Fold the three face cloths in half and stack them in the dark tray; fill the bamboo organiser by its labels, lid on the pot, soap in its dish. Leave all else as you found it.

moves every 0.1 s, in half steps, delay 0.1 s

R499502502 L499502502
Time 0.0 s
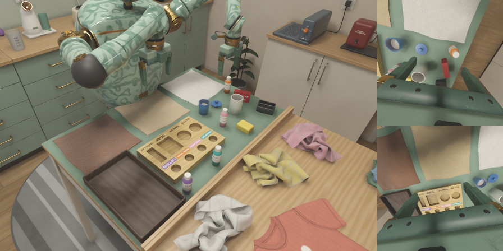C541 R475633466499600500567500575110e437594406 L553649519500600500567500575110e546568586

B495501500
B483505500
B468509500
B457512499
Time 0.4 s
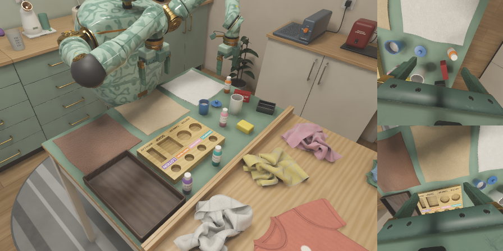C541 R472633472499600500567500575110e433594413 L549649525500600500567500575110e542568592

B452513500
B455512500
B464509500
B478506500
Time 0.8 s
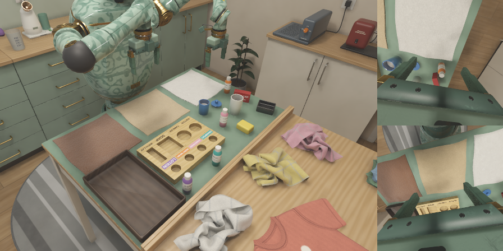C541 R460632489499600500567501575110e423594429 L538649542500600500567500575110e532568608

hold
hold
hold
hold
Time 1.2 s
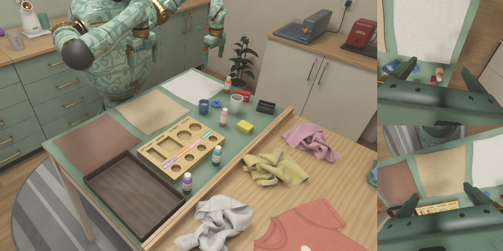C541 R460633490499600500567501575110e422594431 L537649543500600500567500575110e531568610

hold
hold
hold
L499502502
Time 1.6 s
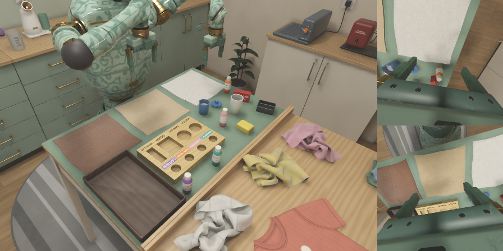C541 R460633491499600500567501575110e422594431 L537649543500600500567500575110e531568610

L503500510
L510496520501504498500
L517494533502506497500
L521494549502508497500e482502547
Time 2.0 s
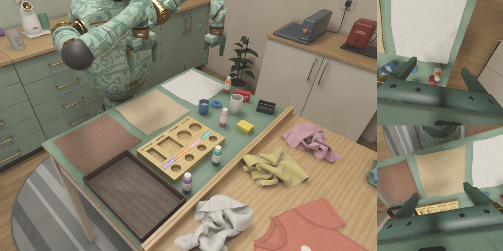C541 R459633491499600500567500575110e422594431 L539648547501600501568498573110e530569614

L520494560502512497500e476506557
L518496569504516498500e476516565
L516502572503522500500e475528569
L507510570503526502500e477542570
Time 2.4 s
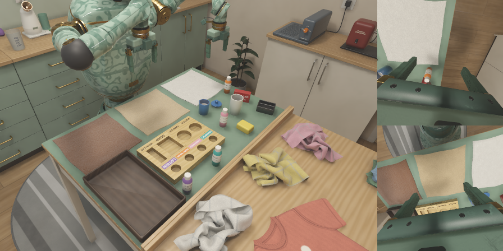C541 R459633491499600500567500575110e422594431 L544647562502600502577497564110e525574629

L499518564502532504500e479552564
L490526553500540507500
L483530539498546509500e488570546
L477534523498552509500e496574532
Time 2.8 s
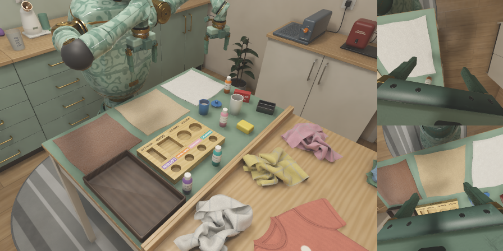C541 R459633491499600500567500575110e422594431 L542652573498600500592502540110e522590642

L475536506498558506500e505572514
L473536492496564505500e512574501
Re497492500 L475532481496566502500e517574491
L477526470496566499500e524566478
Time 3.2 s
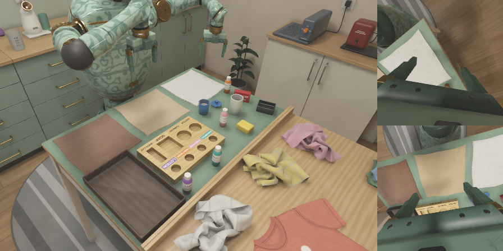C541 R460633491499600500567500575110e422594431 L537659572494600499600506494110e524606643

L479520464497564498500e527558468
L484514465498560496500e525548467
L485508466498554493500e523536467
L489504469499544492500e523522467
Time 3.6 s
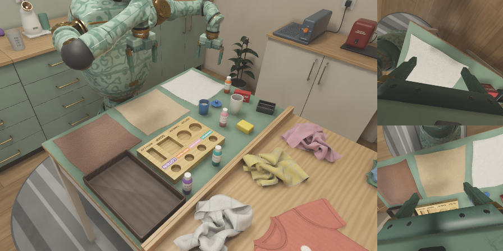C541 R460633491499600500567501575110e422593431 L533662564496600500586503450110e530618636

L494502475500536493500e519512472
L496502482501526496500
L496502492500514497500
hold
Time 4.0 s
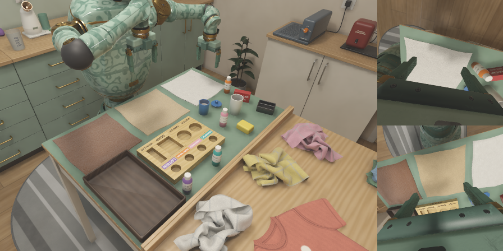C541 R459633491499600500567501575110e422593431 L532661560500600500574500433110e533620631

hold
L500504500
hold
hold
R499502502500502500500
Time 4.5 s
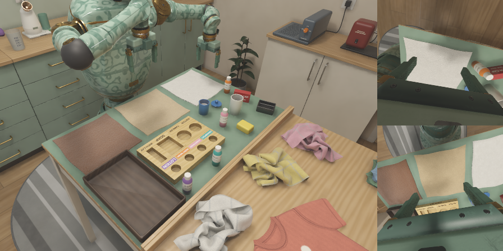C541 R459633491499600500567501575110e422593431 L532662560500600500574500433110e533621631

R502502501500506500500
R503504502500510500500
R505504504500516500500
R506504505500522500500
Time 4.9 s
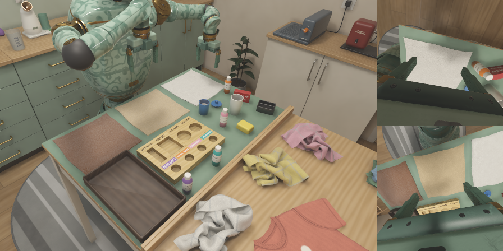C541 R460633491499600500572501569110e422594431 L532662560500600500574500433110e532621631

R511506506500528500500
R512508507500534500500
R514508508503538500500e511496508
R516508509503544500500
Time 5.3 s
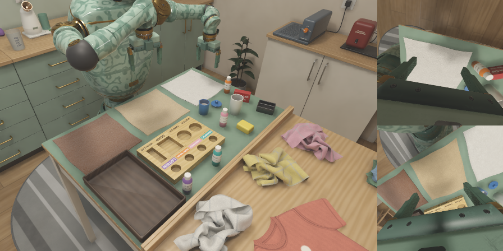C541 R463634492499600501587501549110e425595433 L532662560500600500574500433110e533621631

R516510509500550500500
R517510511500554500500
R522512511502558501500e516500509
R523512513502562501500e518494513
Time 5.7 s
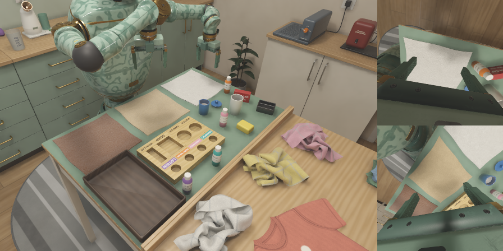C541 R467636495499600502599501510110e429597434 L532662560500600500574500433110e533621631

R522514514500566500500e519502512
R523514515500568500500e520506513
R523516515502572501500e521504516
R525516517500576503500e522504517
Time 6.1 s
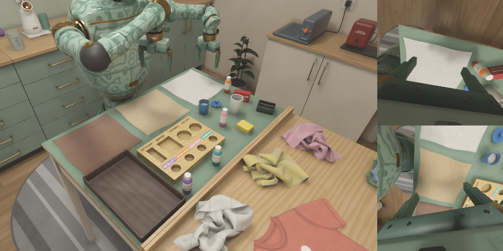C541 R473639498498600503591502459110e433599437 L532662560500600500574500433110e532621631

R524518518499580502500e524506518 L499502502
R525520519499582502500e522506517
R525520519500582503500e521506516
R525518519499584502500e523504520
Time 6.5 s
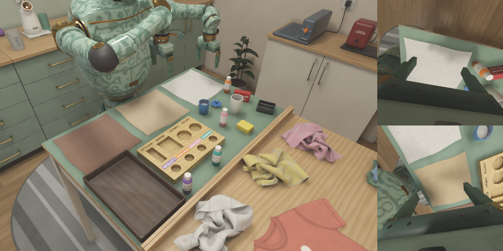C541 R478642502498600503550504414110e439601442 L532662560500600500574500433110e533621631

R525520519499584502500e523508520
R524520521499586502500e519510517
R524522521499586502500e521508521
R524522521499584502500e520506523
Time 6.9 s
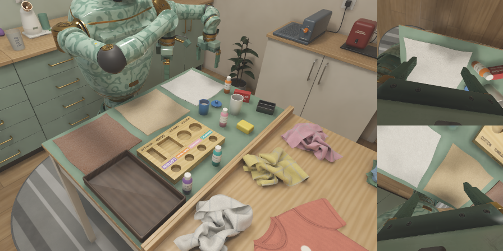C541 R484647506498600503487503401110e444604446 L532661560500600500574500433110e533621631

R521522521499584502500e519508522
R521520521497584500500e519508522
R521522521497582500500e519506522
R520522520499580502500e517506521
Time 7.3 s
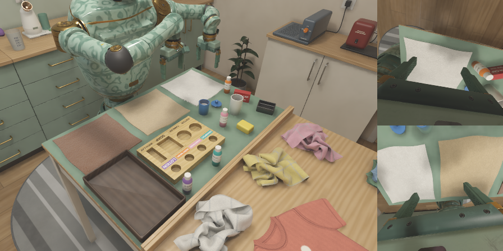C541 R489651511498600502431500428110e448607451 L532662560500600500574500433110e533621631

R517520521500578500500e516506522
R516518522498576499500e516506522
R517518521497572500500e516504522
R515520519499568502500e514504521
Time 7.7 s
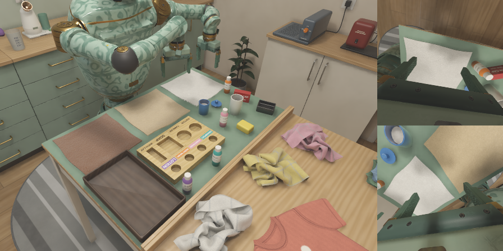C541 R493655515499600501403499477110e452610456 L532662560500600500574500433110e533621631

R514518518500564500500e511504518
R511516518498560499500e509504517
R511516516498556499500e509502517
R509514514500552500500e508502513
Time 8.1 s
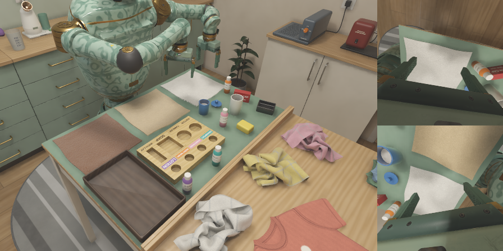C541 R496658519499600501403499523110e454612460 L532661560500600500574500433110e533621631

R509512514500546500500e509502514
R508512513498542499500e508500513
R507510510498536499500e506498512
R506510509500530500500e504498511
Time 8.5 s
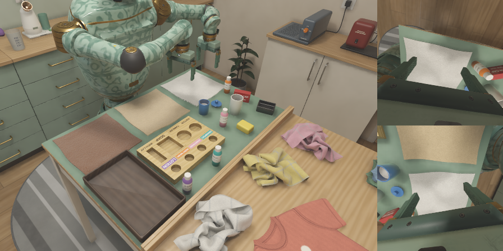C541 R498660522500600500415500553110e456613463 L532661560500600500574500433110e533621631

R504508508500526500500e504498508
R502506507498520499500e504498505
R502506504500514500500
hold
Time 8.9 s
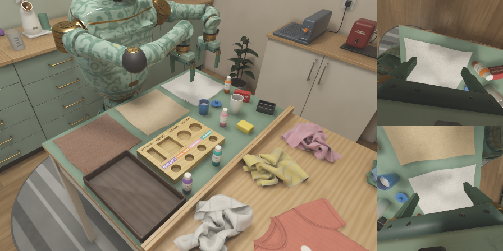C541 R499662523499600500425500566110e457614465 L532662560500600500574500433110e533621631

R499502502501502498500
hold
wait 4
R499504502
hold
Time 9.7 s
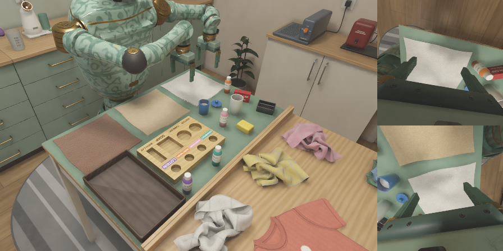C541 R499662523500600501426500567110e457615465 L532662560500600500574500433110e533621631

hold
hold
R497510500500500500490 L499510502500500500490
R494520501500500500465 L499522502500500500465
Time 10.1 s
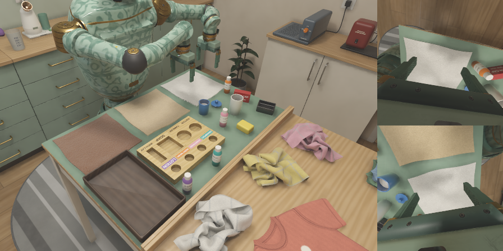C541 R499663524500600500426500567100e456615465 L532662560500600500574500433100e532621631

R493536500 L498538503
R491550498499500502483 L495552504500500500483
R491556498 L495558504
R493556500498500499493 L498556503498500499493
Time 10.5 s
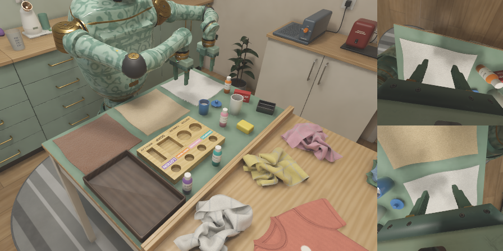C541 R497672523499600500426500567058e456621464 L531672560500600501574500433058e531624632

R494552501 L498550503
R497546500 L496546502
R498538499 L497540500499500502500
R498532499 L500534500
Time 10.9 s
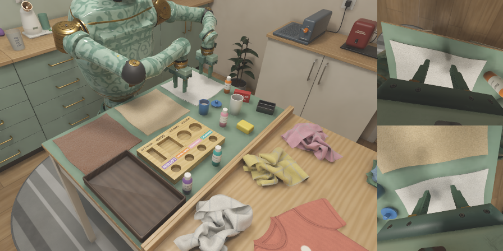C541 R497682523500600500426500567051e454627465 L531682561500600500574500433051e530627633

R497528500 L500526500
R499522502 L497522500
R500514500 L497514500
R500510500 L499510502
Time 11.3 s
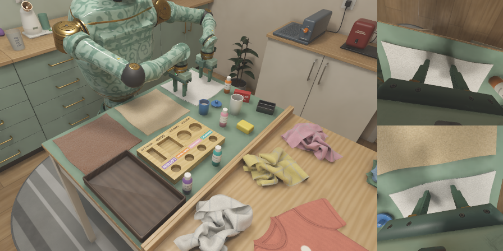C541 R496686523500600500426500567051e454630465 L531686560500600500574500433051e529628633

hold
hold
R500506500500502500493 L499508502500500500493
R500506500500502500490 L499508502500500500490
R500506500500500500490 L499508502500500500490
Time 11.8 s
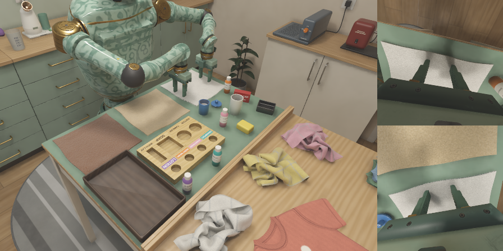C541 R496686523500600500426500567041e454630465 L531686561500600500574500433041e529628633

R500506500500500500495 L500508500500500500495
hold
hold
R500506500500500500492 L500508500500500500492
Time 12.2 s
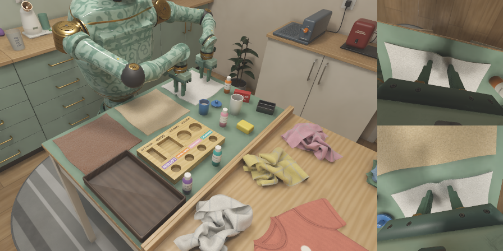C541 R496686523500600500426500567037e454630465 L531686561500600500574500433038e529628633

hold
R501506498500500500493 L500508500500500500492
hold
R501506498499500502497
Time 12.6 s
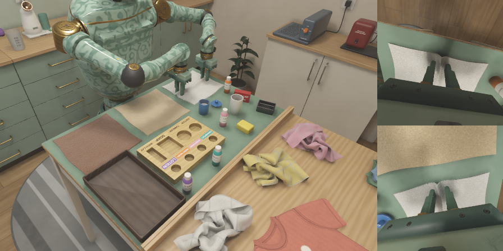C541 R496686523500600500426500567023e454630465 L531686561500600500574500433023e529628633

hold
R500506500
R500506500500500500494 L500508500500500500492
hold
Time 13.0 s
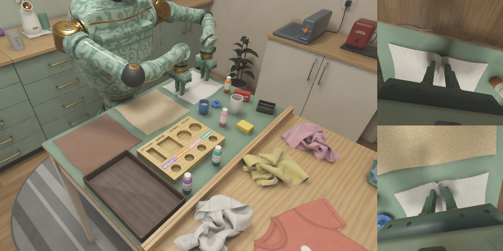C541 R496686523499600500426500567015e454630465 L531686561500600500574500433016e529628633

R500506500500500500492 L500508500500500500492
R500506500500500500492 L500508500500500500492
hold
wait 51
R500502500 L500502500
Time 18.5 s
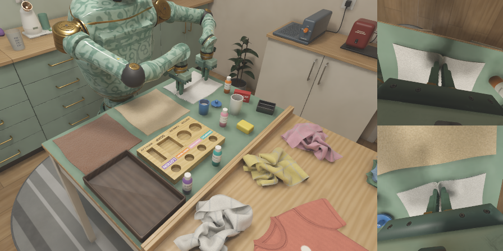C541 R496686523500600500426500567007e454630465 L531686560500600500574499433008e529628633

R500496500 L500496500
R500484500 L499486502
R500470500 L499472502500500500495
R497458500 L500460500
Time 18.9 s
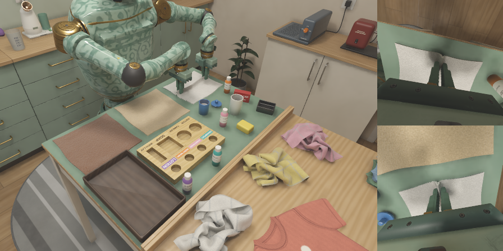C541 R497682523500600500426500567006e454628465 L531682560500600500574500433007e530627633

R497452500 L502454501
R500448500 L500450503
R499448502 L499448502
R499446502 L499448502
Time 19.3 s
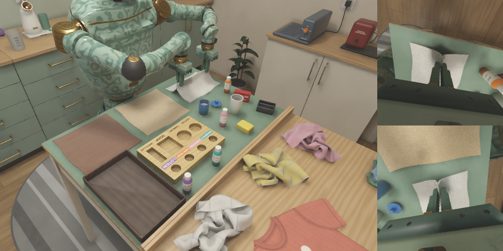C541 R496671523500600500426500567006e456620464 L531671560500600499574499433005e531622633

R500446500 L502448501
R501446498 L503448500
R502448497 L504448498
R504448495 L505450496
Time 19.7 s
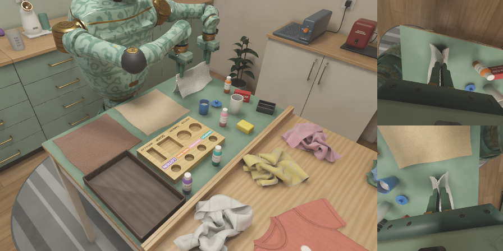C541 R497658523500600500426500567006e456612464 L531658560500600499574500433005e532619631

R504452495 L505454496
R505458496 L505460496
R505466496 L504468498
R502478497 L504480498
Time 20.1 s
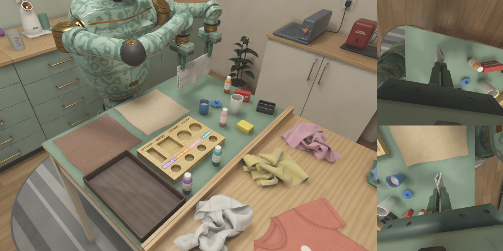C541 R498649522500600500426500567006e456605464 L532649559500600499574500433005e534617628

R500490497 L501490498
R498496499 L500498500
R500500500
hold
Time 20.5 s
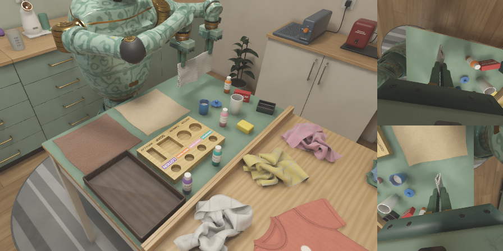C541 R498647522499600500426500567006e456604464 L533647559500600499574500433005e535616628

hold
hold
L499502502
hold
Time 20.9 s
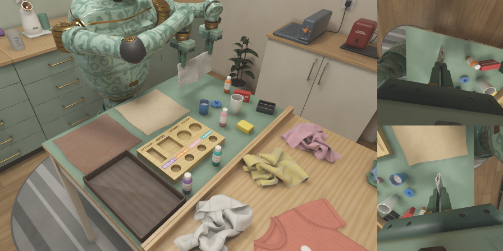C541 R498647522499600500426500567006e456604464 L533647559500600499574500433005e535616628

hold
hold
hold
hold
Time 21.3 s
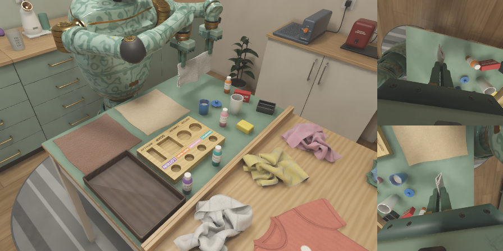C541 R498647522499600500426500567006e456604464 L533647559500600499574500433005e535616628

hold
hold
hold
hold
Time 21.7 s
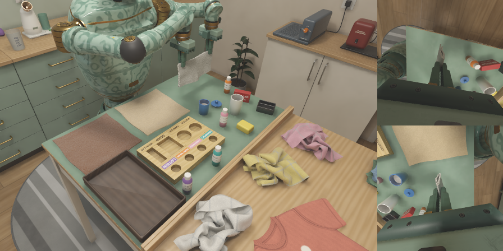C541 R498647522499600500426500567006e456604464 L533647559500600499574500433005e535616628

hold
hold
hold
hold
hold
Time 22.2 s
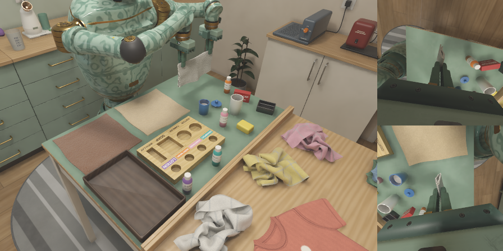C541 R498647522499600500426500567006e456604464 L533647559500600499574500433005e535616628

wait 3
B501496499
B505487498
B510476496
B515465493
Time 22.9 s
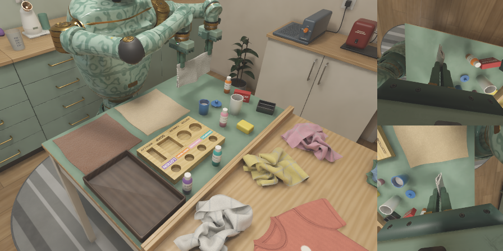C541 R496647516499600499426500568006e454604458 L531647553500600499574500433005e533616621

B518457492
B520451491
B522447490
B523445490
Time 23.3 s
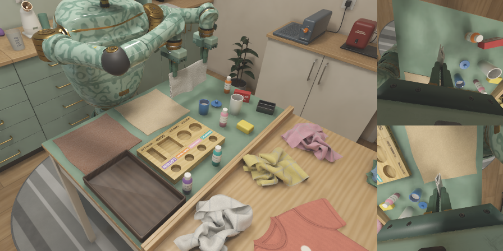C541 R487647492499600499428500570006e443604436 L523647528500600499572500431005e527616597

B522445490
B521448491
B519454492
B516462493
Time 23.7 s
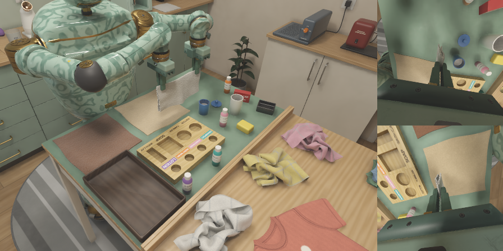C541 R477647467500600500430500571006e431604412 L513647502500600500570500429005e520616571

B512472495
B507482497
hold
hold
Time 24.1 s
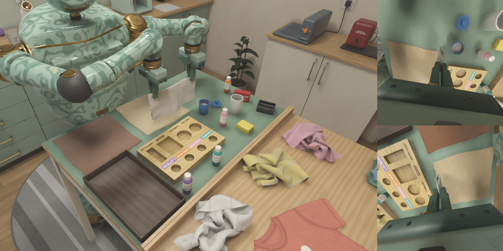C541 R473647458500600500431500572006e427604404 L509647492500600500570500428005e517616561

hold
hold
hold
hold
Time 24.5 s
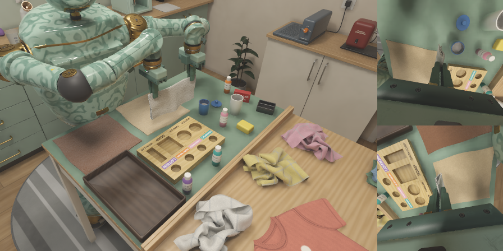C541 R473647458499600500431500572006e427604404 L509647492500600500570500428005e517616561

hold
hold
hold
hold
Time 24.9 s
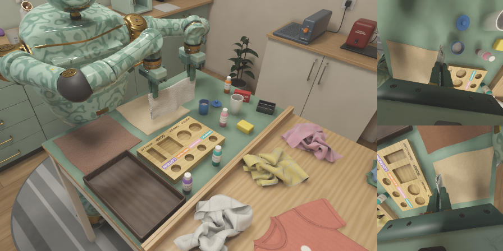C541 R473647458499600500431500572006e427604404 L510647492500600499570500428005e517616561

hold
hold
hold
hold
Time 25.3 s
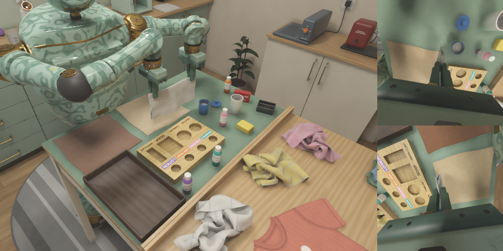C541 R473647458499600500431500572006e427604404 L510647493500600499570500428005e517616561

hold
hold
hold
hold
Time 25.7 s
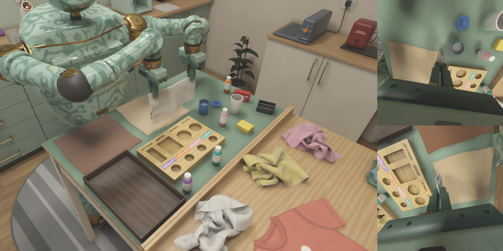C541 R473647458499600500431500572006e427604404 L510647493500600499570500428005e517616561

hold
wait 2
R498502493 L495502496
R496502482501496498500 L487502490501498498500
R491502466500490500500 L479502479503492500500
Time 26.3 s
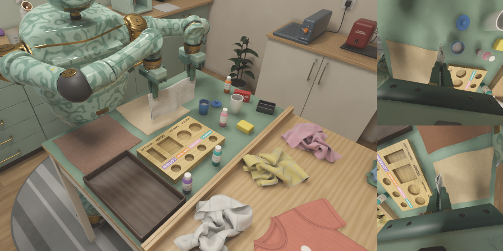C541 R473647457500600500430500572006e426604402 L509647492500600500570500428005e518616559

R489500449502484501500 L469502469502486501500e519494459
R488500430500478503500 L459502459499480502500e520488447
R486502416500474503500 L450502447498474503500
R486502409499472502500 L445502440499470504500
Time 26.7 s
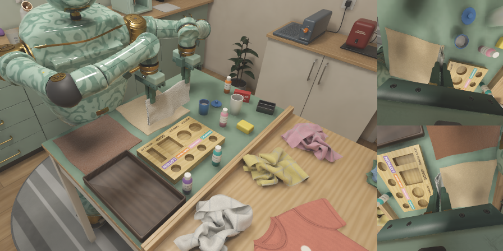C541 R471647444498600500421499561006e419603392 L501647484499600500578501438005e522616547

R489500406498470503500 L443502436499468504500
R490500407498468506500 L441502435499466504500
R491500406499466504500 L441502432498466506500
R493500407498466503500 L440502430498466506500e500490407
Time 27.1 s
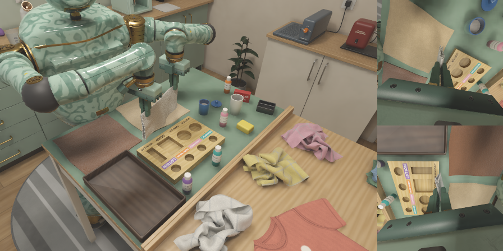C541 R468647424496600500409496541006e409599384 L489647470497600500591503458005e525614528

R496502409496468505500 L440502430498466506500e493490407
R500502414496468505500 L442502428498466506500e487488408
R501502416498466503500 L444502428496466505500e482486411
R504502415496466505500 L446502426496466505500e479486419
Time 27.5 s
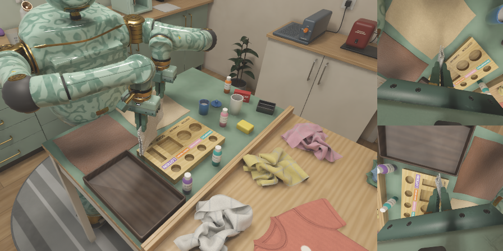C541 R468647405493600497402494517006e403595380 L477647454494600498598506482004e522612507

R506502419495466504500 L447502424495464506500e475488423
R508502423495466504500 L448504426495464506500e471490425
R510502424495466504500 L448504423495466506500e467490427
R510502427495466504500 L449504421495466506500e462490431
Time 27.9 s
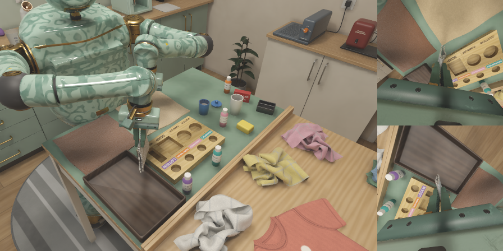C541 R470647387491599494401490492006e403593380 L466647437492599494599508508004e516611491

R508504430495466504500 L451504420495466506500e458490433
R506504432493468502500 L451504420495466506500e456492436
R505506434493468502500 L449504418494466505500e451492435
R503506437493468502500 L447506417494468505500e448492440
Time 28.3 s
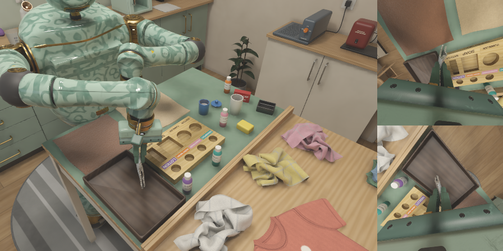C541 R472648372490599489406487468006e405592382 L455648419491599489594512532004e506610476

R500504440493468502500 L449506418494468505500e444492442
R498506443493468502500 L449506418492468504500e440494447
R498508446492470501500 L451508420492468504500e436496449
R497508448492472501500 L454510422492470504500
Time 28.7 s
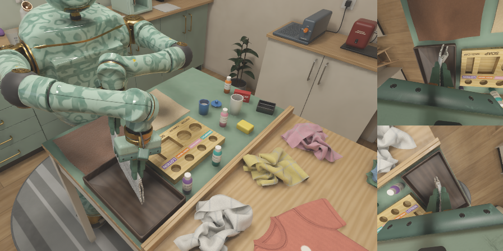C541 R472649359491598483417483447006e405593382 L445649401493598483584515553004e492609464

R495510454494474501500 L457510427493474502500
R496510462494476501500 L460508437495478504500
R496508469494480501500 L466508446495480504500
R497506475496484499500 L474508458493484502500
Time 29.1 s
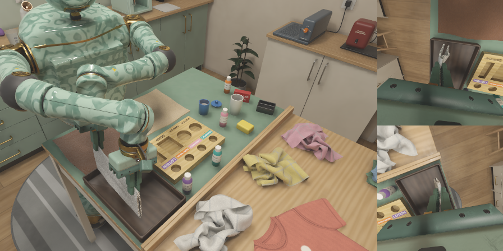C541 R471651349494597478429480433006e404595381 L437651386495598479572518567004e478609456

R495506481496488499500 L479506469496488502500
R497506488 L483506479498492503500
R499504494497496498500 L490504487499494502500
R501502498 L495504496499496502500
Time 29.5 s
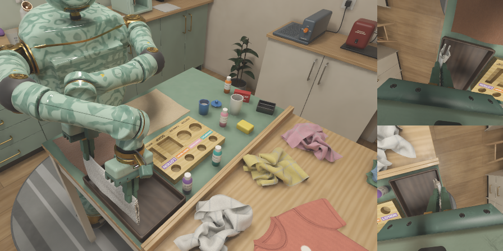C541 R470652345495597476434479428006e403596380 L433652379497597476567520572004e472609453

hold
hold
hold
hold
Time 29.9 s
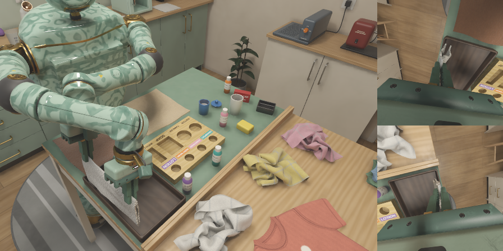C541 R470652345496597475435479427006e402596379 L433652379497597475566520573004e472609453

hold
hold
hold
hold
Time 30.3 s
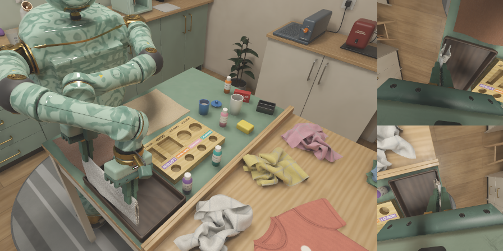C541 R470652345496597475435479427006e402596379 L433652379497597475566520573004e472609453

hold
hold
R502504501 L497504500
R500508500 L496510499
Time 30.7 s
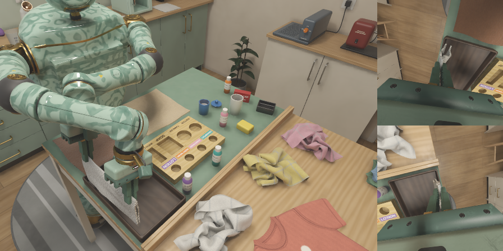C541 R470652345496597475435479427006e402596379 L433652379497597475566520573004e472609453

R501518498 L496520499502500504500
R501526498 L497528500504502505500
R503532502 L500532503505502506500
R508534506 L502534507505502506500
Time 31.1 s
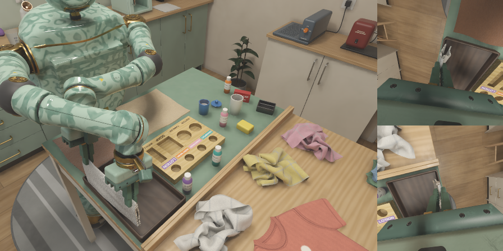C541 R470656344496597475435479427006e403598379 L433656378496597477566520572004e472612453

R513530515 L509532514504502505500
R519526522 L514526521504500505500
R522524524 L517526523504500505500
R520524523 L517526523504500505500
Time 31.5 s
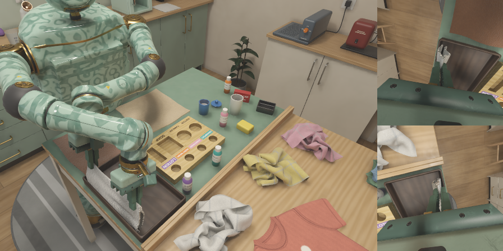C541 R473662348496597475435479427006e406602381 L436662381493598479566520573004e477616455

R522526524 L516526525
R522524524500500497500 L518526526503500502500
R521524526501500496500 L519526525
R520526523 L517526523504500501500
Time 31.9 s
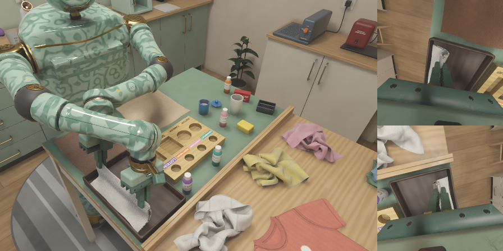C541 R477667352497597475435479427006e409605383 L440668386491598481566520573004e483620459

R520526523500500497500 L517526523
R522526524500500497500 L517526523
R520526523499500494500 L517528523502500501500
R519528522 L516530522503500500500
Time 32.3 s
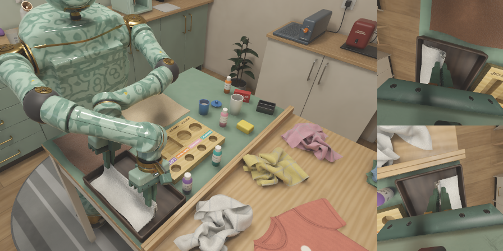C541 R481673357499597475434481427006e412609386 L444673391492598482566519573004e488623462

R517530521500500497500 L516528522
R518528519500500497500 L515528519
R517526518 L514528518
R513526515 L511528516501500498500
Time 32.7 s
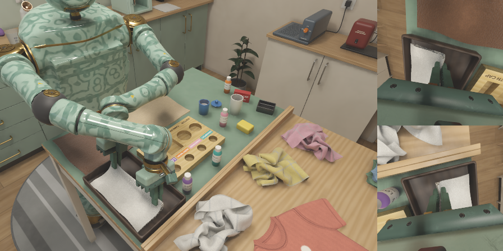C541 R485679361500597475434482427006e415613389 L448679395492598483566518573004e491627465

R512522511 L509524514
R507518508 L507518510
R505512506 L504514508502500501500
R503508502 L502510504
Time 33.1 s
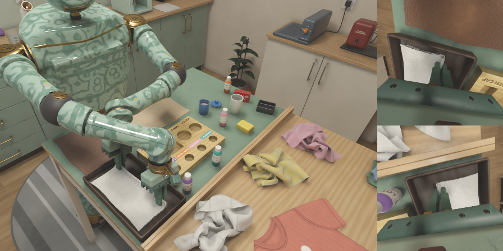C541 R487683364501597475434482427006e418615391 L450683397493598483566518573004e493629467

R502506501 L500506503
hold
hold
R503500502501500498512 L502502504502500501514
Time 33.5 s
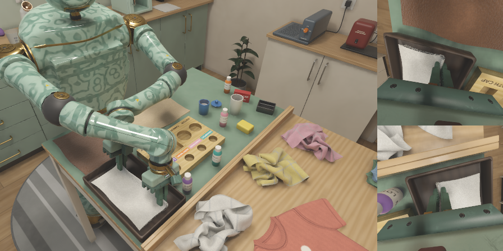C541 R487683364501597475434482427006e418616392 L450684398492598483566518573004e493629468

R508498506501500498518 L506500509502500501520
R510494510502498497500 L509494512502500497500
R509488512505498494500 L510488510505500494500
R507478510508500493500 L508480509508500493500
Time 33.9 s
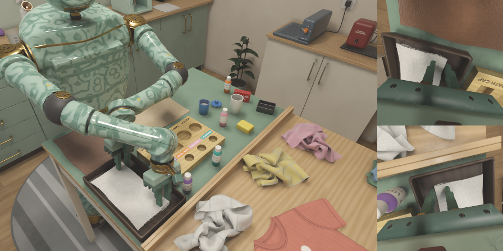C541 R489682366503597477434484426024e418615391 L452682399493599484566516573024e495627468

R507470510508500493500 L507472510508500493500
R506462509506500495500 L508462509508500493500
R504454508506500495500 L504454508508500493500
R500440507508500493500 L497442508508500493500
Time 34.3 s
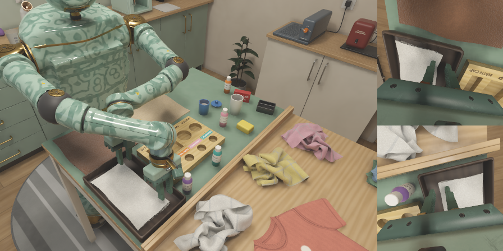C541 R491675367507598482434491426024e416610389 L454675401498599490567509574024e495620466

R494436508508500493500 L494438508508500493500e493446490
R494458505 L494460505
hold
hold
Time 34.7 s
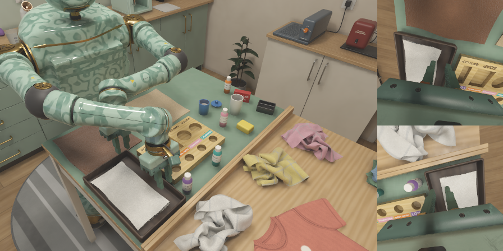C541 R490664369511598486433497426024e413605386 L452664402502600494567504574024e493613464

hold
hold
R499500502
hold
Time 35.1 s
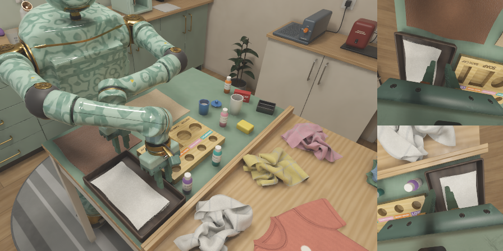C541 R490664368510598486433496426024e413605386 L452665402502600494567503574024e493613464

R500500500
L499502502
R499500502
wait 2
B496500500
B483501500
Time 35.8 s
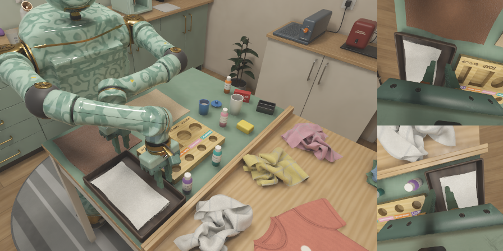C541 R490664368510598486433496426024e412605387 L452665402502600494567503574024e493613465

B468502500
B458502500
B457503499
B464503499
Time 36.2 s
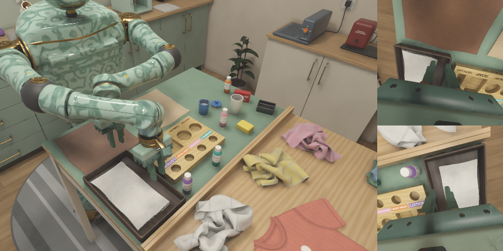C541 R480663380511598486433496426024e402605399 L442664414502600494567503574024e482613477

B478501500
hold
hold
hold
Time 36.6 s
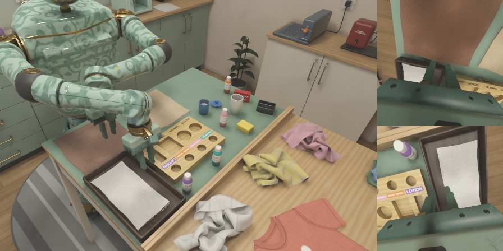C541 R475664385511598486433496426024e398605403 L438665419502600494567503574024e479613481

hold
hold
hold
hold
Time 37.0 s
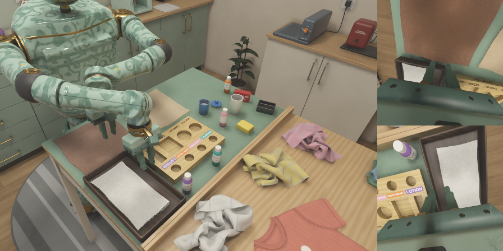C541 R475664385510598486433496426024e398605403 L438665419502600494567503574024e479613481

hold
hold
R498502506500504500500 L501500508500502500500
R496502509500508500503 L504498518500506500503
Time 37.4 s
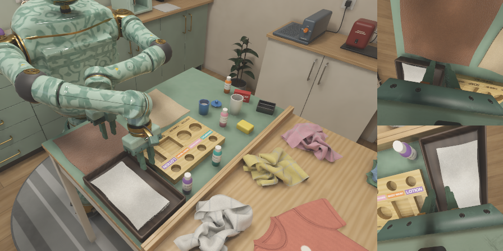C541 R475664386510598486432496426024e398605403 L438665420502600494567503574024e479613482

R492498517502512501500 L510496533501514498500
R489496527504518501504 L515496549503520500504
R487494538504526501500 L520496566503524500500
R482494544504530501504 L525496577503528500504
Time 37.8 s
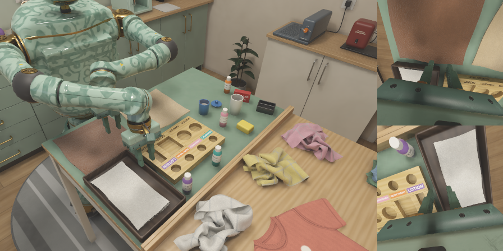C541 R473663391508599487423498436032e397603402 L441663430501600495577503564031e487612488

R480496550506532502500 L528496582503532500500
R478498551506534502503 L530496583503534500503e548502559
R478498551506534502500 L531498581504536498500e544504561
R477498553507534500503 L532500580504536498503e540500563
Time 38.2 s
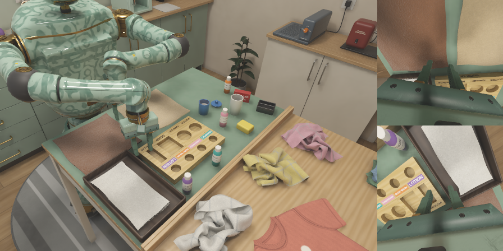C541 R469662402504599489409499458039e395602400 L447662447501600495591501542038e497614501

R476498557507534500500 L532500577504534498500e537498563
R475500559507534500500 L533500575504534498503e533500565
R475502559506534502500 L534502574504534498500
R475502559504534501504 L537502571503534500500
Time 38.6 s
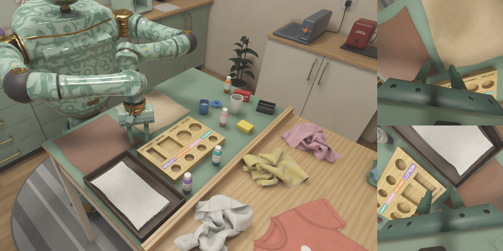C541 R463662414501600493402500482042e393602399 L455662464501600497598500518044e505616516

R474502563504534501500 L536502568503534500500
R476502565504534501500 L535504567503534500500
R476506565506534499500 L536506565504536498500
R476508567506534499500 L538508562503536500504e509512577
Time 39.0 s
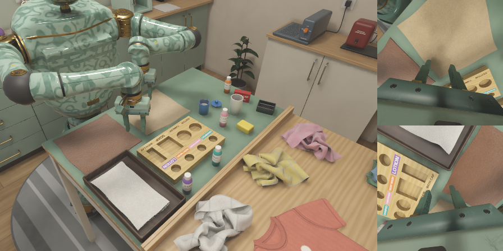C541 R458662428500600495400501509046e393604399 L462662478500600498600500491044e509618533

R475512569504534501500 L536512558503534500500
R477516570503534500503 L536516558503534500500
R477518573503536500500 L536520555501534498500
R477522573503536500500 L534522551501534498500
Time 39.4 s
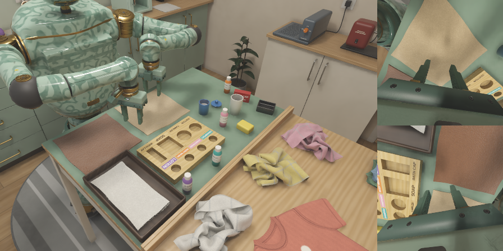C541 R453665443500600497406501534049e396609401 L470665491499600499594500466048e509622551

R479526574503534500500 L534526548501534498500
R480528575503534500500 L532528547501534498500
R483528572503532500500 L530528543501532498500
R485526566503528500500 L528526536501530498500
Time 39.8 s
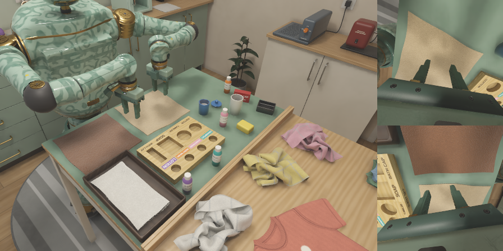C541 R449670459500600499418501557049e401617406 L478670501500600499582500443048e505624567

R486522555503524500500 L521522529501524498500
R490518543501518498500 L517518523501518498500
R494514528501512498500 L512514514500512500500
R497510518500508500500 L506510509500506500500
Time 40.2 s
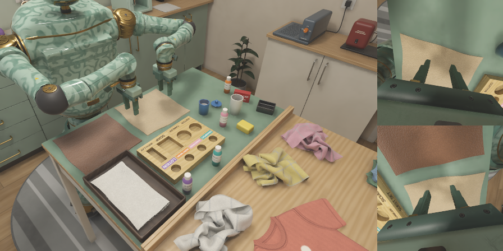C541 R447674469500600500427501568049e404622410 L481674506500600500573500431048e503623575

R498506509
L502502501500502500500
L500502500
hold
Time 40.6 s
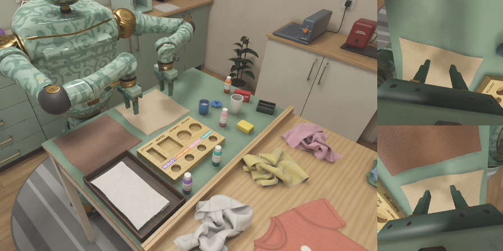C541 R447674470500600500428500570049e405622411 L482674506500600500572500430048e502623575

hold
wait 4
R499512502 L502510501
R499520502 L503520502
R498530503500502500500 L506532502
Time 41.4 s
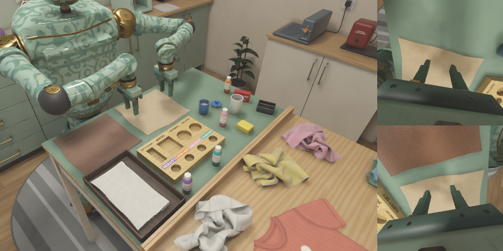C541 R446676470500600500428500570049e404623411 L482676506500600500572500430048e502624576

R498538506 L506538502500502500500
R498538503 L503538502
R499532502500502500500 L502532501498502499500
R500526500 L500526500
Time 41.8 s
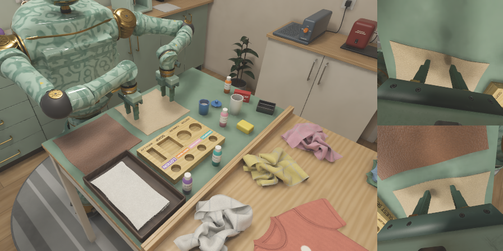C541 R446684471500600500429500571049e404628412 L483683507500600500571500429048e501626576

R500522500 L500522500
R499516502 L499516502
R499510502 L500508500
hold
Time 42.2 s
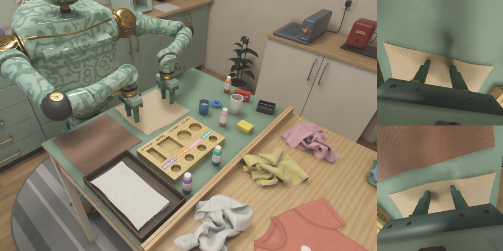C541 R446686471500600500430500571049e403630413 L483686507500600500570500429048e501627576

hold
R499508502500500500490 L500506500500500500490
hold
hold
hold
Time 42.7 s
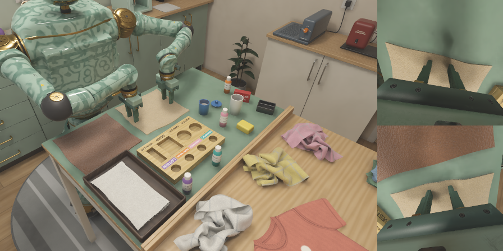C541 R446686471500600500430500571039e404630413 L483686507500600500570500429039e501627576

R500508500500500500490 L500506500500500500490
hold
R500508500500500500497 L500506500500500500497
hold
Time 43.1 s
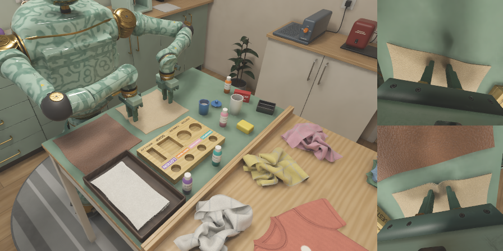C541 R446686471500600500429500571029e404630413 L483686507501600500570500429028e501627576

R500508500500500500490 L500506500500500500490
hold
R498508499500500500497 L500506500500500500497
hold
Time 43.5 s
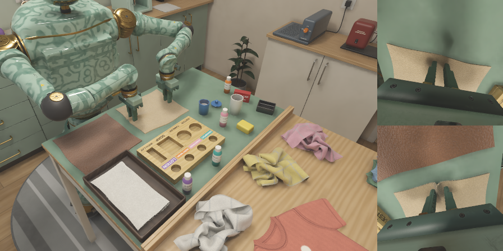C541 R446686471500600500430500571019e403630413 L483686507501600500570499429016e501628576

R498508499500500500491 L500506500500500500492
R498508499500500500491 L500506500500500500492
R497510500500500503495 L500506500500500500495
R497510500500500503495
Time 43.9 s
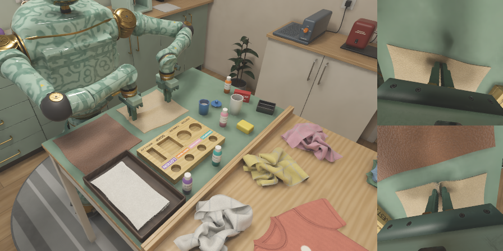C541 R446686471501600500430501571007e403630412 L483686507501600500570499429006e501628576

hold
hold
hold
R497510500499500502490
hold
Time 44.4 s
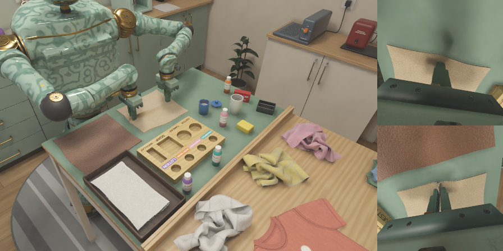C541 R446686471501600500430501571005e403630413 L483686506501600500570499429000e501628576

hold
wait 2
L499498502
L499492502500500500525
L500490500
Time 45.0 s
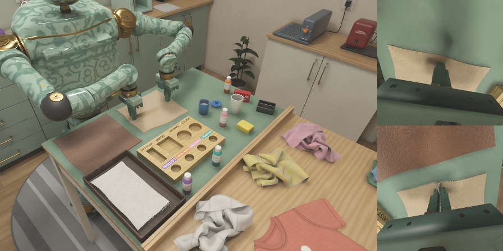C541 R446686471501600500430501571005e403630413 L483685507501600500570500429018e501627576

L501490498500500500532
L502494497
L501500496
L500506497
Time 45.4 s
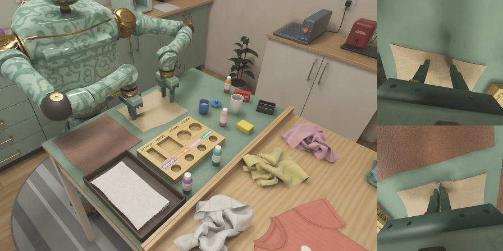C541 R446686471501600500430501571005e403630413 L484683506501600500570500429050e501627576

L501510498
L500512500
L500514500
L500514500
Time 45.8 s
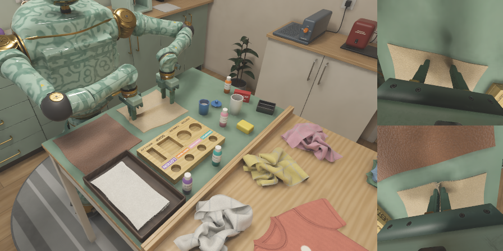C541 R446686471501600500430501571005e403630413 L484685506501600500570500429050e501628575

L500512500
hold
hold
L500506500500498500493
hold
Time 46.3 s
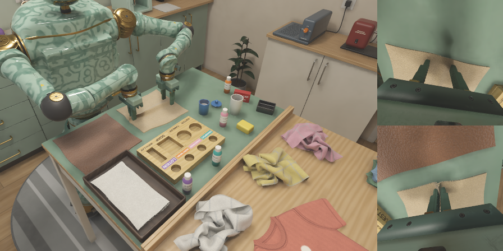C541 R446686471501600500430501571005e403630413 L484686506501600500570500429050e501628575

hold
hold
L500506500500500500492
hold
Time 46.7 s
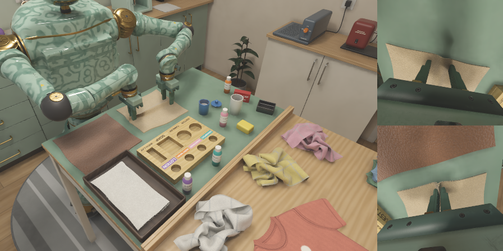C541 R446686471501600500430501571005e403630413 L484686506500600500571500429036e501628575

hold
L502506501500500500493
hold
hold
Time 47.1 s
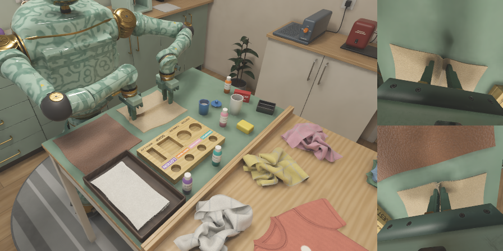C541 R446686471501600500430501571005e403630413 L484686506500600500571500429030e501628575

L500506500500500500492
hold
hold
L502506501498500499493
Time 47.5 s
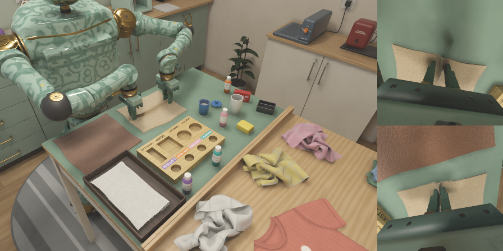C541 R446686471501600500430501571005e403630413 L484686506500600500571500429022e501628575

hold
L502506501500500500497
hold
hold
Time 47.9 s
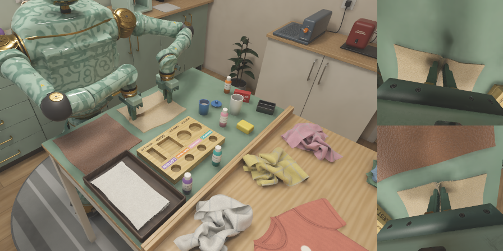C541 R446686471501600500430501571005e403630413 L484686506500600500571500429014e501628575

L500506500500500500493
L500506500500500500493
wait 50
R497504500 L499502502
R497498500 L499494502
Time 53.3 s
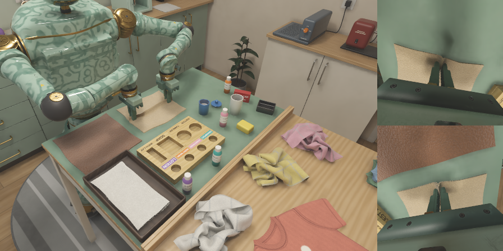C541 R446686471501600500430501571005e403630413 L484686506500600500571500429006e501628575

R497486500 L500482500
R497472500 L500472500
R500458500 L500462500500500500490
R501450498 L500452500
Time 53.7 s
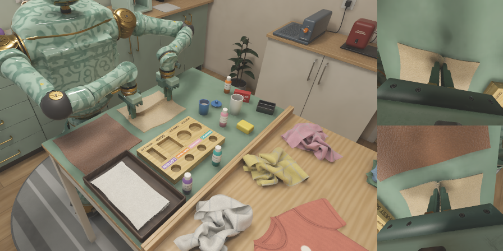C541 R446681471500600500430500571005e404626412 L484681506500600500571500429006e502625575

R501448498 L501448498
R502446497 L502446497
R501446496 L501446496
R501444496 L502448494501500498500
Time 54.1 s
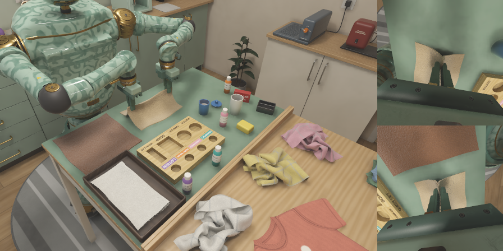C541 R447669470500600500430500571005e405618411 L484668505500600500571500429005e503620574

R503446492 L504448491
R504448488 L504448488
R504448485 L504450485
R504452485 L503454482
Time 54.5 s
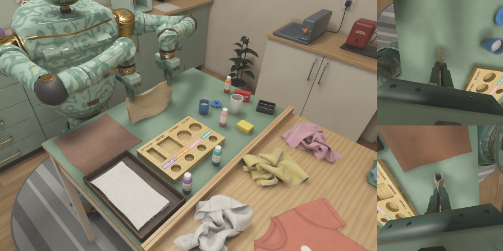C541 R448657468500600500430500571005e405609410 L485656503500600500571500429005e506616570

R505460486 L504462485
R504468488 L504470488
R502478491 L503480490
R501490496 L502490494
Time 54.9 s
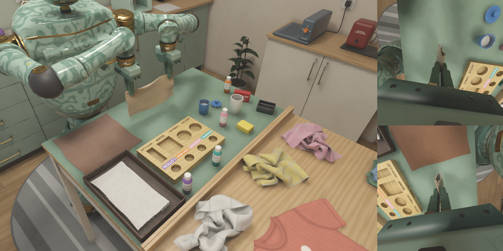C541 R449648465500600500430500571005e404604409 L486648499500600500571500429005e507612565

R501496498 L500498497
R500500500
hold
L499502502
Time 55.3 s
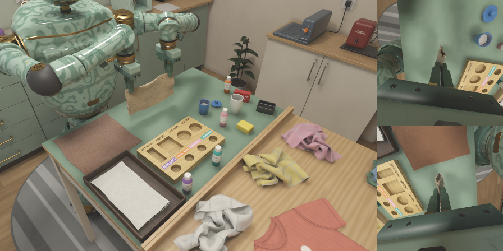C541 R449647465500600499430500571005e404603409 L486647499500600500571500429005e507612565

hold
hold
B504500500
B509500500
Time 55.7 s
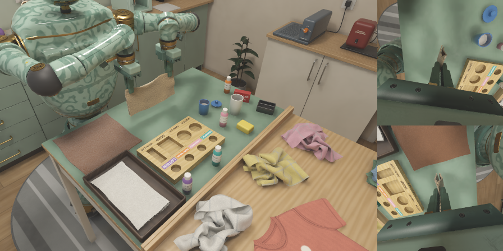C541 R449647465500600499430500571005e404603409 L486646499500600500571500429005e508612564

B513500500
B516500501
B519500501
B521499500
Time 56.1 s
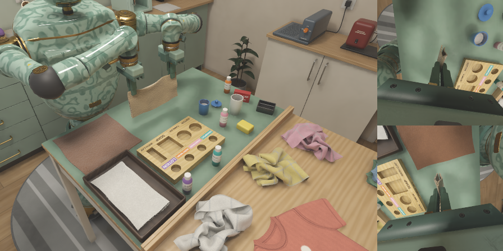C541 R453647460500600499429500571005e409603404 L490646494500600500571500429005e513612560

B522499500
B522500501
B521500501
B519500500
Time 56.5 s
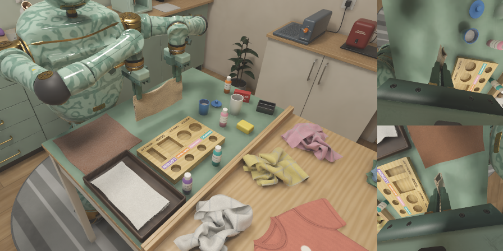C541 R460647453500600499429500571005e416603397 L497647487500600500571500429005e519612553

B515500500
B512500500
B508500500
hold
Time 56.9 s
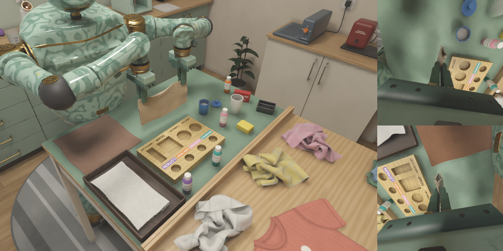C541 R464647449500600499429500571005e419603393 L501647483500600500571500429005e523612549

hold
hold
hold
hold
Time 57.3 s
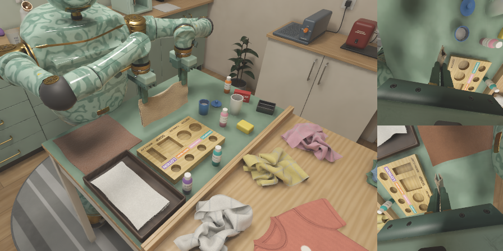C541 R464647449500600499429500571005e419603393 L501646483500600500571500429005e523612549

hold
hold
hold
hold
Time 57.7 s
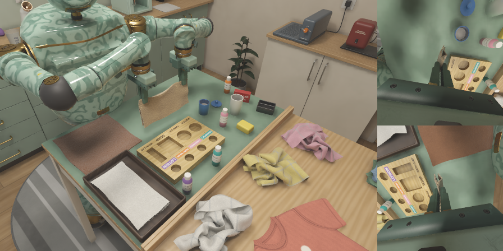C541 R464647448500600499429500571005e419603393 L501647483500600500571500429005e523612549

hold
hold
hold
hold
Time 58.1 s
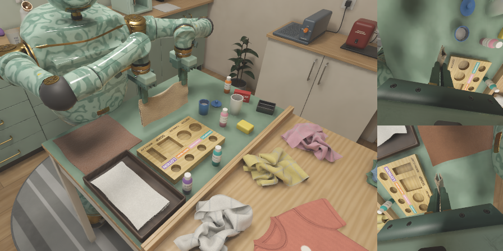C541 R464647448500600499429500571005e419603393 L501647483500600500571500429005e523612549

hold
hold
hold
hold
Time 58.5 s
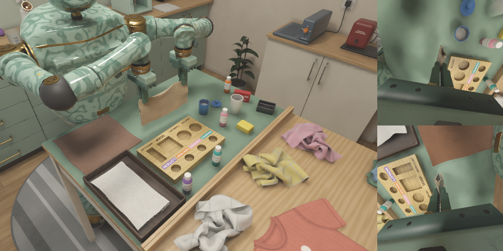C541 R464647448500600499429500571005e419603393 L501647483500600500571500429005e523612549

hold
hold
hold
hold
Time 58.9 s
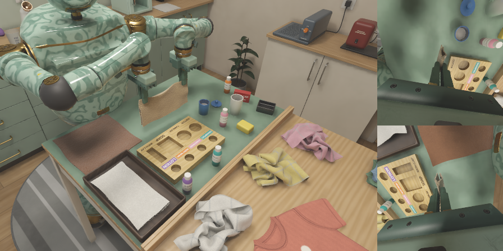C541 R464647448500600499429500571005e419603393 L501647483500600500571500429005e523612549

hold
hold
hold
hold
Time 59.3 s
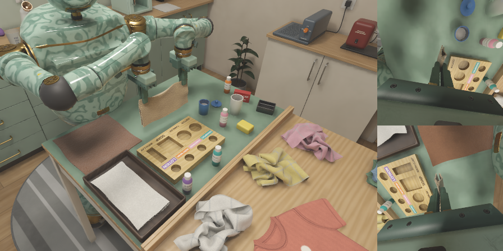C541 R464647448500600499429500571005e419603393 L501647483500600500571500429005e523612549

hold
hold
hold
hold
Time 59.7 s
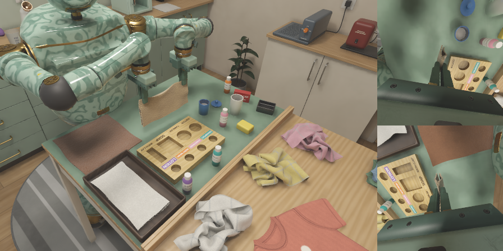C541 R464647448500600499429500571005e419603393 L501647483500600500571500429005e523612549

R498500493500502500500 L495502496500502500500
R498500486 L492504491
R496500472502494501500 L485504483500494500500
R495502456502486501500 L478502476499486502500
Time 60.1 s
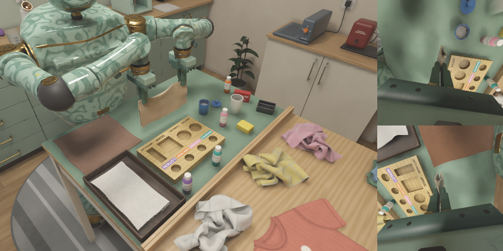C541 R464647445499600500429500570005e418603391 L499647481500600500571500430005e523612546

R495502441499480502500 L468502466499480502500
R494502428499476502500 L460502457500476503500
R496500419500470503500 L453502449500470503500
R498500413499466504500 L450500444500468503500
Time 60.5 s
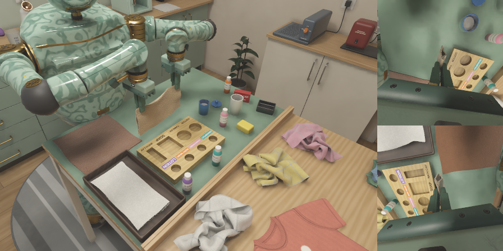C541 R463647430498600500417498556005e409601383 L491647472499600501583502444005e525610533

R500500414498468503500 L449500441499468504500
R501500416498468503500 L450502440499466504500
R502502418498466503500 L450502440499466504500e493488424
R503502420498466503500 L450502440499466504500
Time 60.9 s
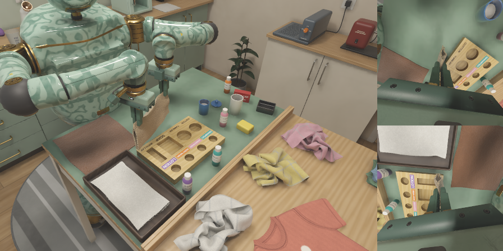C541 R464647411495600499406496534005e402597379 L481647458496600501594504466005e524607515

R505502424498466503500 L450502437498466506500
R508500426496466505500 L451500435496468505500
R509500429496466505500 L453500436496468505500
R509502432496466505500 L456502436496466505500e474488438
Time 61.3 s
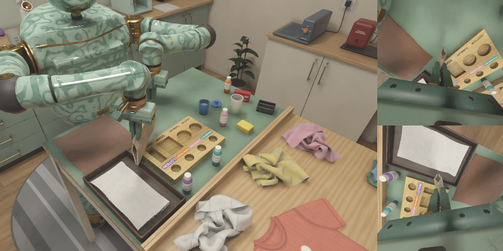C541 R466647395492600496401493509005e400593378 L470647444493600499599506491005e520604499

R511502433496468505500 L455502433496466505500e472494438
R513502437495468504500 L454504432498466506500
R512502438496466502500 L455504430495468506500
R510502440496466502500 L456502429495468506500
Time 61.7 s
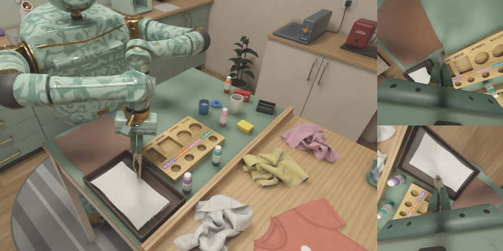C541 R468647380491599492402490485005e401592379 L460647429491599495598510515004e513603485

R509502442495466504500 L457502427495466506500
R509504442495466504500 L454502425494466505500
R506504442493466502500 L454502422494466505500e450496444
R504504442493466502500 L453504419495466504500
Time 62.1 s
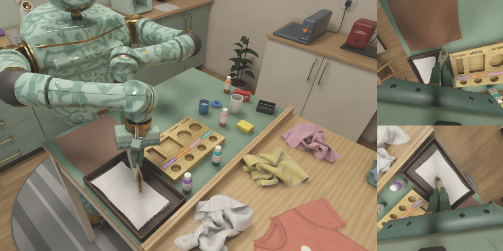C541 R470647367491599487409486461005e403591381 L451647413489599490591514539004e503602473

R501504446493468502500 L453506419495468504500
R502506448493468502500 L455506418492468504500
R499508452493468502500 L458506420492468504500
R498508456493470502500 L461508425493472502500
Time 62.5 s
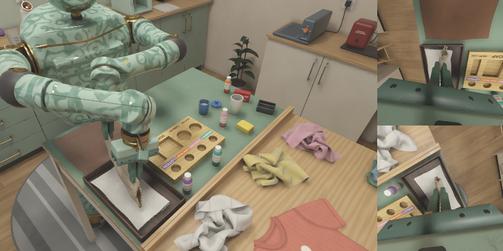C541 R471648356492598481421482441005e404592381 L441648395491598485579517559004e489601462

R497508460494476501500 L466508436493476502500
R497508468496480499500 L473508447493480502500
R497506478496484499500 L477506457495484504500
R498504483496486499500 L483506467496486502500
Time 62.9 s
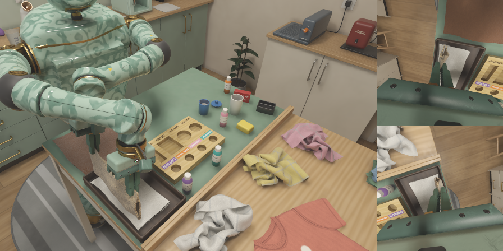C541 R470650348495597477431480430005e403594380 L435650383492598480569520570004e476602456

R497504488496490499500 L489504479
R498502493 L492502487497496500500
R500502497500498500500 L496502495
hold
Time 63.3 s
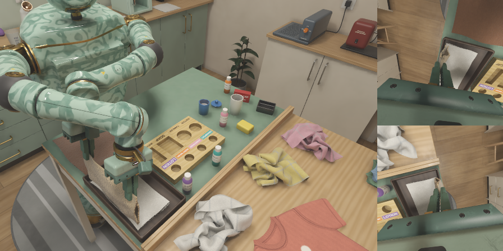C541 R470650346497597475434479428005e402594379 L434650379493597478566521572004e472603454

hold
hold
hold
hold
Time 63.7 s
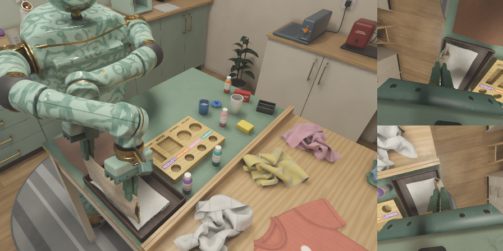C541 R470650346497597475434479428005e402594379 L434650379493597478566521572004e473603454

hold
hold
hold
hold
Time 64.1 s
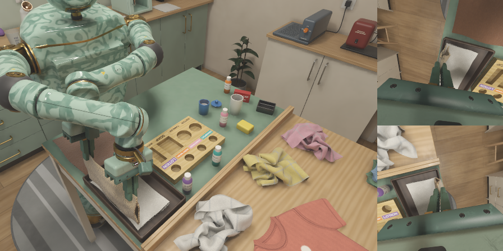C541 R470650346497597475434479428005e402594379 L434650379493597478566521572004e473603454

hold
hold
hold
hold
R499504502 L497504500500498500500
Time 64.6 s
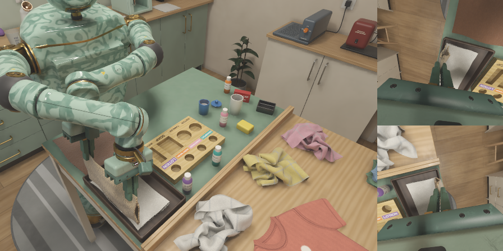C541 R470650346497597475434479428005e402594379 L434650379493597478566521572004e473603454

R497510500 L497510500
R497518498 L496518499498498499500
R497526498 L497526498
R500532503 L500532503
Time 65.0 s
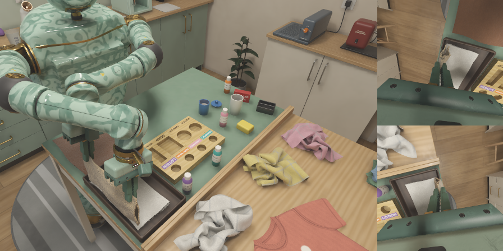C541 R470653346497597475434479428005e402596379 L433653379494597478566521572004e472604454

R505532506 L504534508502500501500
R512528514 L512528514502500504500
R517526521 L517524521504500505500
R520524523 L520524523
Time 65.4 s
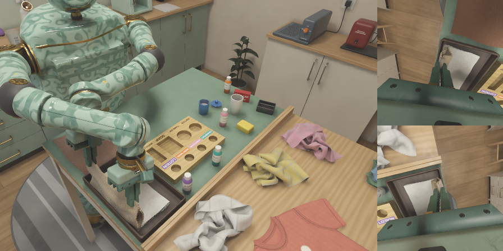C541 R471659348497597475434479427005e404599380 L435659381492597479566521572004e476608455

R520524523 L520526523503500502500
R520524523498498499500 L517526523
R519524522500498497500 L519524522504500501500
R519526522 L520524523
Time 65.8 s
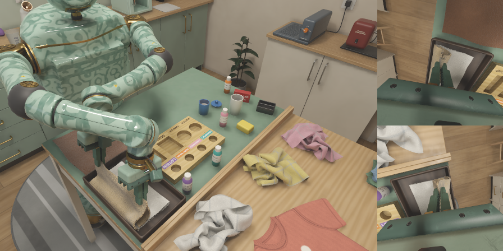C541 R476664353497597475434479427005e407602382 L439665385491598480566521572004e483611458

R519526522500498497500 L517524523
R519524522 L517526523
R519526522500500497500 L519526522503498500500
R519526522501500496500 L517526521
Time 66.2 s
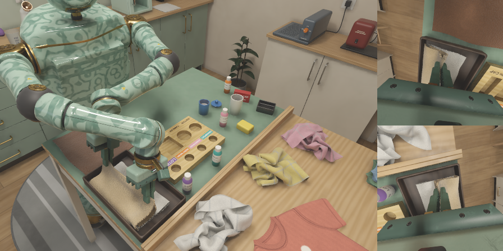C541 R480670357499597475434480427005e411606384 L444670390491598482566520573004e488614461

R519528522501498496500 L517528521501500498500
R517528521 L517528521501500498500
R517528518500498497500 L515528519
R515528517 L514528518
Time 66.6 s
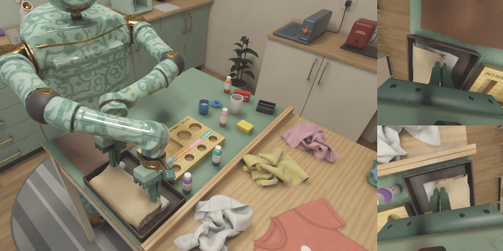C541 R484675362501597476434482427005e413610386 L448675394492598483566518573004e492617464

R512526514 L511526516501500498500
R510520513 L509522512
R507518510 L508518509
R504512505 L505514506
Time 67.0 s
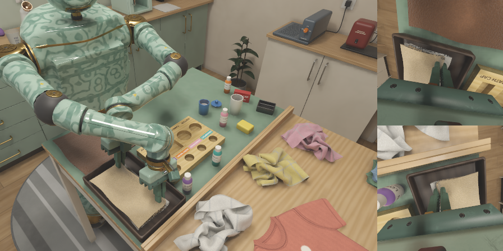C541 R487680365501597475434482427005e416613389 L450680397492598483566518573004e494619466

R503508502 L502510504
hold
R502504501
hold
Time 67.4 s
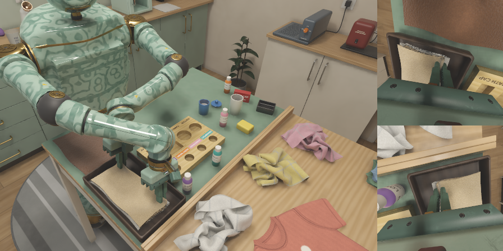C541 R487682365501597475434482427005e416613389 L451682398492598483566518573004e495620467

hold
R504502505500500500514 L504502505500500500514
R507498508501500498520 L507500508501500498520
R508494509502500497500 L510494510504500498500
R508488509506500495500 L507488510506500495500
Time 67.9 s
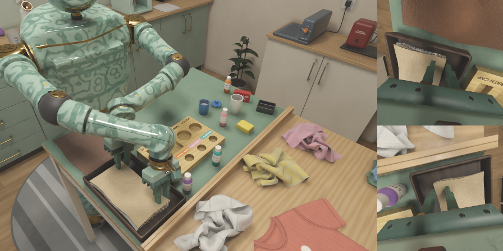C541 R488681366502597476434483427025e417613390 L452681399493598484566517573024e496619467

R509480512508500493500 L507480510508500493500
R507470510508500493500 L507472510508500493500
R507460508506500495500 L507462510508500493500
R504454508506500495500 L504452508508500493500
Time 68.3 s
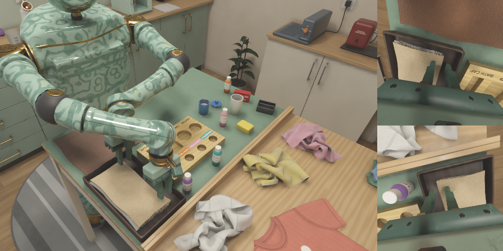C541 R490676368506598481434490426025e416610388 L453676401497599489567510574024e495613466

R498442509506500492500 L500442507506500495500
R492436507506500492500 L495438506505500494500
R494458505 L494460505504500495500
R498486503
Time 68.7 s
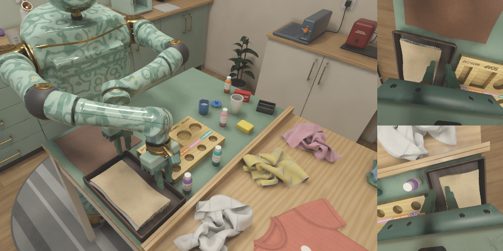C541 R489663370511598485433496426025e411603385 L453663402501600493567505574024e494603465

R502502501502500501500 L502502501
hold
hold
B499500500
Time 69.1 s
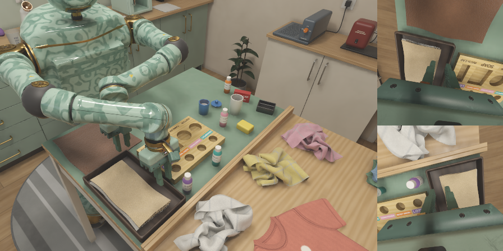C541 R490662370511598486433496426025e412603385 L453663403501600493567504574024e494603465

B490499500
B476497500
B463496500
B458495501
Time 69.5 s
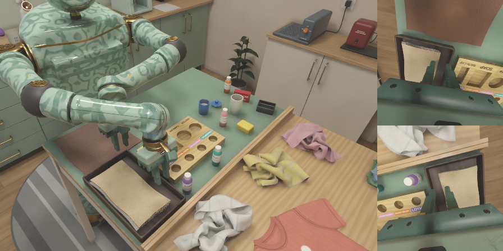C541 R484663374510598486433496426025e404603391 L448663407501600494567504574024e486603471

B463495501
B476497500
hold
hold
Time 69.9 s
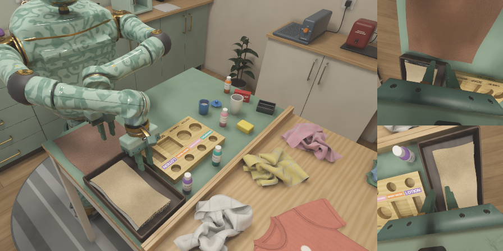C541 R473662383511598486433496426025e396603398 L437662416502600493567504574024e478603478

L501502498
hold
hold
hold
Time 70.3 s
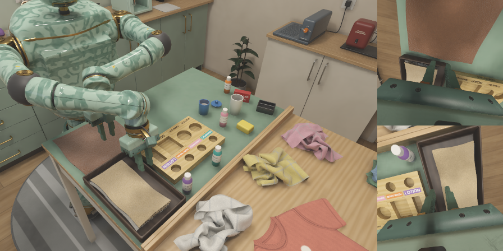C541 R474662383511598486433496426025e396603398 L437662416502600493567504574024e478603478

hold
hold
hold
R496502502500502500500 L498502506500502500500
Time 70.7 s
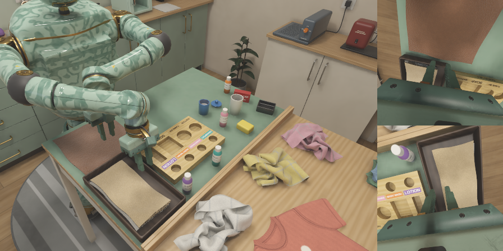C541 R474662383511598486433496426025e396603398 L437663416501600493567504574024e478603478

R490502503502506501503 L497502510500506500503
R480500503502514501500 L495500519501512498500
R472498504503520500507 L494500528503518500504
R462498507504524501500 L492500537503524500500
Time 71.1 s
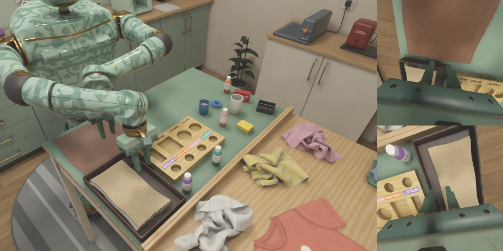C541 R470662383509599486427497432032e393602396 L437662419501600494573503568031e480603479

R457500507506528502504 L493500542503530500504
R450500510506532502500 L493498545503532500500
R447500510506534502504 L496500545503532500504
R446500512506534502500 L496500545503534500500
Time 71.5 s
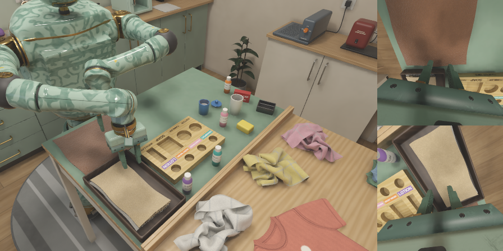C541 R460662385505599488413499451040e385601390 L435662429500600495587502549039e485603483

R445500516506532502503 L496502542503534500503
R444502518506532502500 L498502539502532497500
R442502516507534500503 L498502539502532497503
R441502518506534499500 L498502536503534500500
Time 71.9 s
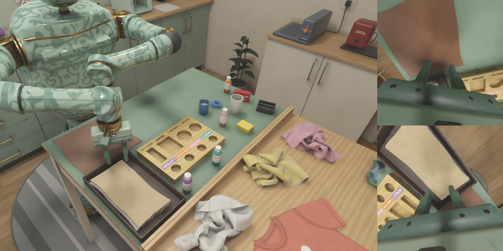C541 R448662388502600492403500474046e375601385 L435662438501600497597500525046e488604487

R440502522504534501500 L500502533503534500500e515510514
R441502525506534502500 L501502531503534500500
R441504525504534501503 L500502530503534500503
R439506527504534501500 L499504527501532498500
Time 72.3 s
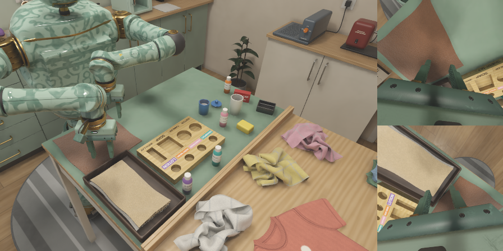C541 R435662393501600494400501500049e364602381 L435662444500600498600500499049e491607490

R440508530504534501500 L499508524501532498500
R441512531504534501500 L500512523502534501500
R442516534504534501503 L501514521502534501503
R442520536504532501500 L499518517501532498500
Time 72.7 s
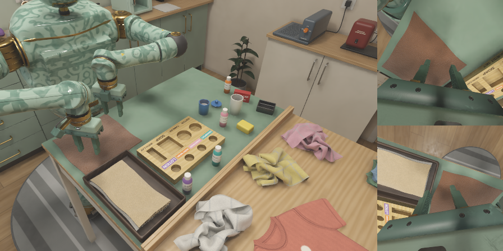C541 R422664400500600497403501526052e353605379 L435664449499600499597500474052e493611493

R442522536504532501500 L498522516501532498500
R444526538503534500500 L498526513501534498500e502528507
R447528540503534500500 L499526512500534500500
R451528538503532500500 L497526510500530500500
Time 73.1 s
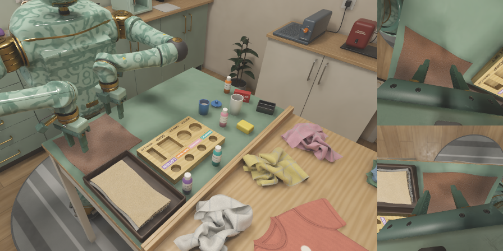C541 R410669408500600499413501549052e344610379 L435669452500600499587500450052e494618494

R455528536503528500500 L497526508501528498500
R463524532503522500500 L496524505501524498500
R472520524502518501500 L496520505500518500500
R481514515500512500500 L498514503500512500500
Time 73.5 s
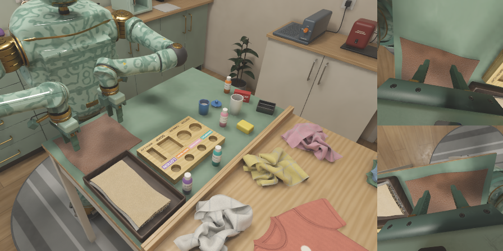C541 R402673415500600500423500564052e339614379 L434673454500600500576500435052e493623495

R489508512500508500500 L499508502500506500500
R495504506
hold
hold
R496510502 L500510500
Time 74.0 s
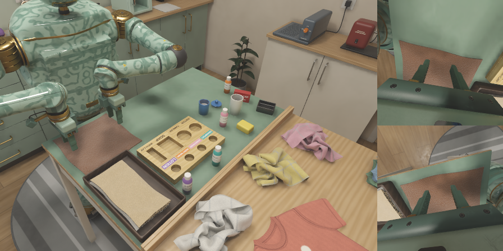C541 R400674416500600500426500567052e338615379 L434674454500600500574500433052e493624495

R493520502 L500520497500502500500
R492530504 L500530497
R489538504 L500538497e495528504
R493538502500502500500 L500538497
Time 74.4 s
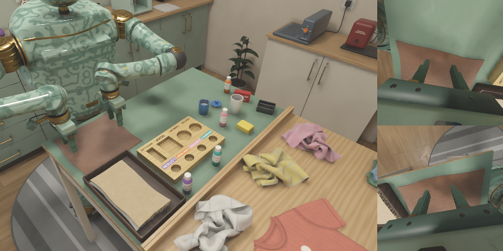C541 R399679417500600500426500567052e337618379 L434679453500600500574500433052e492629495

R496534502 L498532499
R499526502 L500526500
R499520502 L500520500
R499514502 L499514502
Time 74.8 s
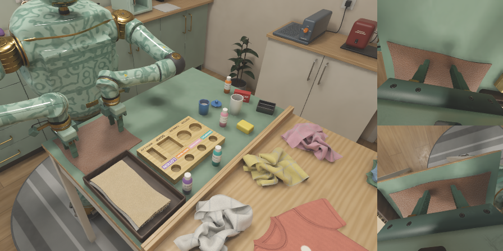C541 R398685417500600500426500568052e337621380 L434685453500600500574500432052e491633496

R500510500 L499510502
hold
hold
R499508502500500500493 L499506502500500500493
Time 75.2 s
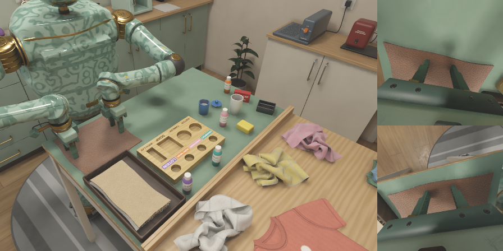C541 R398686417500600500426500568051e337622380 L434686453500600500574500432052e491634496

hold
hold
R500508500 L500506500500500500497
hold
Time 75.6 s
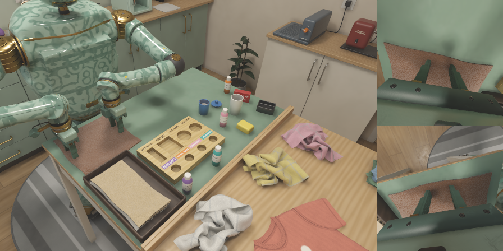C541 R398686417500600500426500568045e337622380 L434686453500600500574500432043e491634496

hold
R500508500500500500492 L500506500500500500494
hold
hold
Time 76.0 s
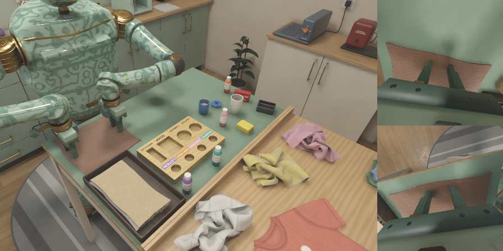C541 R398686417500600500426500568038e337622380 L434686453500600500574500432038e491634496

hold
R500508500500500500492 L500506500500500500493
hold
hold
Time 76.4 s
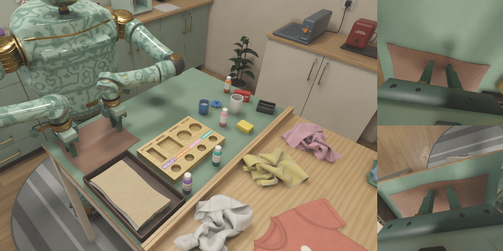C541 R398686417500600500426500568031e337622380 L434686453500600500574499432031e491634496

hold
R500508500498500499492 L500506500500500500492
hold
hold
hold
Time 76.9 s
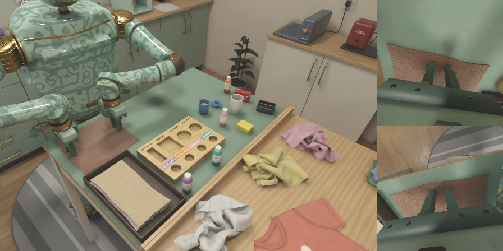C541 R398686417500600500427501568024e337622380 L434686453500600500574499432024e491634496

R500508500500500500492 L500506500502500501492
hold
L500506500500500500500
hold
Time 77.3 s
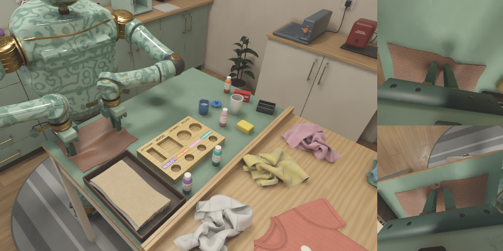C541 R398686417500600500426500568018e337622380 L434686453500600500574500432018e491634496

R501508498500500500491 L500506500500500500491
R501508498500500500491 L500506500500500500491
R500508497500500500494 L501506498500500500494
R500508497500500500494 L500506500500500500494
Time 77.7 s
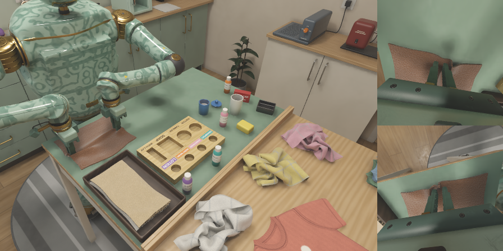C541 R398686417500600500426500567011e337622380 L434686453500600500574500432005e491634496

R498508499500500500495
R498508499500500500495
R498508499500500500495
L503506500500500500490
hold
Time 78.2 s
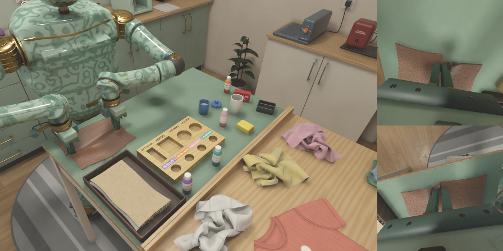C541 R398686417501600500426500567009e337622380 L434686453500600500574500432004e491634497

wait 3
R498504499 L500504500
R498500499 L500500500
R498494499 L502492501
R498484499 L502484501
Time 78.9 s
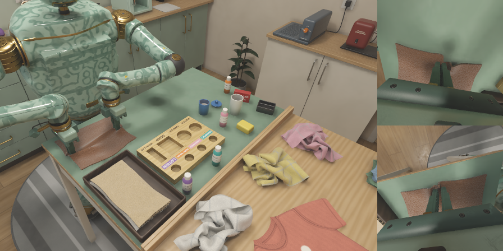C541 R398686417500600501426500567008e336621380 L434686453500600500574500432004e492633496

R498478499e502476497 L500478500
R498478496 L500474500
R498474499 L502472501
R497472500 L500472503
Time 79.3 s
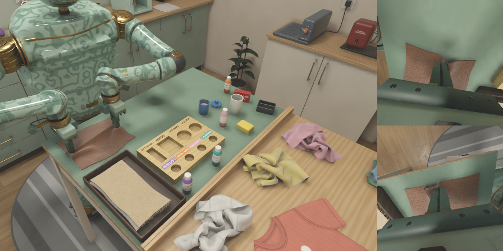C541 R398680417501600501426500567004e336618379 L434680453500600499574500432004e492628495

R497474500 L500476503e502474494
R498478499 L500480503
R498486499 L500486503
R498492499 L500492503
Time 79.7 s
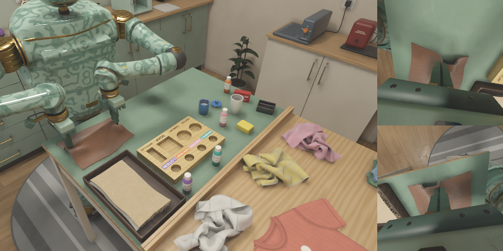C541 R398675417501600500426500567004e336615379 L434675453500600499574500432004e493625494

hold
R498500499
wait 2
R496504499 L499504504
R493506502 L498506506
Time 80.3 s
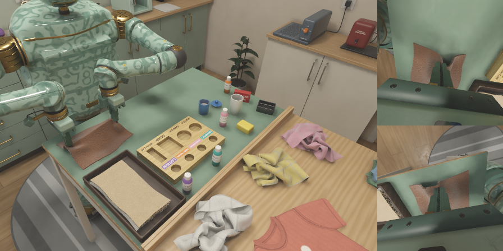C541 R398674417501600500426500567004e336615379 L434674453500600499574500432004e493624494

R491510506 L493510510
R488512509 L489514514
R486516509 L485518516
R484520511 L485520516
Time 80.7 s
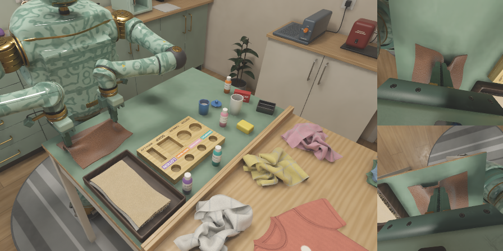C541 R397676419501600500426500567004e335616379 L432676455500600499574500433003e492626494

R484524511 L485522516
R487524510 L485524516
R487524510 L485524516
R487524508 L486524515
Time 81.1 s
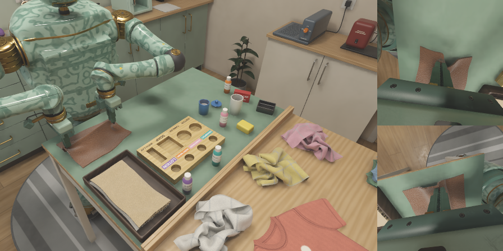C541 R394680421501600501426500567004e334619380 L428680457500600499574499432003e491629493

R488524506 L490524513
R491522506 L492524511e494514501
R492518504 L493522510e496514502
R492518504500500503514 L496520505503500500515
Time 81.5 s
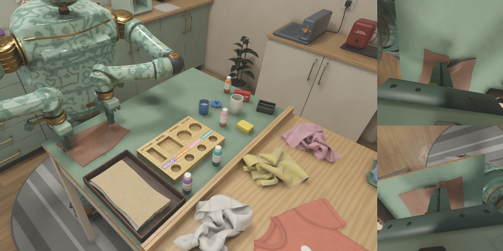C541 R393683422502600500426501567004e334621380 L426683460500600499574499432003e490632494

R492516504 L500514503
R497506500500500503512 L501506498501500498518
R497494498 L501492498
R501478498500500500514 L505480496500500500515
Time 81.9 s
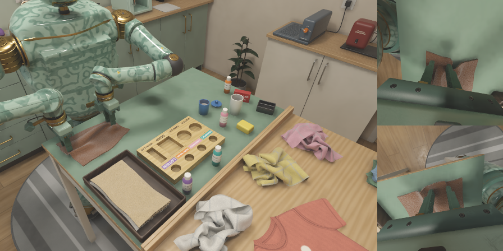C541 R392684423500600500426500567030e334621380 L426684460500600500573500432029e490632493

R505466496 L509468494
R508460493500500500506 L512462491500500500506
R509466492 L510466490
R508476493 L509476492
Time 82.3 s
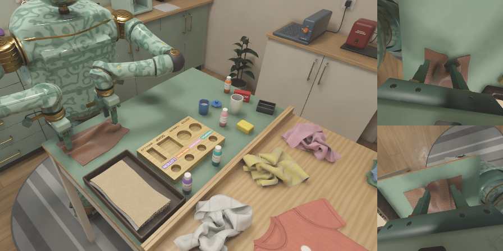C541 R393677421500600500426500567050e334617380 L428677458500600500574500432050e491625493

R505490496 L506488495
hold
R500502500
hold
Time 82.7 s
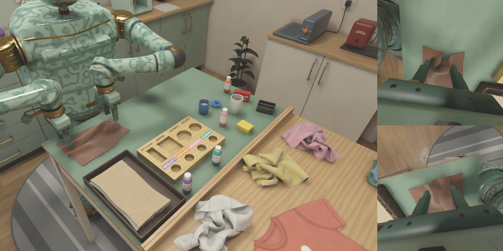C541 R394674421500600500426500567050e334616380 L429674457500600500574500432050e492623493

hold
hold
L499504502
hold
L500504500
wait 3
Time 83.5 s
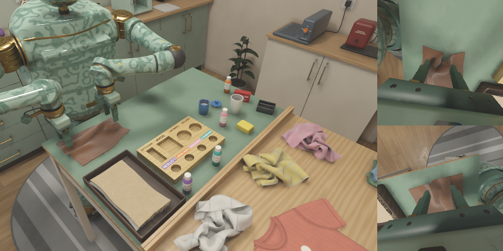C541 R394674421500600500426500567050e334616380 L429674457500600500573500432050e492623493

R507502498500500500496 L504502498500500500496
R515502494500500500485 L509502494500500500485
R525502487e520488497 L517504491e507502508
R535504484500500500488e528486496 L522504487500500500488
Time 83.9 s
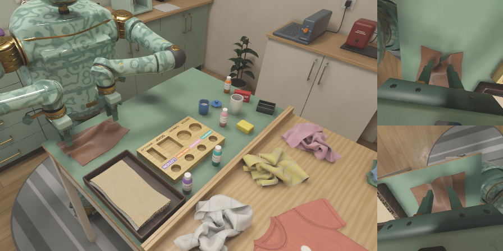C541 R397674419500600500426500567035e337615379 L431675456500600500573500432035e492624494

R540506480 L528506483
R541508479500500500488 L529508482500500500487
R541512479 L527512481
R539518479498500499495 L526518482498500499496
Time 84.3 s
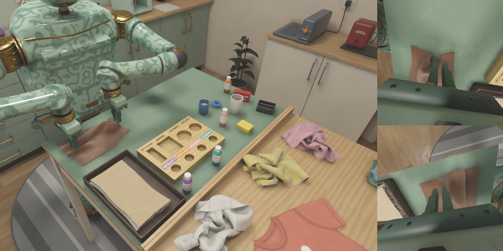C541 R406676414499600500426499567011e344615379 L437676452500600500573500432010e494626496

R530524480 L522526484
R522530484498500499495 L515530487500500500495
R513532490 L509532492
R508532493 L504532495
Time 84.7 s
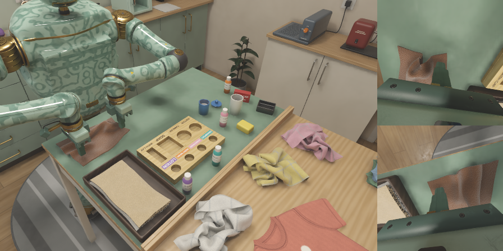C541 R412682411500600500426500567000e347618379 L441682449500600501573501432000e494631498

R502528497 L501528498
R499522502 L500520500e496514505
R499514502 L500514500
R500508500 L500510500
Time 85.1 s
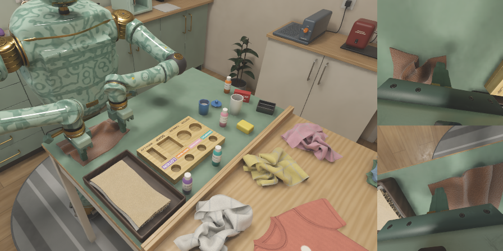C541 R412686410500600499426500567000e347621380 L441686449500600500573500432000e493635499

hold
R500506500
R501506498 L502506497
R504506495 L508506493
R506506492 L512506487
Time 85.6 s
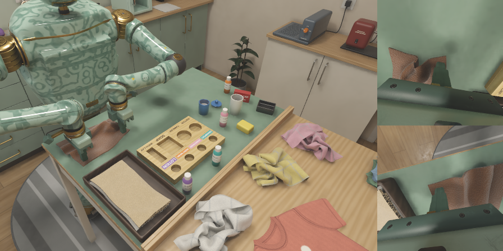C541 R412686410500600500426500567000e348621380 L442686449500600500573501432000e493635499

R510506487 L518506483
R513506482 L521506479
R515506481 L523506477
R513506480 L524506475
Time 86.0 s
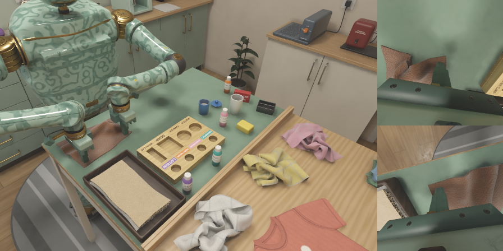C541 R414686408500600500426500567000e349621380 L445686445499600501573501432000e492635499

R513506480 L525506474
R513506480 L527506475
R515506481 L527506475
R516506479 L527506475
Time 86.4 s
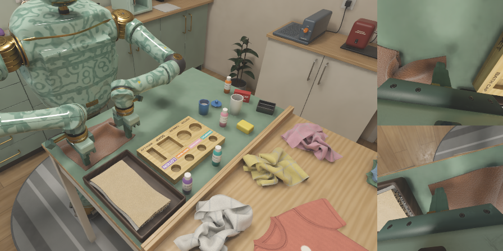C541 R416686404500600500426500567000e350620380 L450686440499600501573501432000e492635498

R516504479 L527506475
R516504479 L525506477
R515506481 L524506475
R512506481 L523506477
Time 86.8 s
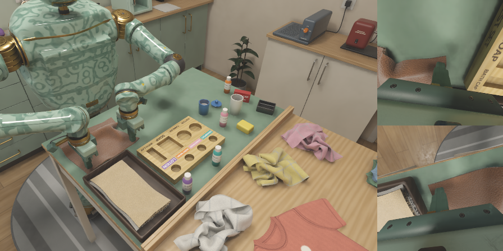C541 R419686401500600500426500567000e351620380 L454686436499600501573501432000e491634497

R511504483 L520506480
R511504486 L518506483
R508506489 L515506487
hold
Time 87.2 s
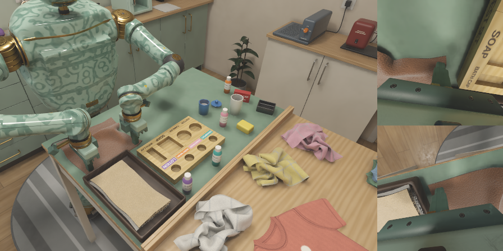C541 R421686399500600500426500567000e352620380 L457686432499600501573501432000e491634496

hold
hold
L511506496
L516506495
L521506496
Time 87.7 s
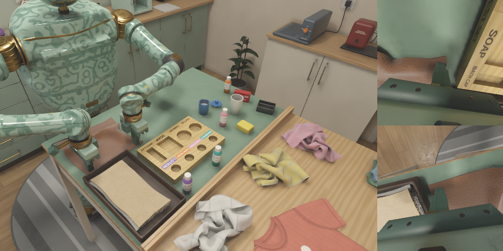C541 R421686398500600500426500567000e352620380 L458686432499600500573501432000e491634496

L521506496e504502505
L518506496
R502504497 L512504497
R502498497 L508498499
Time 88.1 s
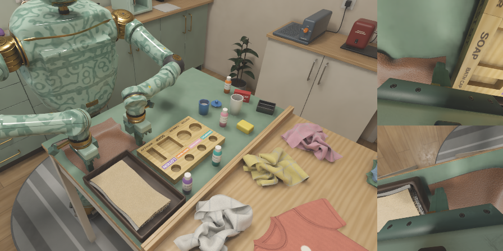C541 R421686398500600500426500567000e352620380 L461686431499600500573501432000e491635497

R501488496 L504490501
R496474502 L499474504
R489462512500500500519 L489462512498500499519
R476462522 L472464524
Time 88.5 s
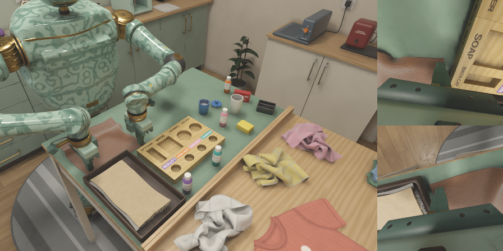C541 R421682398500600500426500567000e351617379 L461682432500600500573500432000e493631497

R464472531500502500531 L459474534500500500537
R458482536 L453482539
R454488538502500501514 L449488541502500501514
R453496539 L447494543
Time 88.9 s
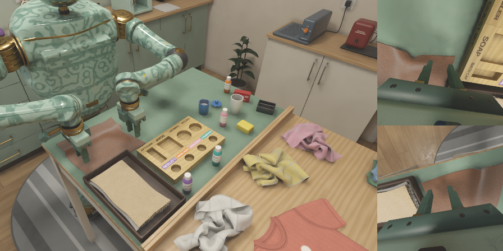C541 R413676405500600499427501568050e344615379 L453676439500600499573499432050e494627498

R454502540500500500512e473490499 L446500544502500501511e499490494
R454504540 L449502544e498494493
R455502539502500501506 L451504541500500500506e497490490
R462504534 L459504534e496488489
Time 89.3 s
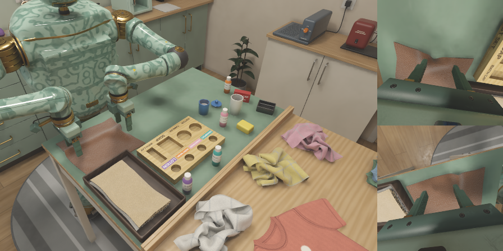C541 R403675414501600499427501568069e339615379 L441675448500600499574499432068e494626497

R469506527 L465504529e494490491
R480504520 L477504520502500501500
R488504513 L486504512
L494504505
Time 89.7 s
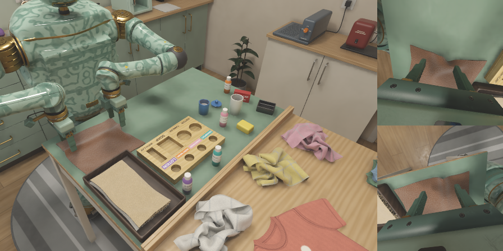C541 R397676419500600500427500568069e336616379 L435676453500600499574499432068e493626495

L499502502500500500503
hold
hold
hold
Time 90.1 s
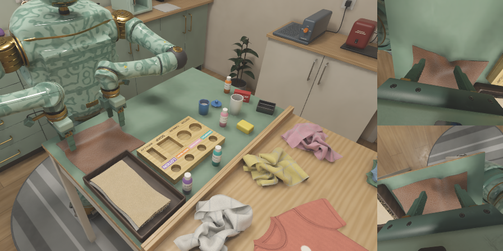C541 R396676419500600500426500568069e336616379 L434676454500600500574500432071e493626495

hold
R499512502500500500489
R498524503500500500487 L500504500
R499536502 L500504497500500500497
R500540500 L501504496
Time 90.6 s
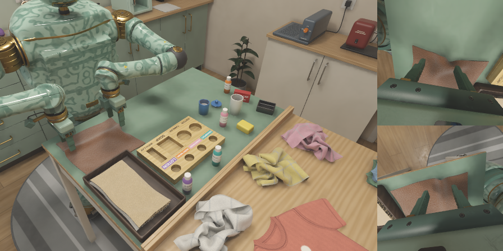C541 R396679419500600500426500568056e336618380 L435676454500600500574500432069e493626495

R500534500 L502504497
R499526502 L502504497
R499520502 L502506494
R500512500498500499504 L503506492500500500497
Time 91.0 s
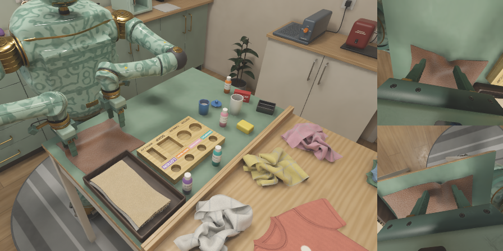C541 R396686419500600500427500568056e336621380 L435677453500600500574500432068e493626495

R500508500 L503506492
R498508503500500500506 L504508491
R495508504 L504508491
R492508507500500500507 L506506492500500500496
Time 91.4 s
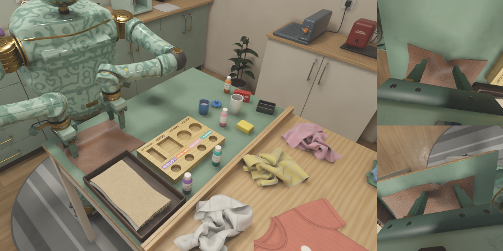C541 R396686419500600500427500568064e336621380 L436678451500600500574500432065e493627495

R491508508 L504506491
R491508508502500501507 L504508491
R488508509 L504508491
R488506509 L504506491500500500497
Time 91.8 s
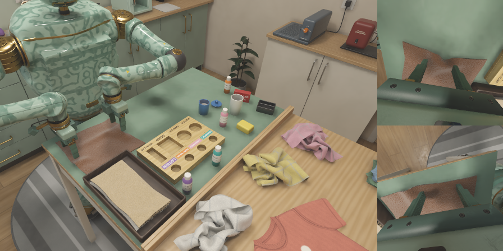C541 R396686420501600500426500568077e336621380 L437679449500600500574500432061e492628495

R491502508 L503506492
R494498505 L502506494
R502488497 L504504495
R513480490500500500496 L504504495
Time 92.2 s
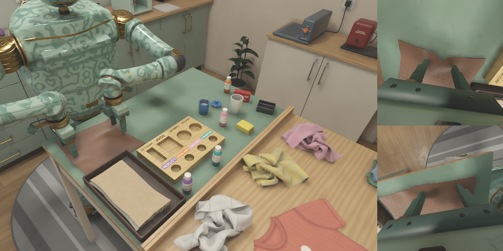C541 R394685421500600500426500568078e335621380 L438680447500600500574500432058e492629495

R522482481 L504506495
R527486478 L501504496
R523494480 L500502497
R515502487 L501502498
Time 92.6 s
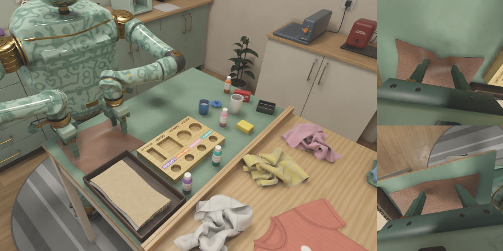C541 R399681416500600500427500568074e338619379 L439680446500600500574500432058e491629495

hold
R501504498
hold
hold
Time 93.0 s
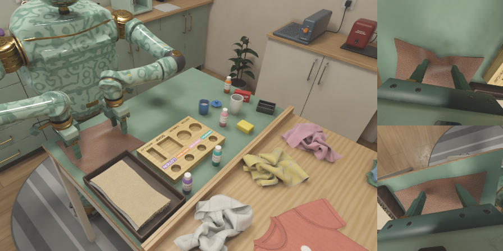C541 R401682415500600500426500568074e338619379 L439680446500600500574500432058e492629495

R502508501500502500503 L499512502500502500505
R504514501500504500500 L498520503500506500500
R503518500 L498522503
R500518500 L499522502e498514503
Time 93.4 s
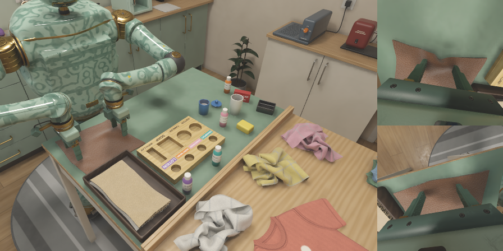C541 R401684415500600500428500569077e339620380 L439683446500600500572500430063e491632495

R499516502 L500518500e498514503
R500514500 L500516500
R500510500 L500512500
R500508500498502499500 L499510502
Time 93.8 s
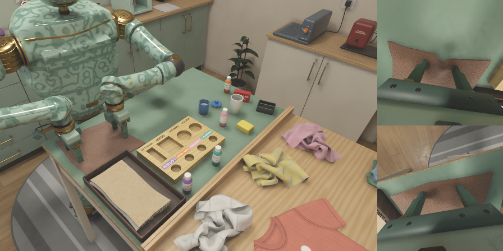C541 R401686415500600500428500569077e339621380 L439686446500600500572500430063e490635496

hold
hold
R500508500500500500496 L499508502500500500497
hold
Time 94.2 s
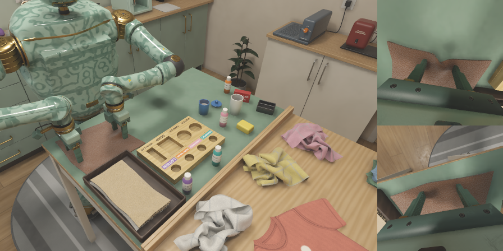C541 R401686415500600500428500569074e339621380 L439686446500600500572500430063e490635496

hold
hold
R500508500500500500495 L500508500500500500496
hold
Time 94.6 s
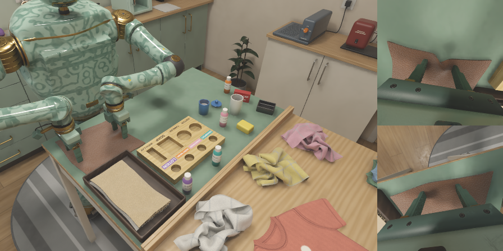C541 R401686415500600500428500569070e339621380 L439686446500600500572500430057e490635496

hold
hold
R501508498498500499495 L500508500500500500496
hold
hold
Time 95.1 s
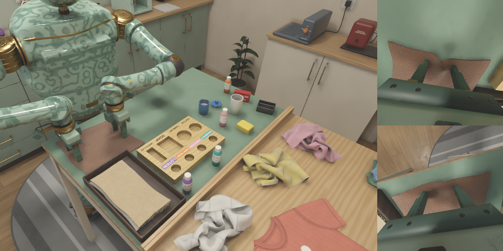C541 R401686415500600500428500569066e339621380 L439686446500600500572500430054e490635496

hold
R500508500500500500494 L500508500500500500496
hold
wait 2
R501508498501500498495 L500508500500500500496
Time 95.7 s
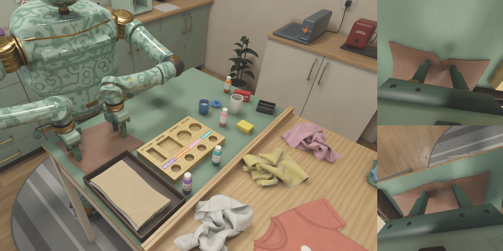C541 R401686415500600500428500569060e339621380 L438686446500600500572500430051e490635496

hold
R501508498498500499500
hold
R500508500500500500495 L500508500500500500496
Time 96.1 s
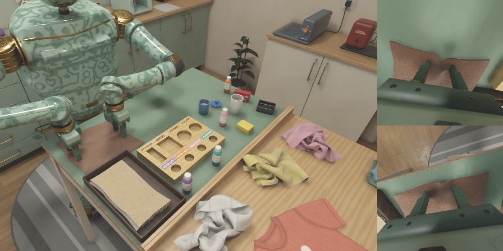C541 R401686415500600500428500569056e339622380 L438686446500600500572500430048e490635496

hold
hold
hold
R501508498498500499495 L500506500500500500496
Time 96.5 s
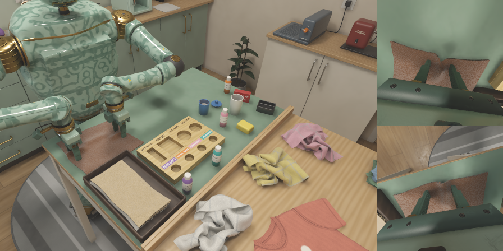C541 R401686415500600500428500569052e339622380 L438686446500600500572500430045e490635496

hold
L500508500
hold
R501508498500500500495 L500508500500500500496
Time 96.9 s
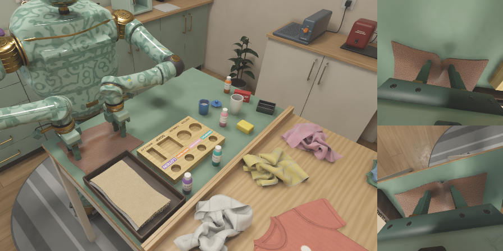C541 R401686415500600500428500569048e339622380 L438686446500600500572500430042e490635496

hold
hold
hold
R500508500500500500495 L500506500500500500496
hold
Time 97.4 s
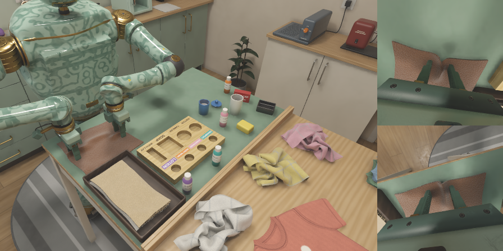C541 R401686415500600500428500569040e339622380 L438686446500600500572500430036e490635496

hold
hold
R500508500498500499495 L500508500500500500496
hold
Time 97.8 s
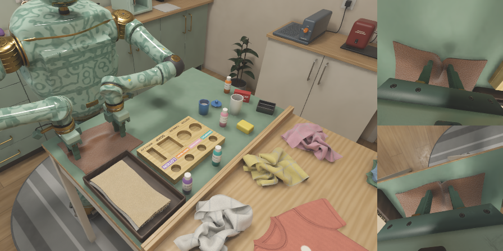C541 R401686415500600500428500569036e339622380 L438686446500600500572500430032e490635496

R500508500500500500497
hold
R501508498500500500496 L500506500500500500496
hold
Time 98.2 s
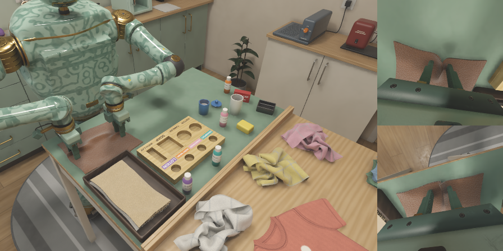C541 R401686415500600500428500569031e339622380 L438686446500600500572500430029e490635496

hold
hold
R500506500501500498495 L500508500500500500496
hold
hold
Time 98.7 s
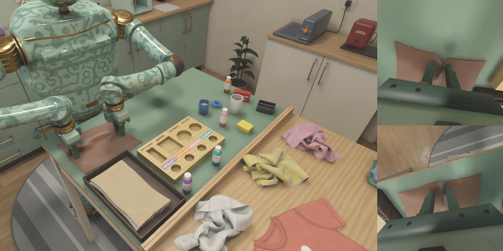C541 R401686415500600500428500569027e339622380 L438686446500600500572500430026e490635496

hold
hold
hold
R500508500500500500494 L500506500500500500495
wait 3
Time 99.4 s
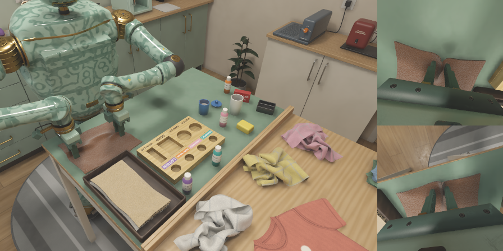C541 R401686415500600500428500569022e339622380 L438686446500600500572500430022e490635496

R501506498500500500495 L500506500500500500496
hold
L501506498500500500497
hold
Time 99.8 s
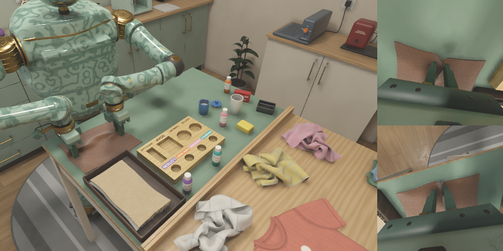C541 R401686415500600501428499569019e339622380 L438686446500600500572500430016e490635496

R501506498498500499494 L500506500500500500497
hold
hold
hold
R501506498498500499495 L500506500500500500496
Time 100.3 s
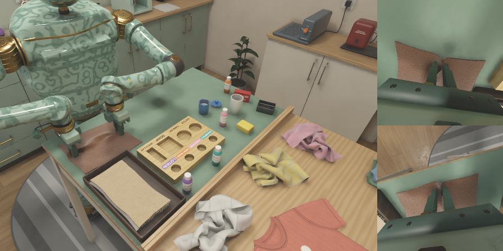C541 R401686416500600500428500569015e339622380 L438686446500600500572500430014e490635496

hold
hold
hold
R501506498500500500494 L500506500500500500495
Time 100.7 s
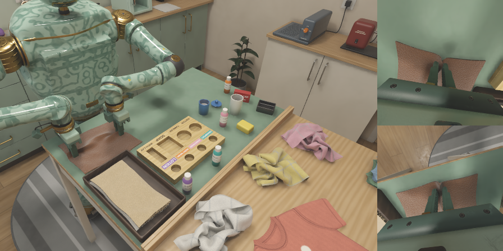C541 R401686416500600500428500569012e339622380 L438686446500600500572500431010e490635496

R501506498500500500494 L500506500500500500495
hold
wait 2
L500506500500500500490
hold
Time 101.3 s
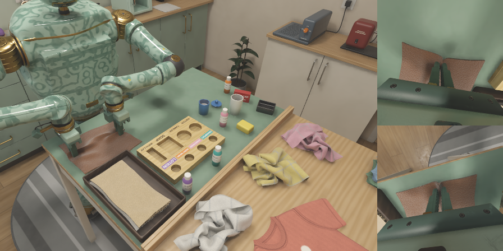C541 R401686416500600500428500569008e339621380 L438686446500600499572499431005e490635496

hold
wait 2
R501504498 L502502501
R501500498 L502496501
R501490498 L500488500
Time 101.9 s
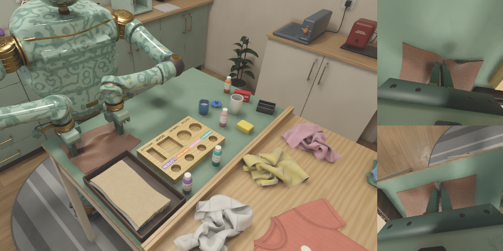C541 R401685416500600500428500569007e339621380 L438686446500600499572500431005e491634496

R501480498e498476496 L499478502
R500470500 L498468503
R500460500 L499460504
R501452498 L499452504
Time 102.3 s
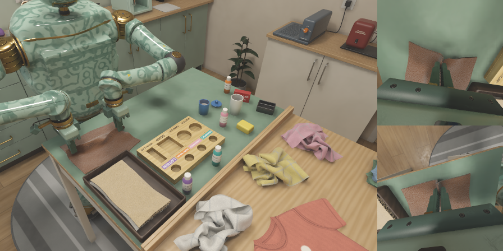C541 R401678415500600500428500569006e339617379 L438679446500600499572499431004e492629495

R502448497500500500490 L500448503
R504446498 L500448503
R504446498 L500448503e502452494
R504448498 L500448503
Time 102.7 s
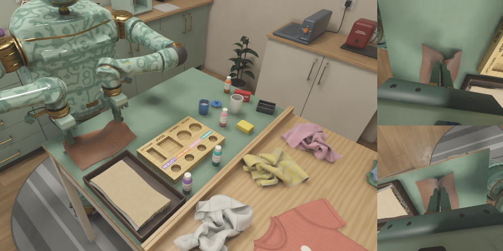C541 R402666414500600500428501569005e339611379 L438666447500600499572499431004e493619494

R504448498 L500448503
R504450498 L502450501503502500500
R504452498 L502452501
R502460497 L500460500500500500500
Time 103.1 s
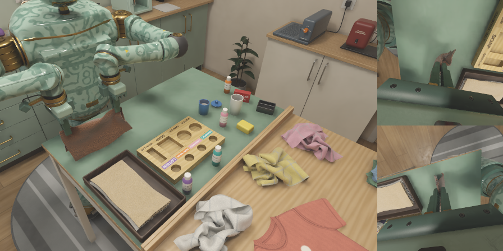C541 R403655414500600500428500569005e340605379 L439655447500600500572500430004e494609493

R502468497 L499468502
R503478500 L500478503
R502488501 L502488501
R500496500
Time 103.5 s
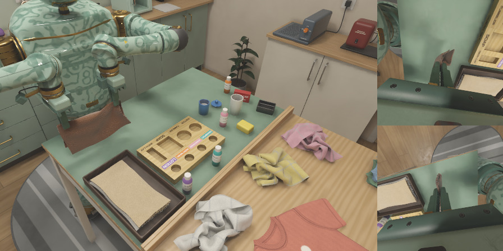C541 R404649413500600500428500569005e340602379 L439649447500600500572500430004e494604493

hold
R500502500
hold
hold
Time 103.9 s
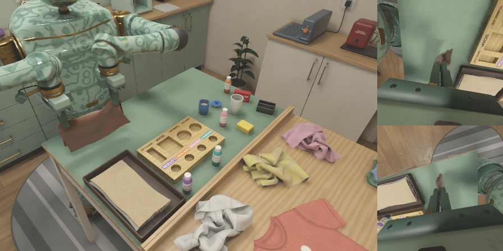C541 R404649413500600500428500569005e340602379 L439649447500600500572500430004e494604493

hold
hold
hold
hold
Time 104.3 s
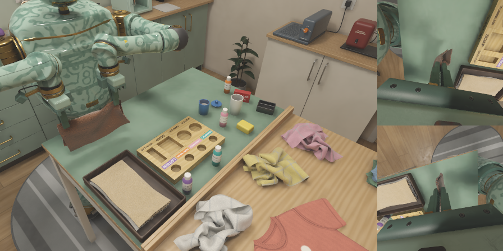C541 R404649413500600500428500569005e340602379 L439649447500600500572500430004e494604493

hold
hold
hold
hold
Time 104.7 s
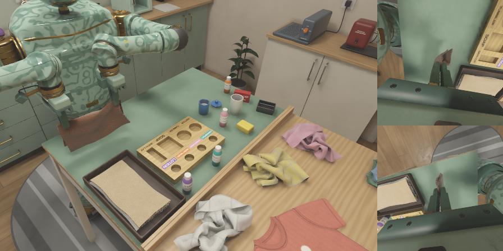C541 R404649413500600500428500569005e340602379 L439649447500600500572500430004e494604493

hold
B502500500
B506501500
L500502500 B510502500
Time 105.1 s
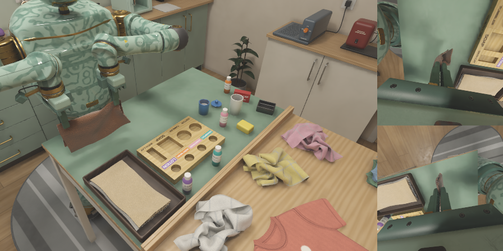C541 R404649412500600499428501569005e341602378 L439649447500600500572500430004e495604493

B514502500
B518502501
B520502501
B521503500
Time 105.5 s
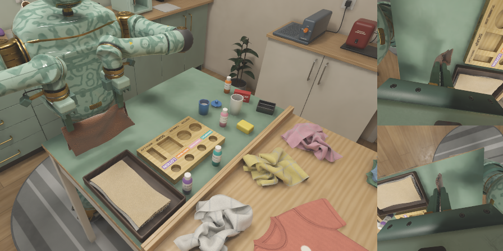C541 R410649408500600500428500569005e347602374 L445649442500600500572500431004e500604488

B521503500
B520503500
B518502500
B515502500
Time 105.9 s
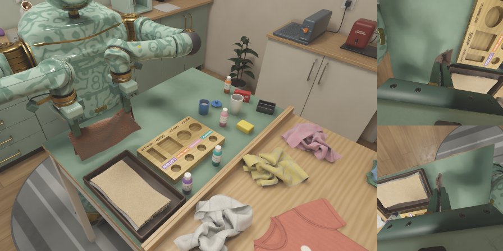C541 R417649402500600500428500569005e354602368 L452649437500600500572500431004e507604483

B511501501
B507501500
hold
hold
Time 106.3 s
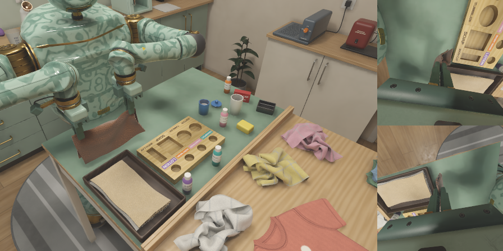C541 R420649400500600500428500569005e356602366 L455649434500600500572500431004e510604481

hold
hold
hold
hold
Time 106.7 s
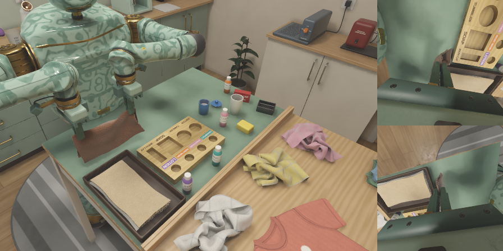C541 R420649400500600500428500569005e356602366 L455649435500600500572500431004e510604481

hold
hold
hold
hold
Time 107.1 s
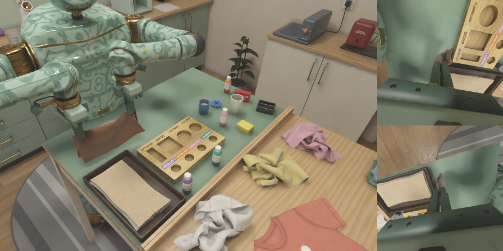C541 R420649400500600500428500569005e356602366 L455649435500600500572500431004e510604481

hold
hold
hold
hold
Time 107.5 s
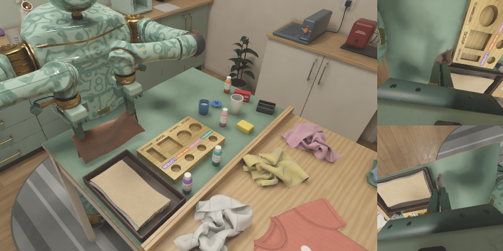C541 R420649400500600500428500569005e356602366 L455649435500600500572500431004e510604481

hold
hold
Le499480502
Le499466504
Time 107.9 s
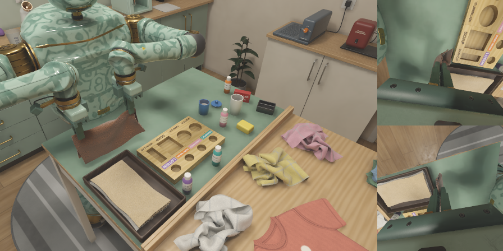C541 R420649400500600500428500569005e356602366 L455649435500600500572500431004e510603481

Le500458507
R501502498500502500500 L499502502500498500500
R504502495502502501500 L497500500500496500500
R507502488502496501500 L497500498503492500500
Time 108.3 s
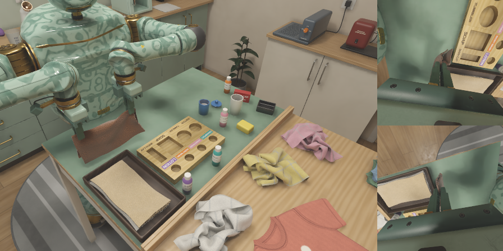C541 R420649400500600500428500570005e357602366 L455649435500600500573500432004e509598482

R512500481502490501500 L496500495503486500500
R518498473500484503500 L495500494504478501500
R523498467500478503500 L493500492504474501500
R526500462500474503500 L491500488504470501500
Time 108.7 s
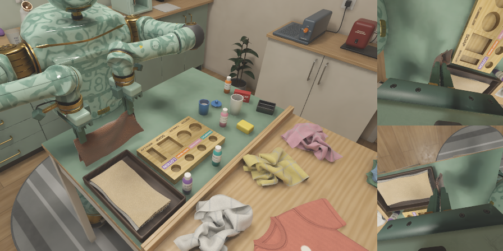C541 R424648394498600501421497561005e358601366 L454649433499600503582502443004e507595480

R527500461499472504500 L488500486506468502500
R530500460499470504500 L489500484505466504500e487492488
R532500461498470503500 L489500482505466504500e488494489
R532500461498470503500 L487500480505466504500e485492486
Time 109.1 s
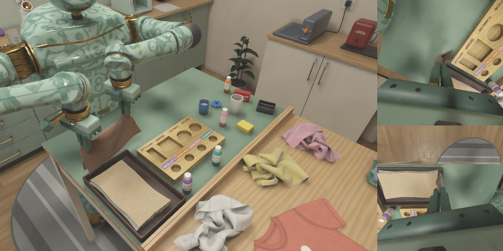C541 R431648385494600501409494542005e364598367 L451648429496600507594506465004e504594477

R532500461498470503500 L486500479505466504500e482484487
R532500461498470503500 L484502478505466504500e482484487
R533500463498470503500 L484502475505468504500
R533502463498470503500 L485502473504466505500
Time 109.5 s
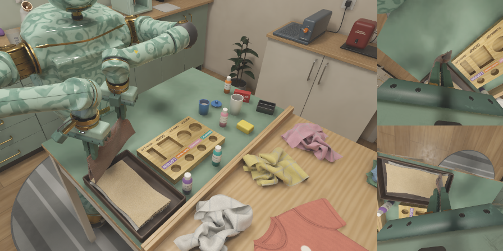C541 R438648377491600498403492521005e371595368 L448648424491599509599509490004e500592473

R532500464498470503500 L483500472504466505500
R533500467496470505500 L485502471504466505500
R533502467495470504500 L484502468504466505500
R534502468496470502500 L485502466504468505500
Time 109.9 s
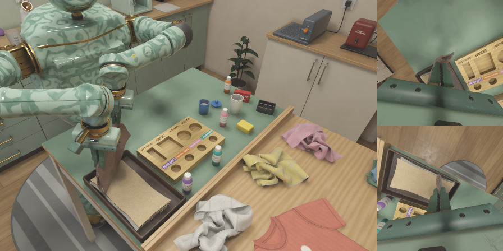C541 R446648369489599495401488499005e380593370 L445648417485598509598513516004e496591469

R534502468496470502500 L484502465501468506500
R533502470496470502500 L483502462501466506500
R532502471495470504500 L483502459502466507500
R530502470493470502500 L481504458502466507500
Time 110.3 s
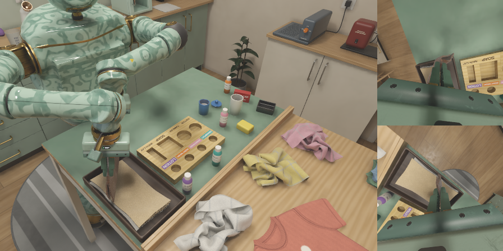C541 R453648362488599490404486477005e388592373 L442648408479597507590517540004e491591466

R530504470494470501500 L483504457501466506500
R531504473496468502500 L484504455501466506500
R531504473494468501500 L484504452500466507500e476516482
R531504473494470501500 L485506451500466507500e476524482
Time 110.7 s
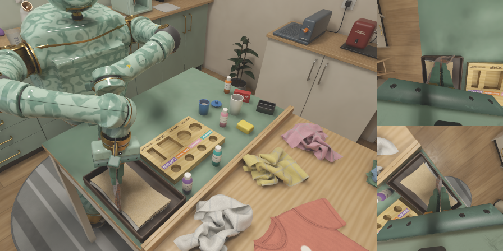C541 R460649355490598484412483456005e394592375 L438648398473596502576520561004e485594461

R529504475494470501500 L486506449500466507500
R527504478494470501500 L488506450500468507500
R524504478494472501500 L488506453498470506500
R521504483496476499500 L488504456498472506500
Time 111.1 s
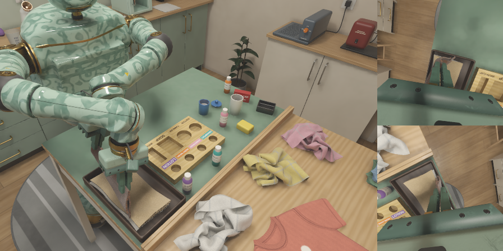C541 R466649350493598479424481438005e400593378 L436649387469595496558523578004e478598457

R517504485496478499500 L491504463499478504500
R514502488496482499500 L493504470498482503500
R509502492496486499500 L495504476498486503500
R505502496498490499500 L497502485499490502500e484492495
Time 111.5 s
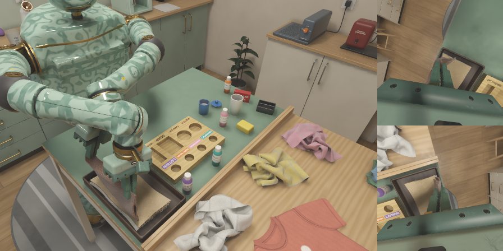C541 R469650347496597476433479429005e402594379 L435650380467594490546525585004e473599455

R502502497500494500500 L496502492499494502500e490486497
L498502496e494486501
L500502500500498500500e497492500
L499502502500498500500
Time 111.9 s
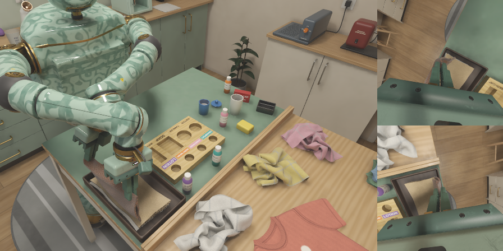C541 R470650346497597476434479427005e402594379 L434650379467594489544526586004e471598454

hold
hold
hold
hold
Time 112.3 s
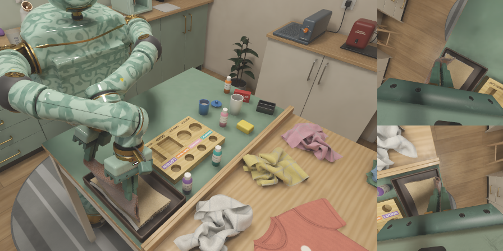C541 R470650346496597476434479427005e402594379 L434650379467594489544526586004e471598454

hold
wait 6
R498500499499498502500 L497500498496498502500
R495502496497496500500 L492500494492498504500
R492502494496494502500 L485500486487498508500e516508505
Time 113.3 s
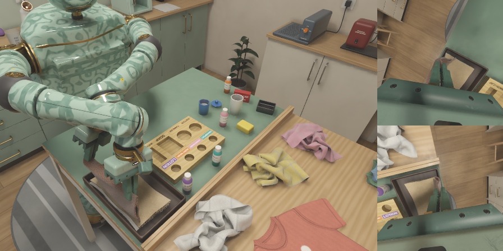C541 R470650346496597475435479427005e402594379 L434650378466593487543528586004e472598455

R487502490496492502500 L477502480481496508500e521512506
R487502488496490505500 L476504479476494509500
R485502486495490504500 L477504477473494509500
R487504488495492504500 L475506476474494511500
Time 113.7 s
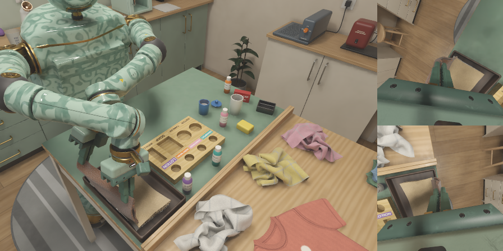C541 R467650344495596472440475424005e399593378 L430650374462588473539542582004e477601456

R486508489495492504500 L477508475476494509500
R486516489495492504500 L479516479475494506500
R489524492495492504500 L482524484478496506500
R495530494 L488530489485496503500
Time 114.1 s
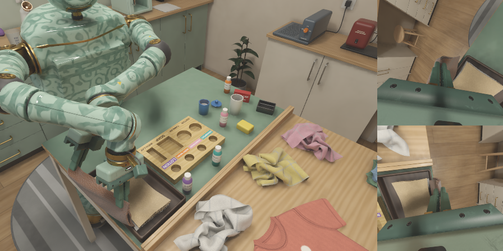C541 R464653341495595469445471422005e397594376 L425653368459580456533558575004e480604457

R497532498497498500500 L492530494490498503500
R497524500497498500500 L496524499
R497514500 L499516502
L499508502
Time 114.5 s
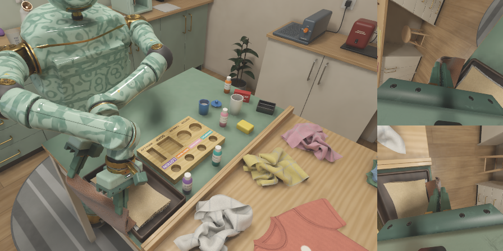C541 R464658340495594467447469421005e397597376 L424658367458577451531563571004e480608457

R500504500
hold
hold
hold
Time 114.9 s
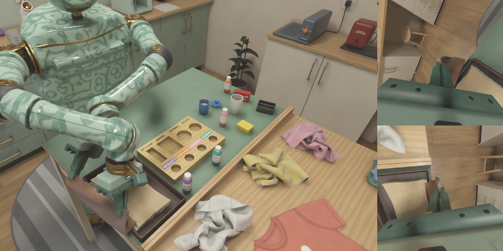C541 R464659340495594467447469421005e397597376 L424659367458577451531563572004e480608457

hold
hold
L499500502
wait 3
R497500498500502500500 L498500499497502500500
R492500494500504500500 L496500499497504500500
R487500488500508500500 L494500498499508502500
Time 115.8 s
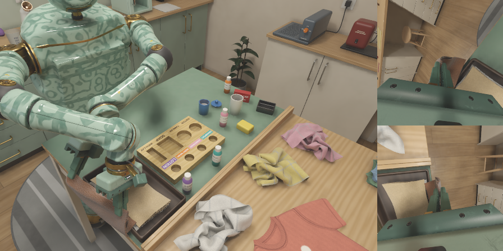C541 R463659339494594467445469422005e397597376 L424658367458576451532563571004e480608457

R483498482499510502500 L494498498498512503500
R481498478499512502500 L495498496496514502500
R480498477500514500500 L494498495496514502500
R480500480500512500500 L494498495497514500500
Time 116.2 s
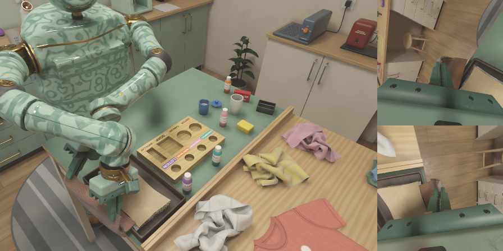C541 R459658335491594468439469427005e396597375 L422658366452575454538565566004e479612456

R483500482498510499500 L495500496499510502500
R488500489497508500500 L497500498499508502500
R492498494499506502500 L498500499497506500500
L497500500
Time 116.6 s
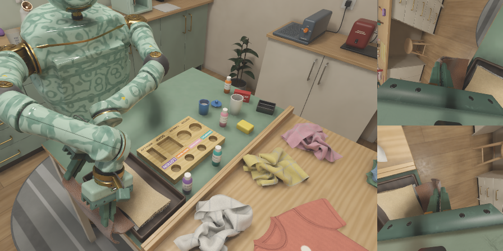C541 R456658332489594468434469431005e395597375 L422657365448574457541566563004e477614456

hold
R500502500
hold
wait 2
R497488500 L498488499
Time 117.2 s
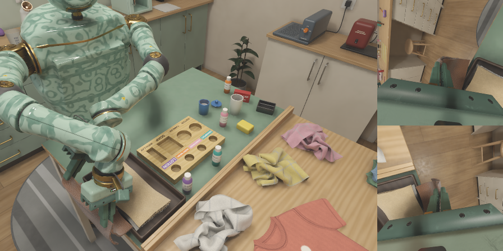C541 R456658332488594468434469431005e396597375 L422657365448574457541566563004e477614456

R496476499 L498476499
R496472499 L497474500
R497478500 L497478500
R498488499500502500500 L498486499
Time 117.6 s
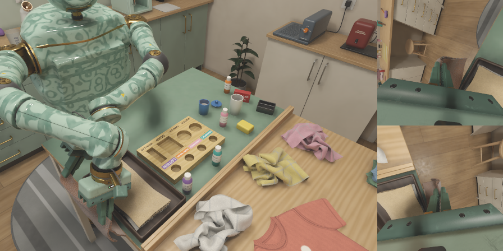C541 R456653331489594468434469431005e395595375 L421653365448574457541566563004e477611456

R500494500
hold
hold
R499504502 L499504502
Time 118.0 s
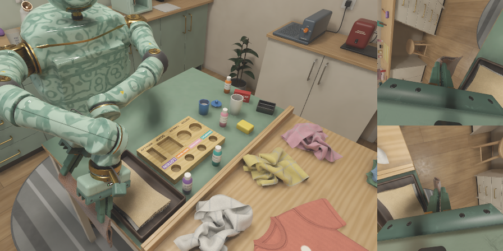C541 R456652331488594469434469432005e395594375 L421651365448574457541566563004e476611455

R500508500 L499508502
R500516500 L500516503
R500522503 L500522503
R502528504 L500528503
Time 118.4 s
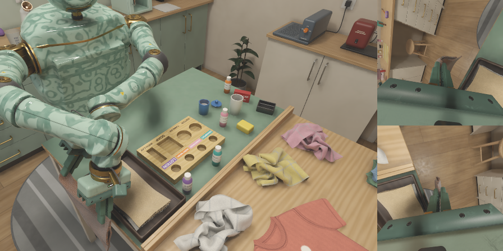C541 R456654331488594469434469432005e395596375 L421654365448574457541566563004e477613456

R502530504 L502528504
R500520503 L500520503
hold
hold
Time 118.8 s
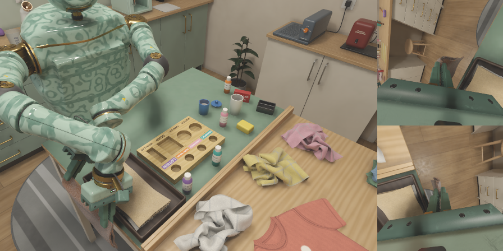C541 R456659332488594469434469432005e395598375 L422658365448574457541566563004e477615456

hold
hold
hold
hold
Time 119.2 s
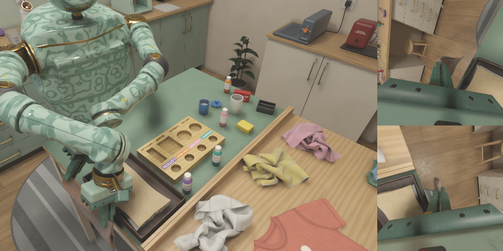C541 R456659332489594469434469432005e395598375 L422658365448574457541566563004e477615456

hold
hold
hold
hold
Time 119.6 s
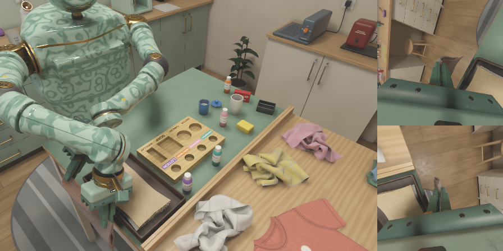C541 R456659332488594469434469432005e395598375 L422658365448574457541566563004e477615456

hold
hold
hold
hold
R500504500 L500504503
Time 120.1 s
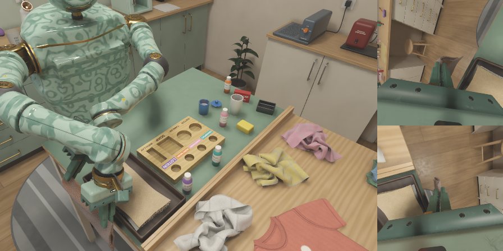C541 R456659332489594469434469432005e395598375 L422658365448574457541566563004e477615456

R502510501 L500510503501500498500
R504520505 L502520504e498492496
R505524506 L504526508504502495500e498494499
R513520515500500497500 L513520515506502492500
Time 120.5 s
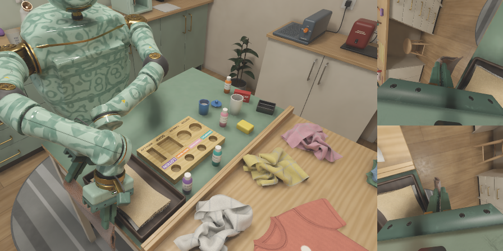C541 R457662332488594469434469432005e396600375 L422662366450576458543564564004e477615456

R522516524 L520516523511500488500
R527510531502498497500 L524510528512502487500
R526504532504498495500 L523506530512502484500
R524504531504498495500 L523504530512502484500
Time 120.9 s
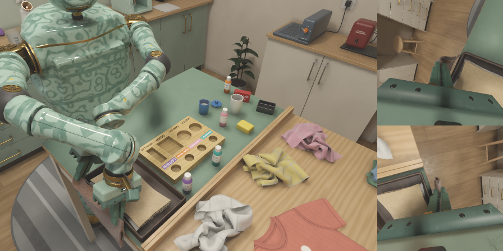C541 R462664338491595470434472430005e399601376 L427664371457583465549554569004e479612457

R527504531505498496500 L525504529511502486500
R529504532505498496500 L525504529511502488500
R529504532504498495500 L525506529511502488500
R527504531504498495500 L525504529511502488500
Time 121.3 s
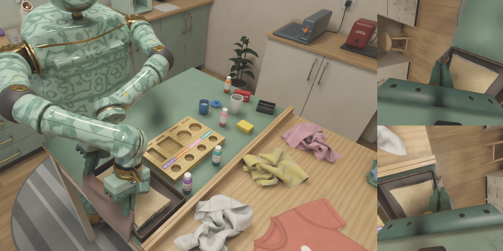C541 R468665345494596473434476428005e402602378 L433664377465589472554544572004e482608458

R525504529 L525504529511502488500
R527504531502500497500 L525506529510502490500
R527504531502500497500 L525506529510502490500
R527506531502500497500 L525508529508502489500
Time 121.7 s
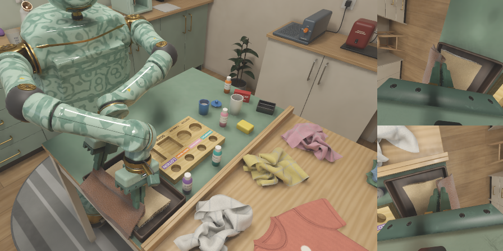C541 R474665351496597475434479428005e406603381 L439665383471593479558535574004e485605460

R525510529501500496500 L525510529507504490500
R525512529 L525512529506504492500e516480512
R524516528501498496500 L524516528504504491500
R523520525 L522520527506504489500
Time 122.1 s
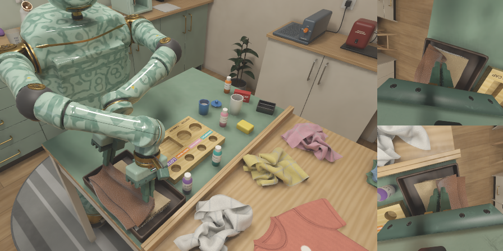C541 R480668358499597476434481427005e410604383 L444668390477596483562528574004e489602462

R520526523501500496500 L519526525506504489500
R519528522499500494500 L519530522504504491500
R515532519 L515532519505504494500
R513530515 L512530517505502494500
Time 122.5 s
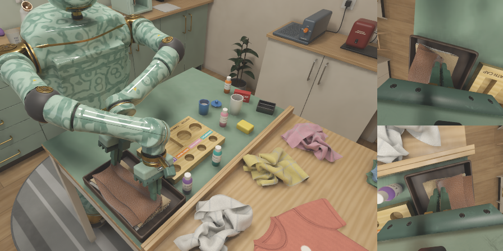C541 R484674362501597475434482427005e413608386 L448673394483598487565521573004e491603463

R512530514501500498500 L511530516502502494500
R510524513 L509526512501500496500
R508520509 L507520510501500496500
R506516505 L504514508
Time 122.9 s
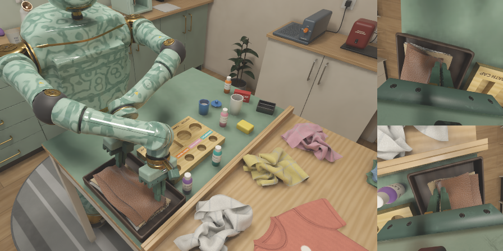C541 R486679365501597476434483427005e415611388 L451678397486598488566518573004e492605464

R503510502 L502510504501500498500
L500508503
hold
hold
R504504505 L502502507
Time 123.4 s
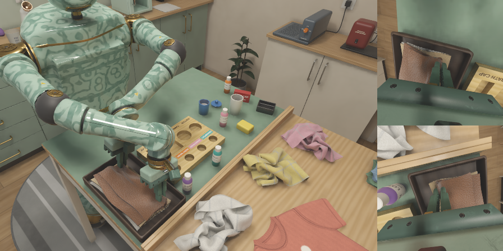C541 R486679365501597476434482427005e416612389 L451679397487598487566518573004e492605464

R508502509 L506502512
R510502510 L507502510
R508504509 L506504509
hold
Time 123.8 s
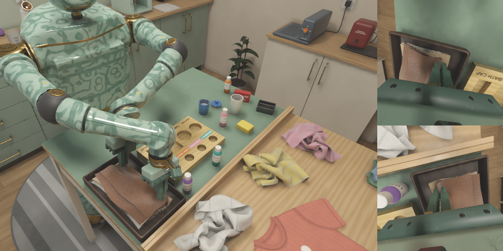C541 R488679367501597476434482427005e417612390 L452679399487598487566518573004e494605465

hold
hold
R505502504500500500513 L504502505501500498514
R510500507501500498519 L507500510500500497520
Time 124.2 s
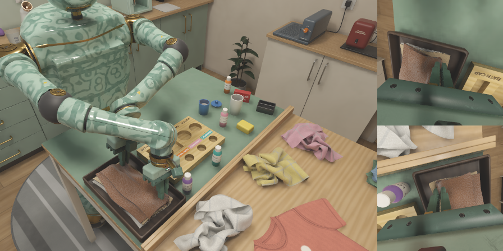C541 R488679367501597475434482427005e418612391 L453679399487598487566518573008e494604466

R510494510504500495500 L509494512500498493500
R509488512506498495500 L510488510503498490500
R509480512508498493500 L507480510504500491500
R510472510508500493500 L509470512504500491500
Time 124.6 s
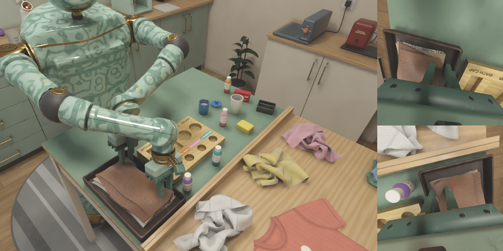C541 R491676370504598479434487426024e418611390 L455676402493599489566513574024e494600466

R508462509508500493500 L509462512504500491500
R506454509508500493500 L506456509504500491500
R497442508506500492500 L498444506506500492500
R491436506506500495500 L491438506506500492500
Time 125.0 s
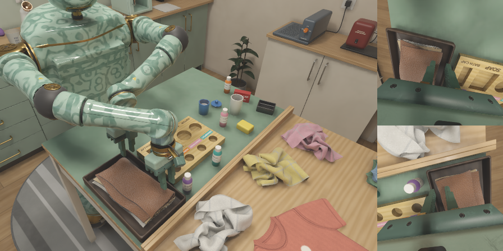C541 R492666371509598484433494426024e415605387 L456666403499600492567506574024e492592466

R492458504505500496500 L492460504
L496488502
R502502501
hold
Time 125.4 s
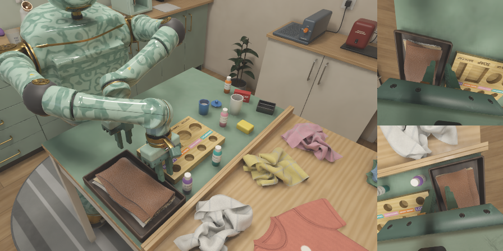C541 R491660372511598486433497426024e413602386 L455660404501600493567504574024e491588466

L499500502
hold
L506500502
R502504501498500499500 L516500502
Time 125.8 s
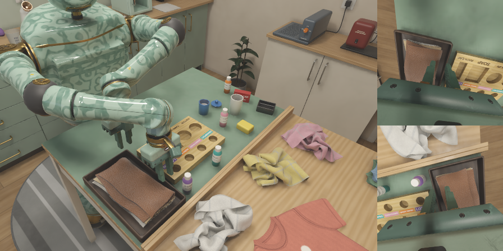C541 R491660372511598486433497426024e413602386 L455660404501600493567504574024e491588467

R505502504498500499505 L533498503501500498504
R508502509498500496500 L554494506500500497500
R512502511499500494504 L572492507500500497509
R514502511499500494500 L587492508500500497500
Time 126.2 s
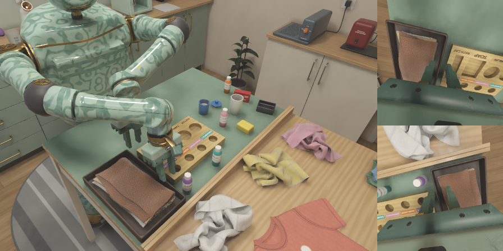C541 R493660373513598485433498426033e413602386 L466658405503600493567503574033e496588471

R516500512498500493504 L594494509499500494504
R516500512496500495500 L594496509499500494500
R513502512496500495504 L594498509499500494504
R513502512498500493500 L596500510499498494500
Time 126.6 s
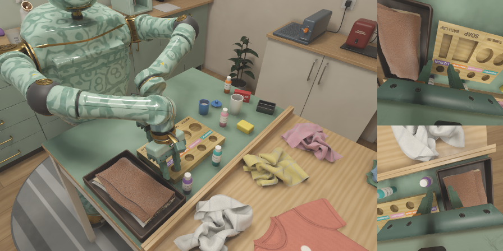C541 R496660375517597483433499426041e414603387 L487657407506600493567501574041e504589478

R514502511498500493504 L596504510498498496503
R514504511496500495500 L595506507498500496500
R516506512496500495503 L595508507496500495503
R516508512496500495500 L594512509496500495500
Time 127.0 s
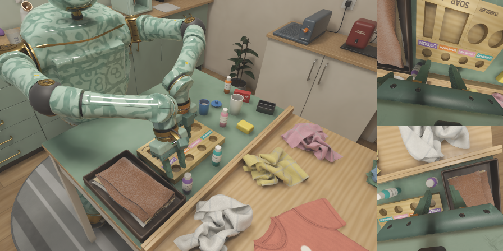C541 R500661377520596481432500427048e416604389 L507658408509599491568500573047e510593484

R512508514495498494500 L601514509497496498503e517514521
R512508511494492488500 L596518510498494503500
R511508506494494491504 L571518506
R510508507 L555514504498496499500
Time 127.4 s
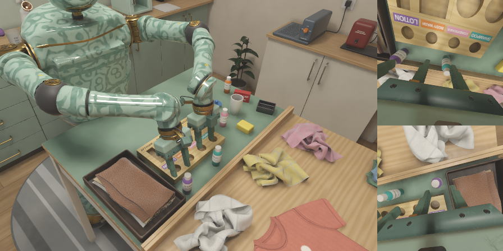C541 R502663380523595478433500426052e417605390 L527661410512599489568500574050e513598487

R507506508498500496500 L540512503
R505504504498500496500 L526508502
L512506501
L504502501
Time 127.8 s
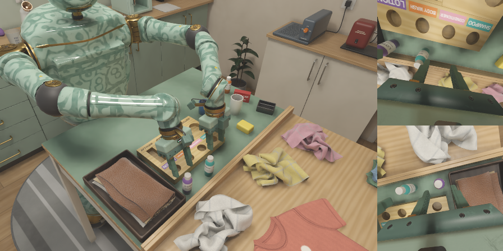C541 R504663380526594477433500426052e417606390 L533663410512599489567500574050e514600487

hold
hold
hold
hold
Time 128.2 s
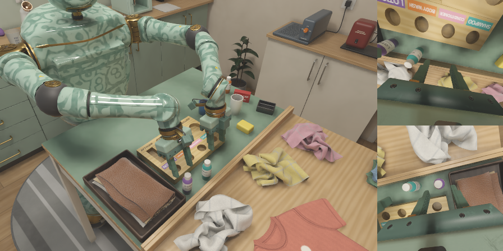C541 R504663381526594477433500426052e417606390 L534663411513599489567500575050e514600487

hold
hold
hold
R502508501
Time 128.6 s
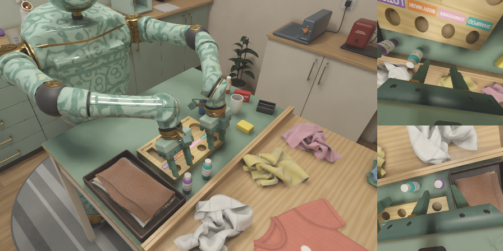C541 R504663380526594477433500426052e417606390 L534663411513599489567500575050e514600487

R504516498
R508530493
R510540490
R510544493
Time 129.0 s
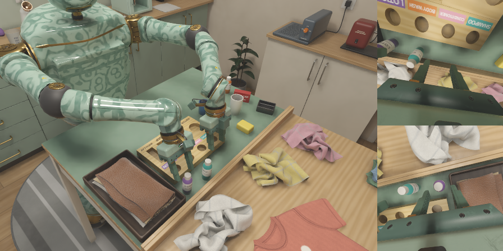C541 R505669379525594477433500426052e419610392 L534663411513599489567500575050e514600487

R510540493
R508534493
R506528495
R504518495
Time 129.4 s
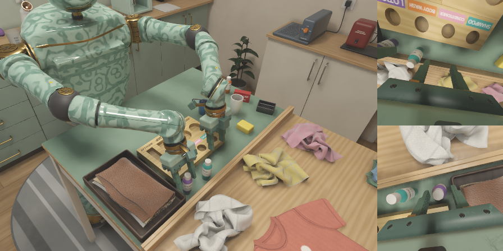C541 R507677378525594477433500426052e422615395 L534663410513599489567500575050e514600487

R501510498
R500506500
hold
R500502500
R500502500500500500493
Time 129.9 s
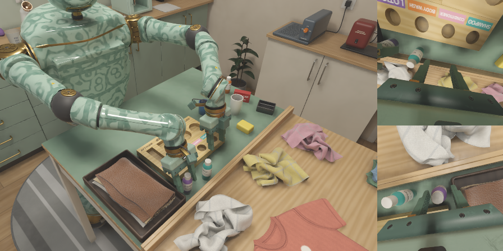C541 R507678377526594477433500426052e422616396 L533663411513599489567500575050e514600487

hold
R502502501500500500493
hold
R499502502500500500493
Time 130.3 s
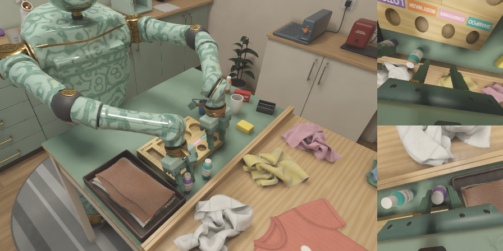C541 R508678377525594477433500426037e423616396 L534663410513599489567500575050e514600487

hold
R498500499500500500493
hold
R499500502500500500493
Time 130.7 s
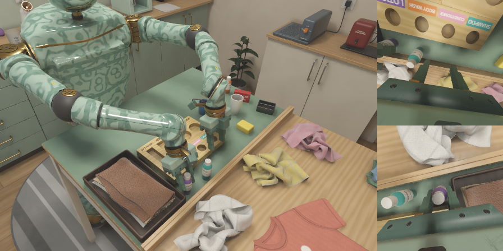C541 R508678377525594477433500426031e422616396 L534663410513599489567500575050e514600487

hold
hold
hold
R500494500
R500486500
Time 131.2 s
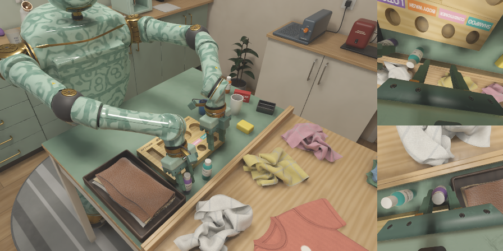C541 R507678377525594477433500426031e422615396 L534663410513599489567500575050e514600487

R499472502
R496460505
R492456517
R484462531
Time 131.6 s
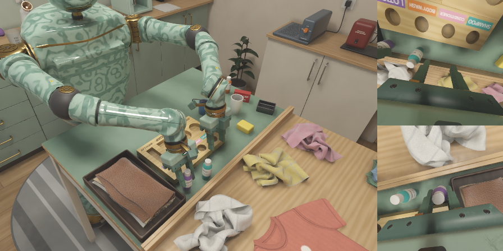C541 R507671378525594477433500426031e421610394 L534663410513599489567500575050e514600487

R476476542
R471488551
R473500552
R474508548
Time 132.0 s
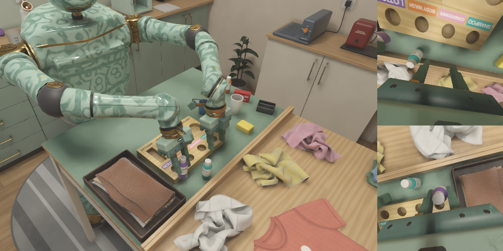C541 R502666387526594477433500426031e417606389 L534663410513599489567500575050e514600487

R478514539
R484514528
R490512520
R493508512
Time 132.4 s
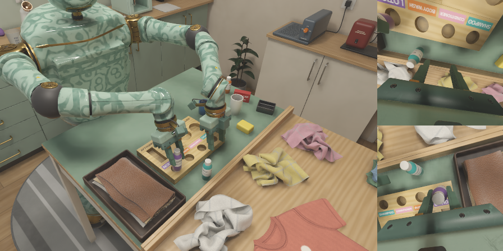C541 R498668395525594477433500426031e415606388 L534663410513599489567500575050e514600487

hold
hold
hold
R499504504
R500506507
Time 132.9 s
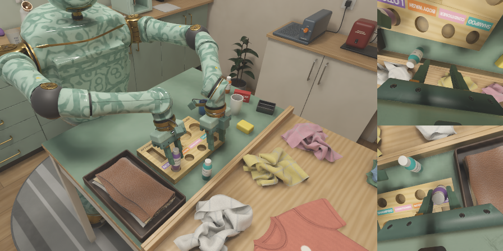C541 R498669396525594477433500426031e415606388 L534663410513599489567500575050e514600487

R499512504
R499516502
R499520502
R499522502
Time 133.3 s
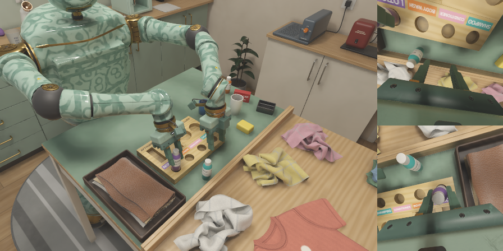C541 R498672396525594477433500426031e416608388 L534663410513599489567500575050e514600487

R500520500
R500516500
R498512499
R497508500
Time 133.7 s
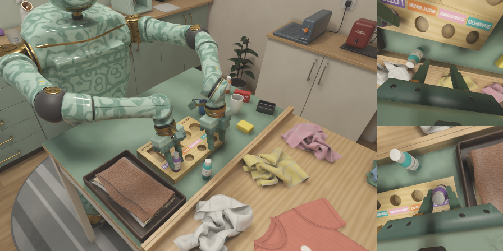C541 R498675397525594477433500426031e416610388 L534663411513599489567500575050e514600487

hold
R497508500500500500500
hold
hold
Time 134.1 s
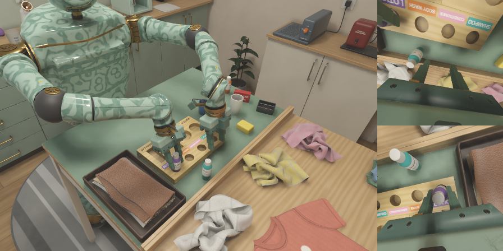C541 R498675397526594477433500426031e416610388 L533663411513599489567500575050e514600487

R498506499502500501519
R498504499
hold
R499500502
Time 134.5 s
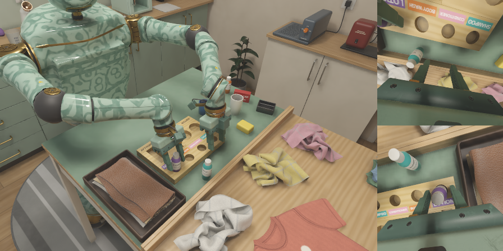C541 R498676396525594478433501426050e416610388 L534663410513599489567500575050e514600487

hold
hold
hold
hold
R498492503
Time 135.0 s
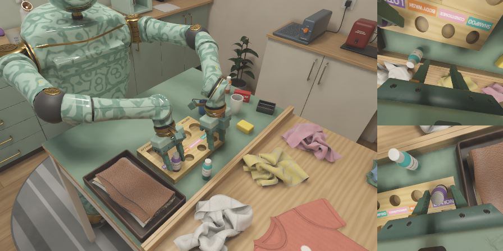C541 R498675396525594478433500426050e416610388 L534663411513599489567500575050e514600487

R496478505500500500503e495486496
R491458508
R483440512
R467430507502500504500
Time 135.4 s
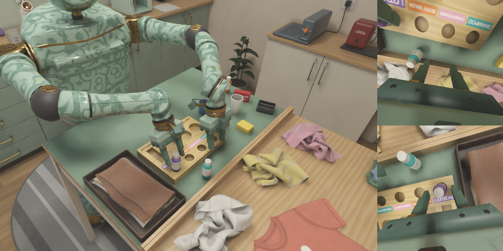C541 R496667398526594478433500426053e414605387 L534663411513599489567500575050e514600487

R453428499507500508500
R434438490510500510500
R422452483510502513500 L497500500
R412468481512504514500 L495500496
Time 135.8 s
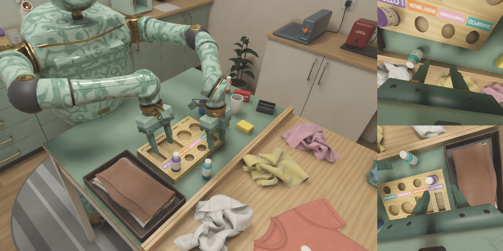C541 R482653396519597483433500426053e404596380 L533663410513599489567500575050e514600487

R406478481513506512500 L494502491
R403484482513506512500 L489502482
R402488481512504514500 L483502472
R402492481510504513500 L480504467
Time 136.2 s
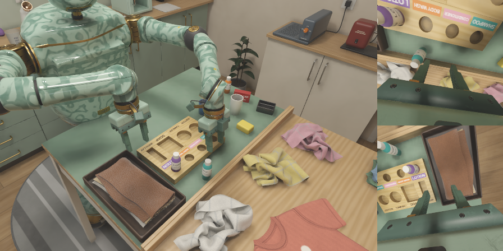C541 R462648392510599491430501429053e388592373 L531663407513599489567500575050e511601483

R405494480509504512500 L479504464
R409498481510504510500 L478502466
R417500484510504510500 L481502468
R431500488507504508500 L485502473
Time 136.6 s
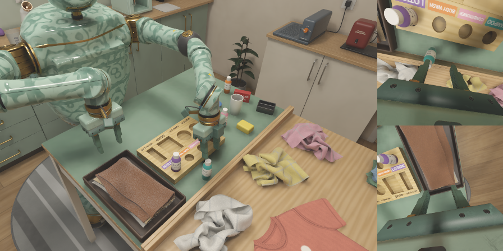C541 R443647388504600498428501431053e371592368 L527663399513599489567500575050e505603475

R447500490505502506500 L487502480
R465502493504502505500 L492502487
R478502496 L496502492
R488502499
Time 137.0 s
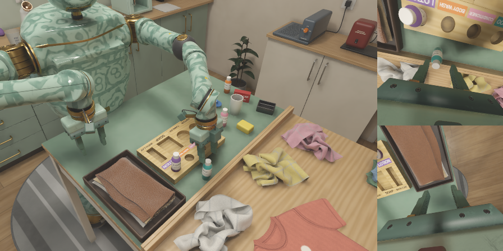C541 R434647386501600500427501432053e364592368 L525663396513599489567500575050e502604472

hold
hold
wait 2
L498508499
L498518496
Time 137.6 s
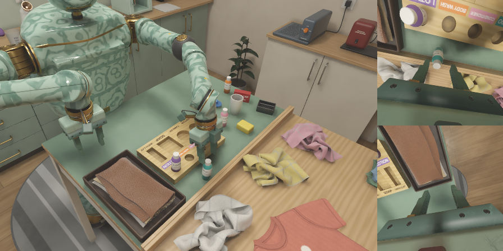C541 R434647386500600500427500432053e364592368 L525663395513599489567500575050e501604472

L499530492
L498540489
L500544490
L502542494
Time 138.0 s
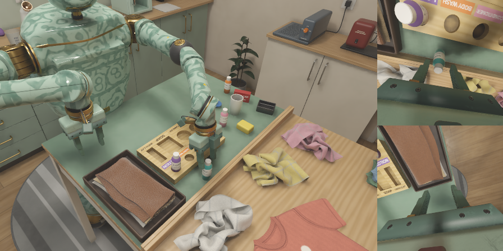C541 R434647386500600500427500432053e364592368 L525670393513599489567500575050e498610468

L502534497
L502528497
L502520497
L501512498
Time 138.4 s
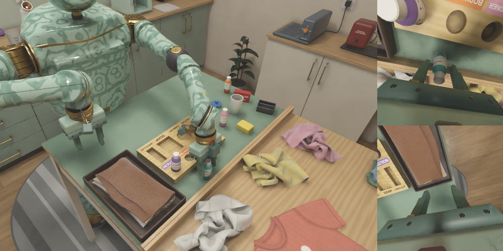C541 R434647386500600500427500432053e364592368 L526677393513599489567500575050e495614466

hold
L500502500
L500502500500500500493
hold
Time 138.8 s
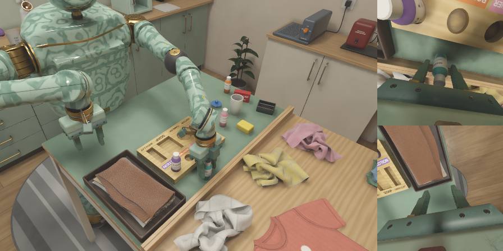C541 R434647386500600500427500432053e364592368 L526678392513599489567500575050e495615466

L499502502500500500493
L499502502500500500493
L500500500500500500493
L500500500500500500493
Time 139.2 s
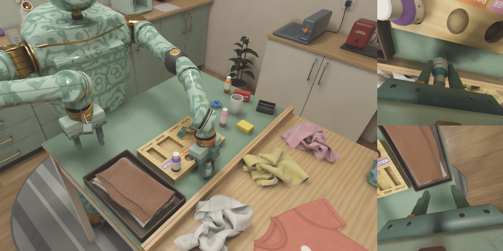C541 R434647386500600500427500432053e364592368 L526678392513599489567500574032e495615466

L500502500500500500493
hold
L500502500500500500493
hold
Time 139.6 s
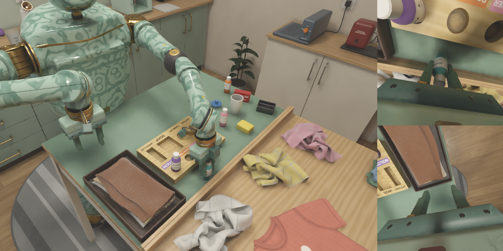C541 R434647386500600500427500432053e364592368 L526678392513599489567500574031e494615466

hold
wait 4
L500494500
L500484500
L500466503
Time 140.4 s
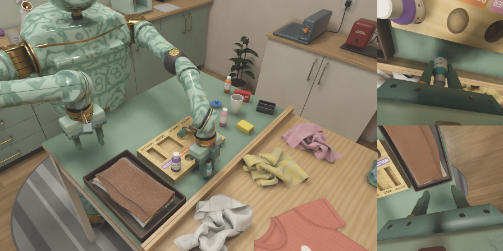C541 R434647386500600500427500432053e364592368 L526677392513599489567500574031e495614466

L501452508e524456521
L505454529e546446542
L508466552
L511478568
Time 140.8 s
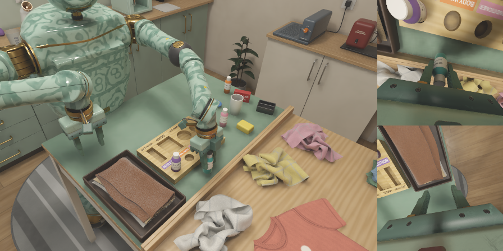C541 R434647386500600500427500432053e364592368 L527668396513598488567500575031e504605474

L512488574
L513494575
L513498575
L513504575500500500500
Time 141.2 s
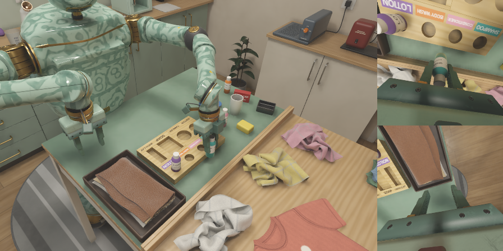C541 R434647386500600500427500432053e364592368 L530665412513598488567500574031e516599491

L514508574
L514512568
L511514561
L508514552e513492545
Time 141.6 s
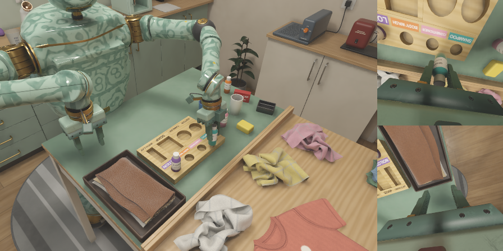C541 R434647386500600500427500432053e364592368 L532667427513598488567500574031e522599505

L507512540e509492534
L505510526
L502506514
L500504507
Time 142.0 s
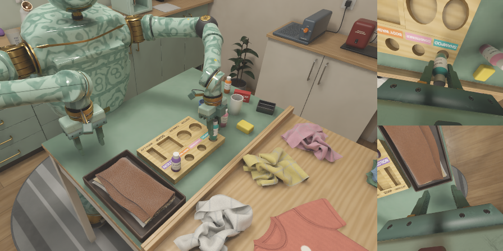C541 R434647386500600500427500432053e364593368 L534669435513598488567500574031e523599511

hold
hold
hold
L499504502
L499506502
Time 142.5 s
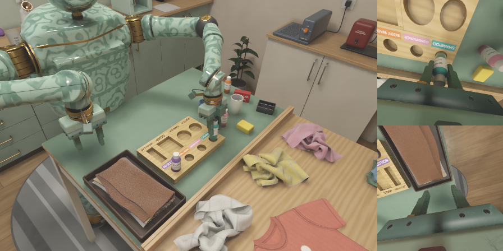C541 R434647386500600500427500432053e364593368 L534670435513598488567500574031e523599511

L499512502
L499516502
L499518502
L499518502
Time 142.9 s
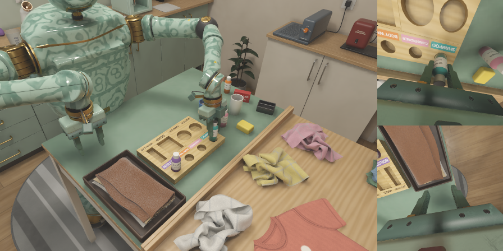C541 R434647386500600500427500432053e364593368 L534673435513599488567500575031e524600511

L500518500
L500516500
L499512502
L499506502
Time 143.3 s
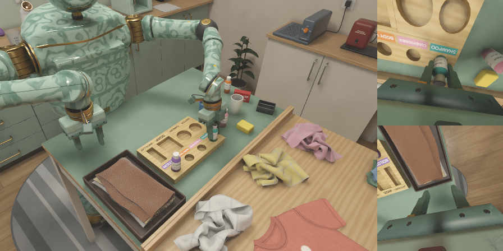C541 R434647386500600500427500432053e364593368 L534675435513598488567500574031e524602511

hold
hold
L499504502500500500519
hold
hold
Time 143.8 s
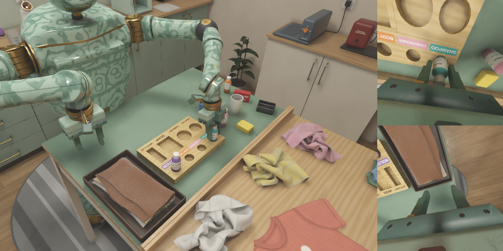C541 R434647386500600500427500432053e364593368 L534676435513598488567500574050e524602511

hold
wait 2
L499492502
L498482503
L492466507
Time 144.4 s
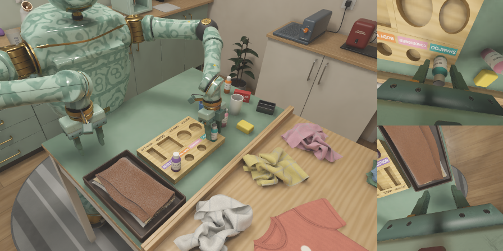C541 R434647386500600500427500432053e364593368 L534674436513598488567500574050e524601511

L488452513
L489442524
L494440538
L506456552
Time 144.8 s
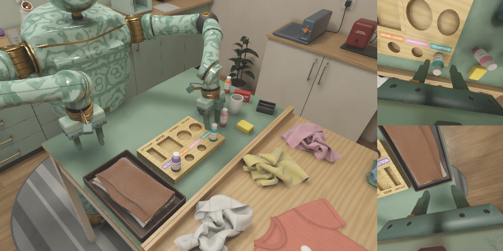C541 R434647386500600500427500432053e364593368 L532662441513598488567500574050e524595518

L519474565
L530494570
L535506569
L537514563
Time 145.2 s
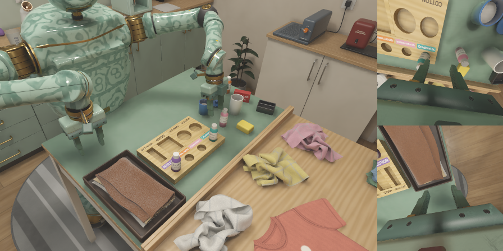C541 R434647386500600500427500432053e364593368 L537659455513598488567501574050e525595533

L533518555e496506548
L527518543
L522516534
L516514522
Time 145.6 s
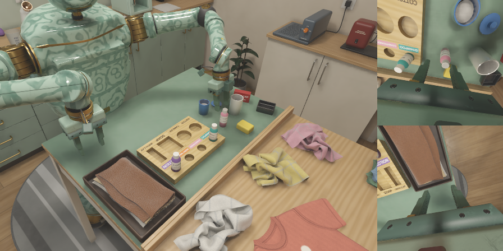C541 R434647386500600500427500432053e364593368 L544662465513598488567500574050e524598541

L508510513
L502506507
hold
hold
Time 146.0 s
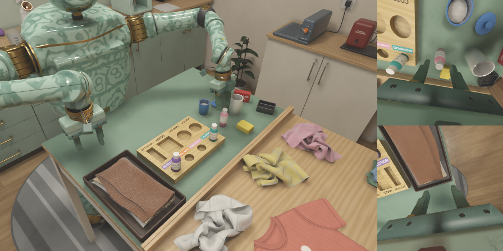C541 R434647386500600500427500432053e364593368 L545663467513598488567500574050e524598543

L501508498
L502518497
L504530498
L507540498
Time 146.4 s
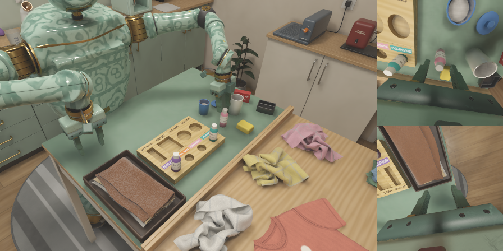C541 R434647386500600500427500432053e364593368 L545667466513598488567500575050e524600542

L506546495
L505544494
L505536496
L503528500
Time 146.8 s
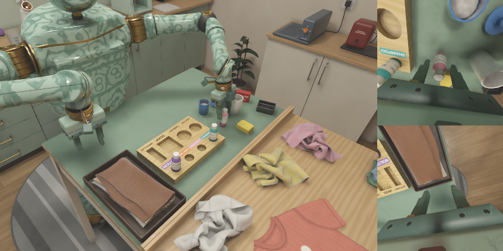C541 R434647386500600500427500432053e364593368 L547676465513599489567500574050e525603539

L501520498
L501512498
L500506500
hold
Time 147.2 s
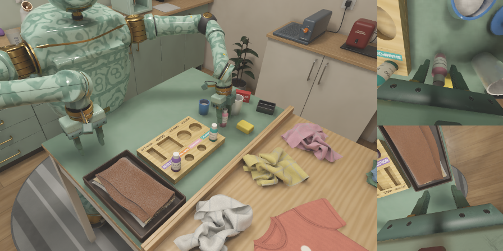C541 R434647386500600500427500432053e364593368 L547678465513598488567500574050e525605539

hold
L500502500500500500493
hold
L499502502500500500493
hold
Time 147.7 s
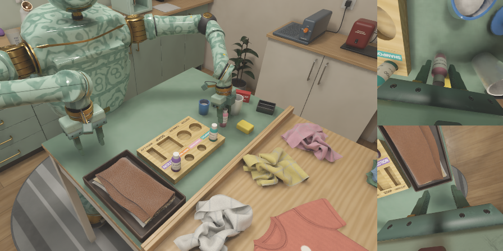C541 R434647386500600500427500432053e364593368 L547678465513598488567500574036e525605539

L500500500500500500493
hold
L498502499500500500493
hold
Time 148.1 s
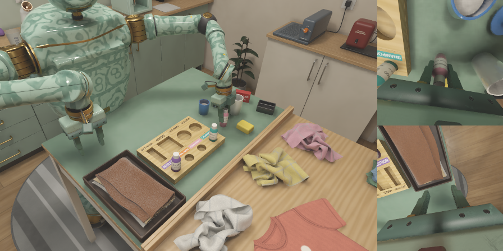C541 R434647386500600500427500432053e364593368 L547678465513599489567500574031e525605538

L499502502500500500493
hold
hold
L499492502
L499482502
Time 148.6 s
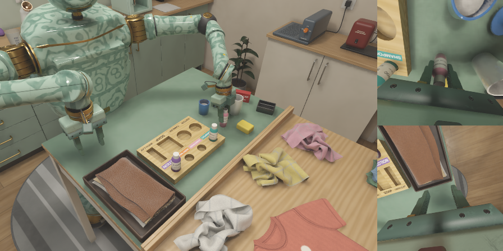C541 R434647386500600500427500432053e364593368 L547678465513599489567500574031e525604539

L496466499
L490452497
L470454487
L448466476e498468486
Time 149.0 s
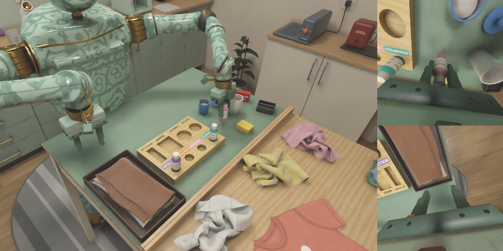C541 R434647386500600500427500432053e364593368 L544669464513598488567500575031e525601539

L438478466
L436486462
L440494457
L442498451
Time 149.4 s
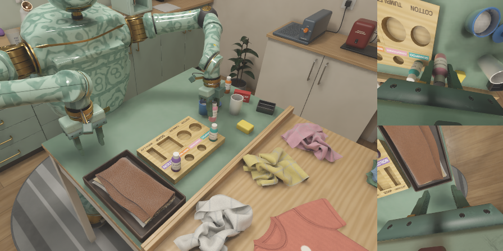C541 R434647386500600500427500432053e364592368 L531665455513599489567500575031e525596532

L444500445
L449502441
L455502440
L459504439
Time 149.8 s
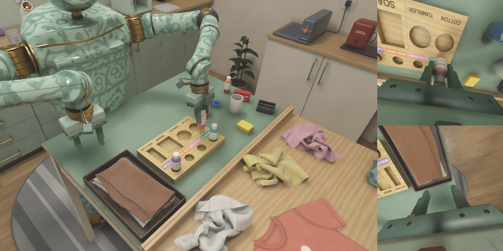C541 R434647386500600500427500432053e364592368 L520665442513599489567500575031e524594517

L471506435
L487510435
L508514443
L522516454
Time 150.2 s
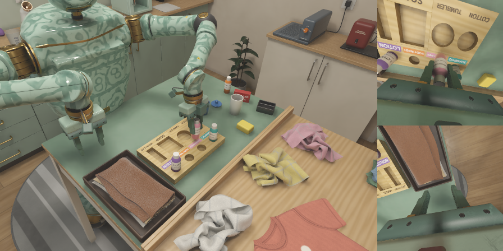C541 R434647386500600500427500432053e364592368 L517667428513599489567500575031e521596503

L525512467
L523510477
L517508485
L510506490
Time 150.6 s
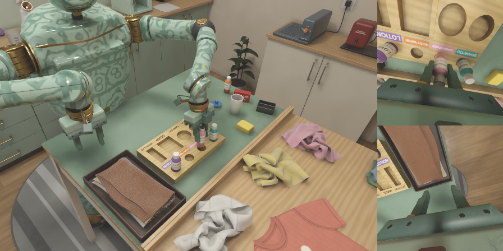C541 R434647386500600500427500432053e364592368 L521669423512599489567500574031e519599499

hold
hold
hold
hold
L500504503
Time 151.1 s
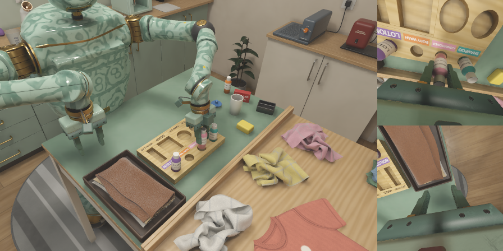C541 R434647386500600500427500432053e364592368 L522669422513599488567500574031e519599498

L499506502
L499512502
L499516502
L499518502
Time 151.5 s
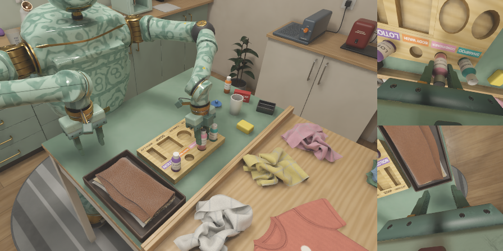C541 R434647386500600500427500432053e364592368 L522671422513599489567500575031e519600498

L500520500e498496499
L500518500
L500514500
L499510502
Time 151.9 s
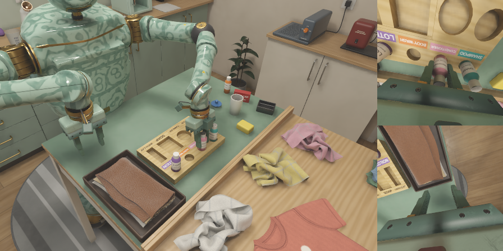C541 R434647386500600500427500432053e364593368 L522675422513599489567500575031e519601497

L499506502
hold
hold
L499504502500500500516
hold
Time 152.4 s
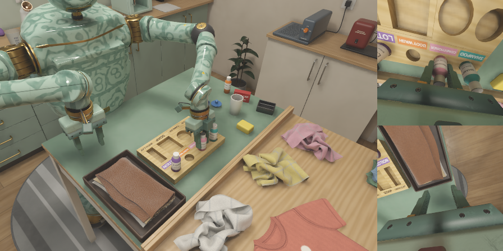C541 R434647386500600500427500432053e364593368 L522675422513598488567500575033e519601497

hold
L500500500
hold
hold
hold
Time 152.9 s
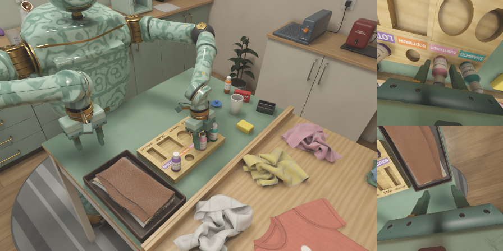C541 R434647386500600500427500432053e364593368 L522676422513598488567500575047e519602497

hold
L498492503
L492480507
L485462513
L478448526500500500503
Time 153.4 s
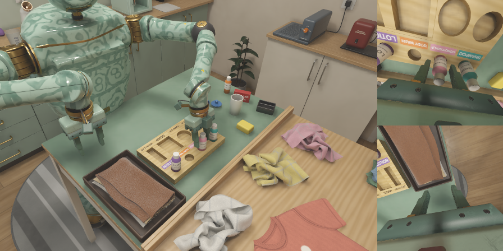C541 R434647386500600500427500432053e364593368 L520671424513598488567500574047e520598499

L476444545
L476448565
L484460581
L497474590
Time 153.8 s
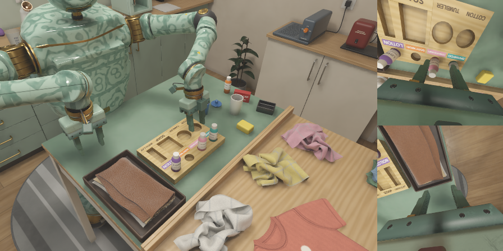C541 R434647386500600500427500432053e364593368 L516659436513598487567500574050e522590512

L507490593
L516498595502500501503
L524500594
L530502593
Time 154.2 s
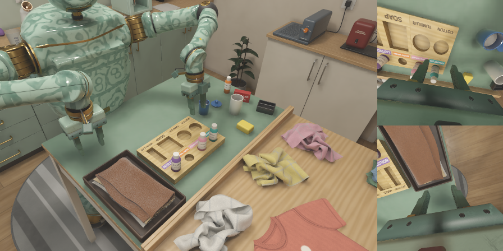C541 R434647386500600500427500432053e364593368 L519657456513598487567501574053e524591533

L534502591
L537502591
L539502590503500500500
L539504590
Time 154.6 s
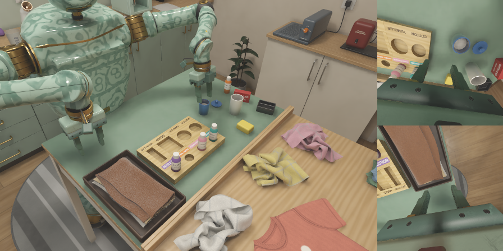C541 R434647386500600500427500432053e364593368 L527657476513598487567501574053e521597554

L541504589
L541502589
L541502589
L542504587
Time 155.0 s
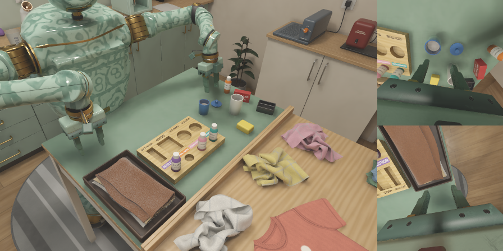C541 R434647386500600500427500432053e364593368 L535657495513598488567501574053e512605572

L542508587
R500502500 L543510588
L543514588
L543516585e462534534
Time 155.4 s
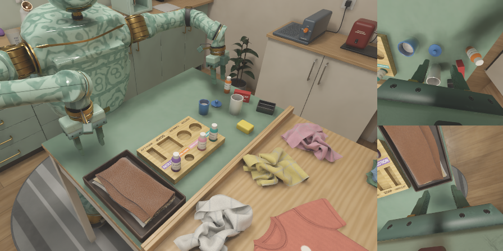C541 R434647386500600500427500432053e364593368 L544659513512598488567501574053e503613583

L543518578e471530525
L540518570e475524519
L532518560
L526514545
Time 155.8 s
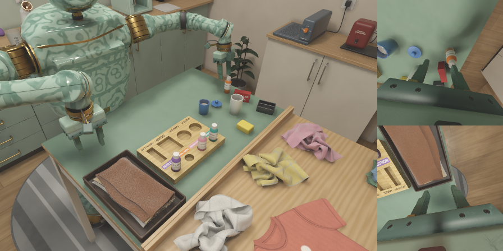C541 R434647386500600500427500432053e364593368 L553662529512598488567501574053e497618588

L517510531
L509506517
L504504508
hold
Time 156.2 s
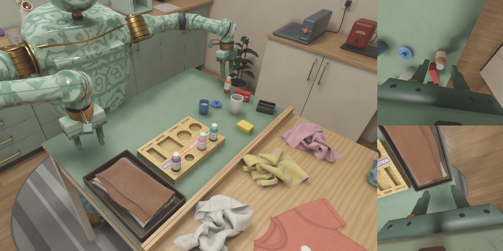C541 R434647386500600500427500432053e364593368 L555663533513598488567500574053e496619589

hold
hold
L501510498
L504518498
L507532498
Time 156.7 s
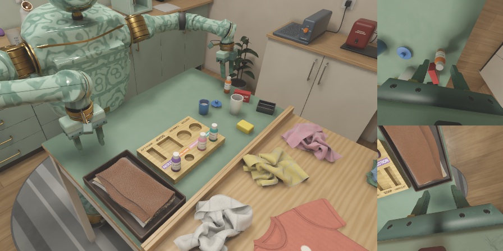C541 R434647386500600500427500432053e364593368 L556665533513599488567500574053e497619589

L509542494
L508546493e504504495
L506544495
L505536496
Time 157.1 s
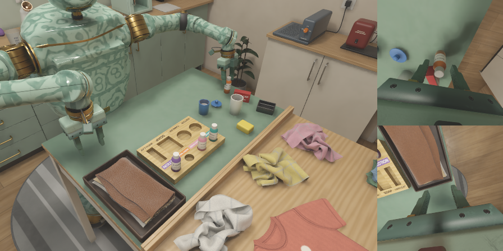C541 R434647386500600500427500432053e364592368 L558674532513599488567500574053e498619587

L501530498
L501520498
L501512498
hold
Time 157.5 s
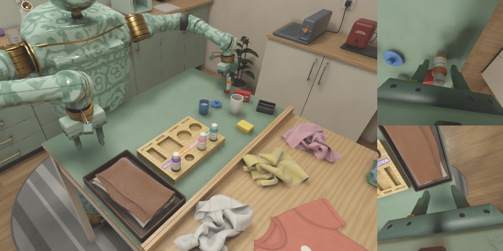C541 R434647386500600500427500432053e364592368 L558678531513599488567500574053e499618587

L498504499
L498502499500500500493
hold
L500502500500500500493
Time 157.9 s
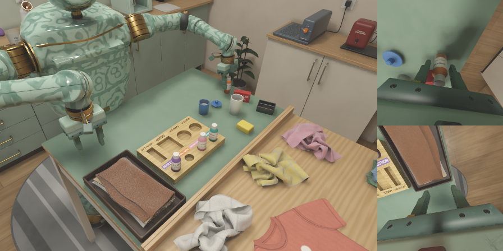C541 R434647386500600500427500432053e364592368 L558678531513599488567500574046e499618587

hold
L500502500500500500493
hold
L500502500500500500493
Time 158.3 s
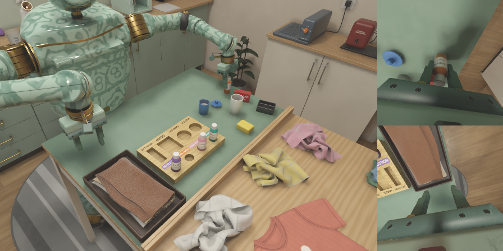C541 R434647386500600500427500432053e364592368 L558678531513599489567500574032e499618587

hold
L499502502500500500493
hold
hold
L500502500
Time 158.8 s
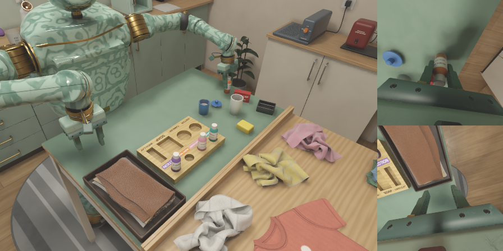C541 R434647386500600500427500432053e364592368 L558678531512599489567500574031e499618587

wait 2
L500494500
L498484499
L497468498
L492454491
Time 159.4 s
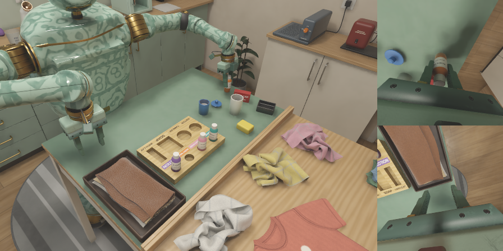C541 R434647386500600500427500432053e364592368 L558674531513599488567500574031e499618587

L480444477
L467444460500500500500
L458454443
L451468432
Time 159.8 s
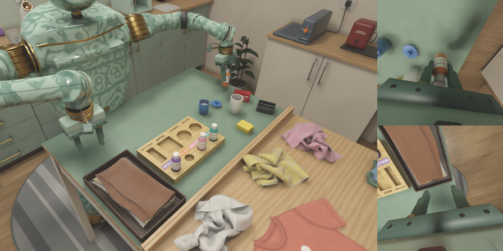C541 R434647386500600500427500432053e364592368 L551662523513598488567500574031e500615586

L448478426
L447482424
L448486423
L447490422
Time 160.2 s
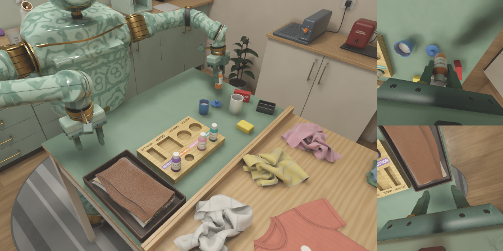C541 R434647386500600500427500432053e364592368 L540658506513598489567500574031e507609579

L448494423
L449496421
L451500420
L451504420
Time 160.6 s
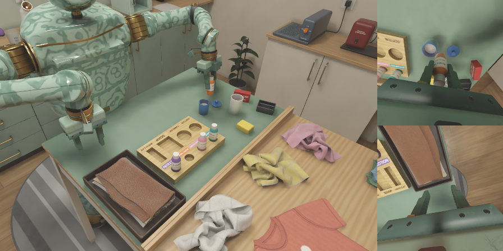C541 R434647386500600500427500432053e364592368 L529656489513599489567500574031e516603567

L452504421e534462423
L453506419e530460417
L455506418e523462410
L456508416
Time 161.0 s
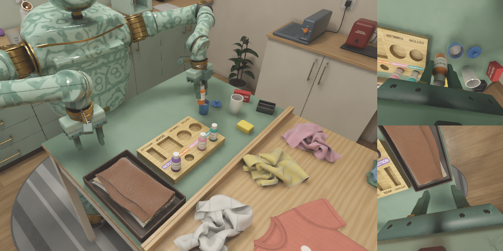C541 R434647386500600500427500432053e364593368 L519657471513599489567499574031e522595548

L457508417
L457508417
L460508414
L463510414
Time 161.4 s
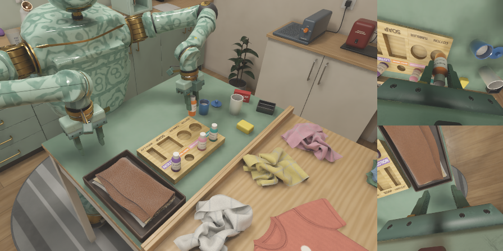C541 R434647386500600500427500432053e364592368 L510659453513599489567499574031e524591526

L467512415
L471512413
L478514410
L486518409
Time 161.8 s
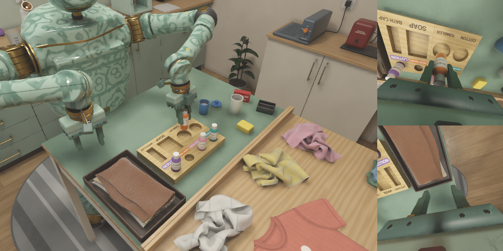C541 R434647386500600500427500432053e364592368 L504662434513599489567499574031e520591505

L501520413
L515522421
L524522435
L527520448
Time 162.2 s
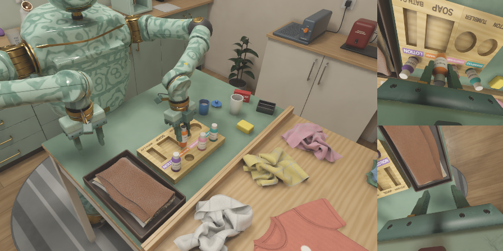C541 R434647386500600500427500432053e364592368 L506666417513599489567499574031e515597491

L524516458
L521514469
L517510481
L513506490
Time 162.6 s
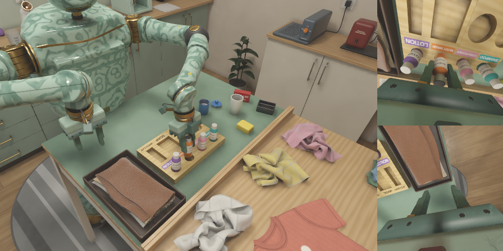C541 R434647386500600500427500432053e364592368 L510669409513599489567500574031e513601485

hold
hold
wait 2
L500504500
L502506501
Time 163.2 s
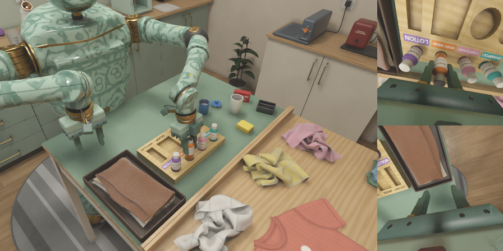C541 R434647386500600500427500432053e364592368 L511669409513598488567500574031e512601485

L502512501
L499516502
L497518500
L500518500
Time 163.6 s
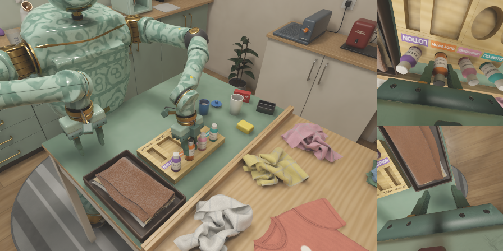C541 R434647386500600500427500432053e364593368 L511672409513598489567500574031e512603485

L500518500
L499516502
L499510502
L499508502
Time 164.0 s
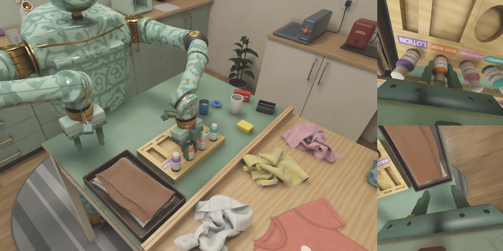C541 R434647386500600500427500432053e364592368 L511675409513598488567500574031e512604485

hold
hold
L499506502500500503516
L499504502
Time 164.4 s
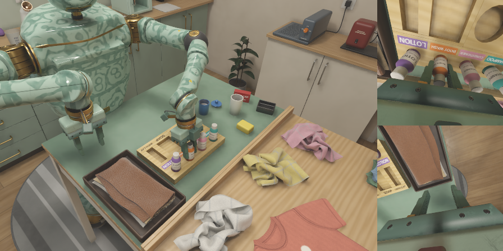C541 R434647386500600500427500432053e364593368 L511675409513599488567500574047e513605485

L500502500500500500500
hold
hold
hold
hold
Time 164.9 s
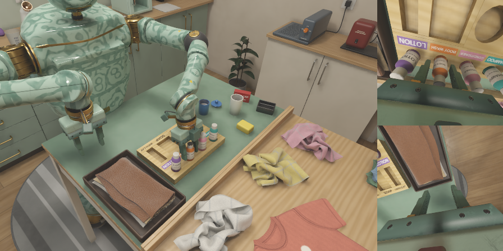C541 R434647386500600500427500432053e364592368 L511675409513599489567500574047e512605485

hold
L498490503
L496476505
L491456508
L489440514500500500503
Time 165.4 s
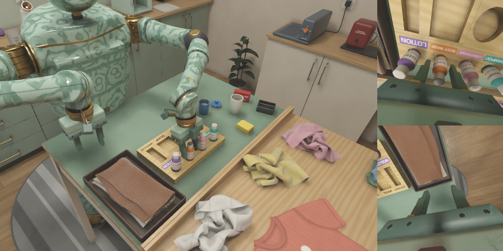C541 R434647386500600500427500432053e364593368 L510672409513599488567500574047e513601486

L498430529500498500500
L513430545500496500503e513438545
L533448563500494500500e521452561
L548470572502492501503
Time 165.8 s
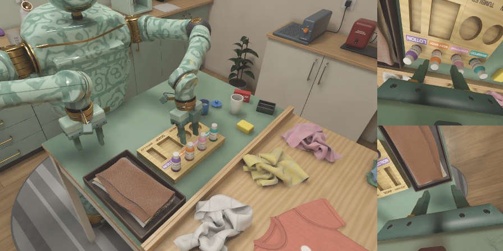C541 R434647386500600500427500432053e364592368 L511656417513598488566501575053e517591496

L561488572502492501500
L568500572502492501503
L570504570502492501500
L570504570502492501503
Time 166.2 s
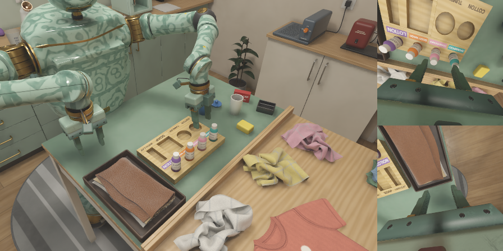C541 R434647386500600500427500432053e364593368 L525654432513599489561501579059e522592512

L571504569502492501500
L571506569503492500503
L571506569503492500500
L572506567502494501503
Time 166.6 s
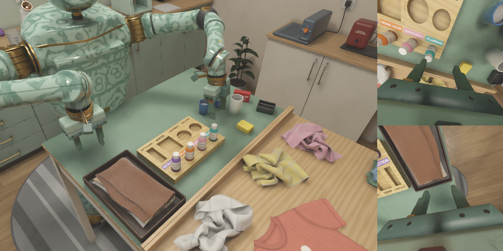C541 R434647386500600500427500432053e364592368 L540655448513599491556500583065e525594525

L570506566502494501500
L570506566502492501503
L570508566500492500500
L570508566500492500503
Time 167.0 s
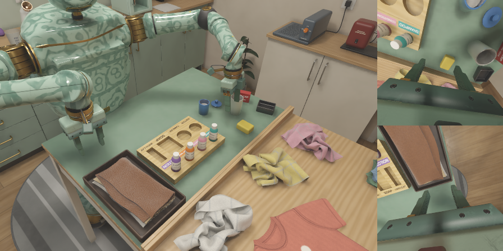C541 R434647386500600500427500432053e364592368 L556656462512599492552501585071e525598536

L572508564503492500500
L572510564503492500503e497504520
L573516563500492500500e498506516
L573520563500492500503e500508507
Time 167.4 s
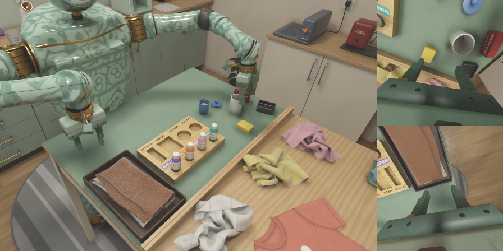C541 R434647386500600500427500432053e364593368 L572658477512599493547500588077e525600540

L571530559501492498500
L567536554500492497500
L564540548500494497500
L559540542501494498503
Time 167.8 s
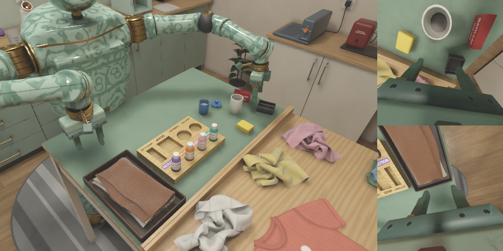C541 R434647386500600500427500432053e364592368 L587664490512599494542501591080e525605538

L547536534500494500500
L536530525
L523522515500498497500
L514514508
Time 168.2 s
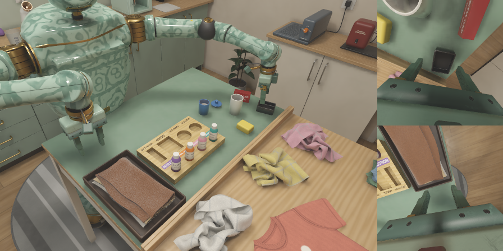C541 R434647386500600500427500432053e364592368 L597671497512599494539501592083e526610532

L506506502501498498500
hold
hold
L504508498
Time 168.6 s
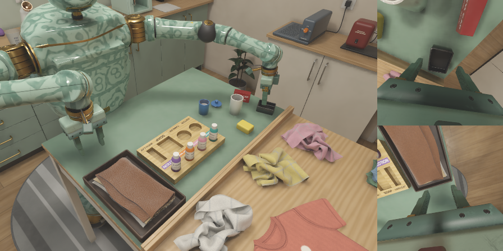C541 R434647386500600500427500432053e364592368 L598672497513599495538500593083e526610531

L508518496
L512530494500498500500
L514536495500496500500
L508538496
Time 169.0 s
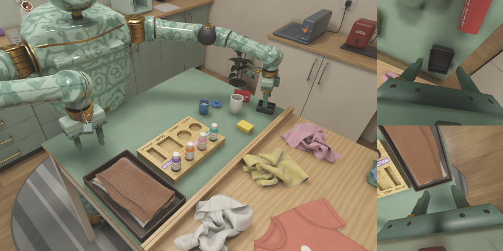C541 R434647386500600500427500432053e364592368 L600676497513599495537500593083e526614523

L504532498
L503522500
L503514500
hold
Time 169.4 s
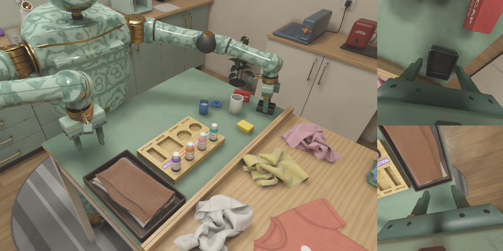C541 R434647386500600500427500432053e364592368 L601682496513599495536500593083e525618517

hold
hold
L500500500500500500494
L500502500
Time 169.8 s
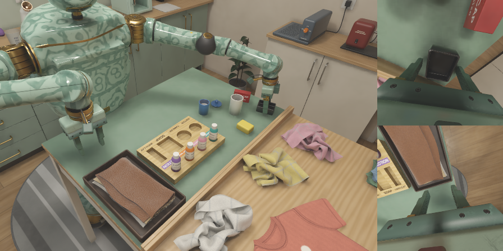C541 R434647386500600500427500432053e364592368 L601682496513599495536500593082e525618517

hold
L500502500500500500494
hold
L502500501500500500494
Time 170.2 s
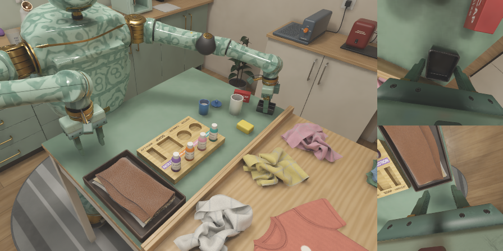C541 R434647386500600500427500432053e364592368 L601683496513599495536500593071e524619517

hold
L500502500498500499494
hold
L500502500500500500494
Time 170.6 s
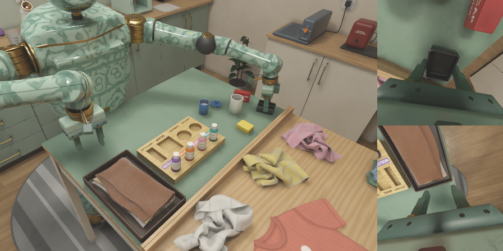C541 R434647386500600500427500432053e364592368 L601682496513599495536500593062e525618519

hold
L500502500500500500494
hold
hold
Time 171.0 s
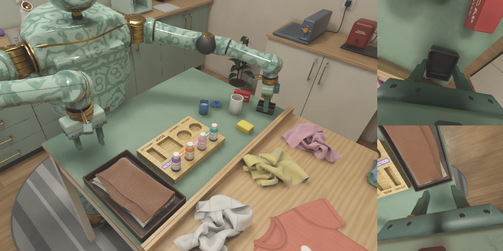C541 R434647386500600500427500432053e364592368 L601682496513599495536500593062e525618518

L500494500
L500484500
L497464500
L493448502
L484430501e506444552
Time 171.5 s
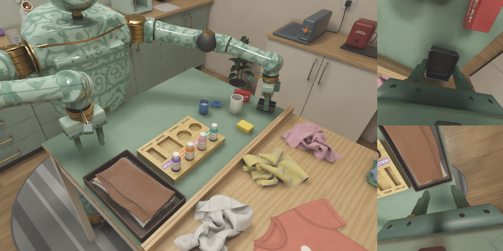C541 R434647386500600500427500432053e364592368 L601677496513599495536500593062e526613524

L474422498499502502500
L453428489499506502500
L433440482500508500500
L421452478500508500500
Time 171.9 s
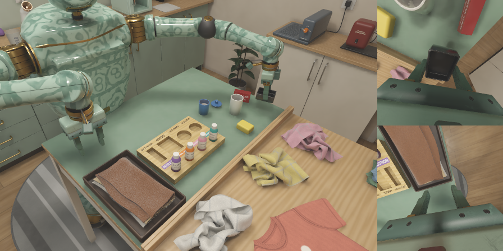C541 R434647386500600500427500432053e364592368 L593662494513599495539500592062e525603539

L418464473499506502500
L415478466500508503500
L412490461500508503500
L413498459499508502500
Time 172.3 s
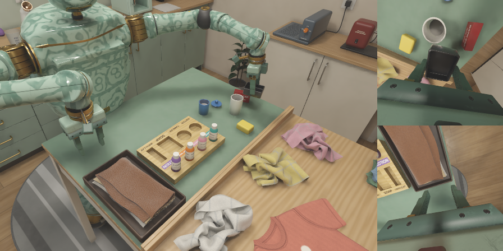C541 R434647386500600500427500432053e364592368 L575655487513599494544499590062e523600548

L413502459499508502500e497486508
L414506457500508503500e498486499
L415508453502508501500e501488488
L416510451500508500500e502486484
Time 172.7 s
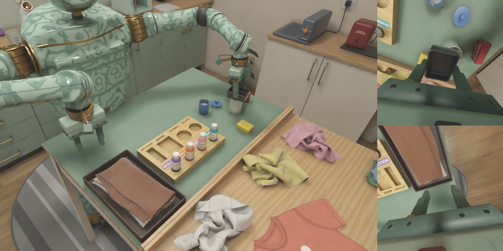C541 R434647386500600500427500432053e364593368 L557655478512599493549500587062e523599548

L416510451499508502500
L418510450499508502500
L419512448499508502500
L420512447500508500500
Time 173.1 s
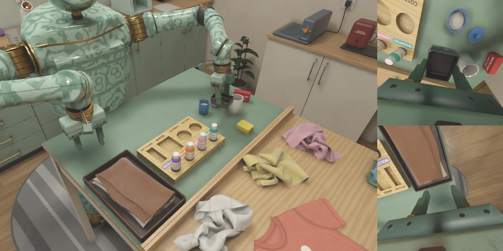C541 R434647386500600500427500432053e364592368 L539657467512599492554500584062e524596541

L424512445500508500500
L426514442499508502500
L428516440499508502500
L428516440499506502500
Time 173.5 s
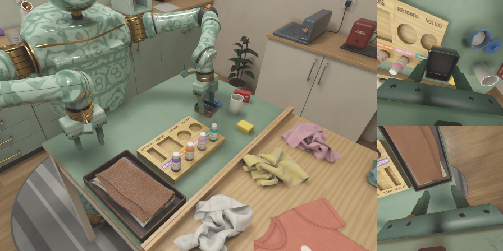C541 R434647386500600500427500432053e364592368 L523660455511599492559500581062e525595528

L429518438500506500500
L432520438500506500500
L436522439499506502500
L439524441499506502500
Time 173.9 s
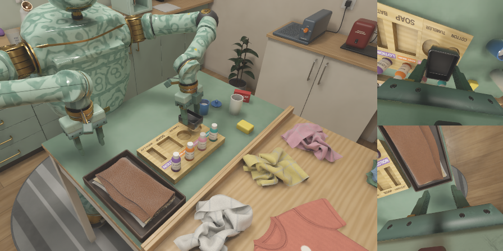C541 R434647386500600500427500432053e364592368 L508664441511599492562500578062e522595510

L443526446500506500500
L451524452498506499500
L460524460497504500500
L470522467
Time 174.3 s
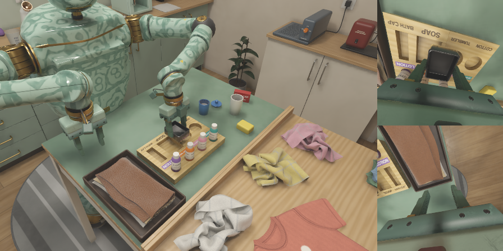C541 R434647386500600500427500432053e364592368 L496669429511599491565500576062e518597496

L478520476500502500500
L487514485
L493508492
L496504499
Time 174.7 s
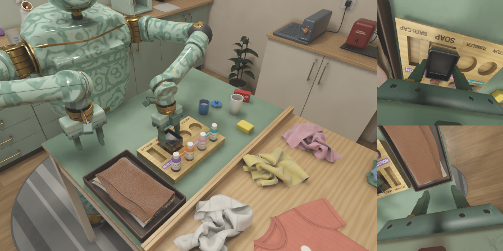C541 R434647386500600500427500432053e364592368 L492673424510599491566500575062e516599491

hold
hold
hold
L500504500
L500508500
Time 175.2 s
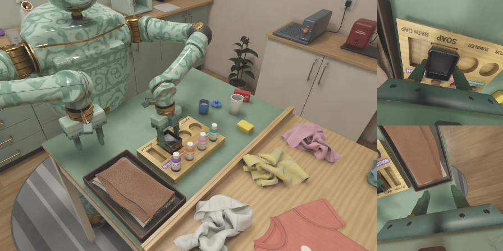C541 R434647386500600500427500432053e364592368 L492673424510599491566500575062e516600491

L500516500
L500520500
L499520502
L499518502
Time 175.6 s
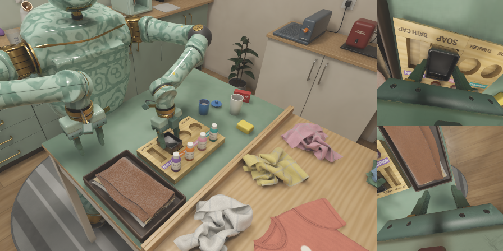C541 R434647386500600500427500432053e364592368 L492677424510599491566500575062e516602491

L499514502
L500508500
hold
hold
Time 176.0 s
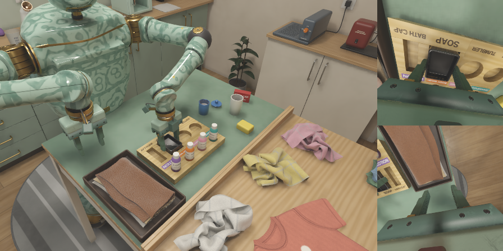C541 R434647386500600500427500432053e364592368 L492679424510599491566500575062e516603490

L499504502500500500512
hold
L499502502
hold
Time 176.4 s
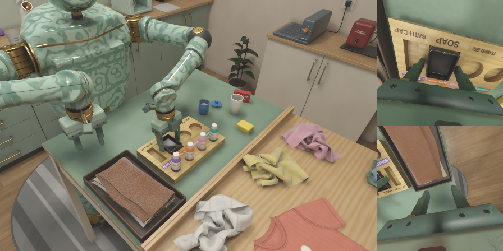C541 R434647386500600500427500432053e364592368 L492679424510599491566500575074e516603490

hold
hold
L500492503
L500478503
L500456507
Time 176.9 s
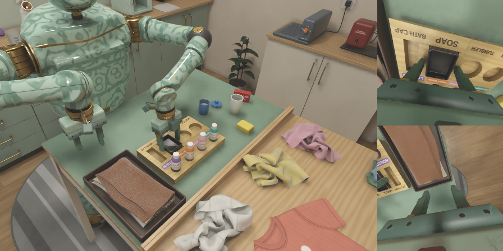C541 R434647386500600500427500432053e364592368 L492677424510599491566500575074e516602491

L504442518500498500497
L524448541502494501500
L547464564503490502500
L560478573502490504497
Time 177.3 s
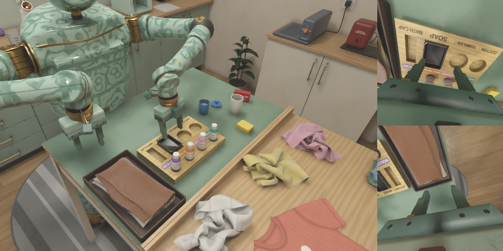C541 R434647386500600500427500432053e364592368 L497666432510599492563500578071e520594501

L562486577503492502494
L562490577503492502500
L563492576503494502497
L565494577503494502500
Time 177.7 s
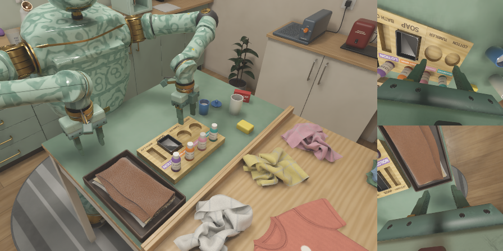C541 R434647386500600500427500432053e364592368 L510663449508599493559501581062e524594521

L565496577503492502497
L566498575503490502500
L567498574503490502500
L569498575503488502500
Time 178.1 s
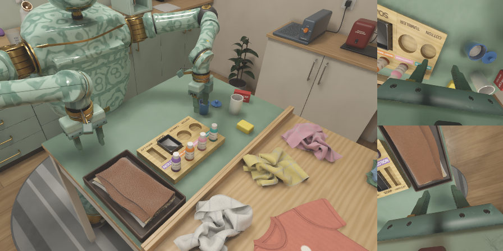C541 R434647386500600500427500432053e364592368 L525661465506600495553501585059e524597539

L567500574503488502495
L567500574503490502500
L568500572503490502500
L567500571503488502500
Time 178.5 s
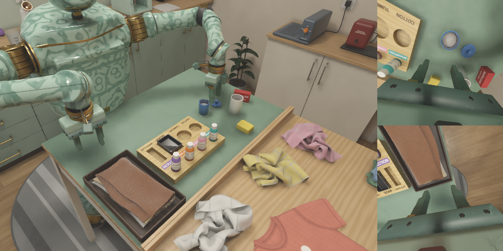C541 R434647386500600500427500432053e364592368 L540661481504600497546501589054e521600553

L568500572503488502496
L568500572503488502500
L567502571503488502500
L568510569502490501500e493500520
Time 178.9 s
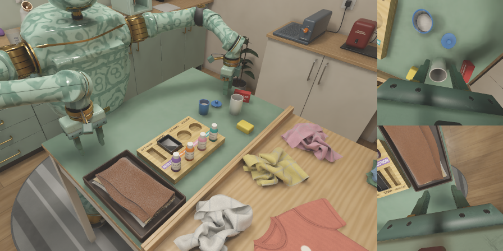C541 R434647386500600500427500432053e364592368 L554660497501600499538501593050e519603561

L568520566502490501500
L562528560502492501500
L556534552502492501500
L544532541501494498500
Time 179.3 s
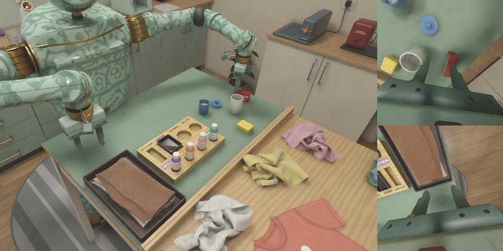C541 R434647386500600500427500432053e364592368 L568666511499600500532501595050e518604562

L535526529501496498500
L523518520501496498500
L514512511
hold
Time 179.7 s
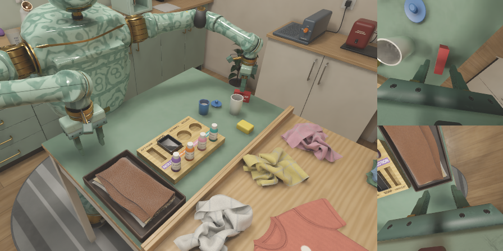C541 R434647386500600500427500432053e364592368 L574670515500600500529500596050e519606561

L502504501
hold
hold
L500508500500500500497
L498518499
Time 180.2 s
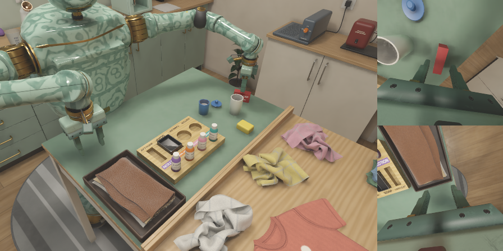C541 R434647386500600500427500432053e364592368 L574670516500600500529500596048e519606561

L500530497
L501538498
L500536500
L499530502
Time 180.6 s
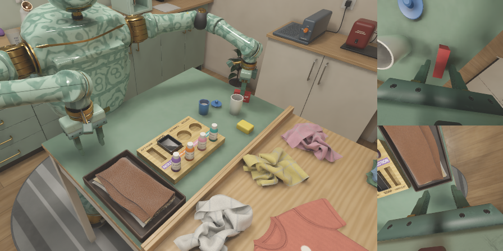C541 R434647386500600500427500432053e364593368 L574677515500600501529500596047e520607559

L500522500
L498514499
hold
hold
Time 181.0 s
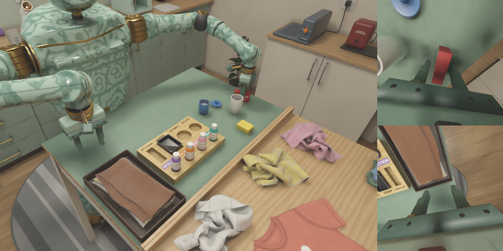C541 R434647386500600500427500432053e364592368 L574680515500600500529500596047e520608559

hold
L500502500499500502496
hold
L499502502500502500496
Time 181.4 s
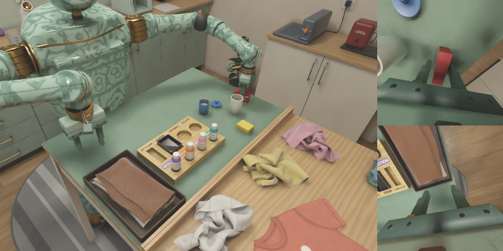C541 R434647386500600500427500432053e364592368 L574680515499600500529500596043e520608559

L499502502
L500502500500500500496
L500502500
L500502500500500500496
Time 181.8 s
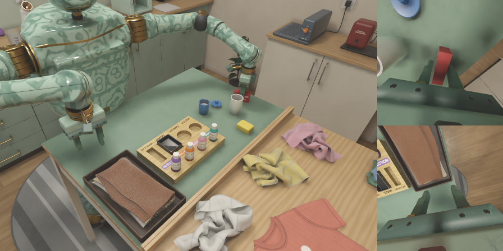C541 R434647386500600500427500432053e364592368 L574680515499600500530500596035e520608559

hold
L499502502500500500496
hold
L500502500500500500496
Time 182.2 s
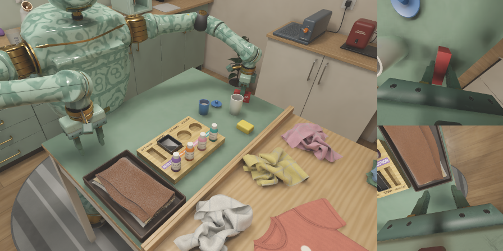C541 R434647386500600500427500432053e364592368 L574681515499600500530500595027e520608559

hold
hold
hold
L499502502498500499496
hold
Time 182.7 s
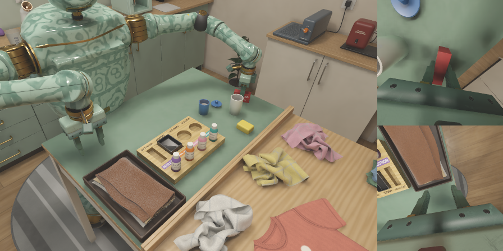C541 R434647386500600500427500432053e364592368 L574680515500600500530500595025e520608559

hold
hold
L500494500
L500482500
L497466500
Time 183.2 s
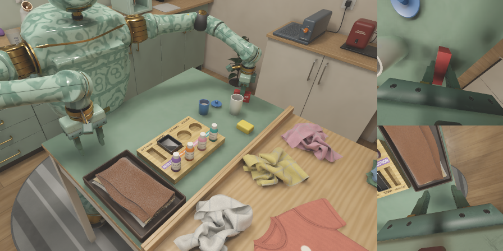C541 R434647386500600500427500432053e364593368 L574679515500600499530501595025e519608560

L496450499
L490434497
L480424490503502500500
L462432474503506500500e496474509
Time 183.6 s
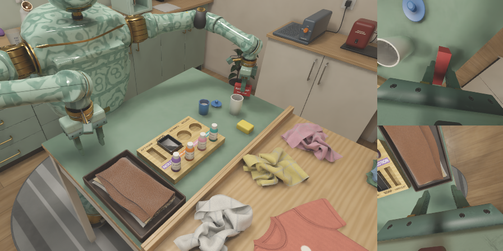C541 R434647386500600500427500432053e364592368 L572667515500600499530501595025e518605562

L444448458502508501500
L436462449500508503500
L432474444499508502500
L433488436499508502500
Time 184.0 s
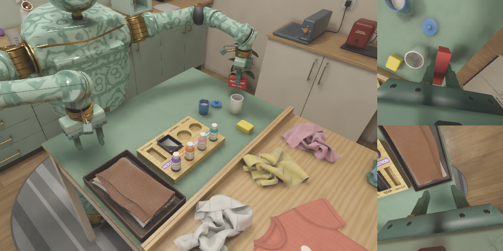C541 R434647386500600500427500432053e364593368 L561656505500600500535500594025e518602563

L434498432500510503500
L433502429502510501500
L435504430500510500500
L436506432497508500500
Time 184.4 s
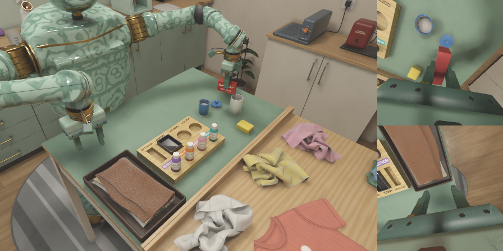C541 R434647386500600500427500432053e364593368 L546655490500600501542499591025e520599556

L436506432499508502500e512476454
L438506430499508502500
L436506429499510502500
L436510429499510502500
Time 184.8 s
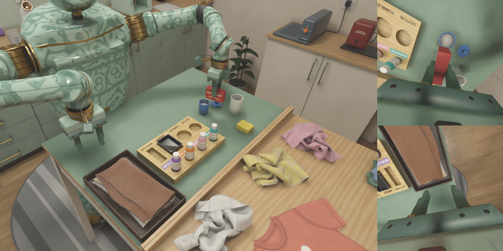C541 R434647386500600500427500432053e364592368 L533655475500600500547500588025e523595544

L438510430500508500500
L439508431498508499500
L438508430497508500500
L438510430499508502500
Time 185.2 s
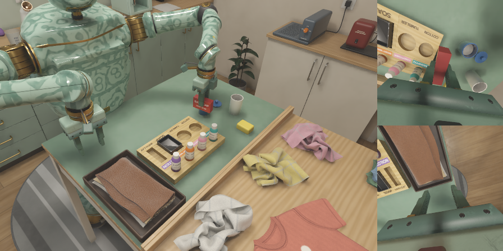C541 R434647386500600500427500432053e364592368 L519657459500600500553499585025e524593528

L438510430499508502500
L439508431499508502500
L439510431498508499500
L440512430498506499500
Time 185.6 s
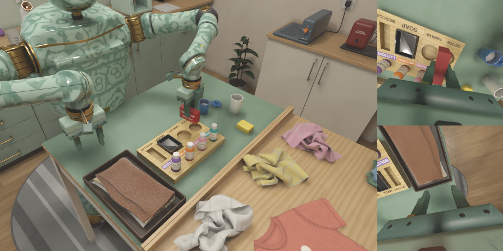C541 R434647386500600500427500432053e364592368 L506659443500600501558500581025e522592510

L440512427499506502500
L440512427499506502500
L443514429497506500500
L445518433498506499500
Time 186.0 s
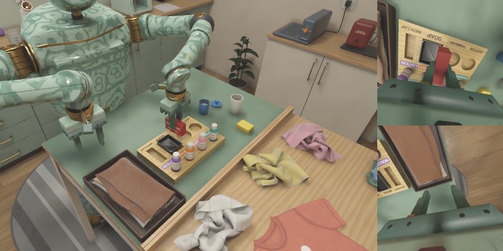C541 R434647386500600500427500432053e364592368 L493661427500600501562500579025e515593492

L449520438498506499500
L457522447497506500500
L466526459497506500500
L476530472
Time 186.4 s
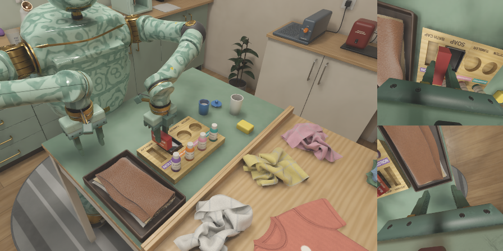C541 R434647386500600500427500432053e364592368 L483665415500600500565500576025e507597479

L485530483
L492522491
L497516498
L500508500
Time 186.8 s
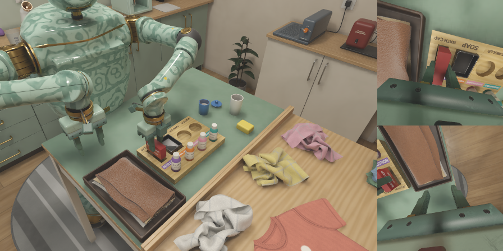C541 R434647386500600500427500432053e364592368 L480671411500600500566500575025e505600476

hold
hold
L500504500
L502508501
L500512503
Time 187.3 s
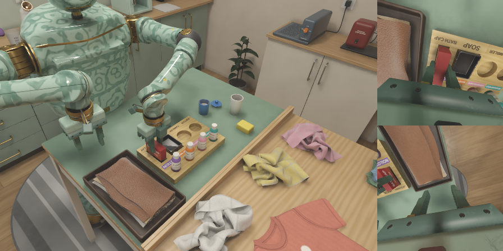C541 R434647386500600500427500432053e364592368 L480672411500600500566500575025e505601476

L499516502
L499520502
L500520500
L500518500
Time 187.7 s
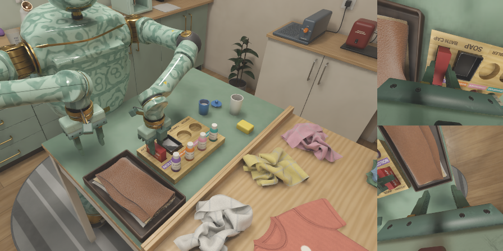C541 R434647386500600500427500432053e364592368 L480675411500600500566500575025e505603476

L499516502
L499512502
L499508502
hold
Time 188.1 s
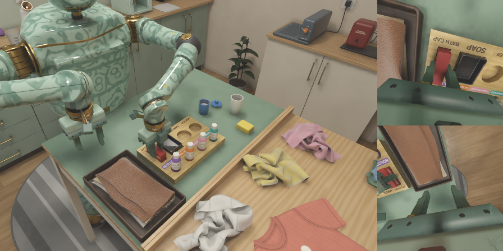C541 R434647386500600500427500432053e364592368 L480677411500600500566500575025e505604476

hold
L499504502500500500513
hold
hold
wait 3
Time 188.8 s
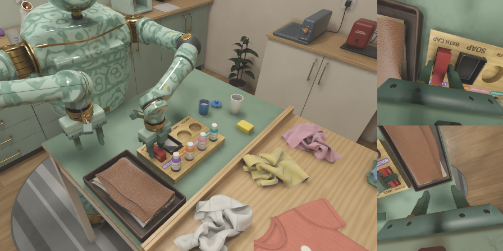C541 R434647386500600500427500432053e364592368 L480678411500600500566500575038e505604476

L500500500
hold
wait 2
L499492502
L500478503
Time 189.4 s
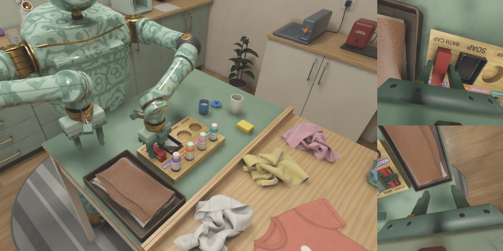C541 R434647386500600500427500432053e364592368 L480677411500600500566500575038e505604476

L503460510
L507450520500500500507
L523458545
L539474567500502500505
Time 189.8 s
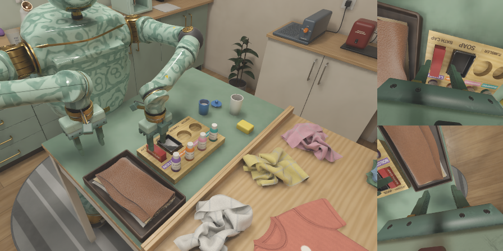C541 R434647386500600500427500432053e364592368 L482667416500600499566500575045e509597481

L549486578
L549492580503502500505
L549496580
L549498580502500501504
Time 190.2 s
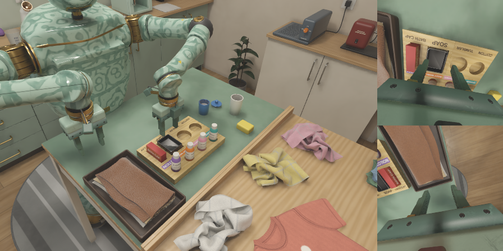C541 R434647386500600500427500432053e364592368 L493665433500600500567500574055e519594499

L548500582
L548500582501500498504
L549500580
L549500580502500501503
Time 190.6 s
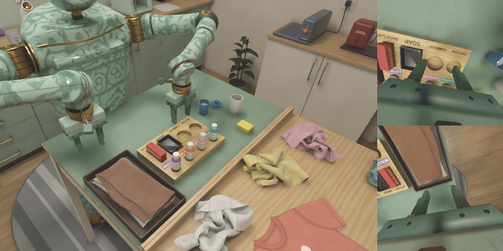C541 R434647386500600500427500432053e364592368 L503664451500600499567500574063e524595518

L551502582
L551502582503500500503
L551502582
L549504580
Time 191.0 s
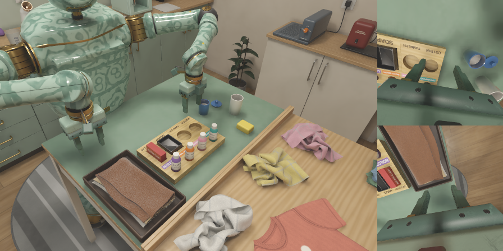C541 R434647386500600500427500432053e364592368 L514664468500600500567500574069e524598539

L546510575
L541516569
L533518555
L526514542500500500503
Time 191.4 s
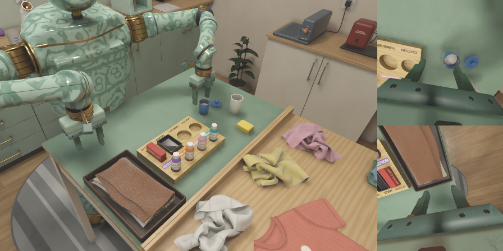C541 R434647386500600500427500432053e364592368 L523666483499600500567501574069e521602554

L518510529
L512508517
hold
L500504503
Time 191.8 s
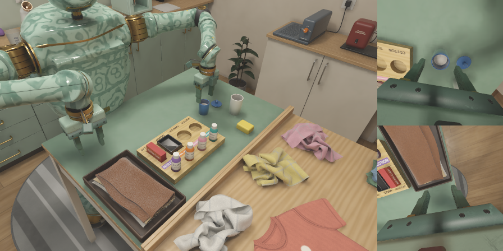C541 R434647386500600500427500432053e364592368 L526667487499600500567501574072e520604558

L499502502
hold
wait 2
L500508500
L500514500500500500496
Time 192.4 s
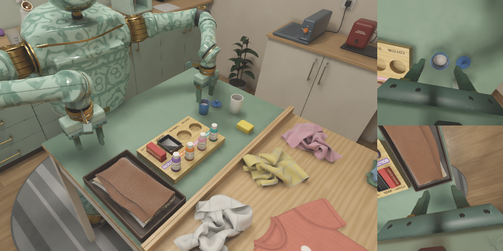C541 R434647386500600500427500432053e364592368 L526668487500600500567500574072e520604558

L500526500
L498534499
L498536499
L500534500
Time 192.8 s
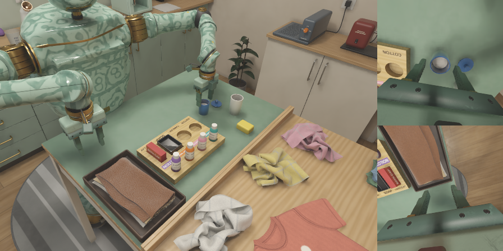C541 R434647386500600500427500432053e364592368 L526674487499600500567500574068e520606557

L500528500
L499524502
L500516500
L500510500
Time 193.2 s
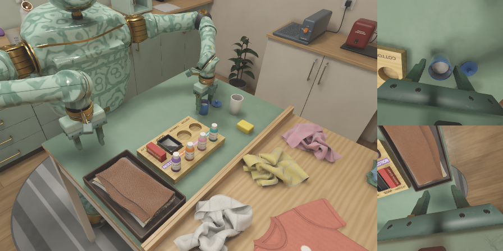C541 R434647386500600500427500432053e364592368 L526679487500600500567500574068e521607556

hold
hold
L499502502500498500494
hold
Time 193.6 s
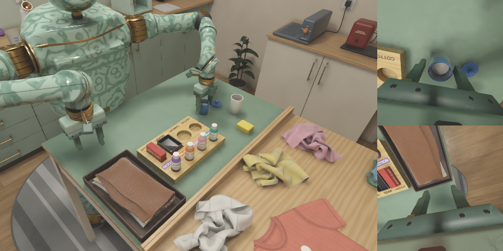C541 R434647386500600500427500432053e364592368 L526679487500600500567500574067e521607556

hold
L500502500500500500494
hold
L498502499500502500494
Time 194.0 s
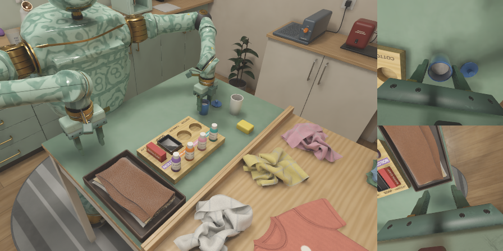C541 R434647386500600500427500432053e364592368 L526679487500600500567500575056e521607556

hold
L499502502500500500494
Le499490504
hold
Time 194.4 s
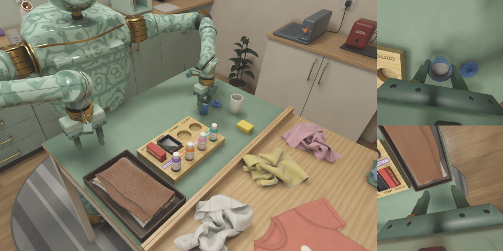C541 R434647386500600500427500432053e364593368 L526679487499600500567500574049e521607556

L500502500
L500502500500500500494
hold
hold
L500494500
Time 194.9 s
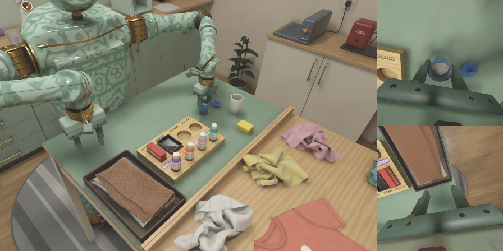C541 R434647386500600500427500432053e364593368 L526679487499600500567500574049e521606556

L498486499
L498472496
L496460492
L491458476
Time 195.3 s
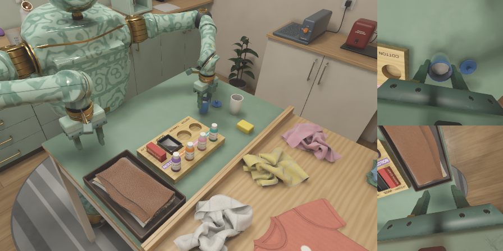C541 R434647386500600500427500432053e364593368 L526673486499600500567501574049e521605556

L486464459
L484474448
L484484442
L482492438
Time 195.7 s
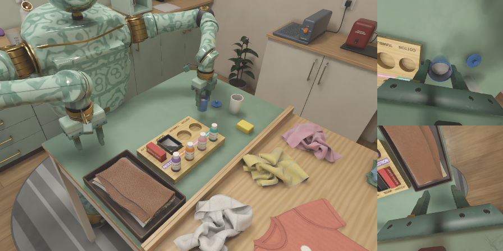C541 R434647386500600500427500432053e364593368 L523667475499600500567500574049e523600546

L482498438
L482504438
L482510441
L482512448
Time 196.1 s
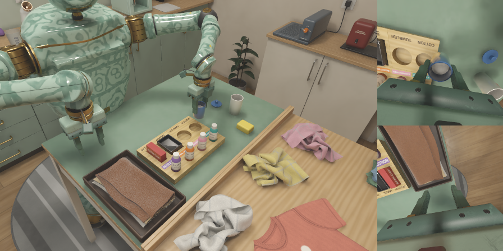C541 R434647386500600500427500432053e364593368 L519667461499600500567500574049e525599532

L485512456
L488512466
L489512474
L495508484
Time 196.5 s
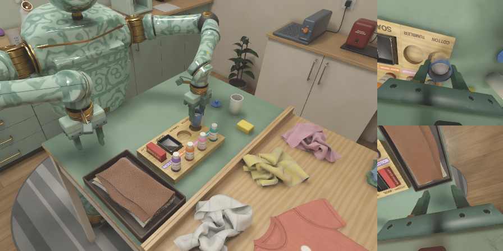C541 R434647386500600500427500432053e364593368 L516670453499600500567500574049e525600523

L497506490
hold
hold
L500500500
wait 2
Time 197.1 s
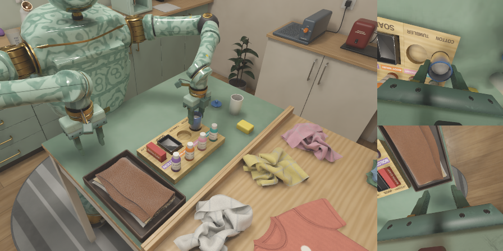C541 R434647386500600500427500432053e364593368 L516670452499600500567500574049e525600521

L499504502
L500508500
L500512500
L499516502
L499518502
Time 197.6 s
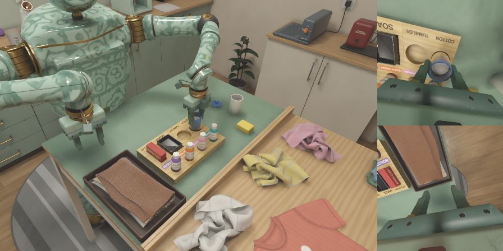C541 R434647386500600500427500432053e364593368 L516672452500600500567500574049e525601521

L499518502
L500518500
L498516499
L497510500
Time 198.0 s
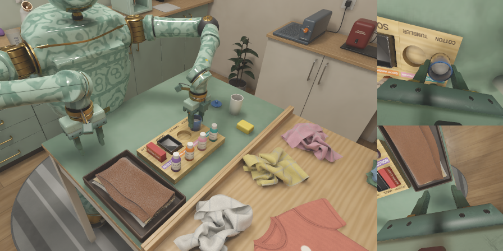C541 R434647386500600500427500432053e364593368 L516676452499600500567500574049e525603521

L499506502
hold
hold
L499504502500500500515
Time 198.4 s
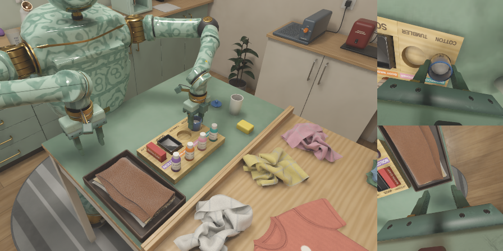C541 R434647386500600500427500432053e364593368 L516676452500600500567500574049e525603521

hold
L500502500
hold
hold
hold
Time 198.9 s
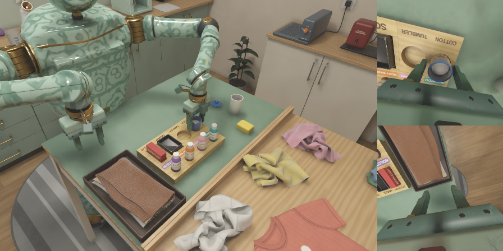C541 R434647386500600500427500432053e364593368 L516677452500600500567500574064e525603521

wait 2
L499492502
L499480502
L500462503
L507448508500498500505
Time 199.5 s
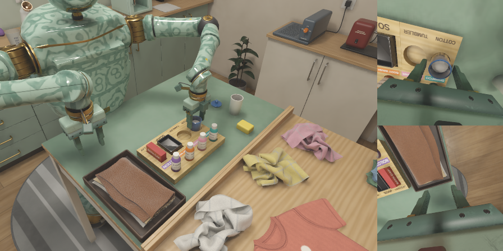C541 R434647386500600500427500432053e364593368 L516672452500600500567500574064e525601522

L526446522500492500500
L544456538501486498500e496466545
L557470551501484498500
L563480553500486500505
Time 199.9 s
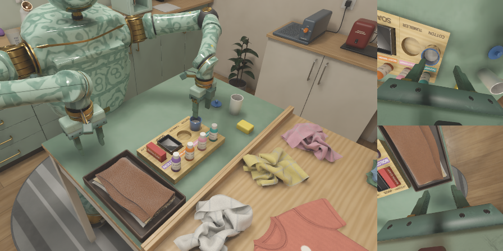C541 R434647386500600500427500432053e364592368 L524662459500600500560500580069e525595531

L564488554502488501500
L564494554502488501500
L564498554500488500500
L567500554501486498503
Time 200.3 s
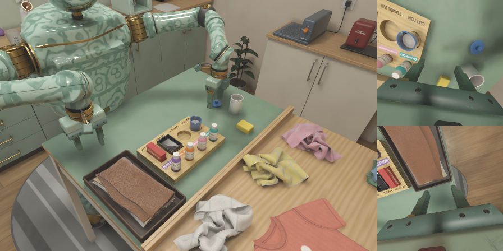C541 R434647386500600500427500432053e364593368 L539659471499600499553501585074e524597542

L567502554501486498500
L567506554501486498500
L564508548501486498500
L556510542500488500500
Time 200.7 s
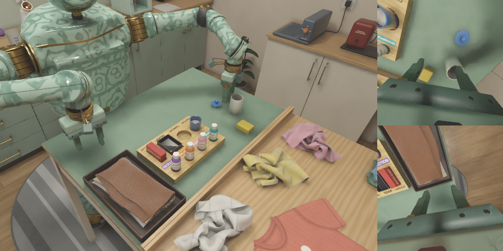C541 R434647386500600500427500432053e364592368 L553660483499600500543500590077e523600548

L546510535500490500500
L537508528501492498500
L525508519
L514506511
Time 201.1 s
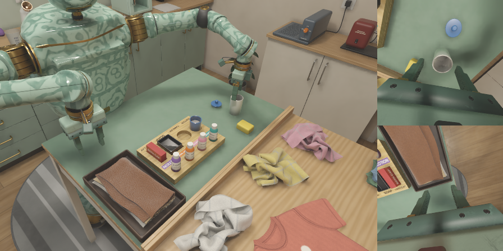C541 R434647386500600500427500432053e364592368 L562662489499600500538500592077e523601549

L506504505498498499500
hold
hold
hold
hold
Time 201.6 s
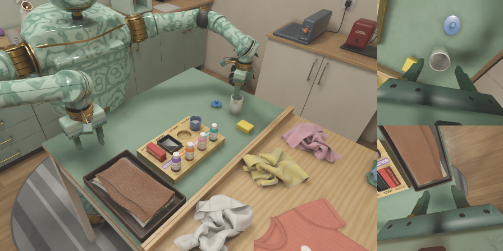C541 R434647386500600500427500432053e364592368 L563662490500600500537500593077e523601549

L498508499
L498518499500500500497
L498528499
L501536498
L500536500
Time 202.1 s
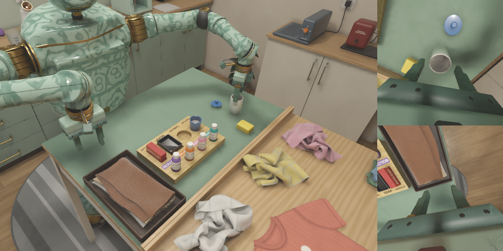C541 R434647386500600500427500432053e364592368 L563666489500600500537500593074e523603548

L497528500
L500518500
L500512500
L500508500
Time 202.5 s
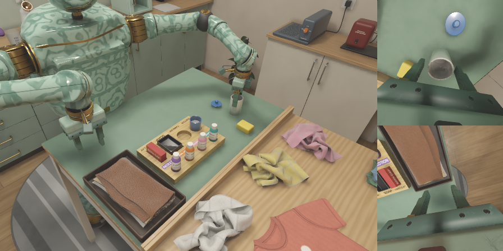C541 R434647386500600500427500432053e364592368 L563671489500600500537500593074e523605548

hold
hold
L497500500500500500494
hold
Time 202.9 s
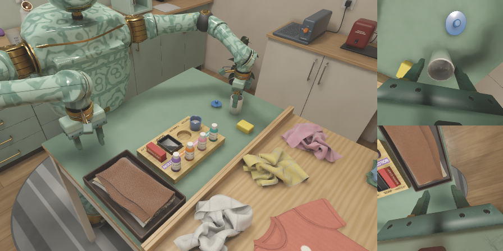C541 R434647386500600500427500432053e364592368 L563672489500600500537500593074e523605548

L500502500500500500494
hold
L499502502500500500494
hold
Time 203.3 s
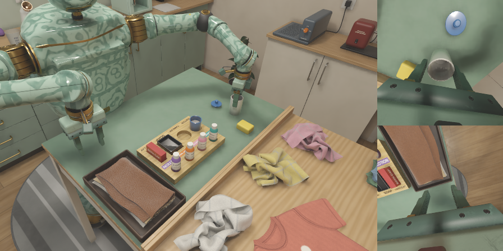C541 R434647386500600500427500432053e364592368 L563672489500600500537500593056e523605548

L500502500500500500494
L500502500
hold
hold
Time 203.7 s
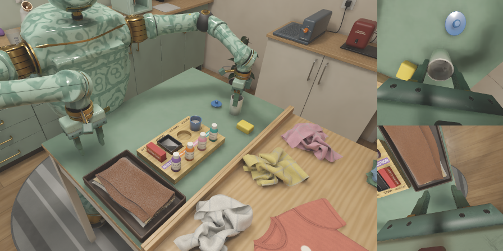C541 R434647386500600500427500432053e364592368 L563672489500600500537500593054e523605548

L498494499500500500494
L497486498
L494472495e498480503
L489458494e498476503
L479446484e496474502
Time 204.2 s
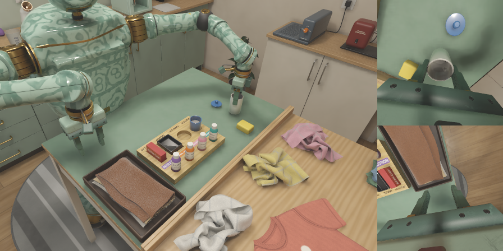C541 R434647386500600500427500432053e364593368 L562667488500600500537500593054e523602548

L468442476500498500500e497470498
L455450466500492500500
L446462459500490500500
L441470455500490500500
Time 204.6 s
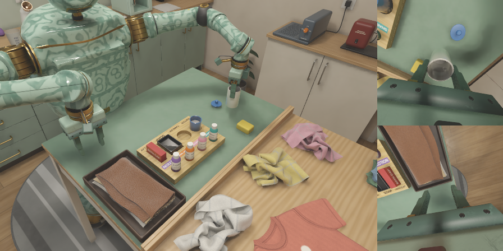C541 R434647386500600500427500432053e364593368 L554656482500600500534500594054e523597547

L437476454502490501500
L438480453502492501500
L438484450499492502500
L438490450499492502500
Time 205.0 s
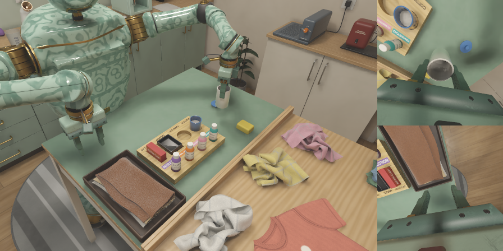C541 R434647386500600500427500432053e364593368 L541650472500600500527500596054e523592540

L435494450500492500500
L436496449500490500500
L437500447500490500500
L439502448497490500500
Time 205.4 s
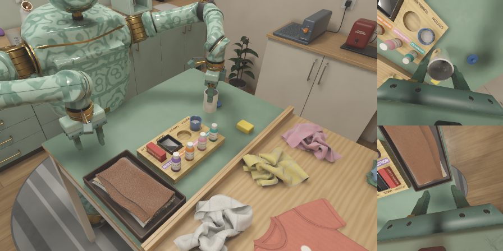C541 R434647386500600500427500432053e364593368 L527649460500600501520499598054e523588530

L439502448497492500500
L440500447499490502500
L440502447500490500500
L444512448500490500500
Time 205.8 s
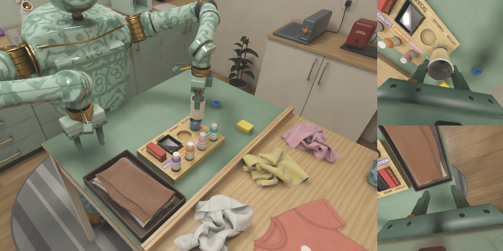C541 R434647386500600500427500432053e364593368 L514649448500600500513500599054e521584517

L451524452499492502500
L467538467499494502500
L484548485
L495548496
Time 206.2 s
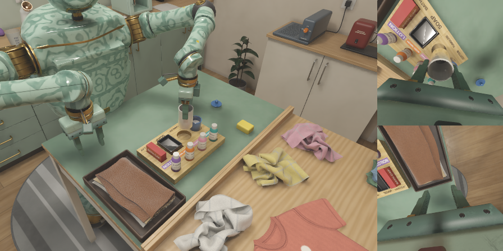C541 R434647386500600500427500432053e364593368 L505655439500600501507499600054e520586507

L500540500
L499526502
L499516502
hold
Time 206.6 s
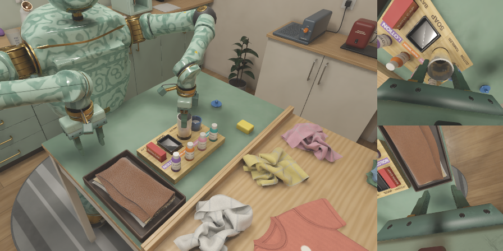C541 R434647386500600500427500432053e364593368 L505662439499600500507500600054e520589506

hold
hold
hold
L502504501
L502506501
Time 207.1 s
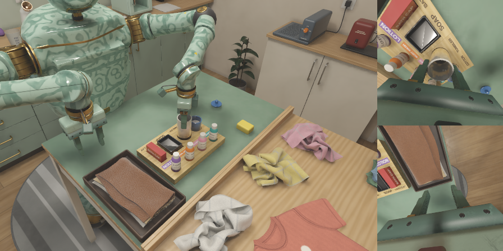C541 R434647386500600500427500432053e364593368 L505663439499600500507500600054e520590507

L500510500
L500514500
L500518500
L499520502
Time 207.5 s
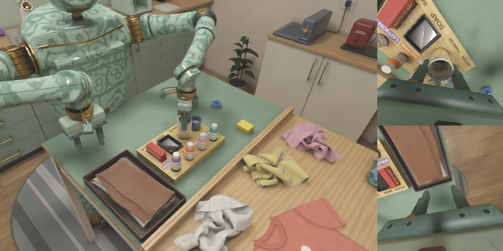C541 R434647386500600500427500432053e364593368 L505666439499600500507500600054e521591506

L499518502
L499514502
L500510500
L500506500
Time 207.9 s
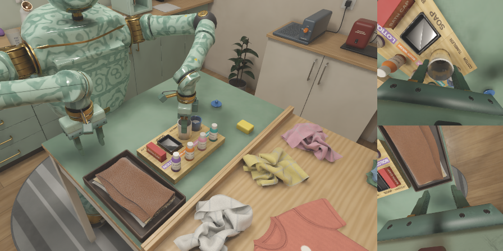C541 R434647386500600500427500432053e364593368 L505669439499600500507500600054e521593506

hold
hold
L499504502500500500514
L499502502
hold
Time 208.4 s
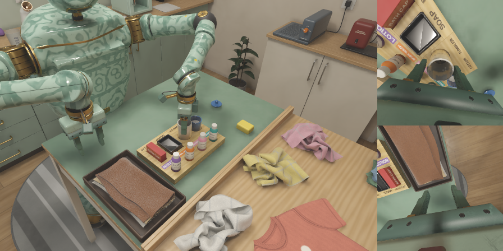C541 R434647386500600500427500432053e364593368 L505669439500600500507500600068e521593506

hold
hold
hold
L500492500
L500480500
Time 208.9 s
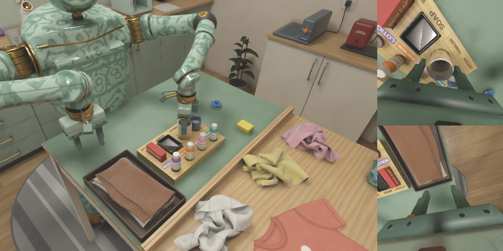C541 R434647386500600500427500432053e364593368 L505668439500600500507500600068e521593506

L500462503
L506452509500504500497
L519468532500516500500
L532492557500526500496
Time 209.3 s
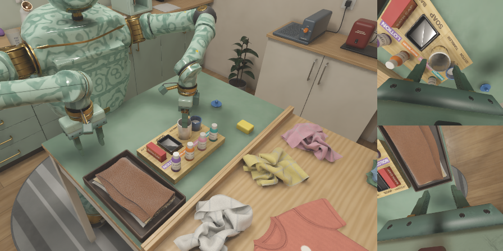C541 R434647386500600500427500432053e364593368 L507660442500600500513500599065e521589511

L543502573500526500500
L546502578500524500496
L547502581501522498500
L547502581501520498496
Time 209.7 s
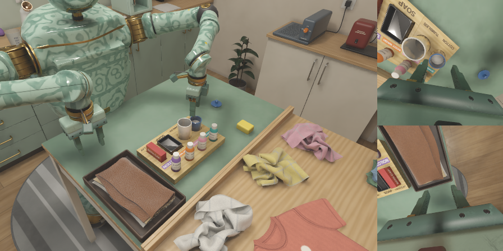C541 R434647386500600500427500432053e364593368 L517660458500600499531501595057e524592529

L547502581503520500500
L547506581502522501496
L547514581500522500500
L547520581501522498496e483520575
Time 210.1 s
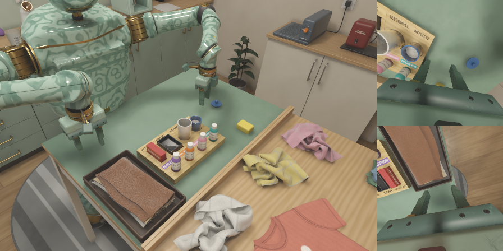C541 R434647386500600500427500432053e364593368 L527661476500600499546501589049e523598548

L545528577503522500500
L543534573501522498500
L541540569500520500500
L537538561500516500496
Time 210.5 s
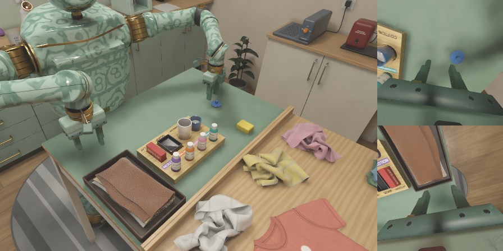C541 R434647386500600500427500432053e364593368 L536668492499600499560501580045e518604562

L530532550501514498500
L521526539501510498500
L513518525501506498500
L509512514500504500500
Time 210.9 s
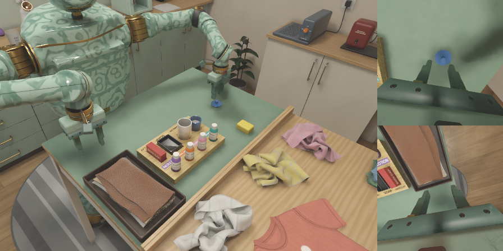C541 R434647386500600500427500432053e364592368 L541673501500600500566500575041e516607567

hold
L499504502
hold
hold
L500508500500500500497
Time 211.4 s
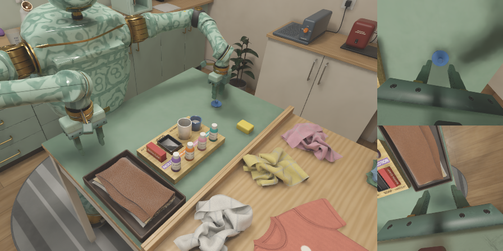C541 R434647386500600500427500432053e364592368 L542674502500600500567500574041e515607568

L500518500500500500495
L497530500
L497536500
L500536500
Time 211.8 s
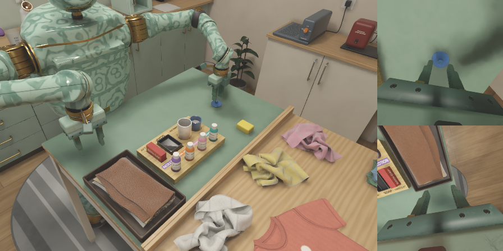C541 R434647386500600500427500432053e364592368 L542678502500600500567500574036e516608567

L500530500
L499520502
L499512502
hold
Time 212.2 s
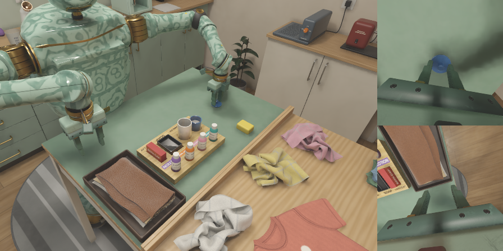C541 R434647386500600500427500432053e364592368 L542684502500600500567500574036e516609566

hold
L500502500500500500493
hold
L500502500500500500493
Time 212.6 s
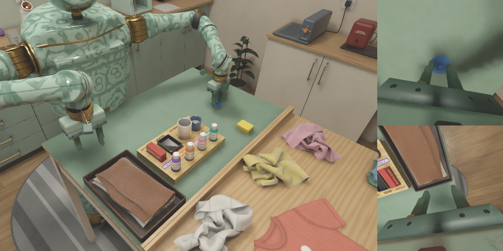C541 R434647386500600500427500432053e364592368 L542684502500600500567500574029e516609566

hold
L500502500500500500493
hold
L499504502500500500494
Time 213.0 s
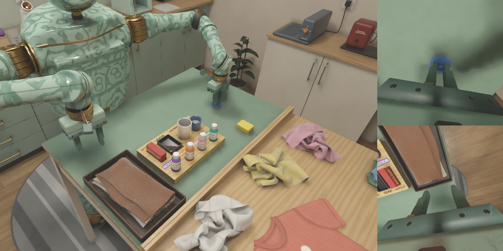C541 R434647386500600500427500432053e364592368 L542684502500600500567500574015e516609566

hold
L499502502500500500494
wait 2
L498496499
L498486499
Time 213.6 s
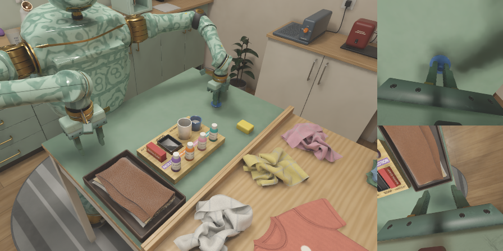C541 R434647386500600500427500432053e364592368 L542684502500600500567500574015e516609566

L498472496
L496458492
L491444483
L485438471
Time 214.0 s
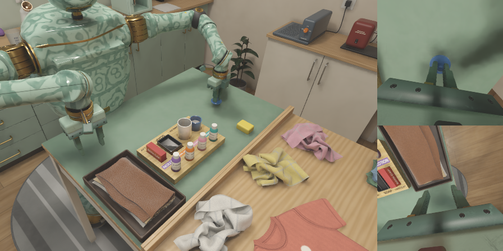C541 R434647386500600500427500432053e364592368 L541676500500600500567500574015e516607566

L478444456e515472471
L471454445e519466459
L467462437
L465468433
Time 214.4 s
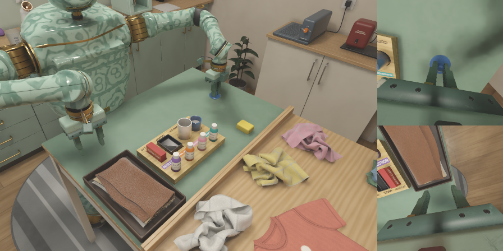C541 R434647386500600500427500432053e364593368 L536664490500600500567500574015e520601558

L462474431
L462480431
L462486428
L460492430
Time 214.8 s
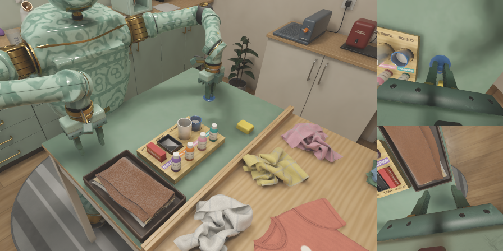C541 R434647386500600500427500432053e364593368 L528658475500600500567500574015e523596544

L464500432
L466506436
L470510447
L474512455
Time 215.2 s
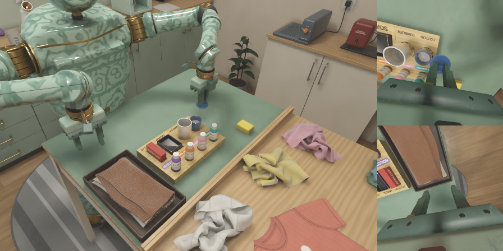C541 R434647386500600500427500432053e364593368 L520658460500600500567500574015e524594530

L479512464
L485510473
L491508483
L493506490
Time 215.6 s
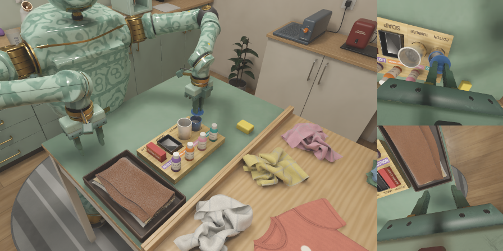C541 R434647386500600500427500432053e364593368 L516660453500600500567500574015e524594523

hold
hold
L500502500
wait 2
L499504502
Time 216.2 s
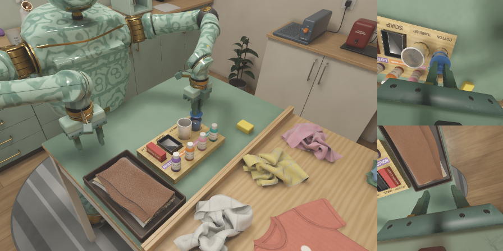C541 R434647386500600500427500432053e364593368 L516661452500600500567500574015e524594522

L499506502
L499512502
L499516502
L500518500
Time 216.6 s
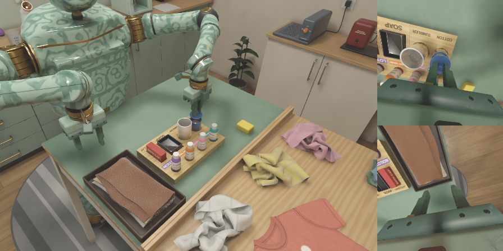C541 R434647386500600500427500432053e364593368 L516663452500600500567500574015e524595522

L500518500
L499518502
L499516502
L497516500
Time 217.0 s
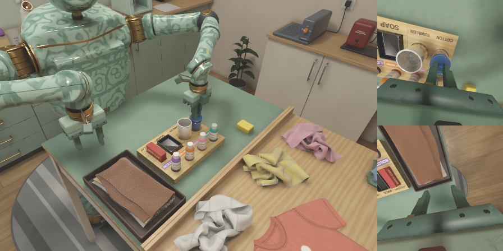C541 R434647386500600500427500432053e364593368 L516666452500600500567500574015e525597522

L498514499
L500510500
hold
L502510501
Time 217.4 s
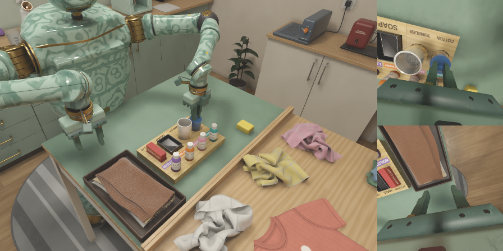C541 R434647386500600500427500432053e364593368 L516668452500600500567500574015e525598521

hold
hold
L500512500
L500514500
L500516503
hold
L502518501
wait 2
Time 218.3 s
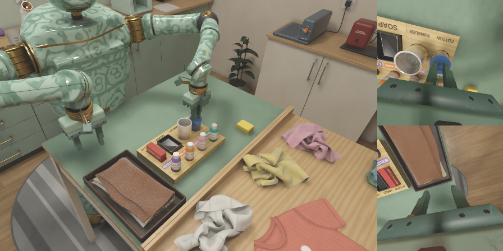C541 R434647386500600500427500432053e364593368 L516668452500600500567500574015e525598521

L500510503
L500504503
L500500500
L499494502
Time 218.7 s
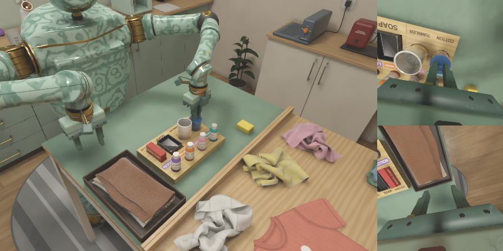C541 R434647386500600500427500432053e364593368 L516668452500600500567500574015e525598521

hold
hold
L500502500
hold
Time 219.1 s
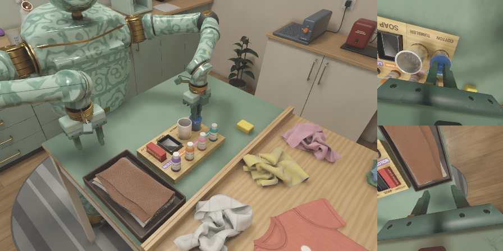C541 R434647386500600500427500432053e364593368 L516667452500600500567500574015e525597522

hold
L499504502
L499508502
L500510500
L500508500
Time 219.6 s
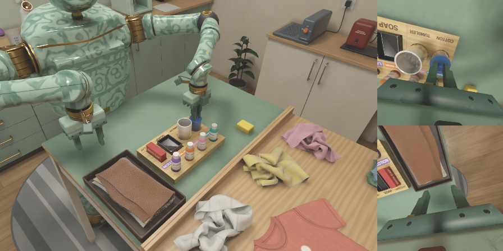C541 R434647386500600500427500432053e364593368 L516668452500600500567500574015e525598521

hold
hold
L500504500500500500515
L500502500
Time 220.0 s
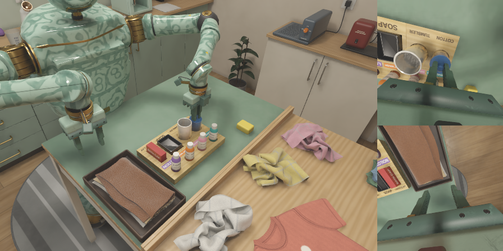C541 R434647386500600500427500432053e364593368 L516668452500600500567500574029e525598521

hold
L499502502
hold
hold
hold
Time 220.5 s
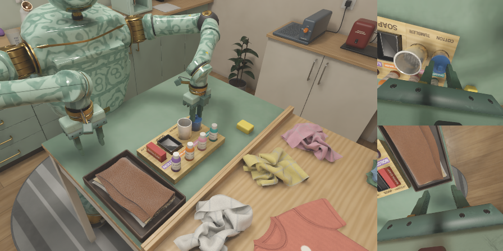C541 R434647386500600500427500432053e364593368 L516668452500600500567500574030e525598521

hold
L500492500
L502482501500500500507
L510470507
L523464513498500499510
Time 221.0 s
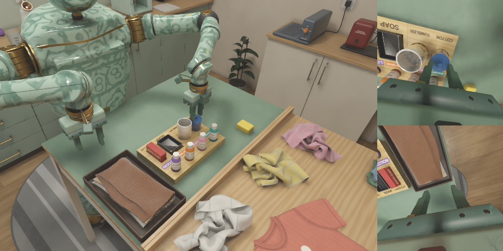C541 R434647386500600500427500432053e364593368 L517664452500600500567500574037e525596523

L549476518498500496500
L574494521498500496506
L586502523497500498500
L586504523497500498505
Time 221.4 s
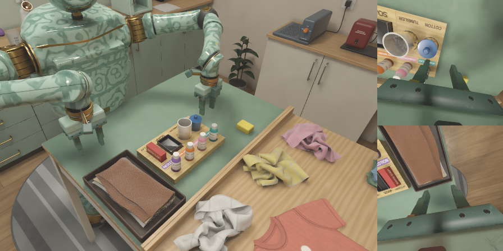C541 R434647386500600500427500432053e364593368 L531660457502600498567501574050e525597529

L587504518498500496500
L586506515498500496505
L584518511496500495500e501508498
L582528507496500495504
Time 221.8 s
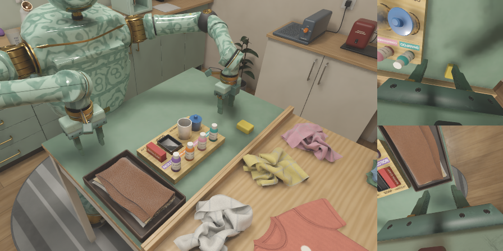C541 R434647386500600500427500432053e364593368 L550662460504600496567501574060e525600530

L576536503496500495500
L566540500496500495500
L551536499
L540528497498500496500
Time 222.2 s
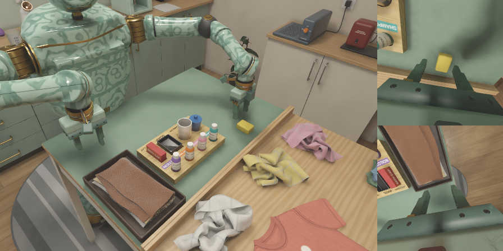C541 R434647386500600500427500432053e364593368 L565669461506600494567500574064e526605526

L527522498
L515514497497500498503
L507506498
hold
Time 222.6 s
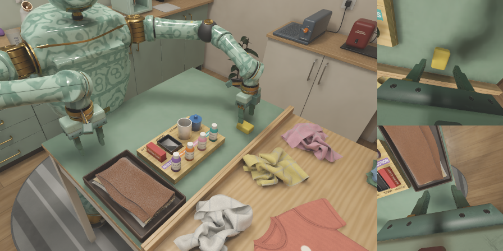C541 R434647386500600500427500432053e364593368 L569672460507599493567501574067e526607524

hold
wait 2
L501510498503500502497
L502518497508502506500
L502530494510502510500
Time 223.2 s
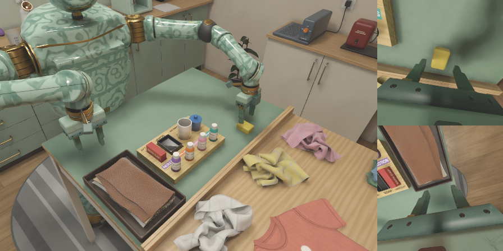C541 R434647386500600500427500432053e364593368 L569674460506600494567500574064e526608521

L504538495509502512500
L501538498507500508500
L500530500
L499522502
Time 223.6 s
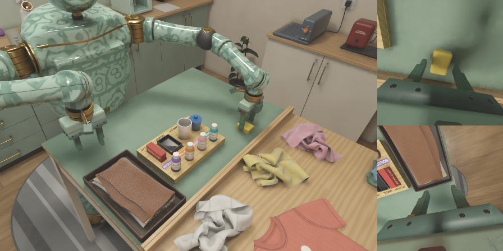C541 R434647386500600500427500432053e364593368 L570681459499600500568500574064e524613513

L499514502
L500508500
hold
hold
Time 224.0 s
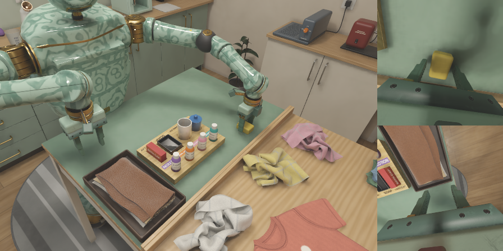C541 R434647386500600500427500432053e364593368 L570683459500600500568500574064e524614513

L500500500500502500494
hold
L498502499500500500494
hold
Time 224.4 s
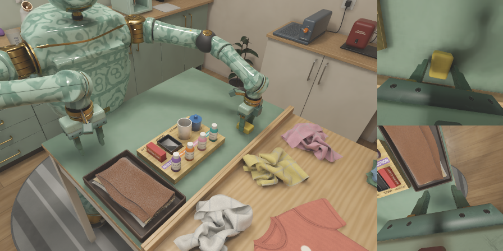C541 R434647386500600500427500432053e364593368 L570683459500600500568500573052e524614513

L499502502500500500494
hold
L499502502498500499494
hold
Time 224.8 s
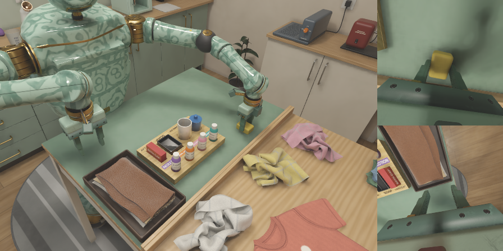C541 R434647386500600500427500432053e364593368 L570683459500600500568500573046e524614513

L500502500500500500494
hold
hold
L500494500
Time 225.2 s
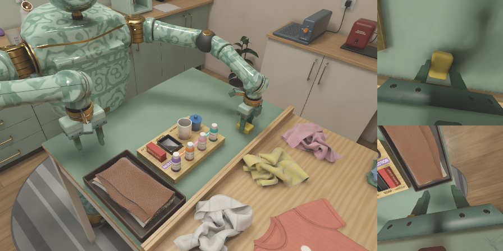C541 R434647386500600500427500432053e364593368 L570683459500600500568500573045e524614513

L500484500
L497466500
L493450502
L486434502e502454517
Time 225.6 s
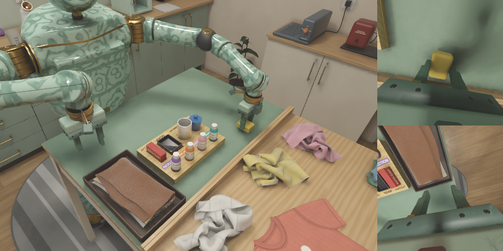C541 R434647386500600500427500432053e364593368 L569678459500600500568500573045e525610515

L478426499e501448516
L460428490
L445438480
L433452472
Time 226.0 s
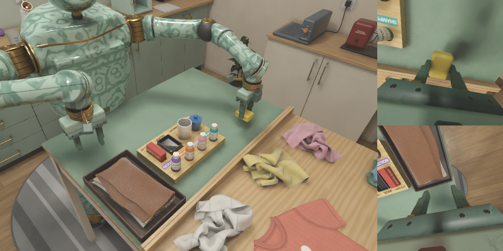C541 R434647386500600500427500432053e364592368 L563662458500600500568500573045e525601519

L426462469
L421468465
L419474464
L418484463
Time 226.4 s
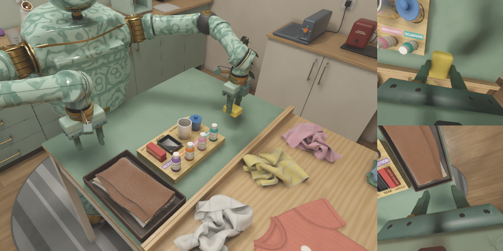C541 R434647386500600500427500432053e364592368 L547654450500600500568500573045e524595518

L417492464
L418498465
L417500464500498500500
L415502463e487476465
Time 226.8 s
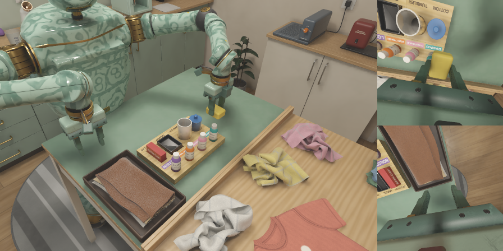C541 R434647386500600500427500432053e364592368 L529652442500600500568500574045e522592513

L417502464e483472459
L417502464e483480457
L418502465499498502500e481482455
L418502465
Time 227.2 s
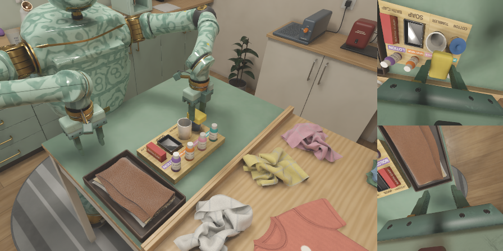C541 R434647386500600500427500432053e364592368 L511652434500600500567500574045e519588503

L419504464
L425520466500498500500
L439540471
L463554482
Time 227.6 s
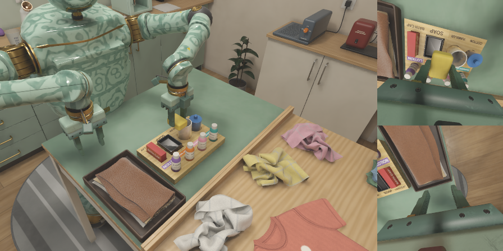C541 R434647386500600500427500432053e364592368 L495655426500600500566499575045e514588492

L485558493
L496554499
L499542502
L500528500
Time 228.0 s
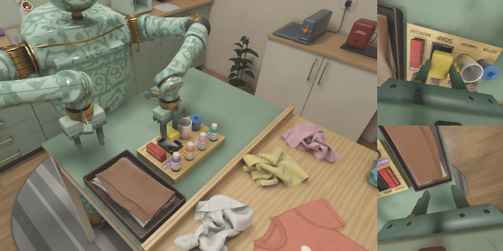C541 R434647386500600500427500432053e364593368 L491667424500600500566500575045e514594489

L500518500
hold
hold
hold
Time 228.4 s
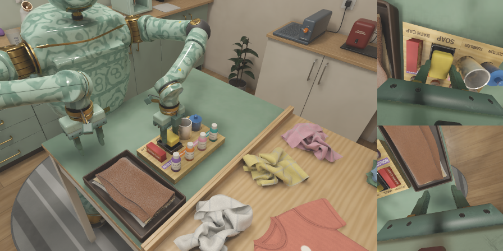C541 R434647386500600500427500432053e364593368 L491670424500600500566500575045e514595489

hold
L499504502
L498506503
L498510503
L499514502
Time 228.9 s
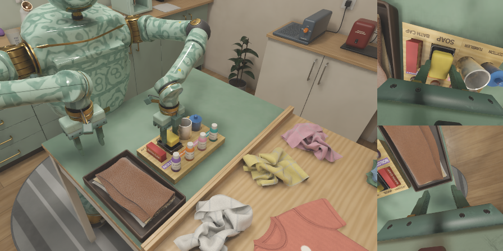C541 R434647386500600500427500432053e364593368 L491671424500600500566500575045e514596489

L498518499
L498518499
L499518502
L499514502
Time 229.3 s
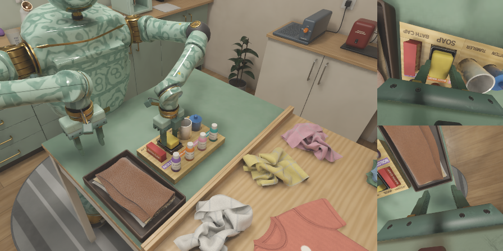C541 R434647386500600500427500432053e364593368 L491674424500600500566500575045e514598488

L499510502
L500506500
hold
hold
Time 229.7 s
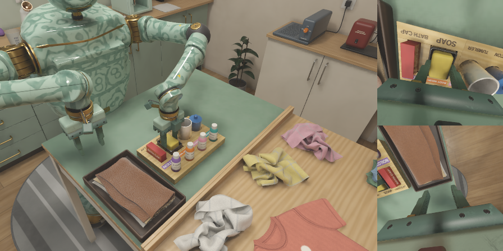C541 R434647386500600500427500432053e364593368 L491676424500600500566500575045e514599488

L499502502500500500510
L499500502500500500508
hold
hold
hold
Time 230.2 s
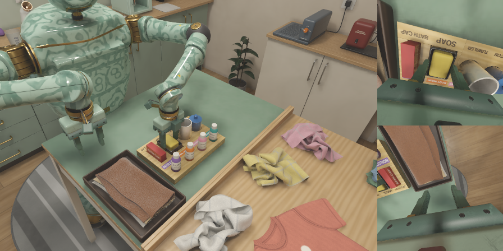C541 R434647386500600500427500432053e364593368 L491676425500600500566500575053e514599489

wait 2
R499502502500500500503 L500492500
R499502502500500500508 L500480500
L499462502
R499502502500500500508 L498444506500500500504
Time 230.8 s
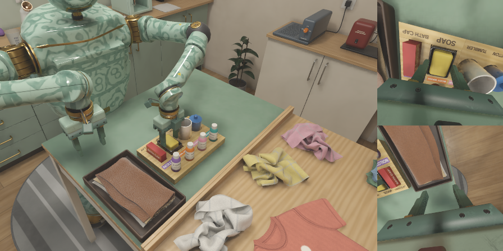C541 R434647386500600500427500432061e364593368 L491672424500600500566500575053e514596489

L494432518
R500502500500500500507 L490432533500500500506
L491440551
R499500502500500500508 L495452566502500501508
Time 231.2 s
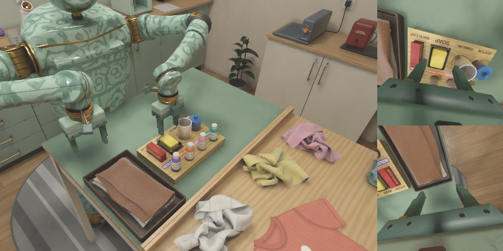C541 R434647386500600500427500432076e364593368 L490658429500600499566501575063e515586497

L503466578
R499502502500500500506 L513478582503500500507
L523484583
R500502500500500500505 L528488582502502501507
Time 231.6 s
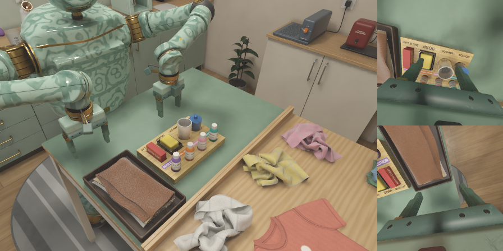C541 R434647386500600501427500432090e364593368 L491650446500600499566500575078e519582513

L533492583
R500500503500500500505 L535494582501500498507
L537496581501500498500
R499502502497500500504 L539498580503500500507
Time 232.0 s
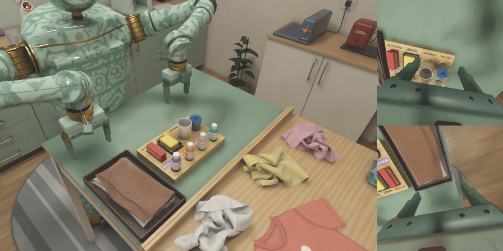C541 R434647386500600501427501432100e364593368 L498648463500600499567501575092e522584534

L543498578
R500502500500500500503 L543498575502500501506
L541502571
L536502565501500498503
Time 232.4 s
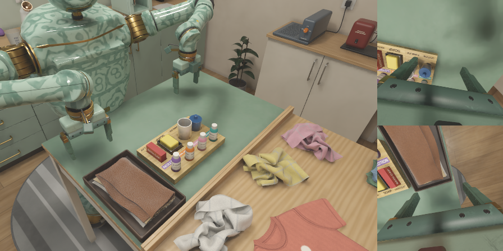C541 R434647386500600500427500432107e364593368 L507647480499600499567501574105e519591553

L532502554
R499502502500500500503 L526504542
L517504528
L509502517
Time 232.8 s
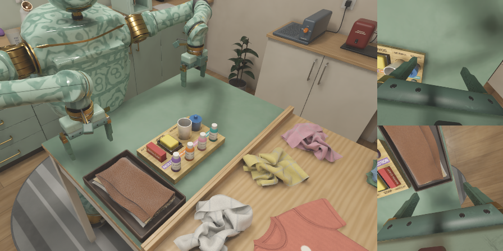C541 R434647386500600500427500432110e364593368 L513647490500600499567501574109e516596563

L504502508
hold
L500504500
hold
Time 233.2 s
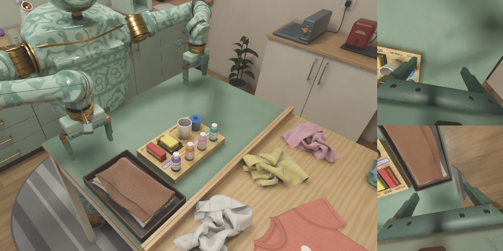C541 R434647386500600500427500432110e364593368 L514647492500600500567500574109e516597564

R500502500
R506502499500504500500
R513502500500508500500
R526504499500516500500
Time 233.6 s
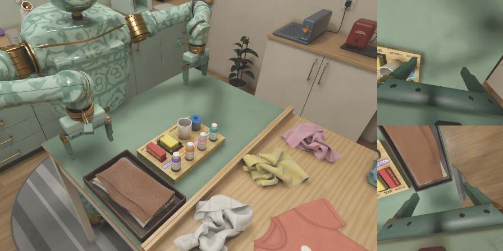C541 R435647386500600500425500433110e365593368 L514647492500600500567500574109e516597564

R537506498500522500496
R548508496500528500500
R552510497500534500500
R552512497498536499500
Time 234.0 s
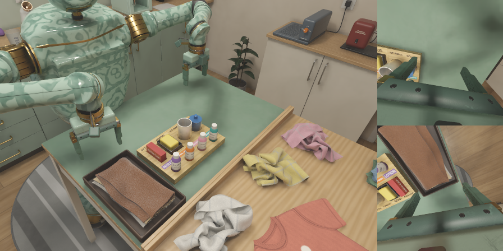C541 R444648385499600501414500448106e375594369 L514647492500600500567500574109e516597564

R551514496498534499497
R551514496501534498500
R550516498501534498500
R547518498498534499500
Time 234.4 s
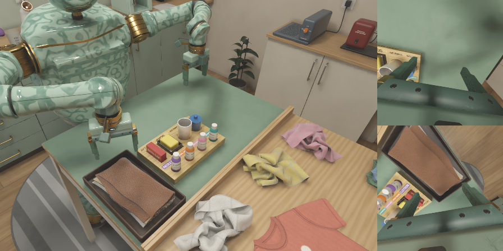C541 R455651384499600501404500473103e386596371 L514647492500600500567500574109e516597564

R545518497498534499497
R542518497498534499500
R542518497498534499500
R542520497501532498500
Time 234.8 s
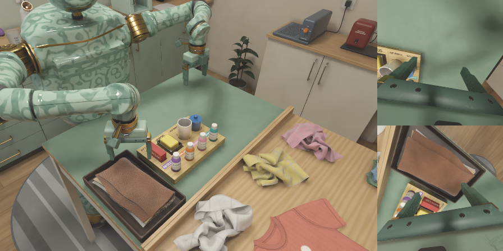C541 R465654384499600500400499499100e395599374 L514647492500600500567500574109e516597564

R544522498501534498500
R541526499498534499500
R540530497498534499497
R540534497500534500500
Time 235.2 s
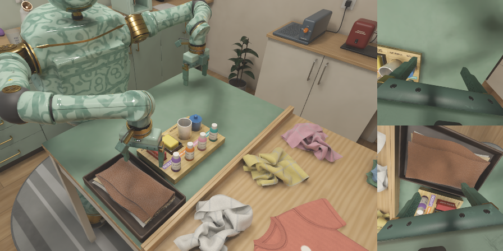C541 R475659383500600500403500524100e404604379 L514647492500600500567500574109e516597564

R538534499500534500500
R533534500498532499500
R528532499498528499500
R523528500498522499500
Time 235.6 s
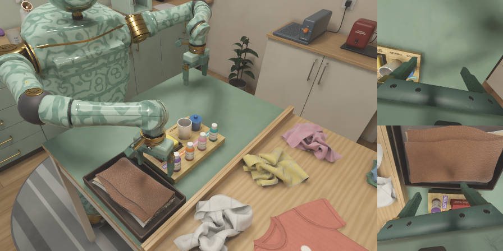C541 R483666383499600500412499548097e412609384 L514647492500600500567500574109e516597564

R518522499498518499497
R511514498500512500497
R507508500501508498500
hold
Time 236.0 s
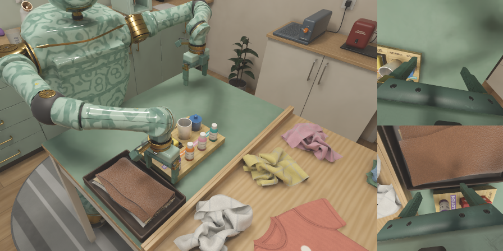C541 R487670383499600500419499558094e415611387 L514647492500600500567500574109e516597564

hold
hold
R499506502
R499510502
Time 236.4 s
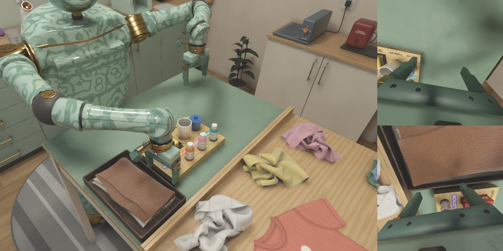C541 R487671383500600501419500559094e415611387 L514647492500600500567500574109e516597564

R498514499
R498518499
R499520502
R499520502
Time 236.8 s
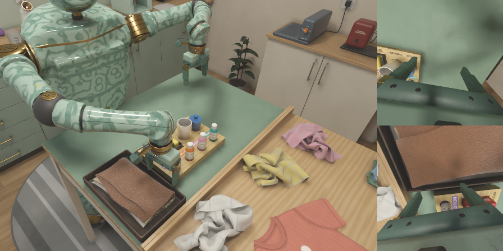C541 R487674383500600501419500559094e415613387 L514647492500600500567500574109e516597564

R497520498
R495518494
R492512491
R487506488
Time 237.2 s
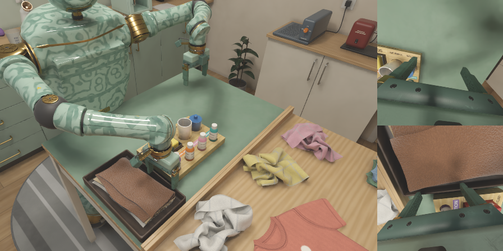C541 R486677382500600501419500559094e414615387 L514647492500600500567500574109e516597564

R485506486
R487506488
R487506485
R487506485
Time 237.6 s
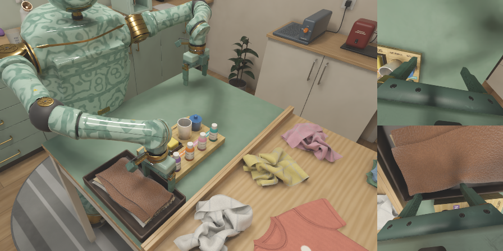C541 R483678379500600501419500559094e411616384 L514647492500600500567500574109e516597564

R485506486
R485504486
R487504488
R488504489
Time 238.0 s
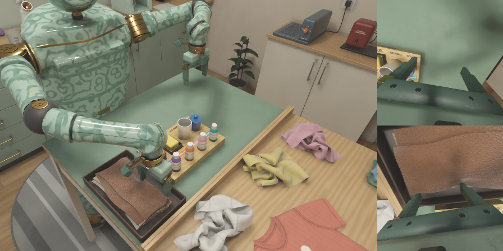C541 R480679376500600501419500559094e408616382 L514647492500600500567500574109e516597564

R492502491
R495502496
hold
hold
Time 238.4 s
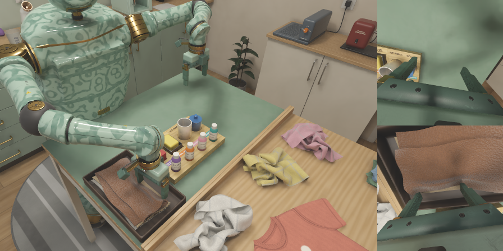C541 R479679374500600501419500559094e407616381 L514647492500600500567500574109e516597564

hold
R502494501
R502486504
R504472505
R500462503500502500500
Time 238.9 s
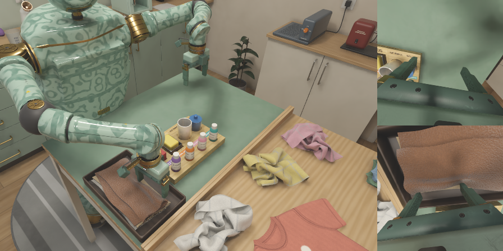C541 R479676374500600500419500559094e408614381 L514647492500600500567500574109e516597564

R495456496500504500500
R487458488500504500500
R477472477500506500500
R471488468500508500500
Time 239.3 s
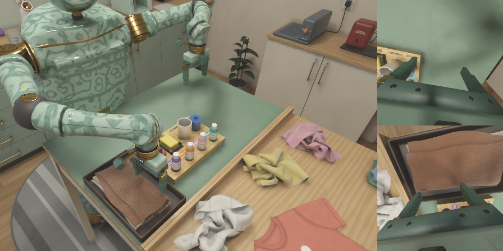C541 R477667372500600500421500562094e405609379 L514647492500600500567500574109e516597564

R467498465500508500500
R468502466500508500500
R472504471
R477504477499504502500
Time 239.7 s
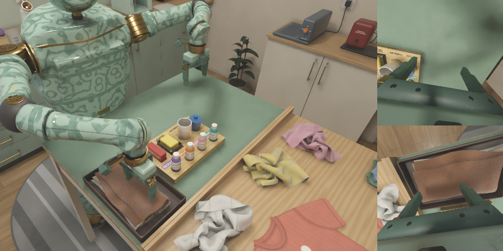C541 R470667365500600500425500566094e399609376 L514647492500600500567500574109e516597564

R484502485
R490502490
hold
hold
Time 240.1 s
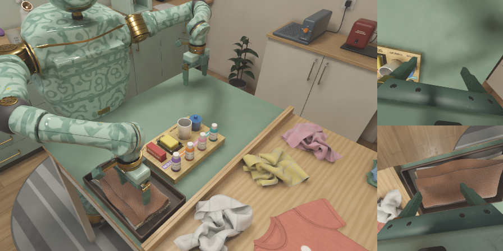C541 R468667362500600500426500567094e397609375 L514647492500600500567500574109e516597564

hold
R502502504
R507502510
R514502518
R522502524
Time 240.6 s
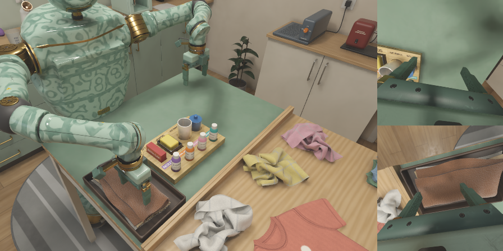C541 R469668363500600500426500567094e399609375 L514647492500600500567500574109e516597564

R527506531
R531508536
R532510537
R531514536
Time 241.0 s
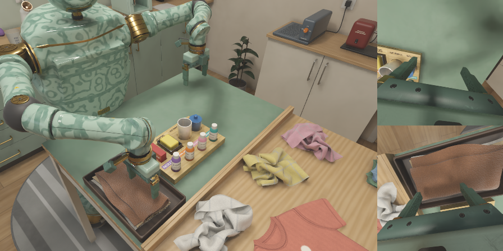C541 R476668370500600500426500567094e405610379 L514647492500600500567500574109e516597564

R524518528
R515522519501500498500
R507520508
R498516499
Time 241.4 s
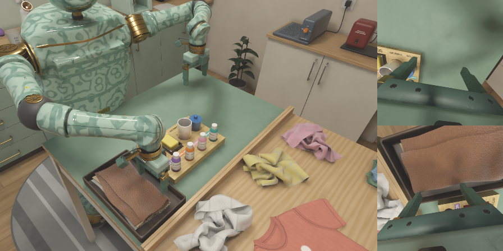C541 R480672375500600500426500567094e408612382 L514647492500600500567500574109e516597564

R494514495
R492512494
R492510491
R490510490
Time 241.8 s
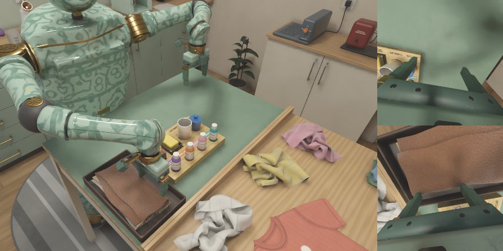C541 R479675374500600500426500567094e407614381 L514647492500600500567500574109e516597564

R488510489
R488508489
R487506488
R487504488
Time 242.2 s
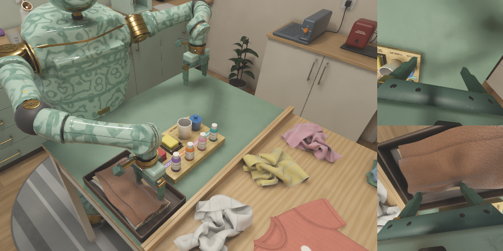C541 R477676372500600500426500567094e405614380 L514647492500600500567500574109e516597564

R485502486
R485502486
R487502485
R485502483
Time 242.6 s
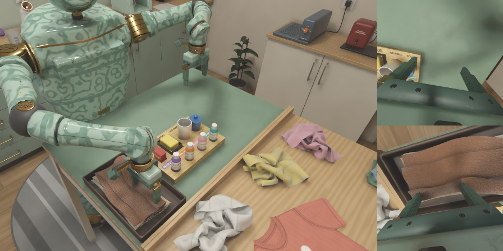C541 R474677369500600500426500567094e402614378 L514647492500600500567500574109e516597564

R483502482
R483500482
R485500483
R484502485
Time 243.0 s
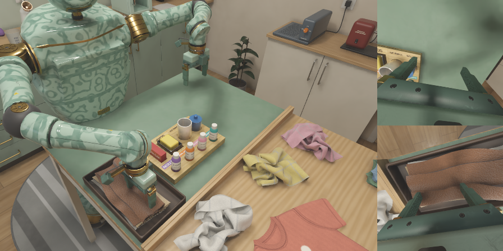C541 R471676365500600500426500567094e399614376 L514647492500600500567500574109e516597564

R484502485
R483500482
R485500483
R485500486
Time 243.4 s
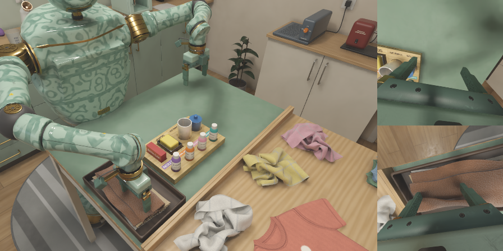C541 R467676361500600500426500567094e396614374 L514647492500600500567500574109e516597564

R485500486
R488498486
R488496489
R490494490
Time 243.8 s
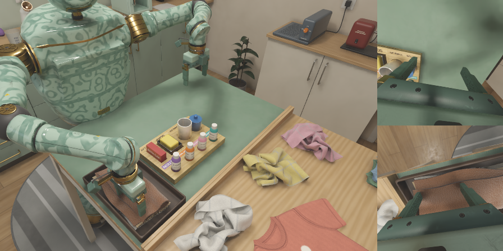C541 R465676358500600500426500567094e394613373 L514647492500600500567500574109e516597564

R493488492
R495482496
R499478502
R502476504
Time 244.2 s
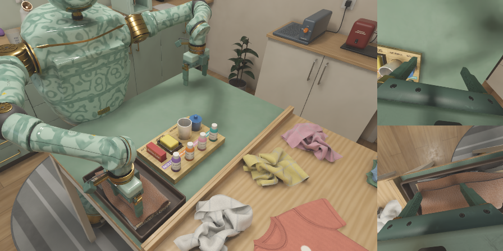C541 R463673357500600500426500567094e393611373 L514647492500600500567500574109e516597564

R505476506
R506480509
R504486508
R502490504
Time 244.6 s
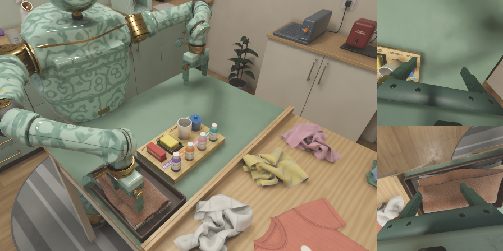C541 R464668358500600500426500567094e394608373 L514647492500600500567500574109e516597564

R502496501
hold
hold
hold
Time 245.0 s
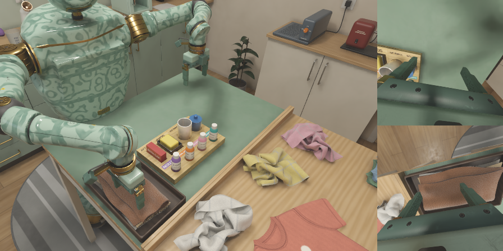C541 R465666358500600500426500567094e394608373 L514647492500600500567500574109e516597564

R495492504
R490482507500500500506
R482468514
R473458522500500500510
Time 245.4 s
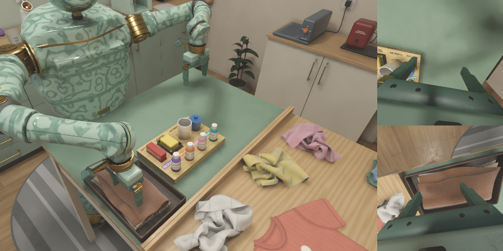C541 R463662360500600500426500567100e391606372 L514647492500600500567500574109e516597564

R460452533
R449452541
R442458546
R441464548500500500504
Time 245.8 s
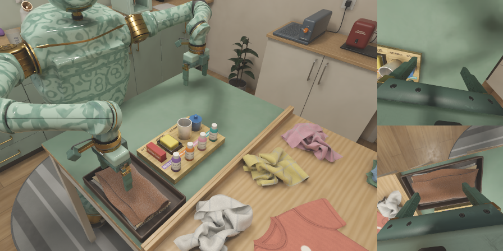C541 R453652368501600500426501567104e380600369 L514647492500600500567500574109e516597564

R438470551
R436476552
R440480550
R445486546
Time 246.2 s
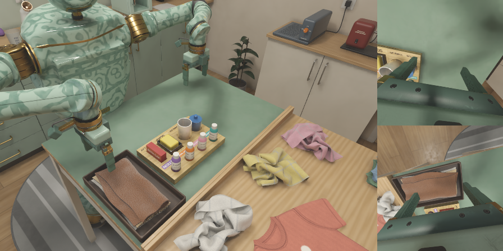C541 R439646379501600499426501567108e368598367 L514647492500600500567500574109e516597564

R454492538
R463496529
R474498521
R485500513
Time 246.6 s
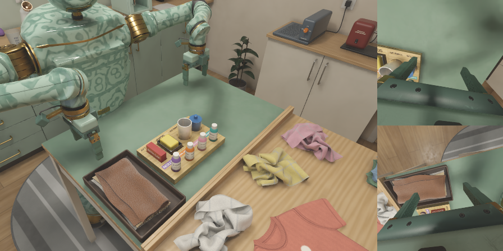C541 R431644385501600499426501567108e361597367 L514647492500600500567500574109e516597564

R494502505502500501500
R499502502
hold
R499502502
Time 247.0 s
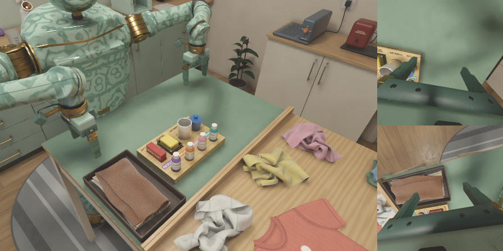C541 R430644386500600500426500567108e361598367 L514647492500600500567500574109e516597564

hold
hold
hold
hold
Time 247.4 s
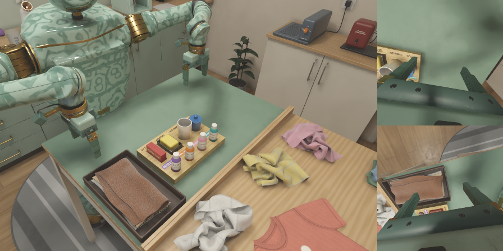C541 R430644386500600500426500567108e361598367 L514647492500600500567500574109e516597564

hold
hold
hold
hold
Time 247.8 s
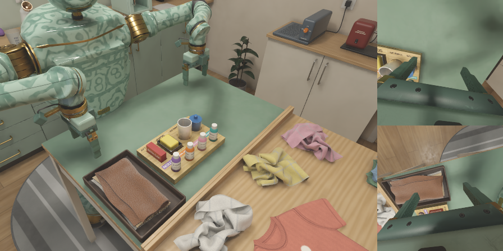C541 R430644386500600500426500567108e361598367 L514647492500600500567500574109e516597564

done
